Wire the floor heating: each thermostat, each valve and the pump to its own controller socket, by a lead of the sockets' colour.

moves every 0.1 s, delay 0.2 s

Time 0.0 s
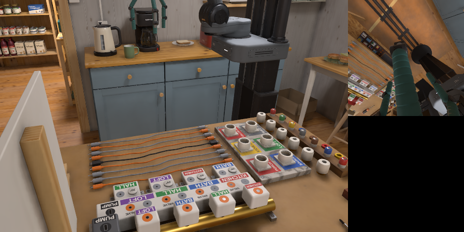C528 R475552527500600500472500596128e529471551

hold
B501500501
B502500505
B504500511
B506500517
B508500522
B510500527
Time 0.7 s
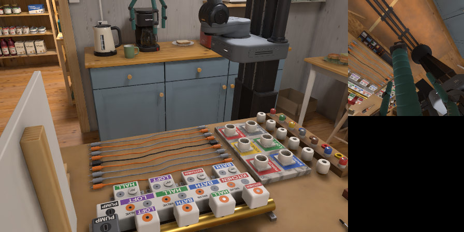C528 R475552525500600500470500595128e529471550

B512499532
B515499538
B518499543
B521497547
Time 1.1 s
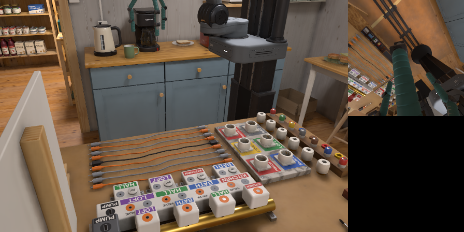C528 R476552516500600500463500593128e528471544

B523496551
B526495556
B529493560
B533490564
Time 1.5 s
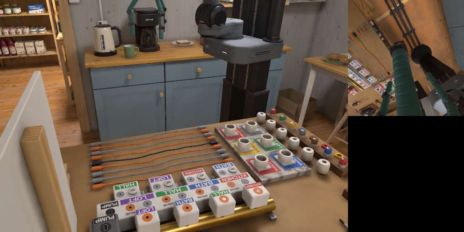C528 R478552501500600500452500588128e525471534

B535488568
B537486571
B539482573
B541478577
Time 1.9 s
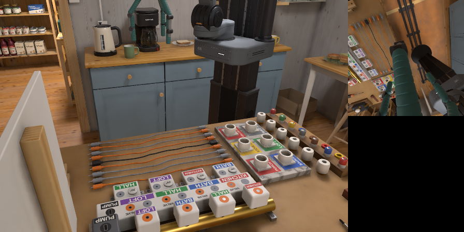C528 R482552478500600500435500576128e522471521

B543475580
B543471581
B543466582
B542463584
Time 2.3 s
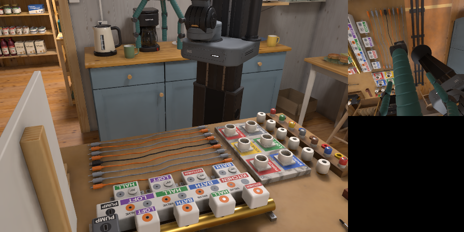C528 R488552457500600500419500559128e516471508

B541459585
B539456586
B537453587
B533451587
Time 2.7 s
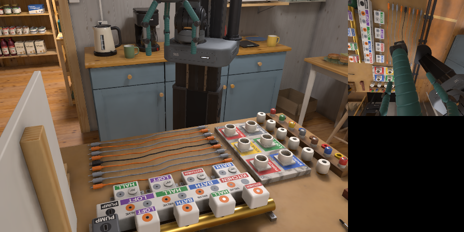C528 R495552441500600500408500539128e510471497

B529449586
B526448585
B522447585
B517448583
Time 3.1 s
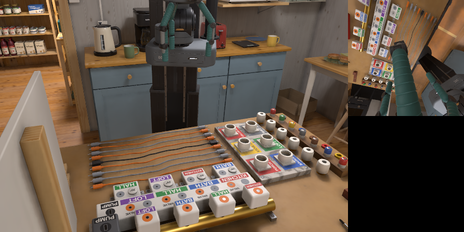C528 R503552431500600500401500514128e503471489

B514449581
B511451579
B507453577
B503455575
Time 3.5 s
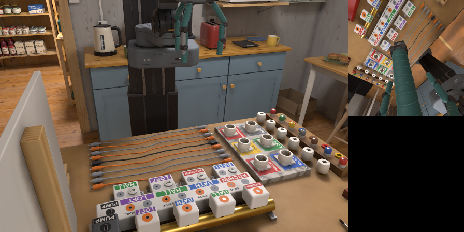C528 R512552430500600500401500486128e497471487

B501459571
B499462568
B497465564
B496469561
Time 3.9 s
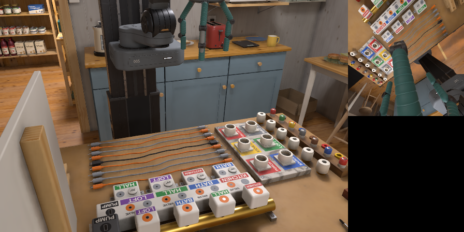C528 R519552437500600500407500464128e492471488

B494473557
B494476553
B495478548
B494481543
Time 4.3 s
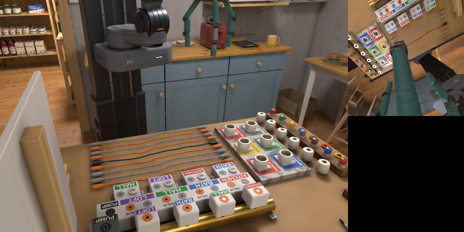C528 R525552447500600500415500447128e488471493

B494485538
B495488533
B496490528
B496492523
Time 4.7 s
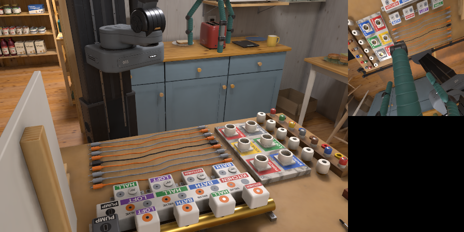C528 R528552456500600500422500437128e486471497

B497494518
B498495512
B499498506
hold
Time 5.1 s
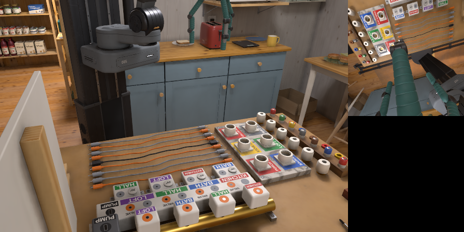C528 R530552463500600500427500431128e485471500

hold
hold
hold
hold
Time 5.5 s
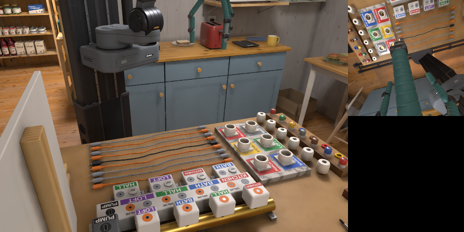C528 R531552464500600500429500430128e485471501

R500504500e500504500
R500512500e500512500
R500520500e500519500
R500525500e501522500
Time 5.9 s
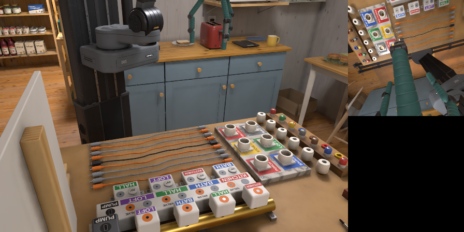C528 R531552464500600500429500430128e485471501

R500526500e501522500
R500523501e500521500
R500520500e500520500
R500516500e499520500
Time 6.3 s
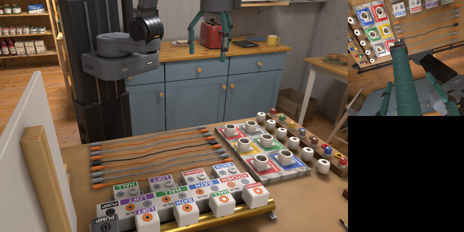C528 R531561464500600500429500430128e485480501

R500508500e499515500
R500502500
hold
hold
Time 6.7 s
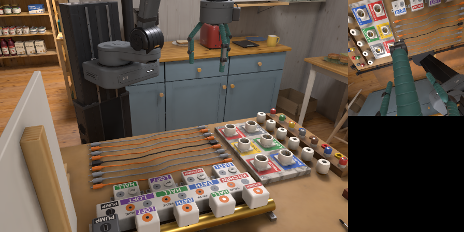C528 R531569464500600500429500430128e484488501

hold
R500489499500500500460
R499479497501502500460
R496478492505509499460
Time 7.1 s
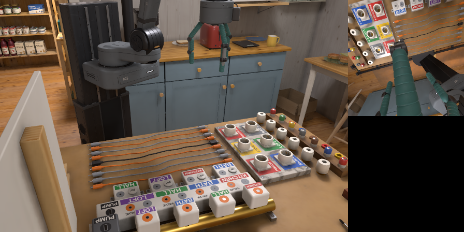C528 R531569464500600500429500430128e484488501

R494484486510518499460
R494494482515526499460
R494503481518531499460
R494510481518533498460
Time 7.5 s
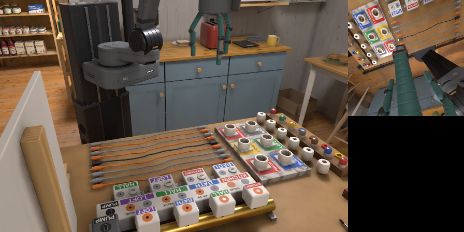C528 R529561461502600507420506441110e484489496

R494514481518532498460
R493517481518532498460
R494520479517533498460
R495522480517533498462
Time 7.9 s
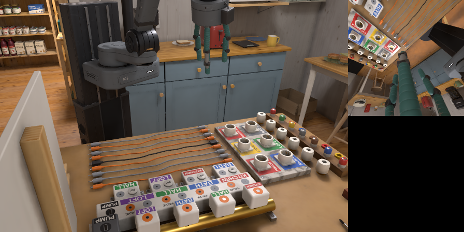C528 R527564453513595530402518487073e484492480

R495523481517532498500
R495525480517532498500
R495527479517532498500
R496528480517532498500
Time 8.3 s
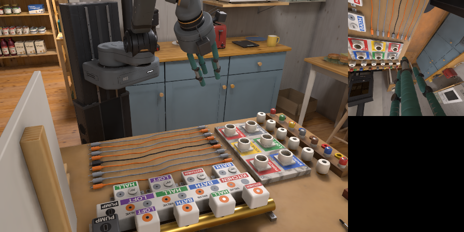C528 R524572445531585542407518533042e480497467

R497530481517532499500
R498532481516532499500
R498533480516532499500
R499536481517533499500
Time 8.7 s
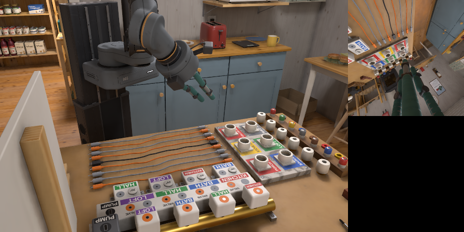C528 R522586435557571542439503579027e473503455

R501538481517533499500
R503541482516532499500
R505543483516531499500
R508544486514527499500
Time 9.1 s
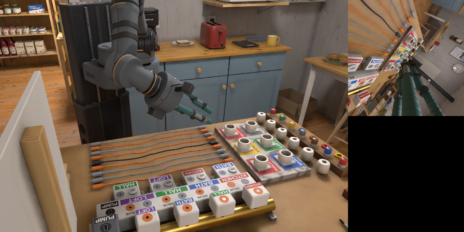C528 R522601427576559526483479596027e467512446

R510542490511521500500
R511533495505512501500
R511523498
R507512500
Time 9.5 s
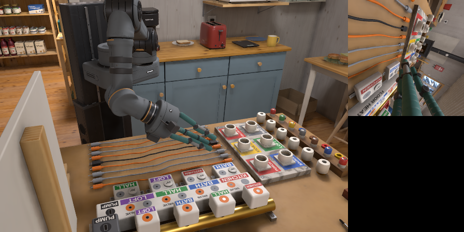C528 R524620421584554507519458589026e465526440

hold
hold
hold
hold
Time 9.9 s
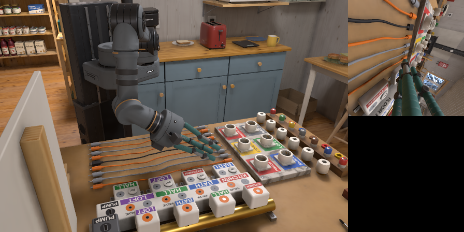C528 R527626420584554504523458588026e467531438

hold
hold
R507502500500500500495
R513505501500501500500
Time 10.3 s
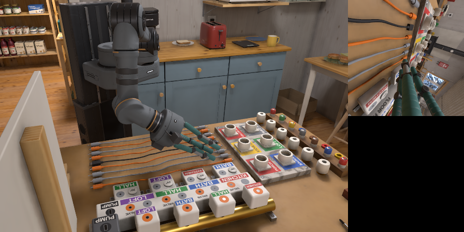C528 R527626420584554504523458588026e467531439

R517508502500502500500
R517509502500503500500
R514511502
R508512502
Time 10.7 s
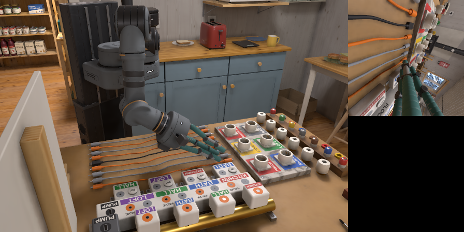C528 R533628420584554503525458587022e471532439

R504508502
R501503502
hold
R501500499
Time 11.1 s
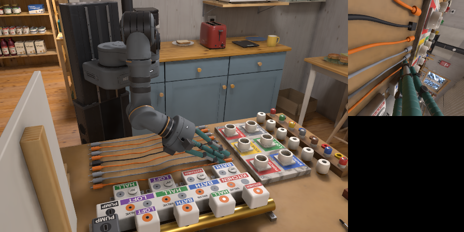C528 R536632421584554502526458587021e474536439

R504501499
R506501501
R505501502
R502502501500500500490
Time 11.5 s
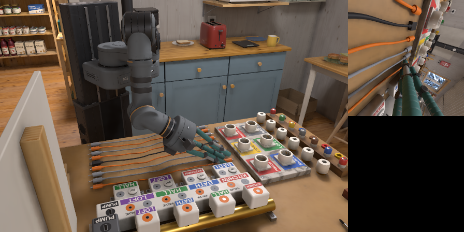C528 R537632421584554502526458587022e475536439

R500503499
R499503499e500503504
R499503500e500502504
hold
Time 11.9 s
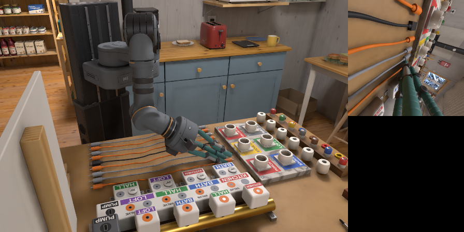C528 R538633421584554502525458587019e476537439

hold
R500502501500500500492
R500503501500500500492
R500503501500500501492
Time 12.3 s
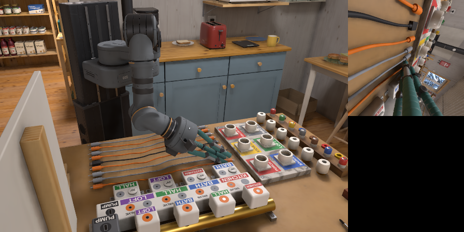C528 R538633421584554502525458587016e476538440

hold
hold
hold
hold
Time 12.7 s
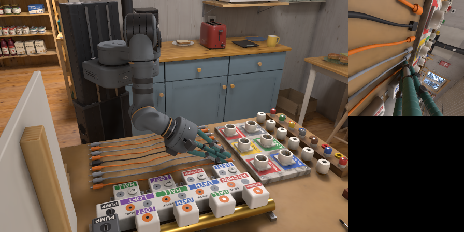C528 R538633421584554501526458587015e476538440

hold
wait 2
R498493500
R495481497500500503500
R492468491497498509500
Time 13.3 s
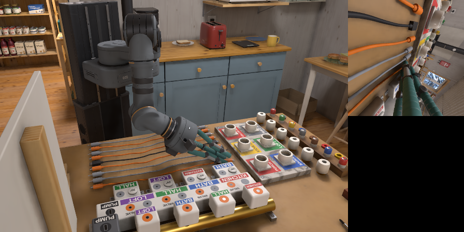C528 R538633421584554501526458587015e476538440

R490462487494495516500
R489460481491493524500
R488461476489492530500
R487466472487492531500
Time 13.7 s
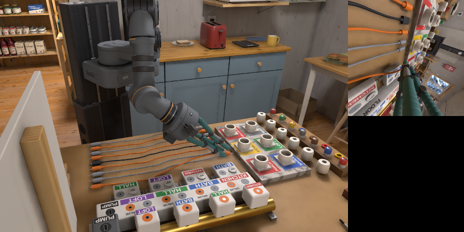C528 R535623419579562501528463589015e477522446

R488473469487493531500
R488479468487493531500
R488484467486493532500
R487490467485492532500
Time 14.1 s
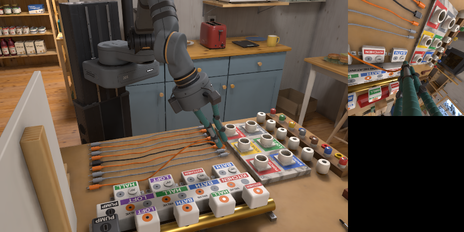C528 R529607407542591495526494596015e485505457

R487495467485492533500
R487503467486493533500
R487510467486493532500
R487519470488494526500
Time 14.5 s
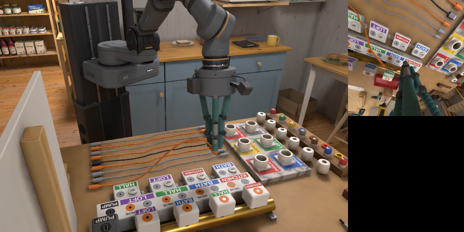C528 R524601394498598479511521597015e497510458

R489525476491496519500
R491526484494497511500
R495523492
R498514498
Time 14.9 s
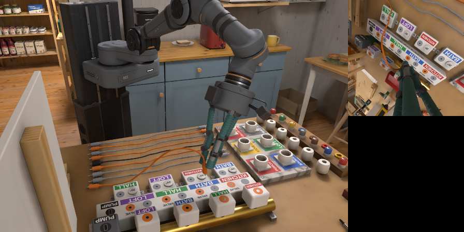C528 R518608382465586463492537593015e510526454

hold
hold
hold
hold
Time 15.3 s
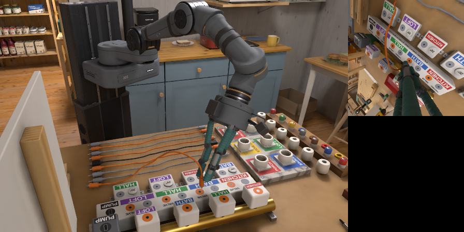C528 R517615380463584460489539592015e512530453

hold
hold
hold
hold
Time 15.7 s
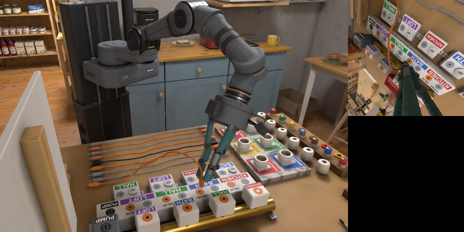C528 R517615380463584460489539592015e512530453

hold
R499503500
R499506500
R499507500
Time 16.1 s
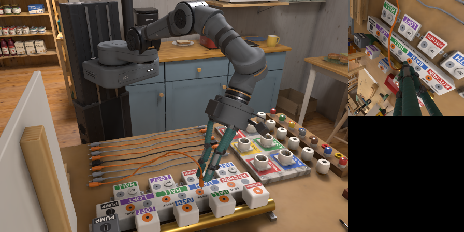C528 R517615380463584460489539592015e512530453

R499505500
R499505500
R499505500
R499504499
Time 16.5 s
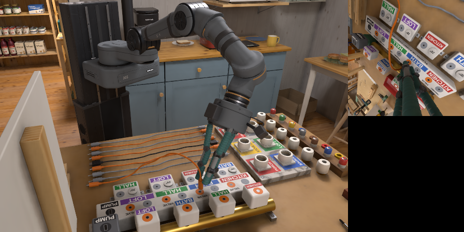C528 R517617380463584460489539592015e512531452

R499503499
R500503499
R502504500
R501504501501500500500
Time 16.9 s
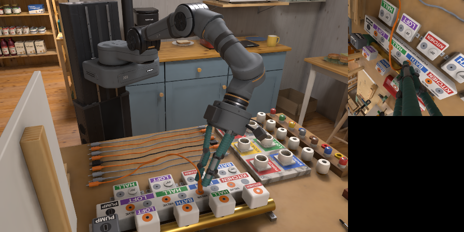C528 R516618380463584460489539591015e512532452

R501505502501500500500
R499505501
R498505500
R499505499
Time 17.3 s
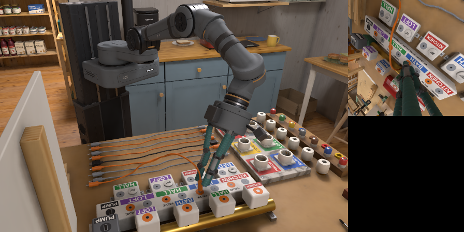C528 R516618380462583460489539591015e512532452

hold
R501504498
hold
hold
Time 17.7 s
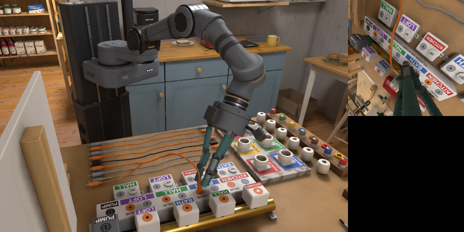C528 R516619380462584460489538592015e512533452

R500506498
R500509499
R500511499
R500513499
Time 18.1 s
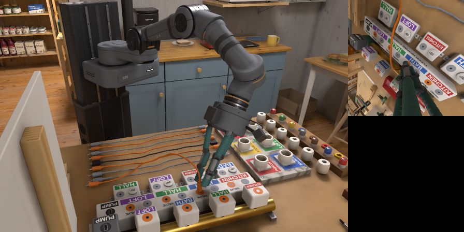C528 R516619380462584461489538592015e512533452

hold
hold
hold
hold
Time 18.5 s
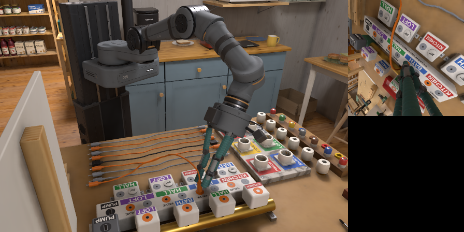C528 R516620380462583459489539591015e513534452

R499506499
R499503500501500500500
R499500500
R499498501500500501513
hold
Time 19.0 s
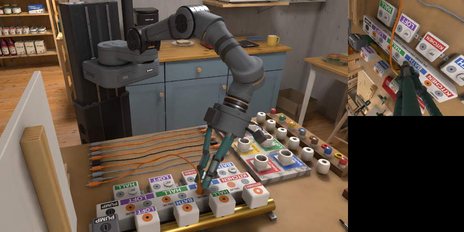C528 R516620380462583460489539591015e513533452

hold
hold
hold
hold
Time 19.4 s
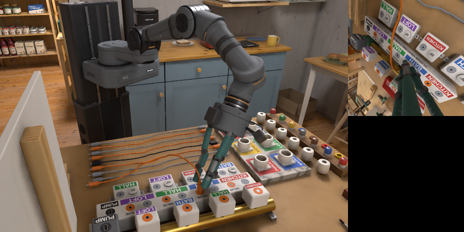C528 R516620380461583460488539591026e513533453

R501498501500500500496
R502489504
R502479508501499500500
R498473512506493503500
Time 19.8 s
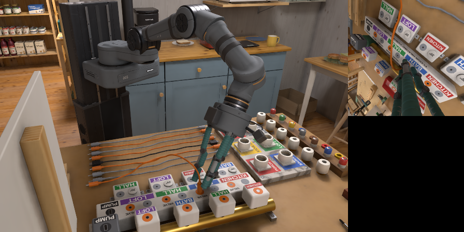C528 R516619380461583460489539591027e513533453

R492472515512485506500
R485477514518478509500
R480483513522474512500
R476489511523473513500
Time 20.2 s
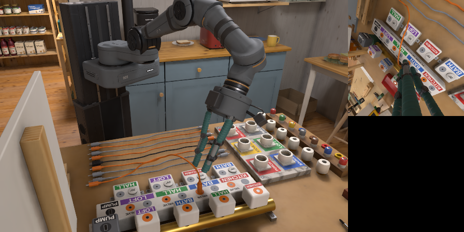C528 R515609385462585463477530592024e510523456

R475493510523472512500
R474495510523472512500
R474497509523473512500
R474500508523473513500
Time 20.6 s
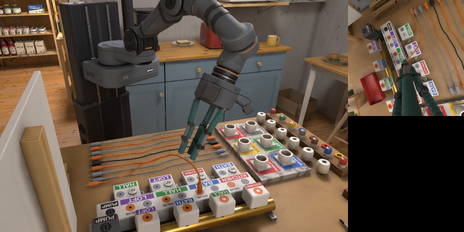C528 R506603390460588475439495579024e504517454

R474502506523472512500
R473504506524472512500
R471505506524472513500
R472506505523472512500
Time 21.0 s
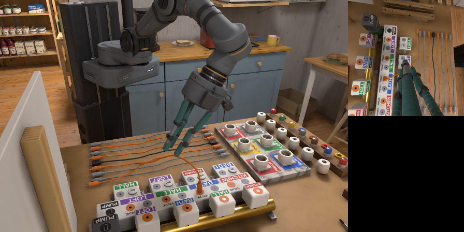C528 R495603394452587486417461540024e499517450

R473507504522472512500
R472509503522472512500
R472512503523472512500
R471514502523472512500
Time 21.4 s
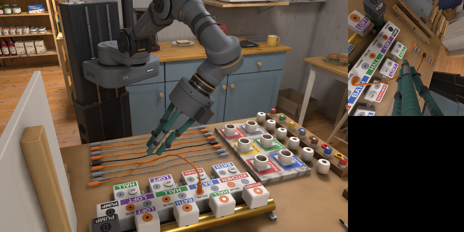C528 R483605396441581493420441488024e497520446

R471516502522473512500
R471519502522472512500
R471522501522473512500
R472525500520476510500
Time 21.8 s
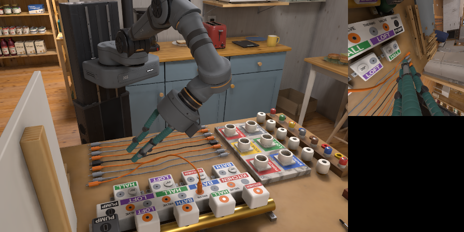C528 R472610397432573492443441443024e496522443

R475527499516481508500
R481525499509489504500
R486520499
R493511499
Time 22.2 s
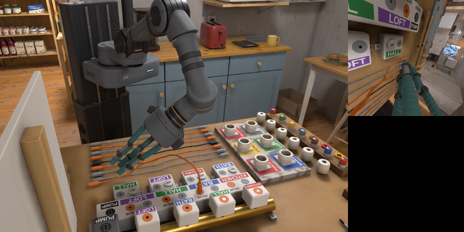C528 R458622398424564485483459410024e496528439

R498504500
hold
hold
hold
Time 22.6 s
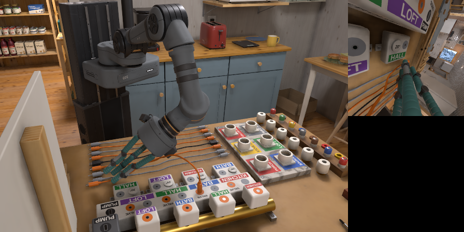C528 R454628397424563485486461409024e495531437

hold
hold
R492499498500508498500
R484499497500517496500
R481502496500523494500
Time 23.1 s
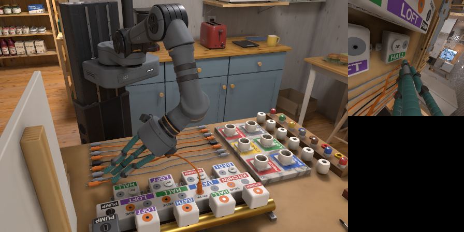C528 R454627397424564486485461409024e495531437

R486506497500524494500
R492512499500517496500
R496516499500508498500
R499511495
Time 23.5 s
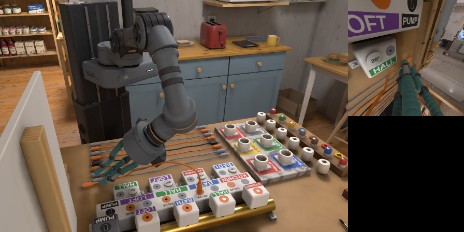C528 R447629396429570510453464419024e485536430

R500504491
R501501488
R501500488
R501500487
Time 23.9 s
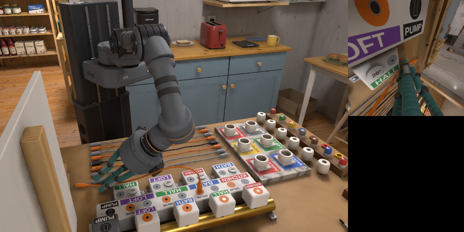C528 R447633394430570513450464421024e483542427

R502499489
R502494496500497500500
R503488503500493501500
R505487507499487503500
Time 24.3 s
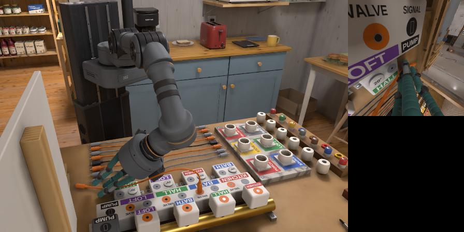C528 R447632389430570512450464421024e482547425

R508490509499482505500
R510493510500479505500
R512494510500479505500
R512496511500483504500
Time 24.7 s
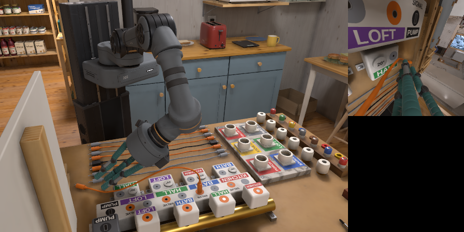C528 R450628392426567496470462412024e487537430

R511498510500489503500
R507499506500494502500
hold
hold
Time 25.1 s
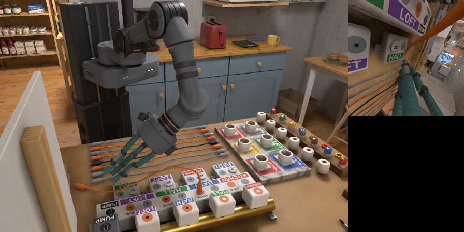C528 R454626396425563480492461409024e495529438

hold
hold
hold
hold
R490501498501504500500
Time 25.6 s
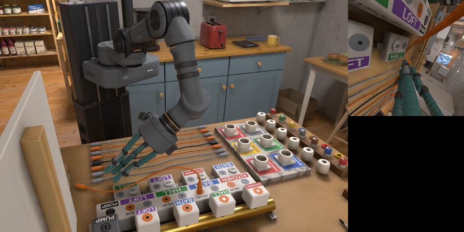C528 R455626396425562478493461408024e495529438

R481501495500509500500
R475502493500515500500
R475503493500519500500
R476504495500522500500
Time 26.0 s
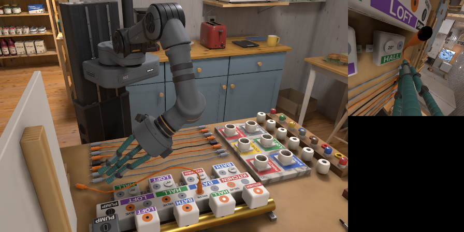C528 R450626395423562486485461409024e493531436

R478504496500524499500
R479506497500524499500
R481508497500521500500
R485511499500512500500
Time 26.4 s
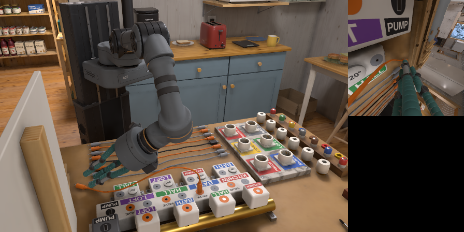C528 R440628393423563513455462419024e483541427

R490512500499504500487
R496509500
R500505499499499500476
hold
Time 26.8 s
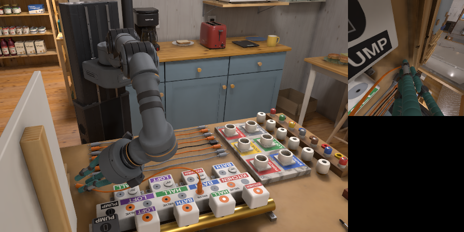C528 R434632393426563525443462428023e475553422

hold
hold
hold
hold
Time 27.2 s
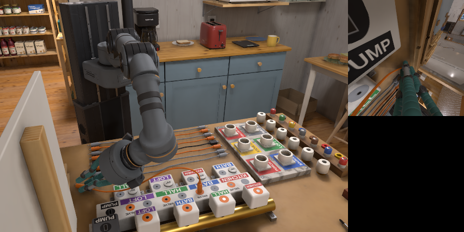C528 R434633393426563524443461427016e475553422

hold
hold
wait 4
R504491498
R508480496500500498500
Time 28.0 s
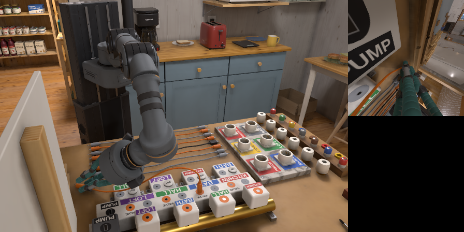C528 R434633393426563524443461427015e475553422

R515468493498500492500
R520461491496500485500
R528456486494500478500
R535454481493500473500
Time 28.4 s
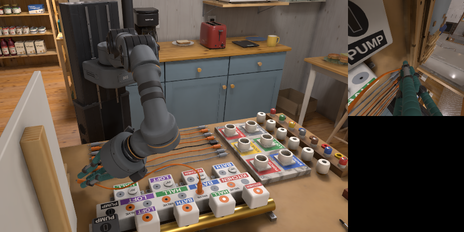C528 R437626391429567523442463428015e475546423

R541457477492500469500
R545462474492500467500
R547468471492500466500
R549474470491500465500
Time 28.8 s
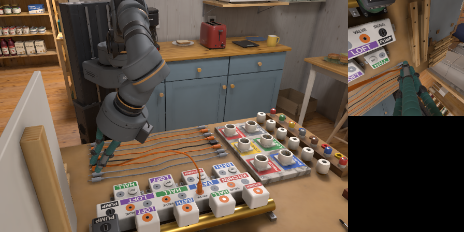C528 R450608384454588515432477430015e469524428

R550482469490500464500
R551488469490499464500
R553496468490499464500
R552503467490500465500
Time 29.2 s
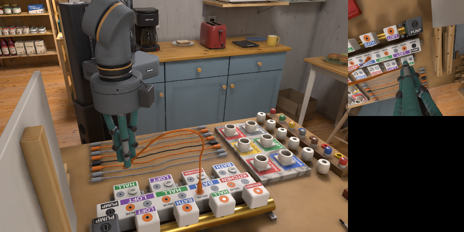C528 R473595371508600501428506431015e459519429

R546512470492501471500
R537518475494501479500
R525521484496501489500
R513519492498501496500
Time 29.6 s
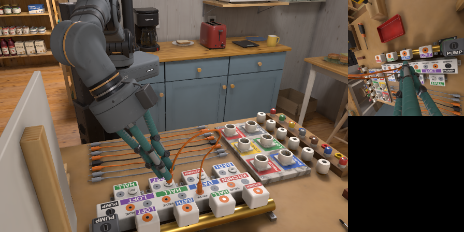C528 R494595358553584489438530428015e453525425

R506512497
hold
hold
hold
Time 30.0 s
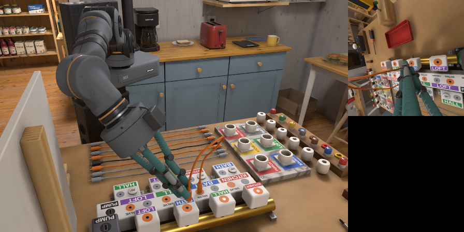C528 R501602353561578486440533427015e454532422

hold
hold
hold
R497504502
R495507503499500499500
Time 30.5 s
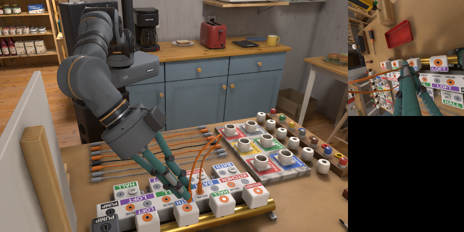C528 R501602353561578486440533427015e454532422

R497506501
R499505500
R501505499
R501505499
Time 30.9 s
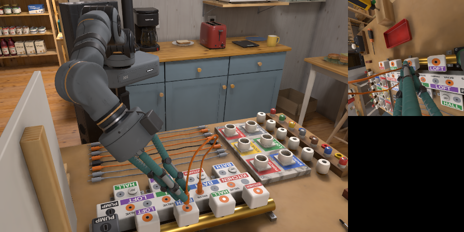C528 R500605354561578485440533427015e453531422

R500504499
R499503499
R500504499
R501504500
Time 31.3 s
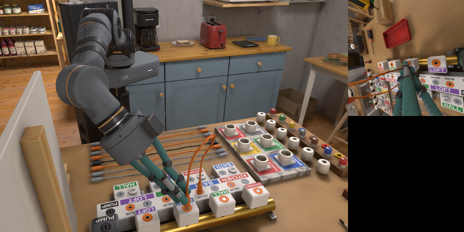C528 R500606354561577485440533427015e453532421

R501504502
R501504503
R499504502
R498504501
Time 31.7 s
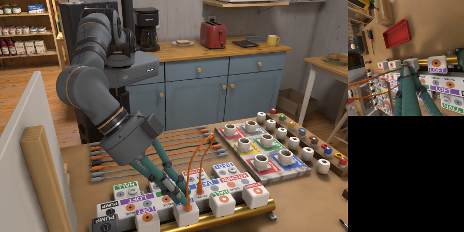C528 R500607354562577484440533427015e453532421

R499504501
R500504500
hold
hold
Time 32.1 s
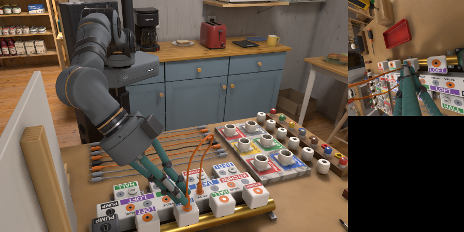C528 R500607354562577484441533427015e453532422

R500507500
R500510500
R500513500
R501515500
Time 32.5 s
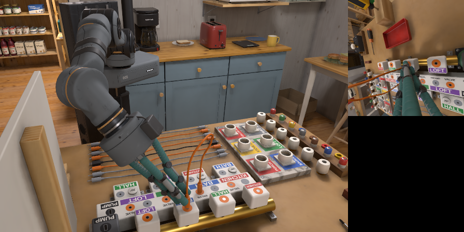C528 R500607354562577485441533427015e453533421

hold
hold
hold
hold
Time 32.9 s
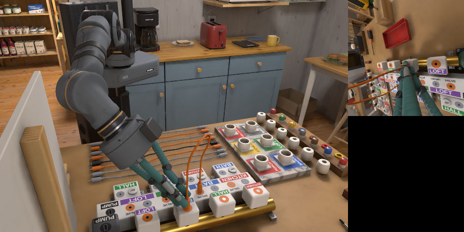C528 R500608354563576484441533427015e453534421

hold
R500507500
R500504500500500501500
R500501500500500500500
R500499500500500500512
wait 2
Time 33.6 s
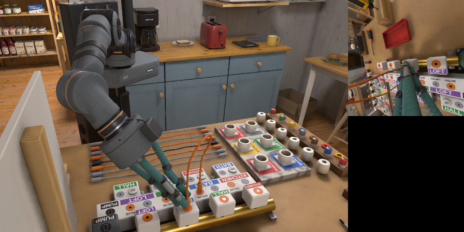C528 R500608354563576484441533427015e453533421

R500499501
R499498501500500500496
R495490502
R489479503
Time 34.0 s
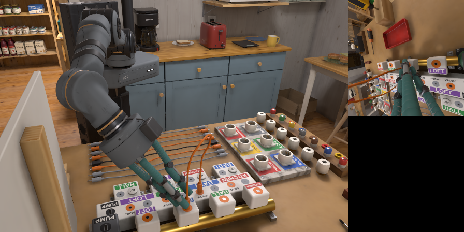C528 R500608354563576484441533427027e453532422

R481467507
R475458513500499501500
R470452521500498507500
R467453528501496516500
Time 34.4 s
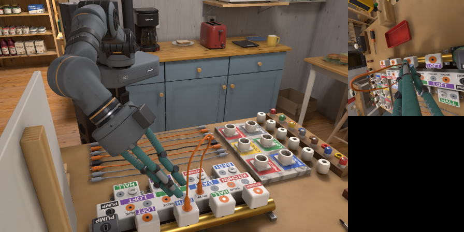C528 R496599355562576484441533427024e450526424

R468461534501493526500
R469472538500491533500
R474486538500491537500e535477531
R477497537500491538500
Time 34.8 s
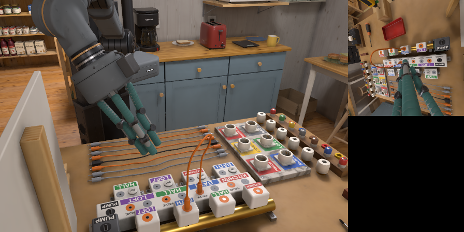C528 R482580367546588486439520423024e449509435

R481507535500491539500
R482515534500491539500
R483523532500491538500
R484531531500491538500
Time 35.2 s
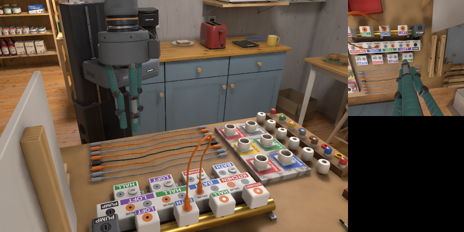C528 R473577381503599488445492417024e465500449

R484541529500492538500
R484549526500492537500
R485556520499492532500
R485559515499493526500
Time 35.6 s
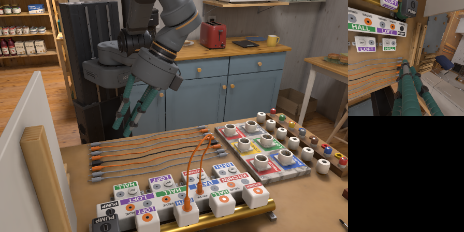C528 R466588395452587486467467411024e483502455

R485557510500495517500
R487551505500497509500
R489539502500498503500
R493527500
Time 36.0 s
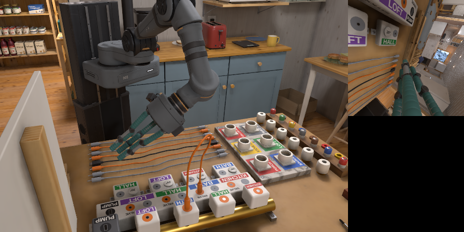C528 R458615403421557479494458409024e501523447

R496514500
R499505500
hold
hold
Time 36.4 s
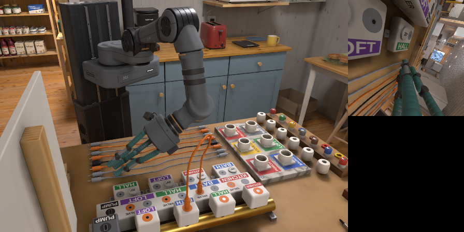C528 R455627404419554477497458409024e502534442

hold
hold
hold
R491501497500501500500
R482503494
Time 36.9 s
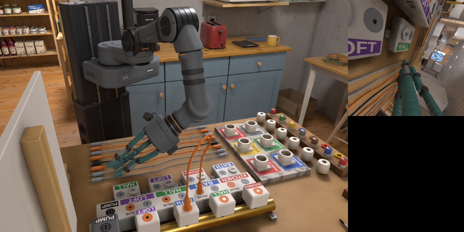C528 R455628404419555477497458409024e502534442

R479509493500501501500
R484514494
R493510494
R500504493
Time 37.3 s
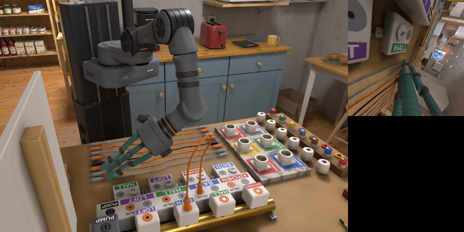C528 R449629402419554478496458409024e499535439

R502501494
R500500496
R498500501
R496500505
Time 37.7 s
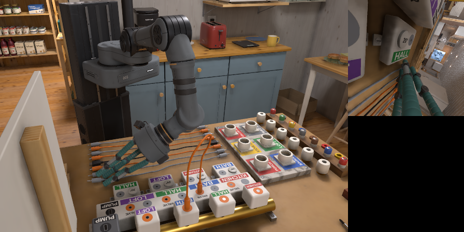C528 R447632399419554478496458409024e497538437

R493501504
R491502500
R493502498
R497501499500501500487
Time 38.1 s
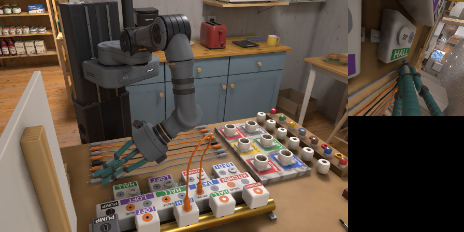C528 R446632400419554478496458409024e497538437

R500502499
R501503500
hold
hold
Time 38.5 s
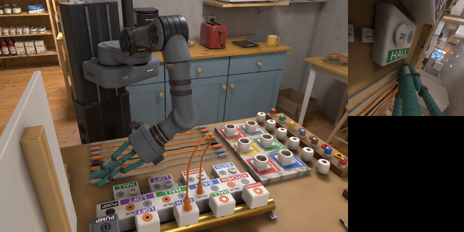C528 R444633400418554479495458409018e495538436

hold
R501501500501499499492
hold
hold
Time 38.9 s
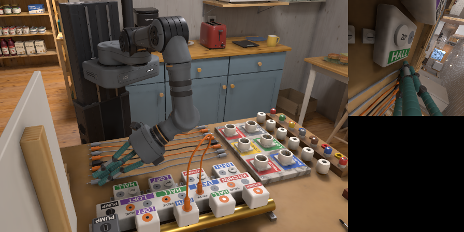C528 R444633400418554479495458410016e496539436

R501502500500500500500
hold
hold
hold
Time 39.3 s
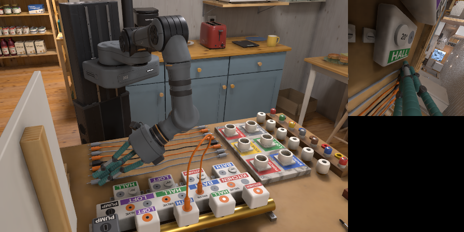C528 R444633400419554479496458409015e495539436

hold
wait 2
R504492500
R507481499501500497500
R511468496502502490500
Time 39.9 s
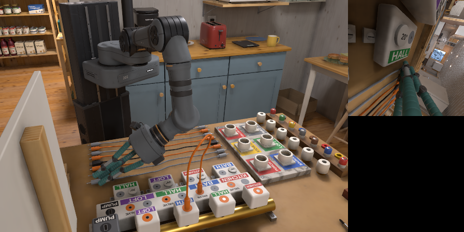C528 R444633400418554479496458409015e496539436

R514461493503504483500
R517458487504505475500
R520459482505506469500
R522463477505506466500
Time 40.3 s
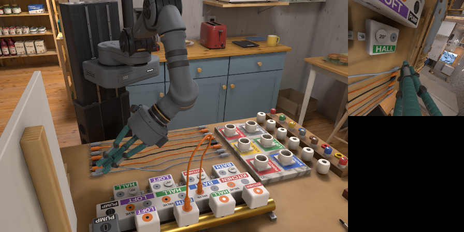C528 R450619398429569483486462408015e491523441

R522470475505506465500
R522477474505506464500
R523483473505505464500
R523489473504505464500
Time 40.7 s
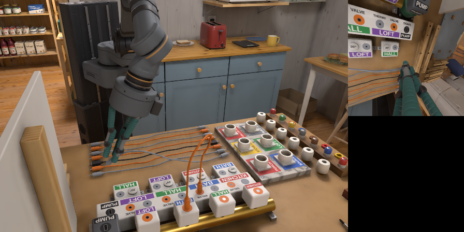C528 R458605390463593492466478409015e472506445

R523496473504505464500
R523503473504506464500
R523510473504506465500
R522519476503505471500
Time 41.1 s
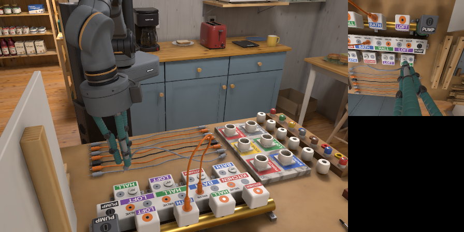C528 R468600377519598500454509412015e454510435

R519525481502503478500
R514525488500502488500
R507521494
R503512498
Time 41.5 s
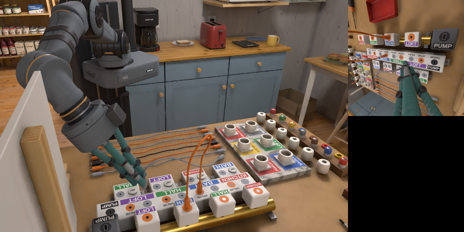C528 R476609368553585503456530415015e441526423

R501504500500500500500
hold
hold
hold
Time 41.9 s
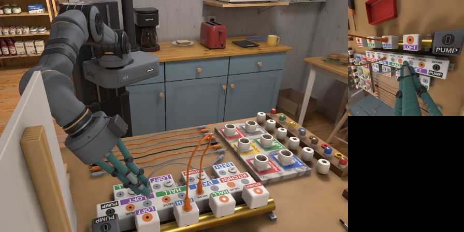C528 R478613367555584502456530415015e441530421

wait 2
R498504501
R496507503
R497508502
R500506500
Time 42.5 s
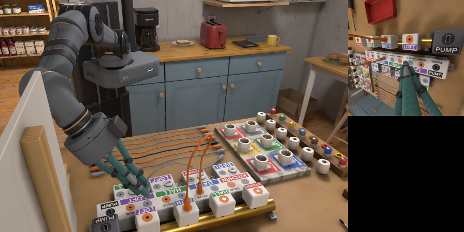C528 R477614368555584502456530415015e441530421

R501505499
R501504499
R500503499
R499502499
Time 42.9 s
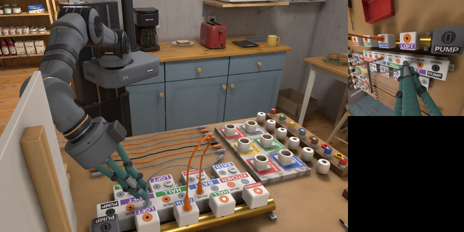C528 R477617368555584502456530415015e441531420

R500502499
R501503500
R501503501
R501503502
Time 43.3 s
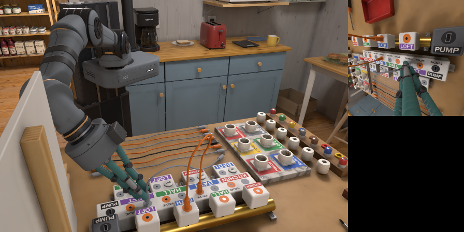C528 R477617368555584502456531415015e440532420

R499503502
R498503501
R499503500
R500503500
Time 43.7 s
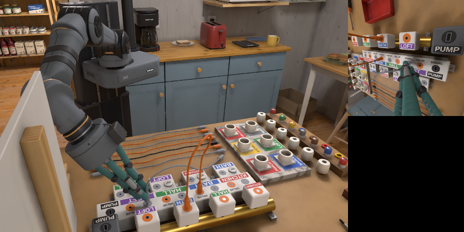C528 R477617368555584501456530415015e441531420

hold
hold
R500506500
R500509500
R501510500
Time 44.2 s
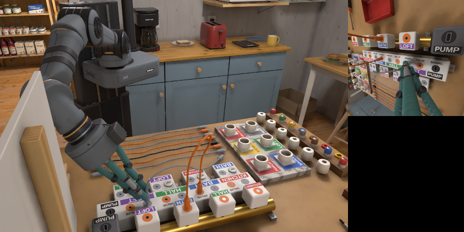C528 R477617368555583502456530415015e440532420

R501510500
R501513500500500501500
R501515500
hold
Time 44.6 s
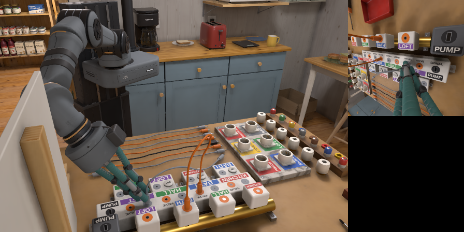C528 R477619368556583501456531415015e440533420

hold
hold
R500507500
R500503500501500501500
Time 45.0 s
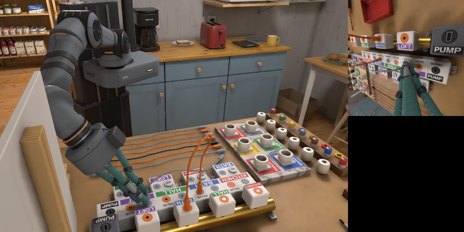C528 R477620368556583501456530415015e440534420

R500501500500500500500
R500498500500500499512
hold
hold
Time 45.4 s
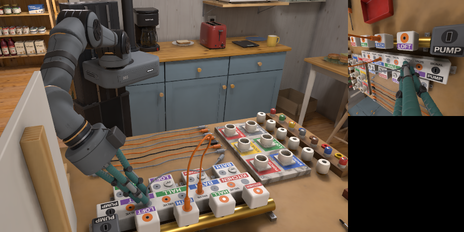C528 R477620368556583501457530415015e440533420

hold
R500498500
R496490500
R492479501
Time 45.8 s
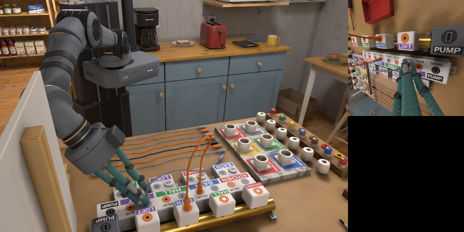C528 R477619368557582501457531415027e440533420

R488466504
R487456509501502501500
R490449518506508502500
R497448527512515504500
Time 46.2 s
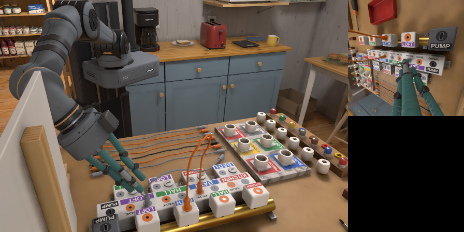C528 R473608369557582500456531415027e438527422

R505456532518521506500
R510467534521526507500
R515478534522528507500
R517484533523528507500
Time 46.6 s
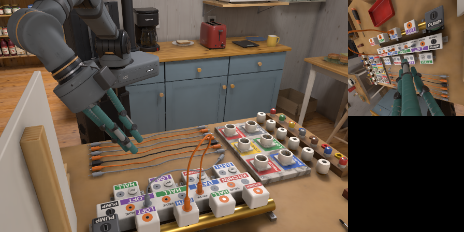C528 R472590378553585502439539432027e440511433

R520489532523528507500
R522493530523528507500
R523498529522528507500
R523501528522527507500
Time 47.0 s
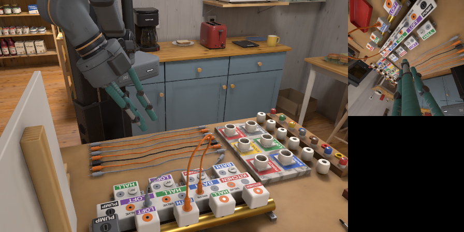C528 R481581394546588510413547484027e448502443

R525503526522527507500
R526506525522528507500
R527510524522528507500
R527513522521528507500
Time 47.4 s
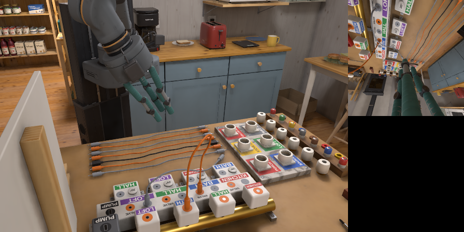C528 R491582405543588520413535535027e456501447

R528517520521528507500
R529521517521528507500
R531527515522529507500
R532533512521528507500
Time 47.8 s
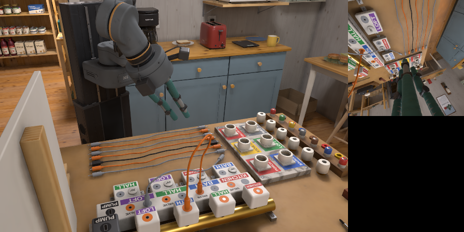C528 R503588415545584529435509575027e464502447

R532541506520527507500
R532547501518525506500
R527547495512517504500
R521542491505509502500
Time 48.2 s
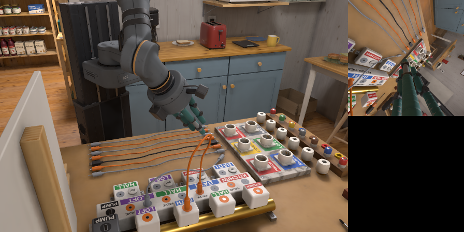C528 R515601419550579535466480592027e472511442

R514533491501504501500
R509523492
R504512494
hold
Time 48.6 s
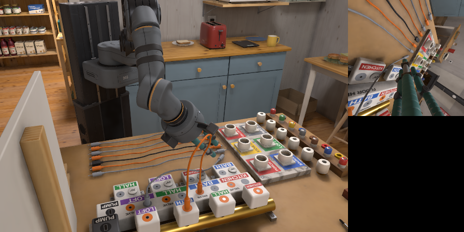C528 R525621416553577537483467593027e477526434

hold
hold
hold
hold
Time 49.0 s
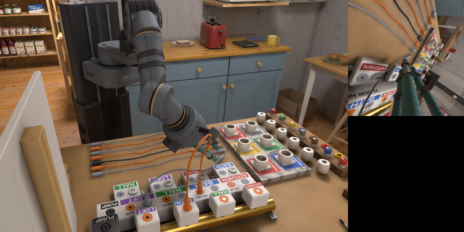C528 R526623415553577536483468593028e478529433

hold
R505503505
R510507510500501500500
R514510514500502500500
R514511513500502500500
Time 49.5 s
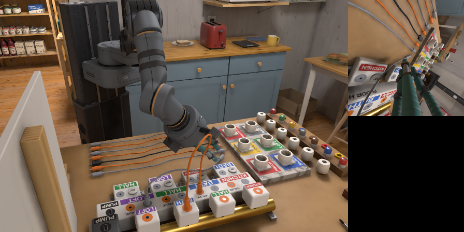C528 R527624416553577536483468593027e479528433

R513512513500502499500e511506508
R511514513
R509514511
R505512506500500501484
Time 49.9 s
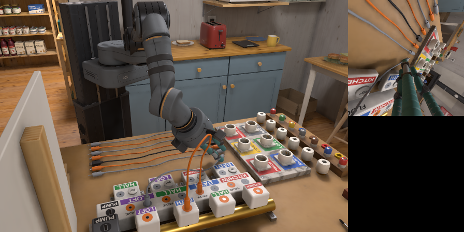C528 R533628421554576535486468594027e483530436

R501508501
R499505499
hold
R499502501500500500500
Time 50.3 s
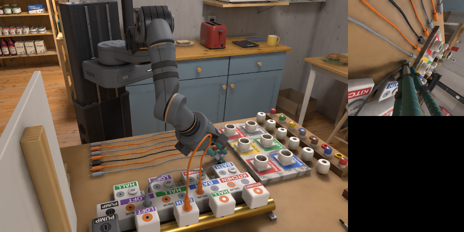C528 R535633424555576534486468594019e486532437

R499502501500500500492
R499502501500500500492
R500502501500500501492
hold
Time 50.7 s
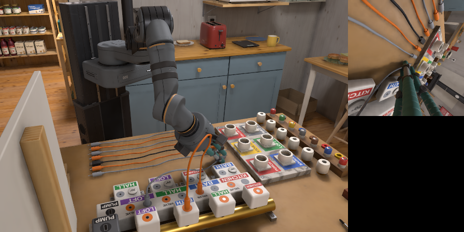C528 R535633423555576534486468594016e485533437

hold
hold
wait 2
R497491499499499500500
R493479496497496500500
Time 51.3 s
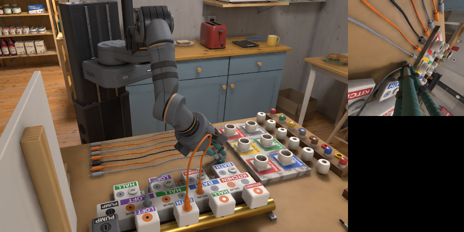C528 R535633423555577534487468594015e486532437

R488468490489490499500
R485465485481483498500
R482466483476478498500
R480469481473476498500
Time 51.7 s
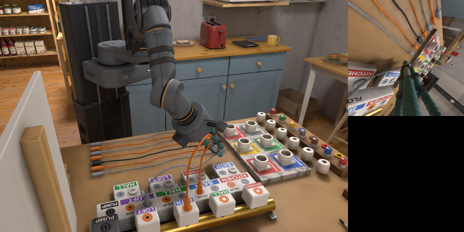C528 R532625421553579531480476595015e484525439

R478474481472476498500
R477478482472476498500
R477481482472475498500
R476484482471475498500
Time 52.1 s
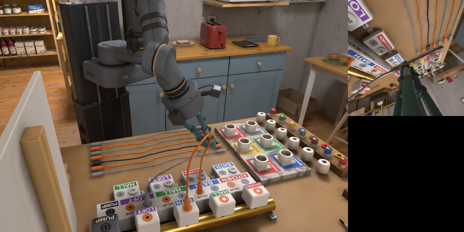C528 R523612414547587515449514585015e480511449

R475487483471475498500
R474490484472475498500
R473494484472476499500
R471497483471475498500
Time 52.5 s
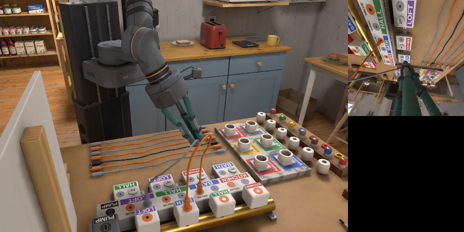C528 R513604406548588494424545547015e474503457

R470500484471475498500
R469504484471475498500
R469511483471475498500
R468517483472476498500
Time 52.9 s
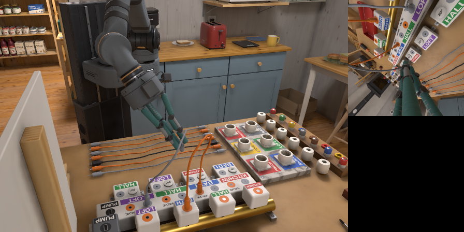C528 R500603399555580476417556496015e465503459

R470525484477481498500
R475531486483486499500
R485530491491493500500
R493524496497498501500
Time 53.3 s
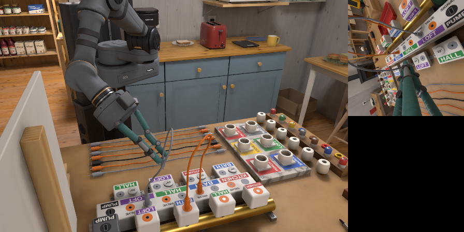C528 R485612392568566468430546446015e451514451

R498513499
R499504500499500501500
R500500500
hold
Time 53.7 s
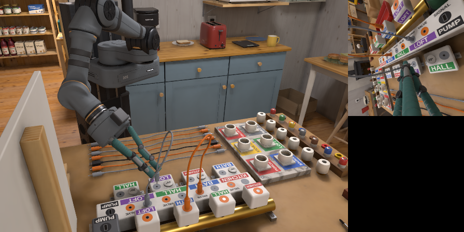C528 R482620390569564467432543440015e445524445

hold
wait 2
R499503501
R498506502500500499500
R498507501
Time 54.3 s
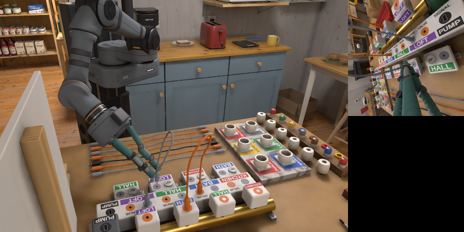C528 R482620390569564467432542440015e445524445

R499506499
R500505499
R501504499
R500504499
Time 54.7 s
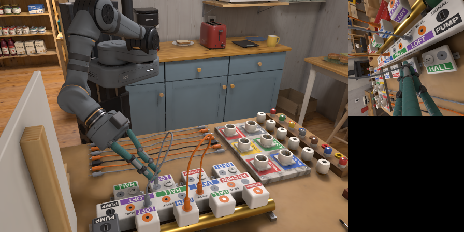C528 R482623390570564467432543440015e444526444

R500505499
R501505499501500501500
R502505501
R502506502
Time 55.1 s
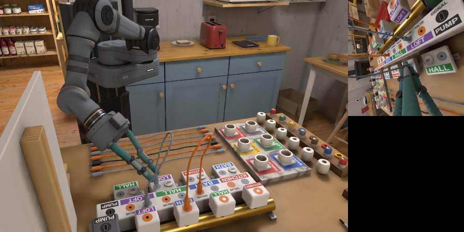C528 R482623390570563466433543440015e444527444

R502506503
R501507503
R499504500
R500502500
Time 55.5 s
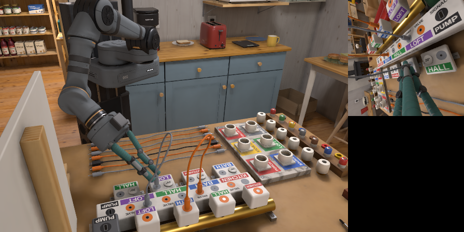C528 R482624390569564466432543440015e444527444

R501502500
hold
hold
R501504500
R501507500
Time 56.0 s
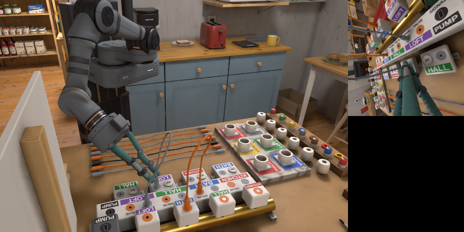C528 R482625390569564467432543440015e444528444

R501508500
R501510500
R501512499
R501512500502500503500
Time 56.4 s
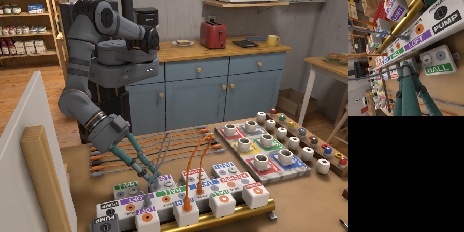C528 R482625390570563466432543440015e443529443

R502510500506499510500
R502509500510499517500
R502510500509500515500
R501510500
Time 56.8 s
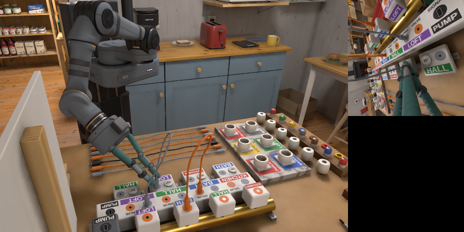C528 R482626390568566468431542441015e445528443

hold
hold
R501507500501500502500
R501503500501500501500
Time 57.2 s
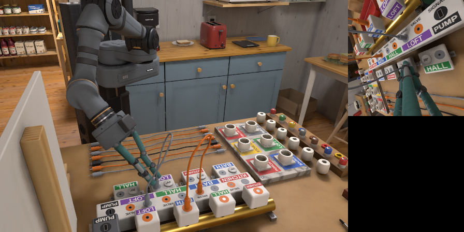C528 R482626390560575472426538444015e450523443

R500500500
R500498500500500500512
hold
hold
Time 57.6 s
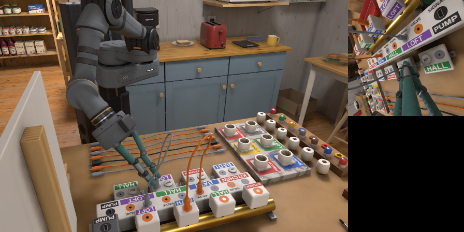C528 R482626390560575473426538444015e450523443

R500499500
hold
hold
R499499500500500500497
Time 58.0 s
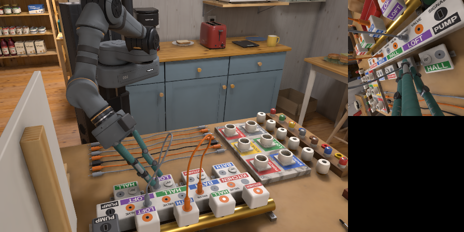C528 R482625390560575472426538444027e450522444

R495490503
R490478506
R486464509
R484455513501500500500
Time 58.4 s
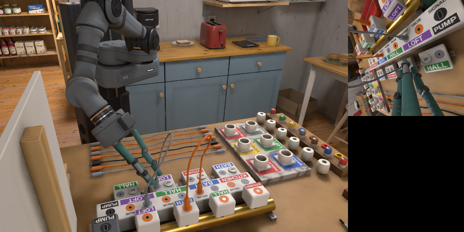C528 R481624390560575472426538444027e449521445

R485447518504502499500
R488442522508505499500
R496446525517512498500
R505455527526518498500
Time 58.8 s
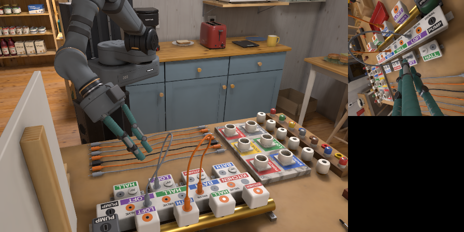C528 R475605396559576472425538446024e448507455

R513466525530522498500
R516476522530523497500
R519484520530523497500
R520490518530523497500
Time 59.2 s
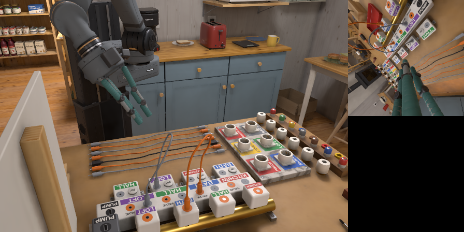C528 R475586406556581481418551474024e454494467

R522495517530523498500
R524499516530523498500
R525503515530523497500
R525507514529523497500
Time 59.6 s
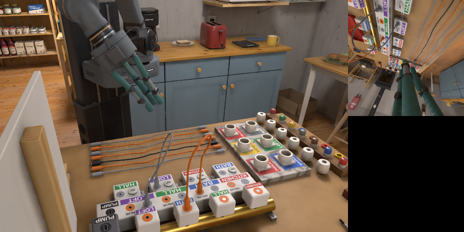C528 R484580415556583500422552534024e458494467

R525511513529523498500
R527514513529523498500
R528519512529523498500
R528525511529523498500
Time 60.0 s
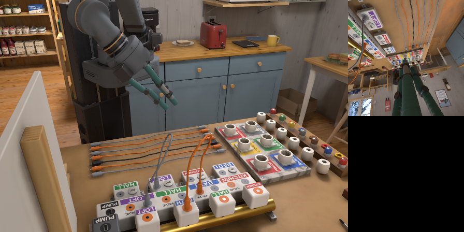C528 R495583421562577515443530576024e460497461

R528532511529523498500
R528539511528523498500
R529547511526522498500e506536480
R528554510524520499500
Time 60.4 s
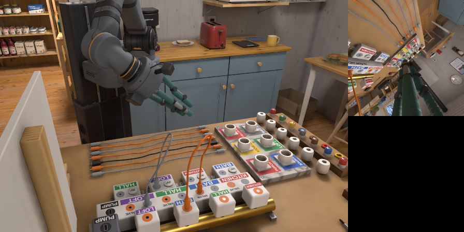C528 R508593426571566525474492596024e462506452

R523554508516514500500
R516549505507508500500
R510538503
R506527502499501501500
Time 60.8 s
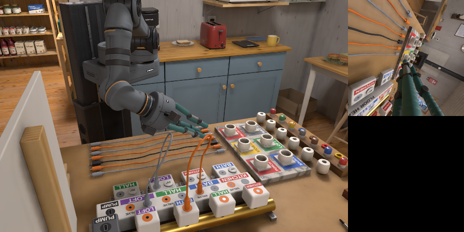C528 R520615430580555525499459591024e464524441

R503514501
R500505500
hold
hold
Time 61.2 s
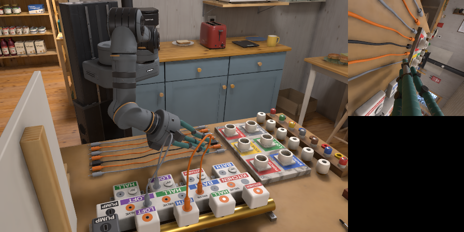C528 R523627431580554524501457591024e466534438

hold
hold
hold
R511501501
R521504502500499500500
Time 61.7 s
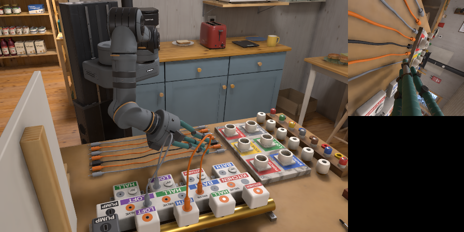C528 R523627431580555524502458591024e466533438

R522510503
R516514501
R509509498500500499500
R504503494
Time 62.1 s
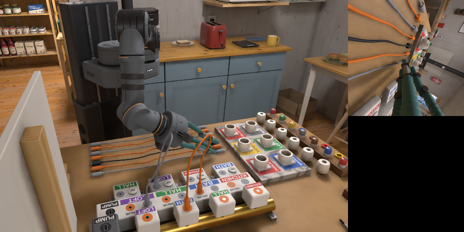C528 R529629432580555525501458591024e471535438

R502501494
R502501496
R500500501
R500500506
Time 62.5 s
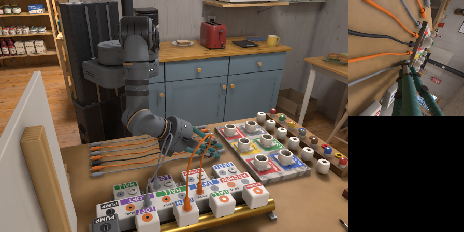C528 R532632430580554525500458591024e473539437

R504501507
R509501505
R507502503
R502502501500500500487
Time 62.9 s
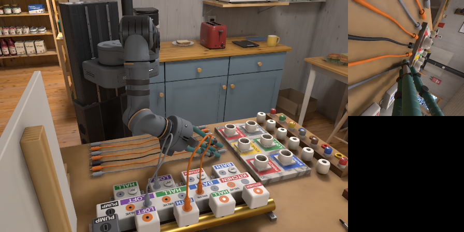C528 R532632431580554525500458591024e474538438

R499502500
R499503500
hold
hold
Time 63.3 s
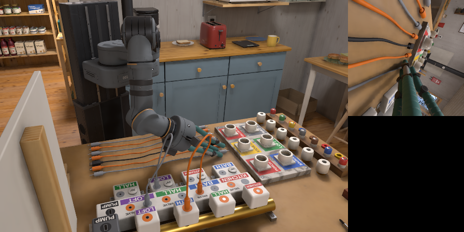C528 R535633432581554525500458591019e475539438

R500500499500500500489
hold
hold
hold
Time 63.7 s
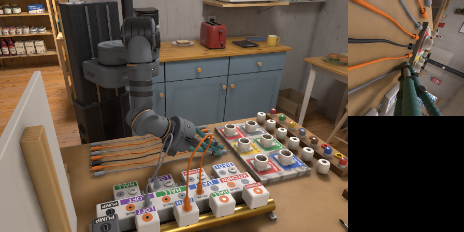C528 R534633432580554525500458591011e475539438

hold
hold
hold
hold
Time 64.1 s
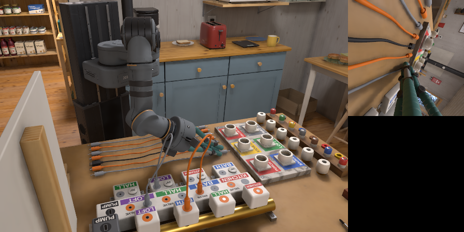C528 R534633432580554525500458591009e475539438

hold
hold
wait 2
R500500500500500500516
hold
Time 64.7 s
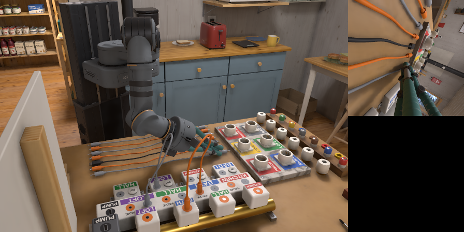C528 R534633432580554525500458591008e475539438

hold
hold
hold
hold
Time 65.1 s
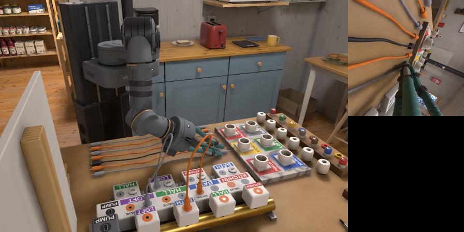C528 R534633432581554525500458591021e475539438

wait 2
R498498500
R493493498
R486488495
R480488494
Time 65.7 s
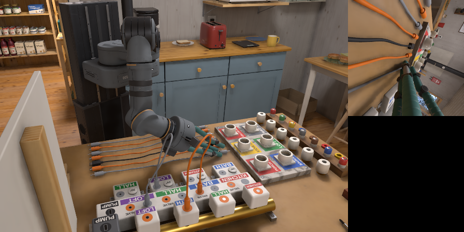C528 R534633432581554525500458591023e475539438

R479491494
R482495494
R488498496
hold
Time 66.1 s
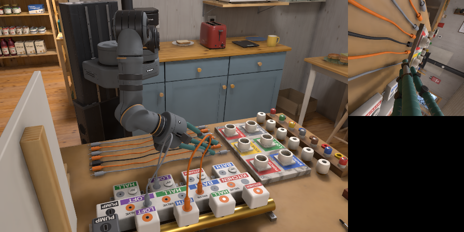C528 R527628430580554524501458591024e469535437

hold
R501500500
hold
hold
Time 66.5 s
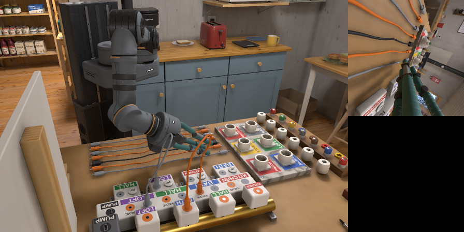C528 R523628429581554525500458591024e466535436

hold
hold
R510500503
R520501506500500501500
R525504508
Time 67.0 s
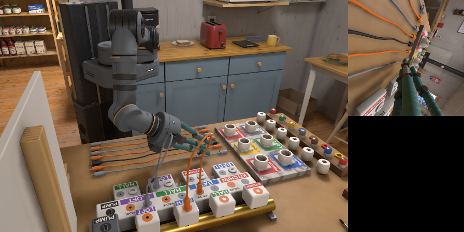C528 R524628429580554525500458591024e466535436

R525506507
R519510505
R512513503500500500487
R505511502
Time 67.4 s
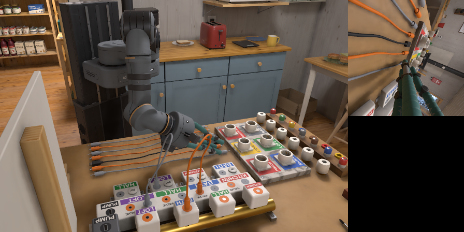C528 R534630432580555525500458591024e474535438

R501506501
R499502500
hold
hold
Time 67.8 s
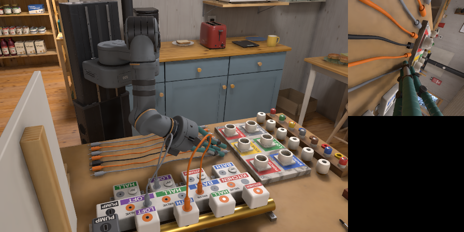C528 R536633432580554525500458591016e476539438

R499502500500500501492
hold
hold
hold
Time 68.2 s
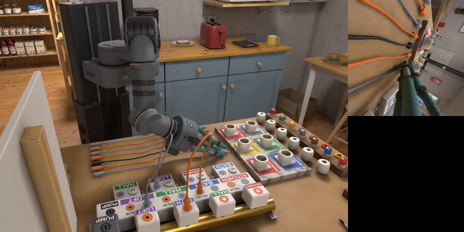C528 R536633432580554525501458591016e476539438

hold
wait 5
R497491498499499501500
R495479494497498503500
R493466487492495508500
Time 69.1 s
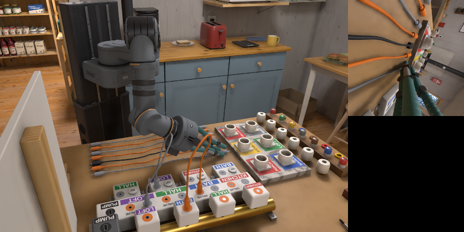C528 R536633432580554525501458591015e476539438

R493460482487491514500
R493459475482488520500
R494461469478486523500
R495466466476485524500e523470532
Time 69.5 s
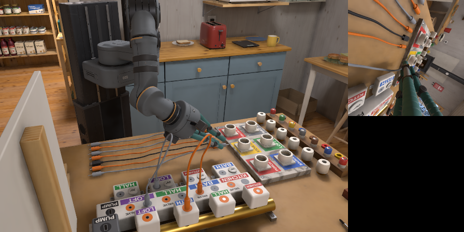C528 R534620427571566523499468595015e478523444

R495473466476485525500
R496479465475485525500
R496484464475486525500
R496490465475486525500
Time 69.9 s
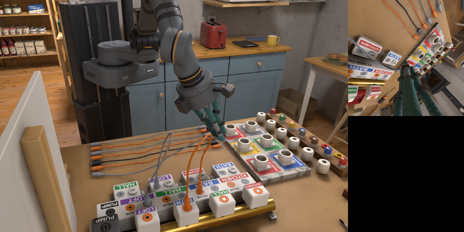C528 R531606414539592509483498599015e488509457

R496495465475485525500
R495502465475485525500
R494509465476486524500
R494518469479488521500
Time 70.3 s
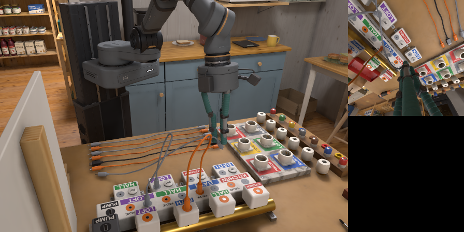C528 R529600399505598479459521589015e499509464

R494525473483491516500
R496527482490495509500
R497523491
R498514497
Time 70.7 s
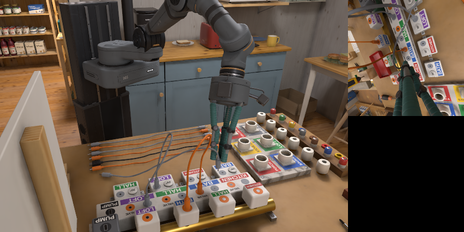C528 R526607386483586451437529572015e509518466

hold
R499501501
hold
hold
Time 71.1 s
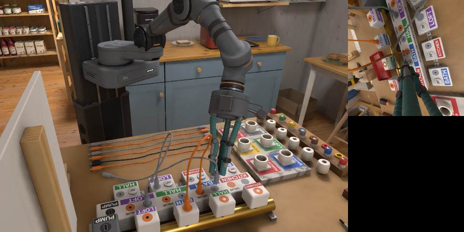C528 R526613384482583448436530570015e511522465

hold
hold
R500503500
R500506501
R500507500
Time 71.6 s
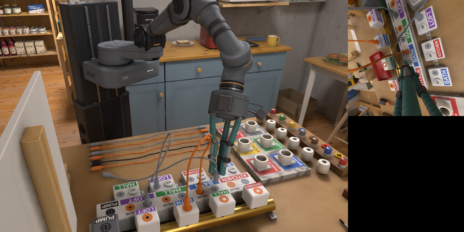C528 R525613384482583448436530570015e511522465

R499506500
R499505500
R499505500
R499504499
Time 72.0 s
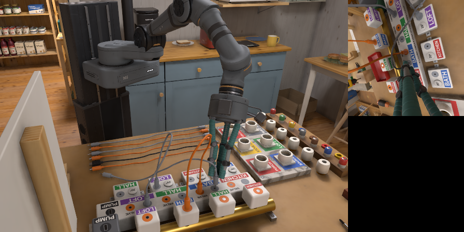C528 R525616384482583448435530570015e511524465

hold
R501501499
R502501500
R502502501
R501502502500499499500
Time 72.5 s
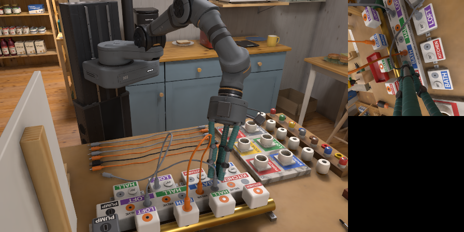C528 R525617384481584448436529571015e511525464

R500502501
R499502501
R499502500
R500502499
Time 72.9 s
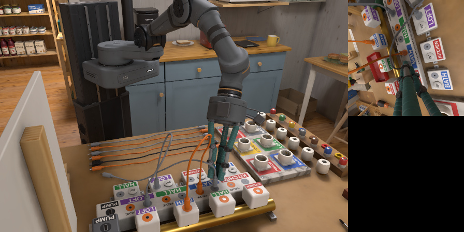C528 R525618384482583448435530570015e511525465

hold
hold
R501504500
R501507500
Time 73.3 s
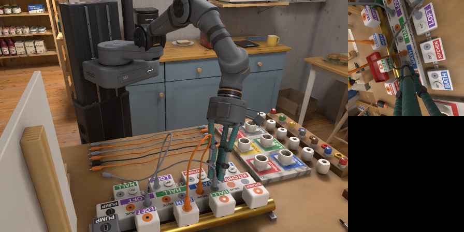C528 R525618384482584448435530570015e511525464

R501509500
R500509499
R500511499501500500500
R500512499
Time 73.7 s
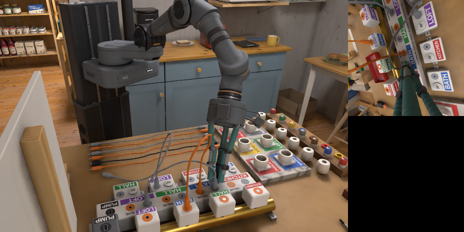C528 R525619384482583447435530570015e512526464

hold
hold
R500507500
R499503500501500500500
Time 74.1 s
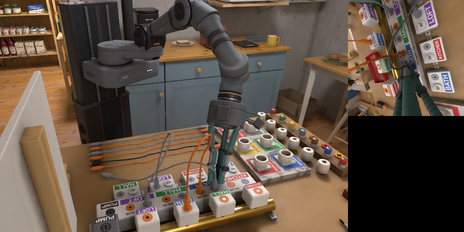C528 R525620384482583447435531570015e512527464

R499501500
R499499500500500500512
hold
hold
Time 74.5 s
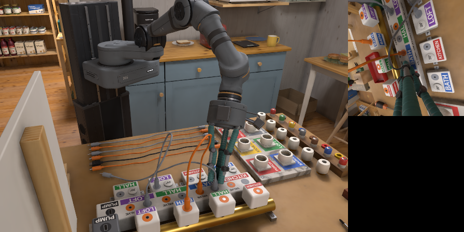C528 R525620384482583447435530570015e512527465

hold
hold
hold
R501498501
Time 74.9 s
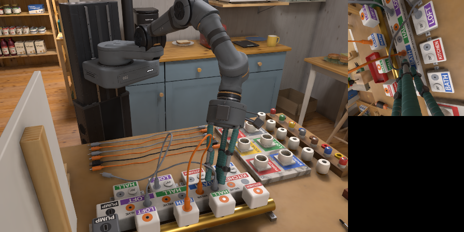C528 R525620384482583447435531570027e512526465

R501490504
R502479509
R500467516
R497458521501499501500
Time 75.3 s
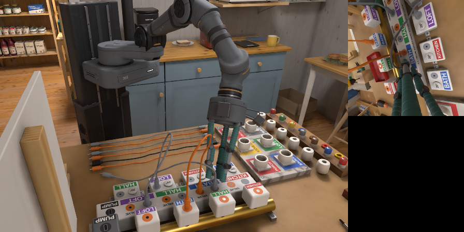C528 R525618384482583447435531570027e512525466

R490452526505495504500
R482450530510490507500
R473457530516484511500
R467466529521479514500
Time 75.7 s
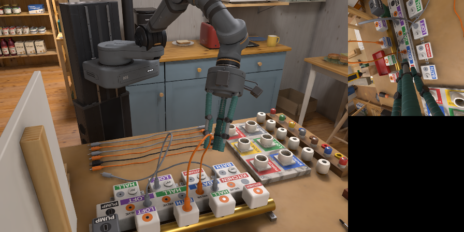C528 R524601393482583448432528568027e508511475

R465477525523477516500
R465485520524476516500
R465492517524476516500
R465497514523476516500
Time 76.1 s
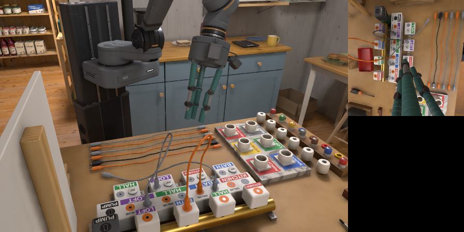C528 R509585407477592468410493544027e497499478

R465502511523476516500
R465506509523476517500
R465511507523476517500
R466515505523477516500
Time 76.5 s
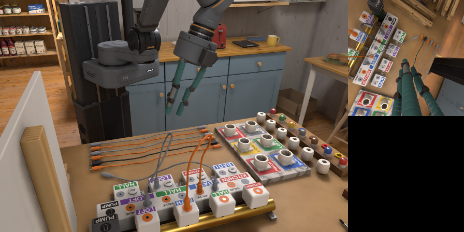C528 R495584412464592489407464502027e493499471

R466519502522477516500
R467523499522476516500
R467531496522476516500
R469538492521477515500
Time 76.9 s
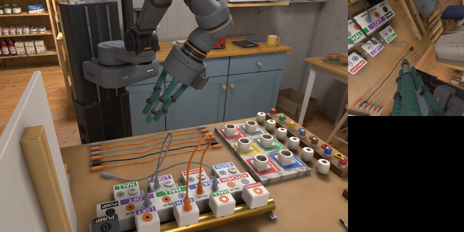C528 R480591414444583502425450457027e494505461

R471546487520478514500
R475550483518480512500
R481549481512487508500
R488543481505493504500
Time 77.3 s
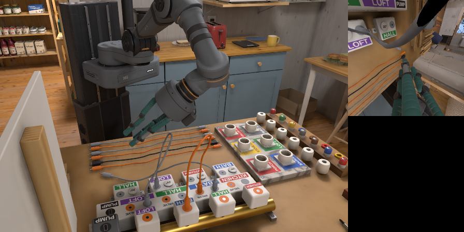C528 R468606411428569504453455424027e498519449

R493533485
R496523489
R499512494
hold
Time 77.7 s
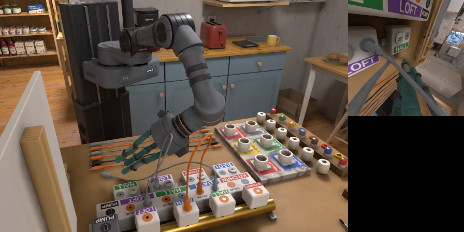C528 R461626403421562503467462414027e500537439

R501500499500499499500
hold
hold
hold
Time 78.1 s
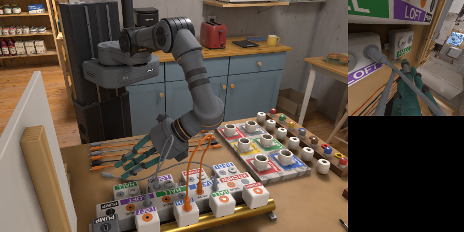C528 R461627402422562502467461414028e499540438

hold
R491500503500501500500
R482500505500502500500
R476503506499503500500
R476507506499503499500
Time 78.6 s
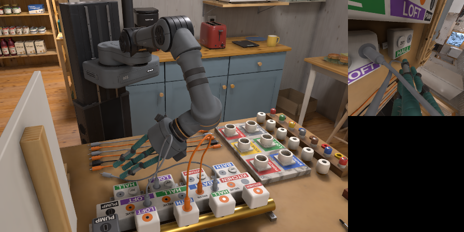C528 R459627403422563502467462414027e499539437

R482511504
R489512503500501500484
R496510502
R500506500
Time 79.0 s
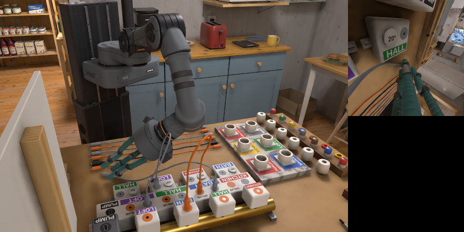C528 R450631405423563504464461415027e493537435

hold
hold
hold
R501502500500499500492
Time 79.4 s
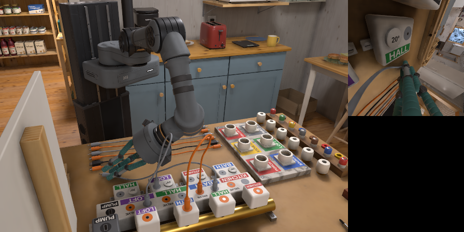C528 R450633405422563504463461416016e493539434

R500502500500499500492
R500502500500500500492
hold
hold
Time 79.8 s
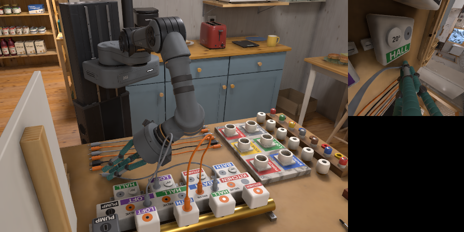C528 R450633405422563504464461415016e494539435

hold
hold
hold
hold
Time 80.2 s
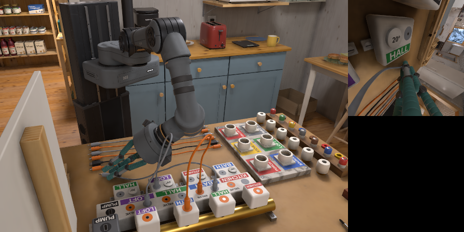C528 R450633405422562504464460416015e494539434

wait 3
R504491499500500499500
R510480499501499497500
R519468499501498490500
R528461501500497482500
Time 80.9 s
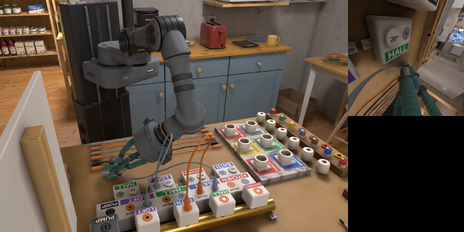C528 R451630405423563504464461415015e494538435

R539458501501495473500
R548459500501494468500
R554465500502494465500
R557472500502493464500
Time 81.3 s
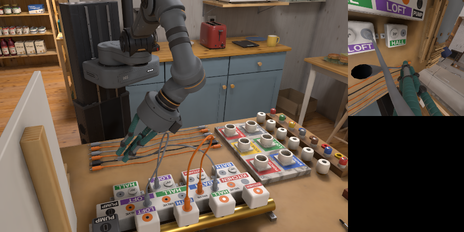C528 R465614405446584499460473413015e489517444

R559480498502492463500
R560486497501493462500e477487507
R561494497501493462500
R563500497501492462500
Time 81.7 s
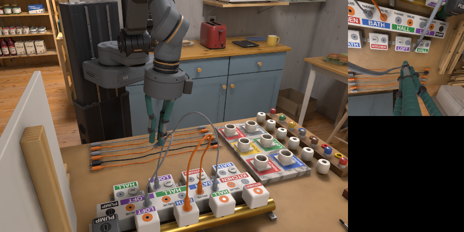C528 R489603404495600497461495408015e478501455

R564511496501492462500
R561520494501494464500
R550528494500496473500
R537532496499498484500
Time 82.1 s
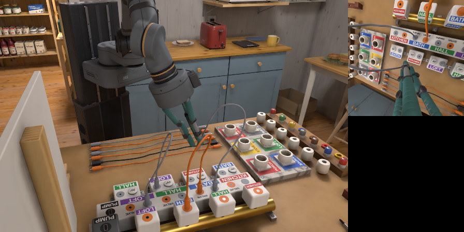C528 R513604404541591500473513405015e472502450

R522530499499500492500
R511524500
R503514500
hold
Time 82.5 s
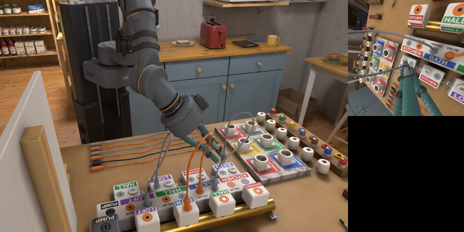C528 R529616402563577503481519404015e474515438

hold
hold
hold
hold
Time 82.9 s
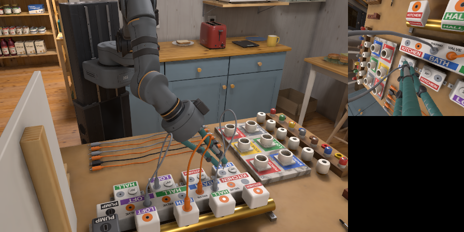C528 R530619402564577502480519404015e475517437

hold
hold
hold
hold
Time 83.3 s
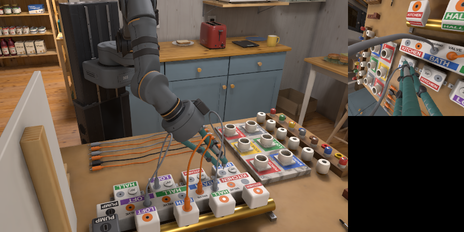C528 R530619402564577502480519404015e475517437

R499503500500500501500
R499506501
R500507501
R500506500
R501505499
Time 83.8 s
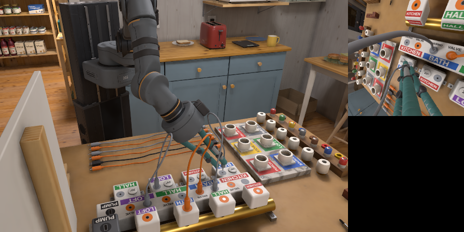C528 R529621402563577502480519404015e475518437

R501504499
R500503499
R499502499
R500503499
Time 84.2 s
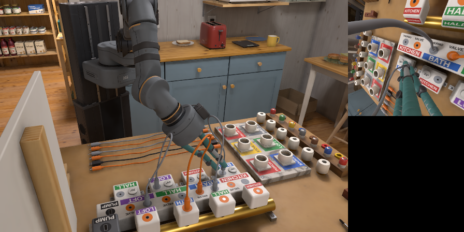C528 R530623402563577502480519404015e475519436

R501503499
R501504501
R501504502
R500504501
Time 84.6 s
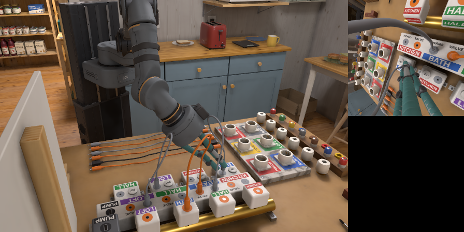C528 R530623402564577502481519404015e475520435

R498502500
R498502499
R500502498
hold
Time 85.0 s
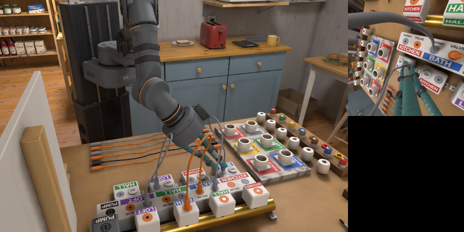C528 R530624402563577502480519404015e476520436

hold
R500504498
R500507499
R500508499
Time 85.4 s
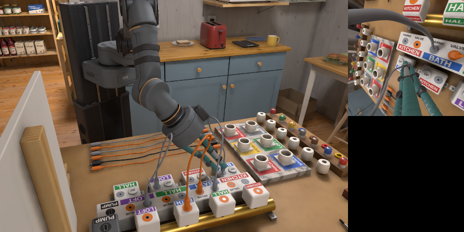C528 R530624402563577503481519404015e476520435

R500509499
R500512499
R501514499
R501512500499500504500
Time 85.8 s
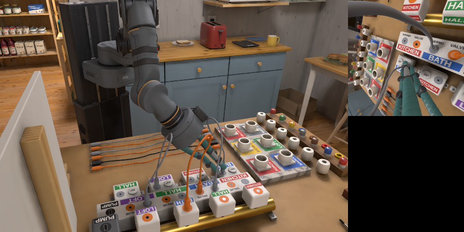C528 R530625402564577502481519404015e475521434

R501509500
R501510500499499504500
hold
hold
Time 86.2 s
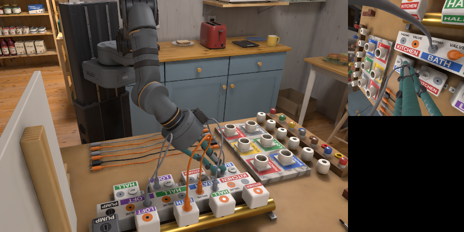C528 R529626402563577501480518404015e476522434

R501506500
R501503500500500501500
R501500500
R500498500500500500513
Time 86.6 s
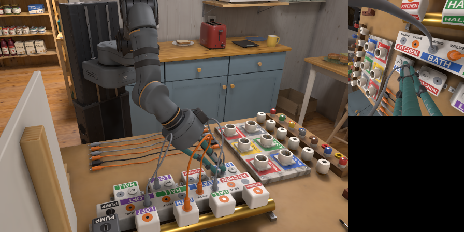C528 R529626402563578502480518404015e476522435

hold
hold
hold
R499498499500500500496
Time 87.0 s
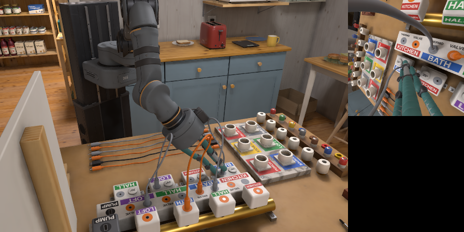C528 R530626402563578502480518404019e476521435

R495490500
R488479500
R480467500
R473458502
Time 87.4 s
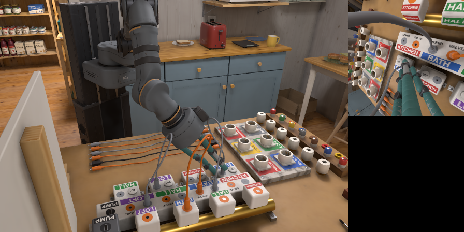C528 R529624402563578502481518404024e475519436

R466452504499500505500
R460450506499500511500
R455452510498500520500
R451458511496500528500
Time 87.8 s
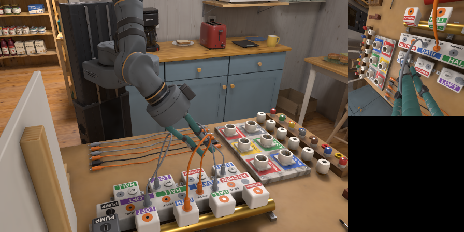C528 R517607402561580500479516403024e467506444

R451469512495501534500
R452479512494502537500
R455490511494502538500
R457498511494502539500
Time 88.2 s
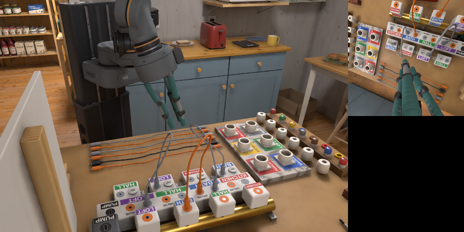C528 R497589408528596495475502403024e466493463

R459508511493502539500
R460517510493501539500
R461529509493501538500
R462539507493501537500
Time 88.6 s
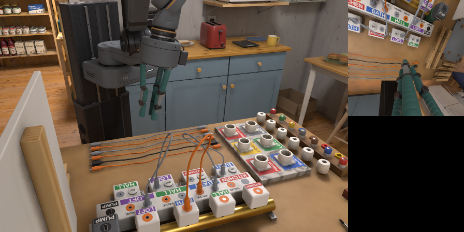C528 R479588413474596486477480405024e477492472

R466549505494501533500
R470555503495500527500
R476553501496500517500
R481548500498500509500
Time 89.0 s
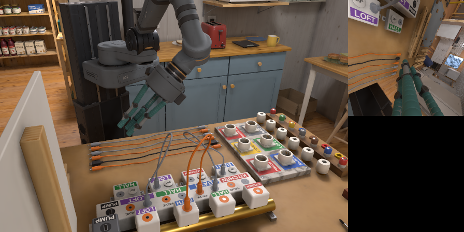C528 R462604417430568480490463408024e496506461

R486538499499499503500
R491527499
R496514500
R499505500
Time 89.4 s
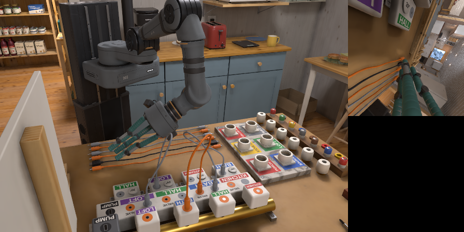C528 R453624417418554478497458409024e505528448

R500501500
hold
hold
hold
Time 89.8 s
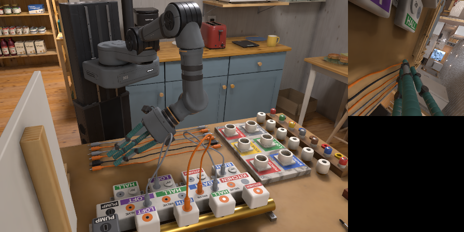C528 R452628416419554478497458409024e505531447

hold
R490501499
R481503497500499500500
R479509496500498500500
R484513496
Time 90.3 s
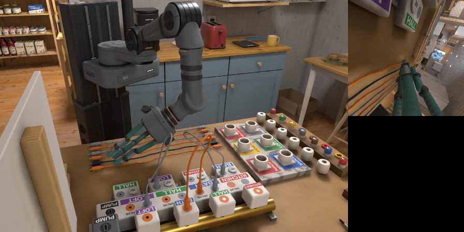C528 R451628416419554478497458409024e504531446

R493510495
R499504493
R501501494
R501500496
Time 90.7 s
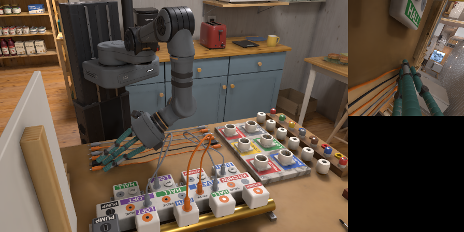C528 R444632414419554476499458409024e500534442

R499500501
R497500505
R493500503
R491501500
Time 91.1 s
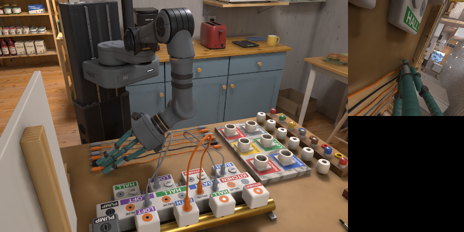C528 R444632413419554476498458409024e499534441

R493502498
R497502499500500500487
R500502500
R501502501
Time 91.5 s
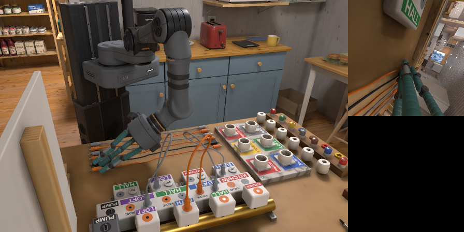C528 R441632414419554476499458409024e497534440

R501502500
hold
R501502500501500500494
R501502500501500499490
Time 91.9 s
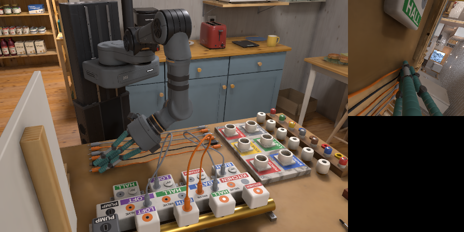C528 R441633414419554476498458409016e498535440

hold
R501502500500499499500
hold
hold
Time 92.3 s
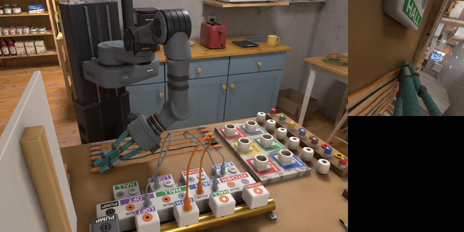C528 R441633414419554476498458409015e497535440

hold
hold
hold
R504492500
R508480498501501497500
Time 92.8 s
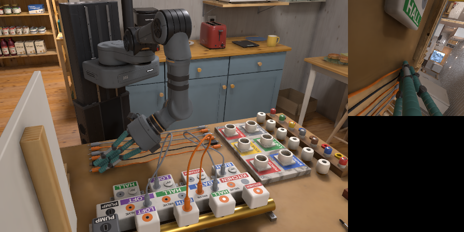C528 R441633414419554476499458409015e498535440

R513468494501503490500
R516462489501505483500
R522460482502507475500
R528461475502509469500
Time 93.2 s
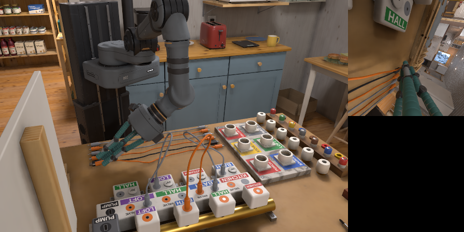C528 R445625412423560477495459409015e495524444

R531466471502509466500
R533472468501508465500
R534479467501508464500
R534485467501508464500
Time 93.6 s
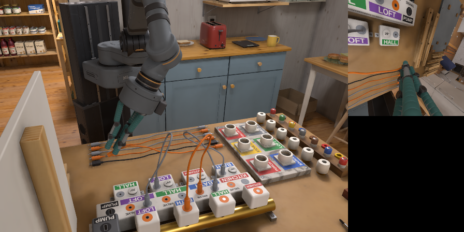C528 R457607401457589487465470411015e479503453

R535490466501508463500
R535496465501508463500
R536504466501508463500
R536511466501508465500
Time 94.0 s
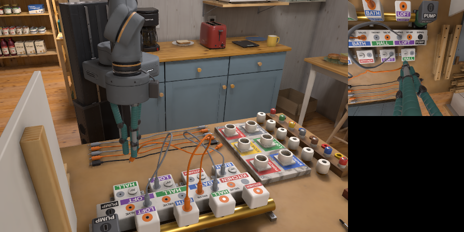C528 R472601387505599491445495416015e464501448

R532519470500507471500
R526524476499506479500
R517525485499504488500
R509521494
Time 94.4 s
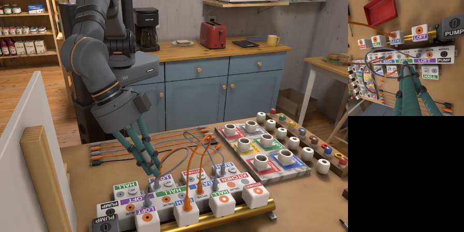C528 R486607374547588490441522422015e452511434

R504512498
hold
hold
hold
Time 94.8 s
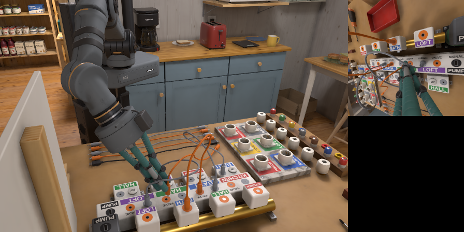C528 R489614371552584488441526423015e451518429

R500501500
hold
hold
hold
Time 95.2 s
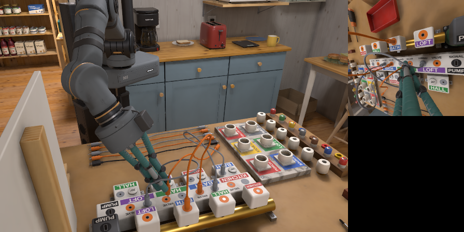C528 R489614371552584488441526424015e451518429

hold
R498503502
R496506503
R497507502
R499506500
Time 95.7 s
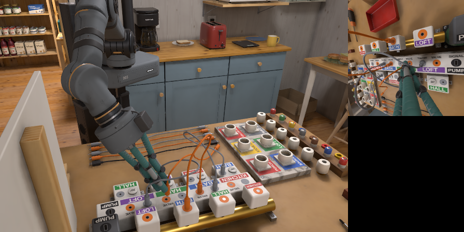C528 R489615372552584488441525423015e451518429

R500505499
R500505499
R500504499
R499504498
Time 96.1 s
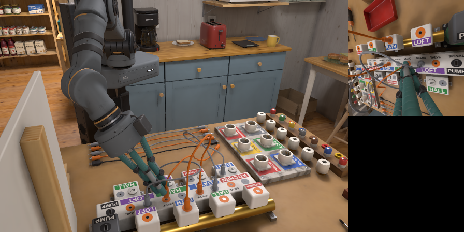C528 R489618372552584488441526424015e451519428

R500504499
R501504499
R501503500
R501504501
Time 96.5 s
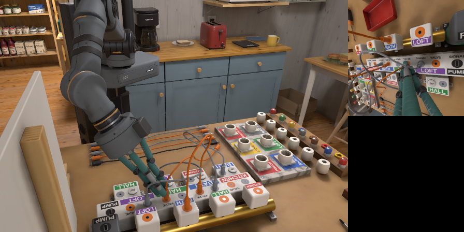C528 R488618372553584488441526424015e450520427

R500504501
R499504500
hold
R500504499
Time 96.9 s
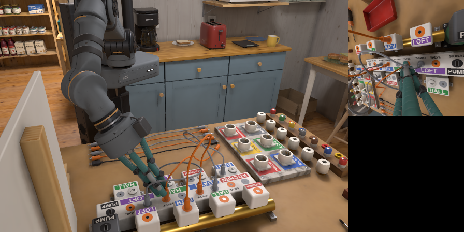C528 R488619372553584487441526424015e450520428

hold
hold
R501507500
R501510500
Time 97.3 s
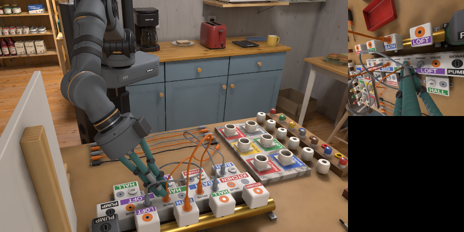C528 R488619372553584488441526423015e450520427

R501511500
R501511500
hold
R501511500
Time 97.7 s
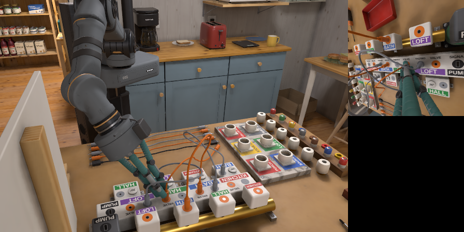C528 R488620372553584487441526423015e450521427

hold
hold
R500507500
R500503500500500501500
R500500500
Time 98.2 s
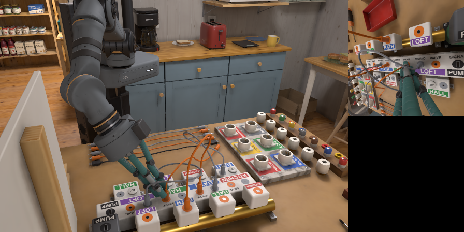C528 R488620372554583487441526424015e450521427

R500498501500500500512
R500497501
hold
hold
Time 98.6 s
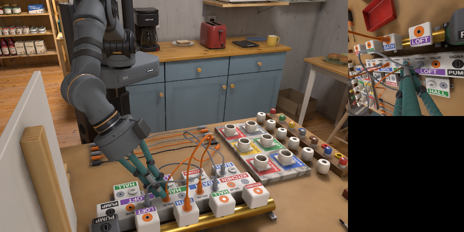C528 R488620372554583487441526424015e450521427

R499499500
R496490501
R491478503
R487464507
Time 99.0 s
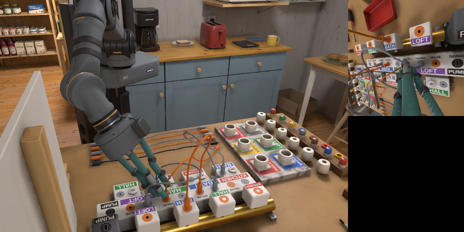C528 R488619372554583487441526424027e450520428

R484454511501500500497
R485447517502501500497
R487444525505504501500
R493446534513511503500e507470537
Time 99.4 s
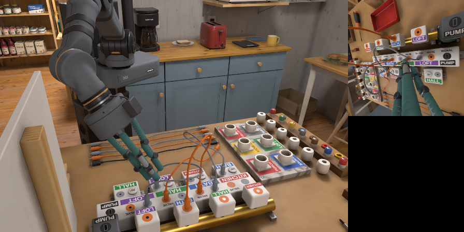C528 R484607374554583487441526424027e447511434

R500453540520519506500e514477534
R508464541525524507500e516484526
R511475540527525507500
R513484537527525507500
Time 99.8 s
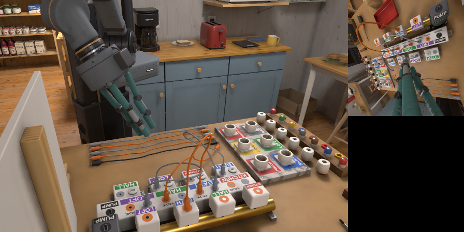C528 R479584386550586490431533435024e449497450

R517491535527526508500
R520497534527526508500
R521502533527526507500
R521507531526525507500
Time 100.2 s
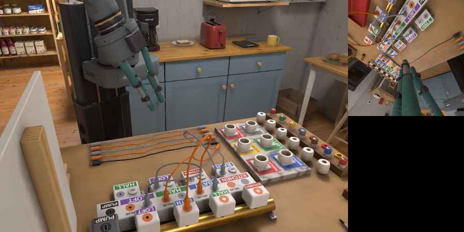C528 R484574403541591507411541480024e455495455

R522511528526525507500
R524515527526525507500
R525520525526525507500
R526526523525526507500
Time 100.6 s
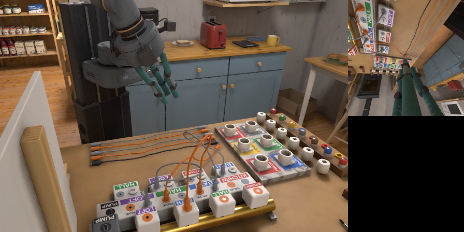C528 R494575416538588527409530530024e461497453

R527532521525526508500
R529539517525525507500
R530548513524525507500
R529554507521523506500
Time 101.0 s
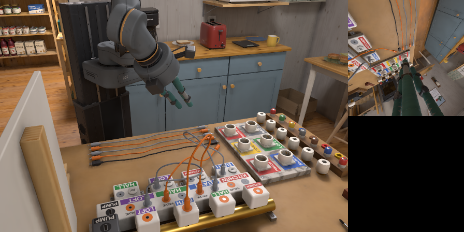C528 R506587428544577546430497572024e467504446

R527557503517519505500
R522554498510512503500
R517548493504506502500
R512537492
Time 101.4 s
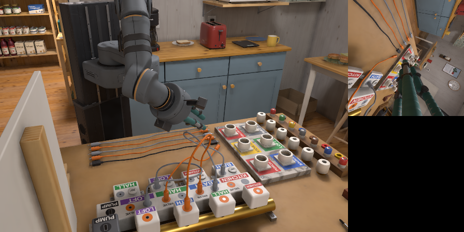C528 R519609432555564554458465584024e473522434

R508526493
R504514495
hold
hold
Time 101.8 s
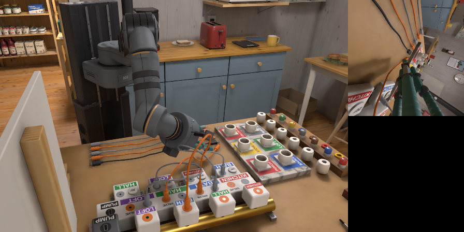C528 R525626430556562555463460584024e476537429

hold
hold
hold
hold
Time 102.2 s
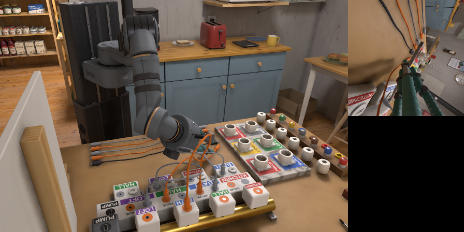C528 R525627429556563554463461584024e477537428

R507500507500498500500
R514501513500496500500
R519504518499493500500
R518508517499492500500
R513511514500494500500
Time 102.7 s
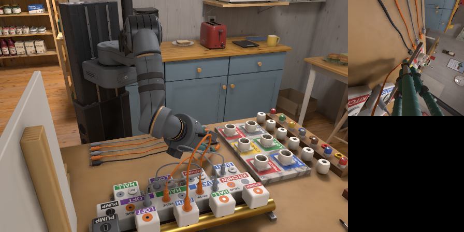C528 R528627432555563555461461583024e479537430

R507513510501498500487
R502510504500500500500
R500506500
hold
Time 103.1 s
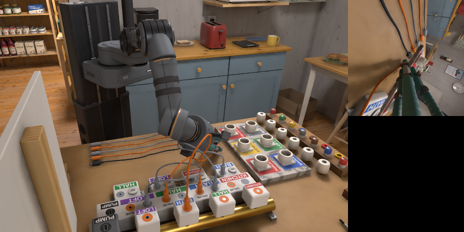C528 R534632438550563560454461580024e486541431

hold
R500501499500500500492
R500501500500500500492
hold
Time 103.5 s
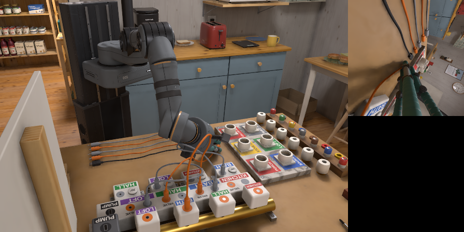C528 R534633438550563559454461580016e486542431

R499501500
hold
hold
hold
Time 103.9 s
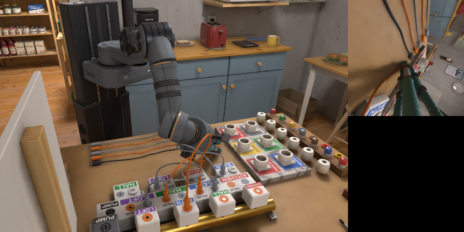C528 R534633438550563559454461580015e486542431

hold
R491494496
R482486491
R473473486
R470462484500500500500
R472450481497500502500
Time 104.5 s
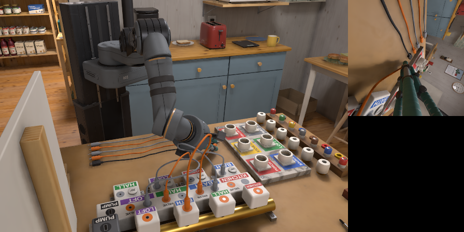C528 R529629435550563559454462580015e483539430

R478442479494499504500
R488438477486498509500
R497439475477497514500
R504443473471497518500
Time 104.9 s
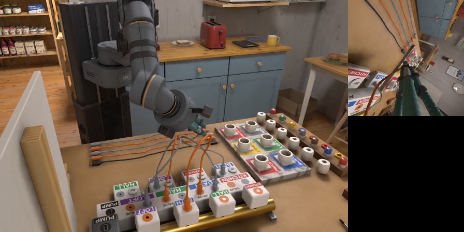C528 R518610428549568555456465583015e474523433

R509449470468497519500
R513459464467498519500
R514468459467498519500
R516478453466498520500
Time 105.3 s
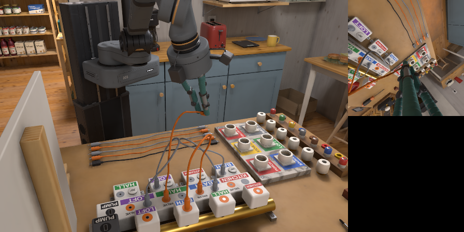C528 R518586416527593524458489590015e480503453

R517488448465498520500
R516501441466498519500
R514513436468497517500
R511526437473497514500
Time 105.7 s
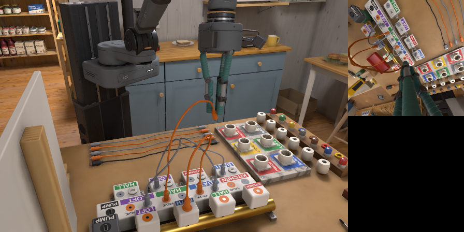C528 R524576394495596472454523585015e494502464

R508536443479498510500
R504543456488498505500
R502544469495498502500
R500537482498499500500
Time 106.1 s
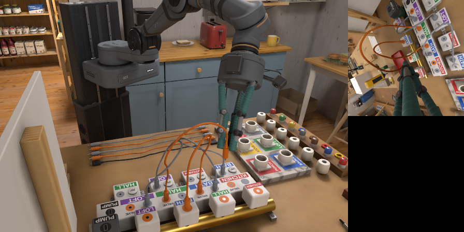C528 R527589369479579442446540574015e507516459

R501528492
R502515499
hold
hold
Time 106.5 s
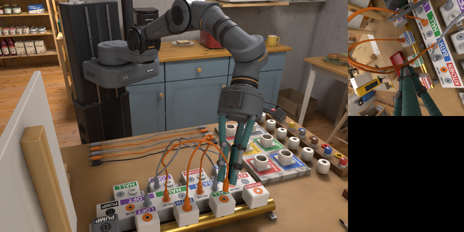C528 R527602362479577440445541572015e510528453

hold
R500501500
hold
R500500500
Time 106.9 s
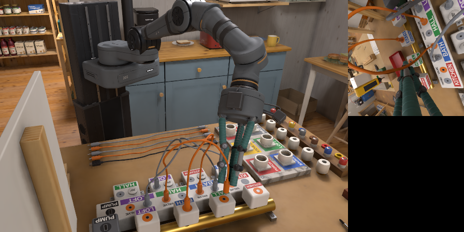C528 R527603362479577440444541572015e510529453

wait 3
R499504500
R499507500
R499507500
R499506500
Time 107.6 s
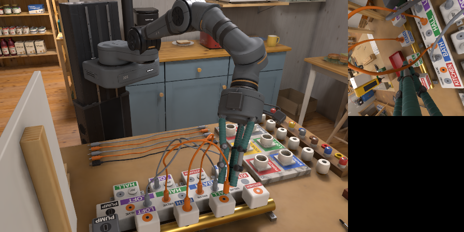C528 R527604362479577440445541572015e510529453

R499505500
R499505499
R499504499
R499503499
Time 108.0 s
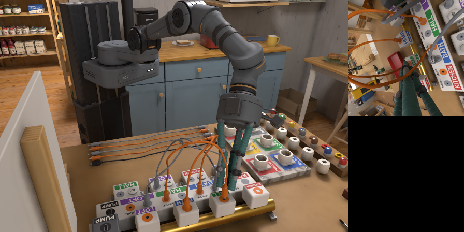C528 R527606362479577440445541572015e510530453

R501503499
R502504499
R502504501
R501505502
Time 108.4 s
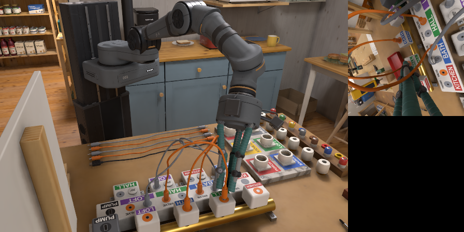C528 R526607362479577440444541572015e510531452

R499504501
R498504500
R499504500
R500504499
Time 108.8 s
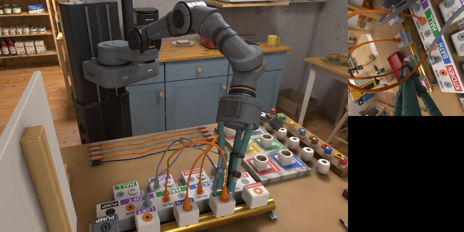C528 R527607362479576439444542572015e511530453

hold
hold
R500507499
R500510499
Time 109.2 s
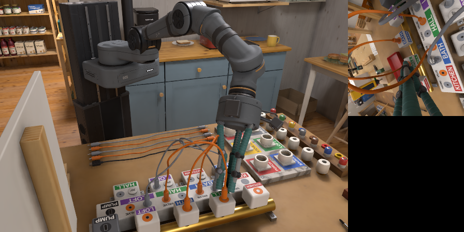C528 R526607362479577439444542572015e511531453

R500512499
R500513499502500499500
R500511499505500498500
R500511499507500496500
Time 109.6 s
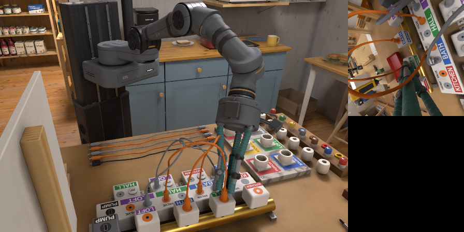C528 R526609362479576439444542572015e511532452

hold
hold
R500512500503500499500
hold
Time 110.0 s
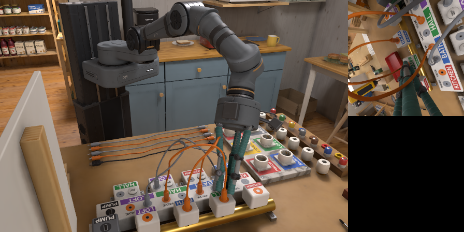C528 R526609362481580442446540573015e509531451

hold
R500508500502500500500
R500504500501500500500
R500501500
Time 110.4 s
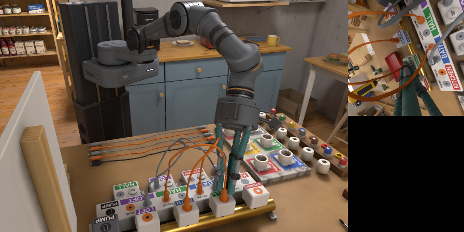C528 R526609362482580443445540573015e509531450

R499499500500500499513
R499498500
hold
hold
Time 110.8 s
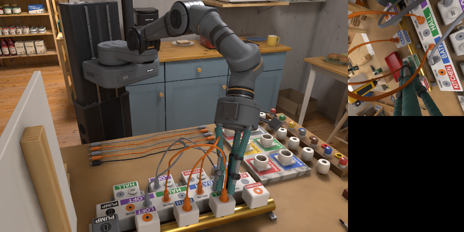C528 R526609362482580443445540573015e509530451

R501499501500500500504
R502490506
R503479512
R504465520
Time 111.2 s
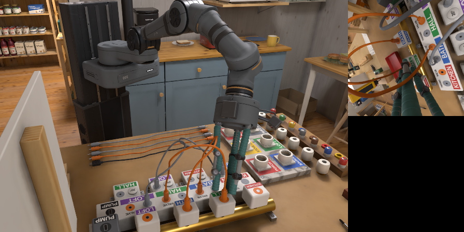C528 R526608362482580442446541573031e508529451

R502457528501501500500
R500453538505502496500
R496455547510504491500
R491461554517507485500
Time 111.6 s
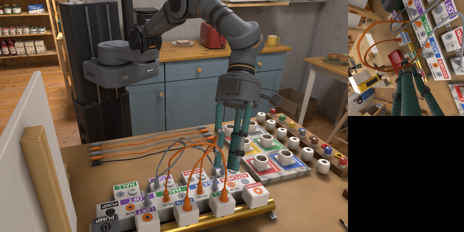C528 R528594370482580442446541573031e508518459

R488471558523509480500
R487484557527510476500
R486495555528510474500
R486506551528510474500
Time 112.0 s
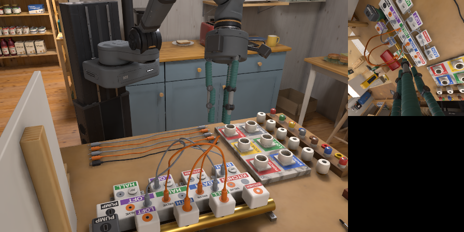C528 R525578393497592462460534585031e496501470

R487514549528510474500
R488524546529510474500
R488532544528510474500e472507475
R490542540527510475500e475517463
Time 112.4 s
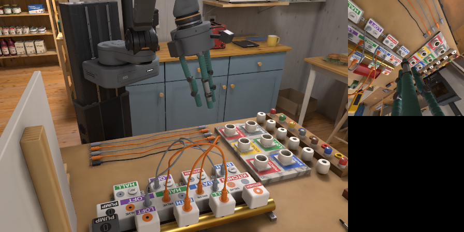C528 R519579415530595497482509598031e479493471

R493550538525510476500
R497555532522508479500
R501558526518507483500
R505556519511504490500
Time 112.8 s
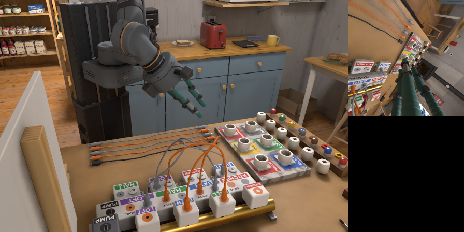C528 R515597433564573523494475597031e467500456

R507550515506502495500
R507538510
R506527506
R503514502
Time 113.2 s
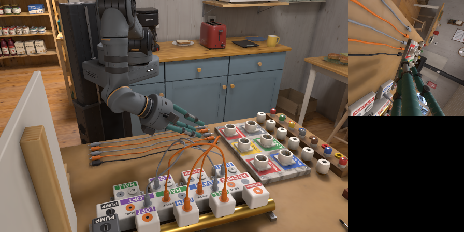C528 R517618441578555530494459591031e461524435

R501504500
hold
hold
hold
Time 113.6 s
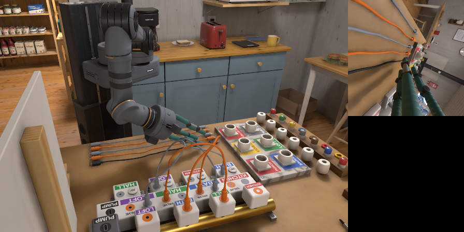C528 R519628443579554530494458590031e462530433

hold
hold
R509501502500504500500
R517503504500507500500
R518509506500507500500
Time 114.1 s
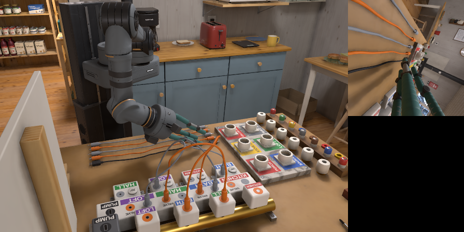C528 R519627443578554530494458591031e463530433

R514513503
R508510499500502500500
R504504495
R502500495
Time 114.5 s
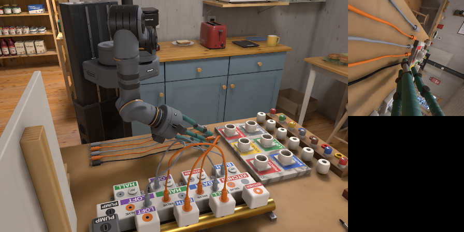C528 R526631445581554524502458591031e467532435

hold
R500500503
R500500508
R506501509
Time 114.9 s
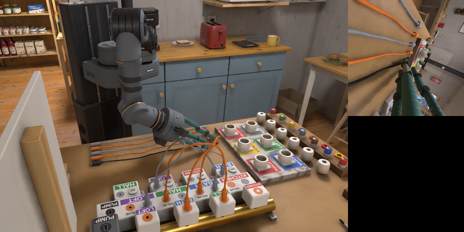C528 R527632443581554523502458591031e468533435

R512501506
R510502504
R504502501500500500485
R500503500
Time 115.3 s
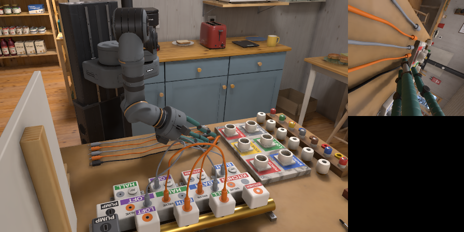C528 R529632447581554523502458591031e470533436

R500504500
hold
hold
R500502502500500501490
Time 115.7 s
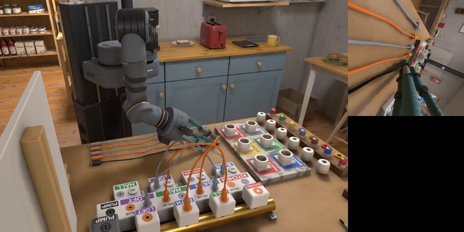C528 R530633446581554522503458591022e471534436

R500502501500500501490
R500502501500499501490
hold
hold
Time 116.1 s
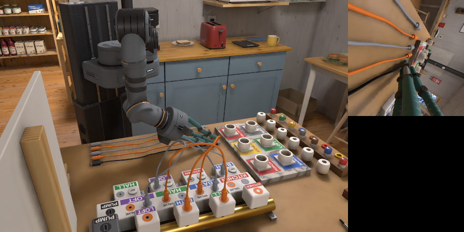C528 R530633446581554522503458591020e471534436

hold
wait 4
R497491499
R493479496500500502500
R488466489498501506500
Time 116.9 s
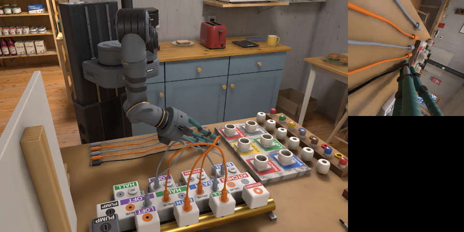C528 R530633447581555523502458591020e471534436

R484457483496501511500
R480451477494500516500
R476449471493500518500
R472450465492501520500
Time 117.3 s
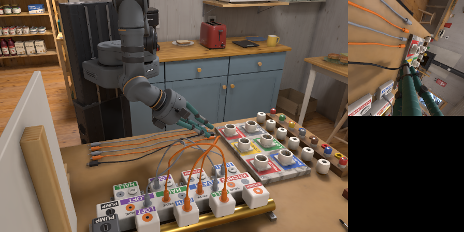C528 R524617441573565519509463593020e470516444

R470452462492501522500
R468455458491501523500
R466459454491502524500
R464464451490502525500
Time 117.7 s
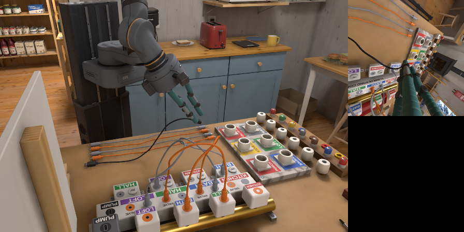C528 R512595426550586509519479596020e470495463

R462469448489502527500
R460476445489503528500
R459484443488503529500
R457495441488502529500
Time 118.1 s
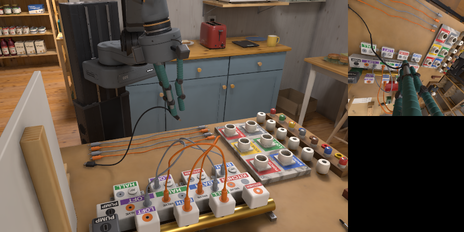C528 R496580406515599494526502597020e472493467

R457506442488502529500
R460521445489502526500
R464533450490501523500
R470545459492501518500
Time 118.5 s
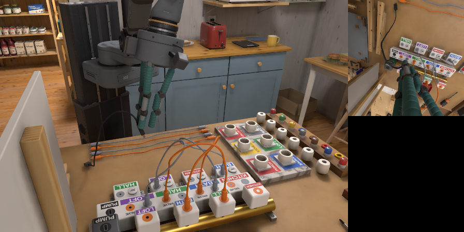C528 R478579382474594480524527593020e478501455

R476553468494500513500
R483555478
R489550487498499502500
R494541494
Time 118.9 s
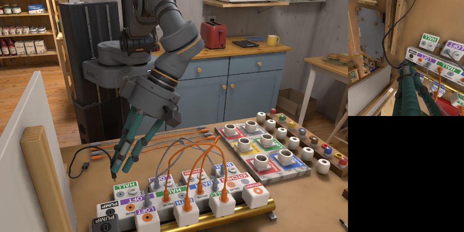C528 R466599366452584473517539590020e484517441

R498530497
R500517500
R500506500
hold
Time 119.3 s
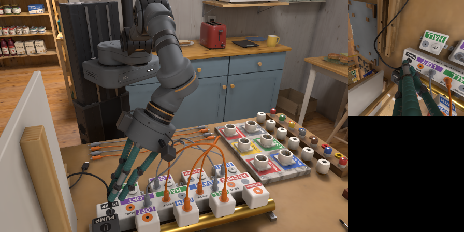C528 R464614363452583471517541590020e484527436

hold
hold
hold
hold
R499502501
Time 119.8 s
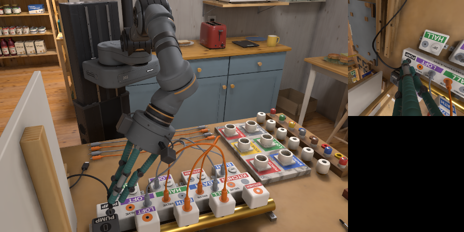C528 R464615364452583471516541590020e484527436

R498504501500501500500
R498506500
R499506500
R499505500
R499504501
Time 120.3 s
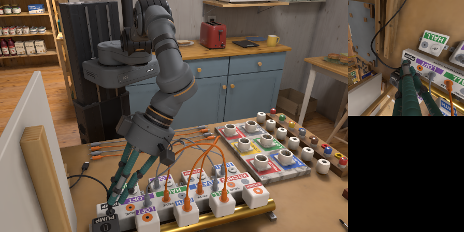C528 R463617364452583472517541590020e484528435

R499503500
R500503500
R500504501
hold
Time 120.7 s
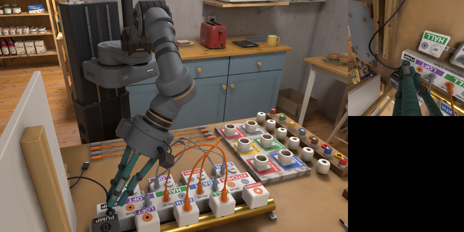C528 R463618364452583471517541590020e484529435

R500504503
R499505504501500499500
R498505505
R498503505
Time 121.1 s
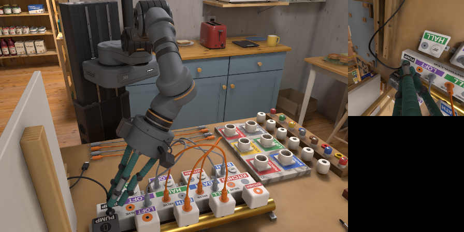C528 R463618364452582471517542589020e485529436

hold
hold
R499503502
R500503500503501500500
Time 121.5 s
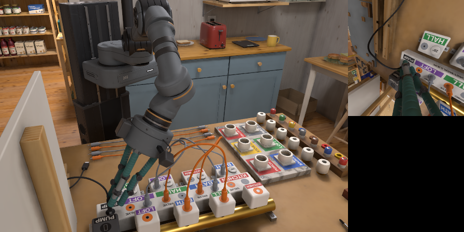C528 R463619364453583469517542589020e484528436

R500504499504501501500
R500506498505500501500
R500507498506500501500
R500508497507500501500
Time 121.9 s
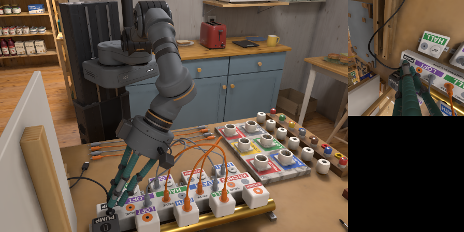C528 R463619364452583472517541590020e484530435

R500509497507500501500
R501510497506500501500
R500510498
R500511499
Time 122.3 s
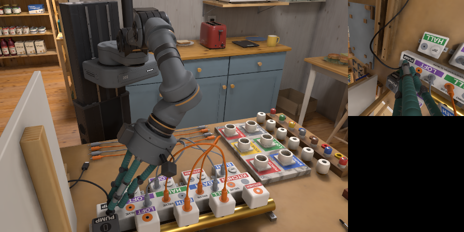C528 R463620363449584480516532593020e484536430

R500513499
R500514499
R500515499502500498500
hold
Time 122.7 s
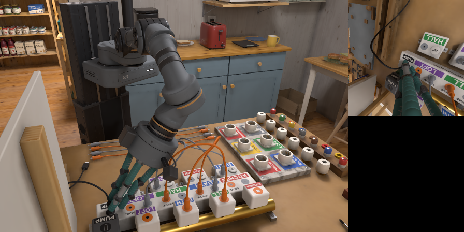C528 R463620363448583481516531594020e484540429

R499514499
hold
hold
R500509500501500499500
R500504500
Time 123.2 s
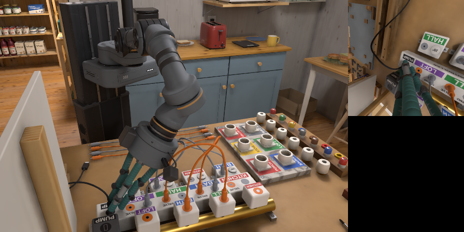C528 R463620363448583481516531594020e484540429

R500501501501500500500
R499498501500500500512
R499497501
hold
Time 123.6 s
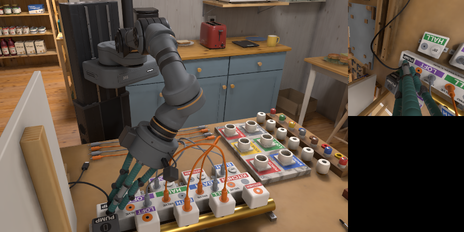C528 R463620363447583481515531594020e484539429

hold
hold
hold
R501498501
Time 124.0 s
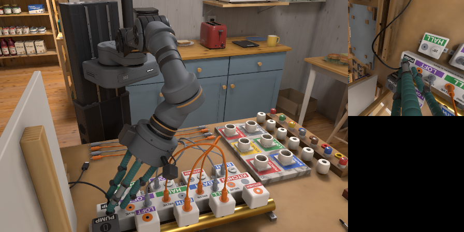C528 R463619363448583481516531594032e484538430

R504489502
R508478504
R511464508
R511454513502499500500
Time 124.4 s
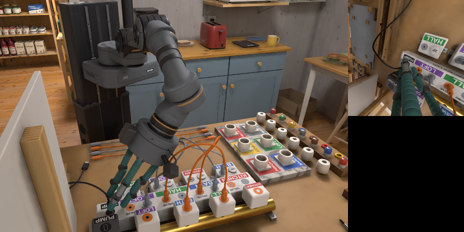C528 R463618363447583481516531594032e485537430

R504449520509491497500
R496451525516481493500
R485463527521476490500
R480476526524474490500
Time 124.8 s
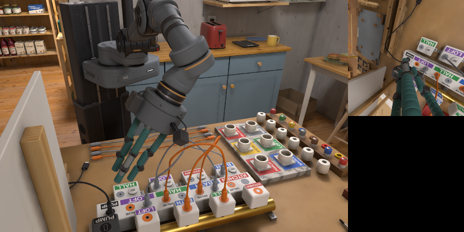C528 R468599369450585482510526596032e485524436

R477488524525473490500
R476496523525472490500
R473502522524472489500
R472507520524473489500
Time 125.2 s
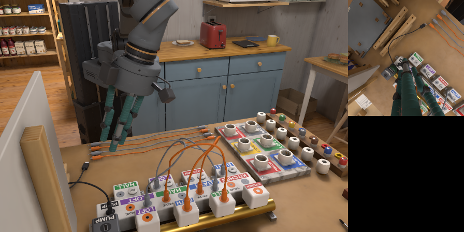C528 R461587380468595495474496597032e471510440

R470514519524473490500
R471520519524473490500
R471526519524473490500
R470533518524473489500
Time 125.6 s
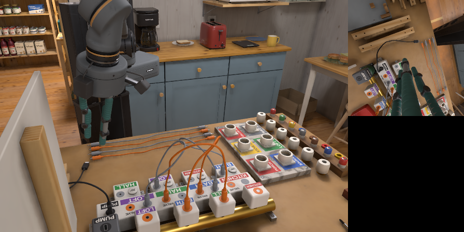C528 R449589389480596518436473572032e457512433

R471543518523473490500
R473551517521475491500
R480552515515482493500
R486547511509489496500
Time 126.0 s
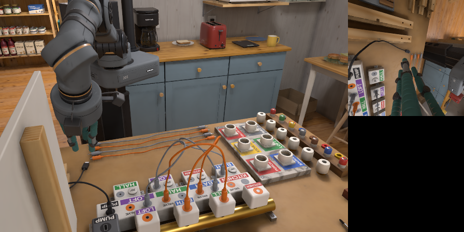C528 R438601396482590540412467535032e447526422

R492536507504495498500
R496526504
R499514502
hold
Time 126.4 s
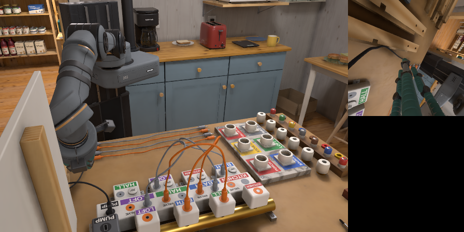C528 R430624402479581554405471506032e445541417

hold
hold
hold
hold
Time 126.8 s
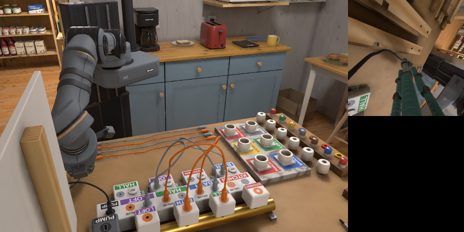C528 R430627403479582554405471506032e444542417

hold
R497500509
R494501519500501500500
R494503525500502500500
R495506525500502500500
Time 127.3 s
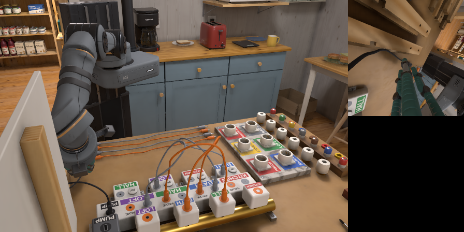C528 R429627405479582554404471506032e444540417

R497511519
R499513512500501500483
R500510505
R501506500
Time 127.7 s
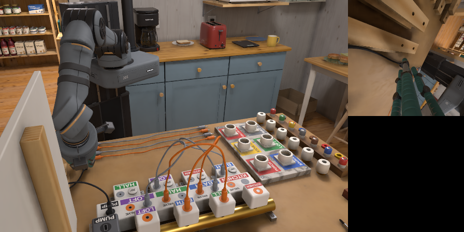C528 R427631415480582554405471509032e443532420

hold
hold
hold
R499502499500499500490
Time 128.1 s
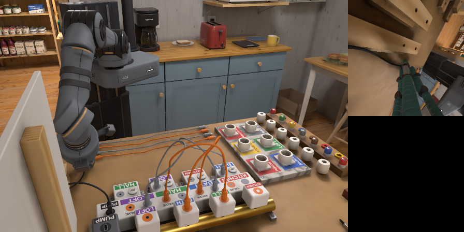C528 R428633415480582554405471509022e443533419

R499502499500499500490
R499502499500500500490
hold
hold
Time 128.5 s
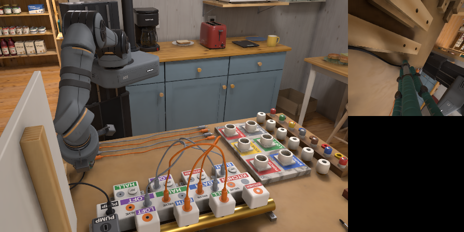C528 R428633415480582554405471509021e443534419

hold
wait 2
R504495498499503500500
R509489496499507500500
R513487496500514500500
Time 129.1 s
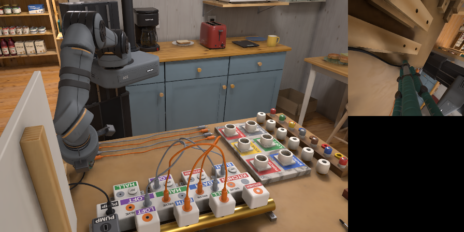C528 R428633415481582554405471510020e443534419

R516489498501521500500
R517493500500525500500
R517495501500526500500
R517496502500526499500
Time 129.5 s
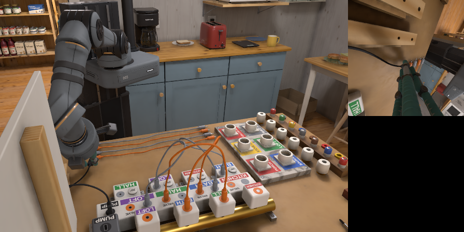C528 R434628414494582557410471532020e441533419

R518497502500526499500
R518498502500526500500
R518500503500525500500
R519500504500525500500
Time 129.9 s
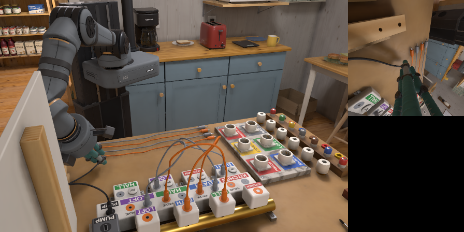C528 R441626414517582555429471564020e436531420

R520501504500526500500
R520502504500525500500
R520504504500525500500
R523506505500524500500
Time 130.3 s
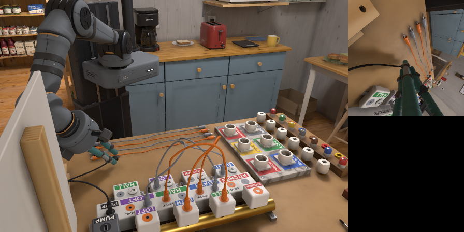C528 R450627416536582545459471586020e433527424

R524509506499522500500
R522512506499514500500
R517512504
R509508502
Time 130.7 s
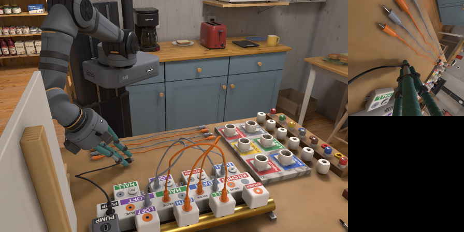C528 R459630418549582530490472595020e434522429

hold
R500500500
hold
hold
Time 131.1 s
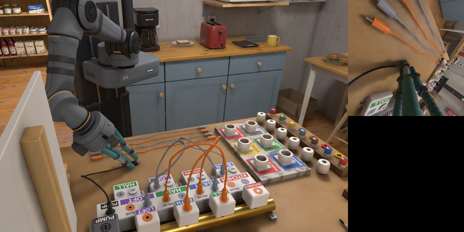C528 R463633419549582529491472596020e436523429

R500500500
R500500500500500500513
hold
hold
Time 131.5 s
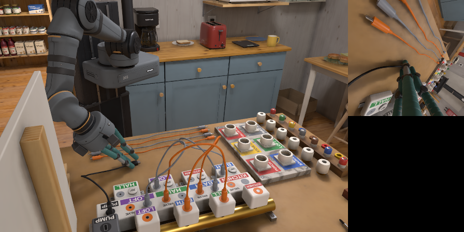C528 R463633419549582529491472596020e436523429

hold
hold
hold
R498496499501500500497
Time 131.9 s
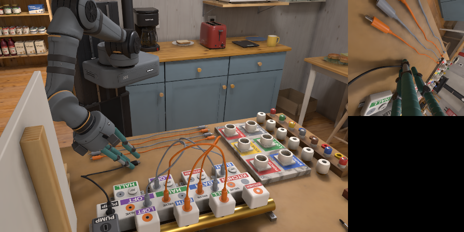C528 R463633419549582529491472596032e436523429

R494488497
R486479493502503497500
R477474490504507491500
R474480490506511486500
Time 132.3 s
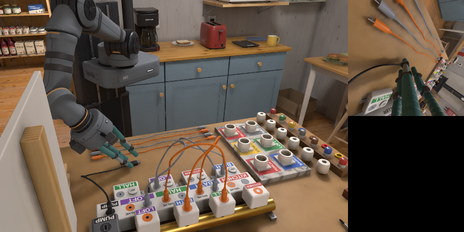C528 R461629418550582529492471595031e436522429

R477494492507513483500
R487507495507512485500
R497515499505508490500
R503514501502504496500
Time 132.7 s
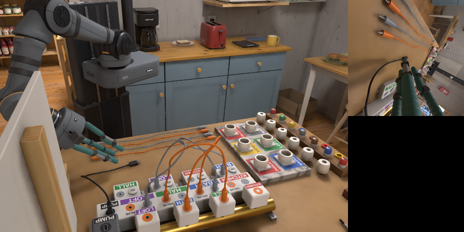C528 R452623414567570527499465594031e419526428

hold
hold
hold
hold
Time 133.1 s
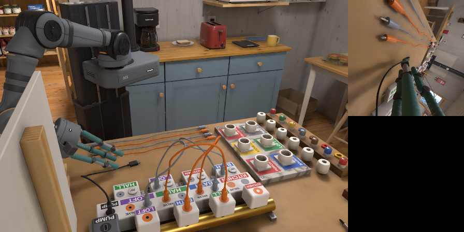C528 R452628414575562524503461592031e413534426

hold
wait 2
R508500503500500499500
R517500507500501499500
R523502509
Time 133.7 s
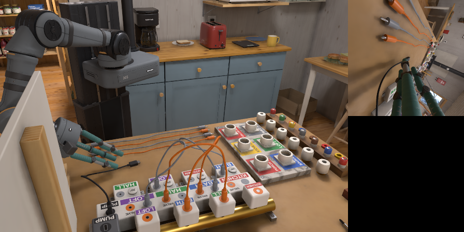C528 R452628414574562524503461592031e413534426

R522506509500501499500
R516510507500501499500
R509512504500501500485
R504510502
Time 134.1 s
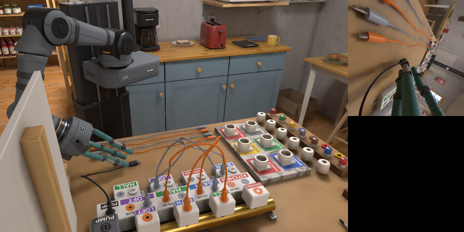C528 R460629417576561523504461592031e418533427

R500506501
hold
R499502500
R499502500500500500490
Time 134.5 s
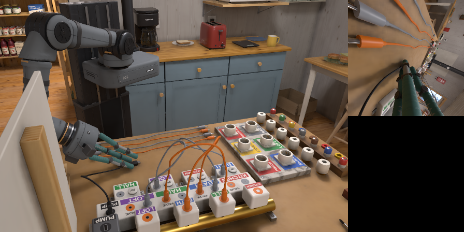C528 R463633418576561522505461592023e419535426

R499502500500499500490
R500502500500499501490
R500502500500500501500
hold
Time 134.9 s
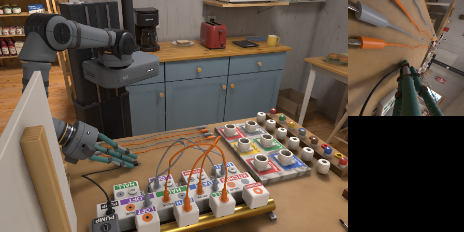C528 R462633419576561523504461592020e418536426

hold
hold
hold
R498491498
R497478495499500502500
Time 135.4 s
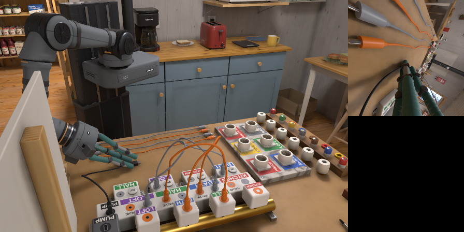C528 R462633419576561523504460592020e419535426

R498464490497501506500
R499455486495501510500
R500447480493502515500
R501444474492503518500
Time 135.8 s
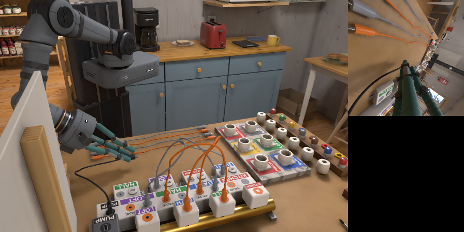C528 R461622415572567519508464593020e421526429

R502443468490503520500
R504444464489503522500
R504447460489504524500
R505450456488504526500
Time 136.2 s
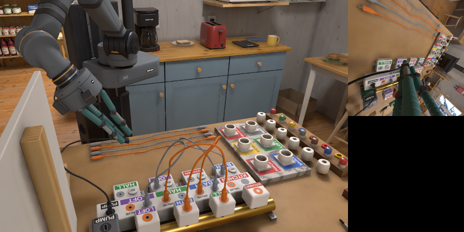C528 R462597404551586506520481596020e437504444

R505456450486504528500
R506461444484505531500
R507472439483506532500
R508485436482506533500
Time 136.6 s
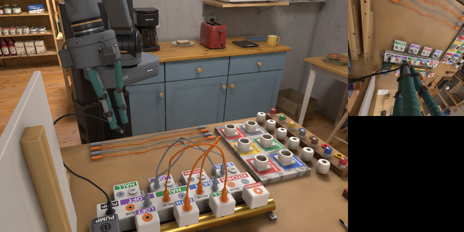C528 R463577384514598487528508596020e453497452

R507504436482505532500
R507522440483505530500
R506540450487503524500
R504552461490502516500
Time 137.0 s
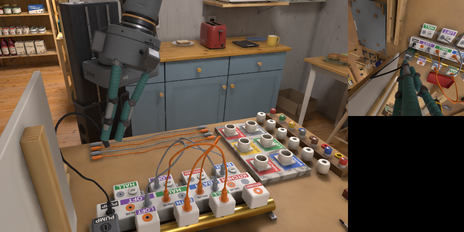C528 R466573359467588467524542587020e472509442

R500555474494500508500
R500550485498499503500
R500540492
R500530496
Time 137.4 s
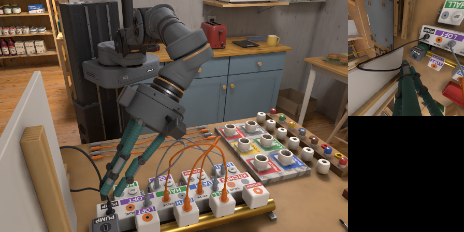C528 R467594345449576459517556581020e484533431

R500517499
hold
hold
hold
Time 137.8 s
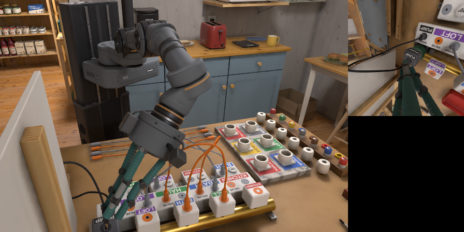C528 R467604343449575459516556581020e485540429

hold
hold
hold
R498502501499501499500
R497504501498501499500
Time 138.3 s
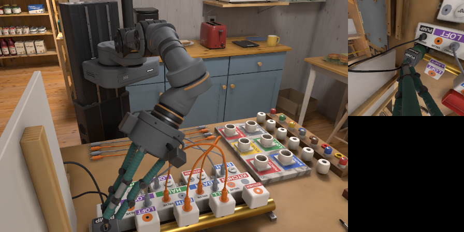C528 R467604343449576459516556581020e485540429

R498505501
R500505501
R499505500
R499505499
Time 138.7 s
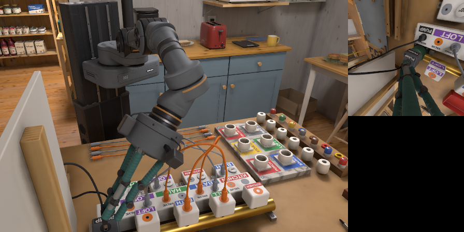C528 R466606344449575458518557580020e485539430

R499504500
hold
R500503501
R500504502
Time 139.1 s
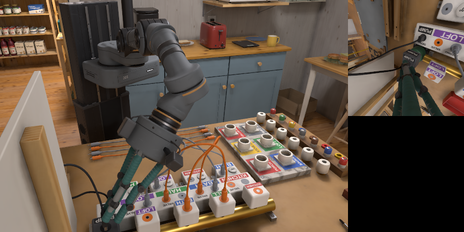C528 R466607344449575457517557580020e485540430

R499504503
R499504504501500499500
R498504504
R498503504
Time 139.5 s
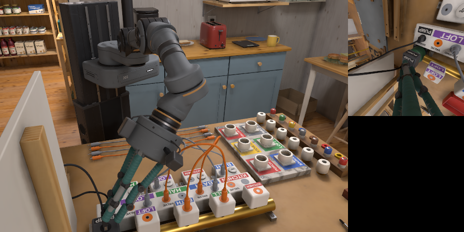C528 R466608344449575457517558580020e485539430

hold
hold
R499501502502501500510
R500500500
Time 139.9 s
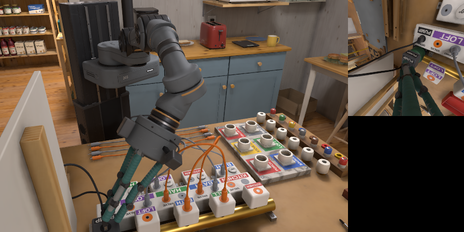C528 R466608344450575456517558580020e485537431

R501500497
R502499495
R502499493
R502500493500500500491
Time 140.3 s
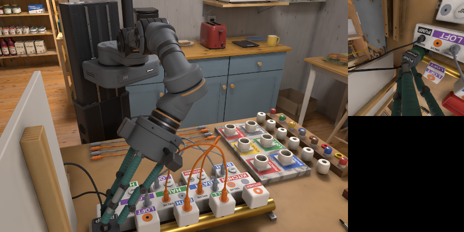C528 R466608344450576458518557580031e485539430

R501501494
R502501495
R502502496
R502504496
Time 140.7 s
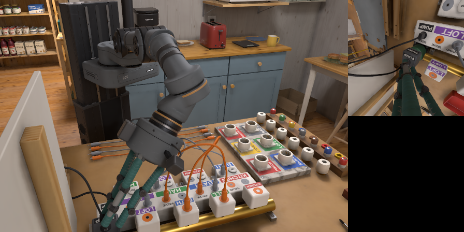C528 R466608342450576459518556581026e484544428

R502506497499499500495
R501507498499499500490
R501508498500499499500
R501508498
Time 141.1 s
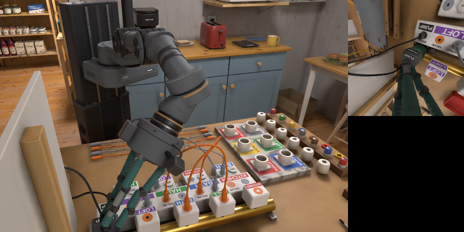C528 R466608342449575458518557580025e484545427

R502506495500499499490
R502506495500499499490
R502508496500499499490
R502510497
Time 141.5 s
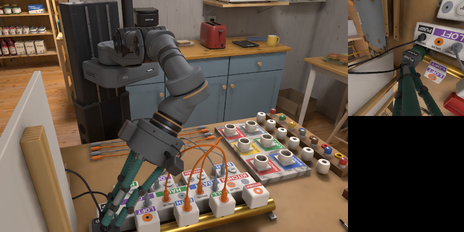C528 R466608343448575459518556581021e485544428

R503512496
R503514496
R502516496
R502517496501499496500
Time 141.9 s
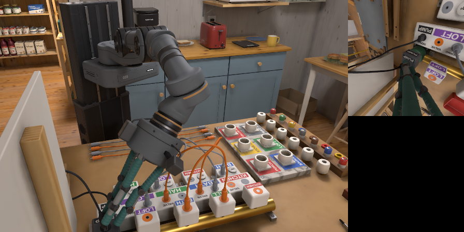C528 R466609343448575458518557580020e485544428

R502517495502499488500
R502517495503499480500
R502516495502499484500
R502515495501499492500
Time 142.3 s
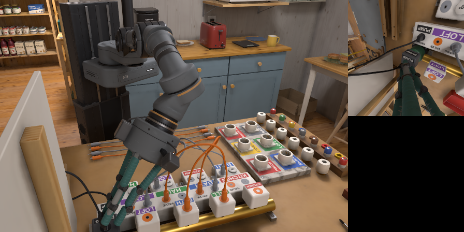C528 R465609343455579458523556580021e484542428

hold
hold
R503511497501499508500
R503506498500499516500
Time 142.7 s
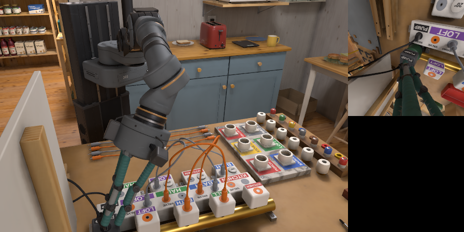C528 R465609343463583458527553580020e480536429

R500500498499500514490
R496499500
hold
hold
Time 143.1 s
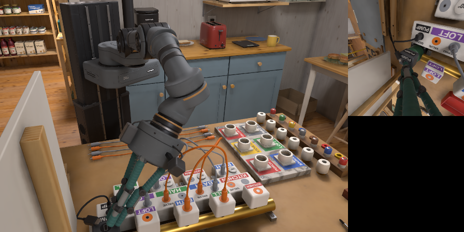C528 R467610343451576458518556581010e485542429

R502500500
R501500500
R499500500
hold
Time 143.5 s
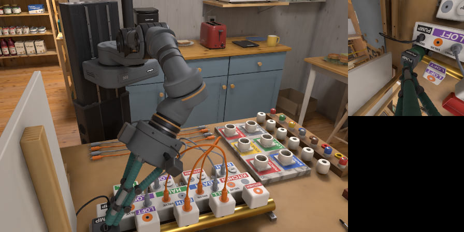C528 R466610343450576458518557581002e485542429

hold
hold
R502492505500500500528
R502482511
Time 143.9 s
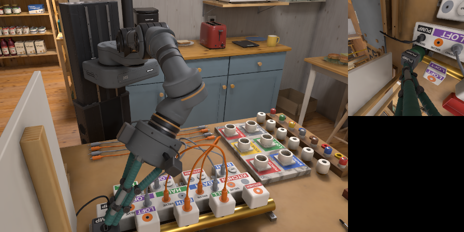C528 R466610343450576458518557580002e485542429

R501471518501499499500
R495466524502497497500
R483463529503496496500
R472464533504495495500
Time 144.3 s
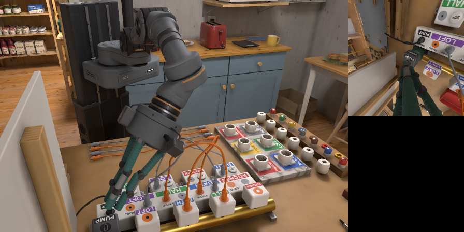C528 R466601348452577457517556581019e486533433

R462470533506493494500
R454479531507492493500
R448492527507493492500
R445504522506493492500
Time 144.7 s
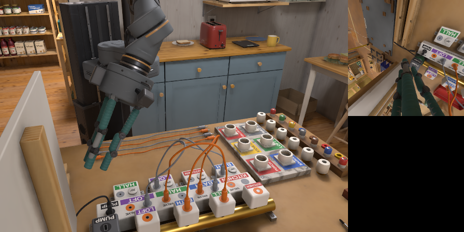C528 R453587362462582458513550586030e476510447

R447519513506493493500
R454530504505494494500
R467537496503496496500
R480537492502497498500
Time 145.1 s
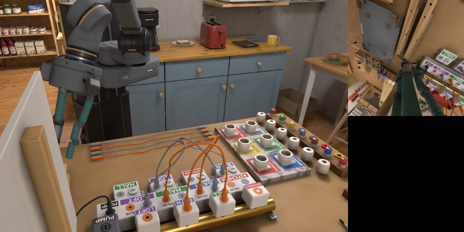C528 R431590370476589461509542590030e459500453

R491529492
R496521493
R499511496
hold
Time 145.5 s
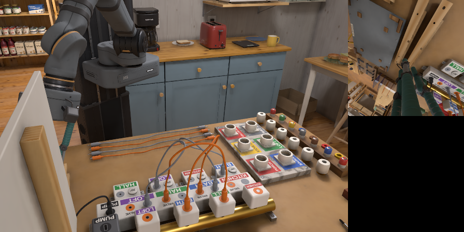C528 R423604367480591463507539592030e449506445

hold
hold
hold
hold
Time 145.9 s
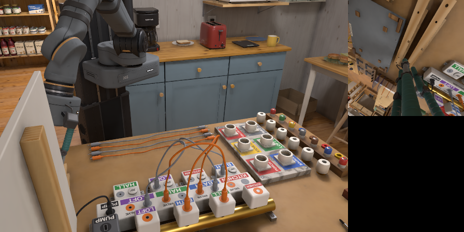C528 R423606367480590463507539592030e449508443

hold
R504501494498500496496
R508501488497499491500
R509502486495498487500
R508503487493498484500
R507503488492498483500
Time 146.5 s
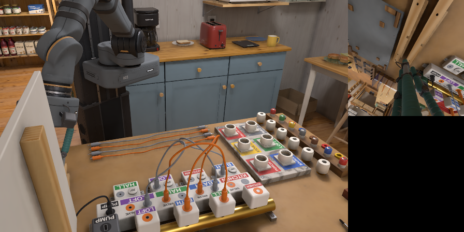C528 R425606364485591460509541591026e447508442

R507504487492498483500
R507505485493499484500
R508505484494499488500
R507504487496499492500
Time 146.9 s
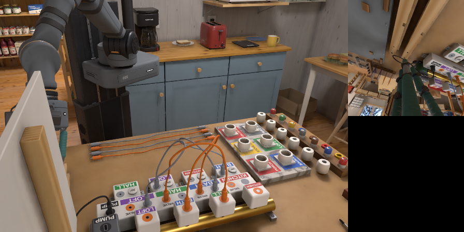C528 R428608358509586450518548586026e437508440

R505502493
hold
R500500500
hold
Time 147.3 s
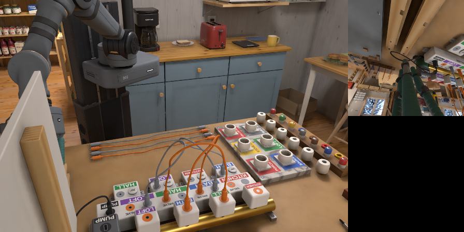C528 R430610354518583446522550584026e433512437

hold
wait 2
R500507497
R501514493499500500500
R502516491
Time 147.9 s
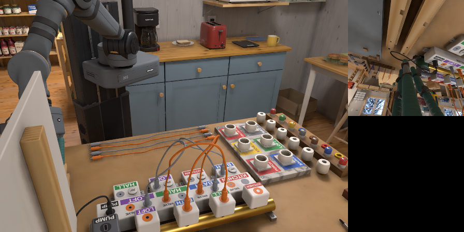C528 R430610354518582446522550584026e433512437

R502515491
R501515491
R501514492
R500509495
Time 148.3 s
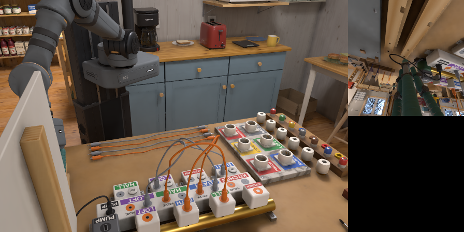C528 R431616351518582446522550584026e433517433

R499503498500500500474
R497499499
R497499499
R498500499
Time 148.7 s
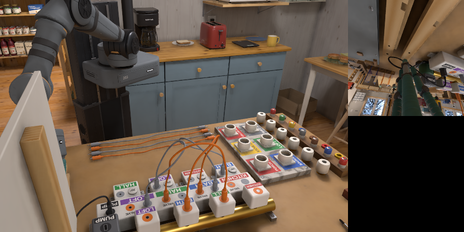C528 R431620348518582446522550584026e433521431

hold
hold
hold
hold
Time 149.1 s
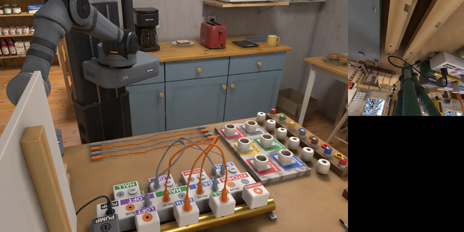C528 R430620348518582446522550584006e432521430

hold
hold
hold
R499489501
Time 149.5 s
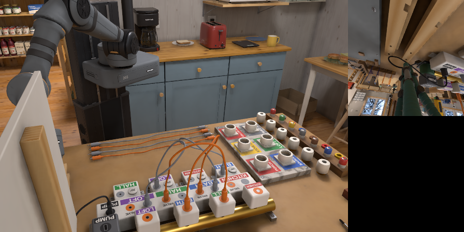C528 R430620348518582446522550584004e432521430

R499476501
R498464504501499497500
R496457507502499494500
R494453512504499491500
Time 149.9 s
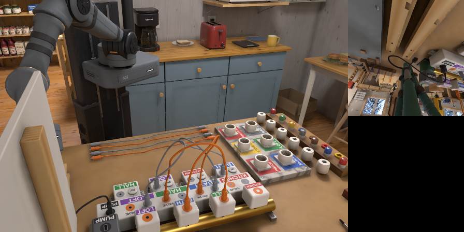C528 R430615348518582446522551583004e432518432

R495454518507499489500
R496460529510497487500
R498469538513495487500
R501483546516492488500
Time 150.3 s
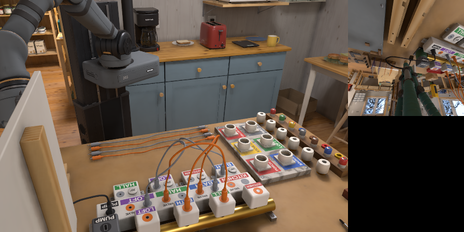C528 R428596353528582450527543586004e427508439

R505497550519490491500
R509510551520488494500
R513519549520487497500
R515526545519487499500
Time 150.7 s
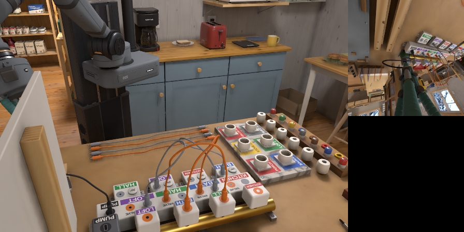C528 R428588369543584468525523594004e419504443

R517531541517487501500
R518535536515487502500
R519537530514489503500
R519538523511491503500
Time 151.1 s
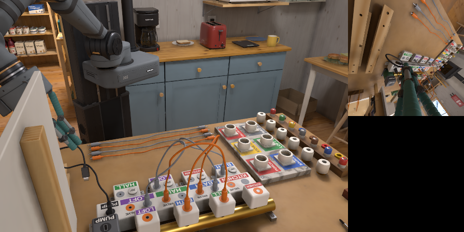C528 R435598391549587503505493600004e419508438

R518538517508493503500
R515531512504496502500
R510522506
R504511502
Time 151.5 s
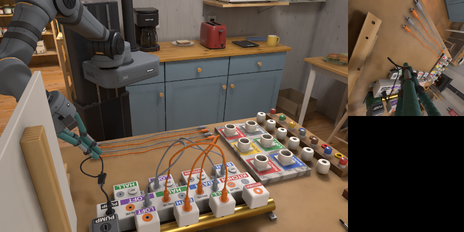C528 R443614401544586525492476597004e424516429

R501504501
R500500500
hold
hold
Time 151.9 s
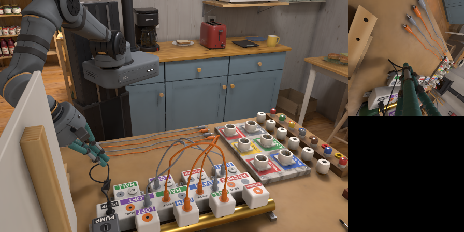C528 R446621403543587526491475597004e426519428

R500500500
hold
hold
hold
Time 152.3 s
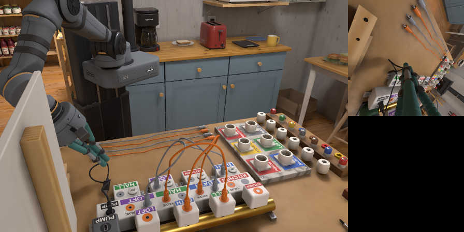C528 R446621403543587526491476597004e426519428

R497507503498505505500
R493515505496510511500
R493518506494515515500
R494519506493516517500
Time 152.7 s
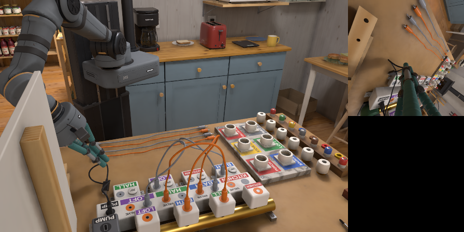C528 R446621403542587525492476597004e427518429

R495519505494513514500
R495518504496509511518
R496512502498505506500
hold
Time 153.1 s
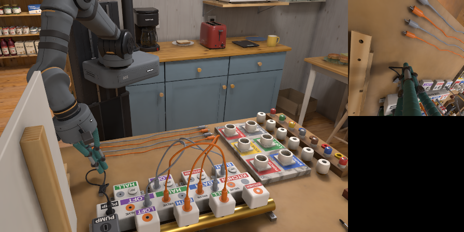C528 R443630406525596508520486597004e434512434

hold
hold
hold
R500499500
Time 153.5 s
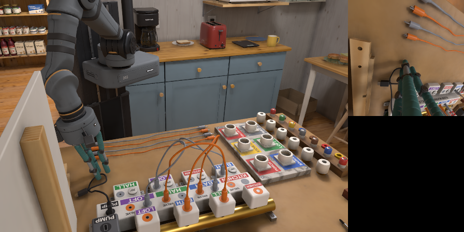C528 R442633407520598506525489596022e436512435

R500492499
R501485499500502501500
R503483497500511504500
R505485496500519507500
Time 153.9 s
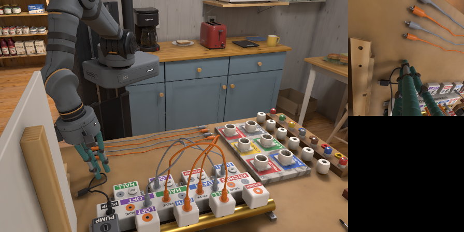C528 R442632406520598506525489596022e436511435

R506488494500523509500
R506491492500524509500
R506493491500521508500
R506495492500517506500
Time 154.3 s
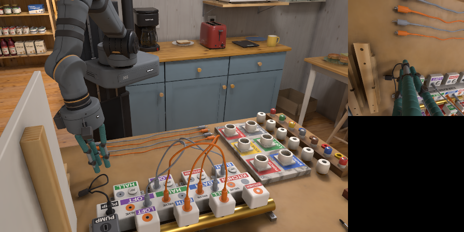C528 R443626405514599502544492590022e443506440

R504497495500510504500
hold
hold
hold
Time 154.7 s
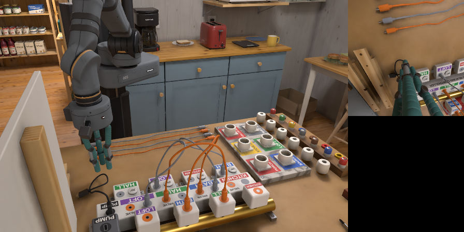C528 R446623402504600499568498573022e449506442

hold
hold
hold
R498498493500487500497
R497495485500473500500
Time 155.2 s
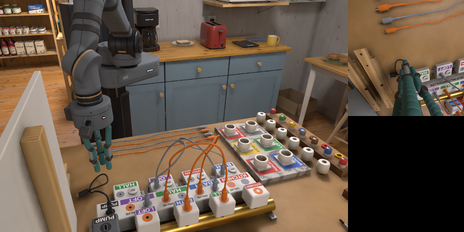C528 R446623401503600499568498573022e449506442

R497496484500466500500
R497498487500464500500
R498499490500463500500
R499500491499463500500
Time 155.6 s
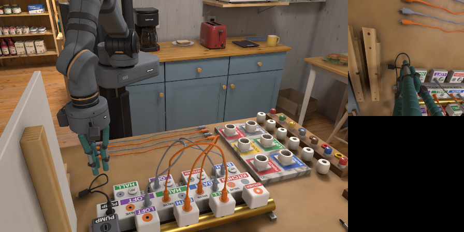C528 R445621396503600501535498594019e448507439

R499503491499463500500
R498506491500465500500
R498514492500477500500
R498521492499491500500
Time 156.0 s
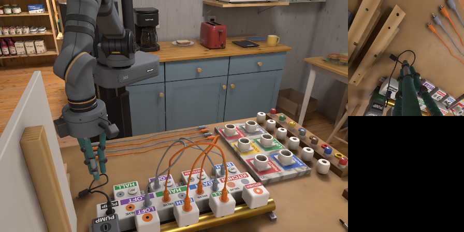C528 R444621392502600501487499599019e447509436

R500524495499498500500
R500522498
R500514500500500500500
R500504500500500500481
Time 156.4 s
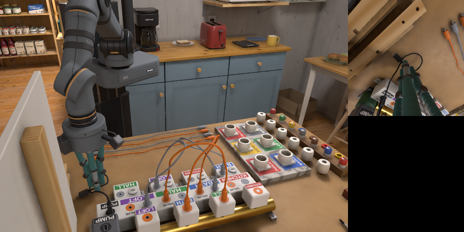C528 R444631389501600502466499594019e446515431

hold
hold
hold
hold
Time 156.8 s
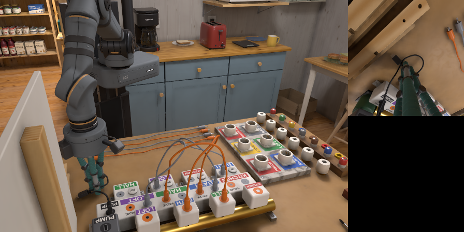C528 R444633389501600502466499594009e446517429

hold
hold
hold
hold
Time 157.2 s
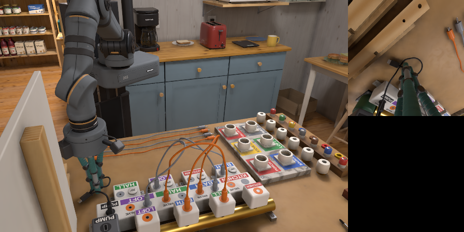C528 R444633389501600502466499594005e446517429

hold
hold
hold
hold
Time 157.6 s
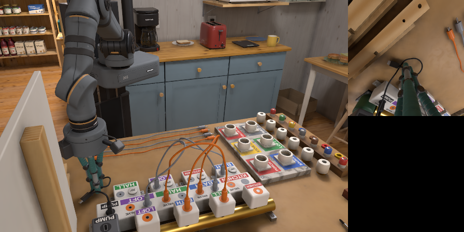C528 R444633389501600502466499594004e446517429

hold
hold
R500489501
R499476502
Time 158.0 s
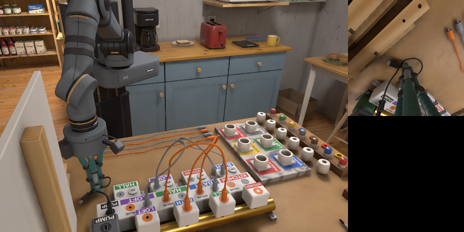C528 R444633389501600502466499594004e446517429

R499464505
R499458508500498500500
R499457511501490500500
R500459513501480500500
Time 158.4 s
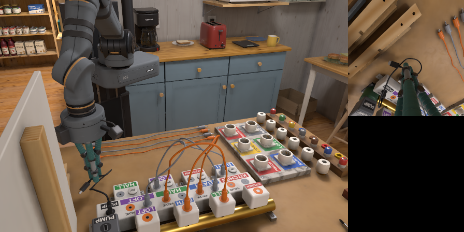C528 R443621391501600501466500594004e446511434

R502468515502471499500
R503477516502465498500
R505486515503462497500
R506491515503461497500
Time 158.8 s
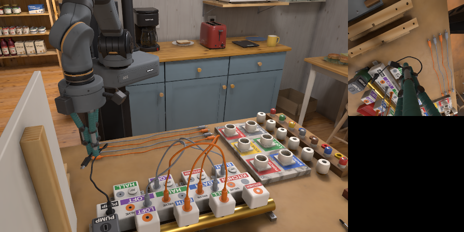C528 R444605397501600502437499578004e446501444

R507495514503462496500
R507498514504462495500
R508500514505462495500
R509503513506462494500
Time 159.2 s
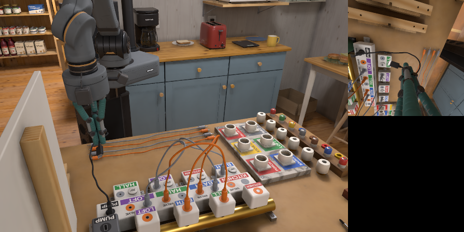C528 R447602403504600507405501531004e445497448

R509505512507463494500
R510507512507463493500
R510509512508464493500
R511511512509464493500
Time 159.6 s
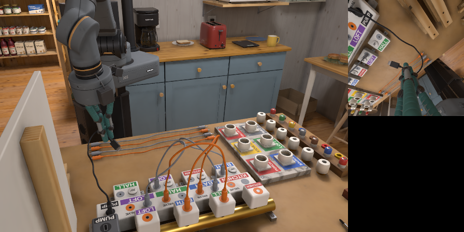C528 R451603409505598519404510475004e444499445

R512513511510464492500
R512515510511464492500
R513517510511465492500
R513520511512465492500
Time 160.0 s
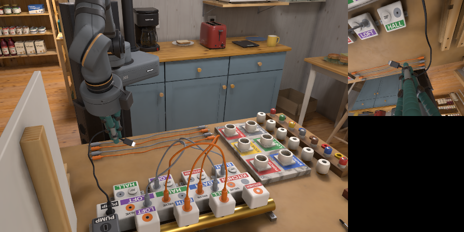C528 R456608414502594534432526432004e447505438

R514523510513465493500
R514526509514466493500
R514532508513469494500
R514535508511475495500
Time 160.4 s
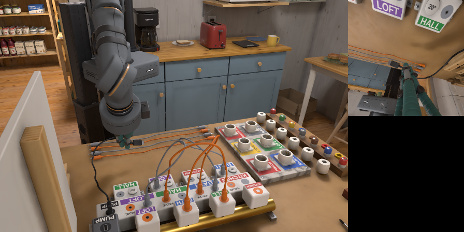C528 R461616417492587548471544415004e456517429

R510531506506486497500
R506524503501495499500
R502513500
R501504500
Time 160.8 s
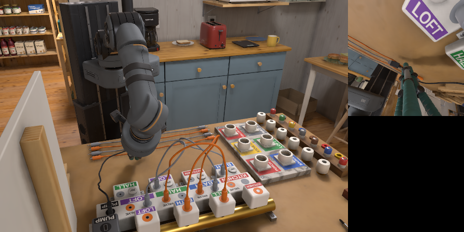C528 R466631421478580556506559419004e467535423

hold
R500500500
hold
hold
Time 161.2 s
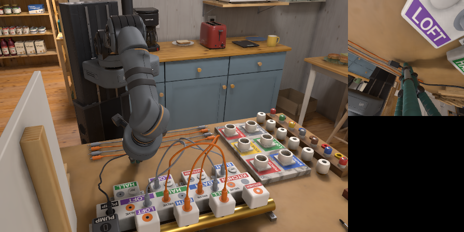C528 R467633421478580556506558419004e468536423

hold
R500500500497500505500
R501500500493500510500
R502499501493500511500
R501499501494500509513
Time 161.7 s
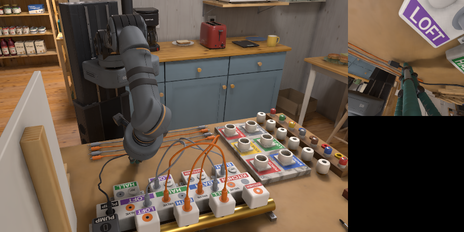C528 R467633421475581553503556417004e469536423

R499500499497500505500
hold
hold
R500500499
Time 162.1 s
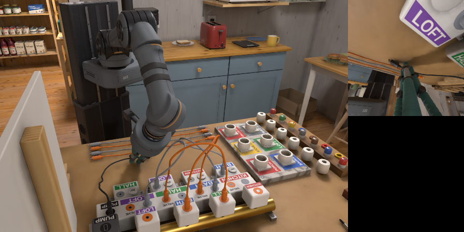C528 R467633421466581548497550413014e475534426

R503493495500500500503
R506484491499500500514
R507479490499501500500
R505479492499503500500
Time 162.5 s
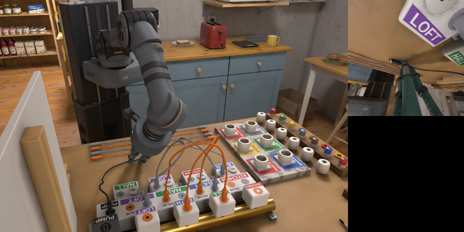C528 R468631419466581548497550413022e475534426

R501483495495512499500
R497487498491521497500
R494490500489529496500
R495491501488533497500
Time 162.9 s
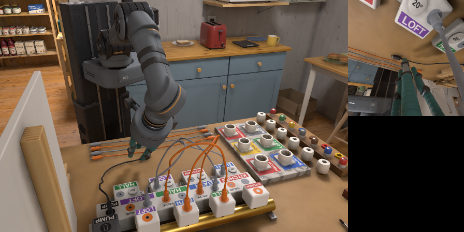C528 R470623416473584546487545411031e473529427

R496493501489534498500
R496494502491535499500
R496496503493536500500
R495497503494536501500
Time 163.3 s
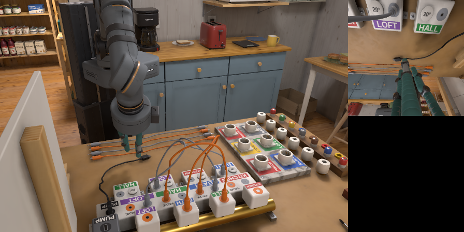C528 R468619417497592538447531421031e460515432

R496498503496536502500
R498498503499536503500
R498499503502536503500
R498500502504535504500
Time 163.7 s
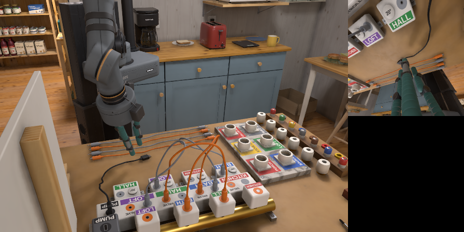C528 R466618418513595528412524459031e451506438

R498501501507535504500
R499501501510535504500
R498502501513534504500
R498502501515532503500
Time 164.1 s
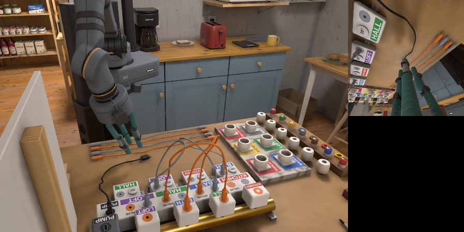C528 R465618419523594526403520511031e447504439

R498503499517531503500
R498503498519530502500
R498504499521529501500
R498505499522528500500
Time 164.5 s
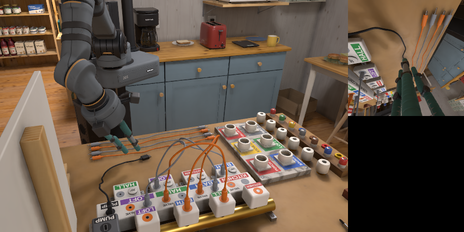C528 R464619419533588534420507559031e442509434

R498507498524527500500
R498507498524526499500
R499508498522522498500
R499508499518518497500
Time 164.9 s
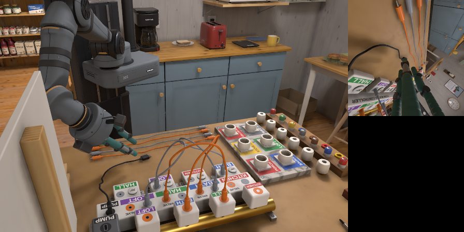C528 R463621418549574546450481585031e433521425

R500510500512512497500
R501511501507507498500
R501507501503503500500
hold
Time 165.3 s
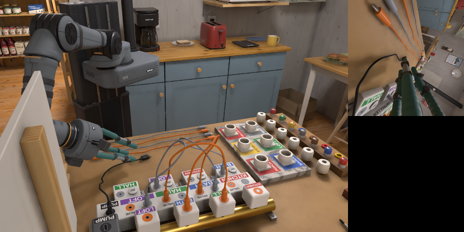C528 R463625418563560549469461587031e425535419

R500500501
hold
hold
hold
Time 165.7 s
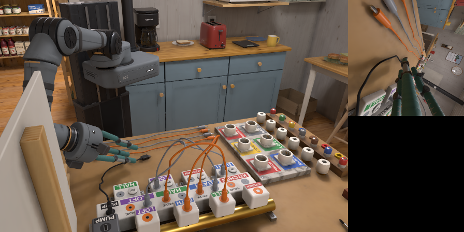C528 R463626419564559549471460587031e424537419

hold
R506501505500507499500
R511501510501515498500
R511502512501520498500
R509503510501521498500
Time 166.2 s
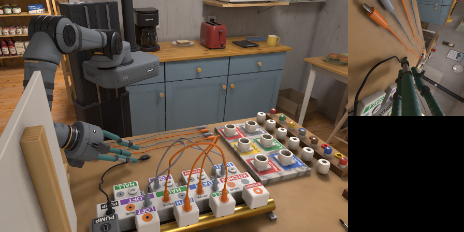C528 R465627420568558544477460589031e423536419

R510505509501521497500
R510507509501519497500
R508510508501511499500e490505499
R506511505501503500484
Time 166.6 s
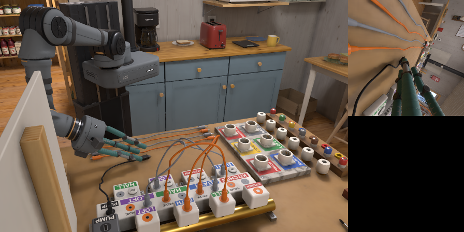C528 R469629424581555522504459591031e417532423

R502509502
R500506500500500500469
hold
R500503501
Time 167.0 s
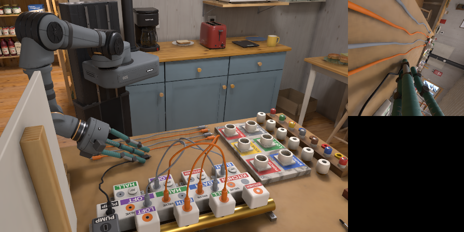C528 R471633426583554517509458590025e415534423

hold
hold
R500502501500499501500
hold
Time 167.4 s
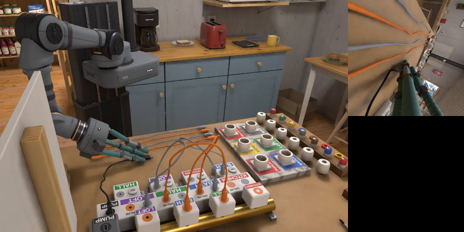C528 R471633426583554516509458590021e414535423

hold
hold
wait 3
R499490498
R497477495500500502500
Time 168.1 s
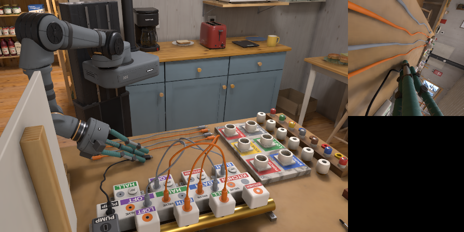C528 R471633426583554517509458590020e415535423

R497463489498500506500
R497453483495500511500
R498446477493501515500
R498443471493501518500
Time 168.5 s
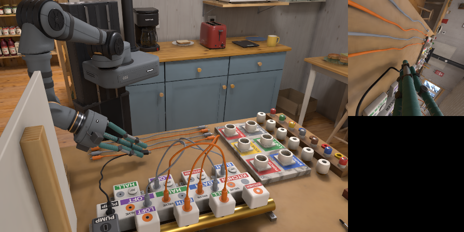C528 R470626424581556516511459591020e417524427

R498443465492501520500
R499444460491502521500
R500447456490502523500
R500450452490502525500
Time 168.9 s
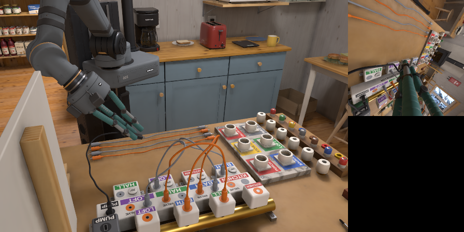C528 R469600411562579506522475594020e432499446

R500455446489503527500
R500461441487503529500
R500472437486503530500
R501481434485504531500
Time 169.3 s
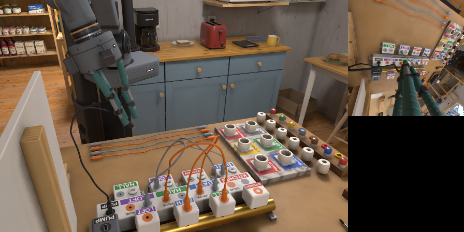C528 R468578392529595493530498595020e446494454

R501497437486503529500
R500511443487502526500
R499525448489502523500
R499540454491502519500
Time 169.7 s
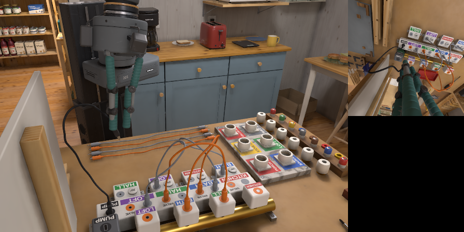C528 R468570366487596475528528592020e464506441

R499552462493501514500
R498554474495500508500
R498548485
R499537493
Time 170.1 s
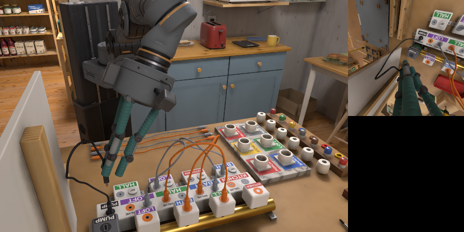C528 R467586347460585465521545587020e477530428

R500525496
R501513498
R500505500
hold
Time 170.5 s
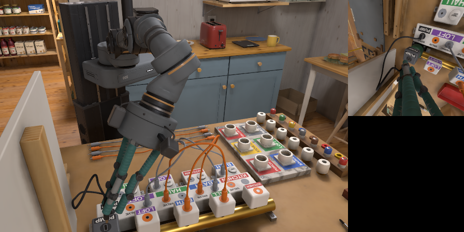C528 R467602343458583463519548586020e478538426

hold
hold
hold
hold
R498502500500500499500
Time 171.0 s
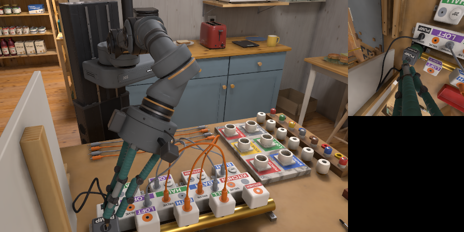C528 R467603343459583463519548586020e478538426

R496504500
R497505500
R499505500
R500505500
R499505500
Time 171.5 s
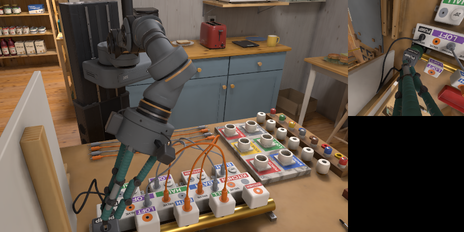C528 R466605343459584463520547586020e477537426

R499504500
R499503500
R500503501
R500504502
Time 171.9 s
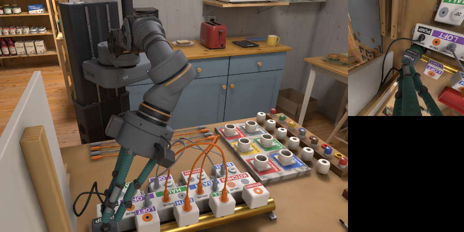C528 R466606343459583463520548586020e478537426

R499504503
R498504504
R498504504
R498503504
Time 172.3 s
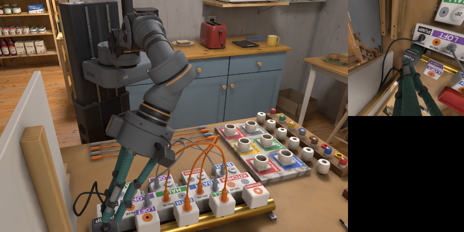C528 R466606343459583462519548585020e478535426

hold
R498502503501501500500
hold
hold
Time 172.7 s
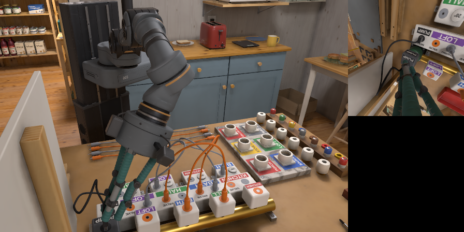C528 R465607344460583462519549585020e478533427

R499503502
R499503501502501500500
R499504500
R499505499503500500500
R499506499
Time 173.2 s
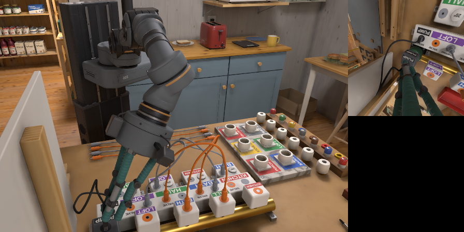C528 R465607344459583463520548585020e478535427

R500507499
hold
R500506499501500500500
hold
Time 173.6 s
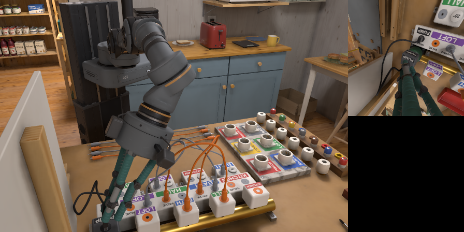C528 R465607344459584464520547586020e478538425

hold
R500501499500500500500
hold
hold
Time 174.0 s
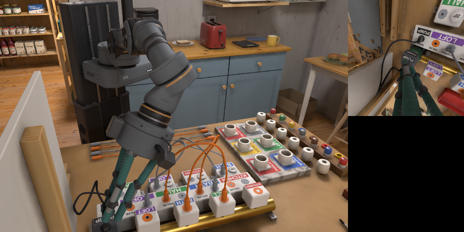C528 R465607344458584464520547586020e478539425

hold
R500501499500500500510
R500503499
R499504499501500500497
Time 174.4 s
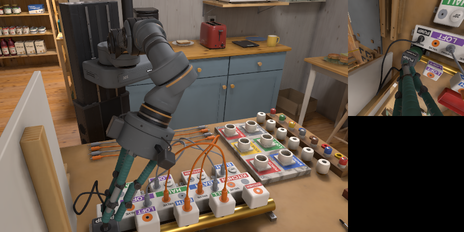C528 R465607344458584464520547586020e478538425

R499503499501500499492
R500501498
R501501497
R502502496
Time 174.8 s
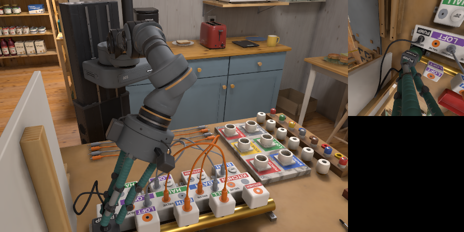C528 R465608343459584465520546587023e477540425

R502502495
R502503495
R502504494
hold
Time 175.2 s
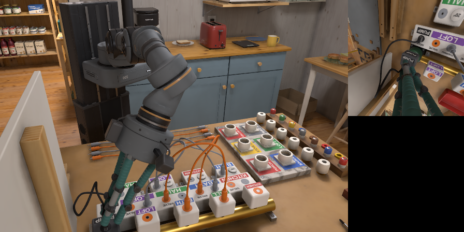C528 R465608343459584466521545587021e477544424

hold
R502504495499499500490
R502504495499499500490
R502504495500499499490
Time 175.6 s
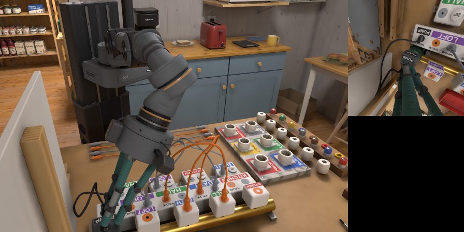C528 R465608343458584466521545587022e477546423

hold
hold
R502504494499498500500
hold
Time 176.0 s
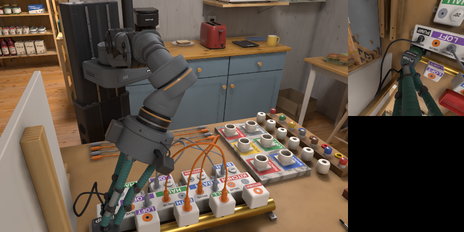C528 R465608343458584466521545587021e477547423

hold
hold
R503506494
R502507494
R502509494
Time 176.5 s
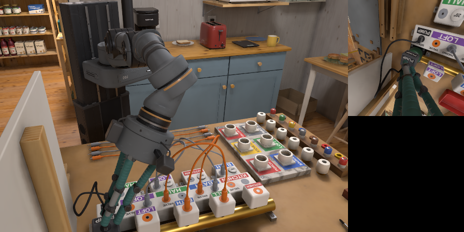C528 R465608343458584466520545587020e477546423

R502511494
R502513494
R502515493
R502515493
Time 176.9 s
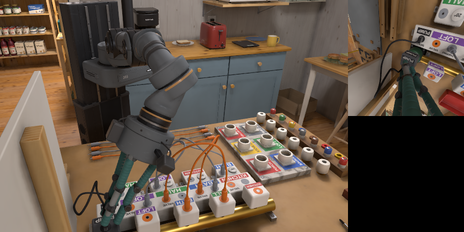C528 R465609343457584465520546586020e478546423

hold
hold
R502516492
R502517492
R503518492
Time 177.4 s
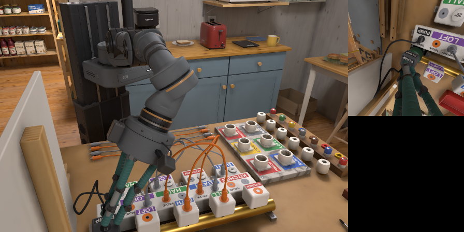C528 R465609343457583465520547586020e478546423

R503519491
hold
hold
hold
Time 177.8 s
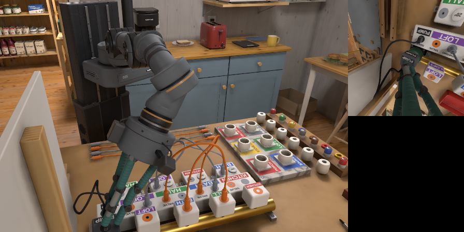C528 R465609343457583465520547586020e478548423

R502515492
R502510492
R502507493
R502504493
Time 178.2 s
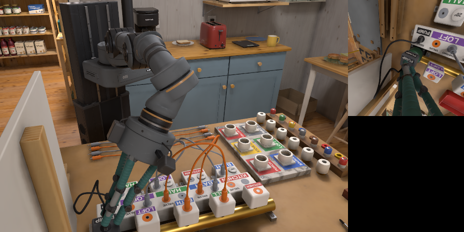C528 R465609343457583465520547586020e478548423

hold
R502503493499499499510
hold
hold
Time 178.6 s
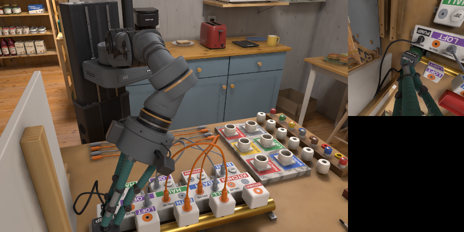C528 R465609343458584466520545587020e477546423

R500502497
R498501498
R498501498500500500490
R498501499500500500493
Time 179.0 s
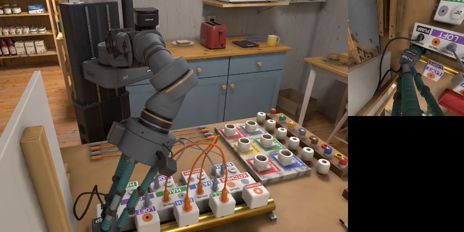C528 R466609342459584465520546587030e477546423

hold
hold
hold
hold
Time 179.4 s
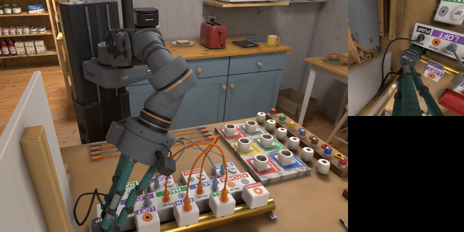C528 R466609342459584465520545587024e477545424

hold
R499500499
R499499500500500500507
hold
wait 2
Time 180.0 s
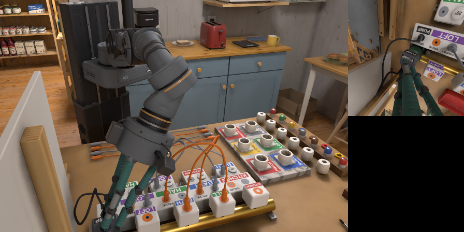C528 R465609342459584465520545587026e477544424

R501500500
R501494500
R500488500501499500500
R499488500503491502500
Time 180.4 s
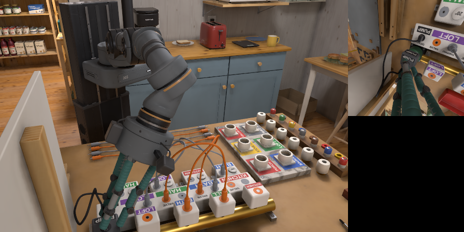C528 R465609342459584465520545587031e477544424

R498492501505483504500
R499494503506478505500
R499496503507476505491
R499498502507476505500
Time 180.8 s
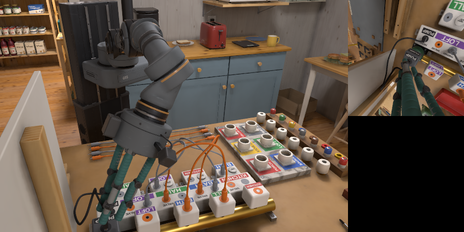C528 R465605342460584464511543590031e476537425

R497498501507476505500
R497498501507476505500
R497497501506478505500
R499499501504487503500
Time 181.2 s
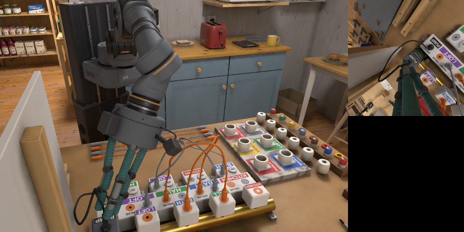C528 R464603343468586459471532590022e472526428

hold
R501500500
R500500500500500500500
hold
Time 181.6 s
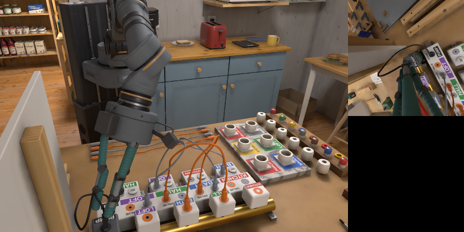C528 R464602344472587458451525584022e469522429

R500500500
hold
hold
R500502500500500500496
R500505499500500500492
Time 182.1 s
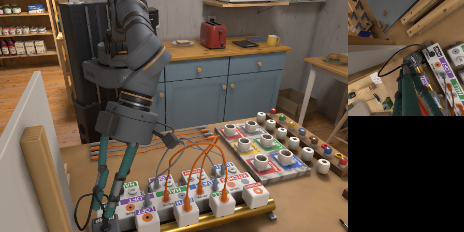C528 R464602344472587458451525584022e469522429

R500506499
R500505500
R500504500
R500504500
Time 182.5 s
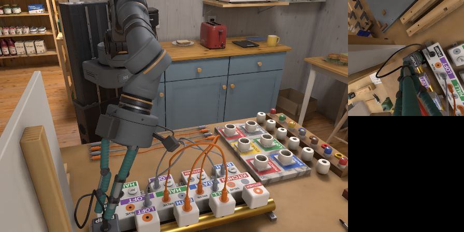C528 R464604343472587458451525584014e469523429

R500504500
R500505500
hold
hold
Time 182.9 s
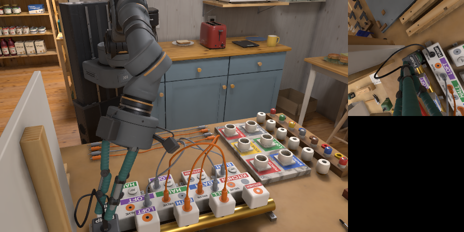C528 R464605343472586458451525584014e470524429

R500505499501500499493
R500505499501500499493
R500505500500500500493
R501505500500500500494
R501505500501499499495
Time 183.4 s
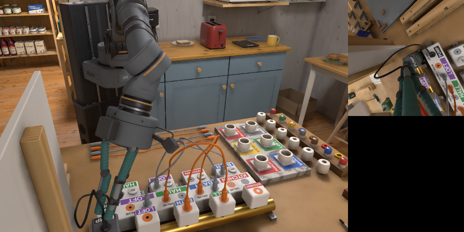C528 R464605343472586458452525584013e469524428

R500505500501500499495
R500505500501500500495
hold
hold
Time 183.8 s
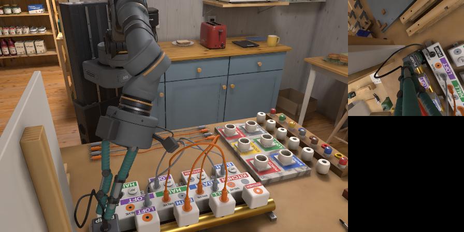C528 R464605343473586457451526583009e469523429

hold
hold
hold
R499503499502500499500
R499502499504500498500
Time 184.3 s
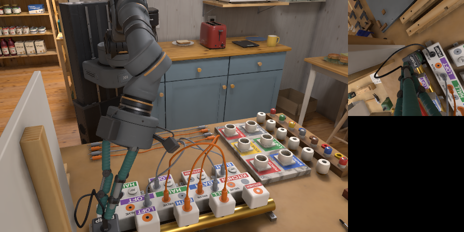C528 R464605343472586457451526583008e470523429

R499502498504500498500
R499503498504500498500
R499505498
R500507499
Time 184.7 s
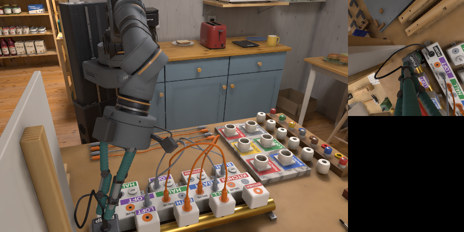C528 R464605343475589462452523585008e468525427

R500510499
R500512499
R499514499
R499515499
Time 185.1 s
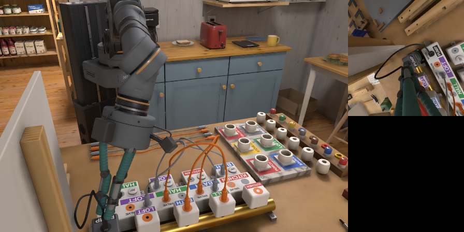C528 R464605343475589462452523585008e468527426

R499516499
hold
hold
hold
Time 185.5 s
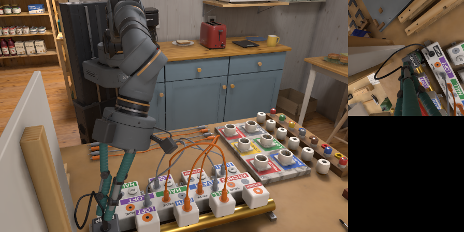C528 R464606343475589461452523585008e468527426

R500508500
R500504500501500500500
R500501500
R500498500500500500513
hold
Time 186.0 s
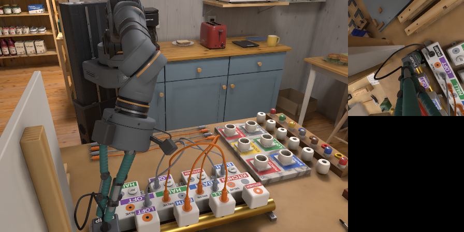C528 R464606343475589462452523585008e468527426

hold
hold
R500498501500500500503
R502489504
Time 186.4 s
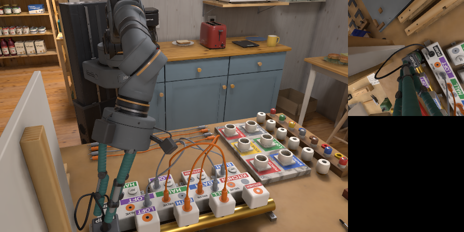C528 R464605343475589462452523585021e468526427

R504479508
R508468515
R511461522
R515457532502501497500
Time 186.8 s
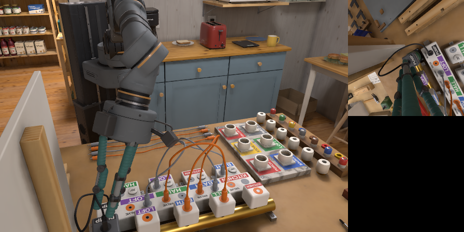C528 R465601344475589462452523585025e468523429

R518458541505503494500
R520463549509505490500
R523470555512507486500
R524480559515508483500
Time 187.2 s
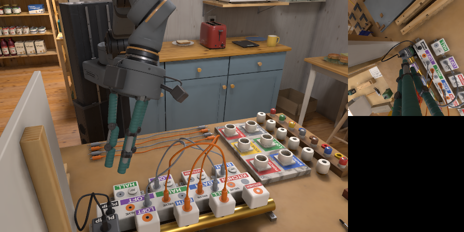C528 R471583357478591464455523586025e469509440

R525488562517509480500
R525496564518510478500e479482519
R525503564519510478500
R524510564519511477500
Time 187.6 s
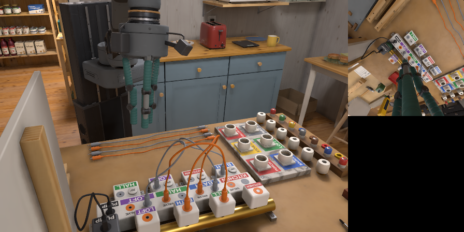C528 R481573382499599483469516594025e465498451

R525516562519511477500
R525522560519510477500
R524527556518510478500
R523532552517510479500
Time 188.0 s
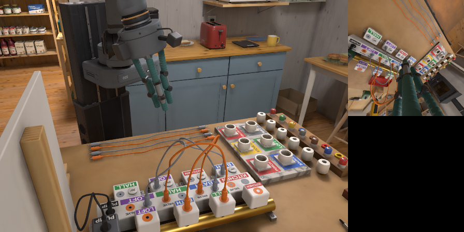C528 R492577409531595506487498599025e457492460

R522537549516509480500
R522542544515508482500
R521545540514508483500
R520549534512507485500
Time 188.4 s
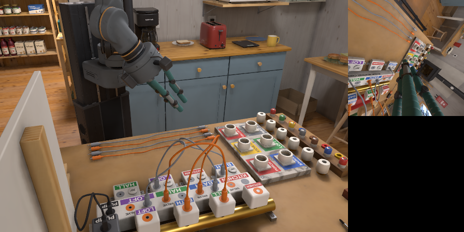C528 R502590432560577520497477597025e453492458

R519552529510506488500
R517550522506504493500
R514544515503503497500
R511535509
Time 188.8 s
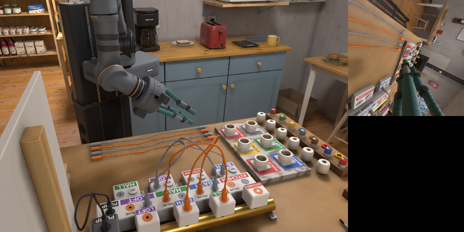C528 R511611446578557526499460592025e454510435

R507525505
R503513502
hold
hold
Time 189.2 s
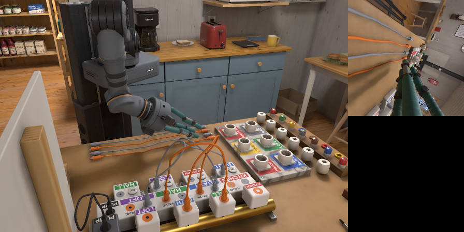C528 R516626451580554526499458591025e458528425

hold
hold
hold
hold
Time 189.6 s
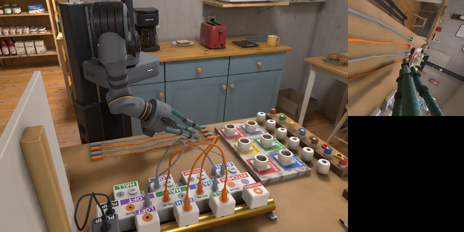C528 R517627451580554525500458591025e459529425

R507501502
R514502503500499500500
R518504504
R518506504
R514509503
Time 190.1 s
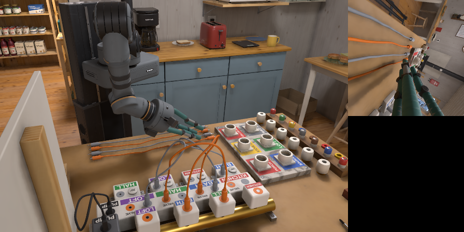C528 R519628452580554526499458591025e462529425

R509511502
R506508498
R503503494
R502500495
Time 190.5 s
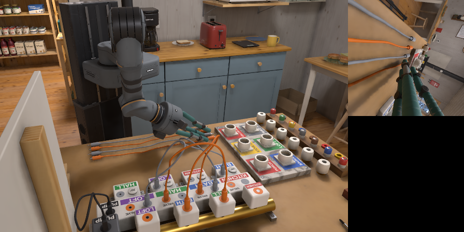C528 R525631453580554526499458591025e469533426

R501500497
R500500502
R500500506
R504501506
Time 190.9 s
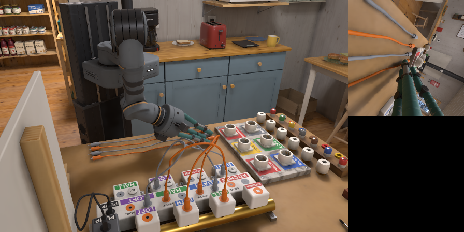C528 R527632451580554526499458591025e470533426

R508502505
R507502503
R503502501500500500487
R500502500
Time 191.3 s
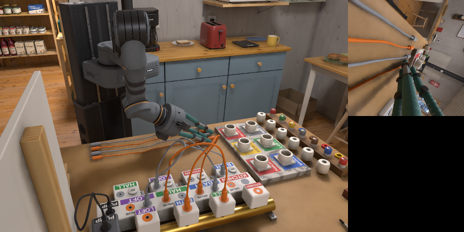C528 R528632453580554526499458591025e472534426

R499503500
hold
hold
R500502500500499500492
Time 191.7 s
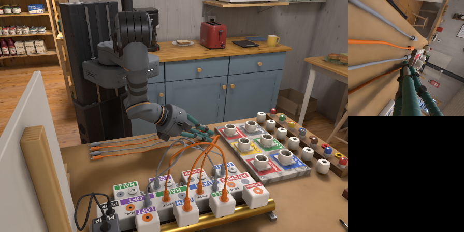C528 R529633454580554526499458591017e472535426

R500502500500499500492
R500502500500500501492
hold
hold
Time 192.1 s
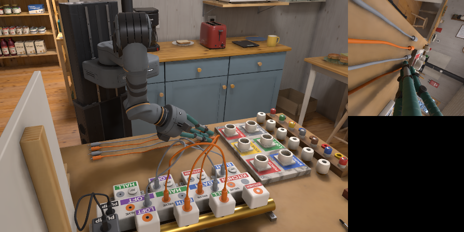C528 R529633454580554527498458591016e472535426

hold
hold
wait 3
R497492497
R493480494499499501500
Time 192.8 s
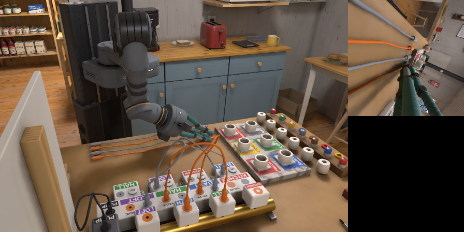C528 R529633454580554526499458591015e472535426

R489468487495497505500
R485461480491495510500
R482457472489493515500
R478456465487492518500
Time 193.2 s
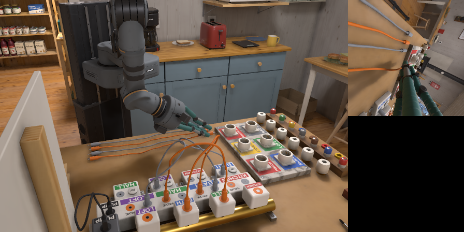C528 R525623450576560525499463593015e470524430

R475458458485492519500
R473461453483491520500
R471466450482491522500
R470470447481491523500
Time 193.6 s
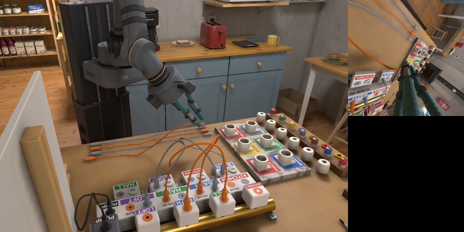C528 R517607437557579520496479598015e466498452

R468474444481491524500
R466478442480490525500
R464486440479490526500
R464493439479490526500
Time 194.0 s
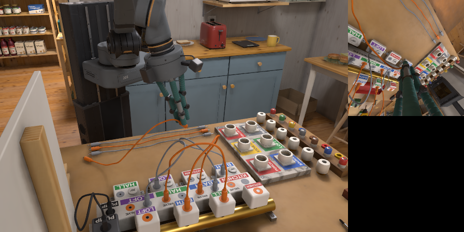C528 R504593415527596502486502599015e466493461

R464503439479490526500
R464513442480491525500
R466525446481491522500
R471534453484492518500
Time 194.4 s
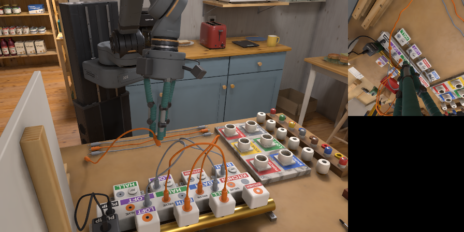C528 R488589390492597475467521592015e472496458

R480540466490494511500
R487541478
R492535489
R496526495
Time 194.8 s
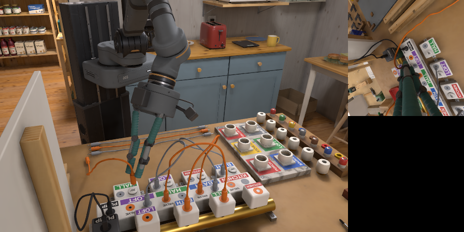C528 R475605369472584454451529582015e479505448

R499515499
hold
R500501501
hold
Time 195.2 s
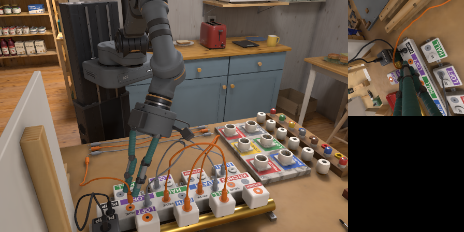C528 R473614367472584453450529582015e480512442

hold
hold
hold
R499504502
R498507503
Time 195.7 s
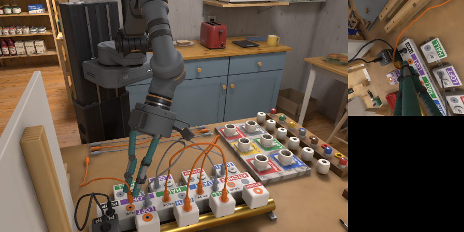C528 R473614367472584453450529582015e480512442

R498507502
R499506501
R499505500
R499504500
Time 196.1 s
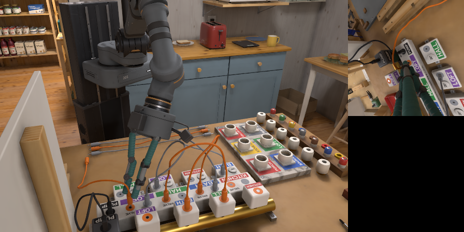C528 R473616368472584453451529582015e480512442

R499504499
R500504499
R501503499
R502504500
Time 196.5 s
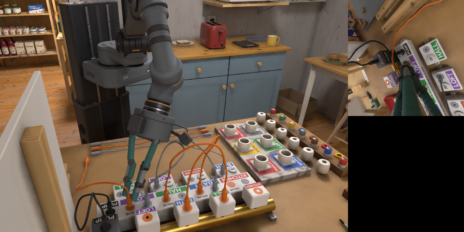C528 R472618368472584453451529582015e480513441

R502504501
R501504502
R499504502501500500500
R498504501
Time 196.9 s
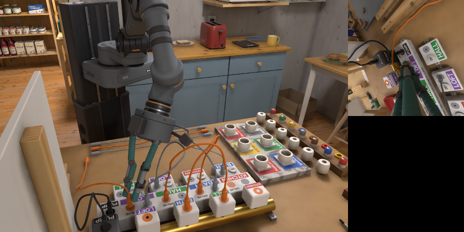C528 R472618368471583453451529582015e481514441

hold
R499504500
R500505500
hold
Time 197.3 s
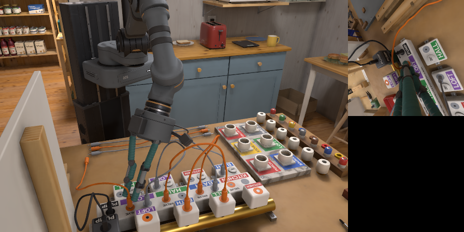C528 R472618368472583453450529582015e481514441

hold
R499507500
R499510500
R499512500
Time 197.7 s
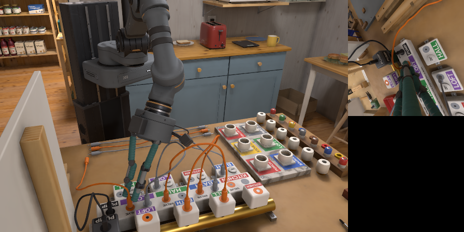C528 R472618368471583453451529582015e481514441

R499513500
R499512500
hold
hold
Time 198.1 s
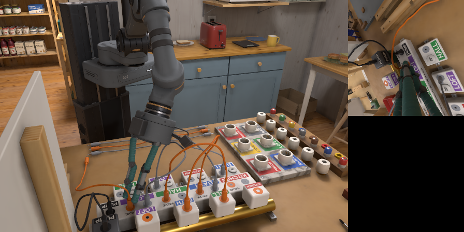C528 R472620368471583452450530582015e481515441

R499506500501500500500
R499503500
R499501500
R499499500500500500512
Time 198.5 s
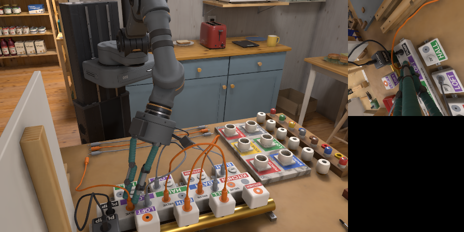C528 R472620368471583452450530581015e482515441

R499498500
hold
hold
R501499500500500500496
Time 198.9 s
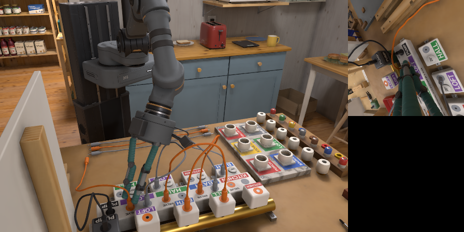C528 R472620368471583452450530581022e481515441

R503490504
R505479509
R507466515
R507458521
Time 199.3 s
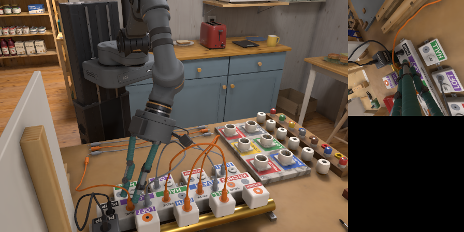C528 R472619368471583452450530582024e481513442

R507451528501500501500
R507448533501498502500
R504450540503489505500
R500454545505479509500e477470553
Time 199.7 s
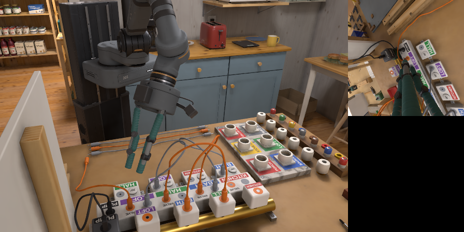C528 R475603375471583452450530581024e480501455

R496462546507473512500
R493471544509470513500
R492480540512469515500
R490487538513470516500
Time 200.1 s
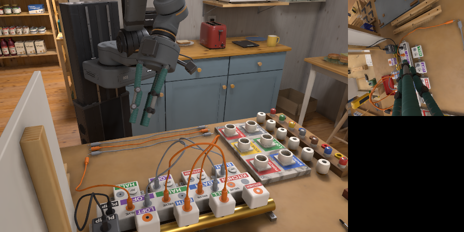C528 R477582393475582449431522569024e472488478

R489493535514470516500
R489497532516471517500
R488502530517472518500
R489506528518473518500
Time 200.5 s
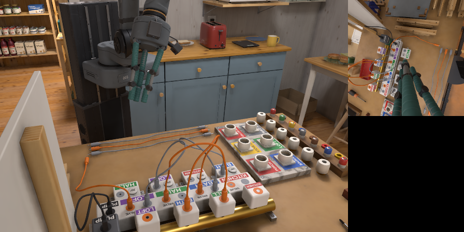C528 R473573412480586452404493527024e460485493

R489510527519475519500
R488513526519476520500
R488517524519477521500
R489521522520478522500
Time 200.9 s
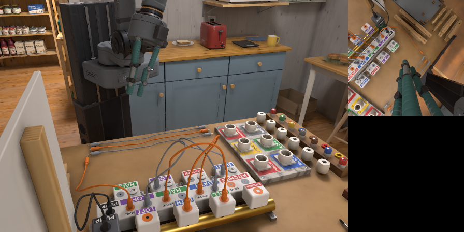C528 R469575423475590463406469488024e457485494

R489526520520479522500
R488531519520480523500
R488537518520481524500
R488543517519483523500
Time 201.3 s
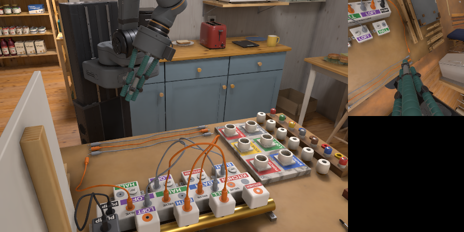C528 R464583433457587478430452447024e466486486

R487551513517485522500
R486555511515487519500
R487553508510491512500
R489548505505496505500
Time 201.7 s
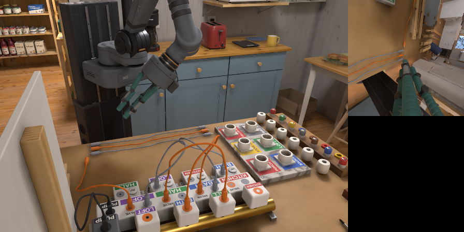C528 R458603441430570487470455416024e491498468

R490537502
R494527500
R497515500
hold
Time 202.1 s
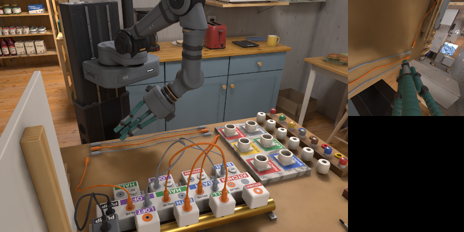C528 R453624444422562488483460410024e508519456

hold
hold
hold
hold
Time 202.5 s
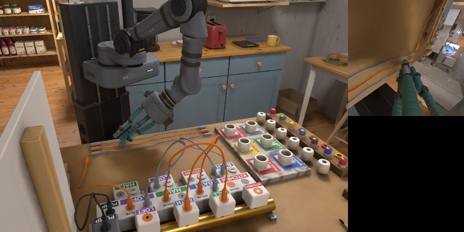C528 R452627444423563488482461410024e508522454

hold
R493499502500499500500
R485499503500498500500
R479500503500496500500
R478501504501494500500
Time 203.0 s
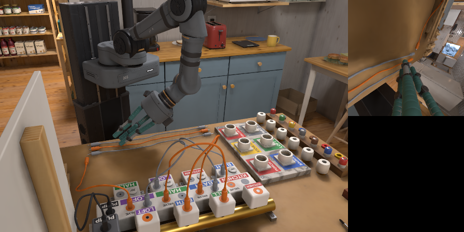C528 R451627444423563488482461410024e508522454

R479504504501493500500
R482508504500493500500
R488511503
R495513502500498500500
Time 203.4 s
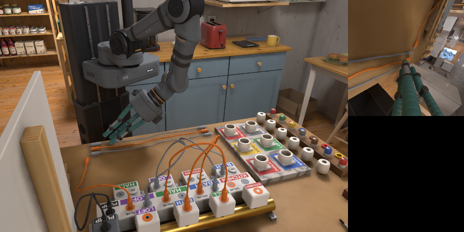C528 R442628446425563482490461408024e507523453

R498509505
R498503509501500500500
R497502510e501502513
R496501511e499500517
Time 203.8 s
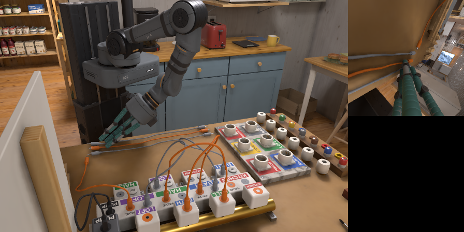C528 R439632448425563478494461408023e510530454

R496501512e499501517
R497500511e497499514
R501494505e493490509
R506487499e490481504
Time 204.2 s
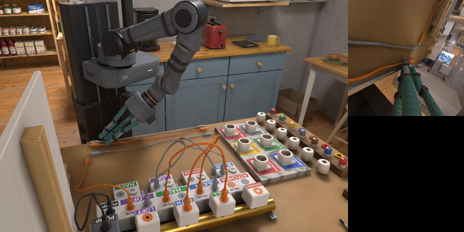C528 R437632452425563478494461408023e510530460

R512485495e490479502
R517488495e493484504
R518492495e496488504
R516496496e500494503
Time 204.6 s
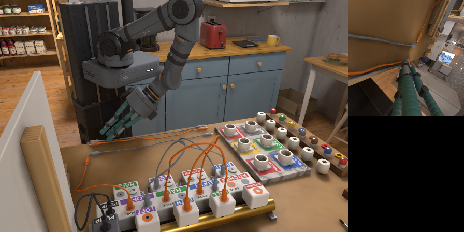C528 R440628452426563479494462408024e507524463

R509499498e501500502
hold
hold
hold
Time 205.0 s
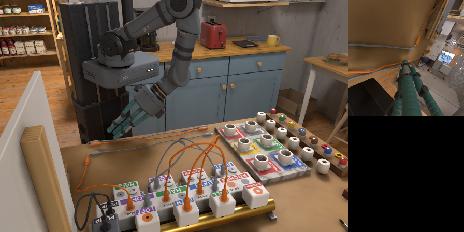C528 R446626451425563479494462408024e506520465

hold
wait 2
R492500504500500500490
R483500507e491500505
R477500509e487503507
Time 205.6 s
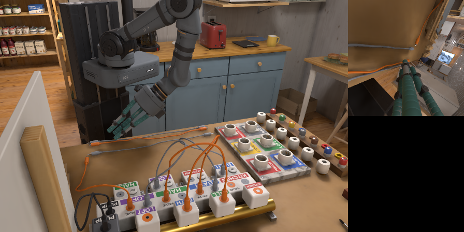C528 R446626451425563479494462408024e506521465

R475501510500500500500e487502508
R476502511e487504509
R477503511500500500500e488506510
R476504511
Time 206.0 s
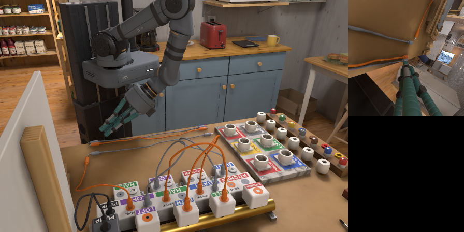C528 R436626455425563478494461408014e502522468

R477506511500500500500e485508512
R485510507e484510510
R492513503500500500500
R497510499
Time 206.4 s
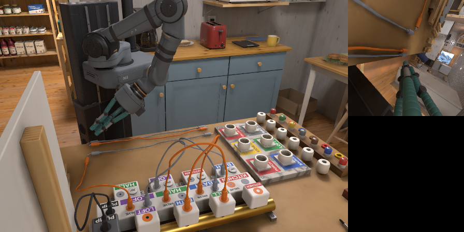C528 R426629460425562477495460408014e497525473

R501507496
R503503493
R503501490
R503500489
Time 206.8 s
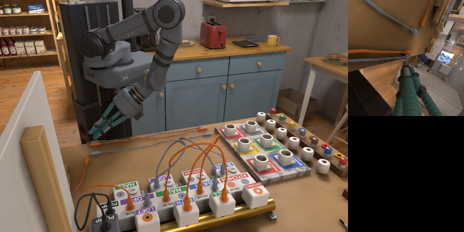C528 R425633459425562477495461408014e495529473

R504500489
R504500489
R504499489
R502495494
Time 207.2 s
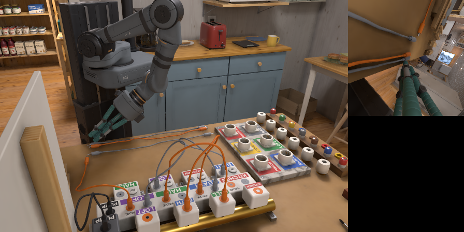C528 R426633455425563478495461408014e493529468

R501489500
R503480503
R506476503
R505484502
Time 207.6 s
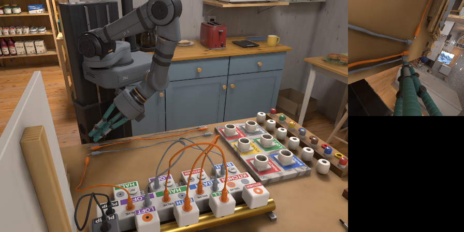C528 R427629452425563477495461408014e492526466

hold
hold
Re470499508
hold
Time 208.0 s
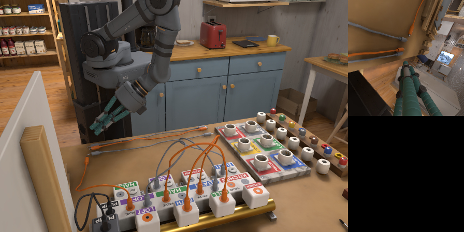C528 R429624453426563477495461408014e490519468

hold
R506491500500500500513
R512482498500501500500e488479503
R516476490500509499500e474475489
R516474479499518499500e467478473
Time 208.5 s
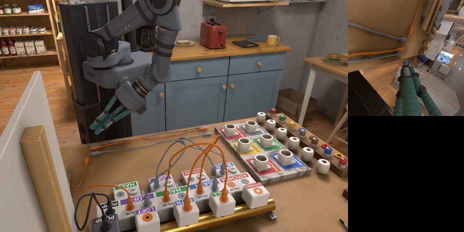C528 R430622453425563477495461408014e491517469

R512478467499527498500
R508485459499533498500
R503493456499535498500
R499499455498535498500
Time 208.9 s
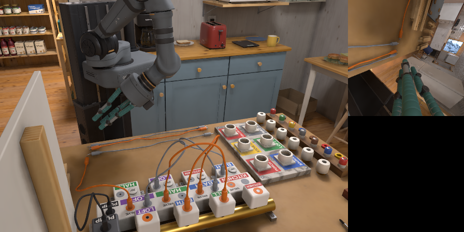C528 R436613447424564491478461411027e478508459

R496505455497535497500
R494509456497534497500
R492514460498533498500
R492518463498531498500
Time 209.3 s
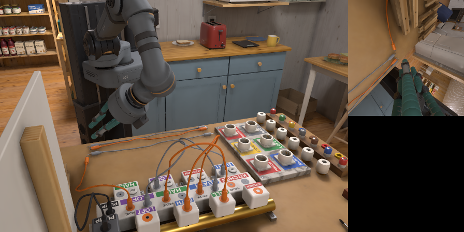C528 R437611426435568533430462440027e466517436

R491523470498529497500
R490528478498525497500
R491527488498516499500
R494523496499507500500
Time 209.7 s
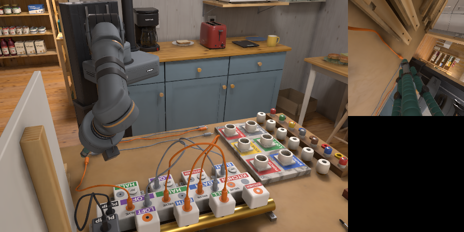C528 R434618410459571558409464479027e454538419

R498514500499502500500
R499506500
hold
hold
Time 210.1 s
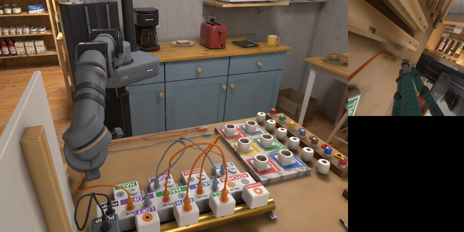C528 R431626408469571563406465494027e448551416

hold
hold
hold
R496500509
R492501520
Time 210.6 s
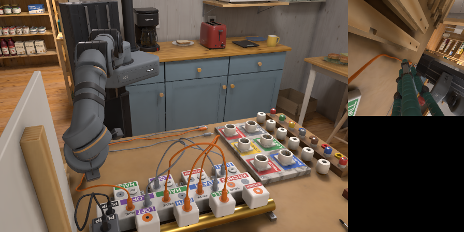C528 R431627408470572562406465494027e448551416

R491503526
R492507525
R494511519
R496513513501501500484
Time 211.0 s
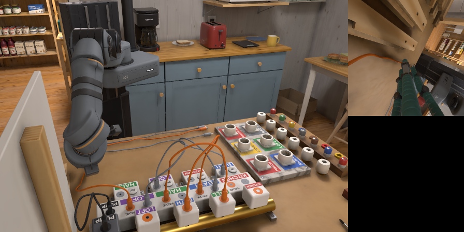C528 R429628415469572562406465494027e446542417

R499510506
R500506501
hold
hold
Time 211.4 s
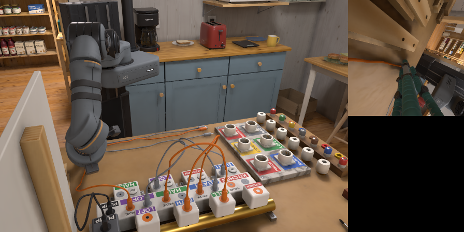C528 R427632421470572563406465495023e445540417

hold
R500501499500499500492
hold
hold
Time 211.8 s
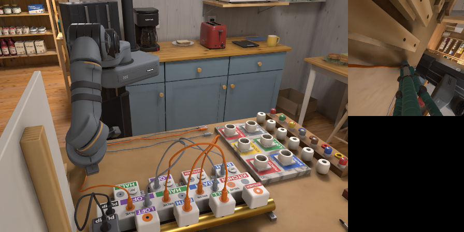C528 R427633421470572563406465495016e445540417

hold
hold
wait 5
R502491496499501500500
R505478491497501499500
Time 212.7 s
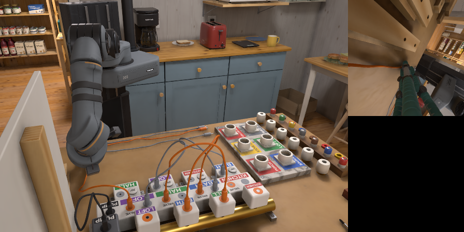C528 R427633421470571563406465494016e445541417

R511466484490503499500
R516458478483505499500
R524455469476507499500
R530455461471509498500
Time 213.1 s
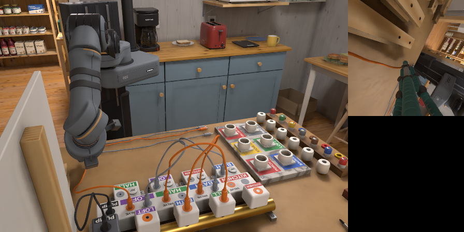C528 R430625417472576558406466499016e445532420

R535459456468510498500
R538464453466511497500
R541470451465511497500
R542476449465511498500
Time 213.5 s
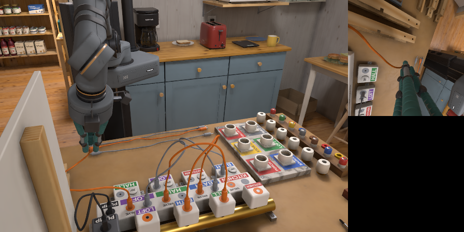C528 R439608403478593530407471521016e448510434

R543483448464511498500
R544489449465511498500e524495516
R541496453468509498500e529503507
R537502458472508498500
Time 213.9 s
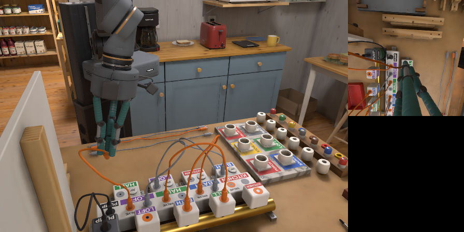C528 R459595379482596478413495549016e456500446

R536507461475507498500
R534513463478506499500
R529518466482504499500
R519520476489502500500
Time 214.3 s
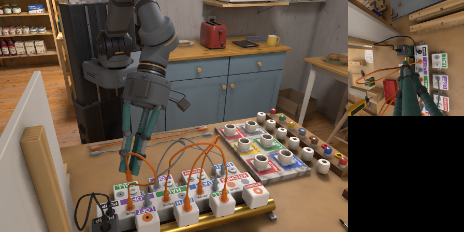C528 R474594362479582446420517557016e469504446

R509518486
R502510494
hold
hold
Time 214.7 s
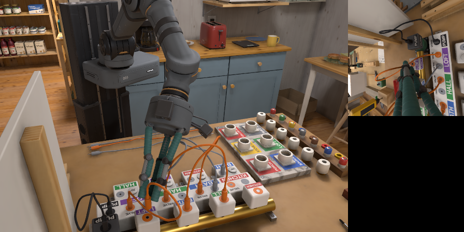C528 R485602350476569432423529557016e479514440

hold
hold
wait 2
R498504502
R497508503501500501500
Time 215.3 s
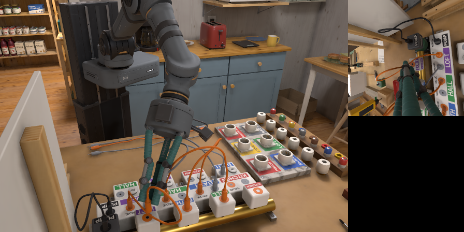C528 R485603350476569432423529556016e479515439

R498508502
R499507500
R500506500
R500505500
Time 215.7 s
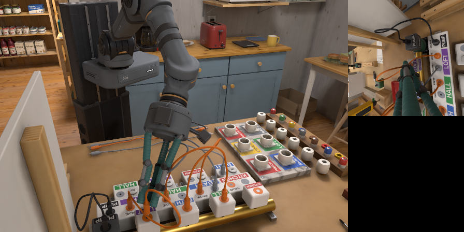C528 R484605350476570432423528557016e479516439

R500504499
R499504499
R500504499
R501505500
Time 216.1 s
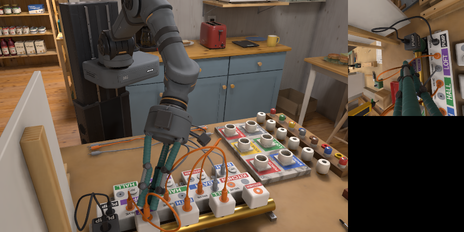C528 R484607350476569432423528557015e479517438

R501505501
R500504502
R498504502
R497505501
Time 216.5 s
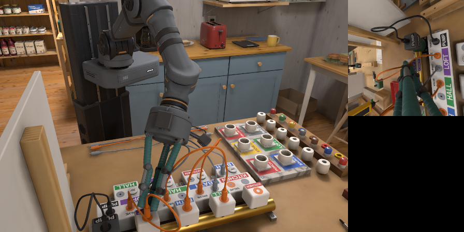C528 R484607350476569432423529557015e480517438

R498505501
R499505500
hold
hold
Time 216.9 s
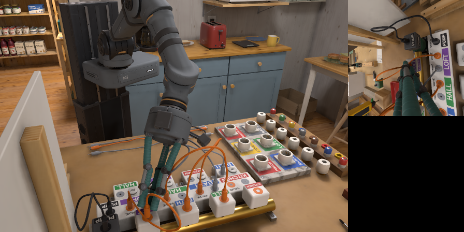C528 R484608350476569431422529556015e479517438

R499508500
R499511500
R499513500
R498514500503500500500
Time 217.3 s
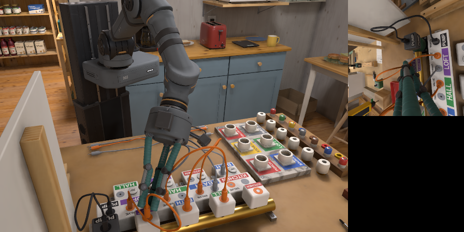C528 R484608350476569432423529556015e480518438

R497514500509500499500
R497514500515500498500
R497513500512500498500
hold
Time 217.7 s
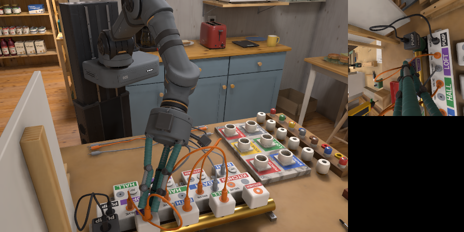C528 R484608350476570433422528557015e480518437

hold
hold
R497516500
R498518500
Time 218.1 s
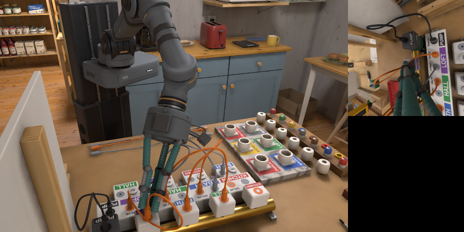C528 R484608350478576438423525558015e479518437

hold
R497518500
hold
hold
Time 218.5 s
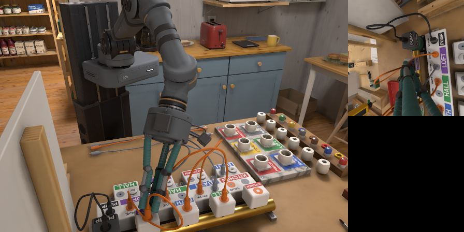C528 R484609350478575438423525558015e479518437

R498509500502500500500
R499502500500500500500
R500497500
R500494500
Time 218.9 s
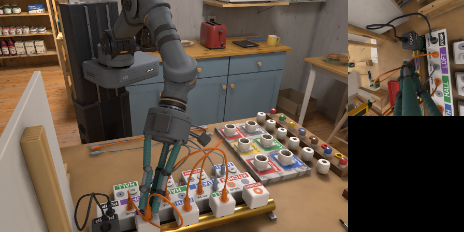C528 R484609350478575437423526558015e479518437

R500491500
R500491500
R501490501
R502494503
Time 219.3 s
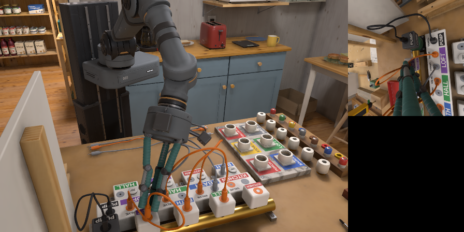C528 R484608350478576439423525559015e478516438

R504500505
R506502507
R506501508
R505500508
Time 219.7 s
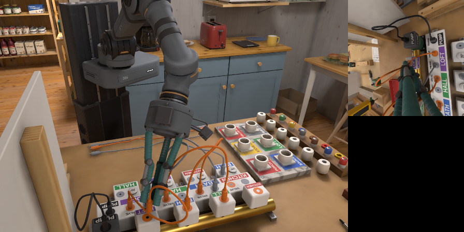C528 R485605352478575438423526558015e479515439

R503500505
hold
hold
hold
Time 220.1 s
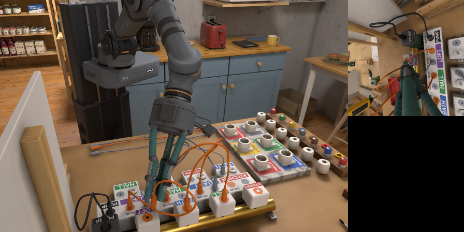C528 R487605354478575438423525558015e480514441

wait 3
R500490500499500500500
R499479499
R498472498498500501500
R495470495496501501500
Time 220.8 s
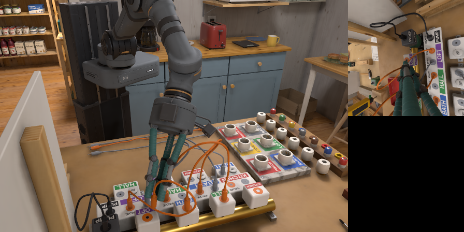C528 R487605354478575438423525558015e480513441

R492470492496501501500
R491471490496500501500
R490476490
R492482491499500501500
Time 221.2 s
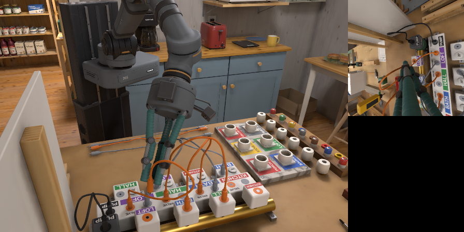C528 R486593353477572435423527557015e477508445

R496490494
hold
hold
R500500500499500500500
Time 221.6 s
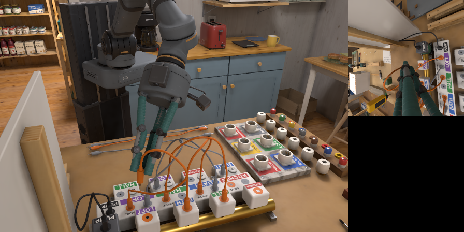C528 R482583349476570433422528557015e475506445

hold
hold
hold
R499510498
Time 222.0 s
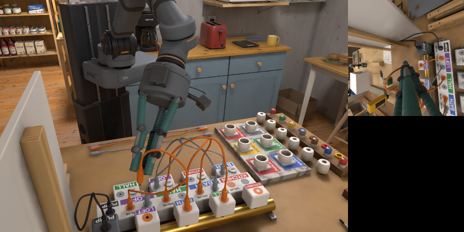C528 R482583349476569432422528556015e475506445

R498520496
R498526495
R500527497
R502527501
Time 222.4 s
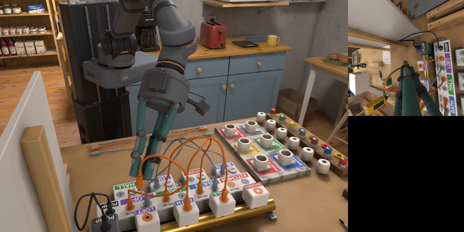C528 R482587348476570432422528557015e475508444

R503526505500500500500
R505523508
R506519509
R504510506
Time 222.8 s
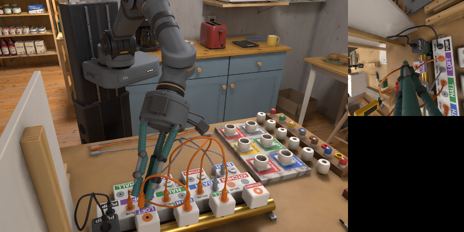C528 R482597348476570432422528557015e477513440

hold
R499500500
hold
hold
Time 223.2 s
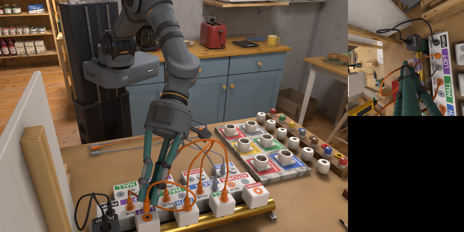C528 R484604350476570432422528557015e479515440

hold
hold
R500501500504501497500
R500502500507501495500
R500502500507500493500
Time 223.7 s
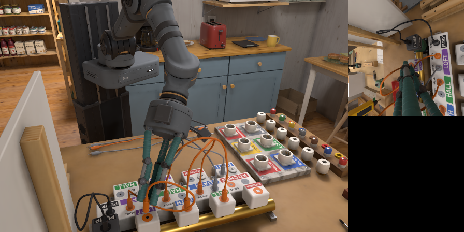C528 R484604350476570432422528557015e479515439

R501503500506499493500
R500503499504500496500
R499504499
R500505500
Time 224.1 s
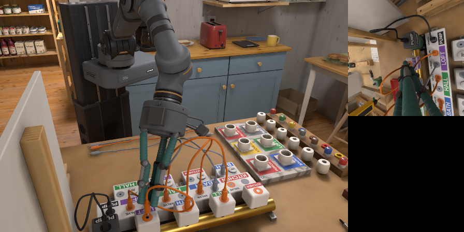C528 R484605350483578440426529560015e476514438

R500505500
R499504499
R499503499
R500503499
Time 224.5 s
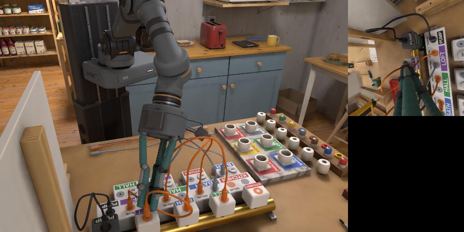C528 R484607350483579441426529560015e476515437

R502503500
R502504501
R501504502
R499504502
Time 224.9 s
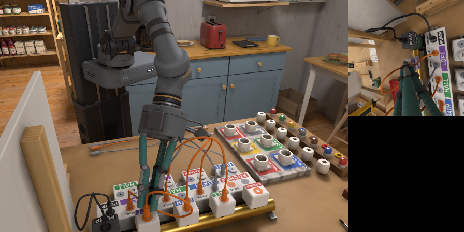C528 R484607350482578440426529560015e476515437

R498504501
R499504500
hold
R500504500
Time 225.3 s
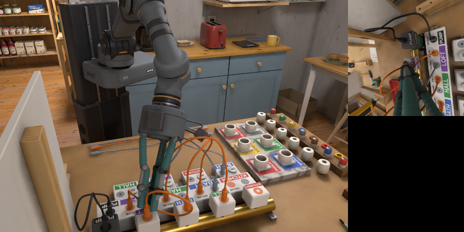C528 R484607350483578440426530560015e476515437

R500504500501500500500
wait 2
R500506500
R500509500
R500512500
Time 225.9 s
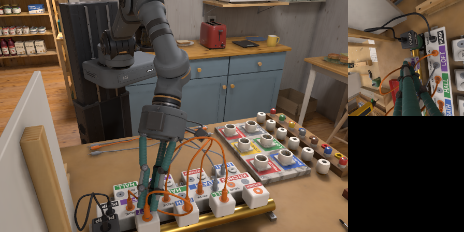C528 R484607350483578440426530560015e476515437

R499513500503500500500
R498512499509500499500
R498510499514501497500
R499509500511500497500
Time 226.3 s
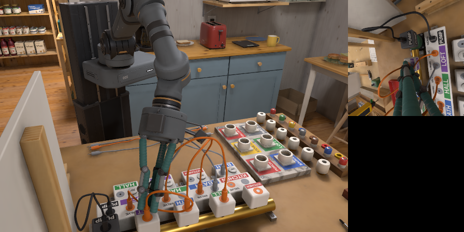C528 R484609350483579441426529560015e476516436

hold
R500510500
hold
hold
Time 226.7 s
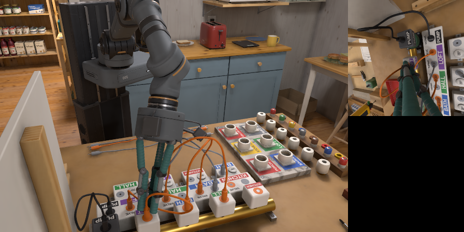C528 R484609350486585449426525563015e474518434

R500507500
R499503501501500500500
R499501501
R499499501500500500512
hold
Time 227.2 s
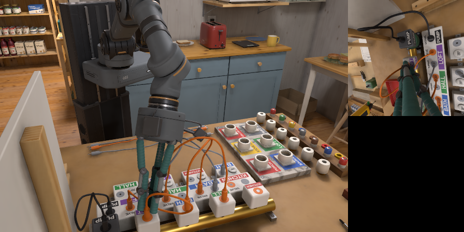C528 R484609350486585450426525563015e474518434

hold
R500499500
hold
hold
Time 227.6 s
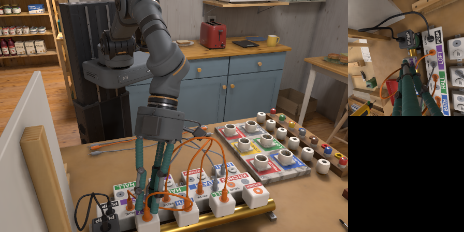C528 R483608350486585449426525563026e474517435

R501499501500500500497
R502490505
R503478511
R504466520
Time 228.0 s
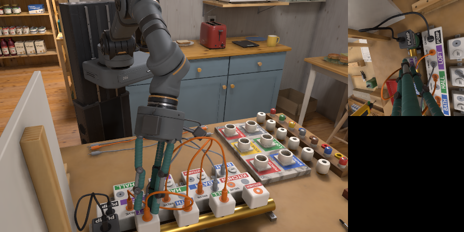C528 R483608350486585450426525563027e474517435

R506458528501501499500
R508456538504503497500
R509457547508505494500
R511462556513509489500
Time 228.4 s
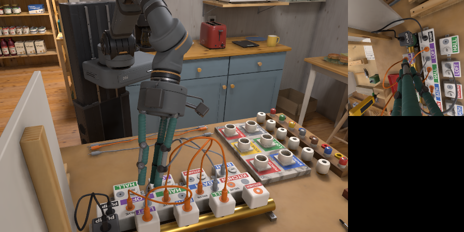C528 R486594358486585449427526563024e473507443

R512470561517512485500
R513480566521514482500
R513489568524515479500
R514498569525516477500
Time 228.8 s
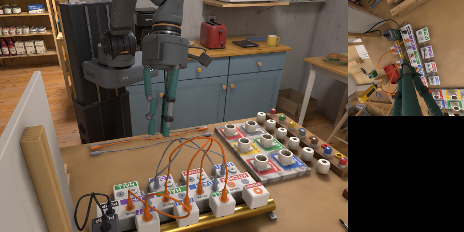C528 R490578381495593465439525575024e467495457

R513506568526517477500
R514515566526517477500
R515522564526517476500
R515529561526517476500
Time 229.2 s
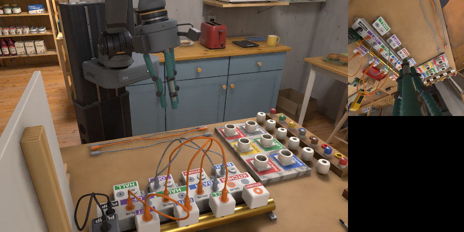C528 R496576410522597496465512593024e457490466

R514534556525516478500
R515540550523515480500
R514544543520514482500
R511539530514510487500
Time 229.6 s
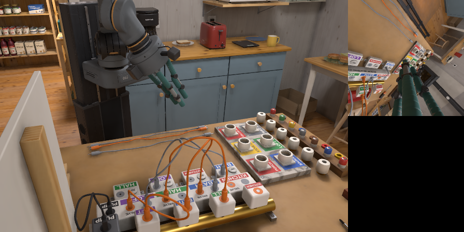C528 R503588436555581519488485598024e450490465

R507530518508507492500
R506524514506505494500
R506523514506504495500e505531467
R507528513506504496500e509538469
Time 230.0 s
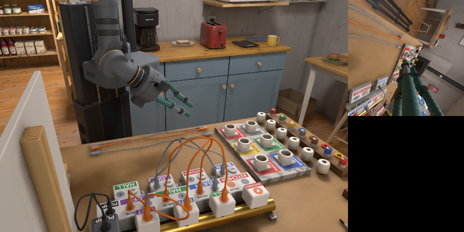C528 R508604450574563525497466594024e452500445

R510537513504503497500e517548477
R509542513503502498500e521552484
R509536509e519543492
R507524504500501500500
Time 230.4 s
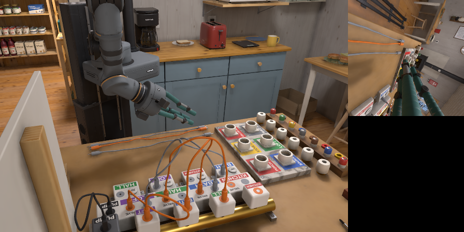C528 R512616455579555526499459591024e456517431

R503511502
hold
hold
hold
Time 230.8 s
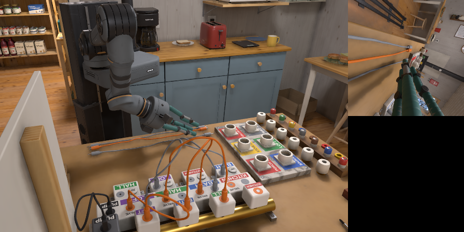C528 R515628458580554526500457590024e462530428

hold
hold
hold
R511501501
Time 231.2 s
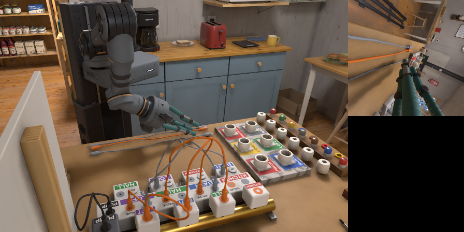C528 R515627458580554525500457591024e462530429

R521504503499500500500
R523510504
R517514503
R509510500
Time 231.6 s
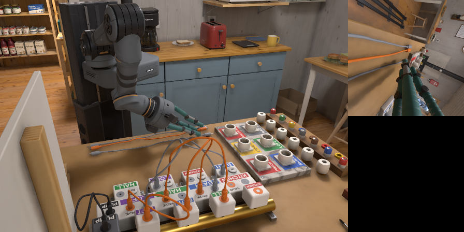C528 R520629459580554525500458591024e467530430

R504503496500500500500
R502500495
hold
R500500502
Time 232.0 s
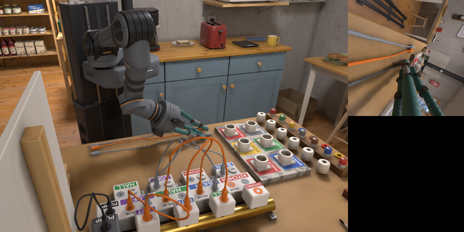C528 R524632458580554525500458591024e472534430

R500500506
R504501507
R508502505
R507502502
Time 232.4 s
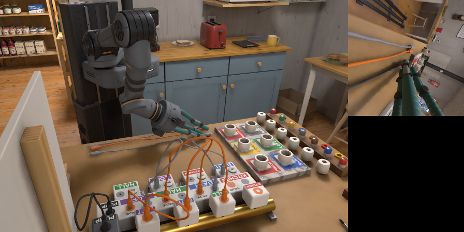C528 R524632459580554525500458591024e473534431

R503502500500500500487
R500502500
R500503500
R500502500
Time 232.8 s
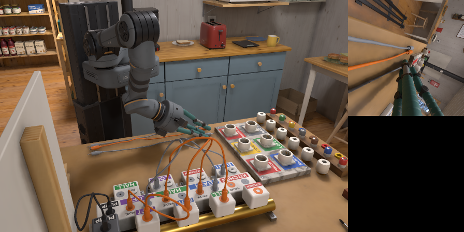C528 R527633460580554525500458591024e476535432

hold
hold
R500501500500500501492
R500502500500500501492
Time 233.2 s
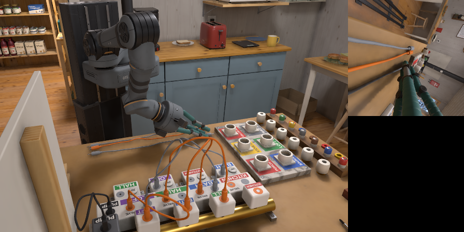C528 R526633460580554525500458591016e476536431

R500502500500500500492
hold
hold
hold
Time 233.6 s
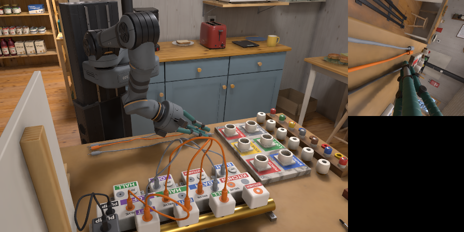C528 R526633460580554525500458591015e476536431

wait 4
R497491497499500501500
R494479492498499503500
R492467483493495507500
R491462474488492512500
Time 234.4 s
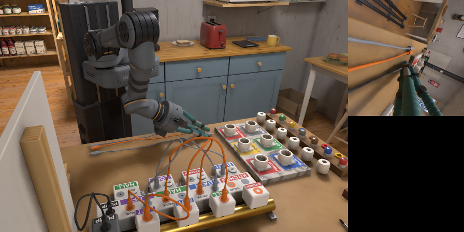C528 R526633460580554525500458591015e475534432

R490463466485491517500
R490466460482490519500
R490471456481490519500
R491477454481490519500
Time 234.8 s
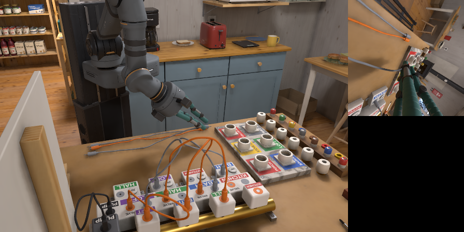C528 R523619452570567524497469595015e466507444

R491480454481491519500
R491483451480490520500
R490485448479489522500
R488489444477488524500
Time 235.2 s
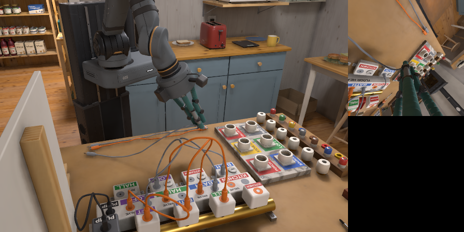C528 R518606431542590509486496599015e465495458

R486493440475488526500
R486499437474487526500
R485506435473487526500
R486513438475487524500
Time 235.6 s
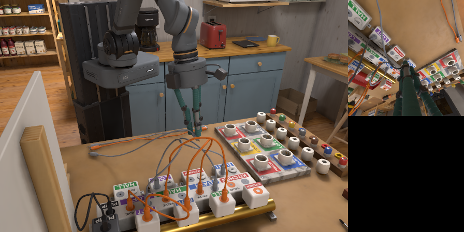C528 R512600408511598484466519592015e475496460

R488520447480490519500
R490524460487493512500
R493524477493497506500
R496518489
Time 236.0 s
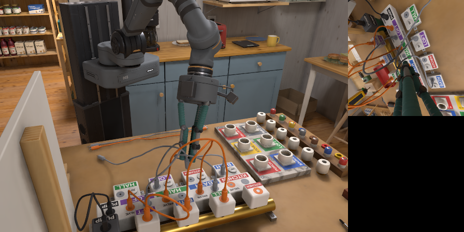C528 R506606383485587453443531576015e489505455

hold
hold
hold
R500501500
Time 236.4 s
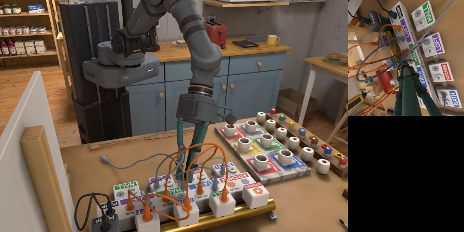C528 R504613377481583448439532573015e492511450

hold
hold
hold
hold
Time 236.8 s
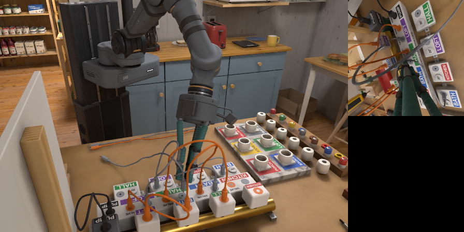C528 R504613377481583448439532573015e492511450

hold
R499503501501499499500
R498506502
R498507501
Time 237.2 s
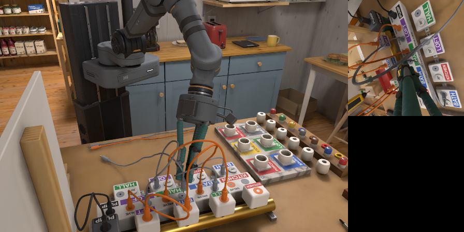C528 R504613377481583448439532573015e492511450

R500506499
R500505499
R499504499
R498503499
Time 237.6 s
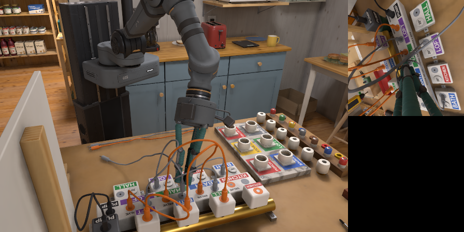C528 R504616377483584448439532573015e492512449

R499503499
R501503499
R503502500
R502502501
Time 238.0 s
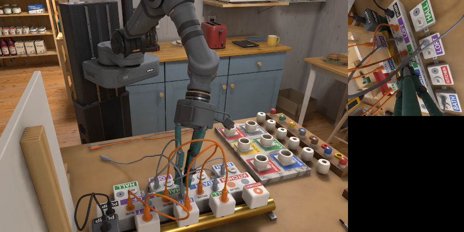C528 R503617377483584448439532573015e492513448

R501502502
R500502502
R499502501
R500502500
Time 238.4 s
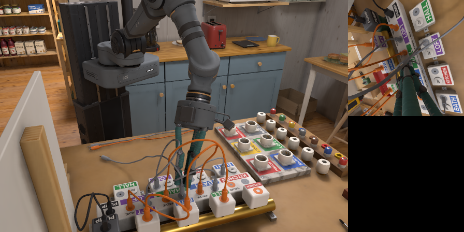C528 R503617377482584448439532572015e493513448

hold
R501503500
hold
hold
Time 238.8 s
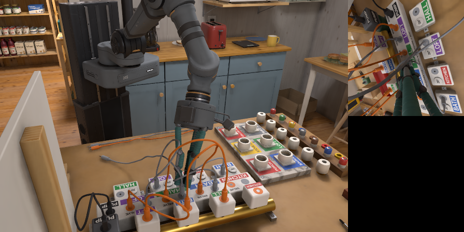C528 R503617377482584448439532572015e493513448

R501505500
R500507500
R501509500
R500509500
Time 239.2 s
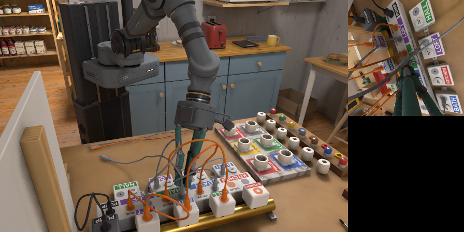C528 R503618377482584448439532573015e493513448

R500511499
R500513499
hold
R500509500
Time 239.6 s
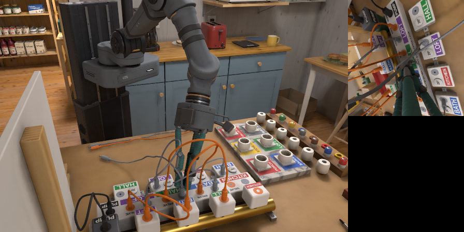C528 R503619377482583447439533572015e494514448

hold
hold
R500506500
R499503500501500500500
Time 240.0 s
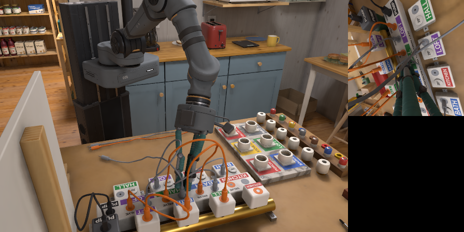C528 R504620377482583447439533572015e494515447

R499500500
R499498500500500500513
hold
hold
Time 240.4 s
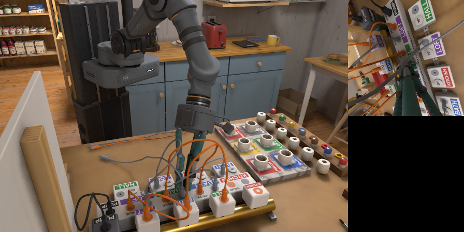C528 R504620377482583447439533572015e494514448

hold
R500499500500500500496
R501490504
R502478510
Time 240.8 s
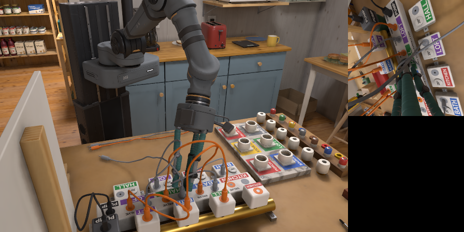C528 R503620377482583447439533572028e493514448

R503464516
R502455520
R499448525501499500500
R494444529502496502500
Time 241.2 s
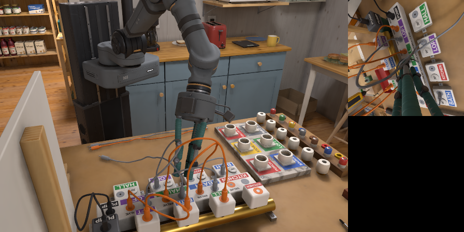C528 R504613380482583447439533572024e492508453

R486445532504488505500
R479450534507479509500
R472462531511473512500
R468474528515471513500
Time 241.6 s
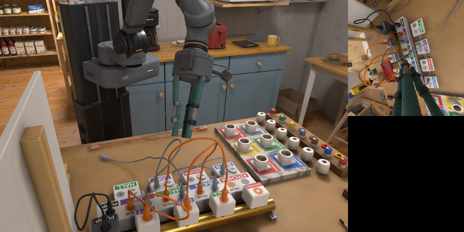C528 R503590391484583447434531569024e481493470

R468487523519471514500
R469496520521472515500
R470504516523475515500
R471510514525477516500
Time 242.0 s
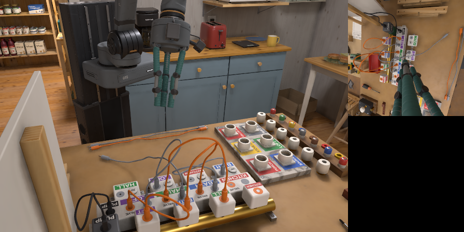C528 R489575405490590459407506536024e464487479

R472516511527479517500
R473521509527480517500
R474527508528482518500
R475531508528484519500
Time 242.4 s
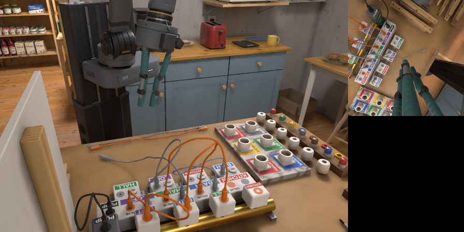C528 R478577411480597483402480502024e463490469

R476538507528485519500
R477545507527486519500
R478553506525488518500
R480558506522490516500
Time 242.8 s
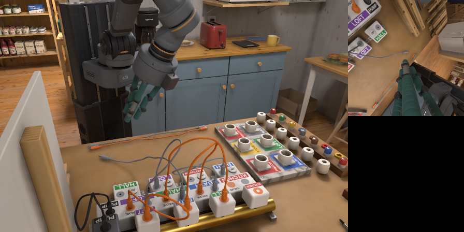C528 R466592415452586518416462461024e474504448

R482556506515493511500
R486549505506496505500
R490536504501499501500
R494526503
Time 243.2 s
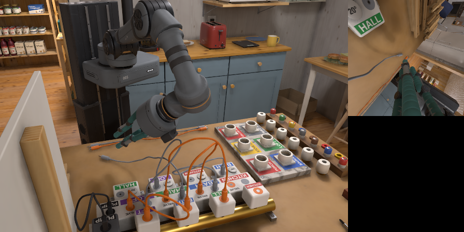C528 R458612418432565534431461438024e486531432

R498514501
R500505500
hold
hold
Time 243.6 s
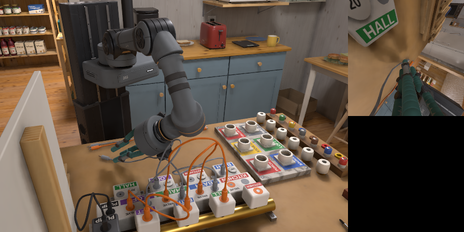C528 R454627420430562535434461436024e486539429

hold
hold
hold
R492500505500499500500
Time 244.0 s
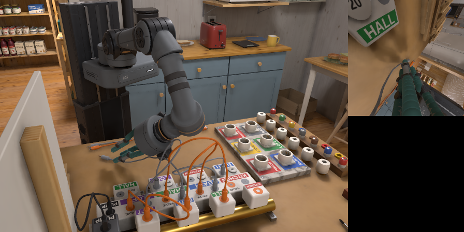C528 R454627419430562535433461436024e486539429

R484501511500498500500
R479504513500497499500
R480507512499496499500
R485511510
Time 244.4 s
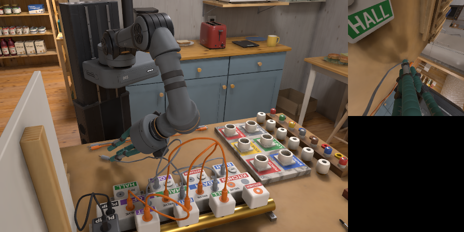C528 R450628422430563533435461435024e485536430

R490513506500500500487
R496510502
R499505500
hold
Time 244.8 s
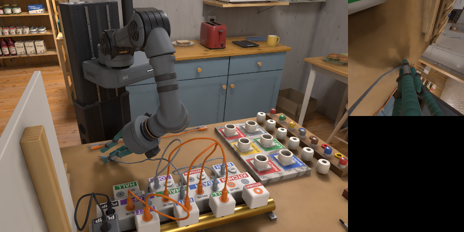C528 R444633426429563531436461433023e483535429

hold
R500501499500500500492
R500501499500500500492
hold
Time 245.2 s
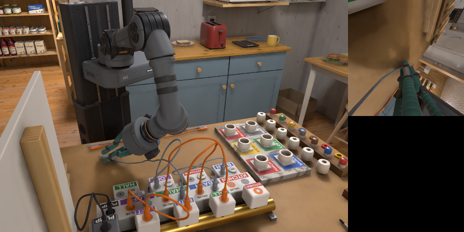C528 R444633426429563531436461434016e483536429

hold
hold
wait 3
R503491498500499499500
R506479495499499497500
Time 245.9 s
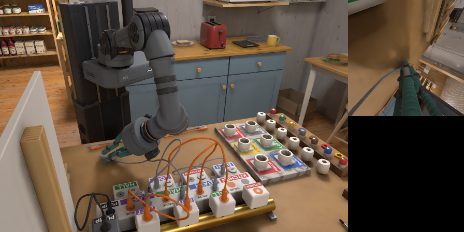C528 R444633426429563532436461434015e483536429

R508467491498498490500
R508460486497497482500
R509457480496496474500
R510458474495495469500e444446528
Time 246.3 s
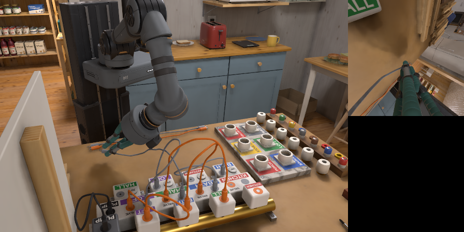C528 R446625424433569529435465433015e480526432

R509465471495494466500
R508472470495494465500
R508480468494494465500
R508486466494494465500
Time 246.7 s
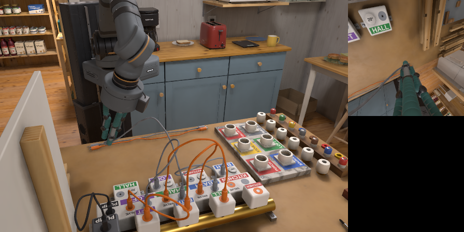C528 R451606412473595516431493428015e459503444

R507493464494494465500
R507500463494494464500
R508510462493494464500
R508520463493495466500
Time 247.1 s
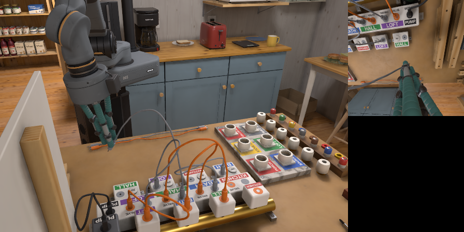C528 R454601397521597507441519421015e438500445

R508530467494497473500
R507535475495498483500
R506532486497500492500
R503525494
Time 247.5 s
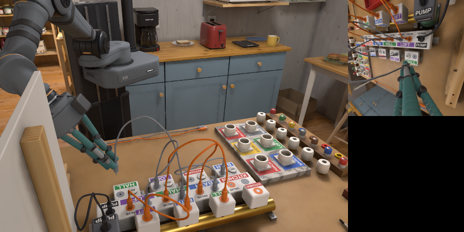C528 R457610383560580503459534415015e420515431

R501514499
R500506500500500500500
hold
hold
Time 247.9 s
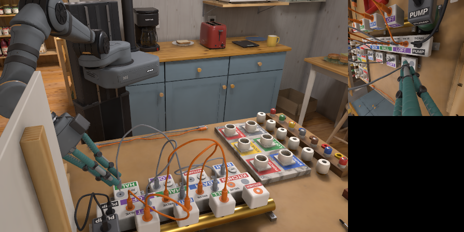C528 R458618380563578501460534415015e418524425

hold
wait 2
R499504503
R498507506
R498507504
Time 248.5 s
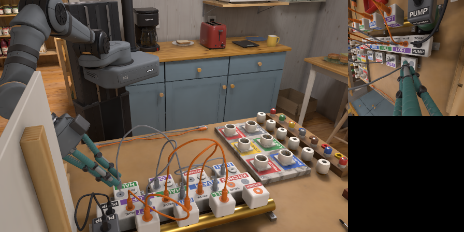C528 R458618380563578501460534415015e418524425

R499505501
R501505499
R501505499
R500504499
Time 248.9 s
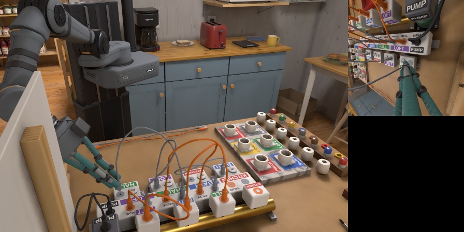C528 R457621382563578501460534415015e417525425

R499502499
R500501499
R501501500
R501502501
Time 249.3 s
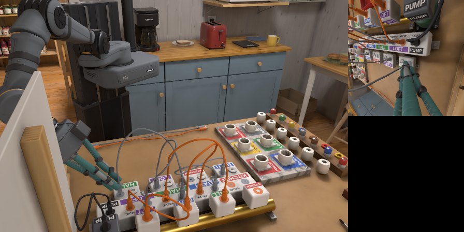C528 R458623381563577501460534415015e417526424

R501502503
R499502502
hold
R499502501
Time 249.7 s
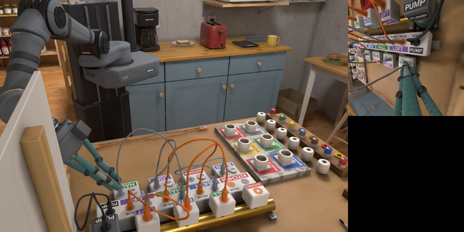C528 R458623382563577500460533415015e417526424

R500502500
hold
hold
R500505501500500500500
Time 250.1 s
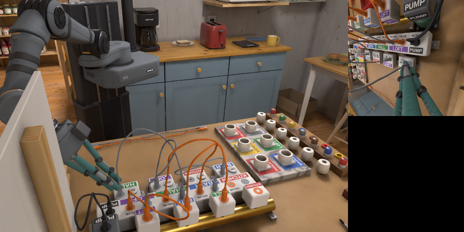C528 R458623381563577501460534415015e417527424

R500508501
R500509501
R501509500
R501511500
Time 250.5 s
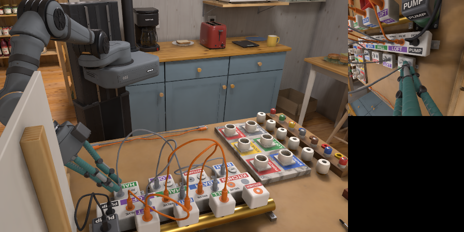C528 R458624381564577501460534415015e417527424

R501512500
hold
hold
R501506500
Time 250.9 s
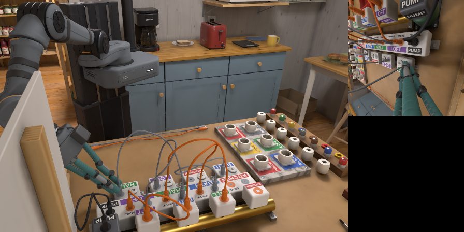C528 R458625381565576501461534415015e417529423

R501503500500500501500
R501500500
R500498500500500500512
hold
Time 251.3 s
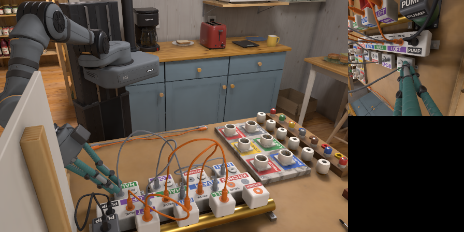C528 R458625381565576500460534415015e416529423

hold
hold
R499499500500500500496
R495490501
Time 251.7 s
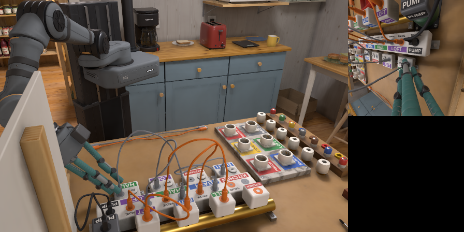C528 R458625382565576500460534415027e416528423

R489478502
R483465505
R479456509
R478451519496499505500
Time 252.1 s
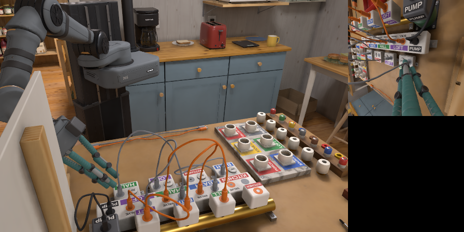C528 R454618382565576500460534415024e415525425

R479449528490498511500
R485455538486496517500
R490464544484496522500e521445579
R495474547484495527500e527457587
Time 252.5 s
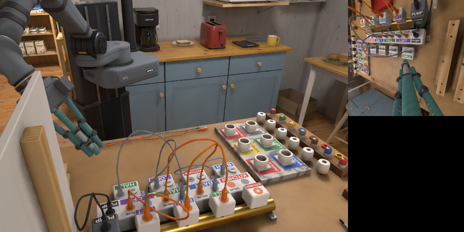C528 R445597391556583492458520412024e413506440

R496482550484495531500e534471589
R500491541488495527500
R502498528493496520500
R501503519496498516500
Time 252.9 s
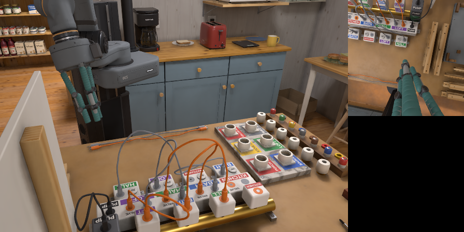C528 R443588409525593475462486409024e425487477

R501503518497498515500
R502502520497498515500e507502519
R502503517498499513500e486501504
R500503510499499510500e477499490
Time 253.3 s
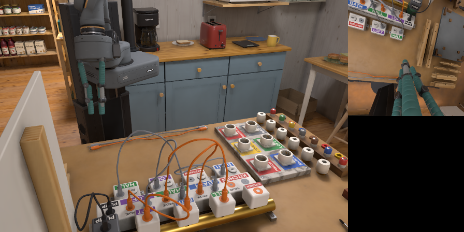C528 R443587419502594467471469410024e435486494

R499504507499500507500e480498484
R501504507499500506500e490498487
R503504509499499507500e499499491
R503503509499499507500e504500492
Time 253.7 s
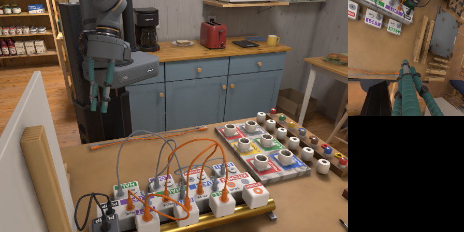C528 R444589426487592463478461410024e428486492

R502504508499499507500e506499491
R501504507499500506500e507499491
R500504508499500506500e509500491
R501503508500499507500e511500492
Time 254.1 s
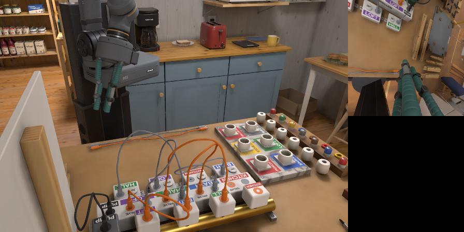C528 R445590429477589462484458411024e429486488

R502505510500499509500e519501490
R504516519499500518500e552507481
R504528528499500527500
R504533526500500529500
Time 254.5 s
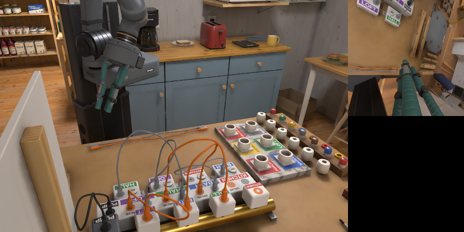C528 R445592433469586461489455411024e434486484

R502535521501500526500
R497538517502501523500e587558494
R493542513502501517500e562562496
R492545508502501511500e541559495
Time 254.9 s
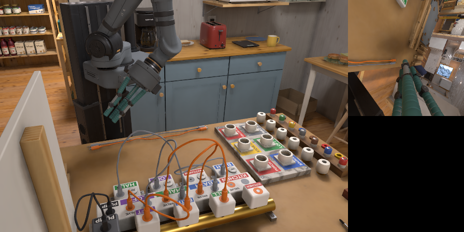C528 R447607444435564460509454412024e477499477

R492540503502501505500
R494529500
R496516499
R498506500501500499500
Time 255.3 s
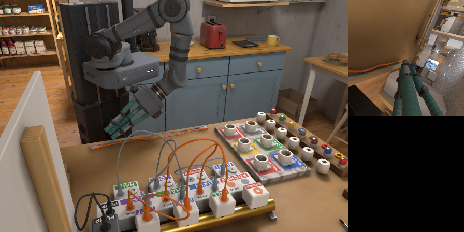C528 R444623447424553462515457411024e499525476

hold
hold
hold
hold
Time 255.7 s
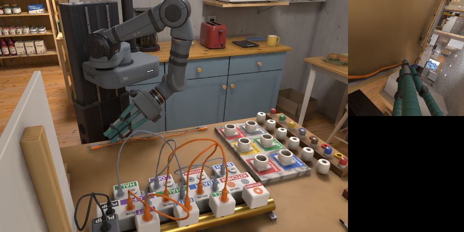C528 R443628447425554463514458410024e500529475

hold
hold
R494499497
R487499493500501500500
R484504491500503500500
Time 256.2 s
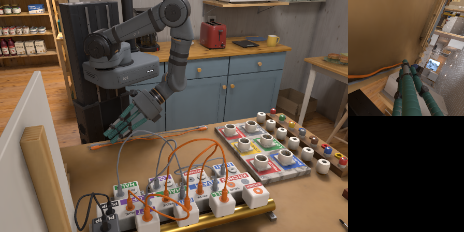C528 R443627447425554463514458410024e500528475

R485509492500504500500
R491513495
R497513498
R502508495
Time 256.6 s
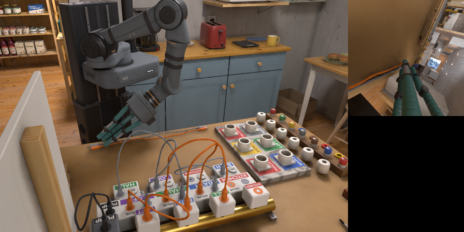C528 R437629443423554466511458410024e496530469

R504502490
R505501487
R505500488
R505494495
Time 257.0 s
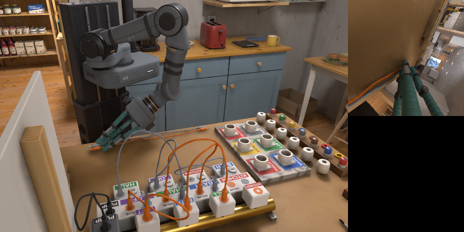C528 R437632441423554466511458410024e497533466

R504487503
R506485511
R510488515
R512492514
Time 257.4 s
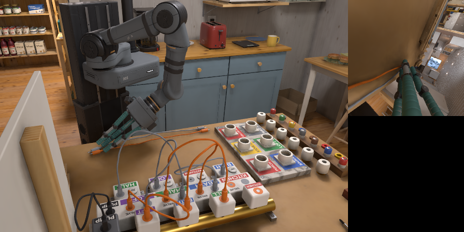C528 R439630439423555466510458410024e496530465

R510496512
R506499507
hold
R499500500
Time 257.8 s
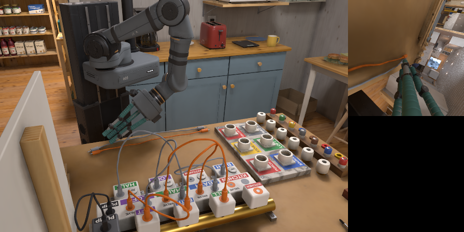C528 R443626445424555465511458410024e499527471

hold
hold
hold
hold
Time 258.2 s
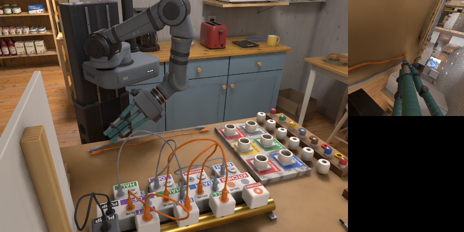C528 R443626445423554466511458410024e499527472

hold
hold
hold
hold
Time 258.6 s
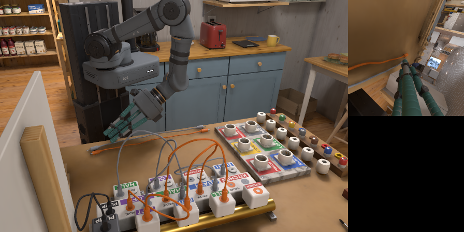C528 R443626445423554466511458410024e499527472

R494502493500498500500
R488504486500496500500
R483508483500494500500
R483511484500493500500
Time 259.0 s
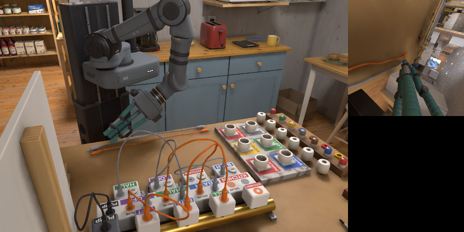C528 R443626444424554465512458410024e499527471

R487512489500495500500
R492513494500498499487
R497510497
R499506499
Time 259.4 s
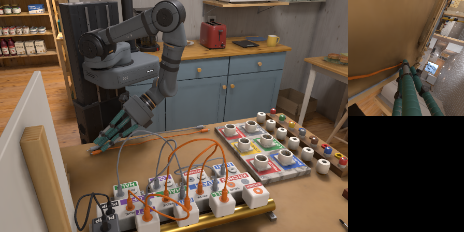C528 R436630438427554459519458411024e495532468

R500503500500499500500
hold
hold
R500501500500500500492
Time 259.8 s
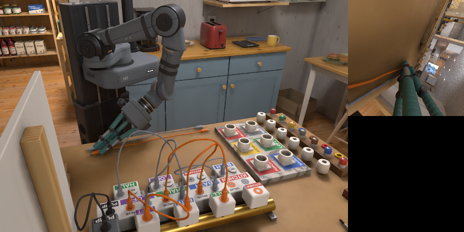C528 R435633437427554458519458411016e495534467

hold
hold
hold
hold
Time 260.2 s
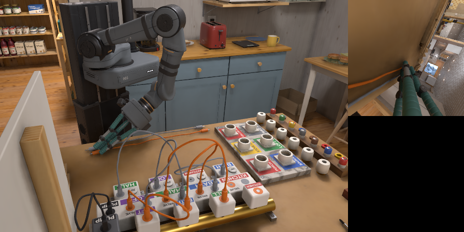C528 R435633437427554458520458412016e495535467

R500501500
hold
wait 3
R504491500500501499500
R510479498499503498500
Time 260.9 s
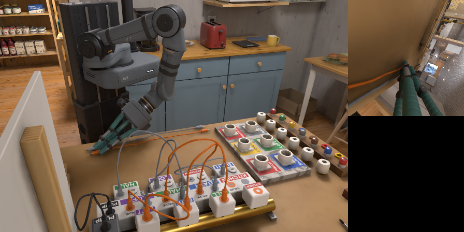C528 R435633437427554458520458412015e495535467

R518468493494509493500
R526463488488517488500
R535461483483522485500
R540462479481525483500
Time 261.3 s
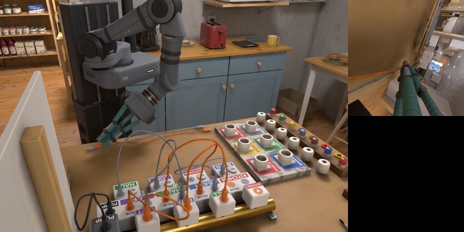C528 R439625436428557460512454412015e492525466

R543465477481526482500
R543468476480526482500
R544471476480526482500
R544475476480525481500
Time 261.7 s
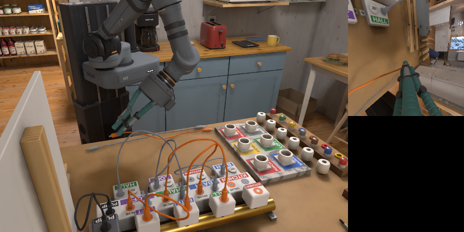C528 R458607426432567472463435434015e482509463

R545477475480525481500
R545479476480526481500
R546483476480526481500e507506493
R547486476480526481500
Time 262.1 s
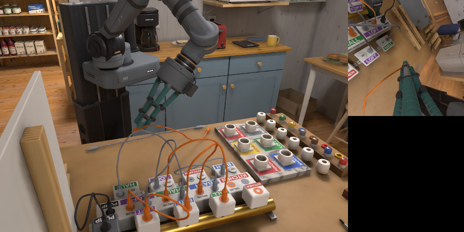C528 R476596415442577475427437475015e480505461

R545489477481525481500
R546492477480525480500
R548496477480525480500
R549500478480525481500
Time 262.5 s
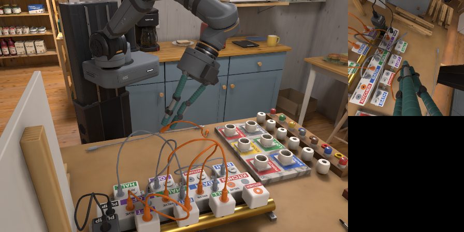C528 R496590405454585473412459523015e484508458

R549505478480525481500
R550512479480525480500
R551522479480525480500
R549531480482522482500
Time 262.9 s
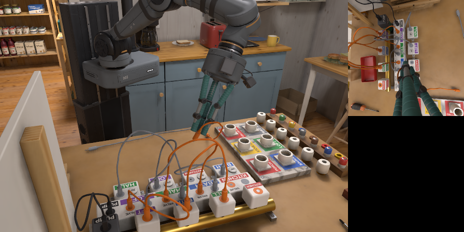C528 R516591396466586463422496563015e493515456

R540539484488514488500
R529541488494506495500e523542496
R516535493498501498500
R507527497
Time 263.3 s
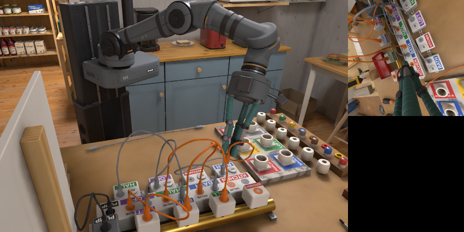C528 R533603389471584454443523579015e506530454

R502515499
hold
hold
hold
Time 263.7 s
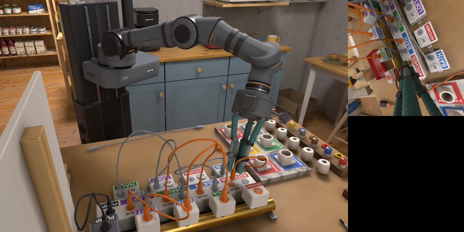C528 R538614387472584453445526579015e510540453

hold
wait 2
R500504501
R500507501
R499508501500500501500
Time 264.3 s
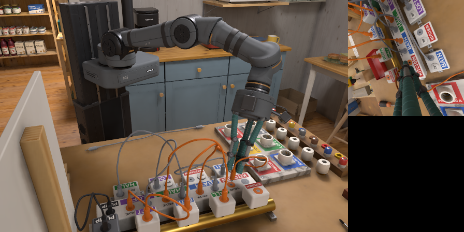C528 R538614387472584453445526579015e510540453

R499506500
R500505500
R499504499
R499504499
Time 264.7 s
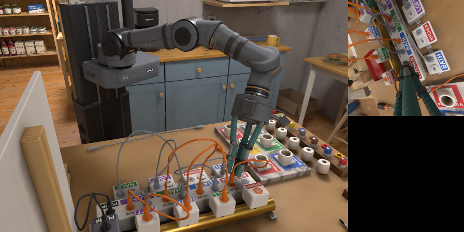C528 R537617387471584453444525579015e510542453

R499505499
R500505499
R501506499
R500506500
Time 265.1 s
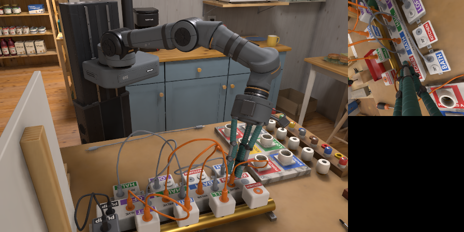C528 R537618387472583453444526579015e510542453

R499505502
R498505502
R496505501
R497505500
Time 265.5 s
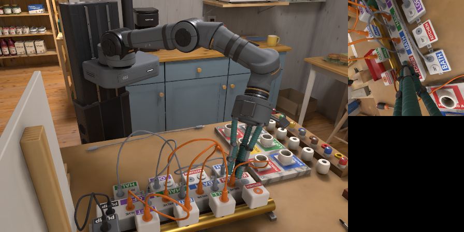C528 R538618387472583452444526579015e511543453

R498506500
R499506500
hold
hold
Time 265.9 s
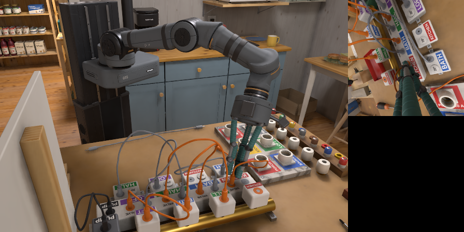C528 R537618387472583452444526579015e510543453

R498508500
R498511500
R498514500
R499515499
R499513499
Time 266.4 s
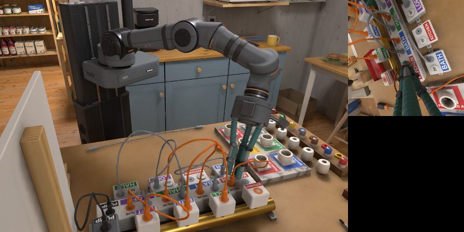C528 R538619387472583452444527579015e511543453

R499512500
hold
hold
R499508500502500500500
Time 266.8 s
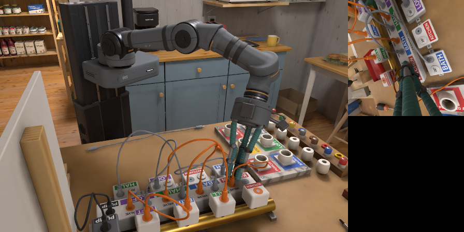C528 R537620387471583451444527579015e511544453

R499504500501500500500
R500501500
R500498500500500500512
hold
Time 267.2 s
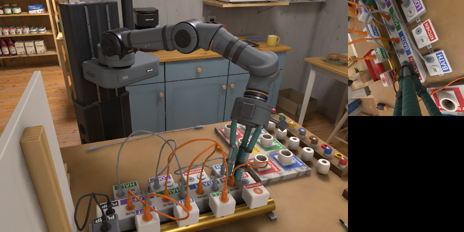C528 R537620387471582451444527578015e511544453

hold
hold
hold
hold
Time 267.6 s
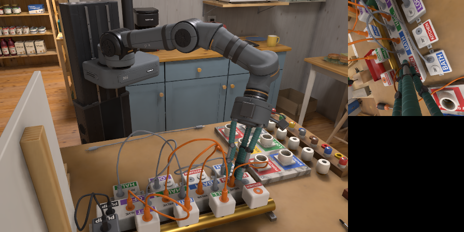C528 R537619387472582451444527578026e510543453

R500498501
R502490505
R504479509
R507466516
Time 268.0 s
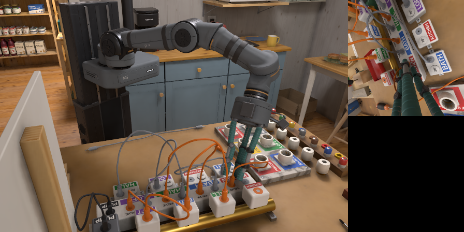C528 R537619387471582451444527578027e510543453

R508456522
R507449528
R504446533
R499447539
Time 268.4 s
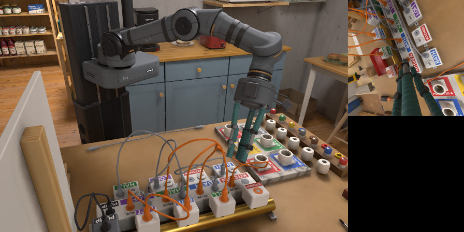C528 R540605393472583451444527578027e510533458

R494451543
R488461543
R485472539
R485483530
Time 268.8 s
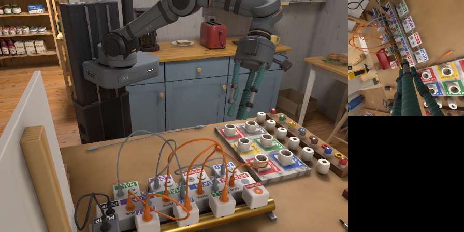C528 R540583409473583451444528578027e507517468

R488492521e488492509
R493497511
hold
hold
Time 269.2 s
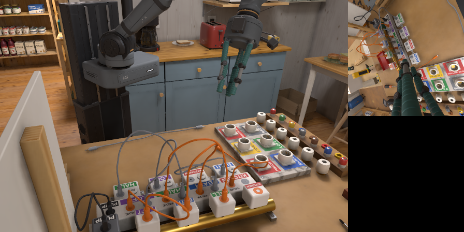C528 R535574423472582451444528578027e499508475

hold
hold
B503505500
B508515500
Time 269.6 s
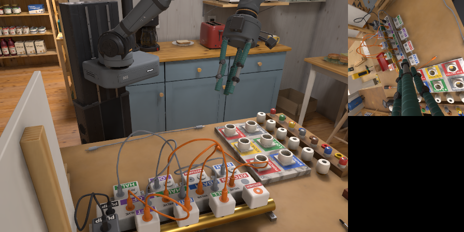C528 R534574424472583451444527578027e499508475

B513526500
B519536500
B524544500
R501501500 B527550500
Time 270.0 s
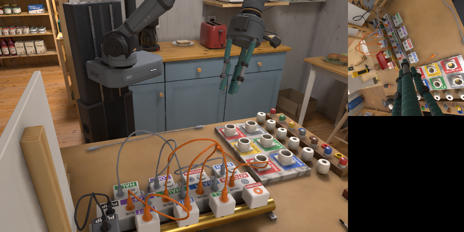C528 R540574425472583451444527578027e505508477

B529554500
B530557500
B530558500
B530556500
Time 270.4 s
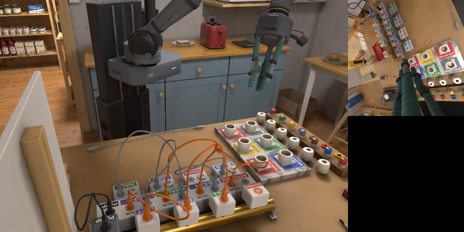C528 R563574432472583451444527578027e528508484

B528552500
B525546500
B521539500
B516531500
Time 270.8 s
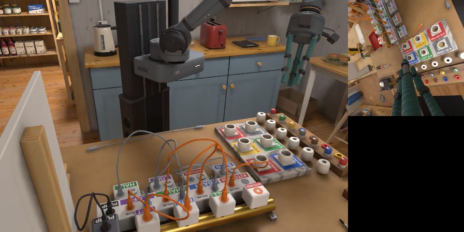C528 R590574441471582451444527578027e554508492

B511521500
B506511500
hold
hold
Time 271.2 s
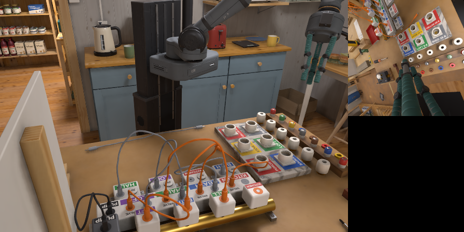C528 R605574445471582451444527578027e570508497

hold
hold
hold
hold
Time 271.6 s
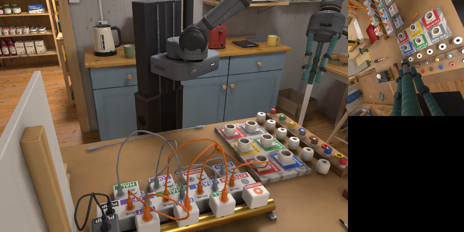C528 R605574445471583451444527578027e570508497

hold
R501490503
R501480506501499500500
R493477506507494501500
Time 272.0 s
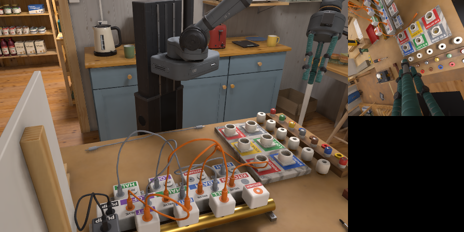C528 R606574445471582451444527578027e570508497

R483481501515488503500
R472492493521483504500
R466505488525480504500
R463516484528478504500
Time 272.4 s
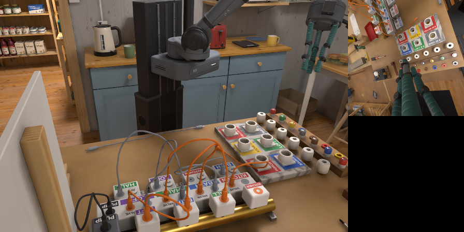C528 R603565447474587458436518575027e566503496

R463522483528477504500
R462528482527477504500
R460532481527477504500
R460536480527478504500
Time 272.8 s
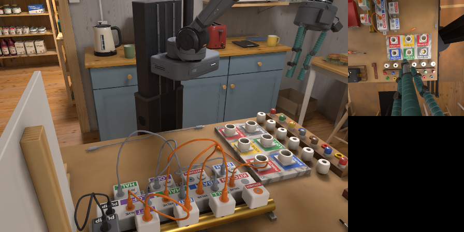C528 R587571441478597487416488552027e555502484

R460540479527478505500
R461544481526477505500
R462547483525478504500
R463549486523480503500
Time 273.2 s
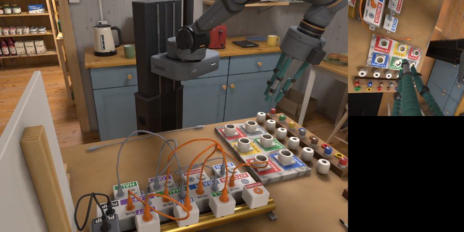C528 R572584434473595514406471519027e555514465

R466550488520482503500
R473547493515486503500
R480542498510490502500
R486531501
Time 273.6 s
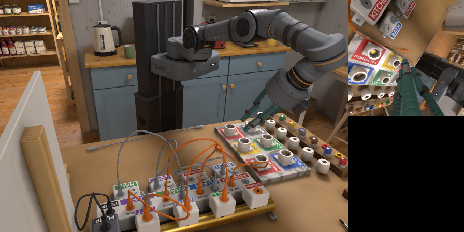C528 R555604427460584538408467478027e558540450

R491522501
R497511500
hold
R501500499
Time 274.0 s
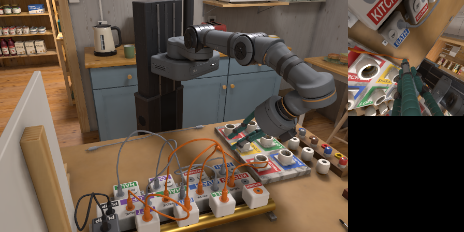C528 R547622427454577543413468463027e557552447

hold
hold
hold
hold
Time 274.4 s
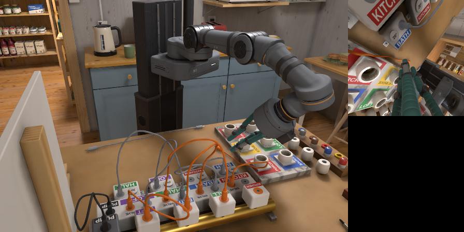C528 R547623427454578543413468463027e556551447

R495503505501500500500
R490506511
R487509514e489475502
R487510516e487479502
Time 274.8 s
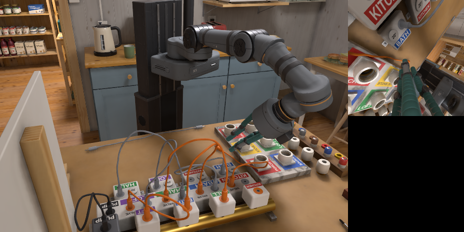C528 R545624429454577543413469463027e556550447

R487512516e489484502
R488513514
R492513510
R495512507500500500484
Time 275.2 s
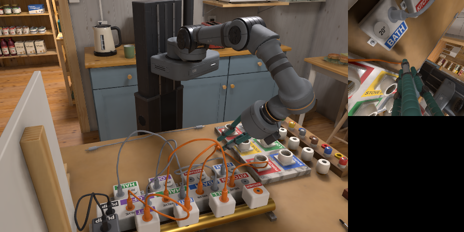C528 R540628435454577543413468463027e552541448

R499508503
R501505500
hold
hold
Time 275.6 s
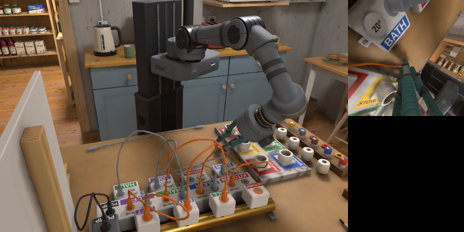C528 R538633438454577543413468463023e551540448

hold
R500501499500499500492
R500501499500499500492
R500501499500500500492
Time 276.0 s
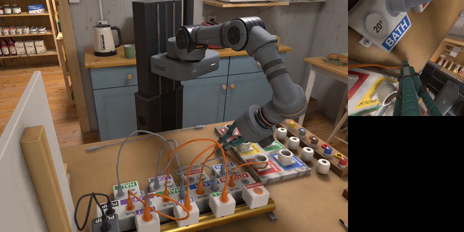C528 R538633438454577543413468463016e551541448

hold
hold
hold
hold
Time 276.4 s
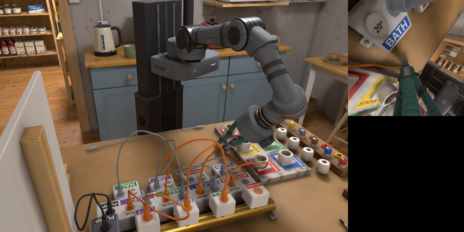C528 R538633438454577543413468463015e551541448

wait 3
R501491497
R502479493499500499500
R502466489494504499500
R502457486488508500500
R502449479482511500500
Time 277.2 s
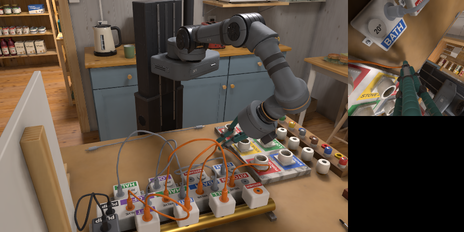C528 R539627436455579542412469464015e550538448

R503445474479514500500
R503444470477516500500
R503445467475517500500
R504448464473518499500
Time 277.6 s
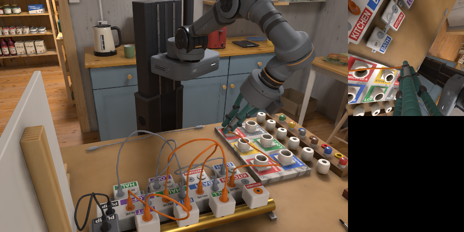C528 R540605426462589526408463490015e545520455

R504451462471519499500
R504457461471520500500
R506463460470520500500
R507471460470519500500
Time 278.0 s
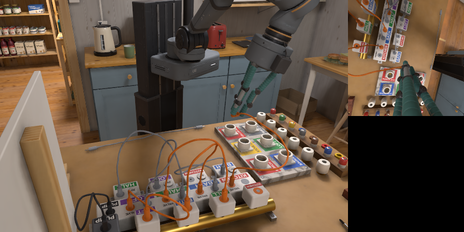C528 R541585413466594502409467526015e540507463

R507477459470519499500e505498506
R508486458470519499500e508504501
R508497457469519499500e513510497
R510512457469519500500
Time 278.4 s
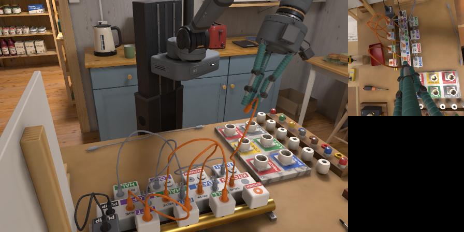C528 R544571396462588472423487562015e542505467

R511526459471518500500
R510542463477514500500
R507553470484509500500
R504554480491504500500
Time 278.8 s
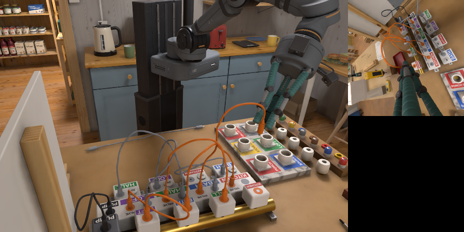C528 R547577376450569448446522581015e550513463

R502548489
R501538496
R500528499
R500515500
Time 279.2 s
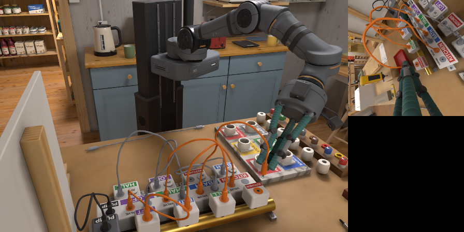C528 R549598368446562444451531582015e557530456

hold
hold
hold
R500501500
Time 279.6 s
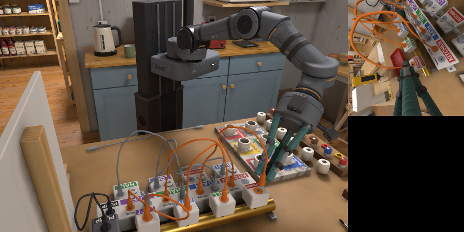C528 R549603368446563443451531581015e558534454

hold
hold
hold
R498504501500500499500
R497508502
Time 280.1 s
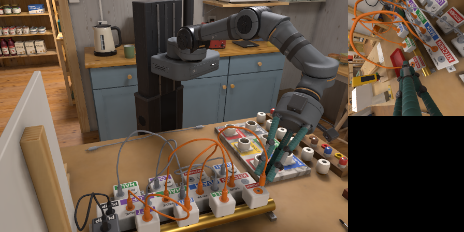C528 R549604368446563444451531581015e558534454

R497509502500500499500
R499507501
R500505500
R500504500
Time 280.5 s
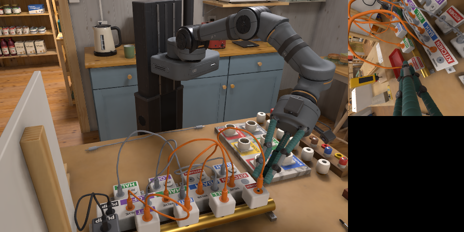C528 R548606368447563444451532581015e557534454

R499504499
R499505499
R500505499
R501505500
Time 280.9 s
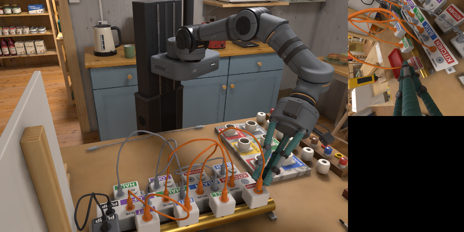C528 R548608368447563443451532581015e557535454

R501506501
R500506502
R498505502
R497505501
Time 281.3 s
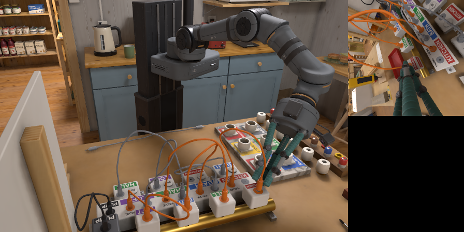C528 R548608368447563443451533581015e557536454

R498506501
R499506500
hold
hold
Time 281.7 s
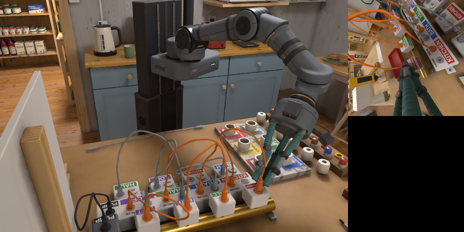C528 R548608368448563442451533581015e557536454

R498506499
hold
R499506499
R501506499
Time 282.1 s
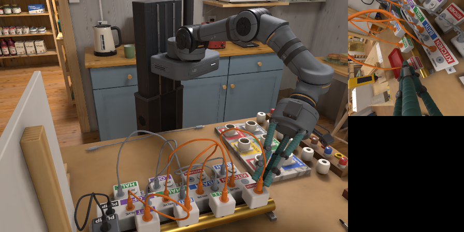C528 R548608368447563443451533581015e557536454

R501507500
R501507502
R499507503
R498507503
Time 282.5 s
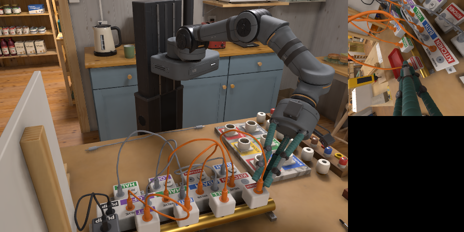C528 R548608368447563443451533581015e558537454

R497507502
R496508501
R497508501
R498508501
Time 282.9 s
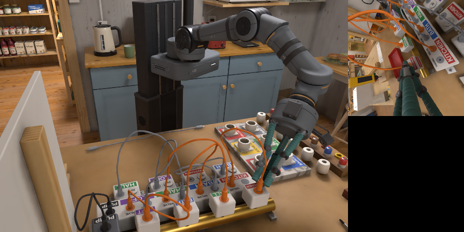C528 R548608368448562442451533580015e557536454

hold
hold
R498510500
R498513500
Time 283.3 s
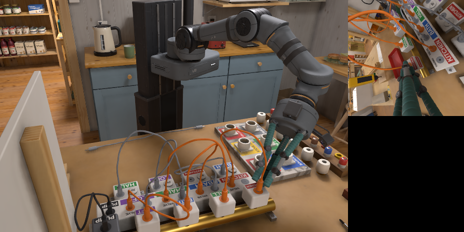C528 R548608368447562442451533581015e557536454

R498515500
R498517500504500498500
R497516500512501494500
R497513500518501489500
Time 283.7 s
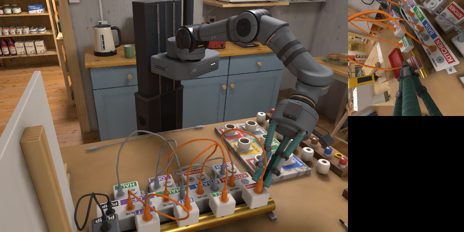C528 R548609368447562442451534580015e558537454

R498512500515500491500
hold
hold
hold
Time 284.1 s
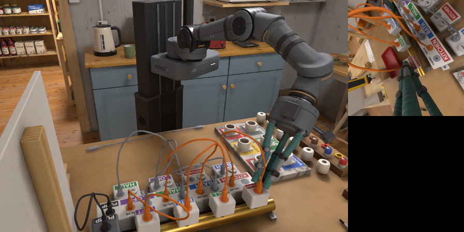C528 R548609368454575452454526585015e554536451

hold
hold
R499509501502500499500
R499504501501500499500
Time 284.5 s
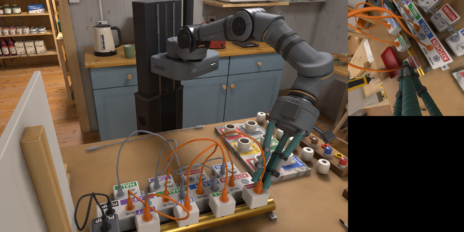C528 R548609368454575452454526585015e554536451

R499501501
R499498500500500500512
R499497500
hold
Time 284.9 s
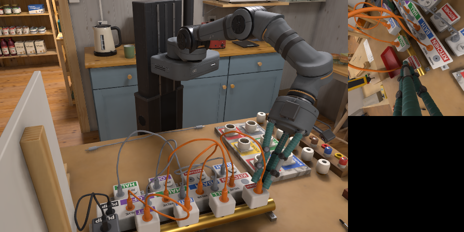C528 R548609368455575452454526585015e554534451

R500500501
R501500502500500500496
R504491505
R507480509
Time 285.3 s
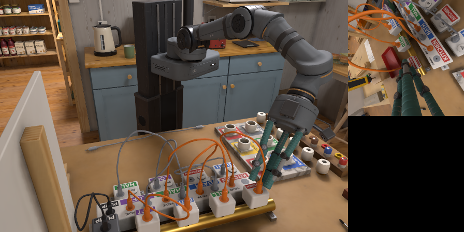C528 R548608368454575452454526585027e553533452

R509468515
R509460522
R507454531
R503452538501501499500
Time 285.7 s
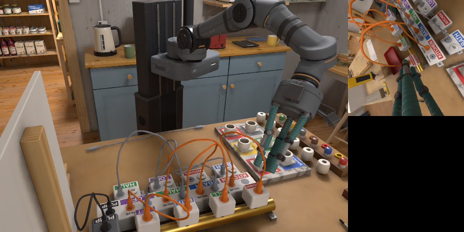C528 R551598373455575451453527584024e554527455

R496454544505504494500
R490459548508506489500
R482467552511507484500
R477473555513509481500e450467528
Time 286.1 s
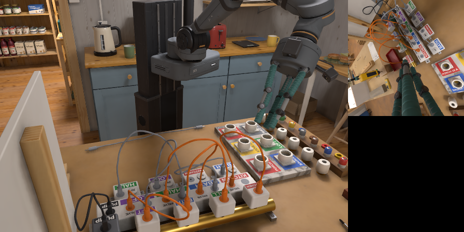C528 R552580388457577454456527586024e550509468

R472481556515510478500
R469490556516510476500
R467498556517510475500
R466504555518511474500
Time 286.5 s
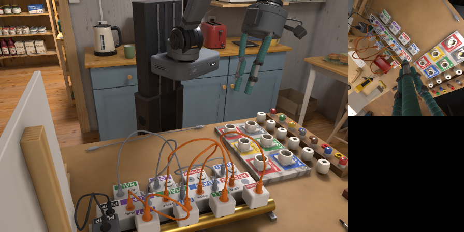C528 R544568410476593471472522594024e529494481

R464511553518511474500
R464517551517511474500
R466524548517510474500
R468529545516510475500
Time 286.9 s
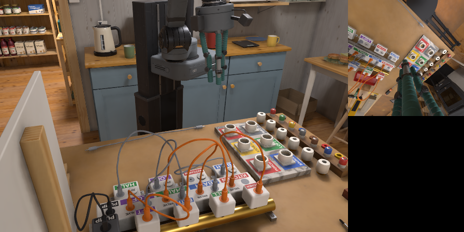C528 R527571437515599497494504600024e505487493

R470536541515510476500
R473541538514509478500
R477546535513508480500
R481550530511507482500
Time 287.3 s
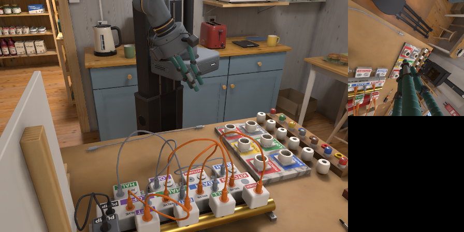C528 R514584456551585513506482598024e486488496

R487554525510506485500
R492556520508505489500
R498553515504503494500
R502547511501501498500
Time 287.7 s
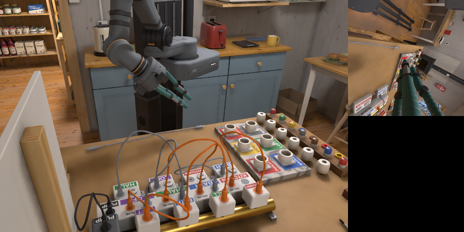C528 R507604467571568519508465593024e465501477

R504536507
R503525503500500502500
R501513501
hold
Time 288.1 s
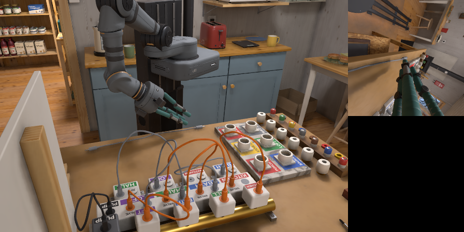C528 R508625472576562520508461592024e455520463

hold
hold
hold
hold
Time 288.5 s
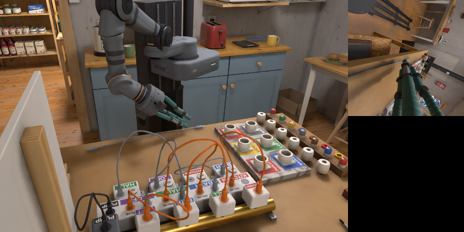C528 R508627473576563520509461592024e455522462

hold
R509501502e507499500
R518502504500499500500
R523505507499498500500
R523508506499497500500
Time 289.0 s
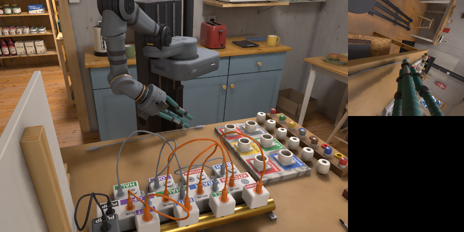C528 R511627473575563520508461592024e456522462

R517511504
R510512503500500500487
R504509502
R500505501500500500500
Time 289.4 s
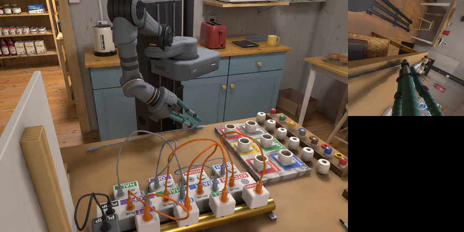C528 R519631475575563522506462592024e463525457

R499502500
hold
R499502500500500501494
R499502500500500501490
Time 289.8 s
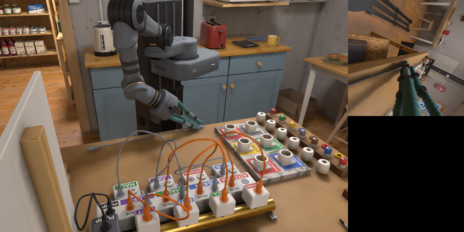C528 R520633476575563522506461592016e464528455

hold
hold
hold
hold
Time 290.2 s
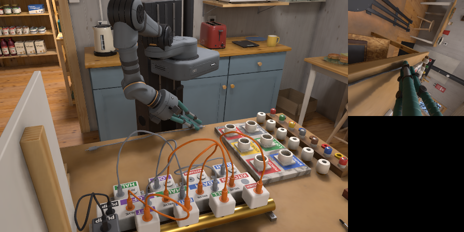C528 R520633476575563522506461592015e464528455

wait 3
R498491496499499501500
R498479492498499503500
R501467482494496509500
R506462472489493514500
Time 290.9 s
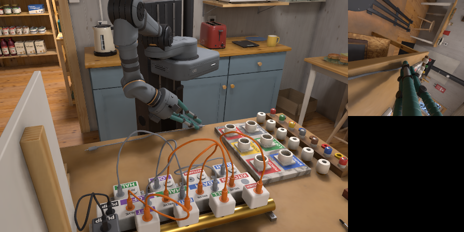C528 R519632475574563521506462592015e464526456

R512461461485491520500
R516463452482490524500
R519467445480488526500
R522472441480488527500
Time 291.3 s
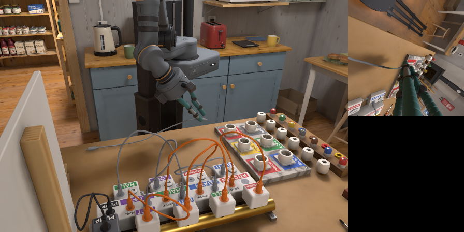C528 R521616463558580516504477597015e481501470

R524477437478489527500
R525482434477489528500
R526489434477489528500
R526495434477488529500e563511485
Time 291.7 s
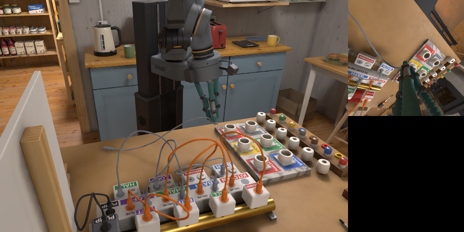C528 R531603436516598493488509599015e505491483

R526502434477488528500e563519479
R525508435477489526500e563527475
R522515442480491522500e554533473
R519520451484492516500
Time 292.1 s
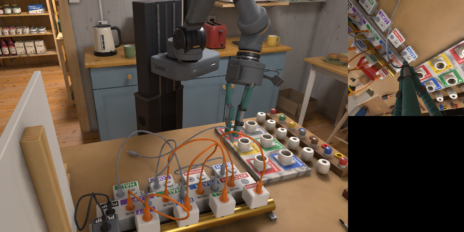C528 R540602412484594468467525591015e531496476

R512523466490495509500
R505522481
R501514492498499501500
hold
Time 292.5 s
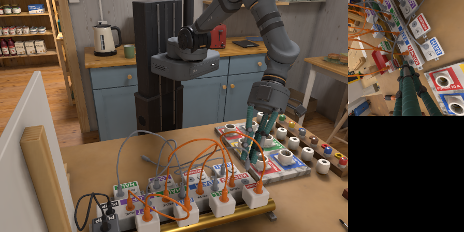C528 R547610392467579448451533581015e549510465

hold
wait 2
R500501500
hold
hold
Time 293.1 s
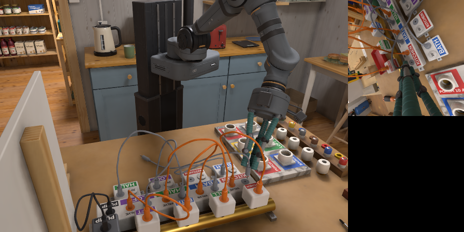C528 R548614390467578446450534580015e550513463

hold
R499503502500500499500
R499506503499500499500
R499507502
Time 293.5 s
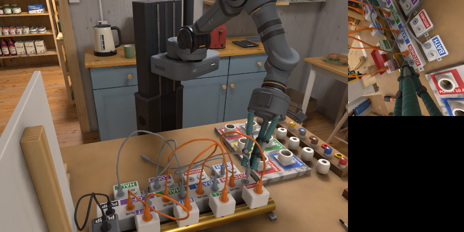C528 R548614390467578446450534580015e550513463

R500506500
R499505500
R499504499
R499503499
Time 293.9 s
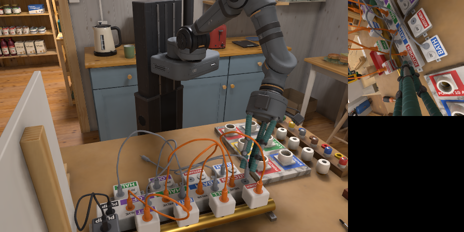C528 R547616391468577446450535579015e550514462

R499503499
R500503499
R501503499
R501504500
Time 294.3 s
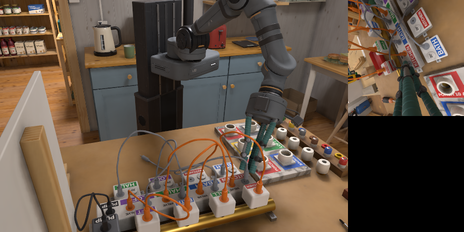C528 R547617390468577446450535579015e551515462

R501504501
R499504501
R498503500
R499503499
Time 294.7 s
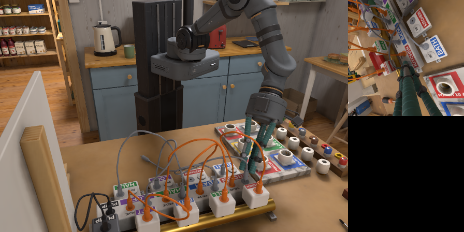C528 R547618391467577446450535579015e551515462

R500503499
hold
hold
R500505499
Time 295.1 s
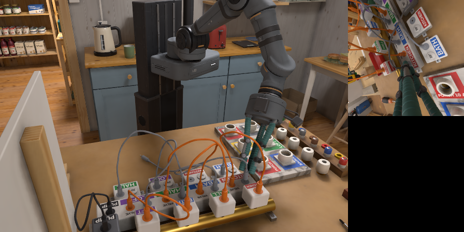C528 R547618391468577445450535579015e551515462

R500508499
R500510499
R500510499
R500512499
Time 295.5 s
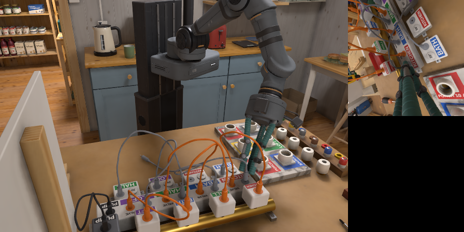C528 R547619391467577445450535579015e551516461

R500514499
hold
hold
hold
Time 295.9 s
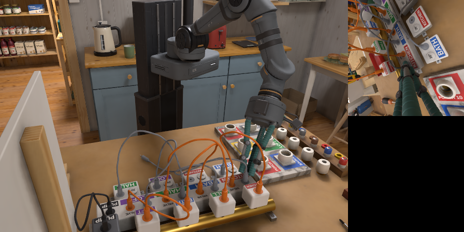C528 R547620391467576444450536579015e552517461

R499506500
R499503500501500499500
R499500500
R499498500500500500512
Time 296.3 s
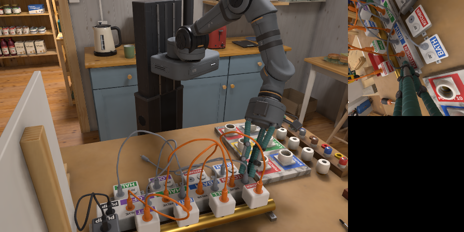C528 R547621391467576444450536579015e552518461

hold
hold
hold
R500499501
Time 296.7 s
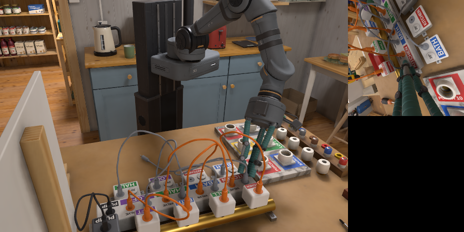C528 R547620391467576444450536579024e551517461

R502490505
R505478511
R505465518
R502457525501499501500
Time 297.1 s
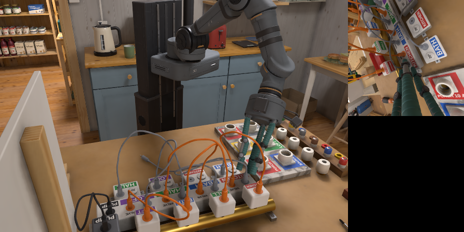C528 R547617392467576444450536579027e551515462

R492451531507495503500
R483450534515490504500
R475460531521487506500
R472472527524484507500
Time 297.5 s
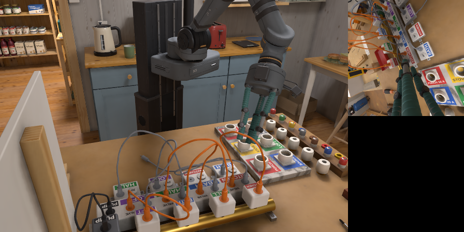C528 R546598403469579447444530578027e546501475

R469481523526482507500
R466485522529480507500
R462491520531479507500
R461497517531478508500
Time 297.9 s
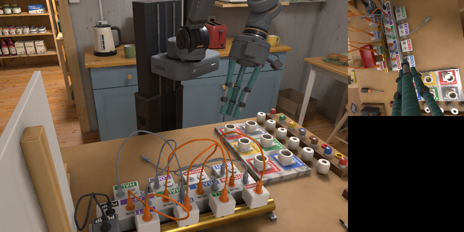C528 R534586415471591470425498566027e532492484

R461503513531478508500
R461508511530478508500
R460514509530478508500
R460519506530478509500
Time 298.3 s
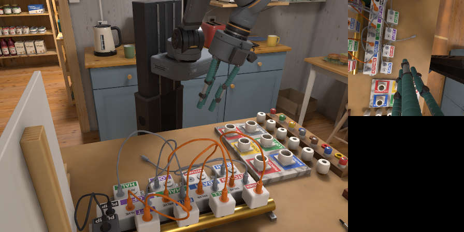C528 R520584421467594498411470535027e525495475

R461526502530478509500
R463533498529478508500
R464541495528479508500
R467550491526480507500
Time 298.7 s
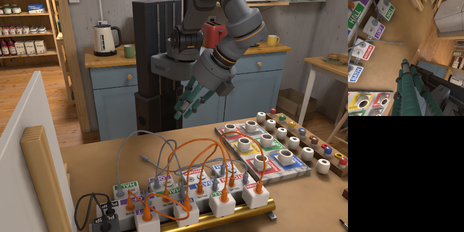C528 R501594424450582528413454481027e525508458

R473553487521484506500
R482551485513489504500
R489542486505494502500
R494531488501497500500
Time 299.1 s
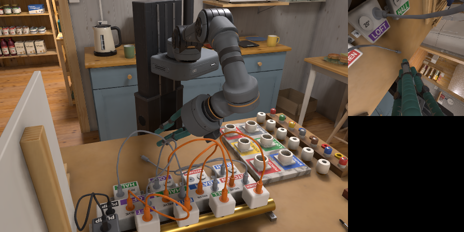C528 R488615420435564541426460445027e527535442

R498519491
R500509494
R501502497
hold
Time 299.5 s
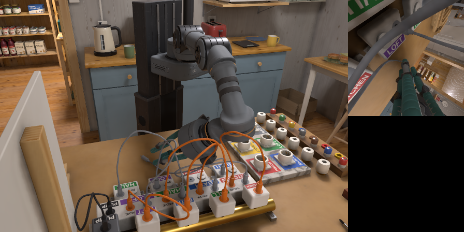C528 R485627417433562541429462441027e527553438

hold
hold
hold
hold
R492500505
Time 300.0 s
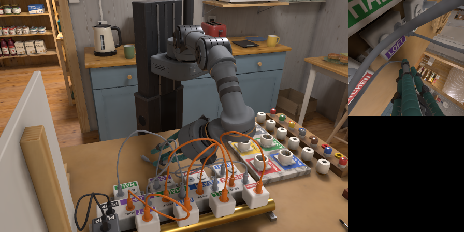C528 R485627416433563540429461441027e527553438

R484501511
R480504516
R481507516499500500500
R486511513
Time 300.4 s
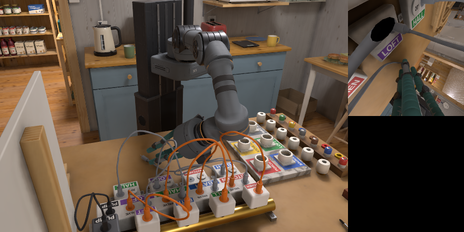C528 R481628419433563540429461441027e525549438

R492513508500500500484
R497510504
R500506501
hold
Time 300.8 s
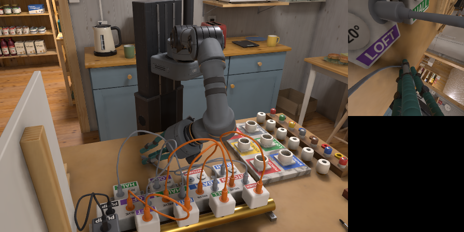C528 R476632424433563539429461441023e521545438

hold
hold
R500501499500500499492
R500502499500500499492
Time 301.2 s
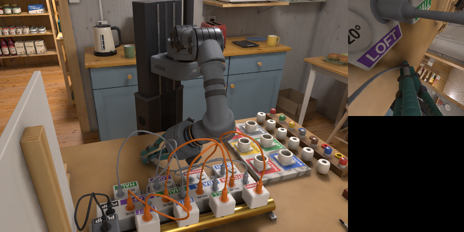C528 R476633424433563539429460442016e521546438

R500502499500500500492
hold
hold
hold
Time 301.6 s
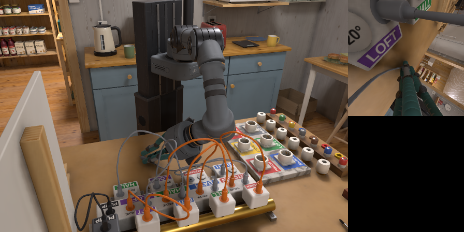C528 R476633424433563540429461442015e521547438

hold
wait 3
R501490499
R504477498500499499500
R509463497499498496500
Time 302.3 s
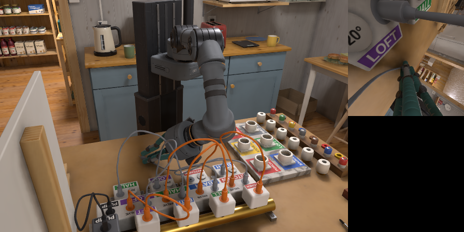C528 R476633424433563539429461442015e521547438

R514454496498497492500
R521450495497494483500e490441525
R527452494496490475500e481436535
R527463494494488469500e474442538
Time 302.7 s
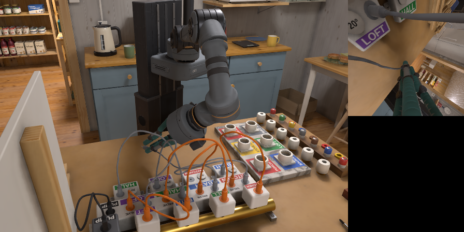C528 R479619423436568535429464440015e521532442

R525476494494488467500
R522489492494487466500
R519498490493486465500
R515504490492486465500
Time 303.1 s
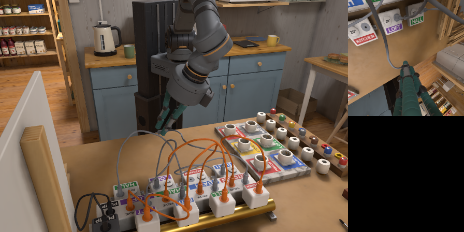C528 R490603420460589521429484431015e511507457

R512509489492487465500
R510515487493487465500
R508520484492487465500
R507524480492487465500
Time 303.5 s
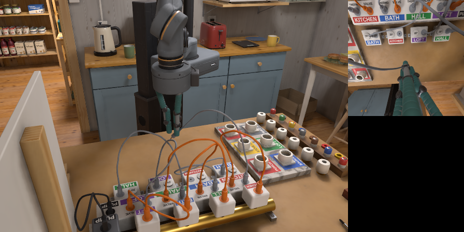C528 R497603417504600507443508418015e494503463

R506527476491488467500
R508527470493492477500
R512523465496496489500
R513515469
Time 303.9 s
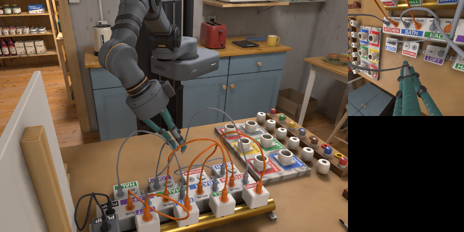C528 R501613408555583503472522406015e474519454

R509507477
R503502488
R500501496
hold
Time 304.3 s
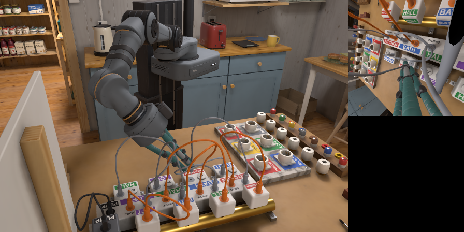C528 R506619396563578503478521405015e474537445

R500501500
hold
hold
hold
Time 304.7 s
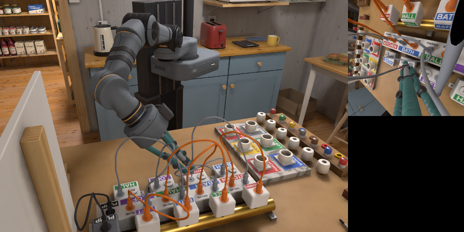C528 R506619395563578502478521405015e474538445

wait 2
R498503502
R497506503
R498507502
R499506500
R500505499
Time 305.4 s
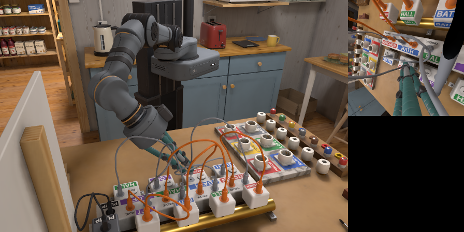C528 R505620395563578502478521405015e474538445

R501504499
R500503499
R499503499
R500503499
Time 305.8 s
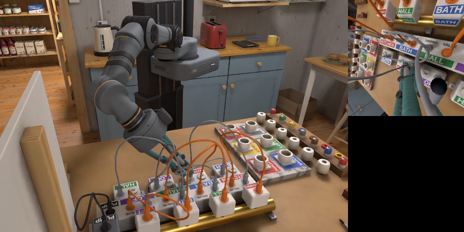C528 R505623395563577502478521405015e474540444

R501503499
R501504500
R500504501
hold
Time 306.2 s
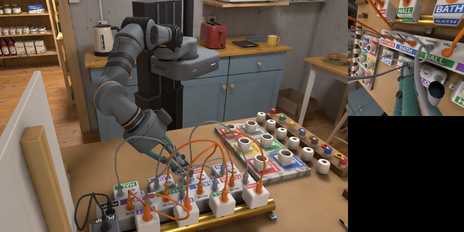C528 R505623395564577502478521405015e474540444

R498502500
hold
R500503499
hold
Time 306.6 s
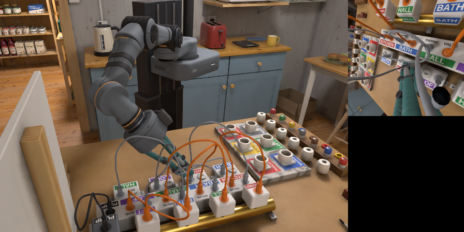C528 R505623396563577502478521405015e474540444

hold
R500505499
R500508499
R500510499
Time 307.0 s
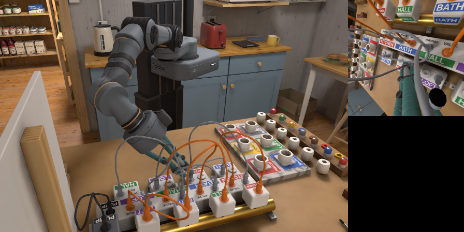C528 R505624396563577502478521405015e474540444

R501510499
R501512499500500501500
R501514499
hold
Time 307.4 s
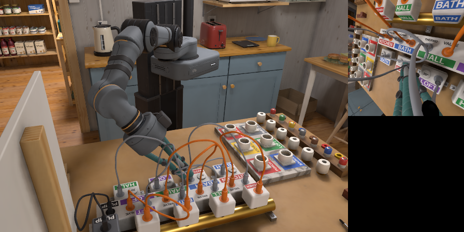C528 R505625396564577502478521405015e473542444

hold
hold
hold
hold
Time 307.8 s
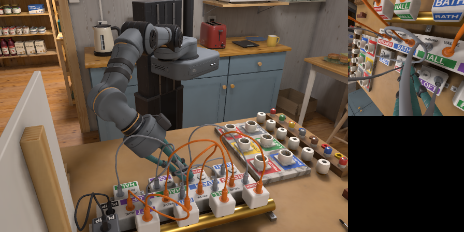C528 R505626396565576502478521405015e473543444

R500506499500500501500
R500503499
R500500499500500500500
R500498500500500500513
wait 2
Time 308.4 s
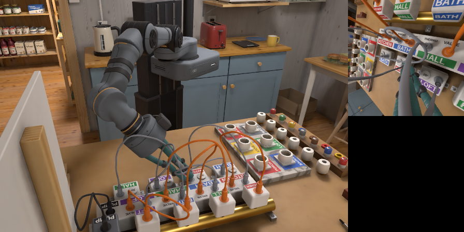C528 R505626396565576502478522405015e473543444

hold
hold
hold
R499498500
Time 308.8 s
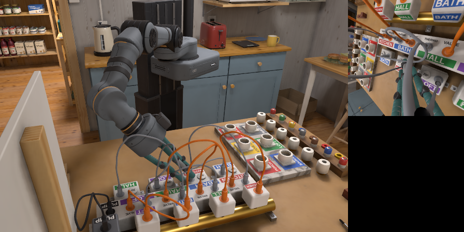C528 R505626396565576502478522405028e473542444

R495491500
R490482500
R484471502
R480462506500500500540
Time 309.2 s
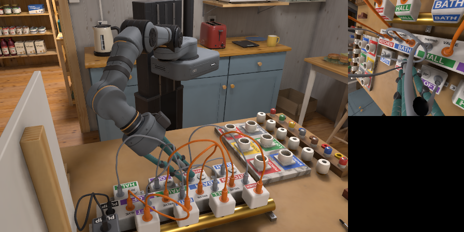C528 R505625396565576502478522405028e472542444

R477455512500500500540
R477451517500500499540
R480456522501500499537
R486465523
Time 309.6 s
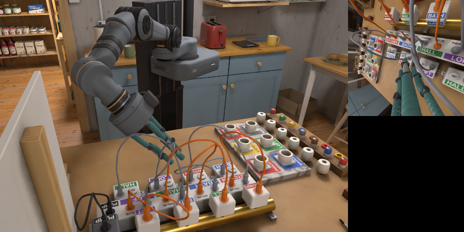C528 R496609398565576501477521405033e468532449

R492475520
R495483515
R498492508
R499498503
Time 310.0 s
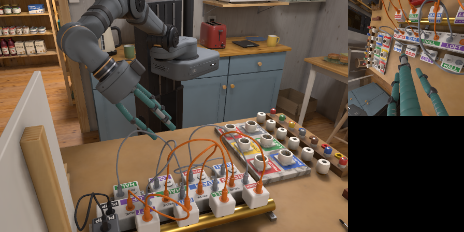C528 R489593407565576501477521405067e464519458

hold
hold
hold
hold
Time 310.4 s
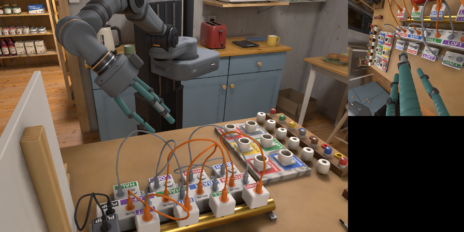C528 R489590409565576502477522405070e464517459

hold
hold
hold
hold
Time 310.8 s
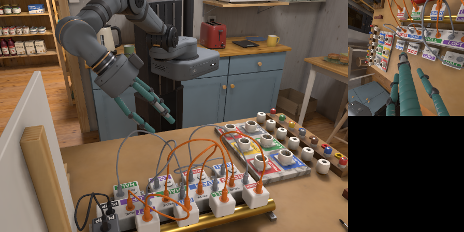C528 R489590409565576502477522405070e464518459

hold
hold
hold
hold
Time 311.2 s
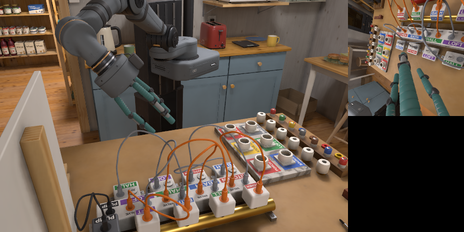C528 R489590409565576502477522405070e464518459

done
